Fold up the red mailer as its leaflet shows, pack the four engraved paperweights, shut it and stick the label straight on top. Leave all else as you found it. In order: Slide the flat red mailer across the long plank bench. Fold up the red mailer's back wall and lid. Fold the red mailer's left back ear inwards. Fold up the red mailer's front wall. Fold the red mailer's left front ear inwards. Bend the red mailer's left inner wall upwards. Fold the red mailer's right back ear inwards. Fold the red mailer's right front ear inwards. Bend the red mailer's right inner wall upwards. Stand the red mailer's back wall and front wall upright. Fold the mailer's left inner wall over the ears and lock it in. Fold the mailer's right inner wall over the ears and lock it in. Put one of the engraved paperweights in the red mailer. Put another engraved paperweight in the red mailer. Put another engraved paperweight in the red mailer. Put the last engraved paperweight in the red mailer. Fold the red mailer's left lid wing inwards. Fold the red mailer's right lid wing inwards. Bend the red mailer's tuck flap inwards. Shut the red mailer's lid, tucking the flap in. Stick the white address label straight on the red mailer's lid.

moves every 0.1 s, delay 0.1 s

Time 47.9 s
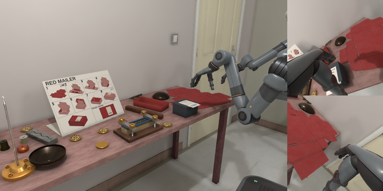C518 R673605664500600501424500565096t517487622i529606624m506607625r482607621e767516620 L591585567500600500577500436096t517513622i529394623m506393625r482393621e638609508

hold
R500497500 L500497500
R500491500e500491500 L500491500e500491500
R500483500e500483500 L500483500e501483499
R500477499e500477500 L500477499e500478501
R500474499e500476498 L500474499e498477503
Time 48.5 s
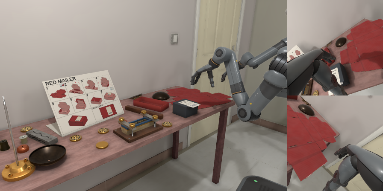C518 R673600664500600501424500565096t517487622i529606624m506607625r482607621e767512620 L591579567500600500577500436096t517513622i529394623m506393625r482393621e637605509

R500475500e500476498 L500475500e498478503
R500479500e500479500 L500479500e499480500
R500481500e500481500 L500481500e500480499
R500482500e500482501 L500482500e501481498
R500487500e500486503 L500488500e504483495
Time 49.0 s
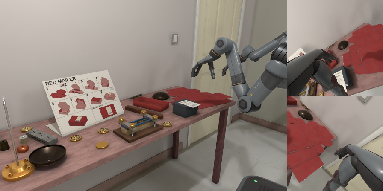C518 R673587664500600501424499565096t517487622i529606624m506607625r482607621e767499619 L591567567500600500577500436096t517513622i529394623m506393625r482393621e637594509

hold
hold
L500500500
hold
hold
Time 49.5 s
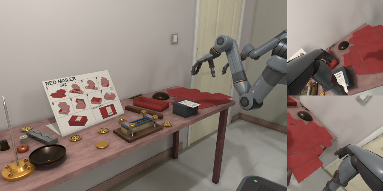C518 R673585664500600501424500565096t517487622i529606623m506607625r482607621e767496620 L591565568500600500577500436096t517513622i529394623m506393625r482393621e638589508

B498500502
B489500509
B475500522
L502498497 B461499536
R502496495 B451498546
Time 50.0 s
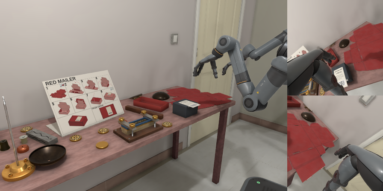C518 R672586659500600500421500562096t517487622i529606623m506607625r482607621e768496619 L594566559501600500579499439096t517513622i529394623m506393625r482393621e642589503

B445497550
B444497549
L500500501 B449498544
R500501502 B458498535
B470499526
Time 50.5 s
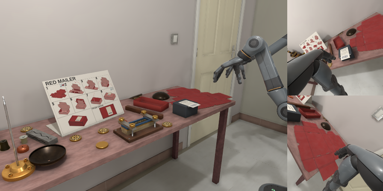C518 R670585633500600501411499546096t517487622i529606623m506607625r482607621e771496612 L612565520500600501589500454096t517513622i529394623m506393625r482393621e667589475

B485499512
R498502502 L497502503 B495500495
B494500479
R501501502 B488500462
R505498500 B482500448
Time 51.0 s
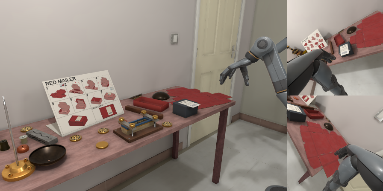C518 R676586630500600500411500546096t517487622i529606623m506607625r482607621e776496609 L617566518501600500589499455096t517513622i529394623m506393625r482393621e676589469

L506496498 B478501437
L503498500 B475501431
R500500500 B475501431
B477501436
B481501445
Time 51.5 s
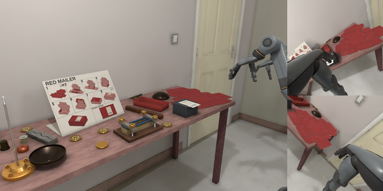C518 R723585634500600501425500566096t517487622i529606623m506607625r482607621e812495591 L639565539500600500576500435096t517513622i529394623m506393625r482393621e684589478

L499500499 B485501458
R498500500 B491500476
L497501499 B499500492
R496501501 B511500500
B525500499
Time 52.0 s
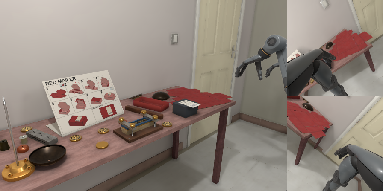C518 R744585633500600501432499574096t517487622i529606623m506607625r482607621e831495577 L650564547500600500568500427096t517513622i529394623m506393625r482393621e688589483

B538500496
B548500493
B556500491
B560500490
B559500489
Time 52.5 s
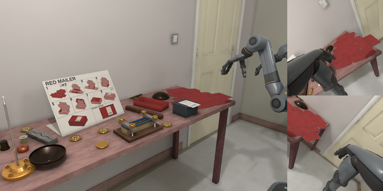C518 R730585652500600501434499575096t517487622i529606623m506607625r482607621e818496592 L634565568500600500567500426096t517513622i529394623m506393625r482393621e674589500

B556500490
B549500491
R501499499 B538500493
B526500494
B512500497
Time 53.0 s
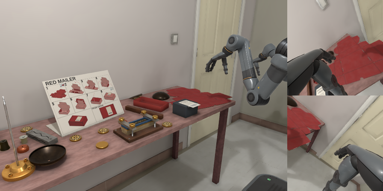C518 R717586673500600500436500577096t517487622i529606623m506607625r482607621e803496611 L619565592501600500564499423096t517513622i529394623m506393625r482393621e656589524

hold
hold
hold
hold
hold
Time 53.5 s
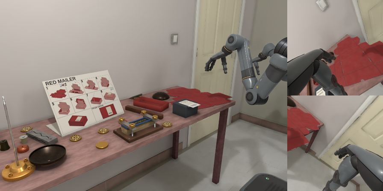C518 R717585673500600501437499577096t517487622i529606623m506607625r482607621e801496613 L619565593500600500564500423096t517513622i529394623m506393625r482393621e654589526

hold
hold
hold
Lt511493502i501495498m500498500
Lt543468500i501488494m500490498r499495498
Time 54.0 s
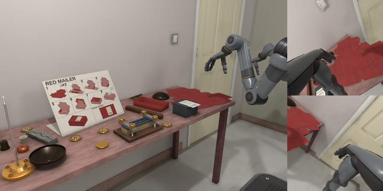C518 R717585673500600501437499577096t517487622i529606623m506607625r482607621e801496613 L619565593500600500564500423096t517512622i529394623m506393625r482393621e654589526

Lt559438484i503474484m500474492r499486495
Lt545416463i504468475m500463483r497473485
Lt501414453i503476480m500468481r497471481
Lt480443467i501490490m500484488
Li501496495m500492492r499490490
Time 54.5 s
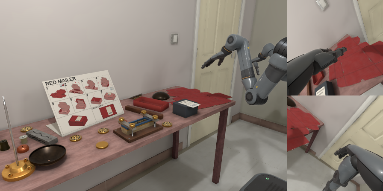C518 R717585673500600501437500577096t517487622i529606623m506607625r482607621e801496613 L619565593500600500564500423039t577412581i533362602m506352607r479362604e654589526

Lt489492497i500499499
Lt495497499i500496496r500498497
Rt511507502i501505498m500502500 Li501495494
Rt543532500i501512494m500510498r499505498
Rt559562484i503526484m500522494r499514495 Li500499499
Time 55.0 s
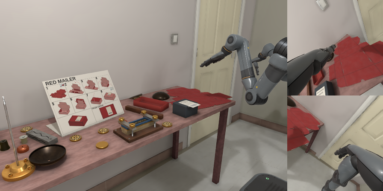C518 R717585673500600501437500577096t524491623i529609622m506608625r482607621e801496613 L619565593500600500564500423028t559397574i533359599m506347601r478356597e654589526

Rt545584463i504532475m500534486r497527485
Rt501586453i503524480m500531483r497529481 Lt501500500
Rt480557467i501511490m500517488r498520484 Li500499499
Ri501504495m500509491r499511489 Lt499500500i500499499
Rt488508497i500501499m500506494 Lt498499500
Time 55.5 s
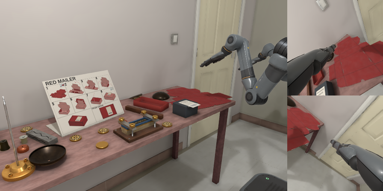C518 R717585673500600501437500577029t566598576i533640601m506648607r478641601e801496613 L619565593500600500564500423028t560397574i533358598m506347601r478356597e654589526

Rt495503499i500503496 Li500499499
R494502496501499501500 L496504500500503500500i500499499e493501494
R487505491501497501500i500502497 L490509499499506500500t501500500e485503486
R477509484501496502500m500500499 L483516498499510500500i500500499e478503478
R469512479502495503500i500503497 L478521498499513499500t499500500e473502471
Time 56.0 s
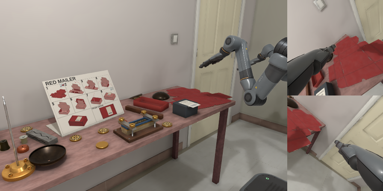C518 R713587671499600502434498576028t559603574i533641599m506653602r478644597e802498614 L616567593500600499559499419029t559397574i533357597m506347601r478356597e651590523

R465514475503493504500t501500500m500500499 L474524497499515499500e471500467
R462516473503492504500i500503497 L472526497499517500500i500500499e470497465
R461516473503492504500i500502498 L472527497499518500500i500500499e477496472
R461515474503493505500 L471526497499517499500i500500499
R461516473503493505500t499500500m500500501 L471527497498517499500i500496495
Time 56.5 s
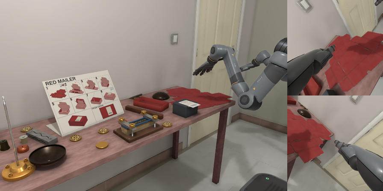C518 R693595657491599506425490566029t559603574i533644596m506653601r478644597e801520622 L601581591500600496532496405026t558397574i533362602m506347601r478356597e636589508

R462516473503492504500t498501500 L472527497498517500500
R461516473503492504500i500499500 L471527497499517500500
R461516473503493505500 L470526497499517500500
R462516473503493505500t501500500i500499501e475539501 L471526497499517500500
R462516474504492504500 L473527498498516500500
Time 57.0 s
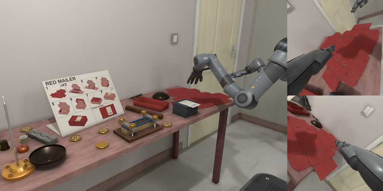C518 R671604643482598510418480554028t558603574i533643596m506653602r478644597e791547625 L585595590499600493499493400027t558397574i533360600m506347601r478356597e629586503

R462516474503492504500t499500500 L479530501498513500500
R463517474502493504500t497501500 L486535505499510500500
R467523480502494504500 L495538509
R472529487502496503500t499501500 L502538512
R478535495501498502500 L505532512
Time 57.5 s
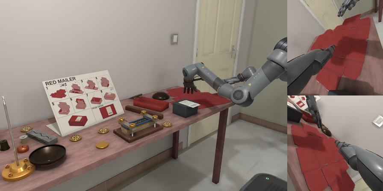C518 R651615631475596512414472542028t557604574i533643596m506653602r478644597e775566623 L577613593499600491481491402027t558397574i533360600m506347601r478356597e624583505

R484537501e482518489 L503522509
R489532503 L502512505501501500500
R492523503 L501504501
R496513501t498501500
hold
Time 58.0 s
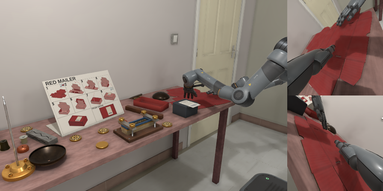C518 R643631631474596512413471541029t560603574i533643596m506653602r478644597e766575617 L578622596499600492480492402027t558397574i533360600m506347601r478356597e626584507

hold
Rt501500500 L500500500
hold
Re501504496 Li500500499
Rt499500500e502514484
R500499500e502523471 Li500500499
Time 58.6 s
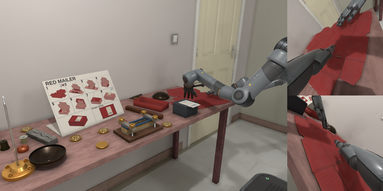C518 R644632631474596513414471541029t560603574i533643596m506653602r478644597e765577616 L578622596499600492480492402027t558397574i533360600m506347601r478356597e626584507

R500499501e501525465 Li501496495
Rt497501500e498524462
Re495523460
R501500501t499501500e491521458
Re488518457
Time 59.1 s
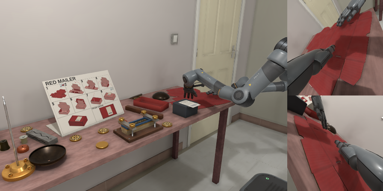C518 R643632631473596512413471541029t558603574i533643596m506653602r478644597e765589598 L578622596498600492480492402027t558397574i533361601m506347601r478356597e626584507

Re485515457
Re481512457
R500500501e479508459
Re486504474
hold
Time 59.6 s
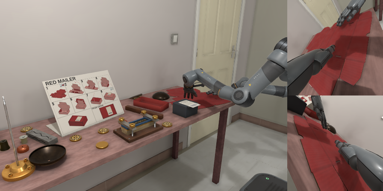C518 R643632631473596512414470541028t559603574i533643596m506653602r478644597e756596575 L578622596498600492480492402027t558397574i533361601m506347601r478356597e626584507

R501500500
hold
hold
R499506499e502499506 L498504499
R498513500e505498512 L497509499500499500500
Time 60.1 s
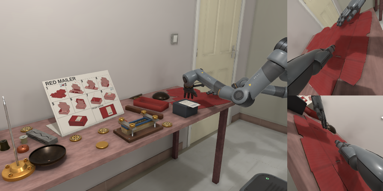C518 R644632631473596512413470541028t559603574i533643596m506653602r478644597e755597573 L578622596498600492480492402027t558397574i533361601m506347601r478356597e626584507

R498515501500499500500e506498515 L496511499
R499515500e505498514 L496511499
R499515500e502499508 L496510499i500497496
R498514499 L497509499500499500500
R499509499500499500500m500501498 L498506499
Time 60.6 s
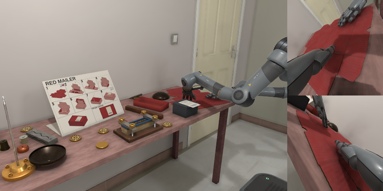C518 R643639631473596512413471540028t559603574i533643596m506653601r478644597e757596579 L576627595499600492481492402027t558397574i533360601m506347601r478356597e626584507

Rr500499501
Rm500498502 Li500497496m500502502
Ri500498502m500497503 Li500497495
Rr500498503 L500503500i500497495m500503503
R500506499i500498502m500497503 L500506500i500497494
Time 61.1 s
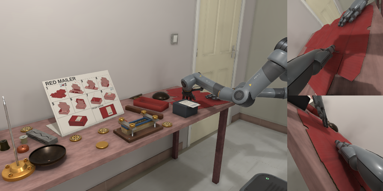C518 R643641631472595513414469539030t559603574i533644595m506655599r478645595e757596578 L576628595499600493482493402028t558397574i533359599m506346599r478356597e626584507

R500509499e501499506 L499508500m500503504
Ri500498503m500495506e501499507 Li500498496m500503504
Rr500497504 Li500499500
Ri500497504m500494507 Li500500502m500505506
Rm500496505r500496504 Lm500506507
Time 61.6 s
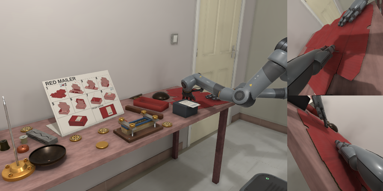C518 R642641631470595514414467539030t559603574i534644595m506655599r478646596e758596579 L576629595499600495482494402030t558397574i534356594m506345598r478356597e626584507

R501507500i500496504m500496505r501495506 L501506501
R506508503m500496506r501496504 L507506506m500507508
R511508507m500495506r500496503 L515505511i500501500
R516508510m500495507r500496504 L522506512m500506507
R520508511m500494507r500497503 L528506510496500500500
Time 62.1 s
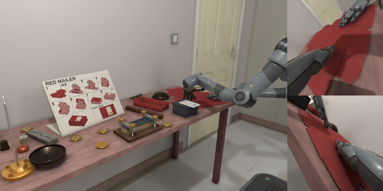C518 R644641633470594514413467538029t559603574i533643595m506655600r478645596e759595581 L579629598499600496483496401028t558397574i533358597m506347601r478356597e628585507

R523508509498500496500i499496504r500496504 L529506503496499500500
R523508506498499496500r500496504 L529505496496499500500e518510493
R522508503497498497500i499496505 L528505490496498500500m500506507
R522508500497498497500i499495505m500494507r501496505 L528504487496498499500
R522508496498498496500 L526504484496498499500
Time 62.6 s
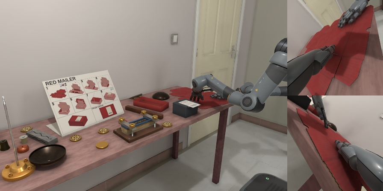C518 R655641636470594513412467535029t559603574i533643596m506655600r478644596e769593584 L593629597498600495489495401029t558397574i533358596m506345600r478356597e637590503

R521508494498497496500i499496505m500493507 L524504482496498499500m500506507
R520508491497496496500i499495506m500493507r500497504 L522504481497498499500m500506506
R520508489497496496500m500494506 L521504480497497500500m500506507
R520509488498497496500i499496505m500494506 L521503480497497500500m500507507
R519509487498496496500r500498502 L520502479497497499500m500509509
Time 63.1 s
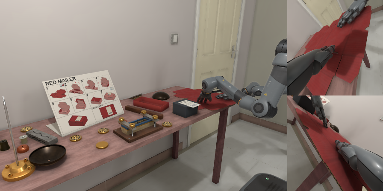C518 R664641632469594511410467529029t559603574i533643597m506654600r478644597e780589586 L605630588499600494495494400029t558397574i533358596m506345599r478356597e647594492

R519508486498496496500m500493507 L520502478497496499500
R519508486498496496500 L520503479497496499500m500509510
R520508486498496496500r500496504 L520503479497497499500m500509509
R519508487498496496500i499495505m500493508 L520502479498497500500m500510510e523500483
R517508488499496496500m500492508 L518503481498496500500e523499485
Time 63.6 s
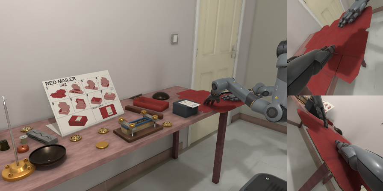C518 R673641625468594508408467522029t559603574i533643596m506654600r478644597e790583586 L615630577500600494501494400028t558397574i533358596m506347601r478356597e657595481

R515508490499497496500i499496504m500492509 L515503484497496499500m500509509
R511508494 L509503489m500509509
R506508497
hold
Lm500509510
R503507499 L499502498
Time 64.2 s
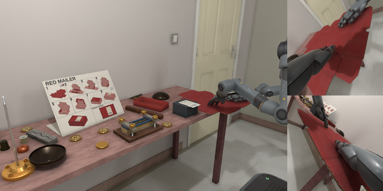C518 R677641622468594507407467518029t559603574i533643596m506654601r478644597e795580586 L621630572500600494504494400028t558397574i533358596m506348601r478356597e665594476

R503499499m500491509 L499495498m500509509
R502491499 L499486499
R500486500 L498475500m500507507
R498484500i500501499r500502498 L495466502m500497497
R499489500i500503497m500502498 L488466505m500493493
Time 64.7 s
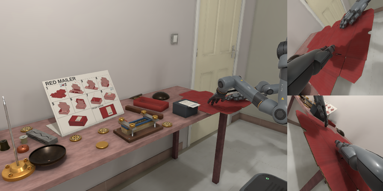C518 R677637621470595506407470519023t559603574i533639600m506647608r478641600e796579588 L620623572500600492505492400024t558397574i533358596m506356610r478356597e664594477

Rm500507494r500503497 L483470506m500493492
Ri500502498m500507493 L483477506m500495495
L488484504m500497497
R500499500m500502497 L494492502
Rm500503496 L498497501
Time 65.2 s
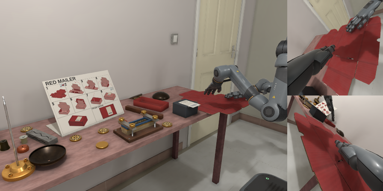C518 R677635621471596506406471519027t559603574i533643597m506651604r478645597e796578588 L613609574501600491505491400028t558397574i533358596m506347602r478356597e654595484

Rm500503496 L500500500
hold
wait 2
Lt503506503m500510509r501512511
Lm500513512
Lt502507502m500513512r501513511
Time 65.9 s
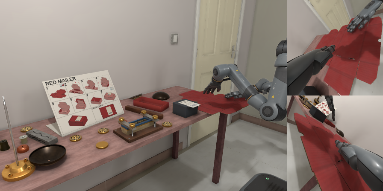C518 R677634621471596506406470519027t559603574i533643597m506650605r478645597e796578589 L613608575501600491505491400028t558398575i533358596m506349604r478359600e653595485

Lt501508502m500514510r501514509
Lt500509502m500515509r501514509
Lt500509501m500515509r501515508
Lt496507501m500516507r501515506
Lt494505500m500516506r502515505
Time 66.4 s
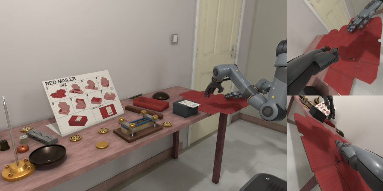C518 R677634621471596506406470519027t559603574i533643597m506650605r478645597e796578589 L613608575501600491505491400029t559410578i533358596m506373622r481382617e654595485

Lt494503501m500517505r502516504
Lt496502502m500517504r501516503
Lt497502502m500517503r501516502
Lt497501503m500517502r501516501
R500500500500499500500 Lt497501502m500517500r501516500
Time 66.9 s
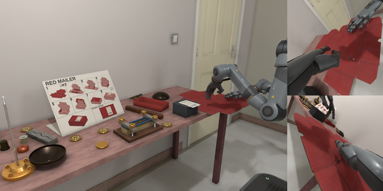C518 R677634621471596506406470519027t559603574i533643597m506650605r478645597e796578589 L613608575501600491505491400021t551416580i533358596m506400630r483408623e654595485

R499500500500496500500 L496501501500502500500t496501502m500517499r501516499
R498501501500492500500 L491501502501504500500t496501502m500516498r501515498
R498502501499488501500 L488502503501505500500t496501502m500516497r501515497
R498501502499485502500 L487502503501505500500t496501502m500516496r501515496
R498501502499482501500 L484502504502506500500t496501502m500515495r501514495e490498507
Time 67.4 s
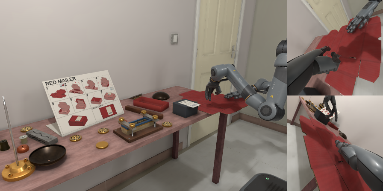C518 R676635621470595503405470508027t559603574i533643597m506650605r478645597e796573599 L610609575500600492500492400009t546418584i533358596m506427629r486433622e651594486

R498502502499482501500 L482502504502507499500t496500502m500515494r501514494e489498508
R498502501499486501500 L485502504502507499500t496500502m500514493r501513493
R500501502499490501500 L489502502501505500500t496500501m500514492r501512492
R498500498499492501500 L491501501501503500500t496500501m500513491r501512492
R496501496499492501500 L492500501501503500500t496500501m500512491r501511491
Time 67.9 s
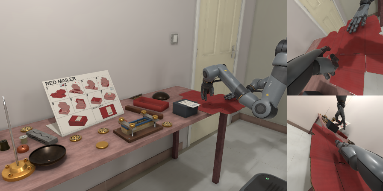C518 R675635622468595493407467483027t559603574i533643597m506650605r478645597e787551625 L602609577501600495488495401000t539418587i533358596m506451619r487455612e645593489

R500502500500493500500 L492500502501504500500t496500501m500511490r501510490
R503501508501492499500 L488502503501505499500t496500500m500510489r501509490
R502501506500488500500 L484503504501507499500t496500500m500510489r501509489
R500500505500484500500 L480503505502508500500t496499500m500507490r500508489
R499502503499482500500 L478503505502509500500t496499500m500504492r500506490
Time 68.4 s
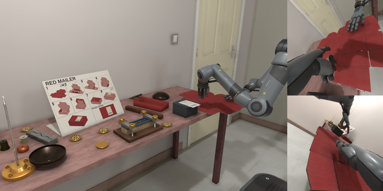C518 R674635624468594489412466468027t559603574i533643597m506650605r478645597e767531639 L596610579501600497479497402000t533418588i533358596m506469602r489471596e640591491

R499502503499482501500e465494505 L478503505502509499500m500502494r500503492
R499502502499484501500e476502502 L477503505502509499500m500501495r500501494
R500504501499488500500 L477503505502509500500m500500495r500500495
R499506501500493500500e492508499 L477503505502510500500m500500495r500499496
R499510500500497500500e500512498 L477504505502510499500m500499495r500499496
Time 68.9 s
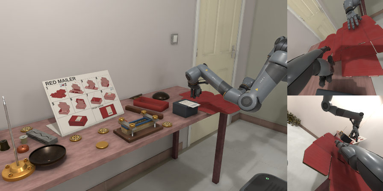C518 R674636625471593478425464444027t559603574i533643597m506650605r478645597e751527642 L584611582502600501463502407000t529418588i533358596m506474591r489477583e629587497

R500513499500499500500e501516498 L477503504502509499500m500499496r500499496
R500513500501500501500e503515498 L478503505502509500500m500499496r500499496
R500509501503500502500e507511498 L477503505503510500500m500499496r500498496
R499506501505500504500e510508498 L478504505502509500500m500499496r500498496
R498504502509500507500i500499500e514507498 L478504505500508500500m500498496r500498496
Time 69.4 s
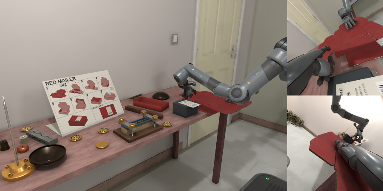C518 R673641625470593479428463441029t559603574i533644596m506654601r478645597e752534641 L572613586504600505446506416000t529418588i533358596m506472583r488475576e619579505

R497503503512501509500i500499501m500496503e519507497 L481506506499508501500m500498496r500498496
R496502504515501510500i500498502m500499499 L485505507499508502500m500498496r500498496
R496502504515500510500m500500498 L489504506498506502500m500498496r500498496
R497502504515501510500t499500501i500498503m500500497 L491504505498505502500m500498496r500498496
R497502504513501509500 L493504505498504503500m500498496r500498496
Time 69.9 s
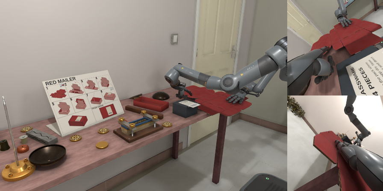C518 R671641627453588497435463434028t559603574i533644595m506652602r478645597e762539639 L563615589503600503434505425000t529417587i533358596m506469577r488472570e611568516

R497501503510501506500m500498499 L495504504498503503500m500498496r500497497
R498500503507501504500t501500500i500497503m500499499 L497502503498502502500m500498496r500497497
Lm500498496r500497497
Rt499500500m500498502 Lm500498496r500497497
Rt497501500m500499503 L499501500m500498496r500497497
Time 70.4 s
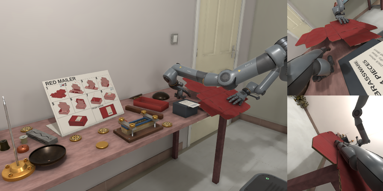C518 R670641629443582509439465429029t559603574i533644595m506652599r478645597e768544636 L561616590500600500430500428000t529417587i533358596m506467573r488467564e610564520

Rt496501500 Lm500498496r500497497
Rt498501500i500497504m500501502 Lm500498496r500497498
Rt501500499m500502499 Lm500497496
Rt500500499m500500501 Lr500499499
Rm500500501 Lm500497497
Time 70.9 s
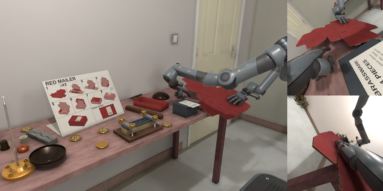C518 R670641629443582509439465429029t558603574i533644596m506654601r478645597e768544636 L560617590500600500430500428000t529417587i533358596m506464569r487463560e610564520

Ri499496504m500499502 L503501504m500497497
Rt501500501m500499500 L509502512500501500500m500497497
Rm500499500 L515504522500502500500
Rm500501499 L520506530501502500500
Rm500500501 L523508532502501499500
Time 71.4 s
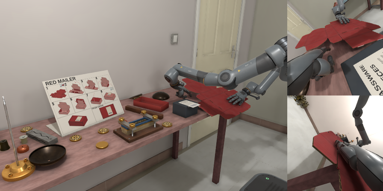C518 R670641629443582509439465429029t558603574i533643596m506653601r478645597e768544636 L564618595500600500429500429000t529417587i533358596m506460565r487462559e611564523

Rm500499501 L524509527503500497500
R500502500500501498500i499496505 L524510522504499495500
R501503500498501496500m500496504 L524510520505498495500
R502504499494501493500m500500499 L523510518506498495500
R503505499491500489500 L521510514507499494500i500500501
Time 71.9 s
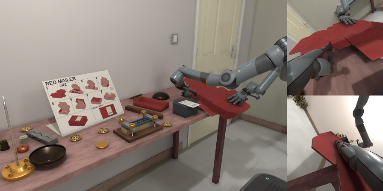C518 R670641629444583507438465430028t558603574i533642597m506653602r478645597e768543637 L577622610506600506430508429000t529417587i533358596m506460565r487462559e616567529

R504507498489500487500m500500498 L517509509508499493500i500502503
R504508498488501486500m500500499 L514508502509499491500i500503504
R505508497488501485500i500499501m500499499 L511506498509500491500i500501502
R505509497488500484500m500496503 Li500498498
R504510497488500483500m500498500 Li501495494
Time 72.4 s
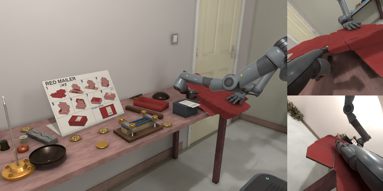C518 R672642626460591487432461438028t558603574i533641599m506655600r478649591e757538640 L587627613519596521433528431000t529417587i533360600m506460565r487462559e620572528

R504511498489500484500i500501498m500495503r501495507
R503512498491501485500i500502497m500497501r501491512e479503500 Li501496494
R502511499493501486500m500495504r502486518e485505499 Li501496494
R501510500496501487500r502484521e488503499
Rm500495506r502481524
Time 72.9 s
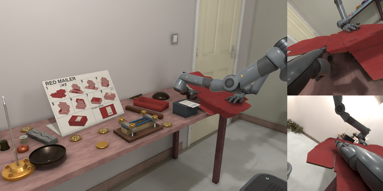C518 R675643623474590466427459445030t558603574i533642597m506656595r477655581e749539640 L587627613520596522433529431000t529417587i533357596m506460565r487462559e620572528

Ri500501500m500495506r502480525 Li500498497
Rm500495507 Li500500499
Rm500495507r503477527 Li500501500
R501512501m500494508 L500496501500502499500i500501501
Ri500500499r503474528 L502490499501505498500
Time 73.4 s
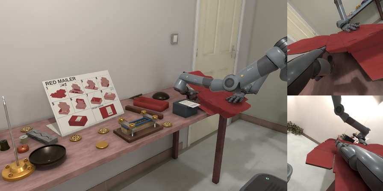C518 R675642623475590465428458445030t558603574i533643596m506655597r477654583e749539640 L587627613520596521433529431000t529417587i533358597m506460565r487462559e620572528

Rm500494507 L505483496500508499500i500501502
Ri500499500m500494507r503473529 L508476492497511502500i500500501
Ri500500501m500494507r503470530 L511472488495510505500i500498499
Rr503469531 L513472483492507509500i501493493
Rm500496505r504468531 L516475479490505512500i501492490
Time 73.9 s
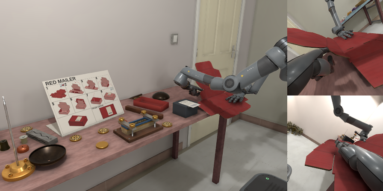C518 R674642623473590464428457445029t558603574i533643596m506654600r477652585e749539640 L591617609518597515423524441000t529417587i533362602m506460565r487462559e620573525

Ri500500499m500496506r504468529 L519480476490503512500i501496494
Ri500501498m500495506r503471526 L521488474492502511500i501496494
Ri500500499m500493508r503469525 L522498474494501509500
L519505478495501505500e506510474
R503514501m500494506r503469524 L512508486e500504480
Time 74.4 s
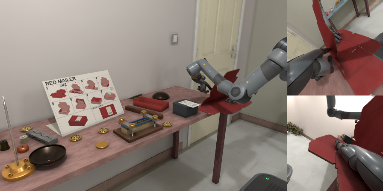C518 R674642623475590464427458446028t558603574i533642598m506654601r478646595e748539640 L600609594496600499419496442000t529417587i533359599m506460565r487462559e624582510

L502504499i501496494e495498493
Ri500502497m500494506 L488496515502501497500
L479494526504501494500i501496494
Ri500502496 L476502530507500490500i501496494
Ri500502495 L476513529509499487500i501496494
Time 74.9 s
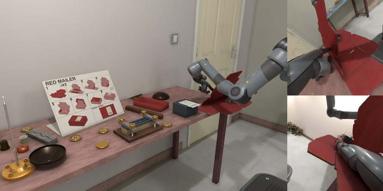C518 R674642623475590464427458446027t558603574i533641599m506653602r478645596e748539640 L599608596498600499418498442000t529417587i533357596m506460565r487462559e621580510

Rm500495506 L478521526510498486500i501496494
Ri500502496 L479526521509496488500i501496494
Ri500500501 L477528512508492491500i501496494
Ri500498503 L473523503505489495500i501496494
Ri500499502m500495505 L469513494500489500500
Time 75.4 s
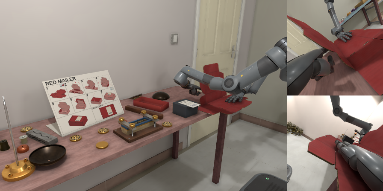C518 R674642623475590464428458446029t558603574i533644594m506653602r478645595e748539640 L589618608521596516425527440000t529417587i534353592m506459565r487462559e618572524

L467502489496491505500i500501501
L465495486493492508500i499504505
L469492487492494508500i499505507
L475493490493495507500i499504505
L484497495495497505500
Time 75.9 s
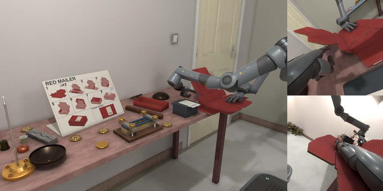C518 R674642623475590464427458446028t558603574i533643596m506653601r478645596e748539640 L572618602511599513434517426000t529417587i534355593m506459565r487462559e613568522

L492500498
hold
L499502502499500500500
hold
hold
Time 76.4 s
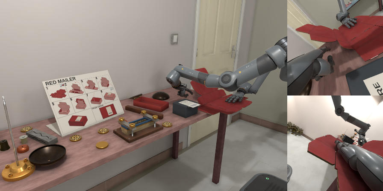C518 R674642623475590464427458446028t558603574i533643596m506653601r478645596e748539640 L568617600506599509436511424000t529417587i533357596m506459565r487462559e612567522

hold
hold
L499502503
L498503503
hold
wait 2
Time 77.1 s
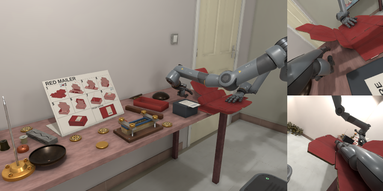C518 R674642623475590464427458446028t558603574i533643596m506653601r478645596e748539640 L567618601506599508436510424000t529417587i533357596m506459565r487462559e612566522

L499503500497502502500
Rm500496505 L498504497494504505500
L497504494492505508500
L497505492490506510500
L498506492488507511500
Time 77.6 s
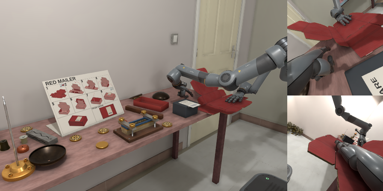C518 R674642623475590464427458446029t558603574i533643596m506653601r478645595e748539640 L567619598497600499431497428000t529417587i533357596m506459565r487462559e611566522

Rm500496504 L501507494489507510500
Rm500497504 L511509503492505507500
Rm500496504 L522510508496502503500
Rm500497504 L525501499499499501500
Rm500495505 L524492485500497500500
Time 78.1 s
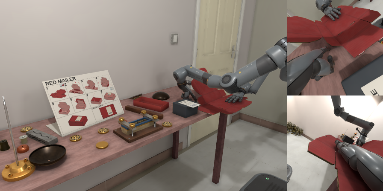C518 R674642623475590464428458446029t558603574i533643596m506653601r478646595e748539640 L572622596483598486427478435000t529417587i533357596m506459565r487462559e613569521

Rm500496505 L527489480502495496500
Rm500495505 L532491481505493494500
L536495488506490493500
Rm500494505 L539498496506487494500
Rm500496504 L538499505504485496500i500499499
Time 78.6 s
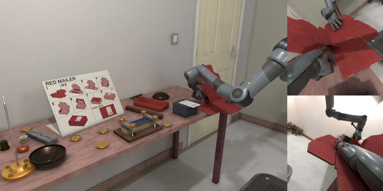C518 R674642623475590464427458446028t558603574i533643596m506653602r478645596e748539640 L589617587491599491436488424000t529417587i533359598m506459565r487462559e621581503

L535500510502483498500i500499499
L529504514500484499500
L522508517500485499500i500498499
L515511517500487499500
L509512515500490500500i500498498
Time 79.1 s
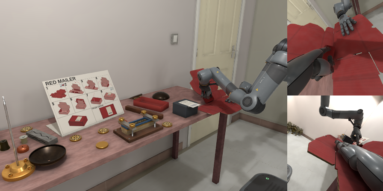C518 R674642623475590464427458446028t558603574i533643596m506653601r478645595e748539640 L606619592497600493461492408000t529417587i533357597m506459565r487462559e634589498

L504509511500494500500
L500504504i500498497
L491496494499506500500i501496494
L483491485499514500500e486493497
L476491483500517500500i500498497
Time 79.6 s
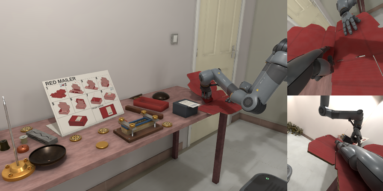C518 R674642623475590464427458446028t558603574i533643596m506653601r478645595e748539640 L606620593496600492462491408000t529417587i534354592m506459565r487462559e636590499

L471495486499518500500i500502502
L466498491498518501500i499504506
L465500496497516502500i499504505
L470501500496513502500
L478502502496509502500
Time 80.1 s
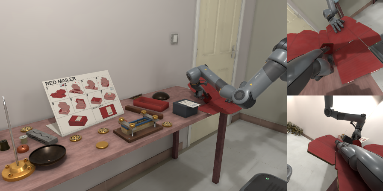C518 R674642623475590464427458446028t558603574i533643596m506653601r478645595e748539640 L589617587492599492435488425000t529417587i533357596m506459565r487462559e624583501

L487502502
hold
Rm500496505 L499501502500500500500
hold
R504514501 L500501500
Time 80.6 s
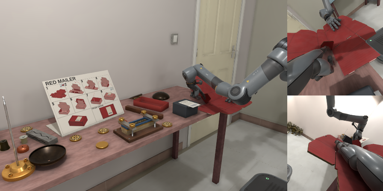C518 R674642623475590464427458446029t558603574i533643596m506653601r478645595e748539640 L585617587490599490431486429000t529417587i533357596m506459565r487462559e619579504

R503506501 L503498492501497499500
R503496501e503488503 L507493483502493498500
R501482500 L512486471504489497500
R500472503502501493500m500501499r503474518 L517483462505487496500
R495476515504499498500m500503496r502480512 L526488459504490496500e532515458
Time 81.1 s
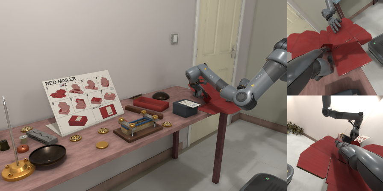C518 R673635623479591465425462446027t558603574i533643596m506649606r480628611e751535641 L589613578494600494440492420000t529417587i533357596m506459565r487462559e623583495

R489487527506496503500m500503496r501496502 L535496462503494497500e537513461
R485498536507494505500r498521486 L540502464502496498500e540510461
R485507537507494506500r497526481 L541505466501498498500
R491517524505497505500r498521483 L542506466501498498500
R497524509503499502500 L543507468502498497500
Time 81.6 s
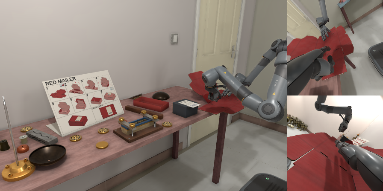C518 R667632639475593474433464436028t558603574i533643596m506652602r479638603e746532641 L609612557498600499448498415000t529417587i533357596m506459565r487462559e643589473

R499523501r500504496 L543514476505497497500
R499519500 L543522485507495496500e557494476
R500516500 L540527493508494495500e556493484
R501515500 L537528497508493495500
R501513500m500498502r500499501 L529523499506495497500
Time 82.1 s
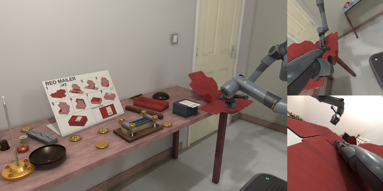C518 R667642640473593474434463435031t558603574i534645594m506655598r478646595e742542639 L632623548504599510456511411000t529417587i533357596m506459565r487462559e671586457

Ri500497504m500498503 L520517499504496498500
Rr500497503 L509509500503498498500
Ri499496505m500497504r500496505 L502503501
Rm500495506
Ri499495506m500494507
Ri499494506m500494507r501495506
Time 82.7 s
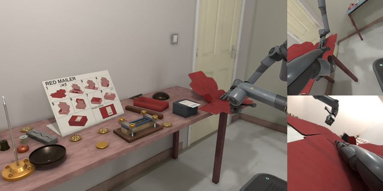C518 R667642640472592473434461436031t558603574i534645593m506656598r478647594e741544638 L639629548507598517460518410000t529417587i533357596m506459565r487462559e683582454

Ri499494507m500494508
Ri499494507m500493508r501494506 L499500500
Rr501494507
Ri499493508m500495506r501494507
Rt499500500m500493508r501494507
Ri499493508m500492509r501493507
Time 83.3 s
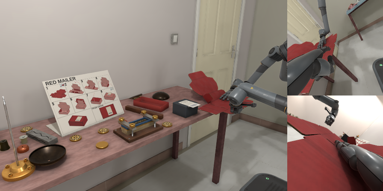C518 R667642640471592473435460436030t558603574i534644594m506655599r478646595e741545638 L639629547507598517460518410000t529417587i533357596m506459565r487462559e683582454

Ri499492508r501493507
Ri499492508r501493507 L504503502500498500500
Rt498501500 L511509505500496500500
Ri499492508m500492508r501493508 L518515508501493500500e519493499
Rt500501500i499492509 L524520510501491500500e519489495
Rt501500500m500492509 L527522511501490499500e517488493
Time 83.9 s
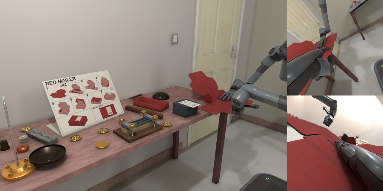C518 R666642640470591472435459436029t557604574i533643595m506654600r478644596e741545638 L644633549506598518466519408000t529417587i533357596m506459565r487462559e688581453

Rm500492509 L526522512502489499500e513489493
Rt499500500 L521521514502491500500e505495495
Rm500492508 L512519518501494500500e500504504
Rt501500500 L501515523e490512511
Rt501500500m500492508 L492511528500500500500e475518513
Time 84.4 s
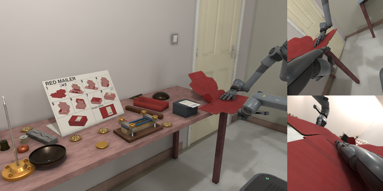C518 R666642640470591472435459436028t557604574i533643596m506653601r478644597e741545638 L656644556504598520482521404000t529417587i533357596m506459565r487462559e693578452

Rm500492508 L491501522500502500500
Rr501494506 L497485510
R503511498t501500500i499492508m500492508 L500472504r500500501
L498467503r500500502
L493464507499500500500r500500501
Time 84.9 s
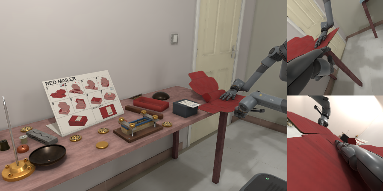C518 R666642641470591473434459437028t559603574i533643597m506653601r478644598e742545638 L654641564504598521481521404000t529417587i533359598m506459565r487462559e687582455

L487465513497500500500e494511514
Rt498500500 L482468518493500500500i500496496r500500499
Rm500492509r501496505 L478472521489500501500
Rt497501500 L477478522486500502500i501495494e456522535
Rt498501500 L477485522485499503500i501493491e450518537
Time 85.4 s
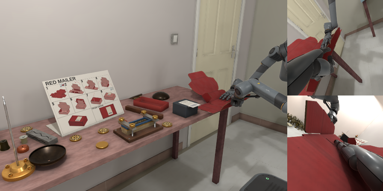C518 R666642641470591472434459437030t561602574i533643596m506653601r478644598e742545638 L648625570502600510479510403000t529417587i533360599m506459565r487462559e680589464

Rr501496504 L480492519487499502500i501491488
Rt499501500m500492508r501495505 L486496514491499501500i501492489
Rr501496504 L497500503499498500500i501495493
Rr501495505 L510503490509498498500i500499500
Ri499491509m500491509 L519508480515499497500i499506508
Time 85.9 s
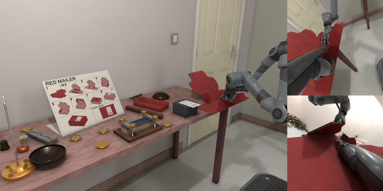C518 R666642641470591472434459437029t559603574i533643596m506653601r478644597e742545638 L640621576498600492479492402000t529417587i534352589m506459565r487463559e664594477

L521514478516499497500i499510512
L518517482514499497500
L515517487511499497500i500498498e524481472
Ri499492508 L509513492507499498500e516487484
Rr501496504 L503507497
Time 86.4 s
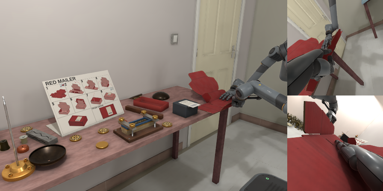C518 R666642641470591472434459437028t559603574i533642597m506653601r478644597e742545638 L650628567503598518481519404000t529417587i533362602m506459565r487463559e680584456

L500502500i500497495
Rm500492508
Rr501496505 Li500498497
L496501496500502500500i500497496
L490502489499504500500
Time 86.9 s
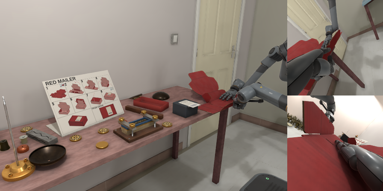C518 R666642641470591472434459437028t559603574i533642597m506653601r478644597e742545638 L651629566504598521481521404000t529417587i533358598m506459565r487463559e682583454

Ri499492508r501496504 L483502480498505500500
L476503472498507500500e477489481
L472503468498506500500e478486480
L469501468498503500500e483485482
Rm500492509 L467500470498500500500
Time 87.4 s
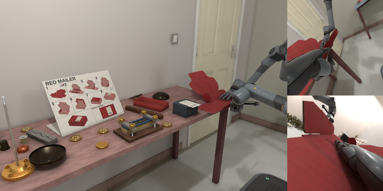C518 R666642641470591472434459437028t559603574i533643596m506653601r478644597e742545638 L641630554505598518472519406000t529417587i533357596m506459565r487463559e672578446

L466500471499498500500
L466503475500496500500
L466507481501495500500e495497497
Rm500492508 L473514493502496499500e497505505
L484519507504496499500e497511511
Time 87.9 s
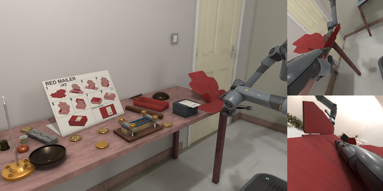C518 R666642641470591472434459437028t559603574i533643596m506653601r478644597e742545638 L623631539504598519476519405000t529417587i533356596m506459565r487463559e667572440

L498517519e500513513
Rr501496505 L513510525
L511499524496504501500
Rr501496505 L495488519492509503500
L481481516489513504500
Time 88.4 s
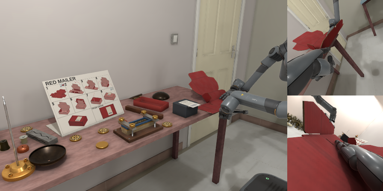C518 R666642641470591472434459437028t559603574i533643596m506653601r478644597e742545638 L623636548505598520477521405000t529417587i533356596m506459565r487463559e665578446

Rm500491509 L477480516487514504500
Rr501497504 L479480519487514504500i500498497
L482479523489514504500i501496494
Ri499493508r501496505 L486481528492515504500
Rr501493507 L491485532495516503500i501496494
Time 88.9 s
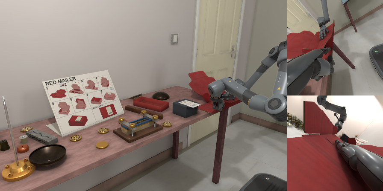C518 R666642641470591473434459437028t559603574i533643596m506653601r478644597e742545638 L612625557498600498452497412000t529417587i533357596m506459565r487463559e638579458

Rr501493507 L497490535497517501500i501496494
Rr501494506 L504494536499518500500
Ri499492508r501497503 L509498534501518500500i501496494
Rr500498502 L514502530501518500500i501496494
L516505525500518500500i501496494
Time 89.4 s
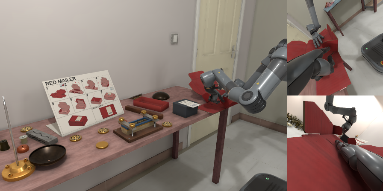C518 R666642641470591472434459437028t559603574i533643597m506653601r478644598e742545638 L612620575493600494427491432000t529417587i534355594m506459565r487463559e622579479

Ri499493507 L516507518500516499500i501496494
L516509513500514499500i501496494
L516511510501515500500i500498497
L510507505i500501501
L496499498500496500500i500503504e503503496
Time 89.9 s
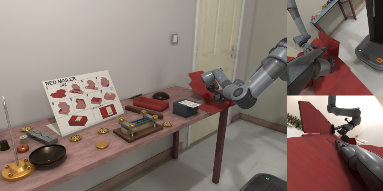C518 R666642641470591472434459437028t559603574i533643596m506653601r478644597e742545638 L621624584492600497409491458000t529417587i534350587m506459565r487463559e619579492

L485493491500487500500i499507509
L481491486499483500500i499510513
Ri499492508m500491510r501496503 L480492482499481500500i499510512
L482494477500481500500i499511511
L486498473500482500500i500501500
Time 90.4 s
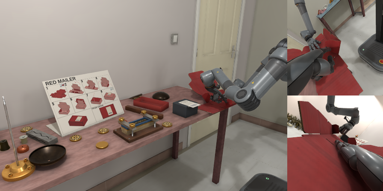C518 R666642641470591472434459437029t559603574i533643596m506653601r478644597e742545638 L615620579493600495421491440000t529417587i533360600m506459565r487463559e621579484

Rr501496504 L490502470500482500500i501495494
Rm500492509 L493504471500483500500i501492492
Rr501496505 L497504476499487500500
Ri499492508m500492508r501496506 L499503486499492500500
Rm500491509r501496505 L499502495
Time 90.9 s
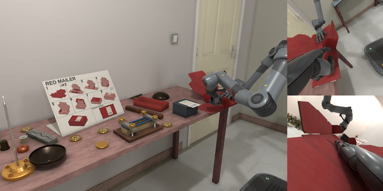C518 R666642641470591472434459437029t559603574i533643596m506654601r478644596e742545638 L610621563495600493443492418000t529417587i533358597m506459565r487463559e628578466

hold
Rr501497504
Rm500491509
L498502496501498500500
Rm500490509r500498503 L495504487503495499500
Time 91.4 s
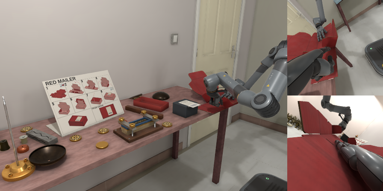C518 R666642641470591472434459437028t559603574i533643596m506653601r478644597e742545638 L610621562495600493445492417000t529417587i533357597m506459565r487463559e630578464

L492506477506491497500e524500477
Rr501496504 L490508469508487497500
Ri499492509m500489510r501497503 L489509464509485497500
Rm500491510r501496504 L487509462509484496500
Rr500498502 L489511465509485496500
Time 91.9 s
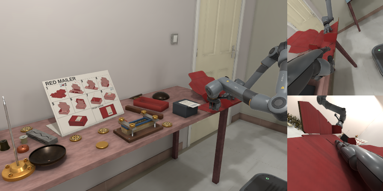C518 R666642641470591472434459437028t559603574i533642597m506652601r478644598e742545638 L606625548500600505462504408000t529417587i533357597m506459565r487463559e643577451

Ri499493507m500491509 L492515469508485497500
Ri499494507 L498520477508484498500
Rr500498501 L506527489508483499500
Rr500498501 L511531499508484499500e542509507
Rr500498500 L513533505508485500500
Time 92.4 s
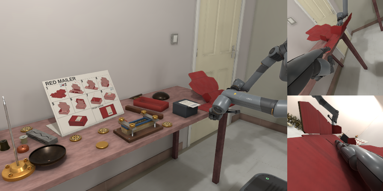C518 R666642641469591472434459437028t559603574i533642597m506652602r478643598e742545638 L604634535501597522492522403000t529417587i533357597m506459565r487463559e665576444

Ri499493507r500499499 L509525514506489500500
Ri499494506r500499499 L500510527
Rr500497500 L493492531499502500500
Ri499494505 L491477523497508500500
Rm500490511r500498501 L491466515496512500500
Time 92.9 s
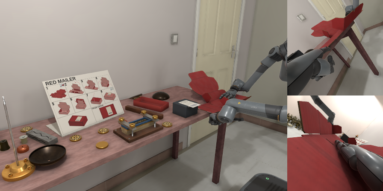C518 R666642641470591472434459437029t559603574i533643596m506653601r478644595e741545638 L606642544499595530506530405000t529417587i533357597m506459565r487463559e672582451

Ri499493507 L493461511495515500500i500499499
Ri499492508r500499502 L496459512494517501500i500499498
Ri499493507r500498503 L500460515494518501500i500499497e460496506
Ri499492508 L504463520494518500500i500498496
Rr500498504 L507467524494517501500i500497496
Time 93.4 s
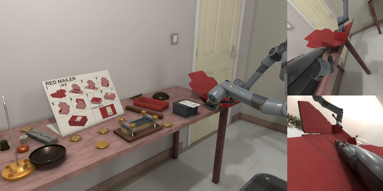C518 R666642641470591472434459437029t559603574i533643595m506654600r478644595e741545638 L604622551504598520478521405000t529417587i533358597m506459565r487463559e652580451

Ri499492509 L510472526495516501500i500498499
L513477526496514501500i500502504
Rr501497504 L514483524497511501500i499504506
L514489520498508501500
L505498507499502500500i500500501
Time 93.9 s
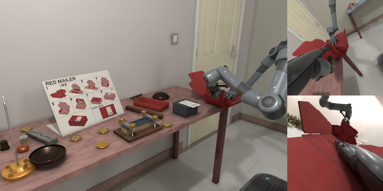C518 R666642641470591472434459437029t559603574i533643596m506654601r478644596e742545638 L610607564505599510452511413000t529417587i533359599m506459565r487463559e633579461

Rr501497504 L490509486502494499500i500497496
L481519473504488498500i501496494
L482525471505485498500
L485529473505484498500i501495494
L488531476505484499500e540504486
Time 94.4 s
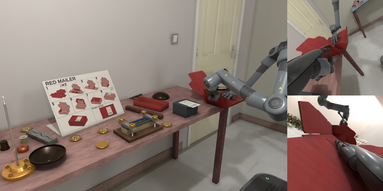C518 R666642641470591472434459437028t559603574i533643596m506653601r478644597e742545638 L606613557506599514463515408000t529417587i533359600m506459565r487463559e641579455

L485526477503487500500i501496494e529503491
L479517475500492500500i500498497
L476510476498496500500
L478505481497498500500
Rm500490510 L485502488
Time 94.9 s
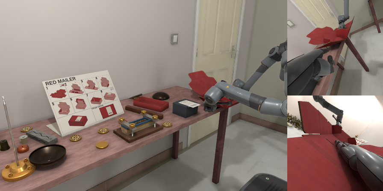C518 R666642641470591472434459437028t559603574i533643596m506653601r478644597e742545638 L596624543503598520482520404000t529417587i533356596m506459565r487463559e652579449

hold
hold
Rm500489510
hold
R502505499 L499495501499501501500
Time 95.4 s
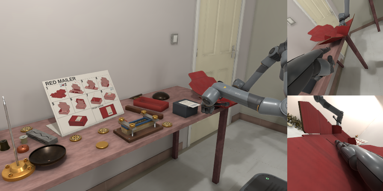C518 R666642641470591472434459437028t559603574i533643596m506653601r478644597e742545638 L593624540503598518483518403000t529417587i533356596m506459565r487463559e651578449

R502495499 L500486502497503501500
R503483500m500489510 L500474503496504501500
R505470503503500496500i499495505m500490508r500501500 L500462504494506501500
R514466510502502497500i500502498m500497502r500502498e517464508 L502459508493508502500
R529476519502505497500i501506494m500507494r500502497e526474505 L504465516492510502500
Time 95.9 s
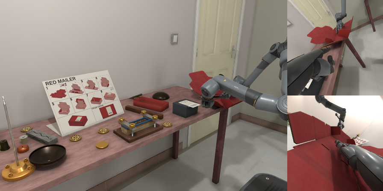C518 R667634641473593475433463436019t559603574i532635604m506642611r478642600e745536641 L593613541502599512477512403000t529417587i533356596m506459565r487463559e645575448

R539485526502506497500i501507493m500509492e535485501 L505473526491512503500
R543489529502507497500m500507494e534487499 L507481534491514504500
R544489530502507498500m500504497e530486498 L508487538491515504500
R543489529502507498500m500503498e530488495 L508488538491515505500
R541490527501507497500m500502498e528493494 L508489537491514505500
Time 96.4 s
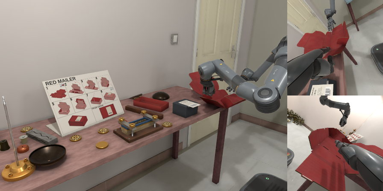C518 R688625654475595482424469443027t558603574i533643597m506651603r478644597e762525641 L596600555496600495454494411000t529417587i533356596m506459565r487463559e623570459

R540490526501507497500 L510489537491514505500
R533491522501506498500 L515492538491512505500
R525493517501504498500 L522496541492509507500
R515497510501502499500 L528500541492506508500
R506499505 L532502542492505508500
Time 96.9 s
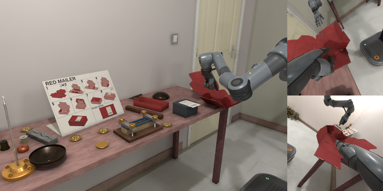C518 R707619667477596486417474451028t558603574i533643597m506653601r478644597e774521638 L603595575482596479438473427000t529417587i533356596m506459565r487463559e608566484

R501500501 L534504542492504508500
L534505542492503508500
L531510537494503506500
L527519529496502504500
L520523520498501502500
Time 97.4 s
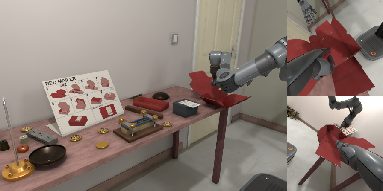C518 R709619668477597487416474452028t558603574i533643597m506653601r478644597e775520638 L620597597467588466438453437000t529417587i533356595m506459565r487463559e608565514

L513521512500501501500
L507515505
L503507501
L501502500
hold
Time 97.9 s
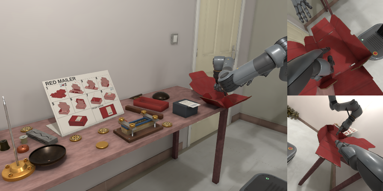C518 R709619668477597487416474452028t558603574i533643597m506653601r478644597e775521638 L627606603464586465439450439000t529417587i533356595m506459565r487463559e612567521

hold
Li500499498
hold
L500499499
hold
Li500497496
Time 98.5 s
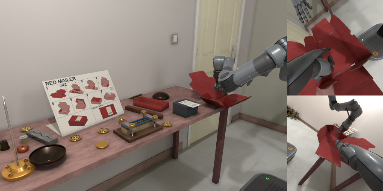C518 R709619668477597487416474452028t558603574i533643597m506653601r478644597e775521638 L627606603464587465439450439000t529417587i533357597m506459565r487463559e612567521

L500500499
hold
Rt510494501m500492507r501494507
Rt503494503m500487512r501488511 Li500499498
Rt504493503m500487512r501488511
Rt505492504m500486510r501487510
Rt501491503m500485509r501486509
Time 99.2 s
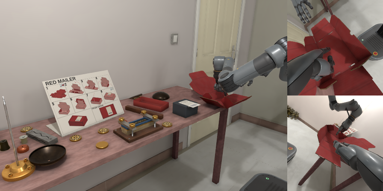C518 R709619668477597487416474452028t562598576i533643597m506641612r479633607e775521638 L627606603464587465439450439000t529417587i533357596m506459565r487463559e612567520

Rt500491503m500485509r501486508 Li500497496
Rt498491502m500484507r502485507
Rt492495499m500484506r502485506
Rt490497498m500484505r502484505
Rt491499499m500483504r502484504
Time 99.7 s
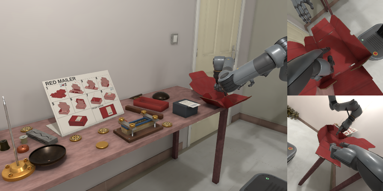C518 R709619668477597487416474452028t561586580i533643597m506617625r482611620e775521638 L627606603464587465439450439000t529417587i533356595m506459565r487463559e612567521

Rt494499501m500483503r501484503 Li500499498
Rt496499502m500483502r501484502
Rt497499503m500483500r501484501
Rt497499503m500483499r501484499 L500501500
Rt497499503m500484498r501484498 L502508501i500497496
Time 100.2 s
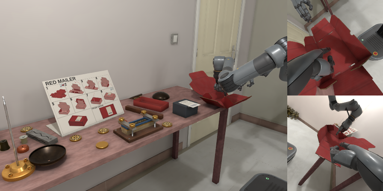C518 R709619668477597487416474452016t550584581i533643597m506590630r484585624e775521638 L627606603464587465439450439000t529417587i533357597m506459565r487463559e612567521

Rt496499502m500484497r501485497 L504516501
Rt496499502m500484496r501485496 L504520501
Rt496499502m500485495r501486495 L503521501
Rt496499502m500485494r501486494 L502518500i500499498
Rt496499502m500486493r501487494 L501515500
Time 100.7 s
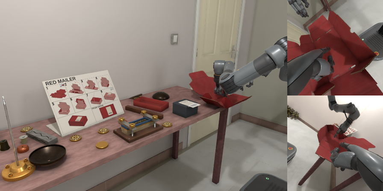C518 R709619668477597487416474452004t545582585i533643597m506563625r486560619e775521638 L628614604464586465439450439000t529417587i533356595m506459565r487463559e614569520

Rt496500502m500487492r501487493 L501513500
Rt496500501m500487492r501488492 L500512499i500497496
Rt496500501m500488491r501489491 L500509499i501496494
Rt496500501m500489490r501489491
Rt496500501m500490490r501490490 Li501496494
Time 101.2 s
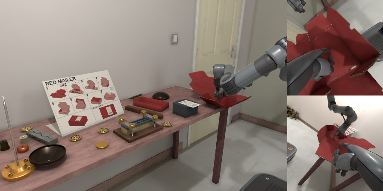C518 R709619668477597488416474452000t538582587i533643597m506542613r488540608e775521638 L628619604466588467438452438000t529417587i533356595m506459565r487463559e615571519

Rt496500500m500491489r501491490
Rt496501500m500491489r501492489
R499500503500501500500t496501500m500494491r500493489 Li501496494
R494501506503501501500t496501500m500497493r500495491
R487501511506502502500t497500500m500500495r500498493 Li501496494
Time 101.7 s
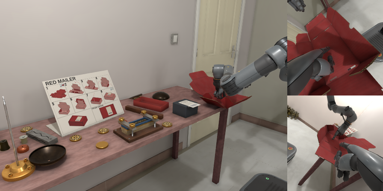C518 R708619668477597488416474452000t532582588i533643597m506527596r489525591e775521638 L628620604466588467437453438000t529417587i534354593m506459565r487463559e615571519

R479501516509503504500m500500495r500500495 Li501496494
R472501522512503505500m500501495r500501495
R467499526515504505500m500501495r500501496 Li500500499
R462496530517506505500m500501496r500501496 Li500502503
R460494534519508505500m500501495r500501496 Li500503505
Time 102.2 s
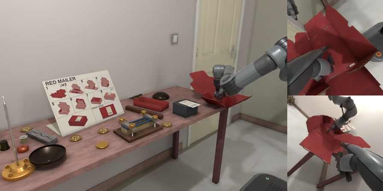C518 R696619679471595507415478452000t529582588i533643597m506527587r489524581e772523639 L628620604466588466438452438000t529417587i534351587m506459565r487463559e615571519

R460492538520510505500m500501496r500501496e489508503 Li500503504
R460489540521511504500m500501496r500501496 Li500503505
R462487541521513502500m500502496r500502496 Li499505507
R468486540519515499500m500502496r500502496 Li499509511
R474486538518516497500m500502496r500502496 Li499510513
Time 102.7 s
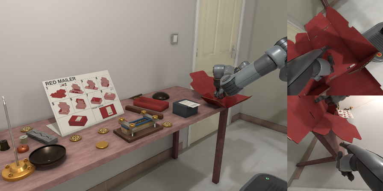C518 R675614701470584546408488462000t529582588i533643597m506529580r488526574e765529640 L629620604466588467438452438000t529417587i534352590m506459565r487463559e615571519

R481487534515517495500m500502496r500502496 Li499510512
R489490528511517492500m500502496r500502496e487514500 Li499511512
R496493521507517489500m500502496r500502496e488517499 Li499508509
R503500512503516485500m500502496r500502496e489520497
R511502507499515483500m500502496r500503497e488520497 Li499508509
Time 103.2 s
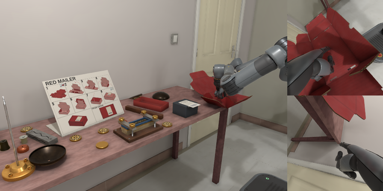C518 R668607718498572569401506491000t529583588i533643597m506532575r488529568e758536640 L629620605467588467437453438000t529417587i534355594m506459565r487463559e615571519

R519505503493512482500m500502496r500503497e489518496
R527507500487509482500m500502496r500503497e489517496 Li499509510
R533510497483504483500m500502496r500503497e491515496
R534511493479498487500m500502496r500503497e493513496
R530512488477494492500m500502496r500503497e496511495 Li499510511
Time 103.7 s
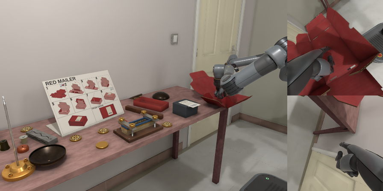C518 R681611719534577554407537505000t529583587i533643597m506535571r487534562e753546638 L629620605467588467437453438000t529417587i534355594m506459565r487463559e615571519

R525512482477491497500m500503496e497510497
R519511479477489501500e497509496 Li499511511
R514509477478487505500m500503497r500501500e497508497
R509506477481487507500m500503497e498507497 Li499511511
R505505478484488509500e498506498 Li499511511
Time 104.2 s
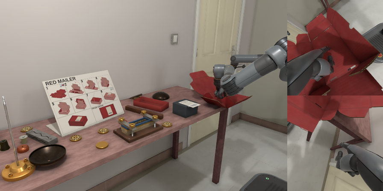C518 R693617708529593525411535472000t529583587i533643597m506538567r487537559e752551636 L629620605467588467437453438000t529417587i533356595m506459565r487463559e615571519

R503503481487490509500e498505499
R502501485489491509500e498504498 Li499510510
R500500488492493507500 Li499509510
R500500492495496505500
R500499497497498502500 Li499508509
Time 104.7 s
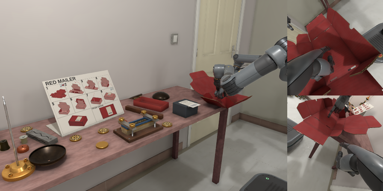C518 R694619697510599507415512449000t529583588i533643597m506540565r487538560e751554635 L629620605467588467437453438000t529417587i533356595m506459565r487463559e615571519

R500500500 Li499510510
R499500500500500500500
hold
Li499511511
R497503499 Li499511511
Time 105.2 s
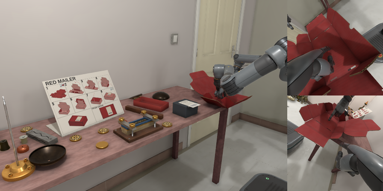C518 R694618696507600505415509447000t529583588i533643597m506540565r487538560e751554635 L629620605467588467437453438000t529417587i533356595m506459565r487463559e615571519

R492511495 L496507496
R486519490500499500500 L496509496
R478523485500498500500 L496511496
R473520481500496500500 L496511496
R472512479500495500500
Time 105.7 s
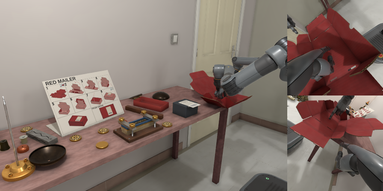C518 R688625692507600505416509446000t529583588i533643597m506540565r487538560e748557633 L629620605467589468437455437000t529417587i533357596m506459565r487463559e615572519

R482501478500495500500
R501488475
R513481472500501500500 L497509496
R512481466500506500500i500501497 L498509497
R502484462499511500500i500503495
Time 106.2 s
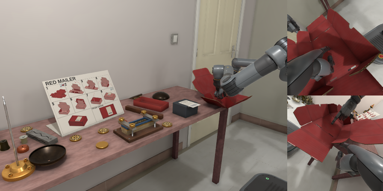C518 R683623679507600506419509442000t529583588i533643597m506540565r487538560e757562630 L629621605469590469436456437000t529417587i533356595m506459565r487463559e615572518

R492490461499515500500 L496510496
R485497464499517500500i501504495
R482503469499518501500i500502498
R481507476499516501500i500499503
R483511483499514500500i499496506
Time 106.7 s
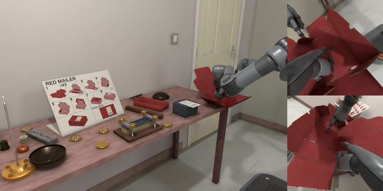C518 R680619659508600503406509467000t529583588i534645593m506540565r487538560e773566623 L629621605469590469436456437000t529417587i533357596m506459565r487463559e615572518

R485513490500511500500i499495507 Li499510510
R488513494500508500500i499494507
R495506500i500498502
R507495508500494500500i501504494 Li499510510
R516488516500486500500i501505494 Li499509510
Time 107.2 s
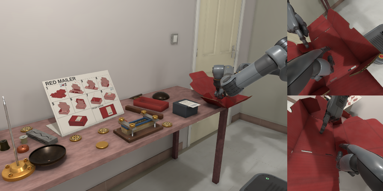C518 R673624653508600501402508484000t529583588i533639601m506540565r487538560e772571619 L629621605469590469436456437000t529417587i533357596m506459565r487463559e615572518

R519487523500482499500
R518492529500481499500i501504494
R515498534500481500500i501504494 L497509497
R510503534499483500500i500503496 Li499508509
R505505529499487500500 Li499507507
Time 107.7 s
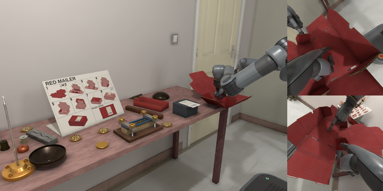C518 R683619666507600505412509454000t529583588i533644596m506540565r487538560e770564626 L629621605469590469436456437000t529417587i533356595m506459565r487463559e615572518

R501505521500491500500i500501498 Li499505506
R500503511i500499500 Li499504505
Li499506506
Ri500502497 Li499504504
hold
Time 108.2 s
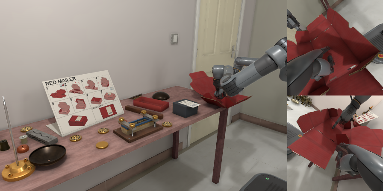C518 R684620675506600505419508442000t529583588i533643597m506540565r487538560e762562629 L629621604468590469436456437000t529417587i534355593m506459565r487463559e615572518

Li499508509
Li499509510
R499502502 Li499508510
Li499507509
hold
Li499509511
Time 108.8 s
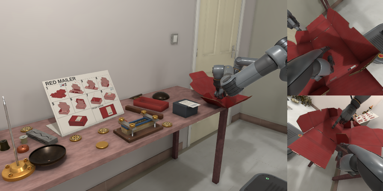C518 R685621675507600505419508442000t529583588i533643596m506540565r487538560e762562629 L629621605468590469436455437000t529417587i534355594m506459565r487463559e615572518

Li499511512
R501501501 Li499509510
R507501497500502500500 Li499505505
R515501492499506501500 Li500503503
R526501486499509502500
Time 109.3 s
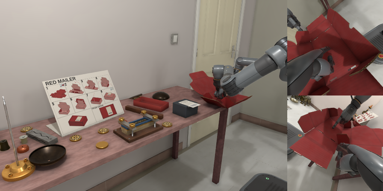C518 R687621674506600505417508444000t529583588i533643596m506540565r487538560e764562629 L629621605468590469436456437000t529417587i534355594m506459565r487463559e615572518

R534501482498511502500 Li499507508
R539501480498513503500 Li499510511
R539501480498513503500e552490475 Li499511512
R538501479498513503500
R537502478498513503500 Li499511511
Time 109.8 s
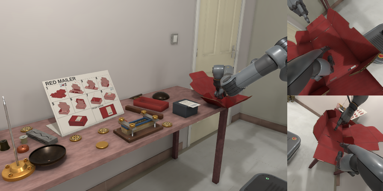C518 R706621663502600502407502464000t529583588i533643596m506540565r487538560e790560618 L629621605468590469436456437000t529417587i534356594m506459565r487463559e615572518

R537504476498512504500
R535507474498511506500 Li499510510
R533509473498510507500 Li499508509
R532511472498509507500 Li499506508
R526517474498508508500 Li499505507
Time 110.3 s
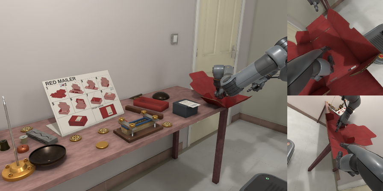C518 R724623648491600500402491484000t529583588i533643596m506540565r487538560e811554598 L629621605468590469436456437000t529417587i534356594m506459565r487463559e615572518

R517524476498507509500 Li499508509
R507531479498506509500 Li499506507
R497535482499505510500 Li500503504
R486530480499503508500
R477519477499501504500 Li500502502
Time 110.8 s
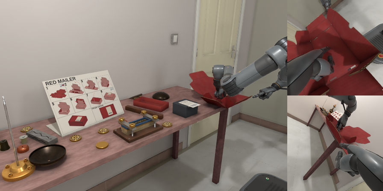C518 R729638635473596499404473496000t529583588i533643596m506540565r487538560e816560578 L629621605468589469436455437000t529417587i534354593m506459565r487463559e615572518

R476505486500497498500 Li500501500
R481492500501494493500 Li500498497
R486483513501491490500 Li501496494
R490478520501488488500 Li501496494
R489475521502487487500 Li500497495
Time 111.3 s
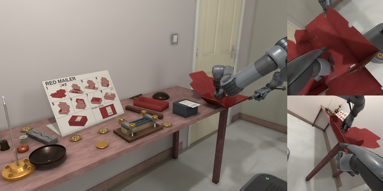C518 R719636633482598498403482486000t529583588i533643596m506540565r487538560e813562584 L628621604468589468437455437000t529417587i534351589m506459565r487463559e615572518

R486475520503488487500i501504494 Li500500499
R482476517503487488500i501504494 Li500503505
R477477514503487489500 L502506500i499505507
R471481509503485492500 Li499506508
R465486504501483496500 Li499509512
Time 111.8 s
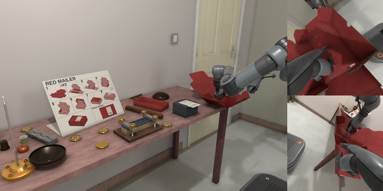C518 R710622642506600503408506462000t529583588i533643596m506540565r487538560e804557606 L629621604467589468437454437000t529417587i534351589m506459565r487463559e615572518

R463493498500482499500 Li499510513
R465498493500481500500i501504494 Li499510512
R471504489500483500500 Li499511512
R477508488500485500500i501504494 L498508497i499510512
R482512488500486501500i501504494 Li499511512
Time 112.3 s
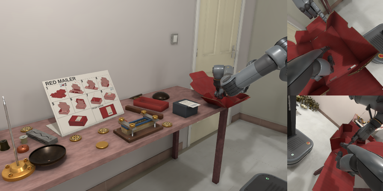C518 R693621639507600506426509434000t529583588i534644595m506540565r487538560e787562619 L629621605468590469436455437000t529417587i534355593m506459565r487463559e615572519

R486513488500487501500
R494508493i501504494 Li499507509
R500501500500500500500i501504494 Li499508509
R508494508499508500500i501504494
R515489514499514500500i500503495 Li499507508
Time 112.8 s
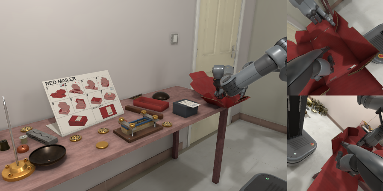C518 R689624636506600507434509425000t529583588i534648589m506540565r487538560e781565620 L629621605468590469436455437000t529417587i534354593m506459565r487463559e615572519

R522489516500518500500i500501498 Li499508509
R527492515500519500500i500498502 Li499509510
R531498511500518499500i500497505 Li499511512
R532503507500517499500
R528506504500515500500i500499501
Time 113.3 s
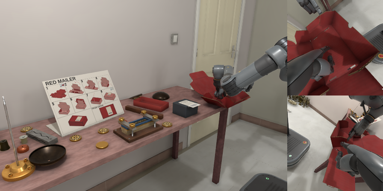C518 R704620642507600504413509451000t529583588i534646592m506540565r487538560e795559615 L629621605468589469437455437000t529417587i534354593m506459565r487463559e615572519

R521507501500511500500i500498502 Li499511512
R512505500500506500500i500497503
Ri500498503
hold
R499501501i500499501
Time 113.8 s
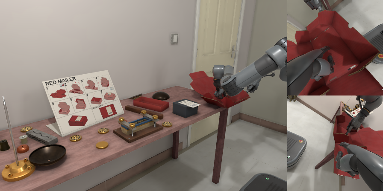C518 R712622643507600503407508463000t529583588i533644596m506540565r487538560e804555608 L629621605468589469437455437000t529417587i534355593m506459565r487463559e615572519

R500501501500501500500i500500499
R508503503499503502500i500500499
R518505505499506504500i500500499
R529508506498510506500i500500501
R538511508498514509500
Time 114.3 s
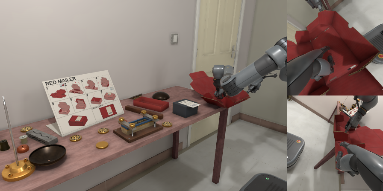C518 R717623644503600502405504469000t529583588i533643596m506540565r487538560e807554605 L629621605468590469436455437000t529417587i534355593m506459565r487463559e615572519

R542512509498515510500
R542512508498515510500i500499500
R536516506498515510500i500501498
R528521502499515509500i500502497
R515526495500516508500i501504495
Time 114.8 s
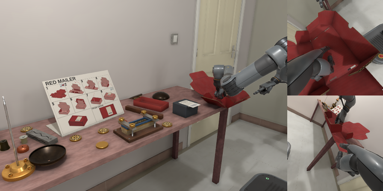C518 R737630647484599500401484497000t529583588i533642598m506540565r487538560e817554586 L629621605468590469437455437000t529417587i534355594m506459565r487463559e615572519

R503531489500516508500
R494532489501515508500 Li499511512
R487529492501513507500i500500499
R478515501501507504500i500499501
R469500510500501501500i500498502e493506517
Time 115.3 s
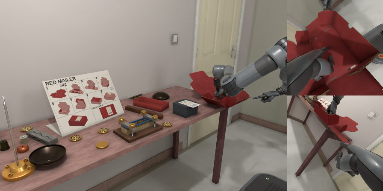C518 R736646643470595507408469523000t529583588i534645594m506540565r487538560e814565570 L629621605468590469437455437000t529417587i534355594m506459565r487463559e615572519

R473484513499495498500i500498502
R484471512499489496500
R490463509500486495500i500499501
R490459507500484494500
R486460504499483494500i500501500
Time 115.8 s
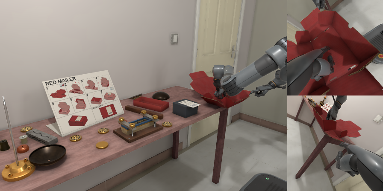C518 R726632648475597503404475507000t529583588i533642597m506540565r487538560e813562582 L629621605468590469436455437000t529417587i534355594m506459565r487463559e615572519

R482461502500483494500
R477464498500483494500i500502498
R474468495500482494500i500503496
R473474493500484495500i501504494
R472480491501487496500
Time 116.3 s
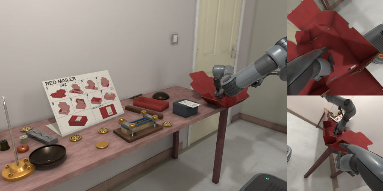C518 R716613647487599497404487476000t529583588i533642598m506540565r487538560e811554599 L629621605468590469436455437000t529417587i534355594m506459565r487463559e615572519

R476486490501491497500i501504494
R482492492500495499500
R501502501499501501500i501504494e502498499
R521513511499508503500
R531521514499513505500i501504494
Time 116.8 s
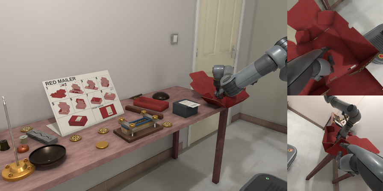C518 R710609645490599497406489468000t529583588i533644596m506540565r487538560e807552607 L629621605468590469436456437000t529417587i534355594m506459565r487463559e615572519

R531527512498516506500i501504494
R528530509499517505500
R525531508500516504500i501504494
R527524512500511502500i500502497
R529514518500506499500i500500499
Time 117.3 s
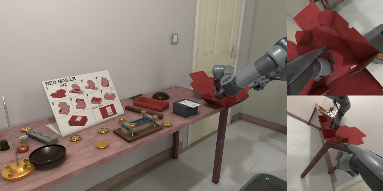C518 R726624650480598499402480496000t529583588i534646592m506540565r487538560e814556591 L629621605468590469436456437000t529417587i534355594m506459565r487463559e615572519

R526507519500503497500i500499501
R520503516500501497500
R511501509
R503501504
hold
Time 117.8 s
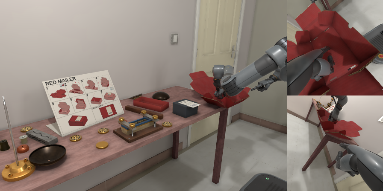C518 R737626658482598500402482499000t529583588i533643596m506540565r487538560e814557589 L629621605468590469436456437000t529417587i534355594m506459565r487463559e615572519

hold
hold
hold
R499500500
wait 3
Rt499496506i500499501m500499502
Rt495480522i499489511m500500518r500500501
Rt491444537i498480518m500520548r500501503
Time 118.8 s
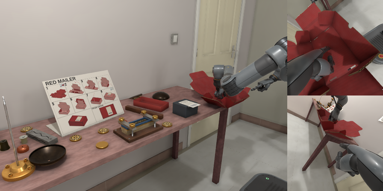C518 R737626657482598500402482499000t528580591i533641599m506539566r487538560e814557590 L629621605468590469436456437000t529417587i534355594m506459565r487463559e615572519

Rt489419529i497473519m500549555r500501504
Rt493427512i498481512m500560539r500502506
Rt497454497i498484508m500544512
Rm500526500
hold
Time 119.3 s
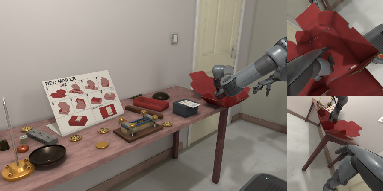C518 R737626657482598500402482499096t517492623i529609622m506598625r487540566e814557590 L629621605468590469436456437000t529417587i534355594m506459565r487463559e615572519

hold
hold
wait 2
R499490501t500511502i499491501m500495500 L488509498
R497480501t500517502i499486501m500490500e505488503 L480509500
R486476503500496498500t500517501i499486500m500488500 L474509502
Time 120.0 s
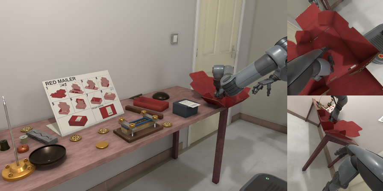C518 R737624658482598500402482499096t517490622i529604624m506606624r487540567e814556589 L629621605468590469436456437000t529417587i534354593m506459565r487463559e615571519

R473475506500492497500t500512500i499488500m500488500 L472509503i499511512
R460478509500489496500t500511500i499487500m500488500 L470509504
R452482510501486495500t499511500i499487500m500488500 L470509504i499511512
R448484510501484495500i499488500m500488500 L472508504i499511512
R448484508501485495500t500504500i500495500m500488500 L474508503i499510512
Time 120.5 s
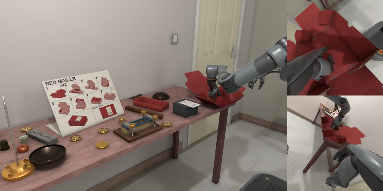C518 R722612660488599499402488483055t517513624i527580624m506586624r487540567e809552604 L618621608468590469435456439000t529417587i534353590m506459565r487463559e613569521

R447485506501486495500t500503500i500496500m500490500 L480507501i499510513
R446486502500487496500m500495500 Li499510512
R446488499500489498500t500503500m500497500 Li499510513
R447490496500491499500t500501500m500499500
R447491495499491498500t501508499i500496500m500495499r500500498
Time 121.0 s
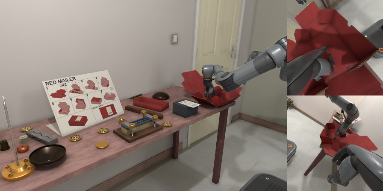C518 R694604662497600497409496459039t517518624i526573624m506574624r487540567e786556623 L613621609468589469435455439000t529417587i534351588m506459565r487463559e613567523

R446491495499491498500t500502500i500499500m500499500r500501500
R447491495499491498500t500508499i500497500m500497500r500500499
R446491494499491498500t500498500i500502500m500502500r500500501
R447491495500492498500t500498500m500502500
R448493495500492499500
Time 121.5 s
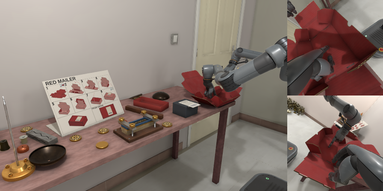C518 R666599659502600495417499444030t517525623i526571624m506570624r487540566e758557633 L613621609468589469435455439000t529417587i534351588m506459565r487463559e613567523

R456499495500493499500
R466506496500494499500
R481514498
R494518499500499500500
R500514500 Li499510513
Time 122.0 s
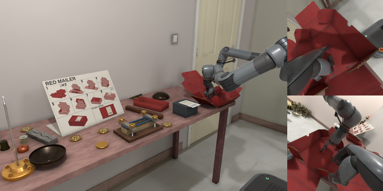C518 R646599657505600495424500435035t517521623i526573624m506573624r487540567e735554633 L613621609468589469435455439000t529417587i534351588m506459565r487463559e613567523

hold
hold
hold
hold
R499501502
hold
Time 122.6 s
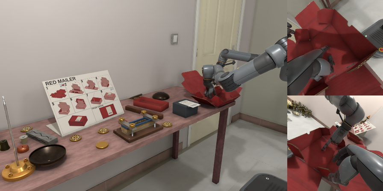C518 R646602656504600495424500435035t517521623i526573624m506573624r487540567e735555632 L613621609468589469435455439000t529417587i534351588m506459565r487463559e613567523

R498502502
hold
hold
R499501501
R499502501t500502500i500498500m500498500
R500508501t500504500i500496500m500496500
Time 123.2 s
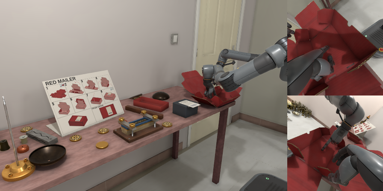C518 R646602657504600495424500435035t517521623i526573624m506573624r487540567e735555632 L613621609468589469435455439000t529417587i534351588m506459565r487463559e613567523

R501515501500501500500t500504500i500496500m500496500
R502519501t500504500i500496500m500496500
R502520500500502500500t500503500i500496500m500496500
R502519500t500503500i500496500m500496500
R501516500t500503500i500496500m500496500
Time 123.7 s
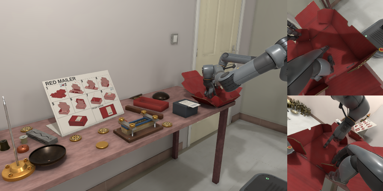C518 R647611656504600495423500436023t517527623i525567624m506566624r487540567e736558631 L613621609468589469435455439000t529417587i534351588m506459565r487463559e613567523

R500509501t500503500i500496500m500496500
R499504501t500503500i500496500m500496500
Rt500503500i500496500m500496500
Rt500504500i500495500m500496500
Rt500504500i500495500m500496500
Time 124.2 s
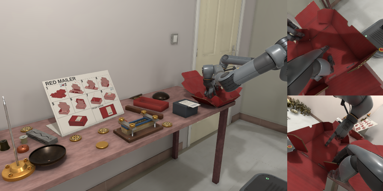C518 R648614656504600495423500436013t517531623i525560625m506560624r487540567e736560630 L613621609468589469435455439000t529417587i534351588m506459565r487463559e613567523

R499501501500501500500t500504500i500495500m500495500
R501502498503501503500t500504500i500495500m500495500
R503502495507500506500t500504500i500495500m500495500
R503502494510500508500t499500500i500499500m500499500
R504503493511500509500t501506498i500498499m500497498r500500499e531508497
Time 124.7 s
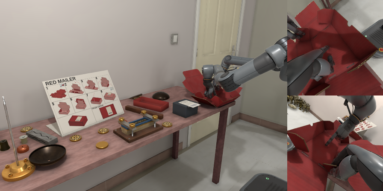C518 R649614655498600503422500437002t517536624i524553625m506555625r487540567e742562630 L613621609468589469435455439000t529417587i534351588m506459565r487463559e613567523

R504504493510500509500t502513495i500495497m500494496r500500497
R504505493510500509500t502517493i499493496m500492495
R504505493511500509500t502515494r500500497
R504505494511500509500i499492497m500492496r500500497
R504505494511500510500t502514495r500500497
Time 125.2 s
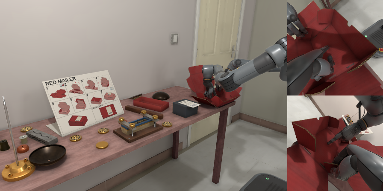C518 R651615651481595524422500437000t517539622i524553624m506554624r487540563e757566627 L613621609468589469435455439000t529417587i534351588m506459565r487463559e613567523

R505506494511500509500r500500497
R504506494511500509500r500500497
R503506494511500509500
R504507495511500509500r500501498
R504507495510501509500
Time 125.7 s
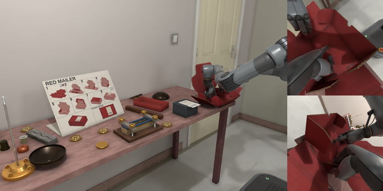C518 R653617648465583543423500437000t517538622i524552624m506554624r487540559e769571620 L613621609468589469435455439000t529417587i534351588m506459565r487463559e613567523

R504506496509501508500
R503506497509500507500r500501499
R501504498
R500502499501500501500
hold
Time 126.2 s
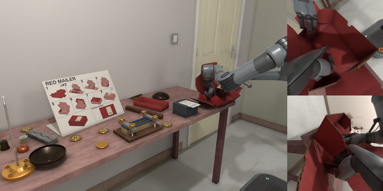C518 R654619647456572554423500437000t517538622i524552624m506554624r487542557e776576612 L613621609468589469435455439000t529417587i534351588m506459565r487463559e613567523

hold
R500501500501500501500
R500502500503500502500 L495506498
R500502500503500503500 L496497498
R500502500503500502500 L498486499
R500501501502501501500 L502472500497497505500i499510512
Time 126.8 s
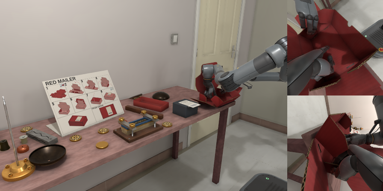C518 R654619646453568556423500436000t516538622i524552624m506554624r487542557e778577610 L612620609467589468436454439000t529417587i534353591m506459565r487463559e612567523

R500501501 L510461500498497503500i499506506
L520457498499496501500i500499499
L527459496499494500500i501496495
L533469490499493500500i501495495
Rt504515495r500501499 L537480484500492500500
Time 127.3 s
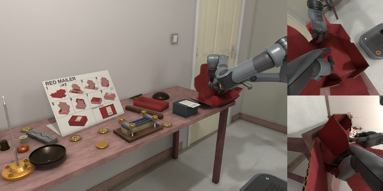C518 R654619647453567558422500437000t516538622i524552624m506554624r487542557e778578609 L620601608467587464442451435000t529417587i533360600m506459565r487463559e611564524

L540491479501492499500i500499498
L543498475501491498500i500499499e500508485
L544504474501490498500i500497497e500508483
L542508475502490498500
L538518478504488497500
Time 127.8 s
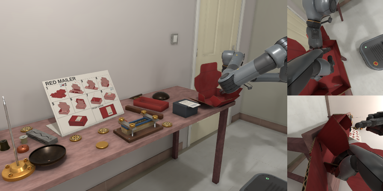C518 R654619647453567558422500437000t517538623i524552624m506554624r486543556e778578609 L642597596474588461452453426000t529417587i533357597m506459565r487463559e611568517

L533526481506486497500
L530532484507485496500
L527533487508485496500
L519533496509485497500
L511531505509486497500
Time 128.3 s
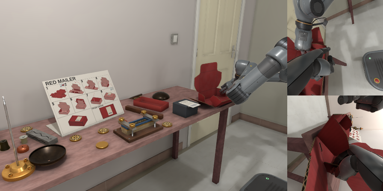C518 R654619647453567558422500437000t517538623i524552624m506554624r486543556e778578609 L660611586489594467471465411000t529417587i533356596m506459565r487463559e619579503

L504526510509488497500
L499519512508490498500
L495506512505494500500
L492494512502498500500
L490490512
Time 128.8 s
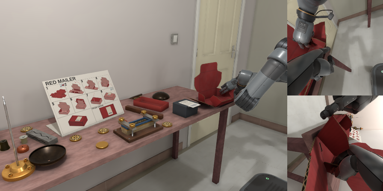C518 R654619647453567558422500437000t517538623i524552624m506554624r486543556e778578609 L662623591498598479489479403000t529417587i533356596m506459565r487463559e625584495

L491491511i501496494
L491492511
L492493510
L495496506
L498498503
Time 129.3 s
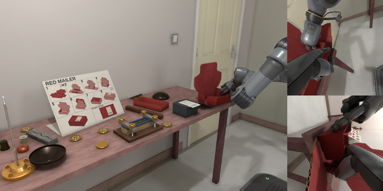C518 R654619647453567558422500437000t517538623i524552624m506554624r486543556e778578609 L658618597498598479489479403000t529417587i533356595m506459565r487463559e623582500

L499499501
hold
hold
R501502499502501501500
R501502499504502503500 L499500501
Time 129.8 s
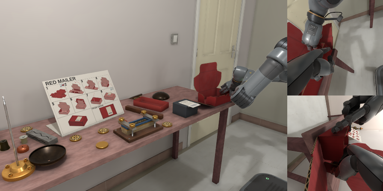C518 R654619647453567558422500437000t517538623i524552624m506554624r486543556e778578609 L658618598498598479489479403000t529417587i533356595m506459565r487463559e623582501

R501503499505503505500
R500502499507505506500
R500502498508506506500 L499499501i501496494
R500502498507507505500
R500502499505506504500 L499500501
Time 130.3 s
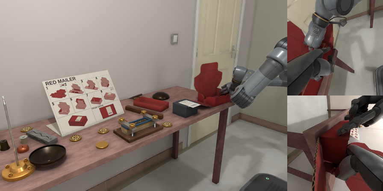C518 R654620647452557567418500442000t517538623i524552624m506554624r486543556e778585599 L657618598498598479489479403000t529417587i534355594m506459565r487463559e623582501

R500501499504505502500 L499500501i501496494
hold
hold
Li501496494
hold
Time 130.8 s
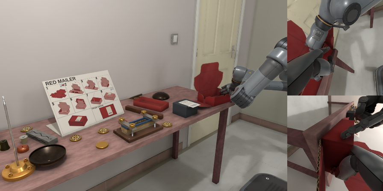C518 R654620647455551573415501448000t517538623i524552624m506554624r486543556e775589589 L657618598498598479489479403000t529417587i534354593m506459565r487463559e623582501

hold
R500501499501500502500 Li500497494
R500501499502500502500
R501501499502501502500 Li500496494
hold
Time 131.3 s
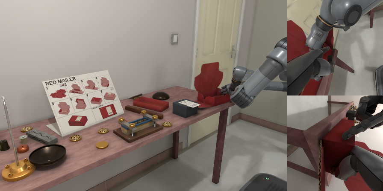C518 R654620647455550574415500448000t517538623i524552624m506554624r486543556e775590589 L657618598498598479489479403000t529417587i534353592m506459565r487463559e623582501

R500501499501500501500
hold
Li500498496
Li500499497
hold
R501501499501500501500 Li500497494
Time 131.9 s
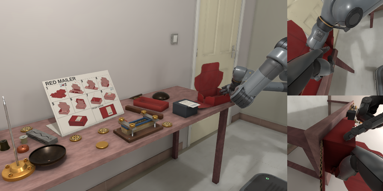C518 R654620647454548575414500448000t517538623i524552624m506554624r486543556e775590587 L657618598498598479489479403000t529417587i534353592m506459565r487463559e623582501

R501502499502500502500
R501502499503500502500
hold
hold
L495498491499501500500
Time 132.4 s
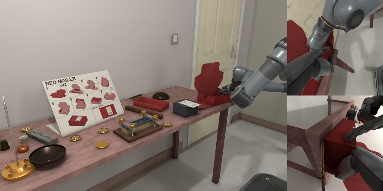C518 R654620647454546576414499448000t517538623i524552624m506554624r486543556e775590586 L657618598498598479489479403000t529417587i534353591m506459565r487463559e623582501

L489496481498503501500
L483495470496504500500i500499498
L476495463494502500500i500501502
L468496461492495500500i500501502
L463497463491487500500i500501502
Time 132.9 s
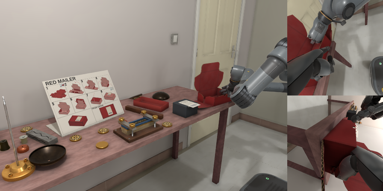C518 R654620647454546576414499448000t517538623i524552624m506554624r486543556e775590586 L648615584496596473486473405000t529417587i534353592m506459565r487463559e618578491

L461498464491484501500i500502502
L462499465492484501500i500502502
L465501467495483502500i500503503
L469504470498482504500
L472507472500482505500
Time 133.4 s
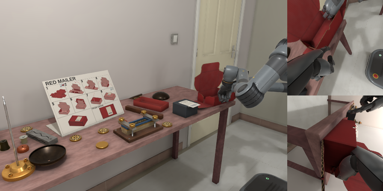C518 R654620647454546576414499448000t517538623i524552624m506554624r486543556e776590587 L628615564505593462515462409000t529417587i533357595m506459565r487463559e616570472

L474509474502483506500
L475509474503483507500
L476509474503483506500
L478509478503485506500
L482510484503487506500
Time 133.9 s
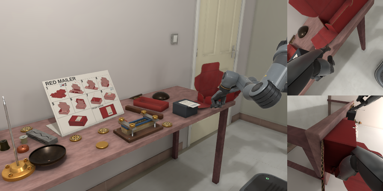C518 R654620647454546576415499448000t517538623i524552624m506554624r486543556e776590587 L613620550507595469548470418000t529417587i533358596m506459565r487463559e622564455

L487512493504490507500
L491514501505493507500
Rm500491495 L493515506506494508500
L494515506506495507500
L497510504504497505500
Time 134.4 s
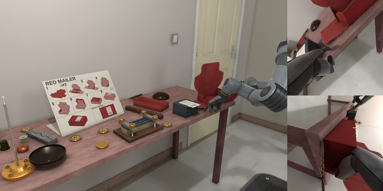C518 R654620647454546576414499448000t517538623i524552624m506553624r486543556e775590587 L607627549499598479564485425000t529417587i533358596m506459565r487463559e629566450

hold
hold
hold
L498500505
L495500510
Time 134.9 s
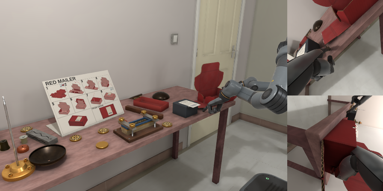C518 R654620647454546576414499448000t517538623i524552624m506553624r486543556e775590586 L606628550496598481566488425000t529417587i533358596m506459565r487463559e631568450

L494500513
L494500512
L494499512501500501500
L494498511504501502500
L496497509508504503500
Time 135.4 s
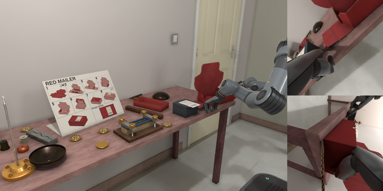C518 R654620647454546576414499448000t517538623i524552624m506553624r486543556e775590586 L603628556495598482565490425000t529417587i533358597m506459565r487463559e629571455

L497496507511506504500
L497496505512509504500i500499499
L497495504513511504500i500499500e503486483
L496493505513513502500
L497491506511514500500i500499499
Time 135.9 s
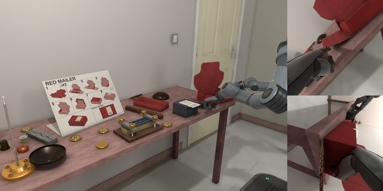C518 R654620647454546576414499448000t517538623i524552624m506552624r486543556e776590586 L601626560487599504553510416000t529417587i533357597m506459565r487463559e631567449

Rm500494496 L496487508508516499500
L496484510505517498500i501496494
L495481513501517498500i501496494
L495482513498518498500
L493485512498518499500i501496494
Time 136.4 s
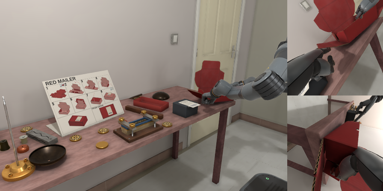C518 R654620647453545576415499448000t517537623i524553624m506551623r486543556e776590587 L599617566493598516525518405000t529417587i533358597m506459565r487463559e620552448

Rt504517494m500496498 L490489510498518500500
L488492510499518501500
L486493509499518501500i501496494
L487494509500517501500
L487495509500515501500e487482522
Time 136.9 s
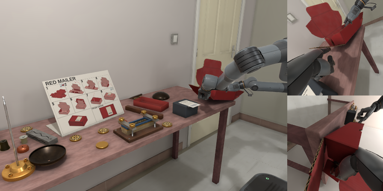C518 R654620647453545576414499448000t517537623i524553624m506550622r486543556e776590586 L593612572497599515491514401000t529417587i533357597m506459565r487463559e603530461

Rm500498499 L489497511501515499500i501496494e491500518
L492499513503517497500e494515514
L494500515505518496500e495524516
L494502516505518495500
L494502516505518495500
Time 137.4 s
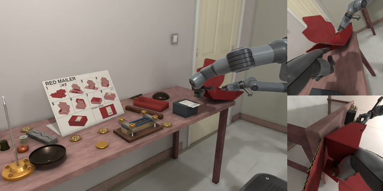C518 R654620647453545576415499448000t518537623i524553624m506550622r486543556e776590586 L589611579506598520462521410000t529417587i533356596m506459565r487463559e599531470

L493502515505517495500i501496494
L494502514504514496500
L495502511503510497500
L497501506502506498500i501496494
hold
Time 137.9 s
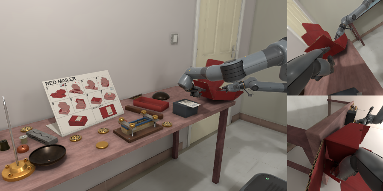C518 R654620646453546576415499448000t518538623i524554624m506550622r486543556e776590586 L586611586519595524442531425000t529417587i534355594m506459565r487463559e598545482

Rt502517493i499490496m500499499 Li501496494
Li501496494
Li501496494
hold
Li500500499
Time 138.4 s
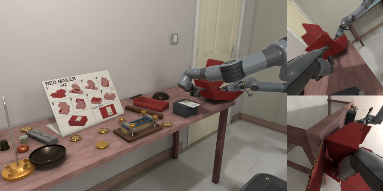C518 R654620646453546576415499448000t518538623i524554625m506551622r486543556e776590586 L586611586519595524441531425000t529417587i534351588m506459565r487463559e598545483

Li500502503
L503502502499501501500i500503504
Rt501516494m500499500 L506506504496502503500i500501501
L508508505495502504500i500498497
L508509505495501504500i501496494
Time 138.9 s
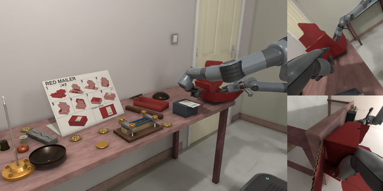C518 R654620646453546576415499448000t518538623i524554624m506552623r486543556e776590586 L588613587517596521439527425000t529417587i533356595m506459565r487463559e597545484

L508510505495501504500
L507510505496501504500i501496494
L504508503497500503500i501496494
R500502501501500501500 Li501496494
Li500499497
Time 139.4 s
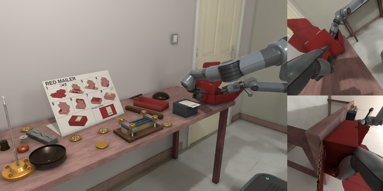C518 R654620646454546576414499448000t517538623i524553624m506553623r486543556e775590586 L591618588512598514437518424000t529417587i534351588m506459565r487463559e597546487

Li500501502
Li500503504
Li500503504
Li499505507
Li499509511
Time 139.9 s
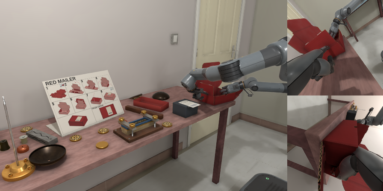C518 R654620646454545576414499449000t517538623i524553624m506553623r486543556e775591585 L591618588512598514437518424000t529417587i534354592m506459565r487463559e597546487

Li499510511
Li499505505
Li500502501
Li500499498
Li500497496
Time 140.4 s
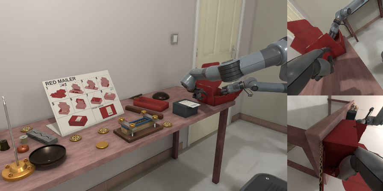C518 R654620646454545576414499449000t517538623i524553624m506553623r486543556e775591585 L591617588512598515437519424000t529417587i533360599m506459565r487463559e597546487

L496503496500499500500i501495494
L491503492501498499500i501495495
L488495493504498497500i500498498
L489485498507499495500i500500501
L495482503506499495500i500503504e499496497
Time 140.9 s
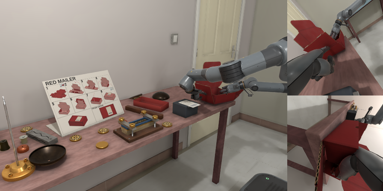C518 R654620646454545576414499449000t517538623i524553624m506552623r486543556e775591585 L587616586515597519440524424000t529417587i534355594m506459565r487463559e598546485

L501484507504499497500i499504505
L503490506i500502502
Li500498496
Li501496494
Li501495493
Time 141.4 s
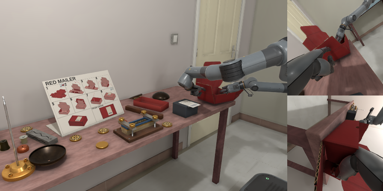C518 R654620646454546576414499448000t517538623i524553624m506552623r486543556e776591586 L587610588518595524441530425000t529417587i533359597m506459565r487463559e597545484

Li501495494
Rt503516494i499489496m500498500 Li500497497
Li500501502
Li499504506
L500500501i499505507e504510498
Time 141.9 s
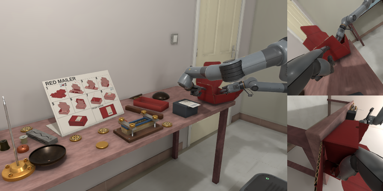C518 R654620646453545576414499448000t517538623i524553625m506552624r486543556e776591586 L587610588518595524441530425000t529417587i534355594m506459565r487463559e597545484

Li499507508e509521496
L501500501i500503503e512527497
L501499501i501496495e513529499
L500499502i501496494e515529501
Li501496494e516529504
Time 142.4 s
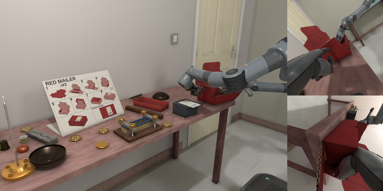C518 R654620646454545576414499448000t517538623i524553625m506552624r486543556e775591586 L587610588519595524441531425000t529417587i533359599m506459565r487463559e602555483

Li501496494e518529506
L500500501500500500500i501495493e519529508
Li500496496e514521507
Li500501502
Li499504506
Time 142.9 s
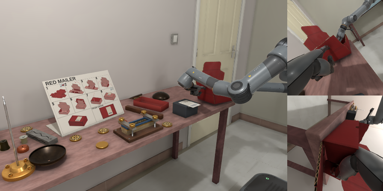C518 R654620646453545576414499448000t517538623i524553625m506552624r486543556e776591586 L587610588519595524442531425000t529417587i534354592m506459565r487463559e611570486

Li499505507
Li499505506
Li499504505
Lt498504506i499506506m500501503r500500501
Lt495523526i499509509m500500522r501504511
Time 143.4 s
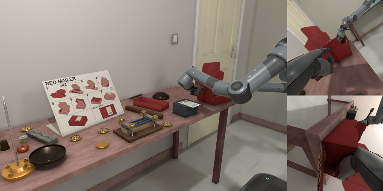C518 R654620646454545576414499448000t517538623i524553625m506553624r486543556e776591586 L587610588519595524442531425000t529417587i533362602m506459565r487463559e611570486

Lt489563538i497524517m500477550r500494541
Lt489577529i497525516m500445554r498459559
Lt494564511i498518510m500436535r495432547
Lt498541497i499508504m500456510r495444520
Lt500522496i499506503m500479500
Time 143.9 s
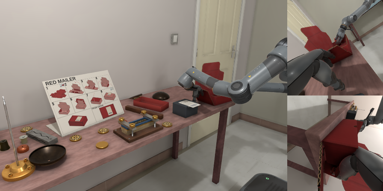C518 R654620646454545576414499448000t517538623i524553625m506553624r486543556e775591585 L587610588519595524442531425083t517497626i530390621m506405626r484415623e611570486

Li500504502m500491499r499486498
Lm500494499
hold
L501500501501500500500t500498501i500502501m500502500r500501499
L507497504503500498500t500493502i499507501m500509500r501508499
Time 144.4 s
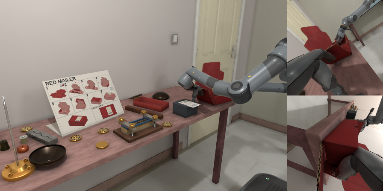C518 R654620646454545576414499448000t517538623i524553625m506553624r486543556e776591586 L587610588519595524442531425096t517513622i529394624m506391625r482394621e611570486

L514493509505501495500t500489501i499511501m500513500r501511500
L521490513508502493500t499487501i499512500m500512500r501512500
L526488515510502492500i499511500m500512500r501512500
L527487515510502492500t500495499i499511500m500512500r501511500
L525489515509502493500t500496499i500505500m500505500r500505500
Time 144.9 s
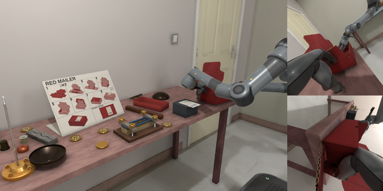C518 R654620646454545576414499448000t517538623i524553625m506552624r486543556e776591586 L598605594530589536444546432070t517497625i527411625m506410625r484411621e614574487

L523492515506501495500t500496500i500499500r500503500
L520496513t500493500i500504500m500502500r500502500
L519501513501501499500t501481499i499512499m500507499
L517505513t502468495i498519497m500512498
L516509513500500500500t500502499i501493500m500499500
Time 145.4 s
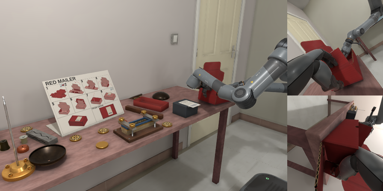C518 R654620646453545576415499448000t517538623i524553625m506552624r486543556e776591586 L609603601536584542446555437044t517483624i526426624m506419624r484416621e618578489

L515511512i501485501
R500502501i499489495m500499500 L514513510i502479502m500491502
L511514508i502481501m500497500
L506511505i501488500m500501500
Li500495500m500501500
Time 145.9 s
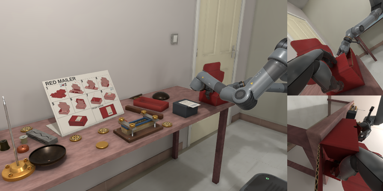C518 R654620647453545576415499448000t517538623i524553625m506553624r486543556e776591586 L616609606536583542446555437060t517489623i527411624m506416624r484416621e621581492

Li500505500
Li499508500
L500502501499500501500t500497500i500502500m500502500r500502500
L504507504495499504500t500495500i500504500m500505500r500505500
L508513508490498508500i499506500
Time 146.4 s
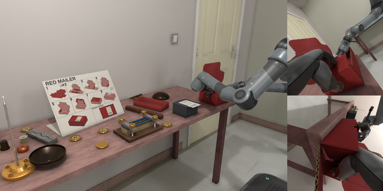C518 R654620647453545576414499448000t517538623i524553624m506553624r486543556e776591586 L616609607535584541445554436057t517488623i527414624m506417624r484417621e621581492

L507515507487499511500t500495500i499506500m500504500r500505500
L504515503487500511500i499505501m500499501r500505500
L500514500487500510500t500497501i500505501r500501500
L499513500487500510500t500497501i500505500
L500512500488500510500t500497500i499506499r500499500
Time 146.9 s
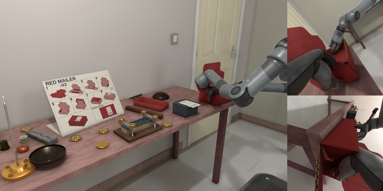C518 R654620647453545576414499448000t517538623i524553624m506553624r486543556e776591586 L618616608517596522439528426045t517483624i526422625m506419625r485422621e617578495

L500511499489500509500t500496500i499506500
L499509499489500507500t500496500i500505500
L498508498490500506500t500496500i500505500
L498507498492500506500t500496500i500500499
L497506498494500505500t500496500i500499500
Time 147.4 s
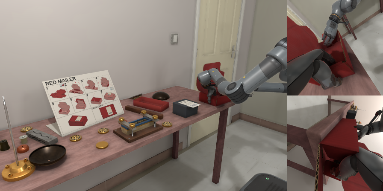C518 R654620647453545576414499448000t517538623i524553624m506553624r486543556e776591586 L618620607503600504437505423036t517477624i526430625m506419625r485421621e614575500

L497505498495500503500t500496500
L498504497496500503500t500496500
L498502498t500497500
L498501498t500497500r500500501
Lt500497500
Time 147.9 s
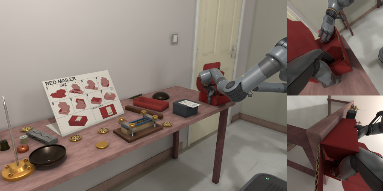C518 R654620647453545576414499448000t517538623i524553624m506553624r486543556e776591586 L617622606498600498437497423031t517471624i526428625m506419625r484420621e613574502

L498501499500500499500t500497500
L498501498503500497500t499497500r500501500
L497500497507500494500t499497500
L497499497509500492500t500497500r500501500
L496498497510499492500t500497500
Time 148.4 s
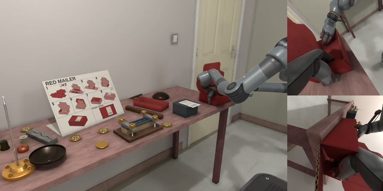C518 R654620647453545576414499448000t517538623i524553624m506553624r486543556e776591586 L616622606504600505436506423027t517467624i526428625m506419625r484419621e614575500

L496498497510499492500t500497500r500501500
L496499498511499491500t500497500r500500499
L496499498511500491500t500497498i500504499m500502499
L496499498509500492500t502484493i499512497m500506499r500503499
L498499499506499495500t504473487i498519495m500510498r500505500
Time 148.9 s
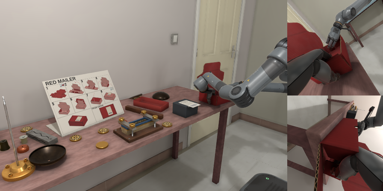C518 R654620647453545576414499448000t517538623i524553624m506553624r486543556e776591586 L615621605519595523439530427022t517463623i526428625m506420624r484417621e617578494

Lt504470485i498521493m500509498r500507500
Lt505472486r501507499
L499499501500500500500i498520494r501507499
Lr501507499
Lt505472486m500505499
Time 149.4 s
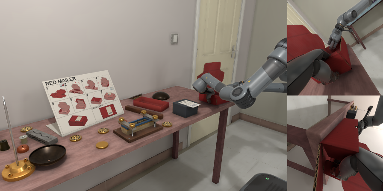C518 R654620647453545576415499448000t517538623i524553624m506553624r486543556e776591586 L615621605522594526440534427013t516459622i525433624m506426623r484420621e618579493

Lm500505499r500507499
hold
L500500500500500500500t504477490i499514496m500503500r500506500
L501500501498500502500t503484493i499510497m500501500r500504500
L501500501495500504500t503488495i499508498m500499500
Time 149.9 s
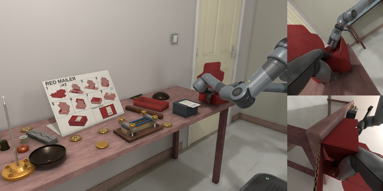C518 R654620647453545576414499448000t517538623i524553624m506553624r486543556e776591586 L615621605520595525440533427013t517459622i525433624m506426624r485421621e618579493

L502500502493500505500t502491497i500506499
Rt503515494i499488494m500498499 L502501502492500506500t501492497i500505499m500498500r500503500
L502502502491500507500t501495498i500503499r500502500
L502502502490500508500t501494498
L502501502491500508500i500502500
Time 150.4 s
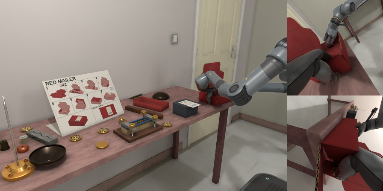C518 R654620647453545576414499448000t517538623i524553624m506553624r486543556e776591586 L615622605509599511437515424016t517461623i525434624m506424624r485423621e615576496

L501501502492500506500
L501501502494500504500t501496499i500500501m500499501
L501501501496500503500
Lt501496499
hold
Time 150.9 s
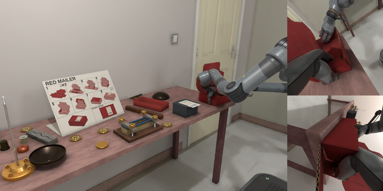C518 R654620647453545576414499448000t517538623i524553624m506553624r486543556e776591586 L616622605500600500437500423018t517462623i525433625m506423624r485423621e613574500

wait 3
L501500501
hold
hold
L500499500502500498500t501491497i500503499m500502499r500501500
L500499500505500496500t502481493i500508498m500505499r500502500
L499498499507500494500t504470486i499515495m500508498r500504499
L499497499509500492500t506467483i499517494m500508498r500505499
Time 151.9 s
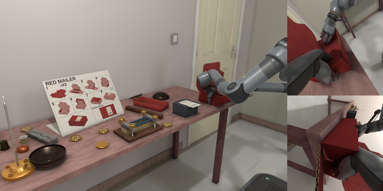C518 R654620647453545576414499448000t517538623i524553624m506553624r486543556e776591586 L616622605504600505437506423014t516461623i525434624m506427624r485424621e614575499

L499498499511500491500i499518494r500506499
L499499500512500491500t505474486i499517494m500505499r500506499
L499499500511499491500
L498497500511499491500i499516494m500504499
L498496500510499493500m500502499
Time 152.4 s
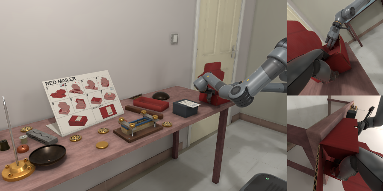C518 R654620647453545576415499448000t517538623i524553624m506553624r486543556e776591586 L615622605519596522439529426005t516457622i525438624m506432623r485426620e617578494

L499496500508499494500t506471485i499513495
hold
L501496501505499495500
hold
hold
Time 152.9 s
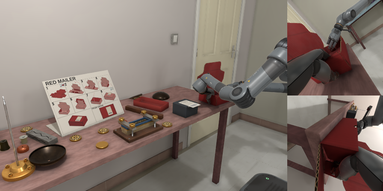C518 R654620647453544576414499448000t517538623i524553624m506553624r486543556e776591586 L615622605521594526440534428006t515459622i525439623m506433622r485426620e618579493

L501498501503499497500
L501499501500499500500
L502501502497500502500
L503503502494500504500t507470484
L503506502492500506500
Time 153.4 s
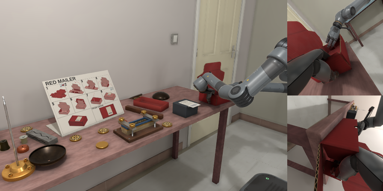C518 R654620647453545576414499448000t517538623i524553624m506553624r486543556e776591586 L615622605516597520438526426005t516457622i525438623m506432623r485426620e617578494

L504507501490500507500
L504506501489500508500t507472485m500503499
L504506501487500509500
L504507501487500510500r500504500
L503508501487500510500
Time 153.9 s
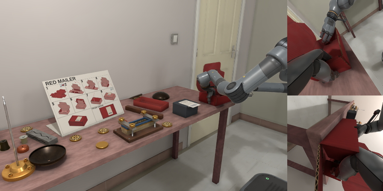C518 R654621647454545576414499448000t517538623i524553624m506553624r486543556e776591586 L615623606500600501436501423005t516457622i525439623m506433622r485428620e613574500

L503509501487500509500t507471484
L503509501487500508500i499512496m500501500r500503500
L502510500489499507500
L502510499492499505500t507469483
hold
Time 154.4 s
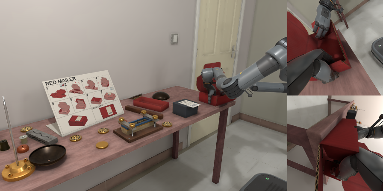C518 R654620647454545576414499448000t517538623i524553624m506553624r486543556e775591586 L616623606485597484438478424005t516458623i525440622m506434621r485430619e612571508

hold
L500509498499500498500t507472486i500508498m500499501
L500509497501500497500t506478490i500504499m500497501r499500501
L500508497504500495500t505482493i500502500m500496502r499500501
L500507496506500493500t504485494i500501500r499500501
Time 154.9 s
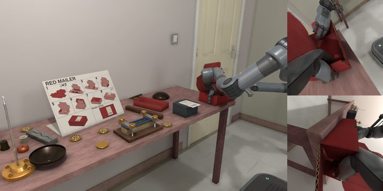C518 R654621647454545576414499448000t517538623i524553624m506553624r486543556e775591586 L616623606486598486438481424006t516459623i525440623m506432622r485429620e612571508

L499506496508500492500t504487495i501500500m500497501r499500500
L499505496509499491500t504489496i501500501r499501500
L500504496509499491500t503491497i501500501r499501500
L500503497509500491500t503492497i501500500m500499500r499501500
L499502497510500491500r499501500
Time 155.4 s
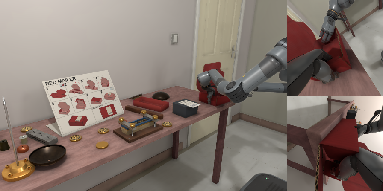C518 R654621647454545576414499448000t517538623i524553624m506553624r486543556e776591586 L616623606502600504437504423009t517458623i525438624m506428623r485427621e613574500

L499501497510500491500t503493498i501500500r499502500
L499500497509500492500i501500500m500499500r499502499
L499501497508500493500r499502499
L500501498507500494500r499502499
L500501498505499496500r499502499
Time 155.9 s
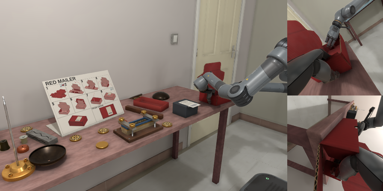C518 R654621647453545576414499448000t517538623i524553624m506553624r486543556e776591586 L615622605517596521438527426010t517458623i525436624m506427623r485426621e616577494

L500501499503499498500t502493498r499502500
Lr499501500
Lt501493497r499501500
Lr499502499
L500500500t501489496i500503499m500501500r499503499
L500499500t503479491i500509497m500505499r499504499
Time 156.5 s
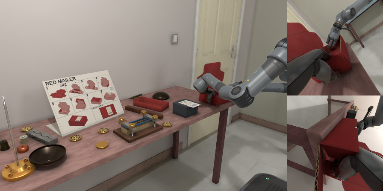C518 R654621647453545576414499448000t517538623i524553624m506553624r486543556e776591586 L616622605519595524439530427011t517459623i525436624m506427623r485425621e617578493

L500498500t505469484i499515495m500508498r500505499
Lr500505499
Lr500505499
Lt506470484r500505499
Lr500505499
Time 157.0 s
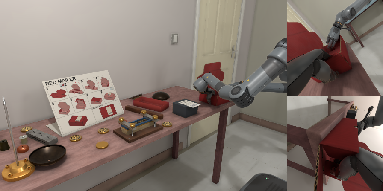C518 R654621647453545576415499448000t517538623i524553624m506553624r486543556e776591586 L615622605518596523439529426006t517457622i525438623m506432623r485426620e617578493

Lr500505499
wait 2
L500500501499500500500
L500501501497500502500
L501503502495499504500
L502504502493499506500
Rt502514495m500497499 L503504502491500507500i499515495m500505498r499505499e492492508
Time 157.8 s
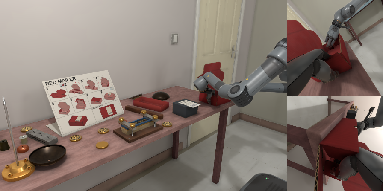C518 R654621647453545576414499448000t517538623i524553624m506553624r486543556e776591586 L615623605514597518438523425005t517456622i525438624m506431623r485426620e616577495

L503506502489500508500m500505499r499505499
L503507502488500508500r499505499
L502508502488500508500i499513496r499504500
L503509502488500509500m500503500r499503500
L503510502488500509500r499503500
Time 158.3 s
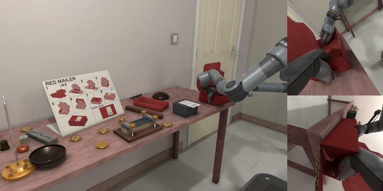C518 R654621647453545576414499448000t517538623i524553624m506552624r486543556e775590586 L616622606500600501436500423004t517457623i525439623m506433622r485428619e612573500

L502511502488500508500t505468482i499516494r500502501
L502512501489500507500
L501512500491499505500
L500512500493500504500i499514495r500503500
L500512499495500502500
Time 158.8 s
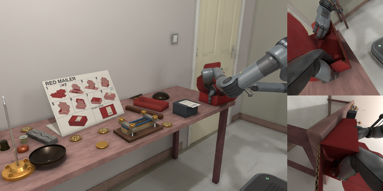C518 R654620647454545576414499448000t517538623i524553624m506552624r486543556e775591586 L616623606486598484438479424005t516459623i525441622m506434621r485430620e611570508

hold
hold
L499511498500500499500t506468483i499512496r500503500
L499510498502500497500t505475488i499508498m500498501r500502500
L498509498504500495500t504479491i500506499m500497501
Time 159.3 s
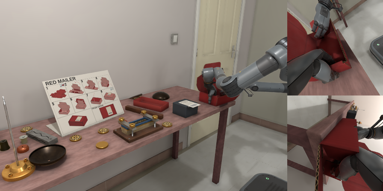C518 R654620647454545576414499448000t517538623i524553624m506552624r486543556e775591586 L616623606484597483438477425005t516459623i525441622m506435622r485431620e611570509

L498508497506500493500t503482493i500504500m500496502r500501500
L498507497508499491500t503484494i500503500m500497501
L498506497509499491500t502486495m500498501
L498505497510500491500t502488495i500503499m500498500
L498504497510500491500t502489496i500503499
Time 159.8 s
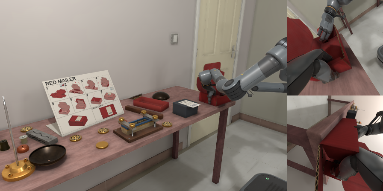C518 R654621647454545576414499448000t517538623i524553624m506552624r486543556e776591586 L616623606497600498437497423007t516459623i525440623m506430623r485429621e612572502

L498502497510500491500i500503499m500499500
L499501498510500492500t502491497
L499500498510499492500
L499499498509499493500t502492497
L499499499507500495500
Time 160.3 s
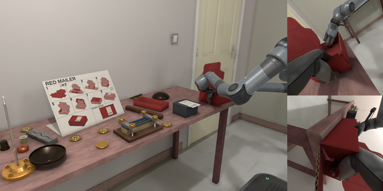C518 R654621647453545576414499448000t517538623i524553624m506552624r486543556e776591586 L616623605514598517438521425008t516458623i525438624m506429623r485428621e615575495

L499499500505500496500t502492498
Li500503499
Lm500499500r500503499
hold
hold
L499499500t503483493i499508497m500503499r500504499
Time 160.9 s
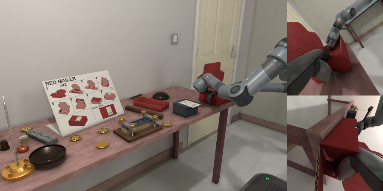C518 R654621647453545576414499448000t517538623i524553624m506552624r486543556e776591586 L616622605519595523439530427010t516459623i525438624m506428624r485428621e616577493

L499498500t505472486i499515495m500506499r501506499
Lt505467482i499518493m500507498
Lm500505499r501507498
Lt506468483
hold
Li499518493
Rt503514495i499489495m500496498
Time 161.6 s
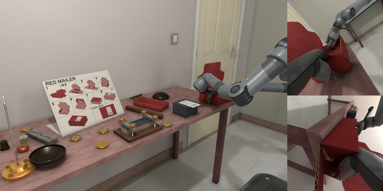C518 R654620647453545576414499448000t517538623i524553624m506552624r486543556e776591586 L615622605519596522439529427005t515458623i525439624m506433623r485428621e616576493

hold
L500500501500499500500
L500501501498499502500
L501502501495499504500
L502504501493500506500
L502505502491500507500
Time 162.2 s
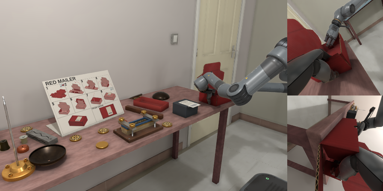C518 R654621647453545576414499448000t517538623i524553624m506552624r486543556e776591586 L615623605513598516438521425005t515457623i525439624m506433623r485428621e615575494

L503506502490500508500
L502507502489500509500
L502509502489500508500
L503510502488500508500
L502511502488500509500t508468482i499517492m500501500r500504500
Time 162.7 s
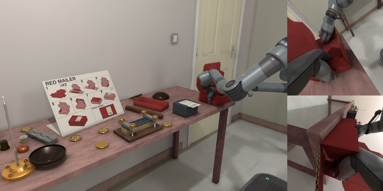C518 R654620647454545576414499448000t517538623i524553624m506552624r486543556e775590586 L616622606498600499436498423004t515458623i525440623m506434622r485430620e612572500

L502513502488500508500t507466481i499515494m500502500r500502500
L502513501489500507500
L501513500491500505500
L501514500493500503500
L500514500495500502500
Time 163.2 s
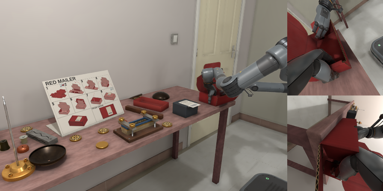C518 R654620647454545576414499448000t517538623i524553624m506552624r486543556e775591586 L616623606485597484438478425004t515459623i525442622m506435622r485431619e610570508

L500513499
hold
hold
L499513498499499498500t506471485i499510497m500499500r500501501
L499512498502499496500t505476489i499507498m500497501r500500501
L499511497504500494500t504480491i500505499m500496501
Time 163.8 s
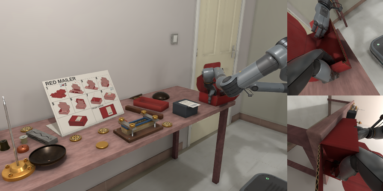C518 R654620647454545576414499448000t517538623i524553624m506552624r486543556e775591586 L616623606484597483439477425004t515459623i525442622m506435622r485431619e610570509

L498509497506500493500t504482493i500503500m500496502
L498508497508500492500t504484494i500502500r500500501
L498506497509500491500t503486495i500502500
L499505497509500491500t503487496m500499500
L499504498510500491500t503489496r500502500
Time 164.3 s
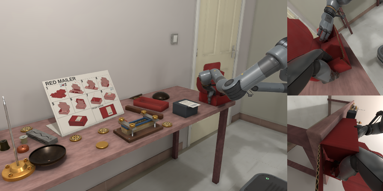C518 R654621647454545576414499448000t517538623i524553624m506552624r486543556e775591586 L616623606497600498437497423007t515459623i525440623m506431624r485429621e611572502

L499503498510500491500t502490497m500499500r500503499
L499502498510499491500i500503499
L499501498510499492500t502491497
L499499498509500493500
L499499499507500494500
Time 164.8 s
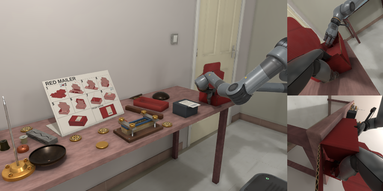C518 R654621647453545576414499448000t517538623i524553624m506552624r486543556e776591586 L615623605513598517438521424008t515458623i525439624m506430624r485428621e614575495

L499499500505500496500t502492497
L499499500503499498500m500499500r500503499
L499499500502499499500
hold
hold
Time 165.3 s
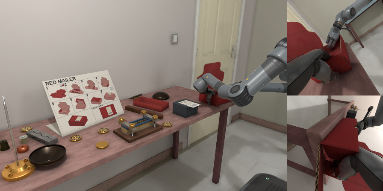C518 R654620647453545576414499448000t517538623i524553624m506552624r486543556e776591586 L616622605519595523439530427009t515459623i525439623m506429624r485428621e616576493

L500499501t503488496i500505499m500501500
L500498501t504477490i499512496m500505499r500505499
L500498500t506467483i499517493m500508498r501507498
Li499517493
Lt507467483
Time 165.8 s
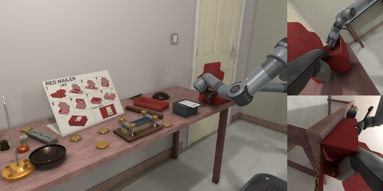C518 R654620647453545576414499448000t517538623i524553624m506552624r486543556e776591586 L615622605519596523439530427005t515458623i525440623m506433623r485428621e616576493

Li499517493
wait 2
L500500501500499500500
L501501501498499502500
L502502502495500504500
L502504502493500506500
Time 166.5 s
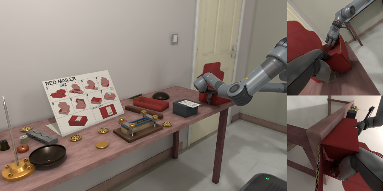C518 R654621647453545576414499448000t517538623i524553624m506552624r486543556e776591586 L615622605516597519438525425005t514457623i525439623m506433623r485428621e615576494

L503505502491500507500
L503506502490500508500
L503508502489500508500
L503509502488500508500
L503511502488500509500
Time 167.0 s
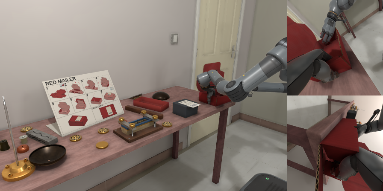C518 R654620647454545576414499448000t517538623i524553624m506552624r486543556e775590586 L615623606501600503436503423004t514458623i525440623m506434622r485430620e612573499

L503512501487500509500i499517493m500501500r500504500
L502514501488500508500t508466481i499514495m500502500r500502501
L502515501489499506500
L502515500491499505500
L501515499492500504500m500501500r500503500
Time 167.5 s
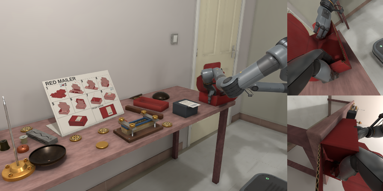C518 R654620647454545576414499448000t517538623i524553624m506552624r486543556e775591586 L616623606486598486438480424004t514460623i525442622m506436621r485432620e610570507

hold
L500515498
hold
hold
L500514498499500498500t507470485i499509497m500499501
L499513498501500496500t505477490i500505499m500497501r500501501
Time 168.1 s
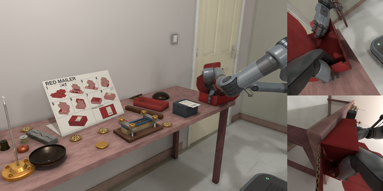C518 R654620647454545576414499448000t517538623i524553624m506552624r486543556e775591586 L616623606483597483439476425004t514460623i525443622m506436621r486432620e610570509

L499512497504499494500t505481493i500503500m500495502r500500501
L499510497506499492500t504484494i500501500
L499508498508500491500t504486495i500500501m500497501
L499507498509500491500t504488496m500498500
L500505498510500491500t503489497i500500501m500498501
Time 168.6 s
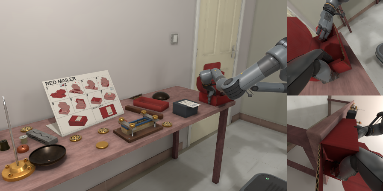C518 R654621647454545576414499448000t517538623i524553624m506552624r486543556e776591586 L616623606495600495437493423008t515460623i525441623m506431623r485431621e611571503

L500503499510500490500t503491498
L501502499510500490500t502492498
L501500499511500490500m500499500
L501499500511499491500i500501500
L501498500510499492500t502492498i500501499
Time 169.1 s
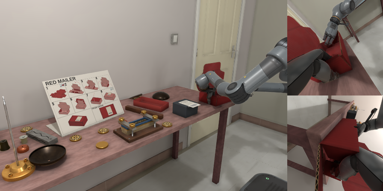C518 R654621647454545576414499448000t517538623i524553624m506552624r486543556e776591586 L616622606512598515437519424010t515460624i525440624m506429624r485430621e614574496

L501499500507500493500t502493498
L501499501506500495500
hold
L501500500t503491497i500499500
Lr500502499
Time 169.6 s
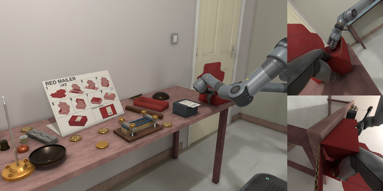C518 R654621647453545576414499448000t517538623i524553624m506552624r486543556e776590586 L616622606521594526440534427012t514462624i525440623m506428624r485429622e616577493

hold
hold
R499502499502500501500 Lr500502499
R499502499503500502500
R499503500503500503500 Lr500501500
R500504500503500503500t501514495i499490496m500496498
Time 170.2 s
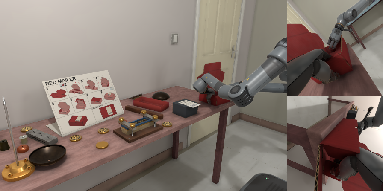C518 R654620647453543577415499448000t518538623i524553624m506552624r486543556e776591585 L616622606521594526440534427012t515462624i525439624m506428624r485429621e616577493

R500504500
hold
Lr500503499
hold
Lt503488497i500502500m500501500
Lt504477491i499508498m500504499r500504499
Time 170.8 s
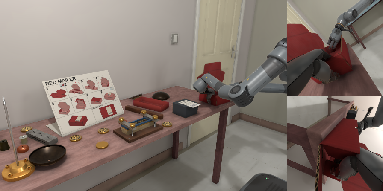C518 R654620647453542577415499448000t517538623i524553624m506552624r486543556e775591585 L616621606521594526440534427012t515462624i525438624m506428624r485428621e616577493

L502501500499500500500t506465483i499515494m500508497r500506499
L502501501498500501500t507463480i499516493m500508497
L502501502498500501500t508464481r500507498
L503502502497500502500m500503499
L503502501496499503500
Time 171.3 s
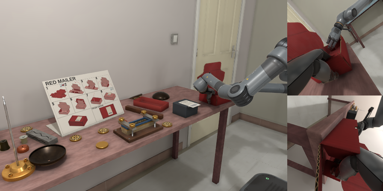C518 R654620647453542577415499448000t517538623i524553624m506552624r486543556e775591585 L616622606519595524439530427005t514459623i525441623m506434622r485429621e615576494

L503502502495500503500t509465481
L503502502495500503500
L503501502497500502500
hold
hold
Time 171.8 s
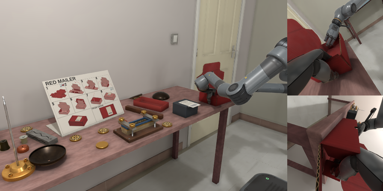C518 R654620647453543577414499448000t517538623i524553624m506552624r486543556e775591585 L616622606513598517438521424005t514459623i525441623m506434622r485429621e614575495

R500500501500500500500
hold
hold
hold
hold
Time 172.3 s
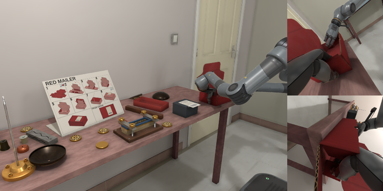C518 R654620647453544577414499448000t517538623i524553624m506552624r486543556e776591586 L616622606513598517438521424005t514459623i525441623m506434622r485429621e614575495

R500500500500500500500
hold
hold
hold
Rt501511496i499491496
Rt500504499i500497499m500499499 Lt510465481i499516494r500506499
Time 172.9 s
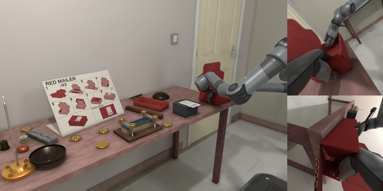C518 R654620647453544577414500448000t517538623i524553624m506552624r486543556e776590586 L616622606513598517438521425005t514458623i525441623m506434622r485429621e614575495

Rt500499500i500501500m500501500
Rt500499500
Rt500499500i500502500m500502500
Rt500498500i500502500m500503500
Rt500495500i501506500m500506500r500500501
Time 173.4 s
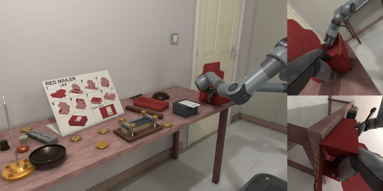C518 R654620647453544577415499448003t517535623i524555624m506554624r486543556e776590586 L616622606513598517438521425005t515458623i525440623m506434622r485429621e614575495

Rt500488500i501512500m500513500r500499505
Rt500480499i502516500m500517500r500497506
Rt501475499i502518501m500518501r500498507
Rt501479498i501512500m500512500r500499505 Li499517492
Rt501486499m500506500r500500504
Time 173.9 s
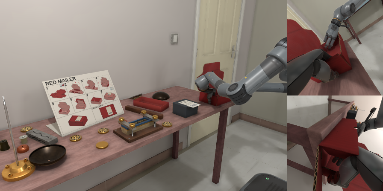C518 R654620647453544577415499448047t517512623i526575625m506575625r487540563e776590586 L616622606513598517438521425005t515458623i525440624m506434622r485429621e614575495

Rt500493499
Rt500498500
Rt500502500r500500501
Rt500505501
R500500500t499506501
R500496499t499507501
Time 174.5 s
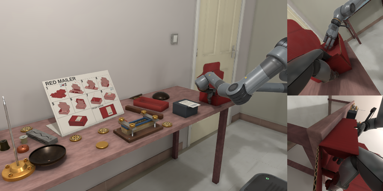C518 R654620647453544577415499448057t518505622i526578624m506578624r487540567e776590586 L616622606513598517438521425005t515458623i525440623m506434622r485429621e614575495

R499491498498500499500t499506500
R499481499493500496500t500505500
R499473499489500492500t500504500
R501472498486502491500t500502501 L500501500
R501476496485503492500t500502501
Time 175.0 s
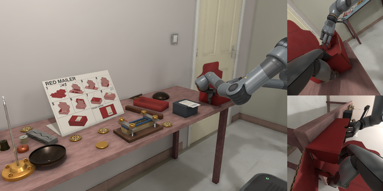C518 R654613646456554572415500448049t517513623i526578624m506578624r487540567e776588593 L617622606513598517438521425004t515457623i525439623m506434622r485430621e614575495

R502483491485507495500
R503492487486511499500
R504497485487513500500
R504499485487513500500
R504498485487513501500e489512475 Lt509467482i498520492
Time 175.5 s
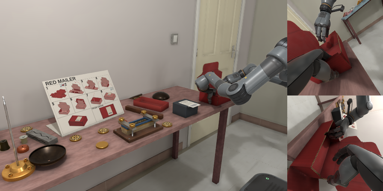C518 R656606640470574560408493462047t517515624i526578624m506578624r487540567e772589593 L617622606513598517438521425004t515457623i525439623m506433622r485430621e614575495

R504498485487512501500e489510475
R504498485487512500500
R504499485487513500500
R504499485487513500500
R504498485487513500500
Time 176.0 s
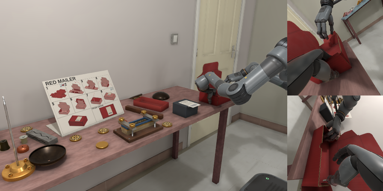C518 R658606632482587545402485488047t517515624i526578624m506578624r487540567e766594580 L617622606513598517438521425005t516457623i525439623m506433622r485430621e614575495

R504498485487513500500
R504499486487512500500e498501494
R504499486487512500500e502500501
R504498486487513501500e503500502
R505499485486513501500e500501495
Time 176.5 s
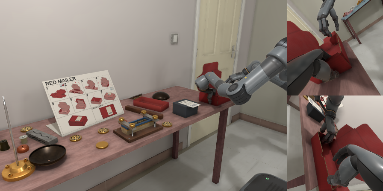C518 R661605623490596526402485516047t517515624i526578624m506578624r487540567e763596574 L616622606513598517438521425004t516457623i525439623m506433622r485430621e614575495

R505499486486512500500e499500495
R502498485488509498500e497500503
R500497485490506495500e492500508 Lt507468482
R496496485492500491500e484500519
R491494484494494487500e477497532
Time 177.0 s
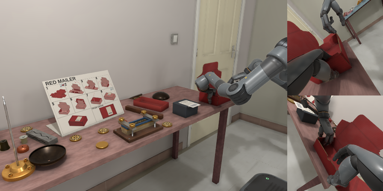C518 R663604614495600504407494537047t517515624i526578624m506578624r487540567e762596574 L617622606513598517438521425004t516457623i525439623m506433622r485430621e614575495

R490493484495491485500e470496532
R490493485496490485500e468493530
R490493485496491486500e471490530
R491494486496492486500e473488529
R493496489496493489500e478490523
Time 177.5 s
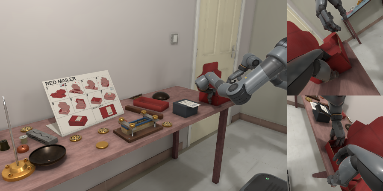C518 R659601605521598496405521523047t517515624i526578624m506578624r487540567e748593590 L617622606513598517438521424004t515457623i525439623m506433622r485430621e614575495

R495497493497495493500e485492515
R498498496499497496500e493495507
Re498498502
hold
hold
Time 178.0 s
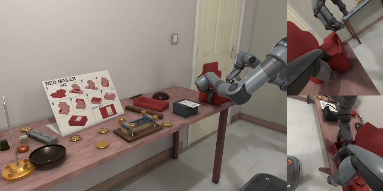C518 R657599601534594495407534515047t517515624i526578624m506578624r487540567e741589598 L617622606513598517438521424004t515457623i525439623m506433622r485430621e614575495

hold
hold
R500499499
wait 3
Rt500513500i501512500m500491501r500498494
Rt500522499i501510501m500488498
Rt503533491i501516499m500485495r500498494
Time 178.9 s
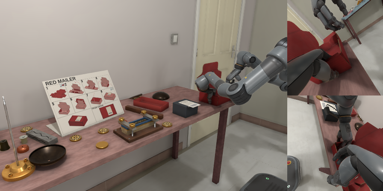C518 R657599601534594495407534515045t517518624i527581625m506576625r487540565e741589597 L617622606513598517438521424004t515457623i525439623m506433622r485430621e614575495

Rt506535485i502516497m500486494
Rt507532481i502516497m500487493
Rt507527478i502515496m500487493
Rt506521480i502515495m500488492
Rt504516483i502515493m500489491
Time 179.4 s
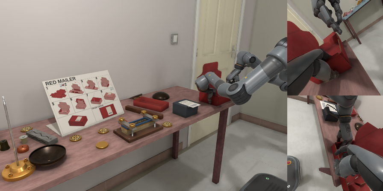C518 R657599601534594495407534515000t524567604i529606622m506553616r487538560e741589597 L617622606513598517438521424004t515457623i525439623m506433622r485430621e614575495

Ri502514493m500489491
Rt501504495i502514491m500490490
Ri501512491m500491490
Ri501510492m500492489
Ri501510491m500493489
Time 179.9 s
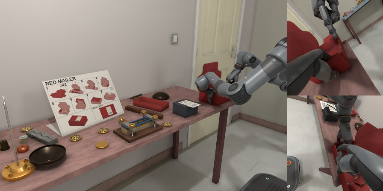C518 R657599601534594495407534515000t528582587i532629610m506536601r487538560e741589597 L617622606513598517438521424004t515457623i525439623m506433622r485430621e614575495

R495504502500498500500i501510490m500494489
R490509503500495500500i501507492m500496491
R489511503499495500500m500499493
R491510503500496500500m500500494
R493509502m500501495 Lt507469483i498521491
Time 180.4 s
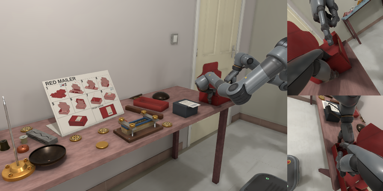C518 R654602602534594496407535510000t528582587i533642597m506528585r487538560e739589598 L617622606513598517438521424004t515457623i525439623m506433622r485430621e614575495

R495509500500499500500m500501496
R498505499m500502496
Rm500502496
Rm500502496
Rt500500501m500502496
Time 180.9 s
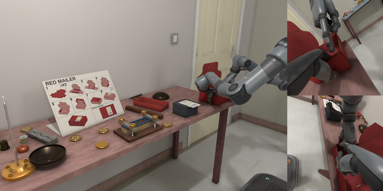C518 R652606603534594497407535508000t528582587i533642596m506530578r487538560e739588599 L617622606513598517438521424004t515457623i525439623m506433622r485430621e614575495

R499501500m500502496
R498503500m500502496
R496505499m500502496
R498506499m500502495
R500507500
R502507500m500502495
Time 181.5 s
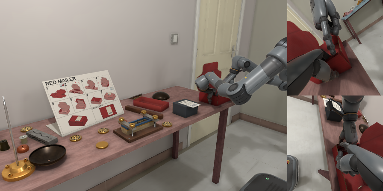C518 R651607602534594497406534508000t529583587i533643596m506533575r487538560e739589598 L617622606513598517438521424004t515457623i525439623m506433622r485430621e614575495

R502509500
R502510500500500499500i500497504m500502496 Lt506475488i499518493m500502500r500504499
R502511500i499496506m500502496 Lt505479491i499516494m500500501
Ri499496506m500502496
Ri499493509m500502496 Lt506474488i499517493m500502500
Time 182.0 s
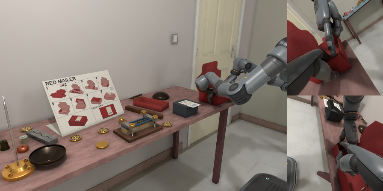C518 R652610602531595497405531508000t529583587i534645593m506535572r487538560e742589598 L616622606513598517438521424005t515458623i525439623m506433623r485430620e614575495

Ri499493509m500502496 Lt507471485i498519492m500503499r500503500
Ri499496505m500502496 Lt507467482i498520491m500504498r500504500
Ri500499501m500503496
R503507501i500503496 L501501501499499501500t507468483r500505499
R504507502i501504494m500502497 L502502502498499501500m500503499
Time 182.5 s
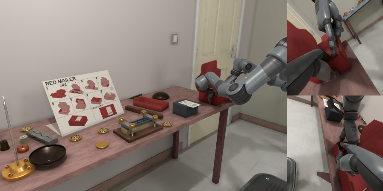C518 R652610602530595497405530508000t529583587i534645594m506538567r487538560e742590597 L616622606513598517438521424004t515457623i525439623m506434622r485431621e614575495

R505507502i501504494 L503503503496498502500
R504507503i500503495 L504503504496497503500
R503508502m500501499 L504504504496497503500
R503508503i500498503 L505505505495497502500
R502508503i499494509 L505506505496498502500t509466482
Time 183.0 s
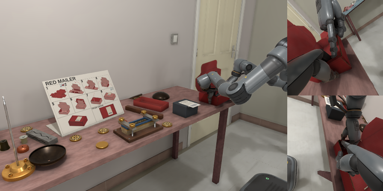C518 R654612603531595498405531508000t529583587i534651584m506540565r487538560e744590597 L617623606507599512441514421004t514459623i525441623m506435622r485431620e614574496

R502509502i499491513 L505506504497498501500
Ri499491513 L504506504
R502510501i499491513
Ri499491512
Ri499491512
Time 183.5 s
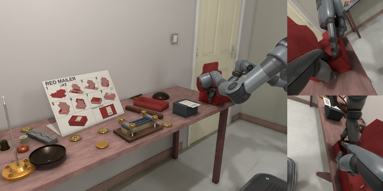C518 R654612603528596497404528509000t529583587i534649589m506540565r487538560e746590597 L617623607504600508443509418004t514459623i525442622m506435622r485431620e614574497

Ri499490513
R501509500499499491500
R500508500499499489500 Lt508464480i499514494r500504499
R499507500499499487500
R499506500499499486500 L503506503
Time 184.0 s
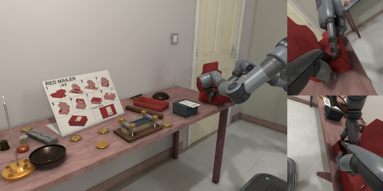C518 R654612603529596497405529509000t529583587i534649588m506540565r487538560e746590597 L617623607504600508443509418004t514459623i525442622m506435622r485431620e613574497

R498507501499499485500
R498507501499499484500
R499508501500500483500i499490513e477492509 L503506504
R499509501500500484500e479490512
R500510502499500485500i499490513e482490512
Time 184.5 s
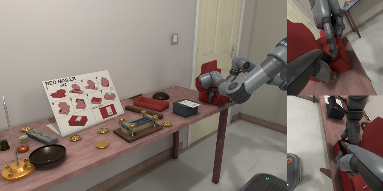C518 R653609602538592496408538508000t529583587i534649588m506540565r487538560e739588599 L617623606504600508443509418004t513459623i525442622m506435622r485431620e614574497

R501511503499500485500i499490513e484491510
Ri499490513e486493507
Ri499491513
Ri499491513
R502512504
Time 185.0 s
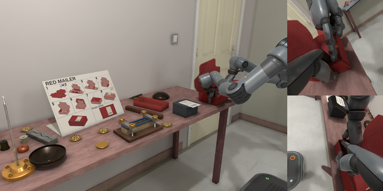C518 R652608602543590496410543506000t529583587i534651585m506540565r487538560e736586603 L617623606504600508443509418004t513459623i525442622m506436622r485431620e614574497

R503511504 L504506505
R507510505i499491513
R510506506500501490500i499491513
R508499505501501496500
R505492504501500502500i499490513
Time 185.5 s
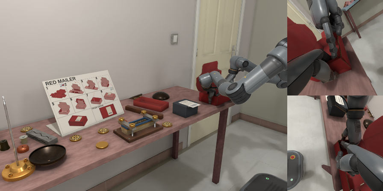C518 R654608604543590496410544508000t529583587i534649588m506540565r487538560e738586603 L617623607504600508443509418004t513459623i525441622m506435622r485430620e614575497

R506487508501499507500i499492510 L500504501498500500500
R507486514501497510500i500499500 L497503500498500501500
R514493527500495510500 L492503498t508467482i499517494m500504499r500505499
R521498539500493511500i501504494 L486503496
R525501545500492512500i501505494 L481504494
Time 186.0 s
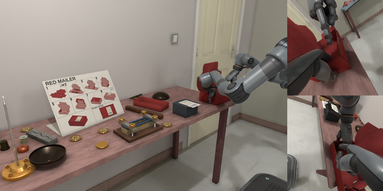C518 R658602611528596498404529505000t529583587i533639601m506540565r487538560e748587604 L617623607504600507442508419004t513456622i525439623m506433623r485429620e613574498

R526501546500491512500 L479504493t508469483i498519492m500506498r500505499
R525501546499491512500i501505494 L480504492
R524500545499491513500 L482504493
R522500543498491514500i500502497e522497496 L487504495
R522500541498491514500i500499500e515497497
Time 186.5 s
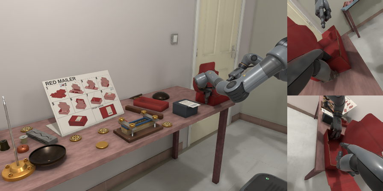C518 R671602635505600500401505488000t529583587i534645594m506540565r487538560e767585605 L610623605504600507442509419004t514456622i525439624m506433623r485428621e612572496

R523501540498491514500i500500499e512496500 L496504499
R526503539498493513500e510496502
R530508535498496510500e510497500
R531511531498498507500
R525510523498499505500
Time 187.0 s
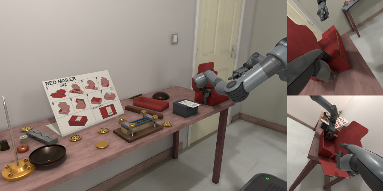C518 R685603656480598495405479475000t529583587i533643597m506540565r487538560e774583604 L608623604504600507442508419004t514456622i525439623m506433623r485428620e611572496

R518507516499500503500 L498504500
R510504508
hold
hold
hold
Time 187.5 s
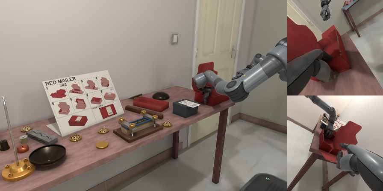C518 R693606663475597493407474475000t529583587i533643597m506540565r487538560e776582604 L608623604504600507442508419004t514456622i525439623m506433623r485428620e611572496

Lt507470484i498519492
hold
R497501501 L498504499
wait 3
Rt500499501
Rt498494509i500498502m500499504r500499501
Rt494471529i498487513m500502523r501497514
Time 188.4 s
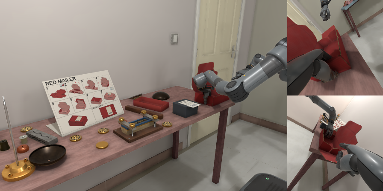C518 R693606664475597494407474475000t529583587i533643597m506540565r487538560e776582605 L608623604504600507442508419004t513456622i525439623m506433623r485428620e611572496

Rt490442537i497476520m500527551r500510545
Rt489417525i497475518m500560553r497548559
Rt494435509i498479512m500557533r495564545
Rt498459497i499486507m500536508r495557515
Rt500482496i499493503m500519500
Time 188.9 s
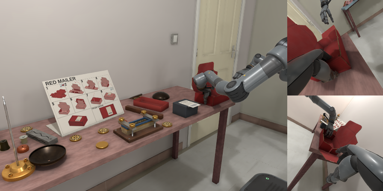C518 R693606664475597494407474475080t517505626i530613620m506589625r485576622e776582605 L608623604504600507442508419004t513456622i525439623m506433623r485428620e611572496

Rr499513497
hold
hold
hold
hold
hold
hold
hold
hold
hold
hold
hold
Lt507471485i498520492
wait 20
Lt506471485i498521491m500506497
hold
hold
hold
hold
hold
hold
hold
hold
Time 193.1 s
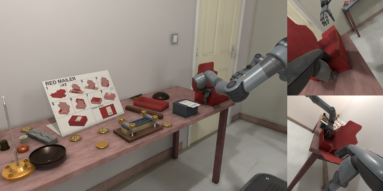C518 R693606664475597494407474475096t517487622i529606623m506607625r482607621e776582605 L608623604504600507443508419004t513456622i525439623m506433622r485428620e611572496

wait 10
Lt507472486i498521490m500506498
hold
hold
R500506501t500510502i500497502m500496500r500495500
R500511502500501500500t500516502i499491502m500490500r501490500
R500513502t500516501i499489501m500489499r501487500
R500513502500501499500t500512500i499490500m500489500r501487500
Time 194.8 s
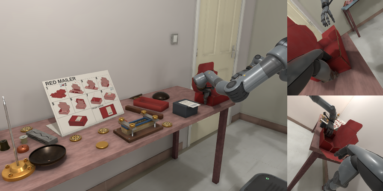C518 R693609664475597494407474475084t517499624i528598626m506600625r483599621e776582604 L608623604504600507443508419004t513457623i525440623m506434622r485429620e611572496

R500512503500502499500t500504500m500488500r501487500
R500512503t500505500i499493499m500488500r501494500
R500513502500501500500t500507500i500501500m500501500r500499500
R499512502500501500500t500518499i500495501m500501500
R498511502500501499500t500501500i500497500m500497500r500497500
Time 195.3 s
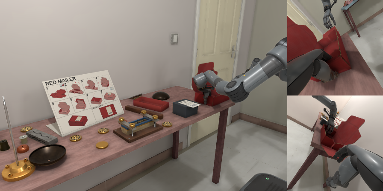C518 R694616665475597494406475478062t517511624i527590625m506589625r484587621e775583603 L608623604504600507443508419004t513457623i525440623m506434622r485429620e611572496

R496511501i500499499m500495500
R493511499501501500500i500500499m500496500
R488510496t500500499m500499500
R481504492499500503500t500498500i500497500m500499500
R476497488498498507500
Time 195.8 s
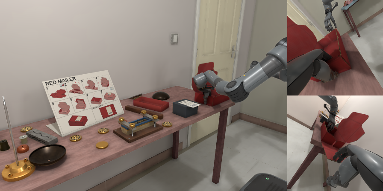C518 R690621665475597495406474479056t517512623i527586625m506583625r484584621e774584602 L608623604504600507443508419004t513457623i525440623m506434622r485429620e611572496

R477487486497496511500
R479478486496495514500
R480476486496495513500
R479479485497495511500
R481483486497494509500
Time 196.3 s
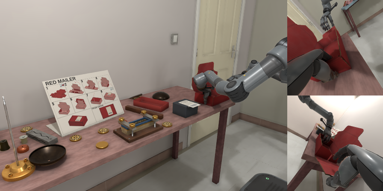C518 R677612657456589487415454474058t517510624i527584625m506584625r484584621e769587600 L608623604504600507443508419004t513457623i525440623m506434622r485429620e611572496

R484487489498495506500
R491493494
R496498498499499501500t500501500
hold
R499501500500500500500
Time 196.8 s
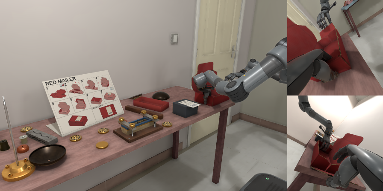C518 R672607652450585481421447470058t517509624i527584625m506584625r484584621e765588601 L608623604504600507443508419004t513457623i525440623m506434622r485429620e611572496

R499501500
Rt499501500
R497503501499499503500
R496505501497498506500
R494508501495497510500t500501500
R493510502495496512500
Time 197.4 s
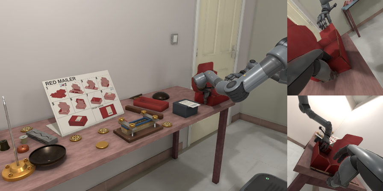C518 R671608653447582479424443470058t516510624i527584625m506584625r484584621e764588601 L608623604504600507443508419004t513457623i525440623m506434622r485429620e611572496

R492510502495496512500t501500500
R492509500495496511500
R492507497496498509500
R491505494497499507500
R489503491497499506500
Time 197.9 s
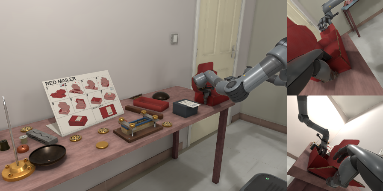C518 R667612652432567469440425472057t517510624i527584625m506584625r484584621e756588602 L608623604504600507443508419004t513457623i525440623m506434622r485429620e611572496

R487503489497500506500
R484504487497500505500 L499504500
R485501488498500504500
R487496490500500501500 L499504500499500500500
R487495490500501499500
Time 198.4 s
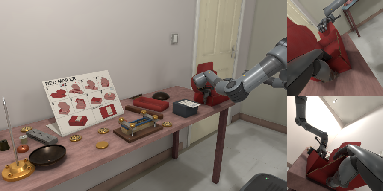C518 R660612647426558465448419475058t517509624i527584625m506584625r484584621e752590599 L608623604504600507443508418004t513457623i525440623m506434622r485429620e611572496

R486497490501501498500t500501500
R486500489501500497500
R487503489502500495500
R489505491503500492500
R492505493505500488500t501501500
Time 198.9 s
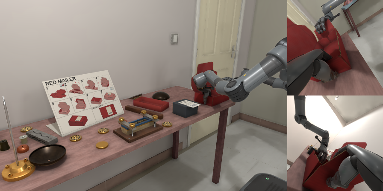C518 R654610642429563467443422473057t516510623i527584625m506584625r484584621e751591596 L608623604504600507443508418004t513457623i525440623m506434622r485429620e611572496

R494504494507500486500
R496504495507500485500
R497503496506500485500t503499501 Li498521490m500504499
R498503497504500491500
R498502499501500497500
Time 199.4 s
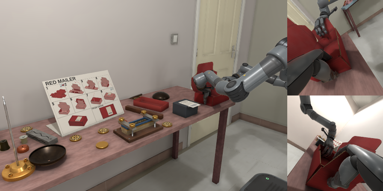C518 R653611639448582476426443465058t515509623i527584625m506584625r484584621e755590598 L608623604504600507443508418004t513457623i525440623m506434622r485429620e611572496

Rt504502500
hold
R500501500t504503500
R503495502t504503500
R506487505
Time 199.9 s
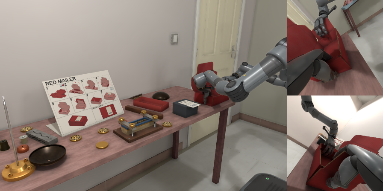C518 R653611639450584477424445464059t516508624i527584625m506584625r484584621e755590599 L608623604504600507443508418004t513457623i525440623m506434622r485429620e611572496

R508480508t503503500
R510477509t502503500 L500504500
R512474512
R516473515t500501500
R523475519500501499500t499501500
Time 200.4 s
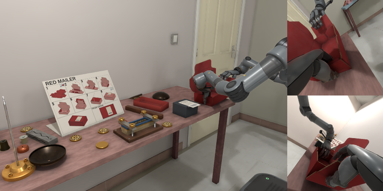C518 R658598644450584477424445464056t520511624i527584625m506584625r484584621e757588602 L608623604504600507443508418004t513458623i525441622m506434622r485430620e611572496

R530481523500502497500t498501500
R536492526501503496500t498500500
R540504527502505496500t498499500
R540513526502505495500
R538518525501505495500
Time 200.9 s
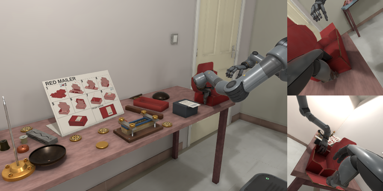C518 R677593657454587482419450468056t517511624i527584625m506584625r484584621e766584606 L608623604504600507443508418004t513458623i525441622m506434622r485429620e611572496

R533524522501506495500t500499500
R527529517502506495500
R520526512502505495500
R513518508501504496500
R506509505
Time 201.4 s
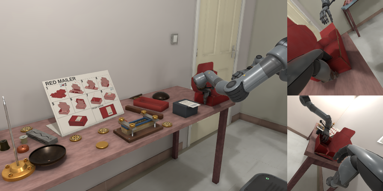C518 R693606666460591489413458475057t517510624i527584625m506584625r484584621e774583604 L608623604504600507443507418004t513458623i525441622m506434622r485429620e611572496

hold
hold
hold
R499506500499500503500
R499512501498499507500
R500519502497498510500
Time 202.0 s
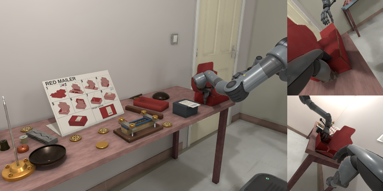C518 R694608667459591489413458476057t517510624i527584625m506584625r484584621e774583603 L608623604504600507443508418004t513458623i525441622m506434622r485429620e611572496

R500524503496498512500
R499527503495498514500
R496526501495498515500
R490519497496498513500
R485513492497498510500
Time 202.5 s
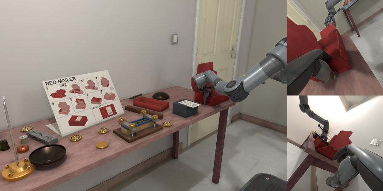C518 R693620668439577481426436477057t517510624i527584625m506584625r484584621e767585604 L608623604504600507443507418004t513458623i525441622m506434622r485429620e611572496

R480509488497498508500
R476505486497498507500
R478496487498499505500
R482487487
R484480487501500499500
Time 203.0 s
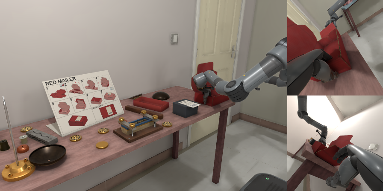C518 R682623662429566475438425478057t517510624i527584625m506584625r484584621e759587603 L608623604504600507443507418004t513458623i525441622m506434622r485429620e611572496

R484476488502499496500
R484476488503500492500
R484478487503500490500
R485481488503500491500
R488485491503500492500
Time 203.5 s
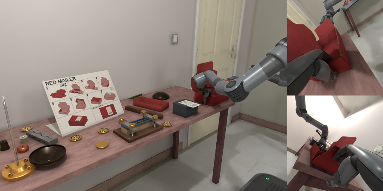C518 R673611654436574477431432475057t517510624i527583625m506584625r484584621e762590597 L608623604504600507443508418004t513458623i525441622m506434622r485429620e611572496

R493492495
hold
R499501500500500500500
hold
R498500499
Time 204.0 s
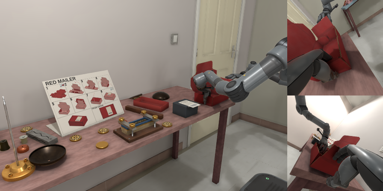C518 R670607652442579479426439473057t517510624i527583625m506584625r484584621e763590597 L608623604504600507443508418004t513458623i525441622m506434622r485429620e611572496

R491498496501497497500i500501500
R484496491502494495500
R479495488502494495500
R479496487502496495500
R480498487
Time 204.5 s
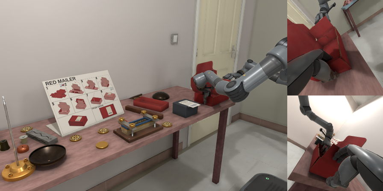C518 R664606647449583477424444467057t517510624i527583625m506584625r484584621e760589600 L608623604504600507443508418004t513458623i525441622m506434622r485429620e611572496

R482502486500499499500
R483507486i500504500
R483511486
R486515489i501507500
R490516492
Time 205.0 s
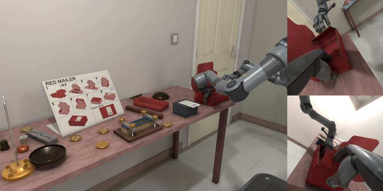C518 R655608640451584477424445465057t517510624i527582624m506584625r484584621e756589599 L608623604504600507443507418004t513458623i525441622m506434622r485429620e611572496

R495511496i500504500
R498505499501500500500i500499500
Ri500497500
hold
R498502500500500499500t500503500i500497500m500497500r500497500
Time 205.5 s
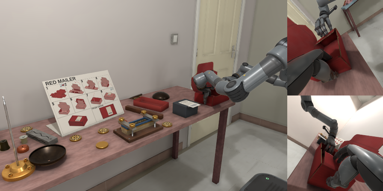C518 R653612639450584478424445465058t517510624i527584624m506583625r484584621e755590598 L608623604504600507443507418004t513458623i525441622m506434622r485429620e611572496

R494507501503500493500t500505500i499494500m500495500r500495500
R490513502505500488500m500495500r500495500
R492515502507500486500t500504500i500495500m500501500r500495500
R496514501507500485500t500504500i500495500m500502500r500495500
R498512500507500485500t500504500r500500501
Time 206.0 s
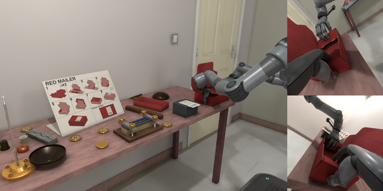C518 R651617639465593485416462461048t517515624i526577624m506581624r485578621e753589601 L608623604504600507443508418004t513458623i525441622m506434622r485429620e611572496

R499512500506500485500t500504500i500495500r500501500
R499512500506500486500t500504500i500496500
R500511500506500487500t500504500i500496500e492497504
R501510500505500488500t500504500i500501500
R501508500504500490500t500504500
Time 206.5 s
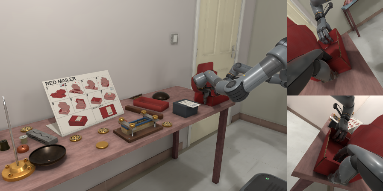C518 R651622640489599496410489458039t517521624i526571624m506582624r485579620e750586605 L608623604504600507443507418004t513457623i525441622m506434622r485429620e611572496

R501506501503500492500t500504500
R502506501502500493500t500504500
R502505502502500494500 Lt509471485i498521490m500505498r501504500
R502504501501500496500t500503500r500500501
R503503501t500503500
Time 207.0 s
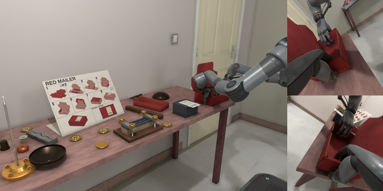C518 R652624640502600502409502458035t517526624i526573624m506582624r484579620e747585608 L608623604504600507443508418004t513458623i525441623m506434622r485429621e611572496

Lr501505499
R502503501t500503500r500499500
R502503501r500499500
R503502501498500503500t500503500
R503501502495500508500t500504499i500497500m500498500r500499500
R504500503494501510500t501517494i499489498m500494499r500497500
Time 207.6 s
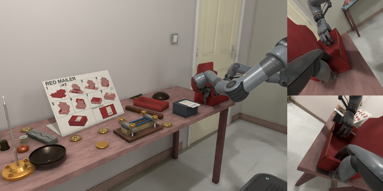C518 R653624641500600501409500458031t517530624i526574624m506582624r484582621e748585607 L608623604504600507443508419004t513458623i525441622m506434622r485429621e611572496

R504500503494501512500t503529487i499482495m500490498r500495500
R504499502494500513500t504530486i498480494m500491498r500493499
R503499502494500513500i498479494m500491498r501492499
R503499502494500512500
R501500501494500510500t504524489i498480494m500492498r501492499
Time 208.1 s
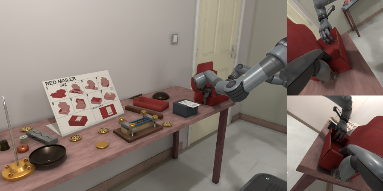C518 R655624641478597491412477459017t517539620i526570624m506576624r484581621e753587603 L608623604504600507442508419004t513458623i525441622m506434622r485429621e611572496

R500500499497500506500t503522490m500493498r501491499
hold
Ri499485495m500496499
Rt503523489r500493499
R499499500t503521491i499487496m500498499r500495499
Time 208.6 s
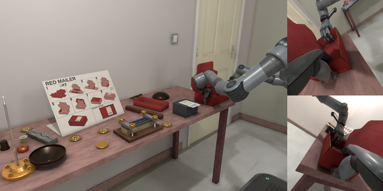C518 R655624641471595487414468460011t518541620i525565623m506571623r485576621e754588602 L608623604504600507442508419004t513458623i525441622m506434622r485429620e611572496

R498499500500501500500t501514495i499492497m500501500r500496500
R498500499501501498500t501508497i500495498m500502500r500497500
R498500499502500495500t500505499i500496499m500502500r500496499
R497501498504500492500t500503500i500498500m500502501
R496502498505501490500t500501501i500499500m500502501
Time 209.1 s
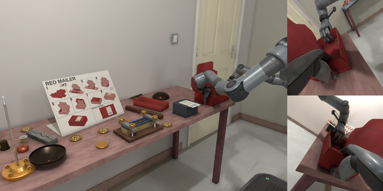C518 R655624642475596489413473459013t518540621i525565624m506573623r485576621e754588603 L608623604504600507442507419004t513458623i525441622m506434622r485429620e611572496

R497502499505501489500t500502500r500498500
R497502499505500489500t501507498i500498500m500499500r500500501
R497502499505500490500t501507498
R498502499504500492500i500499500r500499500
R498502499502500494500
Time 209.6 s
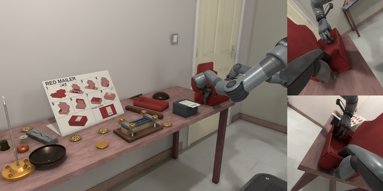C518 R654624641494600498409494458016t517537623i525564624m506574624r485575621e751585607 L608623604504600507442507419004t513458623i525441622m506434622r485429621e611572496

R499502500501500497500t501506499
R499502500
hold
Rt501505498 Lt507470486m500504499r501505499
Rt501509497i500498500m500499500
R500502500499500502500t503520492i499492498m500496499r500498500
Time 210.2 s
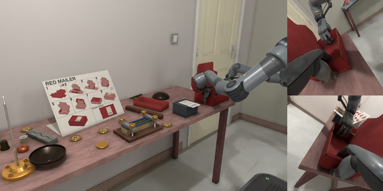C518 R654624641499600500409499458015t517537623i525564624m506573624r485574621e749585608 L608623604504600507443507419004t513458623i525441622m506434622r485429621e611572496

R500501500497500505500t505531485i499485495m500492498r500496499
R501500501496500508500t505532484i499484494m500493498r500495499
R501499501495500510500t506532483i499483493m500494498
R500499499494500512500t505528485i499484494m500495499r500496500
R500500500493501513500r500495499 L500504500
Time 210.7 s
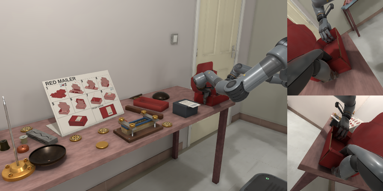C518 R655624642486599494410485458005t516543621i525561623m506567623r485573621e752586606 L608623604503600506443507418004t513458623i525441622m506435622r485430620e611572496

R500500500493500513500
R501500500494500512500m500495498
R500498501496501511500t506528485
R500497501496501509500
R500497501497501507500
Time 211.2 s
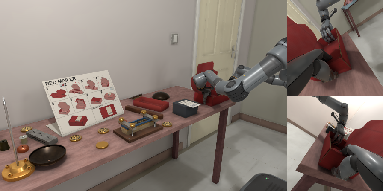C518 R655624641470594486415467460005t515541622i525560623m506566623r485572620e755588602 L608622604504600507443508418004t513458623i525441622m506435622r485429620e611572496

hold
hold
R500498500498501503500
R499500500499501500500t508530484i499486494r500496500
R498502499501501497500
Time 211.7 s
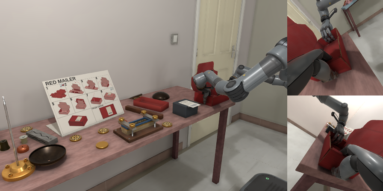C518 R655624642471595487414468460005t515541622i525560623m506566623r485572620e755588602 L608622605504600507443508418004t513458623i525441622m506434622r485429620e611572496

R497504498502501494500 Lt509470485r501505499
R497505497504500492500
R496507497505500489500
R496508497505500487500
R496509497505500486500
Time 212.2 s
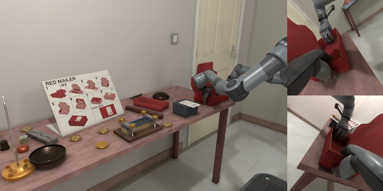C518 R655625642487599495410486458005t516542621i525560623m506566622r485572620e753586605 L608623604503600507443507418004t513458623i525441622m506435622r485429620e611572497

R497510497505501486500
R496511496505501486500 L500504499
R496512496505500486500t505530484r500496500
R497512497505500487500
R498512498503500489500 L501504500
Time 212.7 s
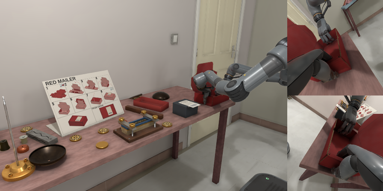C518 R654625641509599506410511459005t515541622i525559622m506565621r485570620e747583610 L608623604503600507443507418004t513458623i525441622m506434622r485429621e611572497

R499513498502500492500
hold
Rm500499500r500497500 L500504500499500499500
R500512499499500497500
hold
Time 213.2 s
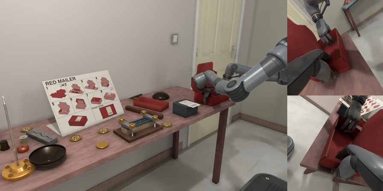C518 R654625641516598510411519459005t515540622i525558622m506564621r485569620e745582611 L608623604503600506443507418004t513458623i525441622m506434622r485429620e611572497

hold
L498502501500500500500
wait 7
Lt508471486i498520491r501505499
Lt504486495i499510497m500502500r501502500
Lt500501500i500501500m500499500r500499500
Li500499500
Lt500501500i500499500m500498500r500498500
L498502501t500501500i500498500m500498500r500498500
Lt500503500i500497500m500497500r500497500
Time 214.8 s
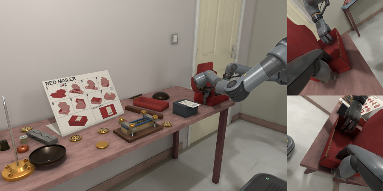C518 R654625641517598510411519459005t515540622i525558622m506564621r485569620e744582611 L608622604503600507443507418008t513460624i525439623m506433623r485428621e611572496

Lt502515500i501488501m500490501r499492500
Lt503522500i502479501m500485502r499487500
Lt503518500i501486501m500488501r499490500
Li500495500m500495500r500496500
Lt501503500i500503500m500501500r500502500
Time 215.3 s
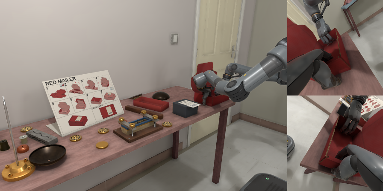C518 R654625641517598510411519459005t515540622i525558622m506564621r485569620e744582611 L608623604503600507443507418044t515479624i527420625m506418624r484415621e611572496

Li500504500m500503500r500504500
L499502501m500504500r500504500
L500503501m500504500r500504500
L500502501500500498500m500504500r500504500
L499500501502500496500r500505500
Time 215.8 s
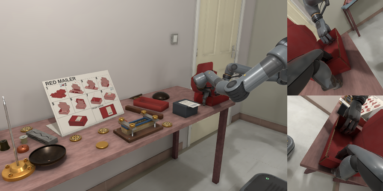C518 R654625641517598510411519459005t515540622i525558622m506564621r485569620e744582611 L608623604503600507443507418043t516482624i526424625m506422624r484419621e611572496

R500513499 L498499500504500494500
L497497500505500494500
L497492501503500496500
L497485501501500498500
L498475502
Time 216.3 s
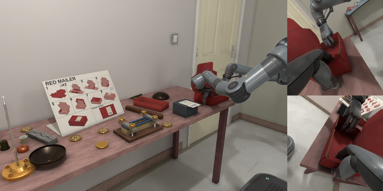C518 R654625641517598510411519459005t515540622i525558622m506564621r485569620e744582611 L608620604511599513444517419042t516482624i526424625m506424624r485424621e612573495

L498465502
L501464500499498500500
L506471498497494501500
L512481496495490502500
L517490494493487502500
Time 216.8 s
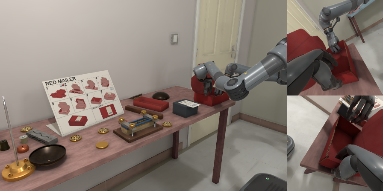C518 R654625641517598510411519459005t515540622i525558622m506564621r485569620e744582611 L610603603510599512447515417042t516482624i526424625m506424624r485424621e608568492

L520496493493486502500
L521497493493485503500
L521497493492485503500
L520497493492485503500
L521497495492485503500
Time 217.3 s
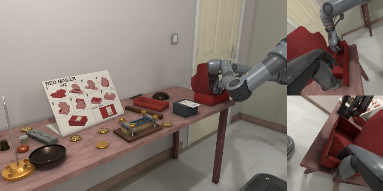C518 R654625641517598510411519459005t515540622i525558622m506564621r485569620e744582611 L621599598502600501471501404042t516482624i526424625m506424624r485424621e609569487

L523497498491486502500
L526496503489488502500
L531496509487491502500
L532496512485493501500
L531497513485494500500
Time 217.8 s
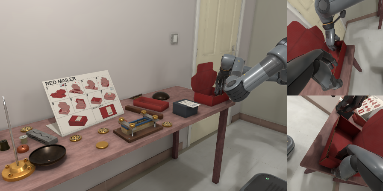C518 R654625641517598510411520459005t515540622i525558622m506564621r485569620e744582611 L635597597499598482495482402042t516482624i526424625m506424624r485424621e611572498

L526498512488496500500
L518498509491497500500
L509499506495498499500
hold
hold
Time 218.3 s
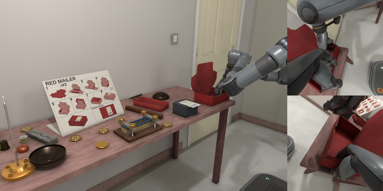C518 R654625641517598510411519459005t515540622i525558622m506564621r485569620e744582611 L648595601501593463503463407042t516482624i526424625m506424624r485424621e614571517

L498501501
hold
L498502502
L496503502
L496502502
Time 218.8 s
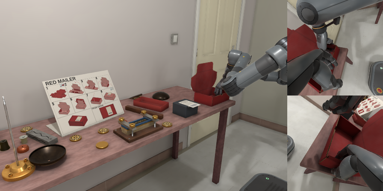C518 R654625641517598510411519459005t515540622i525558622m506564621r485569620e744582611 L649595601501593463503463407042t516482624i526424625m506424624r485424621e614572517

hold
hold
L498502502t501495500i501494500m500506500r500505500
Lt500482500i501485500m500507502r501507502
Lt503471494i501484500m500514495r501514496
Lt505465486i502484498m500514494r501514496
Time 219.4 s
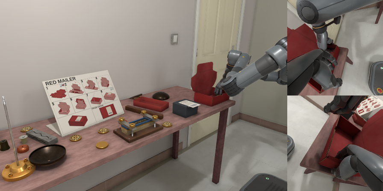C518 R654625641517598510411519459005t515540622i525558622m506564621r485569620e744582611 L648595601501593463503463407037t517476624i527417625m506429625r485428622e614571517

Lt507467482i502484497m500514493r501514495
Lt507471478i502485497m500513493r501513494
Lt506477479i502485495m500512492r501513493
Lt505483481i502485494m500512491r501512492
Lt503490489i502486493m500511491r501511492
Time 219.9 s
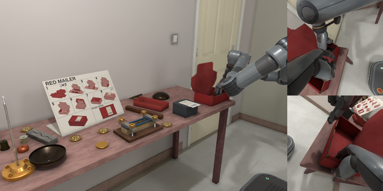C518 R654625641517598510411519459005t515540622i525558622m506564621r485569620e744582611 L648595601501593463503463407000t525427599i529392621m506451614r487451613e614571517

Lt501495496i502486492m500510490r501511491
Lt500498501i502487492m500509490r501510490
Li501487490m500508489r501509490
L498502502499500500500t500500499i501489491m500507489r501508489
L502504507496500500500t501500498i501492492m500506489r500507489
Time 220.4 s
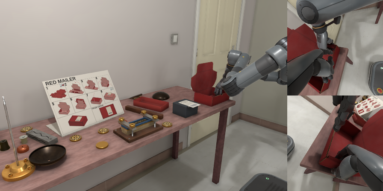C518 R654625641517598510411519459005t515540622i525558622m506564621r485569620e744582611 L648595601501593463503463407000t528417590i532369608m506467598r488468598e614571517

L506506513493501500500i501492491m500504491r500507489
L507508516493501499500t500500499m500501493r500504491
L506509514494500499500m500500495r500502493
L504510511497500500500i500499499m500499495r500500495
L502510509m500499496r500499496
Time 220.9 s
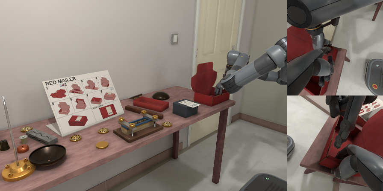C518 R654625641517598510411519459005t515540622i525558622m506564621r485569620e744582611 L652598606501589454503454411000t528418588i533358596m506472584r489476582e617570526

L500507505m500498496r500499496
L498503503m500498496r500499496
Lm500498496r500498496
Lm500498496r500498496
L497500500m500498496r500498496
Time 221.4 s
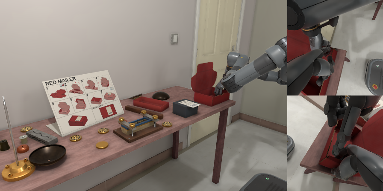C518 R654625641517598510411519459005t515540622i525558622m506564621r485569620e744582611 L653600608501589454503454411000t528417588i533357596m506470578r488475575e618570528

L494496494502500500500m500498495r500498496
R500512499 L489491486504500500500r500498496
R500508499499500498500 L479488480507499499500m500498495r500498496
R498504500500500499500 L469487477509499500500r500498496
R494502501 L461488476511498500500r500497497
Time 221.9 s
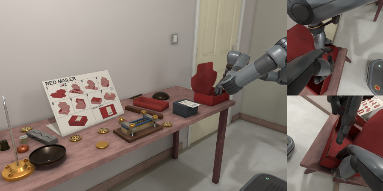C518 R654625641517598510411519459005t515540622i525558622m506565621r485569620e744582611 L648596603501592460503460408000t529417587i533357596m506467575r488471569e615571519

R489501501500500499500m500498500r500496499 L457490476511498500500m500498496r500497497
R482501501 L455491476510497501500m500498496r500497497
R477501501t505527486 L455492477510497501500m500498496r500497497
R475501501t504521490i499490496m500499500r500497500 L455496477508496501500m500498496r500497497
R474501501t504520491i499490497 L455500475506494501500m500498496r500497497
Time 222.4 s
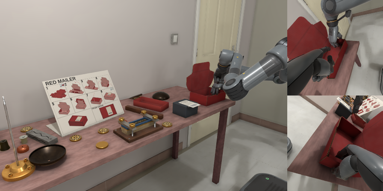C518 R645625642517598510411519459005t515541622i525560623m506565622r485569620e737580612 L625590590501598480507480402000t529416587i533357596m506466573r487467563e609569492

R474501501t504522490 L456502475505493501500m500498496r500497497
R474501501i499489496r500497499 L456503474503493501500m500498496
R473501501501499500500 L455504473503492501500m500498496
R472502500t504525488i499487495m500498500r500496499 L455505474503492501500m500498496
R472502500t503522490i499489496m500499500r500498500e474483501 L455505474503492501500m500497496
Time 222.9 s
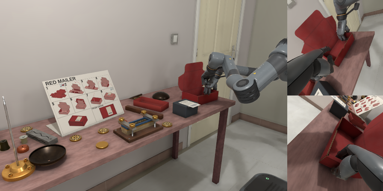C518 R631624643517598510411520459005t516541622i525560623m506565622r485568620e723574613 L600591577502599490520489403000t529416587i533357596m506464569r487463559e612564471

R474501500500500500500t504525488i499487496r500497500e475480503 L456504474503492502500
R476502501t505529485i499486494m500498499e475480501 L456504474503492502500m500497497
R480502501t505530484i499484494m500497499r500496499e477483497 L455504475503493501500
R488501501t504527486i499487495m500498500 L455505474503493501500
R495501500t505530484i499485494m500497500r500496499 L456505473503492501500
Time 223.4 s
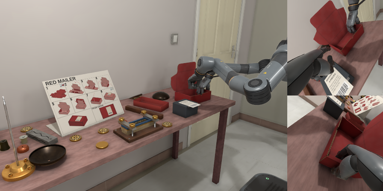C518 R618624643517598510411520458005t516541622i525560623m506565622r486568621e710564613 L576593563501600496534496406000t529417587i533357596m506460566r487463559e616561459

L459504471502492501500m500500499
Rm500497499 L461504469501492501500
L461506467500491501500
L462507466500491501500
L463506466499492501500
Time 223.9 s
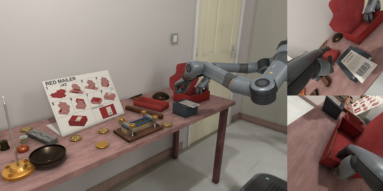C518 R617624643516598510411519458005t515541622i525560623m506565622r486568621e708563613 L553595546500600501548500412000t529417587i533357596m506460565r487463559e619560454

L463506466499492500500
L465505467499492500500
L468505470500493501500
L475504477500494501500
L483503485499496500500
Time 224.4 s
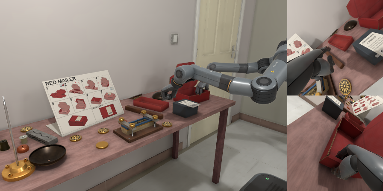C518 R617624643516598510411519458005t515541622i525560623m506565622r486568621e708563613 L534598528500600501560500420000t529417587i533357596m506460565r487463559e618558454

L492501492499498500500
hold
hold
L500500501
Lt500501501
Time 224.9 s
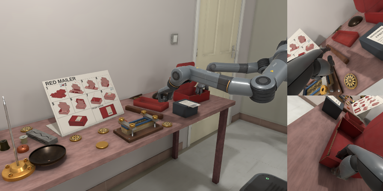C518 R617624643516598510411519458005t515541622i525560623m506565622r486568621e708563613 L529599524500600500564500423000t529417587i533357596m506460565r487463559e618558454

Lt498506509i499505506
Lt494529529i498516515m500500502r500499501
Lt490558537i497527522m500499504r500499504
Lt489583525i497526518m500497506r500499505
Lt494565509i497522513m500498506r500499505
Lt498541497m500498505r500498504
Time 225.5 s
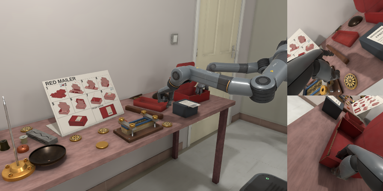C518 R617624643516598510411519458005t515541622i525560623m506565622r486568621e708563613 L529599524500600500564500423034t519471625i530382618m506459569r487462563e618558454

Lt500518496m500498504
hold
hold
hold
Rt503522489i499488495r500497500 L500503500500506500500t500498501i499508502
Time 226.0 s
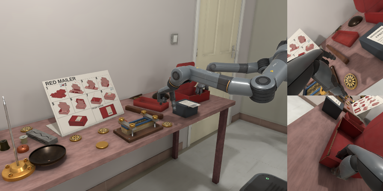C518 R617624643516598510411519458005t515541622i525560623m506565622r486568621e708563613 L529599524500600500564500423071t517512622i529395623m506456575r487460567e618558454

Rt501508497i500496499m500499500r500499500 L500506499500513500500t500492502i499513502
R501501501498500502500t500499500i500501500m500501500r500501500 L499506499500515500500t500488502i499515499
R501499501496500504500t500499500i500501500 L500506499500515500500t500487501i499511496
R502497502495500507500t500499500i500502500m500502500r500502500 L500506499500515500500i499510489
R502495502494500508500t500499500i500502500m500503500r500503500 L500505499500514500500i500504493
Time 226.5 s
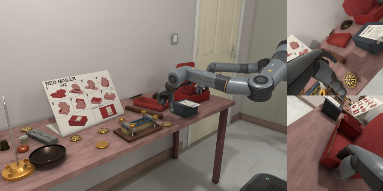C518 R617624643513599508411515458008t515539623i525561623m506566622r485569621e709564613 L529601524500600500546500411051t517501625i527412623m506456575r487460567e616557456

R501496501496500505500t500493500i501506501m500507501r499506500 L501503500500509500500t500497495i500503493
Rt501486500i501510501m500508501r499506500 L501501500t500493489i500501497
Rt501487501i501508501m500505502r500503500 Lt500491494i500504498
Ri500503501r500499500 Lt500489502i499511498m500500497r500500498
Rm500499501r500497500 Lt500502500i500499500m500501500r500499500
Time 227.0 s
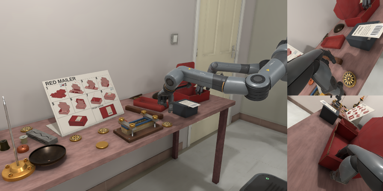C518 R617623643506600502410506457029t516527623i526571624m506574623r485576621e712566614 L529603524500600500533500406036t517490616i527419613m506456575r487460567e614557458

Rt501498500m500497500r500496500 Lt500501496i500498500m500500501r500500501
R501500500m500497500 L501499499t500496496i500502499m500500499r500500499
R502499500r500498500 Lt500502496i500498500m500500501r500501500
L501499499t500502497
Lm500500501r500500501
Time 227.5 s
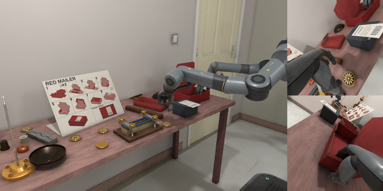C518 R617623643506600502410506457032t517523623i526571625m506571624r485571621e713566614 L529603523500600500533500406029t517486615i527423613m506456574r487460566e614557458

Li500498501
hold
R500498499 L500501500500502500500
R500490499 L501503499500507500500
R500480500e505496508 L501505499500512499500
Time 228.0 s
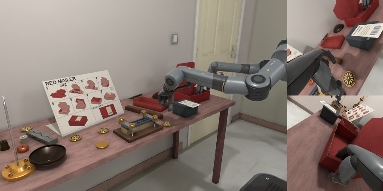C518 R617622643506600502410506457032t517523623i526571625m506571624r485571621e713566614 L530603523500600500531500405035t517489613i527418614m506456575r487460567e614557458

R500468501 L500505499500515499500
R502460501 L500505499500516500500
R508457499499503503500 L501506499500515500500
R516456499499506505500 L501505499500514500500
R526459498498509508500 L501502500500508500500
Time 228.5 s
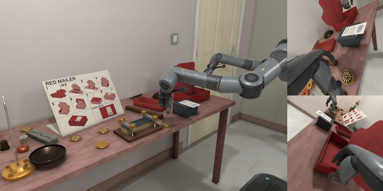C518 R619603643503600502408503460032t517523623i526571625m506571624r485571621e718565619 L530606523500600500504500400035t517489613i527418614m506456575r487460567e610556463

R533462496497511510500
R537464496497512511500 L500500500500500500500
R537463496498512511500
R536464496498512511500
R535465495497513511500
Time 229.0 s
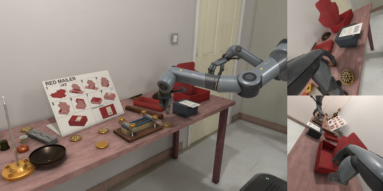C518 R637582640483599501403484480032t517523623i526571625m506571624r485571621e740575618 L530607523500600500499500400035t517489613i527418614m506456575r487460567e609556466

R535465495497513511500
R535465495497512511500
R534467496498511510500
R530471497498510509500
R522478498498508507500
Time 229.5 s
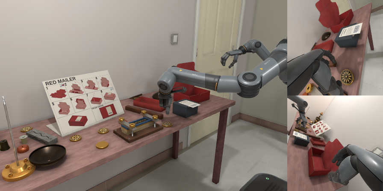C518 R654563637463593503407463502032t517523623i526571625m506571624r485571621e757583611 L530607523500600500499500400035t517489613i527418614m506456575r487460567e609556466

R515485498499505505500 L500500500
R507493499
R502498500499501500500
hold
R500500501500500500500
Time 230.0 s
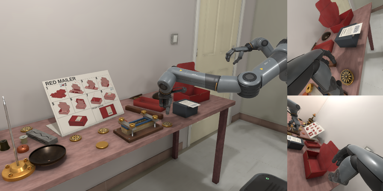C518 R660557636458591504410458509032t517523623i526571625m506571624r485571621e761584607 L530607523500600500499500400035t517489613i527418614m506456575r487460567e609556465

R500500500 L500501500t500504504i500497504
L501509500t500505507i500494508
L501518501i500495506
L501526501500499500500t500501503
L501528501t500501501
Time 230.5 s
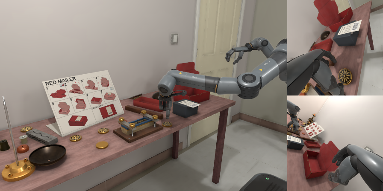C518 R660557636458591504410458509032t517523623i526571625m506571624r485571621e761584607 L530612523500600501499501400043t517494619i527412621m506456575r487460567e609558466

L501524501
L501518501
L500514500
L500512500
hold
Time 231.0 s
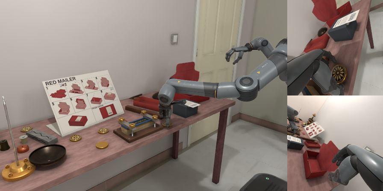C518 R660557636458591504410458509032t517523623i526571625m506571624r485571621e761584607 L530623524500600500500500400044t517495620i527412621m506456575r487460567e610562470

L501502500
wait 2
L500501500
L500502500
L500503500
hold
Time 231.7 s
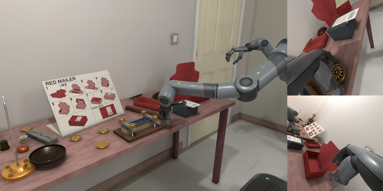C518 R660557636458591504410458509032t517523623i526571625m506571624r485571621e761584607 L530625524500600501500501400044t517495620i527413621m506456575r487460567e610562471

hold
L500504499t500495494i500505494
L500506499t500495493i500505493
L500506499t500496493i500505493
R500500500 L500505500t500496493i500505493
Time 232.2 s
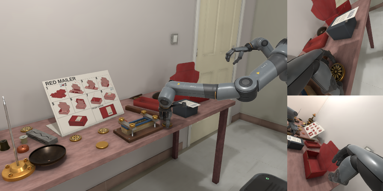C518 R660557636458591504410458509032t517523623i526571625m506571624r485571621e761585607 L530626524500600501500501400036t517490614i527417615m506456575r487460567e610562471

L500505500t500495495i500505495
L500504500t500499500i500501500
Lt500497502i499504502m500500499r500500499
Lt500493501i499508501m500500497r500500497
Lt501489499i499511499
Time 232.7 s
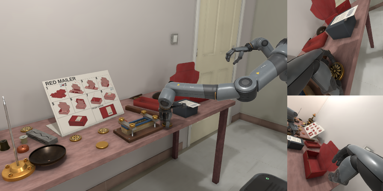C518 R660557636458591504410458509032t517523623i526571625m506571624r485571621e761584607 L530627524500600501500501400033t517488611i527420611m506456574r487460566e610563472

Lm500500497r500500497
Lm500500497r500500497
Li499510498m500500497r500500497
L500502499m500500497r500500497
L500495499
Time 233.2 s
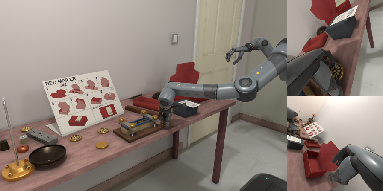C518 R660557636458591504410458509032t517523623i526571625m506571624r485571621e761585607 L530627524500600501500501400031t516487611i527421611m506456569r487460561e610563472

L500485499m500500497r500499497
L499473500
L501464502m500500497r500499498
L504458509500501500500
L508459517500502500500
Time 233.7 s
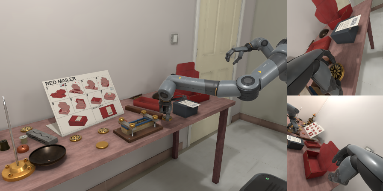C518 R659557636458591504410458508032t517523623i526571625m506571624r485571621e761585607 L531615524500600500500500400031t516487611i527421612m506456565r487459558e610560468

L513465529500504500500t502490498m500499498r500499499e496490497
Re497502497 L519474539500505499500
L522485545500506499500
L524493548501507500500
L524498549501507500500
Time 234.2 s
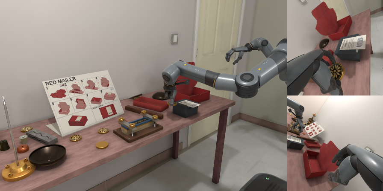C518 R660557636458591504410458508032t517523623i526571625m506571624r485571621e760585606 L540601543500600500491500400032t516486611i527421612m506455563r486458557e608557468

L524499549500507500500
L524499550500507500500
L525499550501507500500
L524499548501507500500
L524499549501507500500
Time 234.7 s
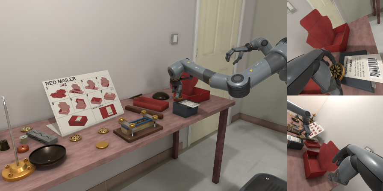C518 R660557636458591504410458509032t517523623i526571625m506571624r485571621e760585606 L553601570500600500478500403032t516486611i527421612m506455563r486458557e606561480

L524499549501507500500
L525499549500507500500
L525499549500507500500
L524499549501506500500
L524498548501506500500
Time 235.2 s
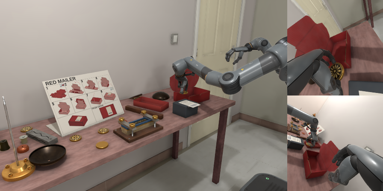C518 R660557636458591504410458509032t517523623i526571625m506571624r485571621e760585606 L567601597500600500465500406032t516486611i527421612m506455563r486458557e604563499

L526498547501506500500
L531500544501504501500
L536503541500502501500
L539505538500501500500
L538507536
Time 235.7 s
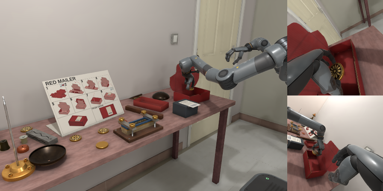C518 R660557636458591504410458509032t517523623i526571625m506571624r485571621e760585606 L584602621500600499458500409032t516486611i527421612m506455563r486458557e607562518

L533514530501500500500
L525523522
L513533512
L504539503
L501534499t503490499i499510497
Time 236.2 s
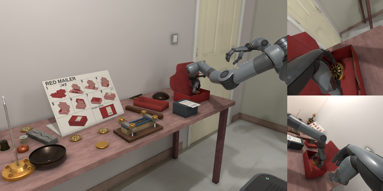C518 R660557636458591504410458509032t517523623i526571625m506571624r485571621e760585606 L597615633500600500458500409032t516486611i527421612m506455563r486458557e614566528

L500523499
L500517499
L501514499
L500508499
hold
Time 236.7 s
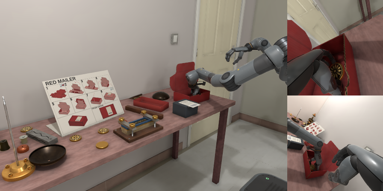C518 R660557636458591504410458509032t517523623i526571625m506571624r485571621e760585606 L597626633500600500458500409032t518487611i527421611m506455563r486458557e618568530

hold
hold
R503500504500503500500 L500502500t501495499i500505499
R506499508500507500500 L500501500t499500500i500501500
R510498511499512499500 L500494500t500501502i500499502
R512499514499515499500 L500487500i500498503
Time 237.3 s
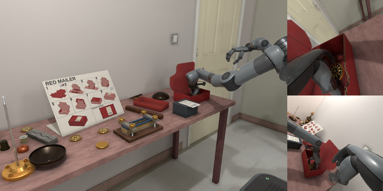C518 R661557638458591506410458513032t517523623i526571625m506571624r485571621e761585606 L597626633500600500458500409033t518488610i527421611m506455563r486458557e618568530

R514499517499517499500 L499480500t501501503i500498504
R516498518499517499500 L500475499t500504506i500495507m500501503r500501503
R516497518500518499500 L501465500t499506509i500496508m500502507r500501505e489492493
R515498518500518499500 L502457498i500495506m500501509r500501505
R515499517499518499500 L506454491502499499500t500503503r500501506
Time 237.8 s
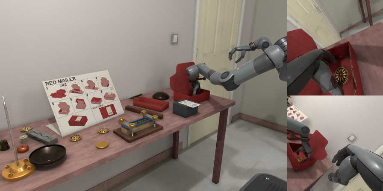C518 R669556647463591517418460541032t517523623i526571625m506571624r485571621e763586604 L597614633500600500458500409040t517492618i527415620m506456566r487459559e614566528

R515499518499518498500 L511454483505498498500m500499505r500501505
R515498518499518498500 L516457476506497497500t500501500
R515497517500518499500 L519459472506496497500t500501500r500500502
R515498518500518499500 L520460471507496497500m500500501
R515498518499518499500 L520459471507497496500
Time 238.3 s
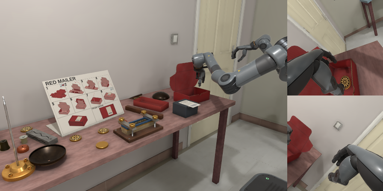C518 R678555658472592526436462567032t517523623i526571625m506571624r485571621e762586604 L603590623502600509462509408045t517495621i527412623m506456574r487460566e610568513

R514498518499517498500 L520460471507497496500
R514498519499518498500 L520459471507497497500
R514498518500518499500 L519460471507497497500
R515498518500518499500 L519459471507496496500
R514498517500517498500 L519461472506496496500
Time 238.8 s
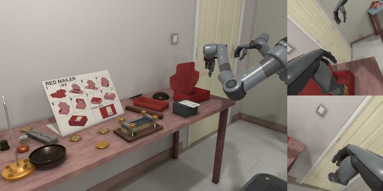C518 R686554668484593532461464585032t517523623i526571625m506571624r485571621e759584608 L614568607506597523469524408045t517495621i527412623m506456575r487460567e610571496

R513499516499515499500 L517464474505497497500
R509499513499512499500 L513473480504498498500
R506499509500508499500 L509481487503499498500
R503500505500504499500 L505490494
hold
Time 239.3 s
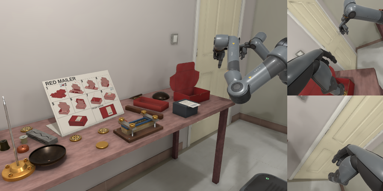C518 R692553676494594534483466592032t517523623i526571625m506571624r485571621e756582611 L622551595508594533475534409045t517495621i527412623m506456575r487460567e611571488

L500500500
hold
hold
B500500504
B499500511
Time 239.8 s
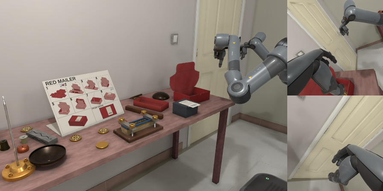C518 R693553676494594534484466593032t517523623i526571625m506571624r485571621e756582612 L623551595509594533475534409045t517495621i527412623m506456575r487460567e611571488

B498500521
B498500530
R499499498 L499500498 B497500537
B496500543
B496500550
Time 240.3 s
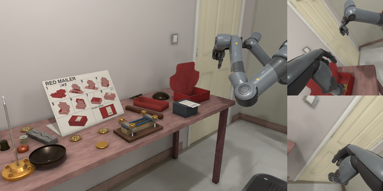C518 R678553672491594533475466591032t517523623i526571625m506571624r485571621e748582613 L616551584506594533484534407045t517495621i527412623m506456575r487460567e615571478

R500499500 L501499499501499500500 B496500556
B495500562
R499500499 L500500499500500500500 B494500567
B494500573
B494500576
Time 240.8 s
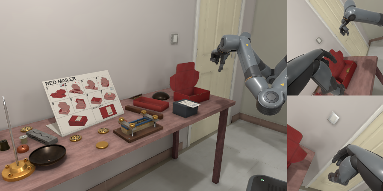C518 R646553656484594530455466583032t517523623i526571625m506571624r485571621e729582615 L606551556498594534506534406045t517495621i527412623m506456575r487460567e628571454

B494500579
B493499582
B493499584
L500499499 B493499584
B493499584
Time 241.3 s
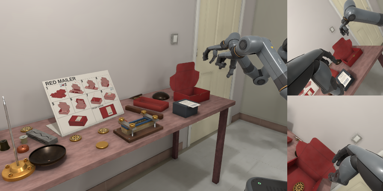C518 R611553625476594524433466565032t517523623i526571625m506571624r485571621e702582611 L602551518488594532533534412045t517495621i527412623m506456575r487460567e653571427

L500500500 B493499583
B493499581
B494499578
B494499574
B494499571
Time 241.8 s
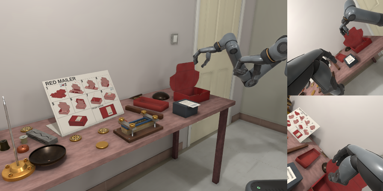C518 R586553584470594515416466542032t517523623i526571625m506571624r485571621e677582598 L610551479479594527558534426045t517495621i527412623m506456575r487460567e687571408

B495500566
B495500560
L500500501 B495500554
R500500501 B496500547
B497500540
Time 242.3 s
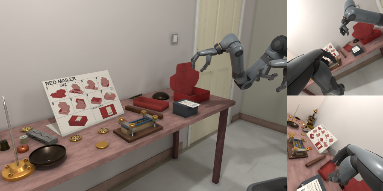C518 R577553549467594508408466522032t517523623i526571625m506571624r485571621e662582583 L624551453473594521574534442045t517495621i527412623m506456575r487460567e716571401

R500500501 B498500532
L499500501 B498500525
R500500501 B499500517
R500500502 B499500509
L500500501 B501500503
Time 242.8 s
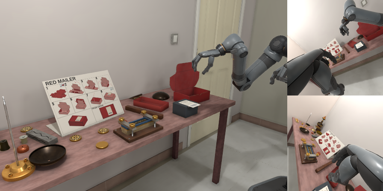C518 R575553534466594505407466512032t517523623i526571625m506571624r485571621e655582575 L632551443471594518579534450045t517495621i527412623m506456575r487460567e730571401

L499500501 B506500501
B512500503
L498501499 B519500506
R498501499500500500500 B525500508
B531500510
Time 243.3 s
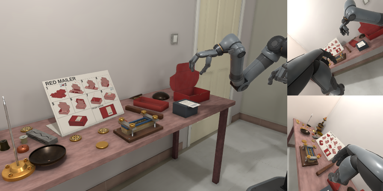C518 R569553530466594504407466511032t517523623i526571625m506571624r485571621e650582573 L627550440471594518580534450045t517495621i527412623m506456575r487460567e727571399

B537500512
B542500514
B548501516
B552501517
B556501517
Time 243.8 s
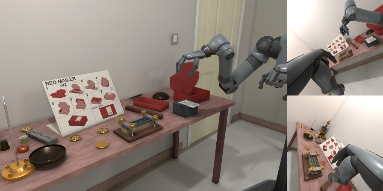C518 R548553513466594502406466506032t517523623i526571625m506571624r485571621e628582560 L610550425470594516582534455045t517495621i527412623m506456575r487460567e713571390

B561501517
B564501520
R499501499 B567501521
B569501521
B570501522
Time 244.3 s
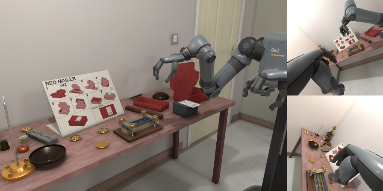C518 R517553485466594500406466500032t517523623i526571625m506571624r485571621e595582539 L585550402469594514585534461045t517495621i527412623m506456575r487460567e691571375

B572502523
R501499500 B574502523
B573502521
B572501520
B571501521
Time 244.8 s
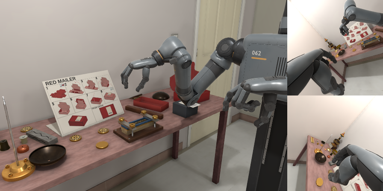C518 R484553449466594497406466492032t517523623i526571625m506571624r485571621e557582510 L559551373468594512588534468045t517495621i527412623m506456575r487460567e668571355

B569502521
B567502522
B565501519
R500500500 B561501516
B557501517
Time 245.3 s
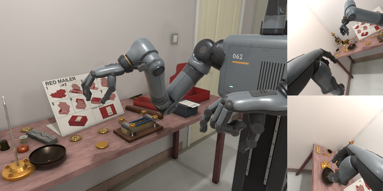C518 R456553415466594494407466484032t517523623i526571625m506571624r485571621e524582480 L537551344467594509591534475045t517495621i527412623m506456575r487460567e646571335

B552501517
B548501514
B544501513
B538501511
B532501509
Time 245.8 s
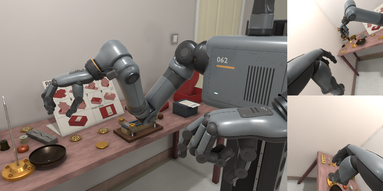C518 R438553387467594492408466479032t517523623i526571625m506571624r485571621e501582456 L523551322466594507592534481045t517495621i527412623m506456575r487460567e632571318

B526501507
B520500505
B513500502
B507500502
hold
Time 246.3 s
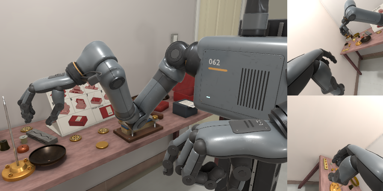C518 R430553376467594492409466477032t517523623i526571625m506571624r485571621e490582445 L517551313466594507592534482045t517495621i527412623m506456575r487460567e625571310

hold
hold
hold
hold
hold
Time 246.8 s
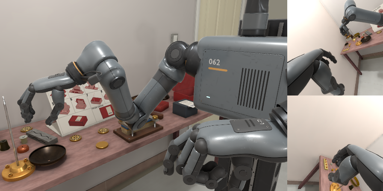C518 R431553376467594492409466477032t517523623i526571625m506571624r485571621e490582444 L517551313466594506592534483045t517495621i527412623m506456575r487460567e625571310

hold
hold
Rt500499500i500502500m500499500
Rt500492502i501510502m500492496r500495498
Rt499479502i502522502m500477478r501482487
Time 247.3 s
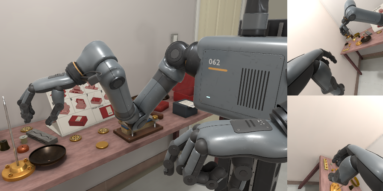C518 R431553376467594491409466477033t517522624i526572625m506570624r485571621e490582444 L517551313466594506592534483045t517495621i527412623m506456575r487460567e625571310

Rt500470499i503528499m500476463r502471467
Rt500474497i502523497m500485463r501478457
Rm500495477r500489465
Rt500493498r500498480
Rm500499494r500500492
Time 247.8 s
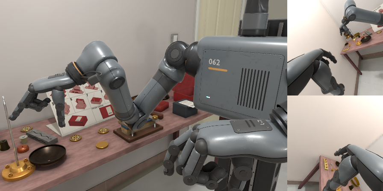C518 R431553376467594491409466477069t517489622i529604624m506544580r487540573e490582444 L517551313466594506592534483045t517495621i527412623m506456575r487460567e625571310

Rr500500496
R499502505t500505502i499495501m500500497
R498507514500501499500t500510502i499489501
R496512525500501498500t500510501i499490500
R494518536501501497500t500511500i499493499
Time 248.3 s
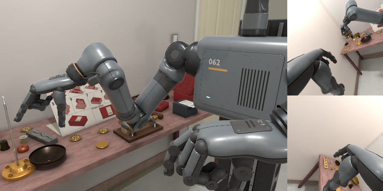C518 R430555380468594492408467477058t517495624i528594626m506544575r487540567e491583446 L517551313466594506592534483045t517495621i527412623m506456575r487460567e625571310

R492522543501501496500t500510495i499493493
R492523546501502496500t500512489i499491489
R492523547501502496500t500513496i499492500m500500499r500500499
R492524548501502495500t500499499i500501498
R492524547501502496500t500499496i500499495
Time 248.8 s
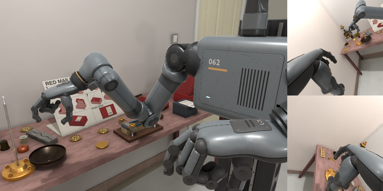C518 R426567404475597494406474479034t517513618i527582621m506544575r487540567e503588461 L517551313466594506592534483045t517495621i527412623m506456575r487460567e625571310

R492524547501502496500t501507499i500491497m500500499r500500499
R492524547501502496500t500498499i500501498m500500501r500500501
R492524547501502496500t500501500i500498499m500500501r500500501
R492524547501502496500t500509497i499491496m500500498r500500498
R492524547502503496500t500500497i500502499m500501500r500501500
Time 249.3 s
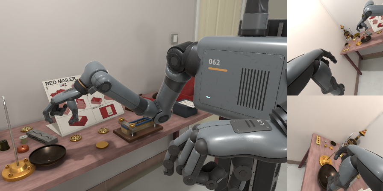C518 R422581430482598495403482482033t517512616i527579615m506544575r487540567e517589473 L517551313466594506592534483045t517495621i527412623m506456575r487460567e625571310

R492524547502503496500t500503500i500498499m500500499r500500499
R492523547501502496500t500493498i501507500m500500501r500500501
R493524547501501496500t500499500i500500499
R493524547501502496500t500496498i500505500m500500501
R492524547501502496500
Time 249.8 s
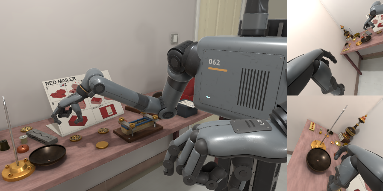C518 R418594456490600498402490485031t517513614i527578614m506544574r487540566e525587480 L517551313466594506592534483045t517495621i527412623m506456575r487460567e625571310

R492523546501502496500
R492523545501502496500
R493522543501502496500
R494519537501501497500
R496514528501501498500
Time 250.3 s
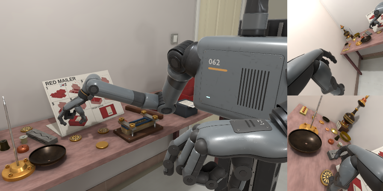C518 R414606480498600499401498489035t517511612i527582614m506544575r487540566e525584486 L517551313466594506592534483045t517495621i527412623m506456575r487460567e625571310

R498508517501501499500
R499503506
hold
hold
hold
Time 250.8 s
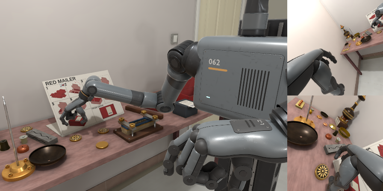C518 R413609486500600500401500490035t517511612i527582614m506544575r487540566e524582488 L517551313466594506592534483045t517495621i527412623m506456575r487460567e625571310

hold
R500508499t500497504i500503504
R500517498t500494508i500506508
R501525497
R501528496t500497504
R501526496
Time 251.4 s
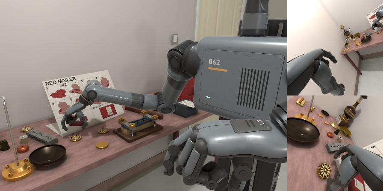C518 R413616486500600500401500489044t517506619i527588621m506544575r487540566e526584486 L517551313466594506592534483045t517495621i527412623m506456575r487460567e625571310

R500519498
R500515499
R500512500
R501507500
hold
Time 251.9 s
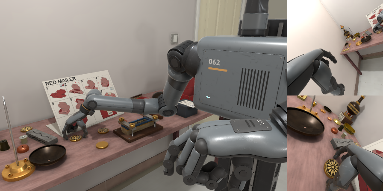C518 R413626485499600500401499489044t517505620i527587622m506544575r487540566e527585484 L517551313466594506592534483045t517495621i527412623m506456575r487460567e625571310

hold
R500506500t501501498i500497497
R500507500t501504493i500495493
R500509500i500495493
R499508500t500505493i500495493
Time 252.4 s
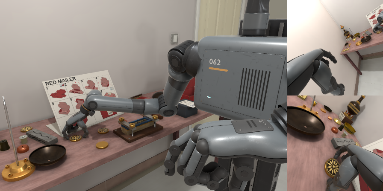C518 R413627485500600500401500490040t517508616i527584617m506544575r487540566e527586483 L518551313466594506592534483045t517495621i527412623m506456575r487460567e625571310

R500507500t500506493i500495493
R501507500t500506495i500495495
Rt500501500i500499500
Rt500503502i500495502m500500499r500500499
Rt500507501i499491500m500500497r500500497
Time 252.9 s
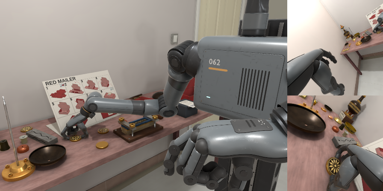C518 R413629485499600500401499490033t517513609i527581610m506544575r487540566e527586483 L517551313466594506592534483045t517495621i527412623m506456575r487460567e625571310

Rt500510500i499489499
Rm500500497r500500497
Rt501511499i499490498m500500497r500500497
Ri499490497m500500497
R500503501m500500497r500500497
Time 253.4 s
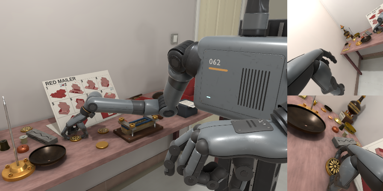C518 R413629484499600500401499490032t517513610i527579611m506544570r487540561e527586483 L517551313466594506592534483045t517495621i527412623m506456575r487460567e625571310

hold
Rm500500497r500501497
hold
Rm500500497r500501498
R500501501
R500494501
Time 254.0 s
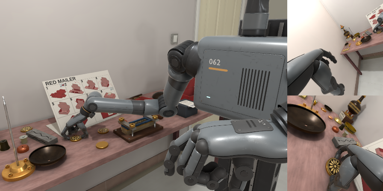C518 R413629484499600500401499490032t517513610i527579611m506544566r487542558e527586483 L517551313466594506592534483045t517495621i527412623m506456575r487460567e625571310

R500486501m500501499r500501499
R500475500
R501468499
R503463494500498500500
R505463487500494500500
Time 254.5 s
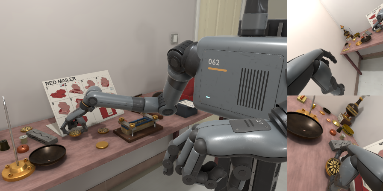C518 R413620485499600500401499490032t516513610i527579611m506545564r486543556e526585485 L517551313466594506592534483045t517495621i527412623m506456575r487460567e625571310

R510469476500489500500
R516476465500485499500
R519480459500483499500
R519482458499483500500
R518482458499483500500
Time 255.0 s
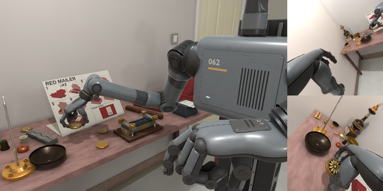C518 R420604470500600501405500468032t516513610i527579611m506545564r486543556e528582489 L517551313466594506592534483045t517495621i527412623m506456575r487460567e625571310

R518482458499482500500
R519482458500482499500t503511498
R519482458500482499500
R518482457499482500500
R518482458499483500500
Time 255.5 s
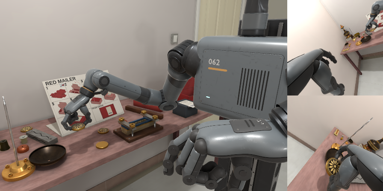C518 R430595447500600501421500439032t517513610i527579611m506545564r486543556e526581490 L517551313466594506592534483045t517495621i527412623m506456575r487460567e625571310

R517483460499483499500
R516484464499485499500
R512487473500489500500
R508491481500492500500
R505495490499495500500
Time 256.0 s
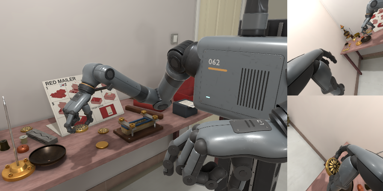C518 R439587427500600501441500419032t517513610i527579611m506545564r486543556e519579490 L517551313466594506592534483045t517495621i527412623m506456575r487460567e625571310

hold
hold
hold
B500500499
B501500495
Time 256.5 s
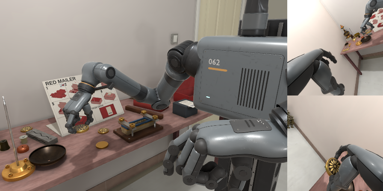C518 R440586424499600500445500417032t517513610i527579611m506545564r486543556e518579489 L517551313466594506592534483045t517495621i527412623m506456575r487460567e625571310

B503500490
B504500484
B505500479
R500500501 B506500474
L500500501 B508500470
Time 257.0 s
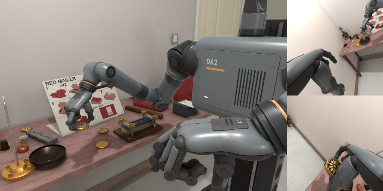C518 R439586431500600500440500420032t517513610i527579611m506545564r486543556e520579491 L510551315467594508591534478045t517495621i527412623m506456575r487460567e619571308

B509500466
L499500500 B510500461
B511500457
R500499501 B512499452
B513499448
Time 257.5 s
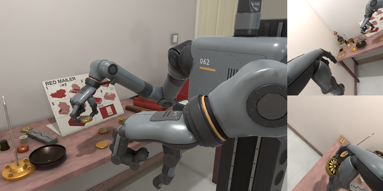C518 R439586448500600500429500429032t517513610i527579611m506545564r486543556e527579496 L492551324468594513587534465045t517495621i527412623m506456575r487460567e600571301

B515499444
B516499441
B516499436
R500499500500501500500 B517499433
B518499431
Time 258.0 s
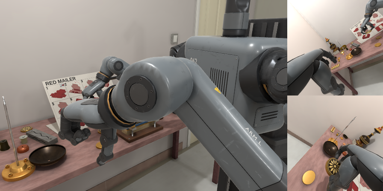C518 R443586476500600500415500447032t517513610i527579611m506545564r486543556e539579502 L467551342472594520577534446045t517495621i527412623m506456575r487460567e568571296

L500500501 B519499428
B519498424
B520498422
B521498421
R501499501 B521498420
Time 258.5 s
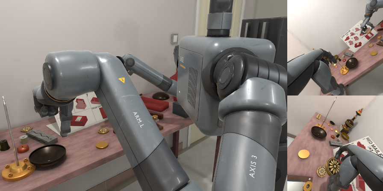C518 R456586507500600500404500474032t517513610i527579611m506545564r486543556e556579506 L442551372478594527559534427045t517495621i527412623m506456575r487460567e527571299

B521498417
B522498416
B522498416
B522498416
B522498415
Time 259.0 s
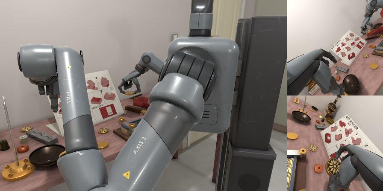C518 R482586537500600500400500505032t517513610i527579611m506545564r486543556e576579504 L426551413488594532533534412045t517495621i527412623m506456575r487460567e483571317

L501499500 B522498414
B522498415
B522498416
B522498416
B522498417
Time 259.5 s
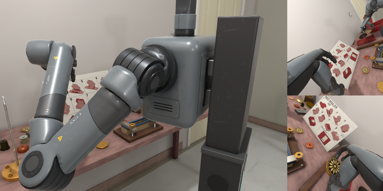C518 R516586557500600500407500537032t517513610i527579611m506545564r486543556e594579496 L423551458499594534503534406045t517495621i527412623m506456575r487460567e446571348

B521498418
B521498420
B520498422
B520498424
B519498427
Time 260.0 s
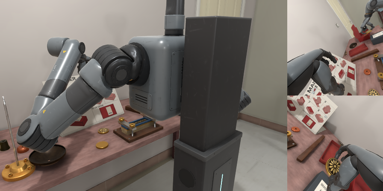C518 R553586565500600500423500564032t517513610i527579611m506545564r486543556e608579483 L434551499509594533474534410045t517495621i527412623m506456575r487460567e422571388

B518498430
B517498434
R500499499 B516498437
B515498440
B515498443
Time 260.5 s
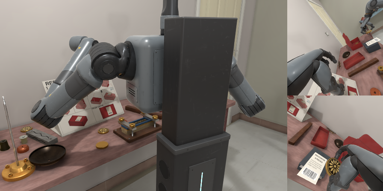C518 R584586563500600500442500582032t517513610i527579611m506545564r486543556e617579468 L453551530518594529452534420045t517495621i527412623m506456575r487460567e413571427

B514498447
B513498451
R499499500 L499500499 B511498456
B510498460
B509498464
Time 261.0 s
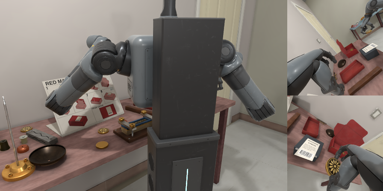C518 R606586556500600500459500591032t517513610i527579611m506545564r486543556e621579457 L471551549523594525437534430045t517495621i527412623m506456575r487460567e412571456

B508498468
B507498473
B505498477
R499499500 B504498482
R499499500500499500500 L499499499 B503498486
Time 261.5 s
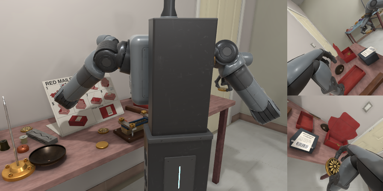C518 R618586551500600500469500595032t517513610i527579611m506545564r486543556e622579450 L482551558525594523430534437045t517495621i527412623m506456575r487460567e414571473

B502498491
L499500500
hold
hold
hold
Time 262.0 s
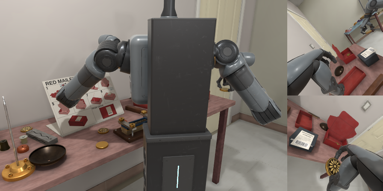C518 R620586550500600500469500595032t517513610i527579611m506545564r486543556e622579449 L484551559526594522429534439045t517495621i527412623m506456575r487460567e415571477

hold
hold
hold
hold
hold
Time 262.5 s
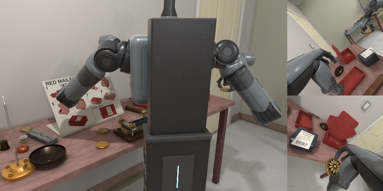C518 R620586550500600500470500595032t517513610i527579611m506545564r486543556e622579448 L485551559526594522429534439045t517495621i527412623m506456575r487460567e415571477

hold
L490499498499499501500 B500500500
L479498496
L466497494498498502500
L456496493497497503500
L451496493497497503500
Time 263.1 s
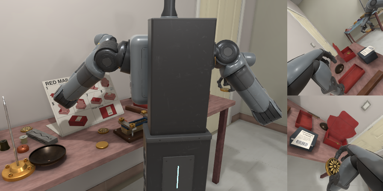C518 R620586549500600500470500595032t517513610i527579611m506545564r486543556e622579448 L476550557524595521429532437045t517495621i527412623m506456575r487460567e413570473

L449496493496497504500
L448495492496497504500e492494489
L448495492496496504500e494494490
L449496492496496504500
L449495491496497504500
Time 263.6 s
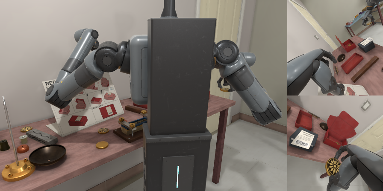C518 R620586549500600500470500595032t517513610i527579611m506545564r486543556e622579448 L448547553517597517432524431045t517495621i527412623m506456575r487460567e408567465

L449496490496496503500
L449496488496496503500
L450497485497495503500
L451498483497495503500
L452498481497495503500e489484479
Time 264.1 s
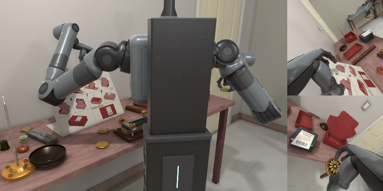C518 R620586550500600500470500595032t517513610i527579611m506545564r486543556e622579448 L420545547511599512436516425045t517495621i527412623m506456575r487460567e404563459

L452499480497494503500e489483478
L454499477497494502500e492485478
L454499476497493502500e494485477
L453499475497493502500e494482476
L453500474497493502500e495482477
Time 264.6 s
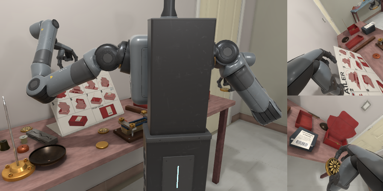C518 R620586550500600500470500595032t517513610i527579611m506545564r486543556e622579448 L394545535506599508444510417045t517495621i527412623m506456575r487460567e400555448

L454500474497493502500e497487484
L454499474497493502500e497485485
L454500474497493502500e496481485
L454500474498493502500e497484490
L454500474498493502500
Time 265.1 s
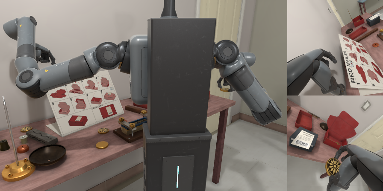C518 R620586549500600500470500595032t517513610i527579611m506545564r486543556e622579448 L369545521503600504456505411045t517495621i527412623m506456575r487460567e397546438

L456502475497493502500
L462509479497494502500
L468517483498495502500
L476527488499496501500
L484537493499496501500
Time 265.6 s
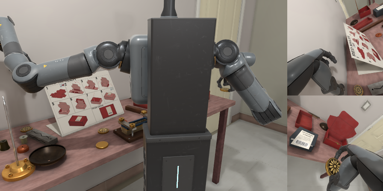C518 R620586549500600500470500595032t517513610i527579611m506545564r486543556e622579448 L347549509501600501466501406045t517495621i527412623m506456575r487460567e396541438

L490546497499497501500
L494550500500497501500
L497552501e508519493
L497552501500498500500
L497552501500497500500
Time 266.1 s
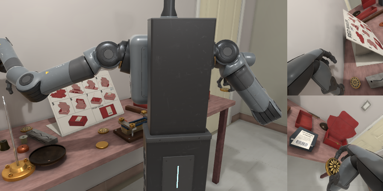C518 R620586549500600500470500595032t517513610i527579611m506545564r486543556e622579448 L341573508500600500472500404045t517495621i527412623m506456575r487460567e400550435

L497552501500497501500
L497549501500498501500
L497545501501498500500
L497535501
L498524501500499501500
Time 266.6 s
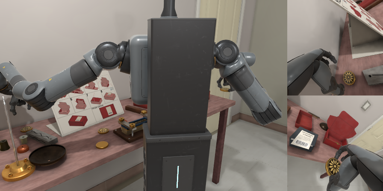C518 R620586549500600500470500595032t517513610i527579611m506545564r486543556e622579448 L339601509501600500477500403045t517495621i527412623m506456575r487460567e404559437

L499512500
hold
hold
hold
L501507501
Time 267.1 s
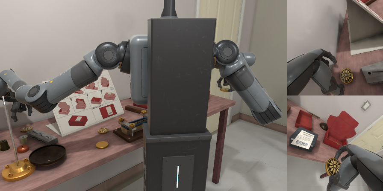C518 R620586549500600500470500595032t517513610i527579611m506545564r486543556e622579448 L339608509500600500477500403045t517495621i527412623m506456575r487460567e404561438

L501516502
L501524503
L502527503
L502525502
L501519501
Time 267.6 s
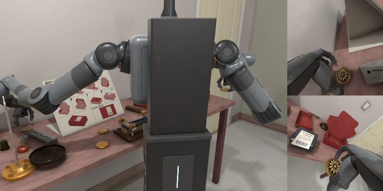C518 R620586549500600500470500595032t517513610i527579611m506545564r486543556e622579448 L339617510500600500478500403045t517495621i527412623m506456575r487460567e406564440

L500514500
L500512500
L501507500
hold
L500500500
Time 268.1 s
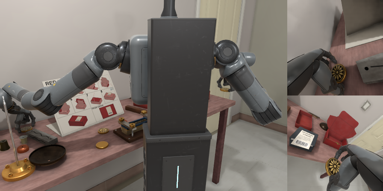C518 R620586549500600500470500595032t517513610i527579611m506545564r486543556e622579448 L340625511500600500478500403045t517495621i527412623m506456575r487460567e406566443

hold
hold
L500502500
L500503499
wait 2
L500505500t500499498i500502496
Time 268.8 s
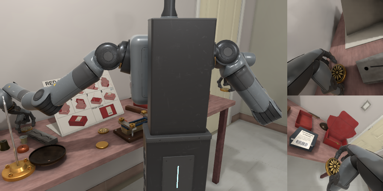C518 R620586549500600500470500595032t517513610i527579611m506545564r486543556e622579448 L340625511500600500478500403045t517495621i527412623m506456575r487460567e407566443

L500507500t500495493i500505493
L499508499i500505493
L499507498t500495493i500506493
L500506498t500495493i500506493
L500506499t500495494i500506495
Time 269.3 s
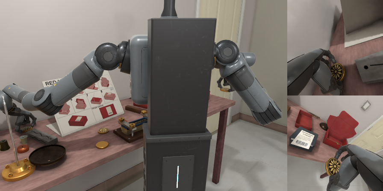C518 R620586549500600500470500595032t517513610i527579611m506545564r486543556e622579448 L340627511500600500478500403036t517489613i527418613m506456575r487460567e407566444

Lt500498498i500501500
Lt500497502i499504501m500500499r500500499
Lt500493502i499508501m500500497r500500497
Lt501489500i499511499
Lm500500497r500500497
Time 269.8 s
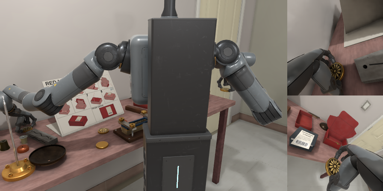C518 R620586549500600500470500595032t517513610i527579611m506545564r486543556e622579448 L340628511500600500478500403032t517487611i527421611m506456573r487460565e407566444

Lt501489498i499510497m500500497r500500497
R498499500 L499501500m500500497r500500497
R495499501500498500500 L499494500m500500497r500500497
R491499501500497500500 L500485500
R490499501500497500500 L500474501500502500500m500500497r500499497
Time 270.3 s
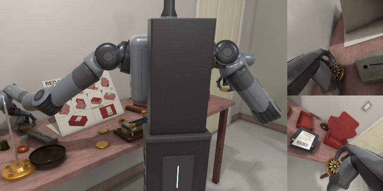C518 R619586550500600500468500595032t517513610i527579611m506545564r486543556e622579448 L340627511500600500478500403032t516487611i527422611m506456568r487460560e407566444

R490499500500496500500 L500466500500505500500
R486499501500495500500 L500457501500507499500m500500497r500499498
R481499502500494500500 L500450501500509499500
R479499503500493500500 L500447501500509500500
R479499503500492501500 L500447501500508500500t502490499m500499499r500499499e489478499
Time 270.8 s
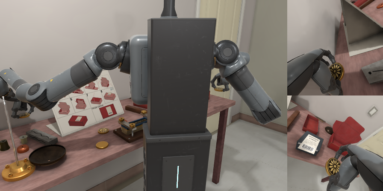C518 R610586551501600500460500591032t517513610i527579611m506545564r486543556e623579450 L340605511500600500466500406032t516487611i527422611m506456565r487458557e403560441

R478499502500492501500 L500446501500506499500e488476502
R477500502500492500500 L500446501500505499500
R476499503500492500500 L500447501500505499500
R476499503500492501500 L500447501500504500500
R476499502500491501500 L499446501500504500500
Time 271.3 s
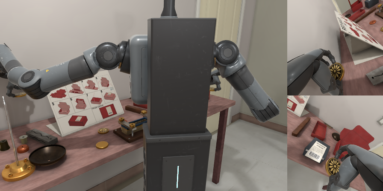C518 R598586552500600500446500584032t517513610i527579611m506545564r486543556e624579454 L340576511500600500456500410032t516487611i527422611m506455564r486457556e398549442

R476499502501491500500 L500446501500504500500
R477499503501492500500 L503449502499503500500e492471508
R477499503500492501500 L507454504499503499500e494468503
R478499503500492501500 L515464508500504499500e498478498
R480499502500493500500 L525476512500504500500e500489492
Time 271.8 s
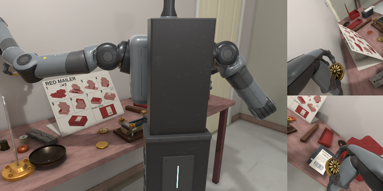C518 R585586554500600500433500575032t517513610i527579611m506545564r486543556e624579460 L342549512500600500450500414032t516487611i527422611m506455564r486457556e394534446

R480500502500493500500 L536487517500503500500e501498487
R481499502500493501500 L544495521500503499500e502507489
R485499501500495501500 L547500522501503499500e502512492
R489499501500496500500 L548501523501503499500e502511495
R491499501500497500500 L548501523501504499500e502508497
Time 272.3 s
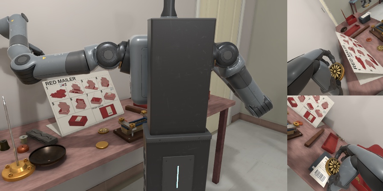C518 R575586555500600500425500566032t517513610i527579611m506545564r486543556e624579467 L363544523500600499444499417032t516487611i527422611m506455564r486457556e394534441

R492499501500497500500 L549501522501504499500
R495500500 L549501521501503499500
L549501521500503499500
L549500521
L550500520501502500500
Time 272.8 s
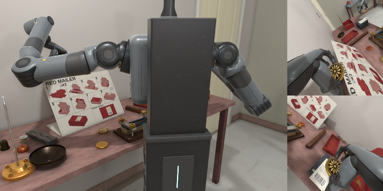C518 R572586555500600500423500564032t517513610i527579611m506545564r486543556e624579469 L390545534500600499439499421032t516487611i527422611m506455564r486457556e395537441

L550501518501503500500t503489499
Rt500511498i499491499 L550501516501502499500
L551501515501501499500
L551502514501502499500
L551502513
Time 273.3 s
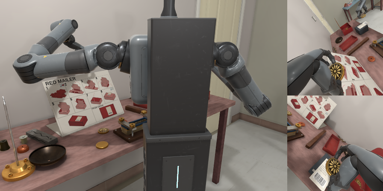C518 R572586555500600500423500564032t516514610i527579612m506545564r486543556e624579469 L418546543499600499436499423032t517487612i527422611m506455564r486457556e394534445

R500499500 L551502513
L549501513501501499500e497478513
Rt503510498i499489497 L544501511e499473515
L534500509
L524499506
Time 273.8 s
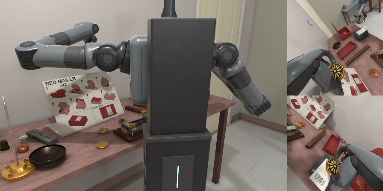C518 R572586555500600500423500564032t516514610i527579612m506545564r486543556e624580470 L443547550500600499435499424032t518487612i527422611m506455564r486457556e393523452

L512499503
hold
L499499501
hold
hold
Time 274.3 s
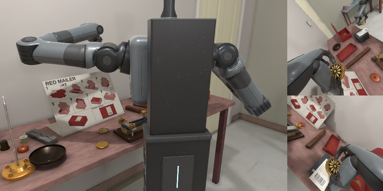C518 R572586555500600500423500564032t517514610i527579612m506545564r486543556e624580470 L448547551500600500435500424032t518487612i527422611m506455564r486457556e393519455

hold
B500500495
B499500487
B499500477
R501499499 L502498500500501500500t501489498i499509498 B499500467
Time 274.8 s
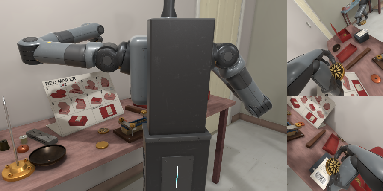C518 R575586554500600500424500565032t517514610i527579612m506545564r486543556e624580468 L450547552500600500433500425032t518487612i527422611m506455564r486457556e393519456

B498500459
B497500451
R501499499 B497500444
B497500438
L501500499 B497500433
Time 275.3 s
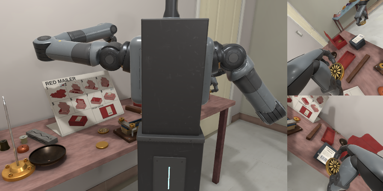C518 R594586541500600500437500578032t517514610i527579612m506545564r486543556e628580450 L472547562500600500421500439032t517487612i527421611m506455564r486457556e398519476

L501500500 B497500428
R501499499 L501499500 B496500423
B496500419
B496500418
B496500417
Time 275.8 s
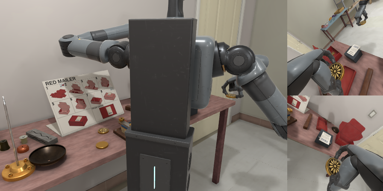C518 R620586515500600500461500592032t517514610i527579612m506545564r486543556e626580419 L508547570500600500407500464032t517487612i527421611m506455564r486457556e413519507

B496500418
B496500419
B496500422
B496500425
B497500430
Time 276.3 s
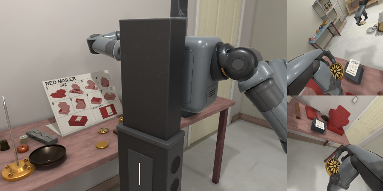C518 R638586481500600500491500600032t517514610i527579612m506545564r486543556e615580387 L548547566500600500400500493032t517487612i527421611m506455564r486457556e438519535

B497500436
B497500442
R499499501 B497500450
L498499500 B498500457
B498500465
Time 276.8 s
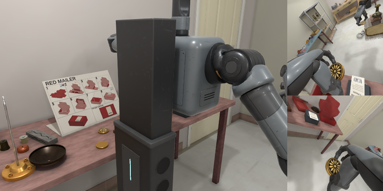C518 R644586453500600500513500599032t517514610i527579612m506545564r486543556e600580365 L575547556500600500401500515032t517487612i527421611m506455564r486457556e462519551

B498500475
B499500484
R499499501 L498499500
B502500499
Rt502509499i499489496 B508500501
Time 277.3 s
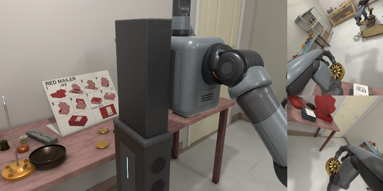C518 R645586444500600500520500598032t517514610i527579612m506545564r486543556e593580358 L583547552500600500403500522032t517487612i527421611m506455564r486457556e472519555

B515500501
B522500501
B528500502
B534500502
B539500502
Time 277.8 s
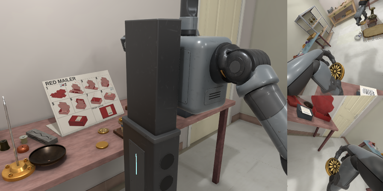C518 R654586450500600500520500598032t517513610i527578611m506545564r486543556e601580363 L592547558500600500403500523032t517487612i527421611m506455564r486457556e480519560

B545500502
B550500502
B556500501
B559500501
L501500501 B563500501
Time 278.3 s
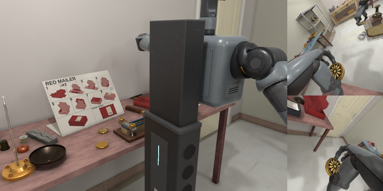C518 R676586465500600500520500598032t517513610i527578611m506545564r486543556e623580378 L614547573500600500402500522032t517487612i527421611m506455564r486457556e501519574

B566500501
B568500501
B571500501
B571500501
B572500500
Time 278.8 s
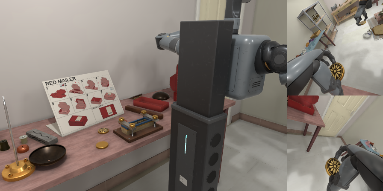C518 R707586487500600500519500598032t517513610i527578611m506545564r486543556e653580398 L644547594500600500402500522032t517487612i527421611m506455564r486457556e531519594

B573500500
B572500501
B570500501
B568500501
B567500500
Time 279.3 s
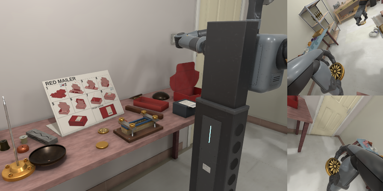C518 R740586509500600500519500598032t517513610i527578611m506545564r486543556e686580421 L677547616500600500402500522032t517487612i527421611m506455564r486457556e563519616

B563500501
B560500501
B556500501
B551500500
B546500500
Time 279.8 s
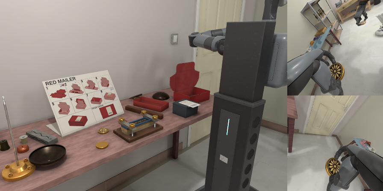C518 R767586528500600500519500598032t517513610i527578611m506545564r486543556e715580440 L704547635500600499402500521032t517487612i527421611m506455564r486457556e591519635

B541500500
B536500500
B529500500
B522500500
B516500500
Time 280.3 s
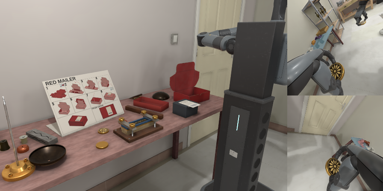C518 R784586539500600500519500598032t517513610i527578611m506545564r486543556e732580452 L721547646500600499402500521032t517487612i527421611m506455564r486457556e609519647

B509500500
B503500501
B500500504
B500500510
B500500517
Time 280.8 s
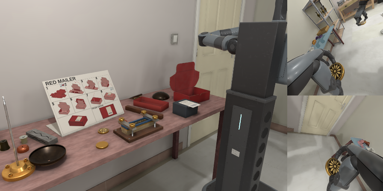C518 R786586542500600500518500598032t517513610i527578611m506545564r486543556e737580455 L722547648500600500402500520032t517487612i527421611m506455564r486457556e612519650

B499500525
R500499501 L499500501 B499500532
B499500538
R499499500 B499500543
B499500549
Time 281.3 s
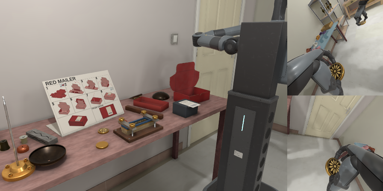C518 R783586556500600500507500600032t517513610i527578611m506545564r486543556e743580463 L707547654500600500400500509032t517487612i527421611m506455564r486457556e599519644

B499500555
R499499501 L499499500500499500500 B499500560
B499500564
B499500568
B498500573
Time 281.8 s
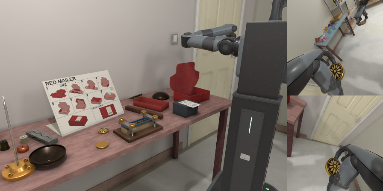C518 R774586582500600500485500599032t517513610i527578611m506545564r486543556e755580481 L678547661500600500401500486032t517487612i527421611m506455564r486457556e576519627

B498500576
L499499499 B498500579
B499500581
B499500584
B498500585
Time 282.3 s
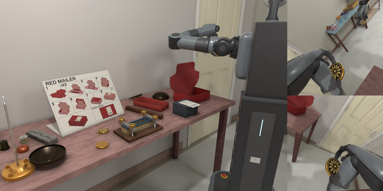C518 R753586612500600500457500590032t517513610i527578611m506545564r486543556e764580509 L638547659500600500409500458032t517487612i527421611m506455564r486457556e551520598

B498500586
B498500586
B498500586
R500499500 B498500584
B498500582
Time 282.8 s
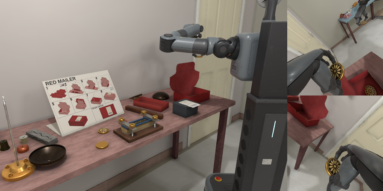C518 R721586636500600500430500572032t517513610i527578611m506545564r486543556e764580542 L597547645500600500427500431032t517487612i527421611m506455564r486457556e534520559

B498500579
B499500577
B499500574
B498500571
B498500566
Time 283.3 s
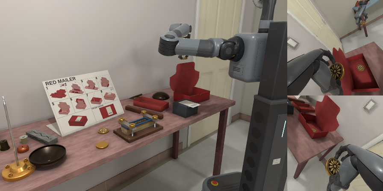C518 R687586648500600500412500548032t517513610i527578611m506545564r486543556e755580572 L566547620500600500450500413032t517487612i527421611m506455564r486457556e530520519

R501499499 B499500561
B499500556
B499500551
B499500545
R501499499 L501499500 B499500539
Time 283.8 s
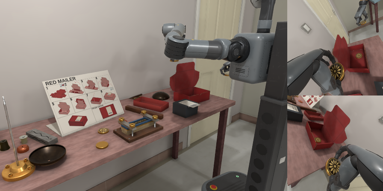C518 R660586650500600500404500528032t517513610i527578611m506545564r486543556e742580591 L547547597501600500470500405032t517487612i527421611m506455564r486457556e535520489

B499500533
R501499500 B499500527
B500500520
B500500513
R501499500 L501499501 B500500506
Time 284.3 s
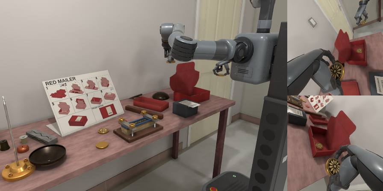C518 R647586649500600500402500518032t517513610i527578611m506545564r486543556e734580600 L541547584500600500481500402032t517487612i527421611m506455564r486457556e540519474

L501499501
hold
hold
hold
R491502495500498500500 L500504500500501500500
R480505490500496500500 L501508501
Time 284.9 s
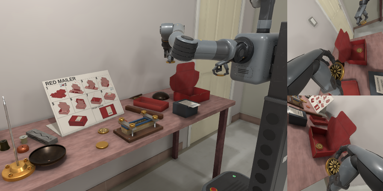C518 R646586649500600500401500517032t517513610i527578611m506545564r486543556e734580601 L541547584500600500481500402032t517487612i527421611m506455564r486457556e541519473

R469508486500494500500 L501511501500502500500
R460510482500492500500 L501511501
R455511479500491500500 L502515501500502500500
R454512478500490501500e470507513 L502519502500503500500
R453512478500490501500 L502521502501504500500
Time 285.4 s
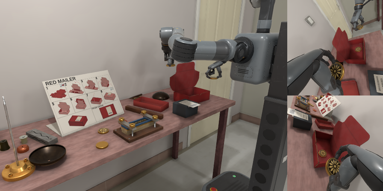C518 R629591641501600500400501505032t517513610i527578611m506545564r486543556e725581608 L541554585500600500478500402032t517487612i527421611m506455564r486457556e540521473

R452512478500490501500 L502522503501504500500
R452513478500491501500 L502523502500503500500
R453514477500491501500 L503523503500503500500
R455516478500492501500 L503524503500504500500
R456520480500493501500 L503524503500504500500
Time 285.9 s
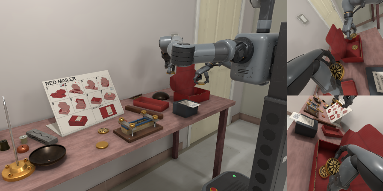C518 R603599630501600500401501487032t517513610i527578611m506545564r486543556e706583614 L542567586500600500472500404032t517487612i527421611m506455564r486457556e540526475

R464527484500495501500e472506494 L502522502501504500500
R473534487500497501500 L502521502501503500500
R486538493 L502520502500503500500
R496538498 L503519503500503500500
R501532500 L503515503500503501500e499506504
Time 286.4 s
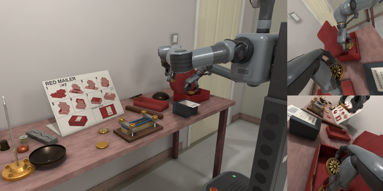C518 R585615622501600500402501479032t517513610i527578611m506545564r486543556e693586612 L542580588500600500465500406032t517487612i527421611m506455564r486457556e539534477

R501523500 L502510502
R501517500 L501508501500501500500
R501513500 L501508500
R501507500 L501505500501501500500
R500502499
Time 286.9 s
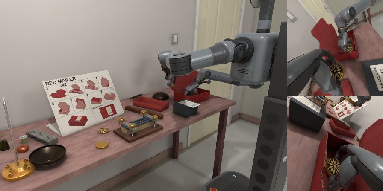C518 R586628622500600500402500479032t517513610i527578611m506545564r486543556e694588609 L543586589500600500462500407032t517487612i527421611m506455564r486457556e539537478

L500499499
hold
Rt501508499i499493498 L501499501
R501500501t500503500i500497500 L506500505
R501499501t500499501i500500501 L511501508
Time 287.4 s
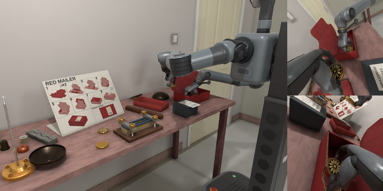C518 R585629622500600500402500479032t517513610i527579611m506545564r486543556e694588608 L543587589500600500462500408032t517487612i527421611m506455564r486457556e539537478

R501493501t500498502i500501502 L514502511500501500500
R500485500t500499502i500501503 L516503514
R500479500t500498503i500502504m500500501r500500501 L519504517500501500500
R501474500t500494509i500505509m500499505r500499505 L523505518500501500500
R502465501t500494509m500498507r500497506 L524505519500501500500
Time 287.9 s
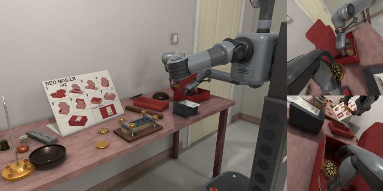C518 R586623622500600500402500479036t517511613i527581615m506545564r486543556e694587610 L551589596500600500460500408032t517487612i527421611m506455564r486457556e538543485

R505459504i500505505m500499507r500498507 L525505520501501500500
R517466511m500500506r500499505 L526505521501502500500
R529476519500501499500t500499501r500500504 L526506521
R539485525500502499500t500499500e528497502 L526506521500501500500
R544490529500503500500m500500501 L526505521500501500500
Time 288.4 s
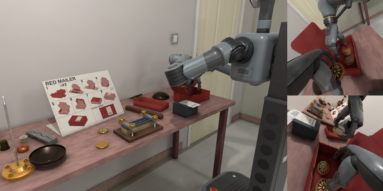C518 R593606627500600500402500480045t517505622i527588623m506544574r487540565e698584615 L564593607500600500458500409032t517487612i527421611m506455564r486457556e538553497

R546492530 L526505521
R546493530500502500500 L526506521501501500500
R545493529500502499500 L525506520501502500500
R545493530500502499500 L525506520
R543492529500502499500 L525507520500501500500
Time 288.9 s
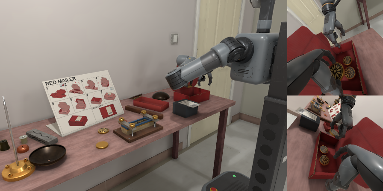C518 R617601642500600500401500484045t517504622i527588623m506544575r487540566e717580613 L578596618500600500456500410032t517487612i527421611m506455564r486457556e541561512

R540493526500502499500e521493495 L524509520500501500500
R531495520500502500500 L522511519
R521497514 L521513518501501500500
R511498507 L518516516
L515519513501501500500
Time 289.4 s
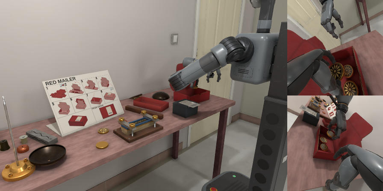C518 R636597655499600501401499487045t517504622i527588623m506544575r487540566e728577611 L591603629500600500455500411032t517487612i527421611m506455564r486457556e546567525

R500500500 L510521508
L507522505
L503523502
L502522500500501500500
L501517500
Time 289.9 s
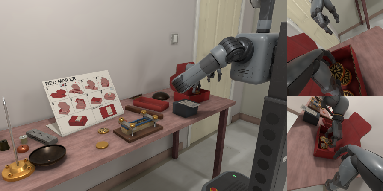C518 R637597655500600501401500487045t517504622i527588623m506544575r487540566e729576611 L596615634500600500454500411032t517487612i527421611m506455564r486457556e552571529

L501512500
L500511499
L500510499
L500509500
L500507500
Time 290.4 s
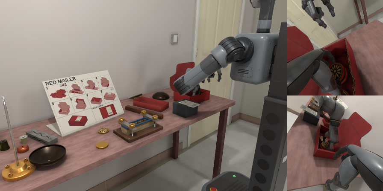C518 R637597655500600501401500487045t517504622i527588623m506544575r487540566e729576611 L596623634500600500453500412032t517487612i527421611m506455564r486457556e554574528

R501500500 L500504500
hold
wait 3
L500499500
hold
hold
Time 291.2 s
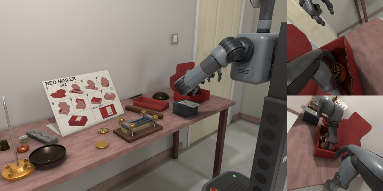C518 R637597655500600501401500487045t517504622i527588623m506544575r487540566e729576611 L596624634500600500453499412032t517487611i527421611m506455564r486457556e554574528

L500500500
Lt502491498i499508498
Lt501496500i500503500
Lt500500501i500500501
L500500500t500501502i500499502
Lt500501502i500499503
Lt500501503i500498504
Lt500504507i500496507m500500501
Lt500509510i500493509m500501505r500501505
Lt500505506i500495506m500500506
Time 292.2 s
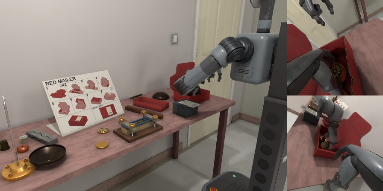C518 R637597655500600501401500487045t517504622i527588623m506544575r487540566e729576611 L596624634500600500453500412038t517490616i527417617m506455564r486457556e554574528

Lt500504502i500498502m500500506r500501505
Lt500504500m500500506r500501505
L499497499t501505500r500501505
L499490499m500500503
L499481500
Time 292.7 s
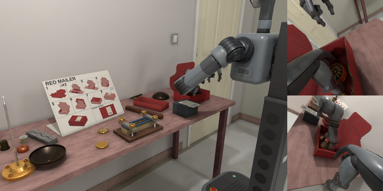C518 R637597655500600501401500487045t517504622i527588623m506544575r487540566e729576611 L596624634500600499453499412045t517495622i527412623m506456573r487459565e554574529

L500476500t500500499r500500501
L499468499t499499500
L497461497
L489466489
L478477478
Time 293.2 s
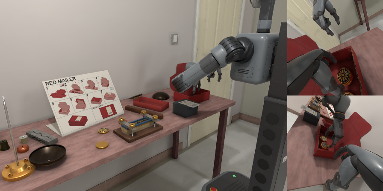C518 R637597655500600501401500487045t517504622i527588623m506544575r487540566e729576611 L596608633500600500453500412046t517497622i527412623m506456574r487460567e550569529

L469488468
L465495463
L463499462499498499500
L462499463499497500500
L460499464499494500500
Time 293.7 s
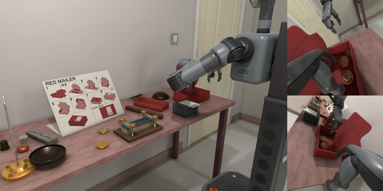C518 R637597655500600501401500487045t517504622i527588623m506544575r487540566e729576611 L579602617500600500454500411046t517496622i527412623m506456574r487460567e542563510

L459499465500490500500
L457500466500488500500
L457500467499487500500
L457499467499487500500
L458499467499487500500
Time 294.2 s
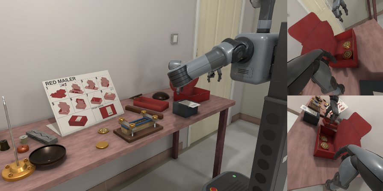C518 R637597655500600501401500487045t517504622i527588623m506544575r487540566e729576611 L556601598500600501471501404046t517496622i527412623m506456574r487460567e540550485

L458500467499487500500
L457500466499487501500
L458500466499487501500
L458500467500487500500
Re500500500 L458500467500487500500e509468485
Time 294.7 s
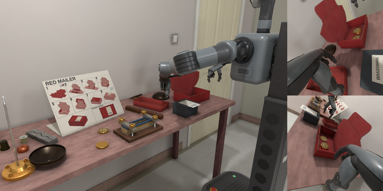C518 R637597655500600501401500487045t517504622i527588623m506544575r487540566e729576611 L533600579500600500495500400046t517496622i527412623m506456574r487460567e543531469

L457499466499487500500e509474489
L457499466499487500500e510483488
L458500467499487501500
L458500466499487501500
R500499500 L457499466499487501500
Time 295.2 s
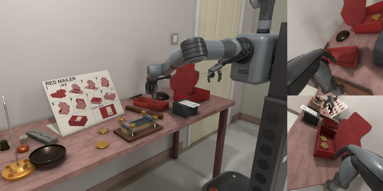C518 R637597655500600500401500487045t517504622i527588623m506544575r487540566e729577611 L510600562500600500520500402046t517496622i527412623m506456574r487460567e548520461

L457500466499487501500e507507491
L457500467499487500500e505504494
L457500467499487500500e502504497
L457499467500487501500e501502500
L458499467500487501500
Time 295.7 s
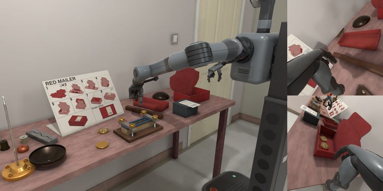C518 R637597655500600501401500487045t517504622i527588623m506544575r487540566e729576611 L486599543500600500543500410046t517496622i527412623m506456574r487460567e552524457

L457499466499487501500
L457498467499487501500
L458499467499487501500
L459502465499488501500e492506510
L461506464499489500500
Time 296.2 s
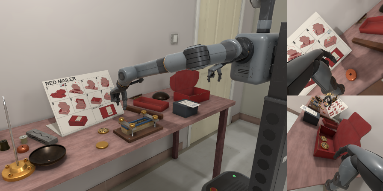C518 R637597655500600501401500487045t517504622i527588623m506544575r487540566e729576611 L463599525500600500564500423046t517496622i527412623m506456574r487460567e550527459

L466512464499491501500
L473517465500493501500
L480516471500496501500
L486513479499497501500
L493506489
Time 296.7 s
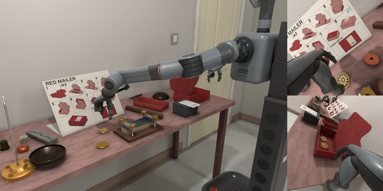C518 R637597655500600501401500487045t517504622i527588623m506544575r487540566e729576611 L446606507500600501575500434046t517496622i527412623m506456574r487460567e546537465

L498502496
hold
L500500500500500500500
hold
hold
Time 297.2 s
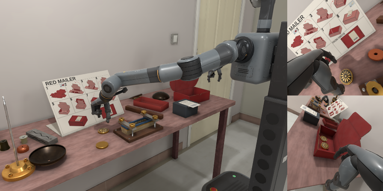C518 R637597655500600501401500487045t517504622i527588623m506544575r487540566e729576611 L444607504500600500576500435046t517496622i527412623m506456574r487460567e546539467

L500506500
L499515500
L498523501
L497528500
L498526500
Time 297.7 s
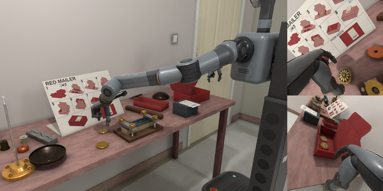C518 R637597655500600501401500487045t517504622i527588623m506544575r487540566e729576611 L444613504500600500576500435046t517496622i527412623m506456574r487460567e545543469

L499521500
L499515500
L500513499
L500508500
hold
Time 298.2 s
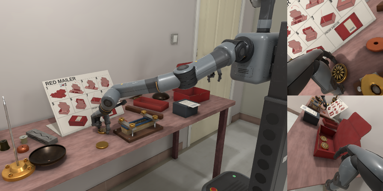C518 R637597655500600501401500487045t517504622i527588623m506544575r487540566e729576611 L443624504500600501576500435046t517496622i527412623m506456574r487460567e544550476

Li500499500
hold
Lt500499499i500501498
L501505499t501495493i500505493
L501505499
L500506500t500495493i500504493
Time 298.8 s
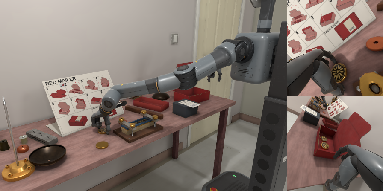C518 R637597655500600501401500487045t517504622i527588623m506544575r487540566e729576611 L443625504500600500576501435044t517495620i527414620m506456574r487460567e544550476

L499504500t500495493i500504493
L500504500t500495494i500505494
R500500500 L500504500t500495495i500505496
L500503500t500498501i500503501
L500501500t500494502i499506501m500501498r500500497
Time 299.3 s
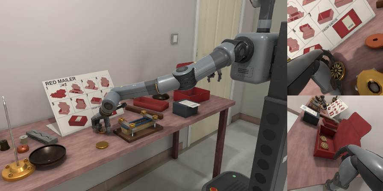C518 R637597655500600501401500487045t517504622i527588623m506544575r487540566e729576611 L443628504500600500576500435033t517488610i527420610m506456574r487460567e544552478

Lt500490501i499510499m500500497
Lt501489500i499510498m500500497r500500497
Lt501489498i499510497m500500497r500500497
Lm500500497r500500497
Lm500500497r500500497
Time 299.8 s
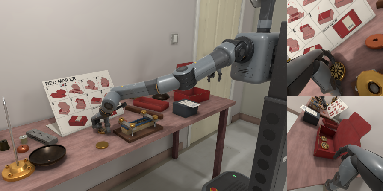C518 R637597655500600501401500487045t517504622i527588623m506544575r487540566e729576611 L443627504500600500576500435032t516487611i527422611m506456571r487460563e544552478

L500495500t502490499m500500497r500500497
L500487500
L500476500m500500497r500499497
L501468500e501479482
L503461504500501500500m500500497
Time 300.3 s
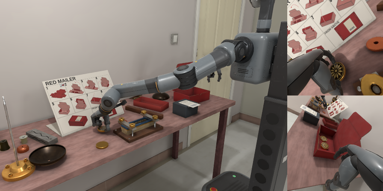C518 R637597655500600501401500487045t517504622i527588623m506544575r487540566e729576611 L443622504500600500576500435032t516487611i527422611m506456567r487459558e545549474

L506457509500502500500m500499498r500499499
L514463520500504500500
L522473532501507499500
L528480539501509499500
L531483540501509499500
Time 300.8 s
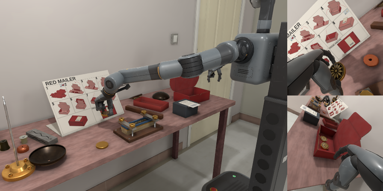C518 R637597655500600501401500487045t517504622i527588623m506544575r487540566e729576611 L449603512500600500572500430032t516487611i527422611m506455564r486458557e547535464

L536489538500510499500e506480491
L539494535500512500500e505482492
L541498533501512500500e505489492
L543500533501512499500e505494493
Re500497500 L543499532501513499500e504495496
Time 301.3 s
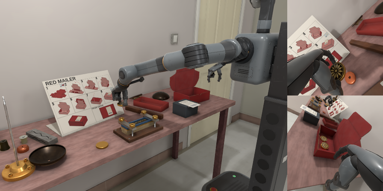C518 R637597655500600500401500487045t517504622i527588623m506544575r487540566e729576611 L468598532499600499556500417032t516487611i527422611m506455564r486458557e550525460

L543500532501513499500e502496498
L543500533501513499500e501497499
L542499533501513499500e497496504
L543500533500513499500
L543501532500513499500
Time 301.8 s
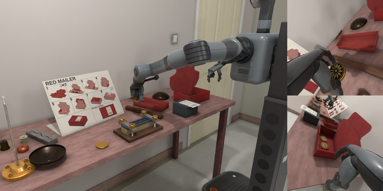C518 R637597655500600501401500487045t517504622i527588623m506544575r487540566e729576611 L492599550500600500534500406032t516487611i527422611m506455564r486458557e550522459

L543500532501512500500
L544500533501512500500
L543499533501513499500
L543499533501513499500
L543500533500513499500
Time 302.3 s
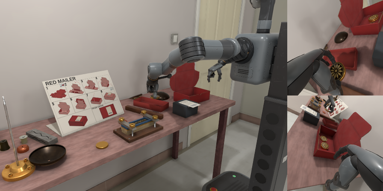C518 R637597655500600501401500487045t517504622i527588623m506544575r487540566e729576611 L516599568499600500511500401032t516487611i527422611m506455564r486458557e546520465

L543500533500513499500
L543500533501513500500
L543500533501513500500
L543499533501512499500
L543499533501512499500
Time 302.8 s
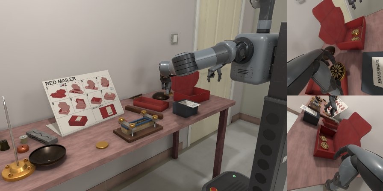C518 R637597655500600501401500487045t517504622i527588623m506544575r487540566e729576611 L539600585499600499486499401032t516487611i527422611m506455564r486458557e541537473

L543500533501513500500t503489499r500499500
L542500533501513500500
L542500533500512500500
L542500533500510500500
L540502535501506500500
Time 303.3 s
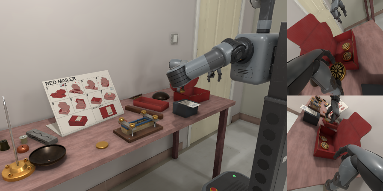C518 R637597655500600501401500487045t517504622i527588623m506544575r487540566e729576611 L563601604499600500464499407032t518487612i527422611m506455564r486457556e539554493

L538504536501503499500
L532511532
L525520525
L514530513
L505537504501500500500
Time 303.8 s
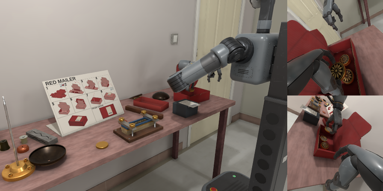C518 R637597655500600501401500487045t517504622i527588623m506544575r487540566e729576611 L582606621500600499458499409032t518487612i527422611m506455564r486457556e544566514

L501533499
L500525499
L500518500
L500515499
L500509499
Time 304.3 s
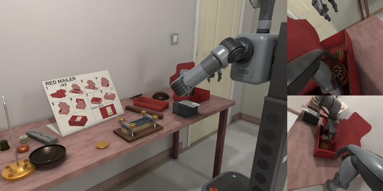C518 R637597655500600501401500487045t517504622i527588623m506544575r487540566e729576611 L583622622500600500458500409032t518487612i527422611m506455564r486457556e548571514

hold
hold
hold
Lt501494499i500506499
Lt500499500i500501500
Lt500501501i500499501
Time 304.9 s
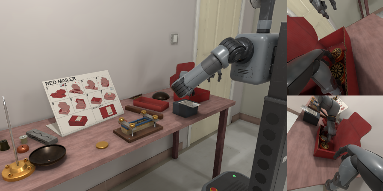C518 R637597655500600501401500487045t517504622i527588623m506544575r487540566e729576611 L583624622500600500458500409033t518487611i527421611m506455564r486457556e549572514

Lt500501503i500499503
Lt500501503i500498504
Lt500502505i500498504
Lt500507509i500495509m500501503r500501503
Lt500510510i500495509m500500506r500502506
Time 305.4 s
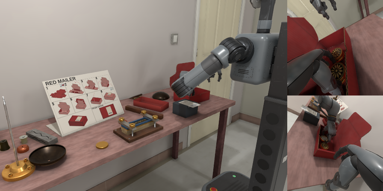C518 R637597655500600501401500487045t517504622i527588623m506544575r487540566e729576611 L583624622500600500458500409035t517488614i527418615m506455564r486457556e549572514

Lt500505505i500494507m500500506r500503507
Lt500501500i501491503m500500506r500502506
L501501500m500501505r500501504
L500495500i501494500m500501504
L500487501i501494499
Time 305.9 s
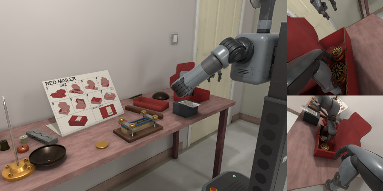C518 R637597655500600501401500487045t517504622i527588623m506544575r487540566e729576611 L583624622500600500458500409045t517496622i527413625m506456572r487460565e548572514

L500481501r500500501
L500477500i500502499
L500470500i500504499
L497464498
L490465493m500500501
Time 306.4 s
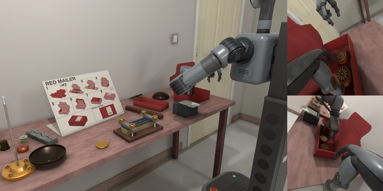C518 R637597655500600501401500487045t517504622i527588623m506544575r487540566e729576611 L583613622500600500458500409046t517496622i528410624m506457574r487460567e546569514

L482471485499499500500
L473480476
L467487470500499500500
L465490468500499500500
L465490469499499500500
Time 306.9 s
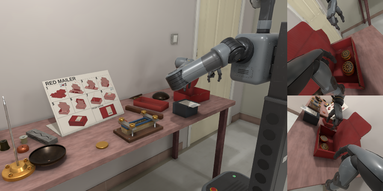C518 R637597655500600500401500487045t517504622i527588623m506544575r487540566e729576611 L572599613500600500459500409046t517496622i527411623m506457575r487460567e540559503

L467491471499499500500
L473493476
L479495482500499500500
L486496488
hold
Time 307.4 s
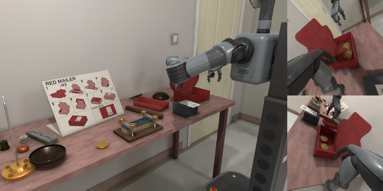C518 R637597655500600501401500487045t517504622i527588623m506544575r487540566e729576611 L556594598500600501461501408046t517496622i527411623m506457575r487460567e538547487

L499500499499500500500
hold
hold
Lt500490502i500500502m500501492r500502494
Lt500472501i501491500
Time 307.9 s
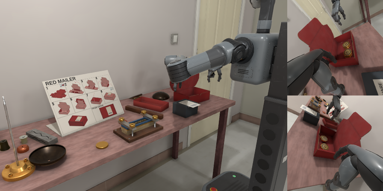C518 R637597655500600501401500487045t517504622i527588623m506544575r487540566e729576611 L554594597500600500461500408046t517496622i527411623m506457575r487460567e538545486

Lt499471500i501485498m500502493r500502494
Lt502468494i502485497m500502496
Lt505467487i501485496m500502497
Lt507468484i502485495
Lt507472480i502485494
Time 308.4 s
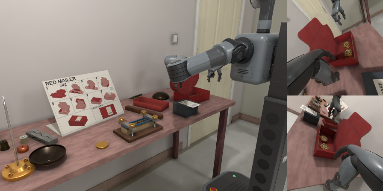C518 R637597655500600501401500487045t517504622i527588623m506544575r487540566e729576611 L554594597500600500461500408012t519455618i529393621m506459565r487463559e538546486

Lt507476478i502486493
Lt505482480i501488492
Lt503489487i501490493
Li501491493
Li501491492
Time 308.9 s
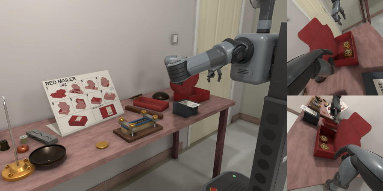C518 R637597655500600501401500487045t517504622i527588623m506544575r487540566e729576611 L554594597500600500461500408000t528420590i532372610m506459564r487463559e538546486

Rt500505501i500501501m500496494r500498494 Li501493493
Rt500523501m500498493 Li501493492
Rt499526501i502515498m500498493r500498494 Li501494493
Rt501531496i501515497m500499495
Rt504533489i501515496
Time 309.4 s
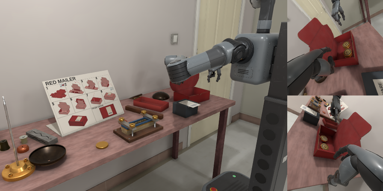C518 R637597655500600501401500487029t517522623i528593624m506541568r487538561e729576611 L554594597500600500461500408000t529419588i533359599m506459564r487463559e538546486

Rt506532485i501515495
Rt507529481i502515494
Rt507525478i502514493
Rt506520480i502514492
Rt504515485i502513491
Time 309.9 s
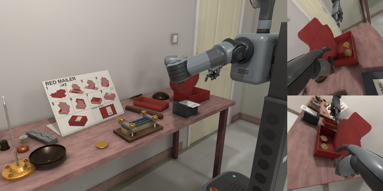C518 R637597655500600501401500487000t524568602i530618615m506540565r487538559e729576611 L554594597500600500461500408000t529419588i533358597m506459564r487463559e538546486

Ri501513491
Ri502512490
Ri501510491
R499500499500501499500i501507493 L499500499
R493500492500503498500 L491500498
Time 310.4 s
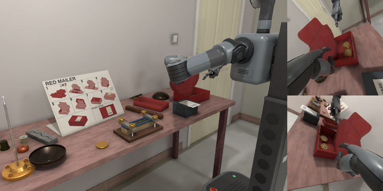C518 R637597655500600501401500487000t529582588i533639601m506541565r487538559e729576611 L554594597500600500461500408000t529419588i533358597m506459564r487463559e538546486

R485499484499506496500 L481500496501501499500
R476499474499509494500 L471500492502502499500
R468499467500512492500 L462500490502503499500
R464499462500514491500 L456501490502504499500
R463499462500513490500e462508509 L454501492502504499500
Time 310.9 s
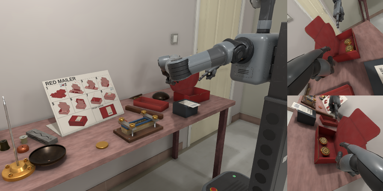C518 R627597645509600499400509501000t529582588i533642597m506541565r487538559e723578613 L542593594501600502458502409000t529419588i533358597m506459564r487463559e538542483

R463500470500509489500 L457502501501505500500
R462502479499504487500 L462502513501506500500
R461505488498498485500 L470504526500508500500
R463508495498495485500 L480505535500509500500
R468518497499495488500 L500508534500506501500
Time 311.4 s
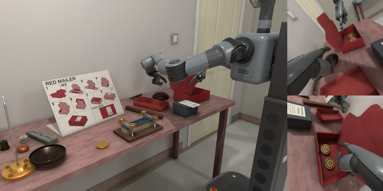C518 R608598631532595496406532513000t529582588i533642597m506541565r487538559e697578622 L521594598503600505448506415000t529419588i533358597m506459564r487463559e536547493

R475528498499496492500 L518509525
R483533497499498495500 L523507516500500501500
R489533497 L518504511
R493528499500500500500 L509503506
R496521500
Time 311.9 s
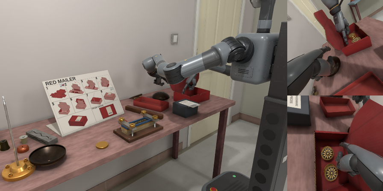C518 R596612630547588496412547508000t529582588i533642597m506541565r487538559e681576623 L527598611503600504443505418000t529419588i533358597m506459564r487463559e536552505

R499517500
R500515499
R501515499
R501514500
R501510500
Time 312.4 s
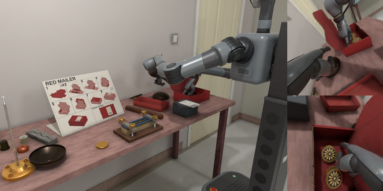C518 R594622630547588496412547507000t529582588i533643596m506541565r487538559e681578621 L527599611503600504444505418000t529419588i533358597m506459564r487463559e537552506

hold
hold
hold
R500506500500500495500
L499501501
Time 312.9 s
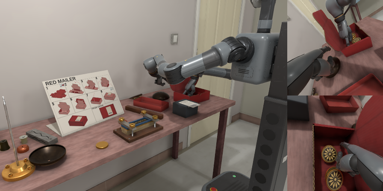C518 R594623630543590496410543507000t529582588i533643597m506541565r487538559e683578620 L528598611503600504443505418000t529419588i533358597m506459564r487463559e537552506

L498502501
L497502502
Ri500501499
hold
R501507500i500502498
hold
R500508500i500502497
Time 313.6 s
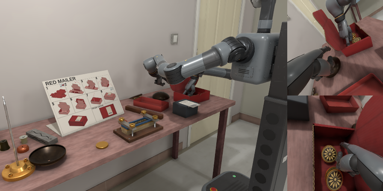C518 R594623630543590496410543507000t529582588i533643596m506541565r487538559e683578620 L527599611503600504443505418000t529419588i533358597m506459564r487463559e537553506

R500511500
R500513500
Ri500501499 L498502501
Ri500500501
Ri500497505
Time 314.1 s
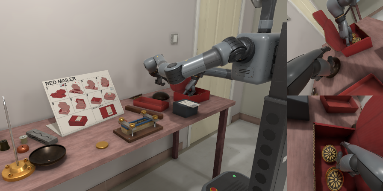C518 R595623630541591497409541507000t529582588i533643595m506541565r487538559e684579620 L528598611502600505443505418000t529419588i533358597m506459564r487463559e537553506

Ri500496505
L500502498500499500500
L505501493500497500500e499495487
Ri500499501 L509501489500496499500e499493481
Ri500500499 L511500486500496499500e501495478
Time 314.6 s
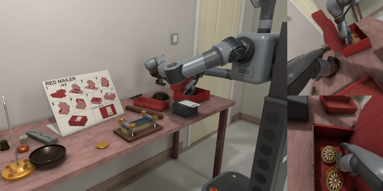C518 R594623630540592497409540507000t529582588i533642598m506541565r487538559e684579620 L529598609502600505446505416000t529419588i533358597m506459564r487463559e537552503

Ri500501498 L512501486500495499500e502496478
Ri500501498 L513501488500494500500
L514501489500495500500i500499499
Ri500500501 L514501490500495499500
Ri500496506 L511501493500496499500i500498498
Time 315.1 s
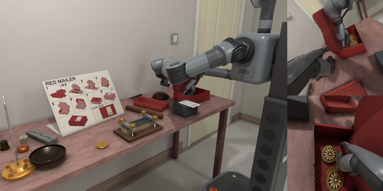C518 R594623630540591497409541507000t529582588i533643595m506541565r487538559e684579620 L537598601501600505455505411000t529419588i533359598m506459564r487463559e537549491

Li500497497
Ri499496506 L501501501i501496495
Ri500497504 Li501495494
Ri500498502 Li501495493
Ri501504494 L503501502500500499500i501495493
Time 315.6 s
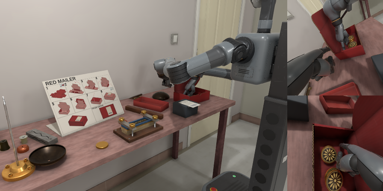C518 R594623630540592497409540507000t529582588i533641599m506541565r487538559e684579620 L539599599502600504458505409000t529419588i533357597m506459564r487463559e538548488

L511500502501497499500
L519500503501493500500
Ri501504494 L525500507500490500500i501496494
Ri501504494 L528501511500489500500
Ri501504494 L528500518500488500500
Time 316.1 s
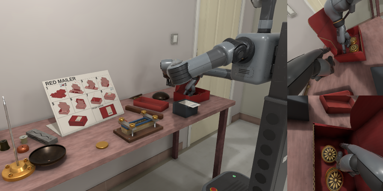C518 R594623630541591497409541507000t529582588i533643597m506541565r487538559e684579620 L547598600501600505472505404000t529419588i533357597m506459564r487463559e539548486

L523500522500488500500
Ri501504494 L515501522500490500500
Ri501504494 L508502520500492500500
L504503519500493500500
Ri501504494 L501503516500495500500
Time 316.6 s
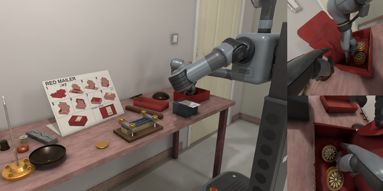C518 R595623630541591497409541507000t529582588i533644595m506541565r487538559e684579620 L557598609500600506491506401000t529419588i533357596m506459564r487463559e541558493

Li501496494
L498502503499499500500
Ri501504494 Li501496494
hold
L495502499500501500500i501496494
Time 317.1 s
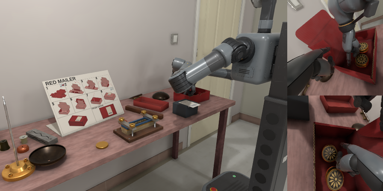C518 R595624630541591497409541507000t529582588i534645594m506541565r487538559e684579620 L558598612500600505495505400000t529419588i534356595m506459564r487463559e542561497

L493501493500504500500
Ri501504494 L490501486500508499500i501496494
L485502481500511499500i501496494
L482503477499511499500i501496494
Ri501504494 L485504474498509499500i501497494
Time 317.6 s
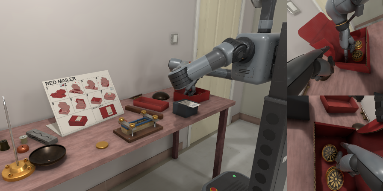C518 R595624630541591497409541507000t529582588i534645594m506541565r487538559e684579620 L554598605500600506481506402000t529419588i534352589m506459564r487463559e540555490

R498505500 L492503474498506499500i500499498
R498495500 L503502476497501500500i500502503
R499481500i501504494 L515501481495496500500i500503504
R502465500501501496500i500502496 L527499489494492501500i500502503
R515458501501502502500i500497504 L536496499494490501500
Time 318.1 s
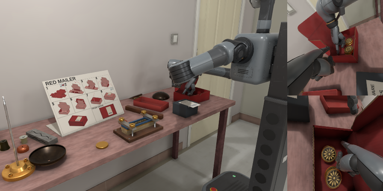C518 R594618630545589496411545507000t529582588i534649588m506541565r487538559e682578621 L556599592500600500479500402000t529419588i534355594m506459564r487463559e540545479

R533463503501503508500i499494508 L539494513493492501500i500499499
R545470507501504511500 L538494525492494502500i500501500
R547474511501504512500i500497505 L534495533491497502500i500501501
R543479518500501512500 L529496536490499501500i500502502
R538487528500496511500i500499501 L523498536489501501500
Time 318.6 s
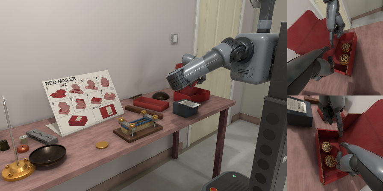C518 R613600633528596497405528513000t529582588i533644596m506541565r487538559e702579621 L575596602498599485491485402000t529419588i534356594m506459564r487463559e540558498

R533494537500493509500 L517501535488503502500
R531497543499491508500 L513503535487505502500
R531499546499490508500e523492496 L511508532487505502500
R530499546500490508500e517493497 L510515527489504502500
R530498545500491508500e513492501 L508522522492504501500
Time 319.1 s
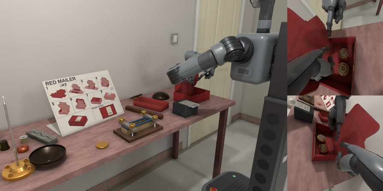C518 R630597654511599499401511498000t529582588i533643596m506541565r487538559e722575617 L584598620493592462486461409000t529419588i533357596m506459564r487463559e544560532

R530498545500491508500e508492504 L506528517494503501500
R527499545500490508500 L504529513497501501500
R519500545500489507500 L503527509499500500500
R505501542500489505500 L502524505
R485502540500489502500 L501519502500500500500
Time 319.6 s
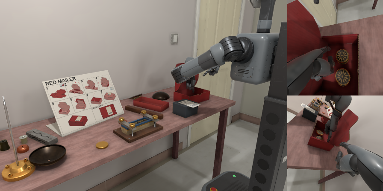C518 R643596679496600499402496479000t529582588i533643596m506541565r487538559e724570621 L587612627491588454483453413000t529419588i533357596m506459564r487463559e551561544

R471505528500491500500 L500515501
R465508506501494500500 L500514501
R469510489 L500514499
R477509484 L501513498
R486506488 L501511498i500501502
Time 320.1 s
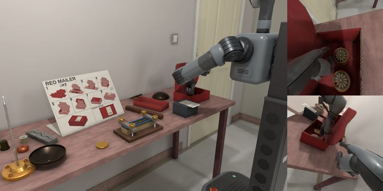C518 R628600685495600498406495467000t529582588i533643596m506541565r487538559e708567630 L587620628491589455484454413000t529419588i533357596m506459564r487463559e554564545

R493504495 L500510498i500502502
Li500504504
R500502502 L501508500
Li499505506
hold
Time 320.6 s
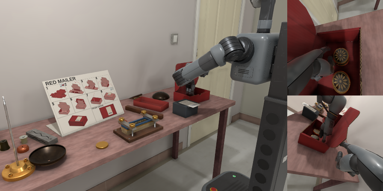C518 R626601683495600499406495468000t529582588i533643596m506541565r487538559e707569629 L587620629492591458483458411000t529419588i533358596m506459564r487463559e553565543

L500508498
R500502503
Li500503503
R499501503 Li500502502
R499501502 Li500501501
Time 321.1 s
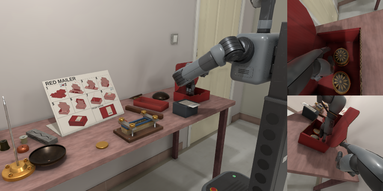C518 R626601683495600499405495468000t529582588i533643596m506541565r487538559e707569629 L587620629492591459483458411000t529419588i533358597m506459564r487463559e553565543

Li500500501
Li500500501
L500510498
L501513499i500500499
L501513499i501496494
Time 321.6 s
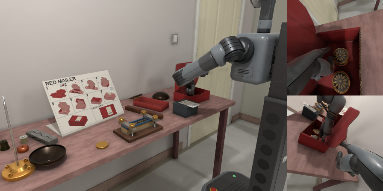C518 R626601683495600499405495468000t529582588i533643596m506541565r487538559e707568629 L587621628492591459483458411000t529419588i533357597m506459564r487463559e553565542

hold
L500512499
Li501496494
hold
R505502498499502500500 Li501496494
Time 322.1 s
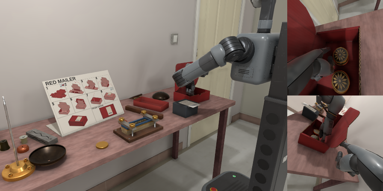C518 R626600683495600499406495468000t529582588i533643596m506541565r487538559e707568629 L587621628493591460483460410000t529419588i534356595m506459564r487463559e553566541

R510502493499504500500 L501511501
R513502490500505500500
R513502488500505500500
R512502487499505500500
R509502486499505500500i500500501
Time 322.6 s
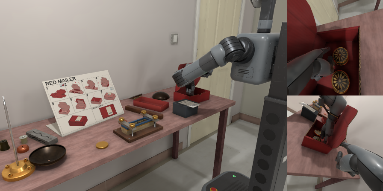C518 R631600676495600500403495475000t529582588i533643596m506541565r487538559e715571624 L587621628493592460483460410000t529419588i534355595m506459564r487463559e553566541

R507502486499505500500
R506502487499505500500
R504502493i500502496
Ri501504494
hold
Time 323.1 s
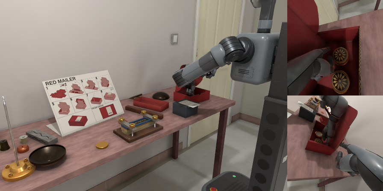C518 R635601669495600500401495484000t529582588i533642597m506541565r487538559e723574618 L587621628493592460483460410000t529419588i534355595m506459564r487463559e553566541

R499502503500499501500i501504494
Ri500503496
Ri500501498
R499501501499499501500i500501500
R498501495499502501500i500498503
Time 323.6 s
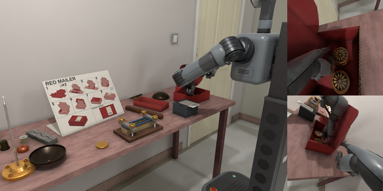C518 R635601669496600500401496484000t529582588i533643595m506541565r487538559e723574618 L587621628493592460483460410000t529419588i534356595m506459564r487463559e553566541

R495501487499505501500i500497505
R491500480500508501500
R486501475500510500500i500501499
R479501476500512500500i501505493
R474501480499512500500i501504494
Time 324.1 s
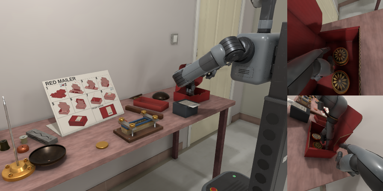C518 R631600659495600501400495500000t529582588i533639601m506541565r487538559e726577612 L587621628493592460483460410000t529419588i534356595m506459564r487463559e553566541

R474501488499511500500i501504494
R476502495500509500500i501507490
R479503499500508500500i501508491 Li501496494
R482503502500507500500i501504496
R488503503500504500500i500499503
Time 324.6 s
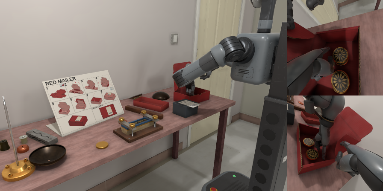C518 R619600654495600501402495519000t529582588i534646592m506541565r487538559e720582610 L587621628493591460483460410000t529419588i534355594m506459564r487463559e553566541

Ri500496505 L501510501i501496494
Ri499494507
Ri499493507 Li501496494
hold
Ri500500501
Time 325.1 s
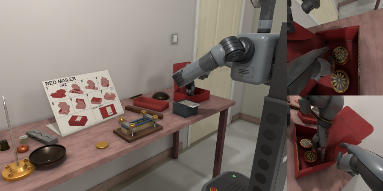C518 R617600654494600502402494521000t529582588i533638601m506541565r487538559e718582610 L587622628493591460483459410000t529419588i534354592m506459564r487463559e553566541

Ri501505495
Ri501509489
R499502504i501504494 Li500498496
Ri501505494
Ri501504494 Li500502502
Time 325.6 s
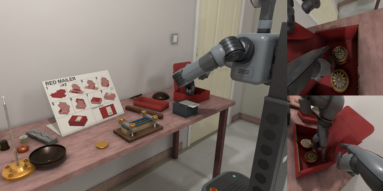C518 R617600654495600502402494521000t529582588i533642598m506541565r487538559e718582610 L587622628493591460483459410000t529419588i534353590m506459564r487463559e553566542

Li499507509
Ri501504494
R504501503499499500500 Li499505507
R511501504499495500500e506499498
R519501506500491500500i501504494 Li500504506
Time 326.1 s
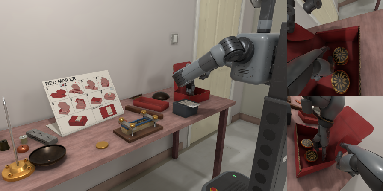C518 R619600654495600501402494519000t529582588i533644596m506541565r487538559e719582610 L587621629493591460483459410000t529419588i534355594m506459564r487463559e553566542

R526501509500488500500i501504494
R528503516499485499500 Li499506508
R526505523499484498500i501504494
R518504529500483498500i500503496 L500505498i500503503
R508505533500483497500i500500499 L499497498i500500499
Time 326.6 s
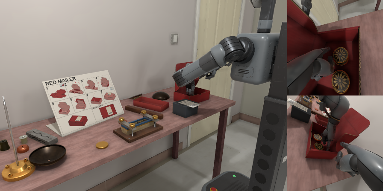C518 R632601661496600500400496493000t529582588i534647591m506541565r487538559e726577612 L587621629493591460483459410000t529419588i533356595m506459564r487463559e553566542

R499505536500483496500i500498503 L497484498493500502500i500498497
R493505535501483496500i499496506 L497469496496499501500i500501500e492485506
R485505532502483496500 L499465488501496501500i500502502
R476507528502484495500i500498502 L500473477507492500500
R471509523502484495500i500500499 L502479470510489499500i500501502
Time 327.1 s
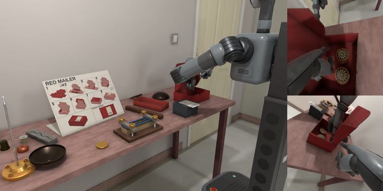C518 R629604680502600501408503462000t529582588i533644596m506541565r487538559e713569628 L587609625493591458488458410000t529419588i533357595m506459564r487463559e550562542

R468510517503485496500i500499500 L503481467511488499500
R466512505503487496500 L504481468511488500500
R463513491503490497500 L505480470511488500500
R461514481503491498500 L505476479511489500500
R459515476502492498500 L505470491510490500500
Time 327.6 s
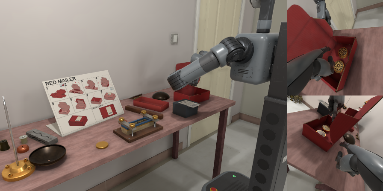C518 R611610684509599506420511441000t529582588i533642596m506541565r487538559e687561636 L588599609501598479509479403000t529419588i533357596m506459564r487463559e544564520

R461515475502493499500 L505464504509491501500
R466515475501495499500 L506459515509493502500
R476512478501497499500 L507457520508494502500
R484509481 L507456521508493503500
R493505488500500501500 L503460521508494502500
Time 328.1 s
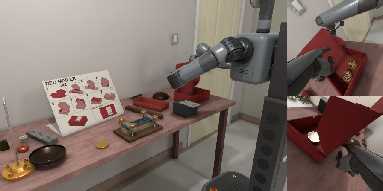C518 R593617671511599510427515433000t529582588i533642596m506541565r487538559e673562632 L591577615500600497524497403000t529419588i533357596m506459564r487463559e544563523

R497502495 L499465524507495502500
L491477527505497501500
L482489531503498501500e499488513
L480497527
R500500499 L484500520
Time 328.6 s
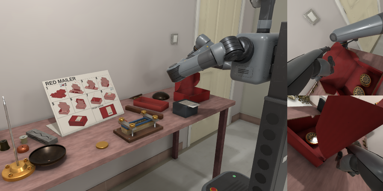C518 R592618669510599509427514433000t529582588i533642596m506541565r487538559e673563631 L587563629498600506530507405000t529419588i533357596m506459564r487463559e545558536

L490501512
hold
hold
hold
L500500500
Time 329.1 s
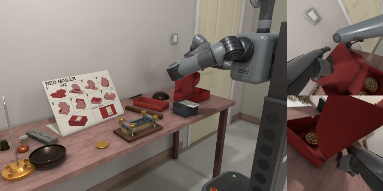C518 R592618669510599509427514433000t529582588i533642596m506541565r487538559e673563631 L584564634498600507530507405000t529419588i533357596m506459564r487463559e545556538

hold
hold
R500499499 L501499499
L502499499
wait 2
R501500499 L499501501
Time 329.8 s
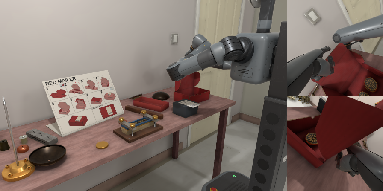C518 R592618669510599509427514433000t529582588i533642596m506541565r487538559e673563631 L584563633498600507530507405000t529419588i533357596m506459564r487463559e545556538

R504500498 L496507505
R507499497 L494513508
R505499498500499500500 L496515506
L499514502
R501500499i500499502 L505513494502500500500
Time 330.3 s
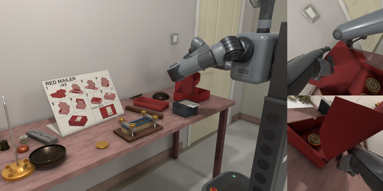C518 R593618668510599509427514433000t529582588i533643596m506541565r487538559e675564631 L582569636498600507530507405000t529419588i533357596m506459564r487463559e545557538

Ri500497505 L510513487505500501500
Ri499496506 L513515485510500503500
L512518488513500505500i500502502
Ri500499500 L507522494514500505500i500504504
Ri501504494 L502527501513500504500i499506507e504515477
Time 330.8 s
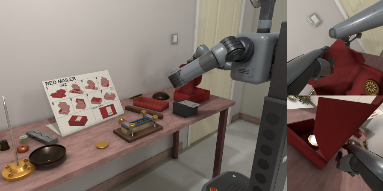C518 R594617667510599509427514433000t529582588i533641599m506541565r487538559e675564631 L587575631492596525529526408000t529419588i534355594m506459564r487463559e546564528

L500531503512500504500i499506508e505514479
Ri501505493 L499535504510500504500i500504506e508515481
Ri501504494 L497539505507499504500i500504506e510515484
L496541506504499503500e509513489
Ri500503497 L497522506502500502500i499508510e505506496
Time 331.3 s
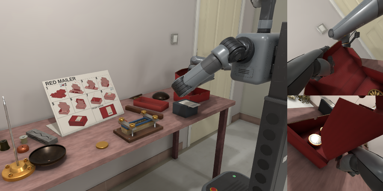C518 R594618668511599510427515434000t529582588i533644594m506541565r487538559e676565631 L587586634485585550526552419000t529419588i534355593m506459564r487463559e549572516

R499498499i500498503 L498508502i499510511
Ri500496506 L499502500i499507507
Ri500496506 Li500502502
Ri499496506 Li500499498
Li500498497
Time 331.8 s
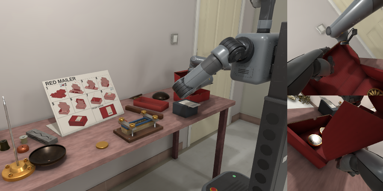C518 R593617667510599509427514433000t529582588i533642597m506541565r487538559e675565631 L587589635484584552525554420000t529419588i533358598m506459564r487463559e550573515

Ri500500499 L499502500i500498497
Ri501505494 L499497500496499499500
Ri501505494 L499491499493499498500i500501501
Ri501505494 L500484497490499497500i500503504
Ri501504494 L501479495487500496500i499505506
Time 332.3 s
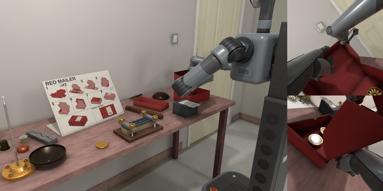C518 R594618668511599509427514433000t529582588i533642598m506541565r487538559e676565631 L586587634485588546527548416000t529419588i534356594m506459564r487463559e550572516

Ri501504494 L502474493486500496500i500504506
Ri501504494 L504469490487500496500i500504506e492483522
L510465486491500497500i500501502e493485519
L514462482495500499500i500498498
L513462485i501496496
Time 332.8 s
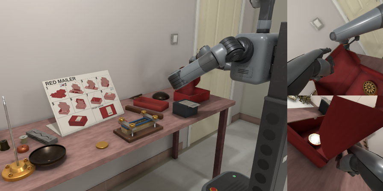C518 R594618668511599509427514433000t529582588i533643597m506541565r487538559e676565631 L590571628492596527529528409000t529419588i533360601m506459564r487463559e545565526

L510464490i501496495
L506472494i501497496
L503480497i501497496
L501489499i500497496
hold
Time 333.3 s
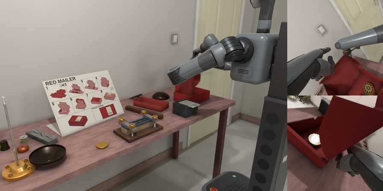C518 R594618668511599510427514433000t529582588i533643597m506541565r487538559e675565631 L594556623491596526529527408000t529419588i533357597m506459564r487463559e545561534

hold
hold
Lt499500502i500501500m500501501
Lt497512516i499508509m500502511r500502505
Lt492546535i498519517m500489540r501501527
Lt488578532i497526520m500458556r499478554
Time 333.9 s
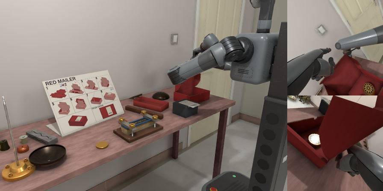C518 R594618668511599510427514433000t529582588i533643597m506541565r487538559e675565631 L594556623491596526529527408000t527425598i533362603m506462571r487464563e546561534

Lt492572518i497525516m500435545r496443554
Lt496553501i498517509m500445520r494432532
Lt499527496m500472503r496457508
Lm500489499r498482498
Lm500496499r499491498
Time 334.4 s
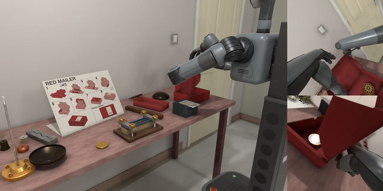C518 R594618668511599510427514433000t529582588i533643597m506541565r487538559e675565631 L594556623491596526529527408096t517510623i529393623m506396625r483400622e546561534

hold
hold
Lr500499500
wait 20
L495498508499499500500t500491502i500503501m500503500r500503500
R499499500 L489496517499497500500t500488502i499508501m500509500r501509500
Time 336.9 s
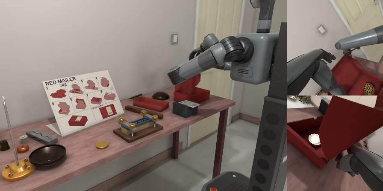C518 R594618668511599510427514433000t529582588i533643597m506541565r487538559e676565631 L594556623491596526529527408096t517513622i529394623m506393624r482393621e546561534

L483494528498495499500i499511501m500512500r501512500e501489516
Ri501504494 L477493536498494499500t500494500i499511500m500512500r501511500e502486520
Ri501504494 L474491540498493499500t500495500i500505500m500505500r500505500e504485523
L473492541498492500500r500503500e505485524
Ri501504494 L476497537499493500500t500489501i500506501m500503500r500502500e506487520
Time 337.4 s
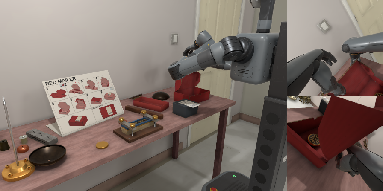C518 R593618668510599510427514433000t529582588i534644595m506541565r487538559e675564631 L584552639491597521538523411076t517500624i528407625m506407624r483407621e547555544

Ri501504494 L480504530499495500500t500499500i500502500m500502500
Ri501504494 L487512518t500502500m500501500
Ri501504494 L494517508500499500500
Ri501504494 L498512502i500499500
hold
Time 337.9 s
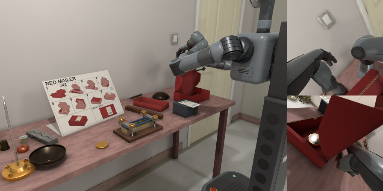C518 R593618668510599509427514433000t529582588i534647591m506541565r487538559e675564631 L575555652490598518545520413072t517497624i528409625m506409624r483408621e549552550

Ri500502497
Ri500500499
Ri500499502
Ri499496506
Ri499491511
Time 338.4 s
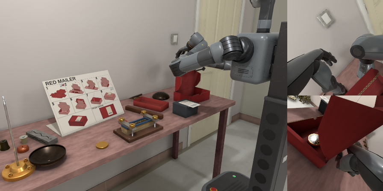C518 R593618668510599509427514433000t529582588i534648590m506541565r487538559e675564631 L575556653490598518546521413072t517498624i528409625m506409624r483408621e549552550

Ri499491511 L500499499
Ri499494507
Ri500500499
Ri500503496
hold
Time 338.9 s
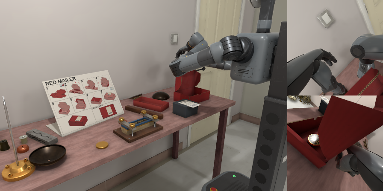C518 R593618668510599509427514433000t529582588i533639600m506541565r487538559e675564631 L575556652490598518546521413072t517498624i528409625m506409624r483408621e549552549

Ri500503497 L503503497
L507509492
L510512487
L511513485501500500500
L512513484
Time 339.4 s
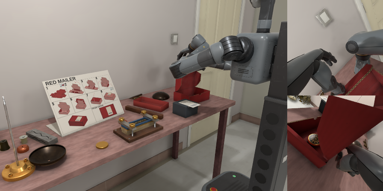C518 R593618668510599509427514433000t529582588i533643597m506541565r487538559e675564631 L578560649490598518546521414072t517498624i528409625m506409624r483408621e549555547

L512514484
L512516485500500500500
L511517487e499508490
L510519488501500500500
L509520488
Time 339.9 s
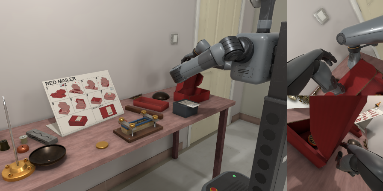C518 R593618668510599509427514433000t529582588i533643597m506541565r487538559e675564631 L584568641490597520546522414073t516498624i528409625m506409624r483408621e549560542

L509521489t501501499
L508521490
L508522490501500501500
L508523491t501498500
L507523492
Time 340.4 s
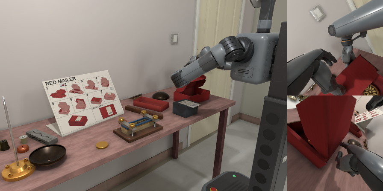C518 R593617668510599509427514433000t529582588i533643597m506541565r487538559e675564631 L589578635489597521545523414075t516500623i528409625m506409624r483409621e550566536

L507524492t501497501e501507490
L506523493e500506490
L504521494e501506491
L502517496t501494501
Lt501493501
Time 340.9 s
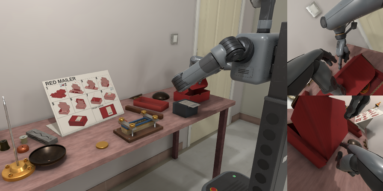C518 R593617668510599509427514433000t529582588i533643597m506541565r487538559e675564631 L593589630489597521545523414077t517502623i528409625m506409624r483409621e551570531

Lt501492501
Lt501491501
Lt501490501
L499502501503500502500t501489501
L502501499506500503500t501489501
L503504498507500503500t501489501
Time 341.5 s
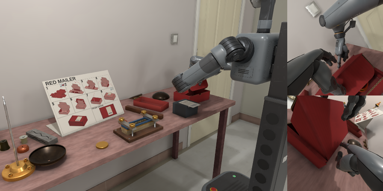C518 R593617668510599510427514433000t529582588i533643597m506541565r487538559e675564631 L593590629488597522545525414076t517501623i528409625m506409624r483409621e551571530

L502509498506500503500
L501514499505500503500t502491501
L500518501
L499519502503499501500
L499519502503499501500t503492501
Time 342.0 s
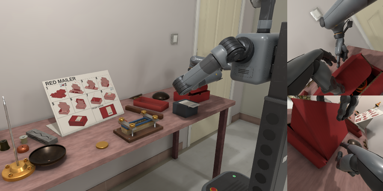C518 R593617668510599510427514433000t529582588i533643597m506541565r487538559e675564631 L594595628484594530544534417072t516498623i528409625m506409624r483409621e552573526

L499519502e501502497
Ri500500499 L500518502499500500500
Ri500501498 L500514502497500499500
L499510502494500497500
L499507503493500496500
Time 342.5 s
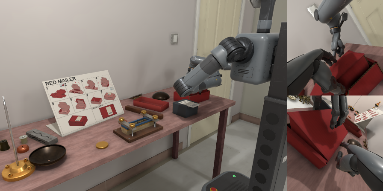C518 R593617668510599509427514433000t529582588i533642596m506541565r487538559e675565631 L595604627484594529544533417073t517498624i528409625m506409624r483409621e553575524

L498504504493500496500
Ri500500501 L498502504494500497500
Ri500498503 L499501503
Ri500497504 Lt502491501
hold
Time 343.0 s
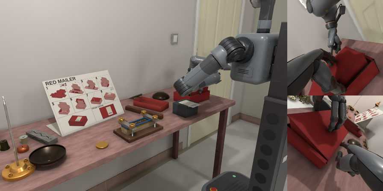C518 R593617668510599509427514433000t529582588i533643597m506541565r487538559e675564631 L595606627490598518545521413073t517498624i528409625m506408624r483409621e554574526

Ri500499502
Ri500501500 L500500501499499499500
Ri500501498 L502499497496499498500
Ri501504494 L502499494494500497500t501495500r500502500
Ri501504494 L501501492492500496500t500495500i500504500m500504500r500505500
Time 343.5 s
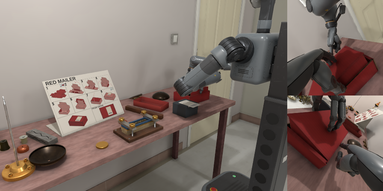C518 R593618668510599509427514433000t529582588i533641598m506541565r487538559e675564631 L595605626492599515546517413074t517496624i528406625m506405624r483409621e554575526

L501504492492500496500t500493500i499508501m500507500
Ri501504495 L501508493492500496500t500491500i499510501m500509500r500498500
Ri500503496 L501507495494500497500t499506499i500501500m500504500
Ri500503496 Li500498500m500500501
Ri500503495 Li500497500
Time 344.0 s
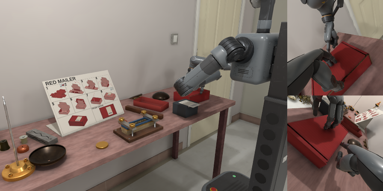C518 R594618668510599509427514433000t529582588i534645594m506541565r487538559e675565631 L596607623498600504547504412065t517492624i527411625m506410624r483409621e554575526

L500502500t500504500i500498500
hold
Ri500498502 L500503501
Ri499494507 L500504501m500499501
Ri499491510
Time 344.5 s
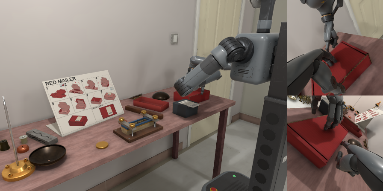C518 R593618668510599510427514433000t529582588i534645593m506541565r487538559e675564631 L596607622498600504547504412073t517498624i528408625m506410625r483409621e554575527

Ri499493508 L499503500
Ri500499502
Ri500503497 Lm500498500
Ri501504496
hold
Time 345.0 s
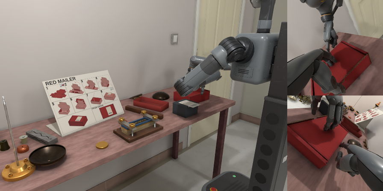C518 R593618668510599509427514433000t529582588i533640599m506541565r487538559e675564631 L596608622498600504547504412073t517498624i528408625m506409625r483409621e554575526

Ri500502498 L499503501e498498501
Le498498501
L500503500
Ri500502498 Lm500497500
Ri500502497
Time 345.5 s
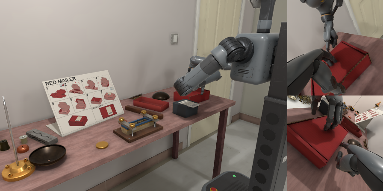C518 R593618668510599509427514433000t529582588i533642597m506541565r487538559e675565631 L596608622498600504547505412073t517498624i528408625m506409624r483409621e554574527

L499503501
Ri500502497 L499503501m500498501
Ri500501499 L499504501
hold
Ri500499501 Lm500497501
Ri500498502 L500505500
Ri500498503 Lm500496502
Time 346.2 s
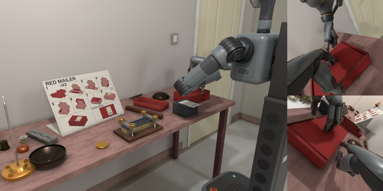C518 R593617668510599510427514433000t529582588i533643596m506541565r487538559e675565631 L596608623497600504547505412073t517498624i528409625m506409624r483409621e554574527

hold
R500495502 L499499500t500494500i500505500m500505501r501506500
R498486503i500499501 L499490501t500489500i499510500m500512500r501511500
R503478506500501500500i500501499 L498480501500500500500t500488500i499511500m500511500r501511500
R513475510500503500500i500501498 L498472499503501501500t500497500i500501500m500500499r500504500
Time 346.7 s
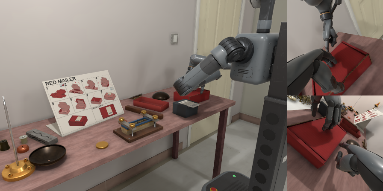C518 R593613668510599509427514433000t529582588i533641599m506541565r487538559e675564632 L596605623498600504547504412058t517491624i527416625m506417625r484417621e553574527

R526479514500506500500 L497476497507503502500t501485498i499507499m500503499r500503500
R539487517500509500500 L496486495512504504500t500498500i500503500m500503500e489493482
R548493519500510500500i500501499 L495494494516505506500t500492500i500506500m500505500
R550495520500510500500 L495497493517505506500t500504500i500500501m500502500
R550494520500510499500 L495498493516505506500t500503500i500499500
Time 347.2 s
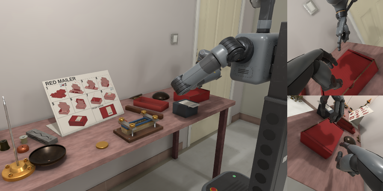C518 R612605677511599508418514444000t529582588i533643596m506541565r487538559e690564634 L594596621491597524540525412042t517481623i526423625m506421624r485421621e549571521

R549494519499510499500 L495497493516506506500i500499500
R549495519499510500500 L494498493516506506500
R550495520500510500500 L494498493516505506500
R550494520500510499500 L494498494516505505500e497493475
R549494520500511499500 L495499494515506505500
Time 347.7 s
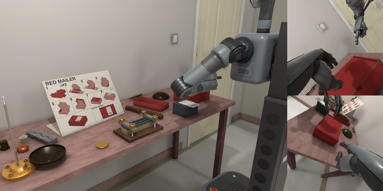C518 R639602687513599506409514460000t529582588i533643596m506541565r487538559e710564632 L590594618484583553526555421046t517485623i526422625m506422624r485421621e547570504

R549494520500511500500 L495500495513505505500
R549494520500510500500 L496500496510503504500
R549495519500510500500 L498500497507502502500
R550495520500510499500 L499499499
R549495520500510499500
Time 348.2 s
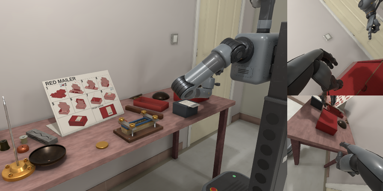C518 R666598698513599503403514479000t529582588i533643596m506541565r487538559e724561628 L588593617483571569517571431046t517485623i526422625m506422624r485421621e546567495

R549494519500510500500
R548494518500510500500
R545495518500509499500
R539496515500508499500
R528497511500506500500
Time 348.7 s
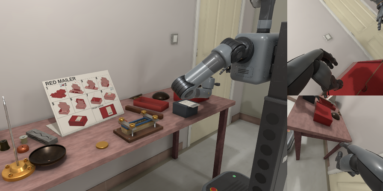C518 R692595708514599501401514497000t529582588i533643596m506541565r487538559e732556627 L588593617483571569517571431046t517485623i526422625m506422624r485421621e546567495

R518497507500504499500
hold
R501500500
hold
hold
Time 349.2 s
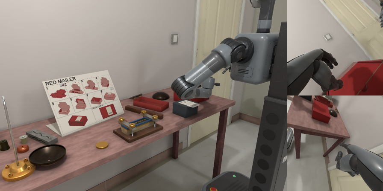C518 R699594710514599500401514502000t529582588i533643596m506541565r487538559e733554627 L588593617483571569517571431046t517485623i526422625m506422624r485421621e546567495

B498500504
B491500514
L500500499 B482500529
R499498498 L500499497 B473499545
B466498558
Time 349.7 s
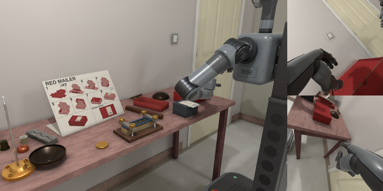C518 R692595708514599500401514496000t529582588i533643596m506541565r487538559e731554627 L586594609480571568520571432046t517485623i526422625m506422624r485421621e550567488

R499498498 L500499497 B460497567
R499499499 B457497570
B456497571
B457497569
L500500500 B459497565
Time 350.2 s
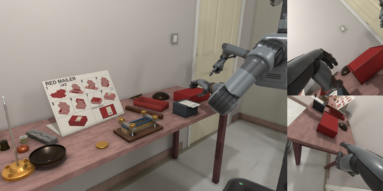C518 R658594693514599504405515471000t529582588i533643596m506541565r487538559e718554625 L582593570463571560537571440046t517485623i526422625m506422624r485421621e576567446

B465498556
R500501501 B472498544
B480499530
R500502503 L499501503 B489499515
R501501502
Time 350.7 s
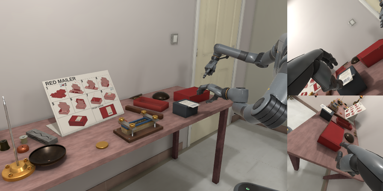C518 R639594677513599507412515455000t529582588i533643596m506541565r487538559e708554621 L586593543453570553547571448046t517485623i526422625m506422624r485421621e605567417

hold
hold
L500500500
R501499499
hold
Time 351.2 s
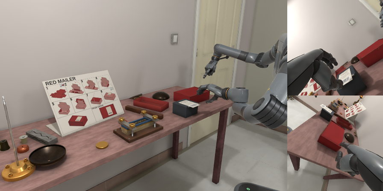C518 R640594678513599507412514455000t529582588i533643596m506541565r487538559e709554621 L586593544453571553547571447046t517485623i526422625m506422624r485421621e606567417

hold
hold
L497509500502500501500 B500500500
L494518500504501503500
L491527500505501505500
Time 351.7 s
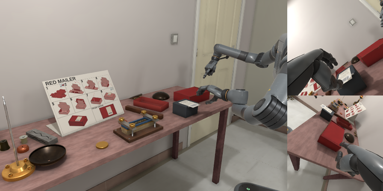C518 R640595678513599507412514455000t529582588i533643596m506541565r487538559e709554621 L585596544452569554546572449046t517485623i526422625m506422624r485421621e607568417

L489532500506501505500e502507506
L489528503505501504500
L489518506503501503500
L490509509
L490503510
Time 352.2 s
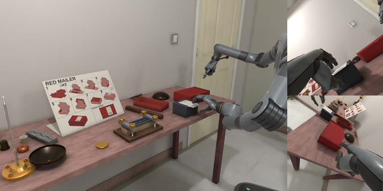C518 R639595678513599507412514455000t529582588i533643596m506541565r487538559e709554621 L578608546448560561539580454046t517485623i526422625m506422624r485421621e608571420

L494500507
L498500502
hold
hold
L498499502t500497500i500503499m500502500r500503500
L496499504t500495500i499506499m500505500r500505500
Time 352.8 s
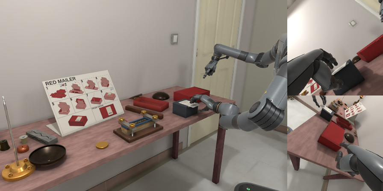C518 R640594678513599507412514455000t529582588i533643596m506541565r487538559e709554621 L576608548448560561539580454046t517485623i526422625m506422624r485421621e607572423

L496500505i500505500r500505500
L497500504t500496500i500504500m500505500r500505500
L498499502t500496500i500504500m500504500r500505500
L499499501i500504500m500504500r500505500
L499500501t500497500i500504500m500504500r500505500
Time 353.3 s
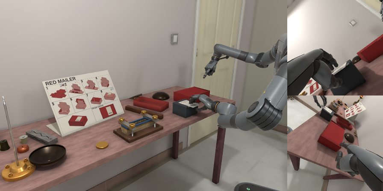C518 R640595678513599507412514455000t529582588i533643596m506541565r487538559e709554621 L575608550448560561539580454034t517479623i526429624m506428624r485429621e606573425

Lt500496500i500504500m500504500r500505500
Li500504500m500504500r500505500
Lt500496500i500504500m500504500r500505500
Lt500496500i500504500m500505500r500505500
Lt500496500i500504500m500505500r500505500
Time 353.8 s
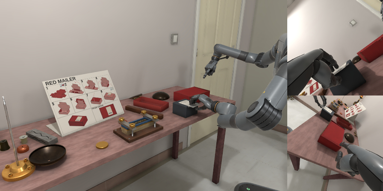C518 R640595678513599507412514455000t529582588i533643596m506541565r487538559e709554621 L574608551448560561539580454023t517474623i525435624m506435624r486436621e606573425

L500499500t500496500i500504500m500505500r500505500
L500498500t500496500i500504500m500505500r500505500
L500497500t500496500i500504500m500505500r500505500
Lt500496500i500504500m500505500r500506500
Lt500496500i500505500m500505500
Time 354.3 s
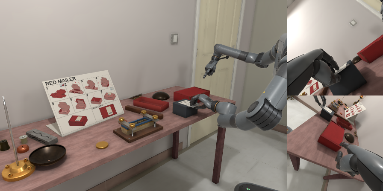C518 R640595678513599507412514455000t529582588i533643596m506541565r487538559e709554621 L574607551448560561539580454010t517468624i525441625m506442624r487444621e606573425

Lt500495500i500505500m500505500
Lt499500500i500505500m500500499
L500500500t500497499i500501499m500502499r500503499
L500499500t501493497i500502498m500503498
L500493500t501488496i500504497
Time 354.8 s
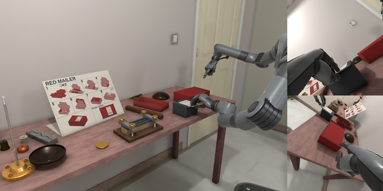C518 R640594678513599507412514455000t529582588i533643596m506541565r487538559e709554621 L574607551448560561539580454004t517466624i524446625m506445625r487448621e606573425

L500486500t501490497m500503498
L500480499499500499500t501493498i500504499m500503498r500503499
L500476499498500498500t501495499e495491495
L499468500496500497500m500503499e491487495
L498460501494500495500i500505498e488484496
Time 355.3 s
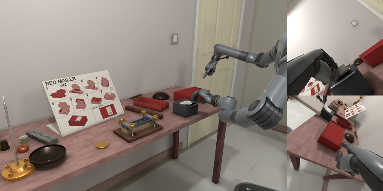C518 R640594678513599507412514455000t529582588i533643596m506541565r487538559e709554621 L574599550449562560541578453000t517460622i524446624m506446624r487451620e605570423

L498459501492500493500m500504499e484480499
L498463501490500492500e480477503
L498470501490500492500e479476506
L499477501490500492500
L499485501492500493500
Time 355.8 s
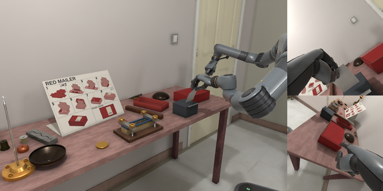C518 R640595678513599507412514455000t529582588i533643596m506541565r487538559e709554621 L574580551458577549550564442000t517460623i524447624m506447624r487451620e595559423

L500490500494500495500t500494498
L500494500
hold
hold
hold
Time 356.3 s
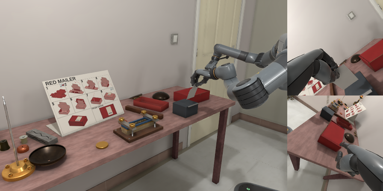C518 R640594678513599507412514455000t529582588i533643596m506541565r487538559e709554621 L574575551464584542554555436000t517460622i524447624m506447624r487451620e591553425

hold
hold
L500501500
hold
hold
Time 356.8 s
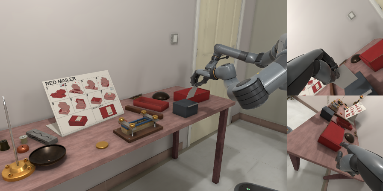C518 R640594678513599507412514455000t529582588i533643596m506541565r487538559e709554621 L574575551464584542554555436000t517460622i524447624m506447624r487451620e591553425

hold
R492502498501499499500 L501500511
R482504496501497498500 L502500523
R473506494501496497500 L502501534501501500500
R469508493502495497500 L502502542501501501500e492511542
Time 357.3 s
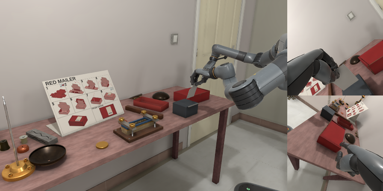C518 R635596677515599508413517453000t529582588i533643596m506541565r487538559e705554621 L575575558464584542554555436000t517460622i524447624m506447624r487451620e590556430

R473507493502495498500 L503501546501501501500e493508546
R480504495501496498500 L505500547502501501500e496507546
R490502497 L505500546502501502500e499507545
L505501546e501505545
L504500547501502501500e503502544
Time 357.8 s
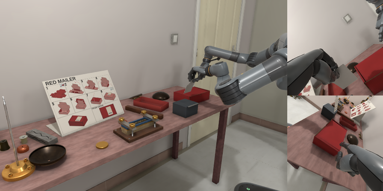C518 R624598674518598511417521448000t529582588i533643596m506541565r487538559e694553621 L577576583463582544552557437000t517460622i524447624m506447624r487451620e587560455

L504500548502502501500e506500543
L504501547502501501500e508498543
L503501546502501501500e510496541
L503500547502502501500e513495542
L504500546502501502500e516494541
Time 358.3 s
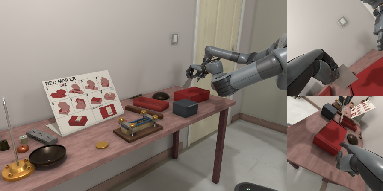C518 R624598674518598511417521448000t529582588i533643596m506541565r487538559e694554621 L579576609463580547549560437000t517460622i524447624m506447624r487451620e591560479

L508504540504501503500e519498536
L513509534506501504500e521503529
L519517522509501507500e521511518
L523522510512500509500e520516509
L522521504512500508500
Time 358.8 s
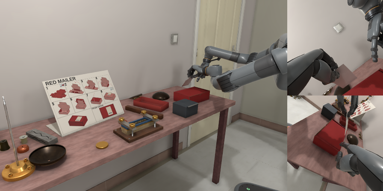C518 R624599674518598511417521448000t529582588i533643596m506541565r487538559e694554621 L586581627457571556543570443000t517460622i524447624m506447624r487451620e601560497

L517515502509501505500m500504498
L509509500504501503500
L503504499501500501500
hold
L499499500
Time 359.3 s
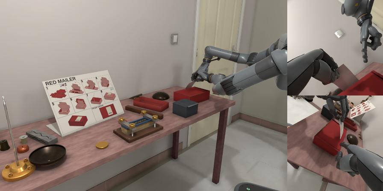C518 R624598674518598511417521448000t529582588i533643596m506541565r487538559e694554621 L592586628452561563537579451000t517460622i524447624m506448624r487451620e607565498

L500500500
L502506501502500502500
L504512502504500503500e505498507
L505513502505500503500e505496508
L504511501504500503500e505497507
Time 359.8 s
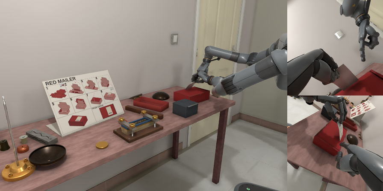C518 R624598674518598511417521448000t529582588i533643596m506541565r487538559e694554621 L593589629450557565535582454000t517460622i524447624m506448624r487451620e608565500

L504510499503500502500e503498505
L503508498502500501500e501499503
L501505498e500500501
hold
hold
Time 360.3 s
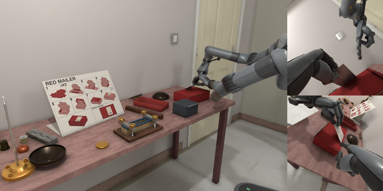C518 R624598674518598511417521448000t529582588i533643596m506541565r487538559e694554621 L594593629449553568532585458000t517460622i524447624m506448624r487451620e609564502

hold
R493502494 L503506496e499499500
R486505487 L506512492e498499500
R479508480 L506515492498500499500e499501499
R475509476 L505517493497500498500
R478508480 L504517495496500497500
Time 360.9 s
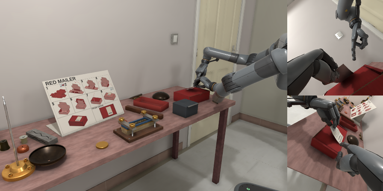C518 R619601669518598511417521448000t529582588i533643596m506541565r487538559e693556620 L596598627449554567533584457000t517460622i524447624m506448624r487451620e609564502

R484506485 L503515497495500496500t501495499m500505498
R492503492 L502508498
L501502499
hold
hold
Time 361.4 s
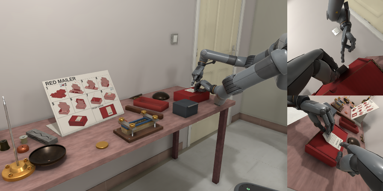C518 R611603663518598511417521448000t529582588i533643596m506541565r487538559e690558618 L597604625452560564536580452000t517461623i524447624m506448624r487451620e610566500

hold
R495504494
R490508489
R489510489
R491510491
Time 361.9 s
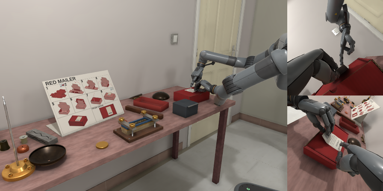C518 R609606660518598511417521448000t529582588i533643596m506541565r487538559e689559618 L597604625452560564536580452000t517461623i524447624m506448624r487451620e610566500

R495511494 L501500500
R499511497
R500512499
R500511500
R500508500i500498502 Lt501493498i500505499m500505497
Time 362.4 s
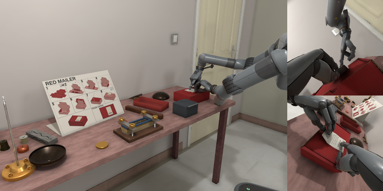C518 R607611658517598511417520448000t529582588i534644594m506541565r487538559e688561616 L597604625452560564536580452000t517461623i524447624m506448624r487451620e610566501

Ri499495505
Ri499493508
Ri499491510
R501505500i499493508 Lt501494498i500503499m500504498
Ri499494508 L498500501t500498499i500501499m500501499
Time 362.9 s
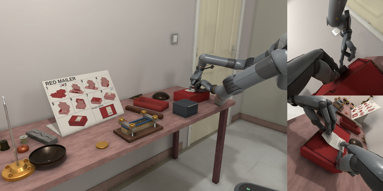C518 R606611658515598509417518447000t529582588i533643596m506541565r487538559e688562616 L598604625452560564536580452000t517461623i524448624m506448624r487451620e610566501

L498499501t500501500i500499500m500499500r500499500
L498497502t500502500i500499500m500499500r500498500
Ri500497503 L497497502t500502500i500498500m500498500r500497500
Ri500502497 L497498502t500503500i500497500m500497500r500497500
Ri501504494 L497498502t499506500i501493500m500492500r499493500
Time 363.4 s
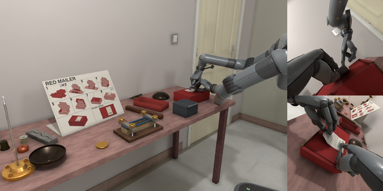C518 R606611658515599509417517447000t529582588i533643597m506541565r487538559e688562616 L597603625452560564536580452000t518463623i524446624m506447624r487449620e610565501

L498498502t499513500i501489500m500488500r499487500
Ri501504494 L498498502t499513500
Ri501504494 Lt499511500i501494501r499491501
Ri501504494 Lt499507500
Ri501504494
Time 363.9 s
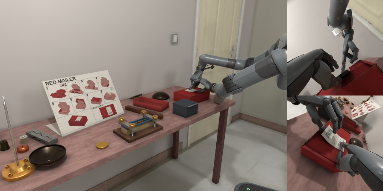C518 R607612658516598509417518447000t529582588i534647592m506541565r487538559e688562616 L597602626452560564536580452027t517478623i525434625m506434624r486435621e609565501

Ri501504494 Lt500501500
R498503498502500498500
Ri500499500 Lt500498500
Ri500497504 L499500499t499498501
Ri499496506 L498500499t499497501
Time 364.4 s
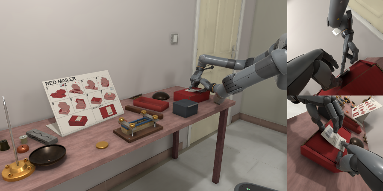C518 R607612658516598510417519448000t529582588i534649588m506541565r487538559e688562616 L597602626452560564536580452028t517478623i525434625m506434624r486434621e609565501

Lt499497500
Lt498497500
R501503500
Ri500499501
Ri500500499
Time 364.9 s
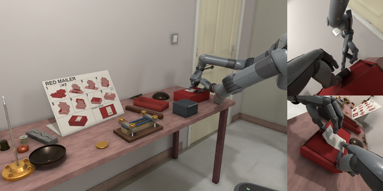C518 R606612658516598510417519447000t529582588i534647591m506541565r487538559e688562616 L596602626452560564536580452024t518474624i525434625m506434624r486434621e609565501

Ri500501498
Ri500502496 L501500496
Ri501503495 L506499491t497500499
Ri501503495 L509498487t498500500
L512497485t501499500
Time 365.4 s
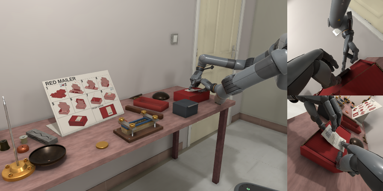C518 R607612658516598510417519448000t529582588i534649588m506541565r487538559e688562616 L598601623452560564536580452023t515474623i525434625m506434624r486434621e608565499

Ri500501498 L512498485
Ri500499502 L510498486e493501491
Ri500497504 L507499490
Ri500496506 L504500496
Ri499492510 L501500499
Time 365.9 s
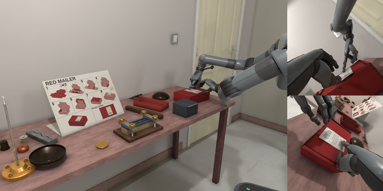C518 R607612658516598511417520448000t529582588i534649588m506541565r487538559e688562616 L603601617452560564536580452023t517473624i525434625m506434624r486434621e604567494

Ri499490513
Ri499490513
Ri499489512
Ri499490511
R503505502i499493508 L501501503
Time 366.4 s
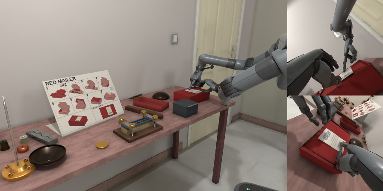C518 R606612657515598510417518447000t529582588i534645594m506541565r487538559e688562616 L603600616451560564536580452023t517473624i525434625m506434624r486434621e604567494

Ri499490511 L501501504
Ri499489512
Ri499489512
hold
Lt500502500i500498500m500498501r500498500
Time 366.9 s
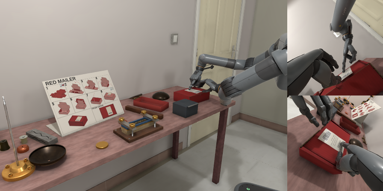C518 R606612657515598510417518447000t529582588i534645594m506541565r487538559e688562616 L603601617451560564536580452023t517473624i525434625m506434624r486434621e605567494

Ri499490510 Lt500507500i501493500m500492501r499492500
Lt500512500i501488500m500488500r499489500
Lr499490500
Ri499489512
Lt500502500r500498500
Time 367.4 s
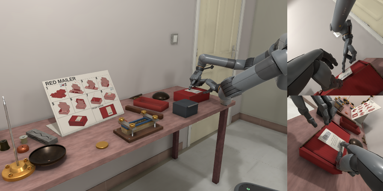C518 R606612657515598510417518447000t529582588i534645594m506541565r487538559e688562616 L603601617451560564536580452045t517484624i526422625m506423624r485422621e605567494

hold
R503506502i499490511 L500501500
Ri499490510
Ri499491509 L499501501497501498500
Ri499492509 L499502502494502496500
Ri499489511 L498502503492504495500
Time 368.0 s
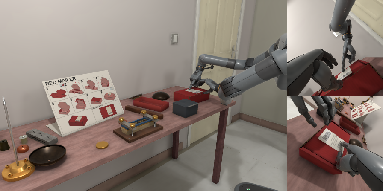C518 R606612657515598510417518447000t529582588i534645594m506541565r487538559e688562616 L603601617453563562537578450047t517485624i526421625m506422624r485421621e605567494

L498503503489505493500
L497503504487506492500
L498503504487506492500
L498503504487506492500e490486502
L499503504488506492500e491484504
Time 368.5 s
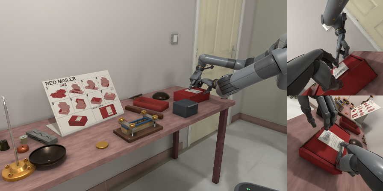C518 R606612657515598510417518447000t529582588i533644595m506541565r487538559e688562616 L603603618469580551541559431047t517485624i526421625m506422624r485421621e600563493

Ri499490510 L498504503490504494500
Ri499491510 L499506502493503496500
L500508501494501497500
Ri499492509 L500510501494500497500
Ri499490511 L499511501495500497500
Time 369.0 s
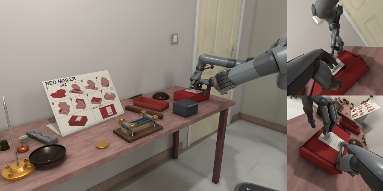C518 R606612657515598510417518447000t529582588i534645594m506541565r487538559e688562616 L603606619480590539542544420047t517485624i526421625m506422624r485421621e598558495

Ri499489512 L499511501495500497500
L500508501
Ri499490511
Ri499492509
Ri499493507
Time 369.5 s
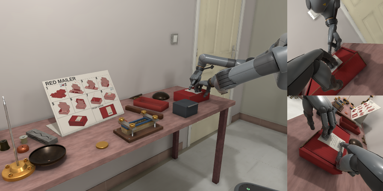C518 R606611657515598510417518448000t529582588i534644595m506541565r487538559e688562616 L603609619482592534543538418047t517485624i526421625m506421624r485421621e599557496

Ri499495505
Ri500496505 L500504501m500501501
R503505502i499493508 L500504501
Ri499491510 L500504501
Ri499492509 L500504501m500500501
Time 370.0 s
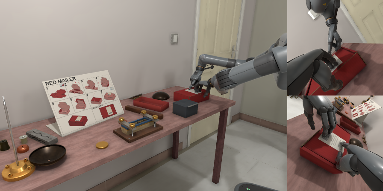C518 R606612657515598510417518448000t529582588i534646593m506541565r487538559e688562616 L603610619482592534543538418047t517485624i526421625m506422624r485421621e599557496

Ri499490511
Ri499489512
Lm500500501
Ri499489512 L500505501
hold
Ri499490510
Ri499492509
Ri499493508
Ri499493508
Ri499495505
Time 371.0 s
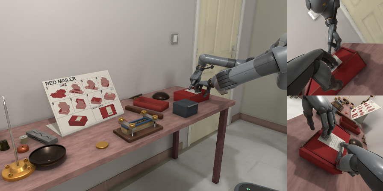C518 R606611657515598510417518448000t529582588i534645595m506541565r487538559e688562616 L603610619482592534543539418047t517485624i526421625m506421625r485421621e599558496

R506505498i500497504
R510504493i500497504
R512503489i499495505
R513503487i500498502
R512504488i500499501
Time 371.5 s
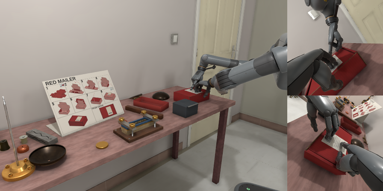C518 R609611654516598510416519449000t529582588i534645594m506541565r487538559e692563615 L603610619482592534543539418047t517485624i526421625m506422624r485421621e599558496

R511504489i499495505
R507503493i499493508
Ri499490511
Lm500500502
hold
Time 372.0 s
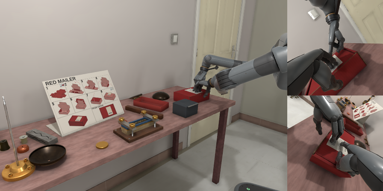C518 R612611650516598511416519449000t529582588i533643596m506541565r487538559e698565615 L603610619482592534543539418047t517485624i526421625m506422624r485421621e599558496

R503504500i499492509 L500504501t500502500i500498500m500497502r500498500
R503497501 L499498501t500507500i501493500m500491501r499492500
R504488501501499498500 L498488500t500513500i501488500m500484501r499487500
R513481504501502499500i499495505 L493478495t500516500i501485500m500481499r499485500e486485495
R524479507500505500500i500502497 L486473487m500489499
R535481510500508501500i501506493 L476474479m500497499
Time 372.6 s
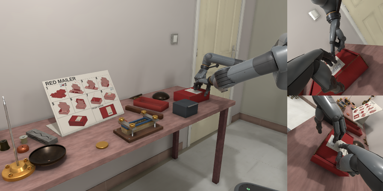C518 R615607651517598510416520450000t529582588i532636604m506541565r487538559e701564616 L602605618483593534543538418073t516497624i528409625m506406626r483409621e596554495

R543485512499511502500i501506494 L469478473m500501499
R546488514499512502500 L466481470499500500500
R547489515499512501500i500501498 L465481469e479481466
R544489513499511501500 L468482472e483481469
R540490511499510501500 L470484474e487484471
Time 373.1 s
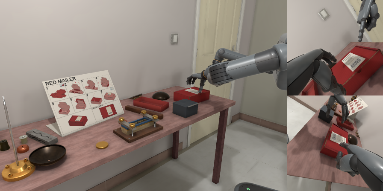C518 R637599657515599506407516467000t529582588i533642597m506541565r487538559e722562613 L586592604482593533542538418083t516503624i528404625m506403625r483404621e584546479

R531492509499508501500 L477488480e491487477
R522495507499506501500 L484491486
R511498504 L491495493
R504500501
hold
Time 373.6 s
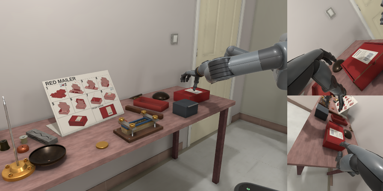C518 R652595661513599503403513479000t529582588i533642596m506541565r487538559e732562609 L575586594482593533542538418083t516503624i528404625m506403624r483404621e579540468

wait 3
L500500499
hold
L500500499
hold
hold
Rt500500501
Rt499497505i500497505m500499503r500500501
Rt495477524i499489512m500499519r501496511
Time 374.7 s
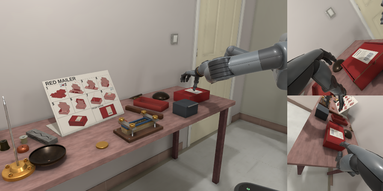C518 R652595661513599503403514479000t529582588i533642596m506541565r487538559e732562609 L575586594482593533542538418083t516503624i528404625m506403624r483404621e579540468

Rt491446536i497474522m500523550r500507542
Rt489421528i497473520m500554555r497542559
Rt493428510i497476514m500564536r495568546
Rt497454497m500545510r495555520
Rm500521500r498528501
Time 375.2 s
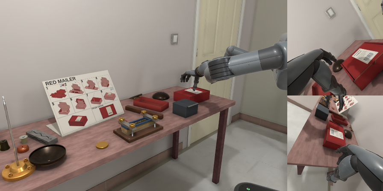C518 R652595661513599503403514479075t518508626i530613621m506586625r485573621e732562609 L575586594482593533542538418083t516503624i528404625m506403624r483404621e579540468

Rr499513498
Rr499509498
hold
hold
hold
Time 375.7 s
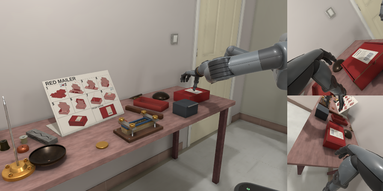C518 R652595661513599503403514479096t517488622i529607623m506607625r482607621e732562609 L575586594482593533542538418083t516503624i528404625m506403624r483404621e579540468

hold
hold
hold
hold
hold
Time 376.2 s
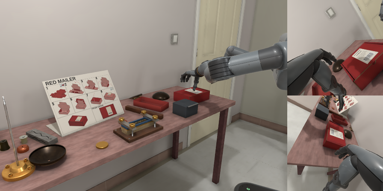C518 R652595661513599503403514479096t517487622i529607623m506607625r482607621e732562609 L575586594482593533542538418083t516503624i528404625m506403624r483404621e579540468

hold
hold
hold
hold
hold
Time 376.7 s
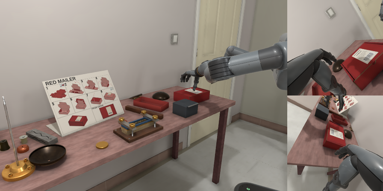C518 R652595661513599503403514479096t517487622i529607623m506607625r482607621e732562609 L575586594482593533542538418083t516503624i528404625m506403624r483404621e579540468

done
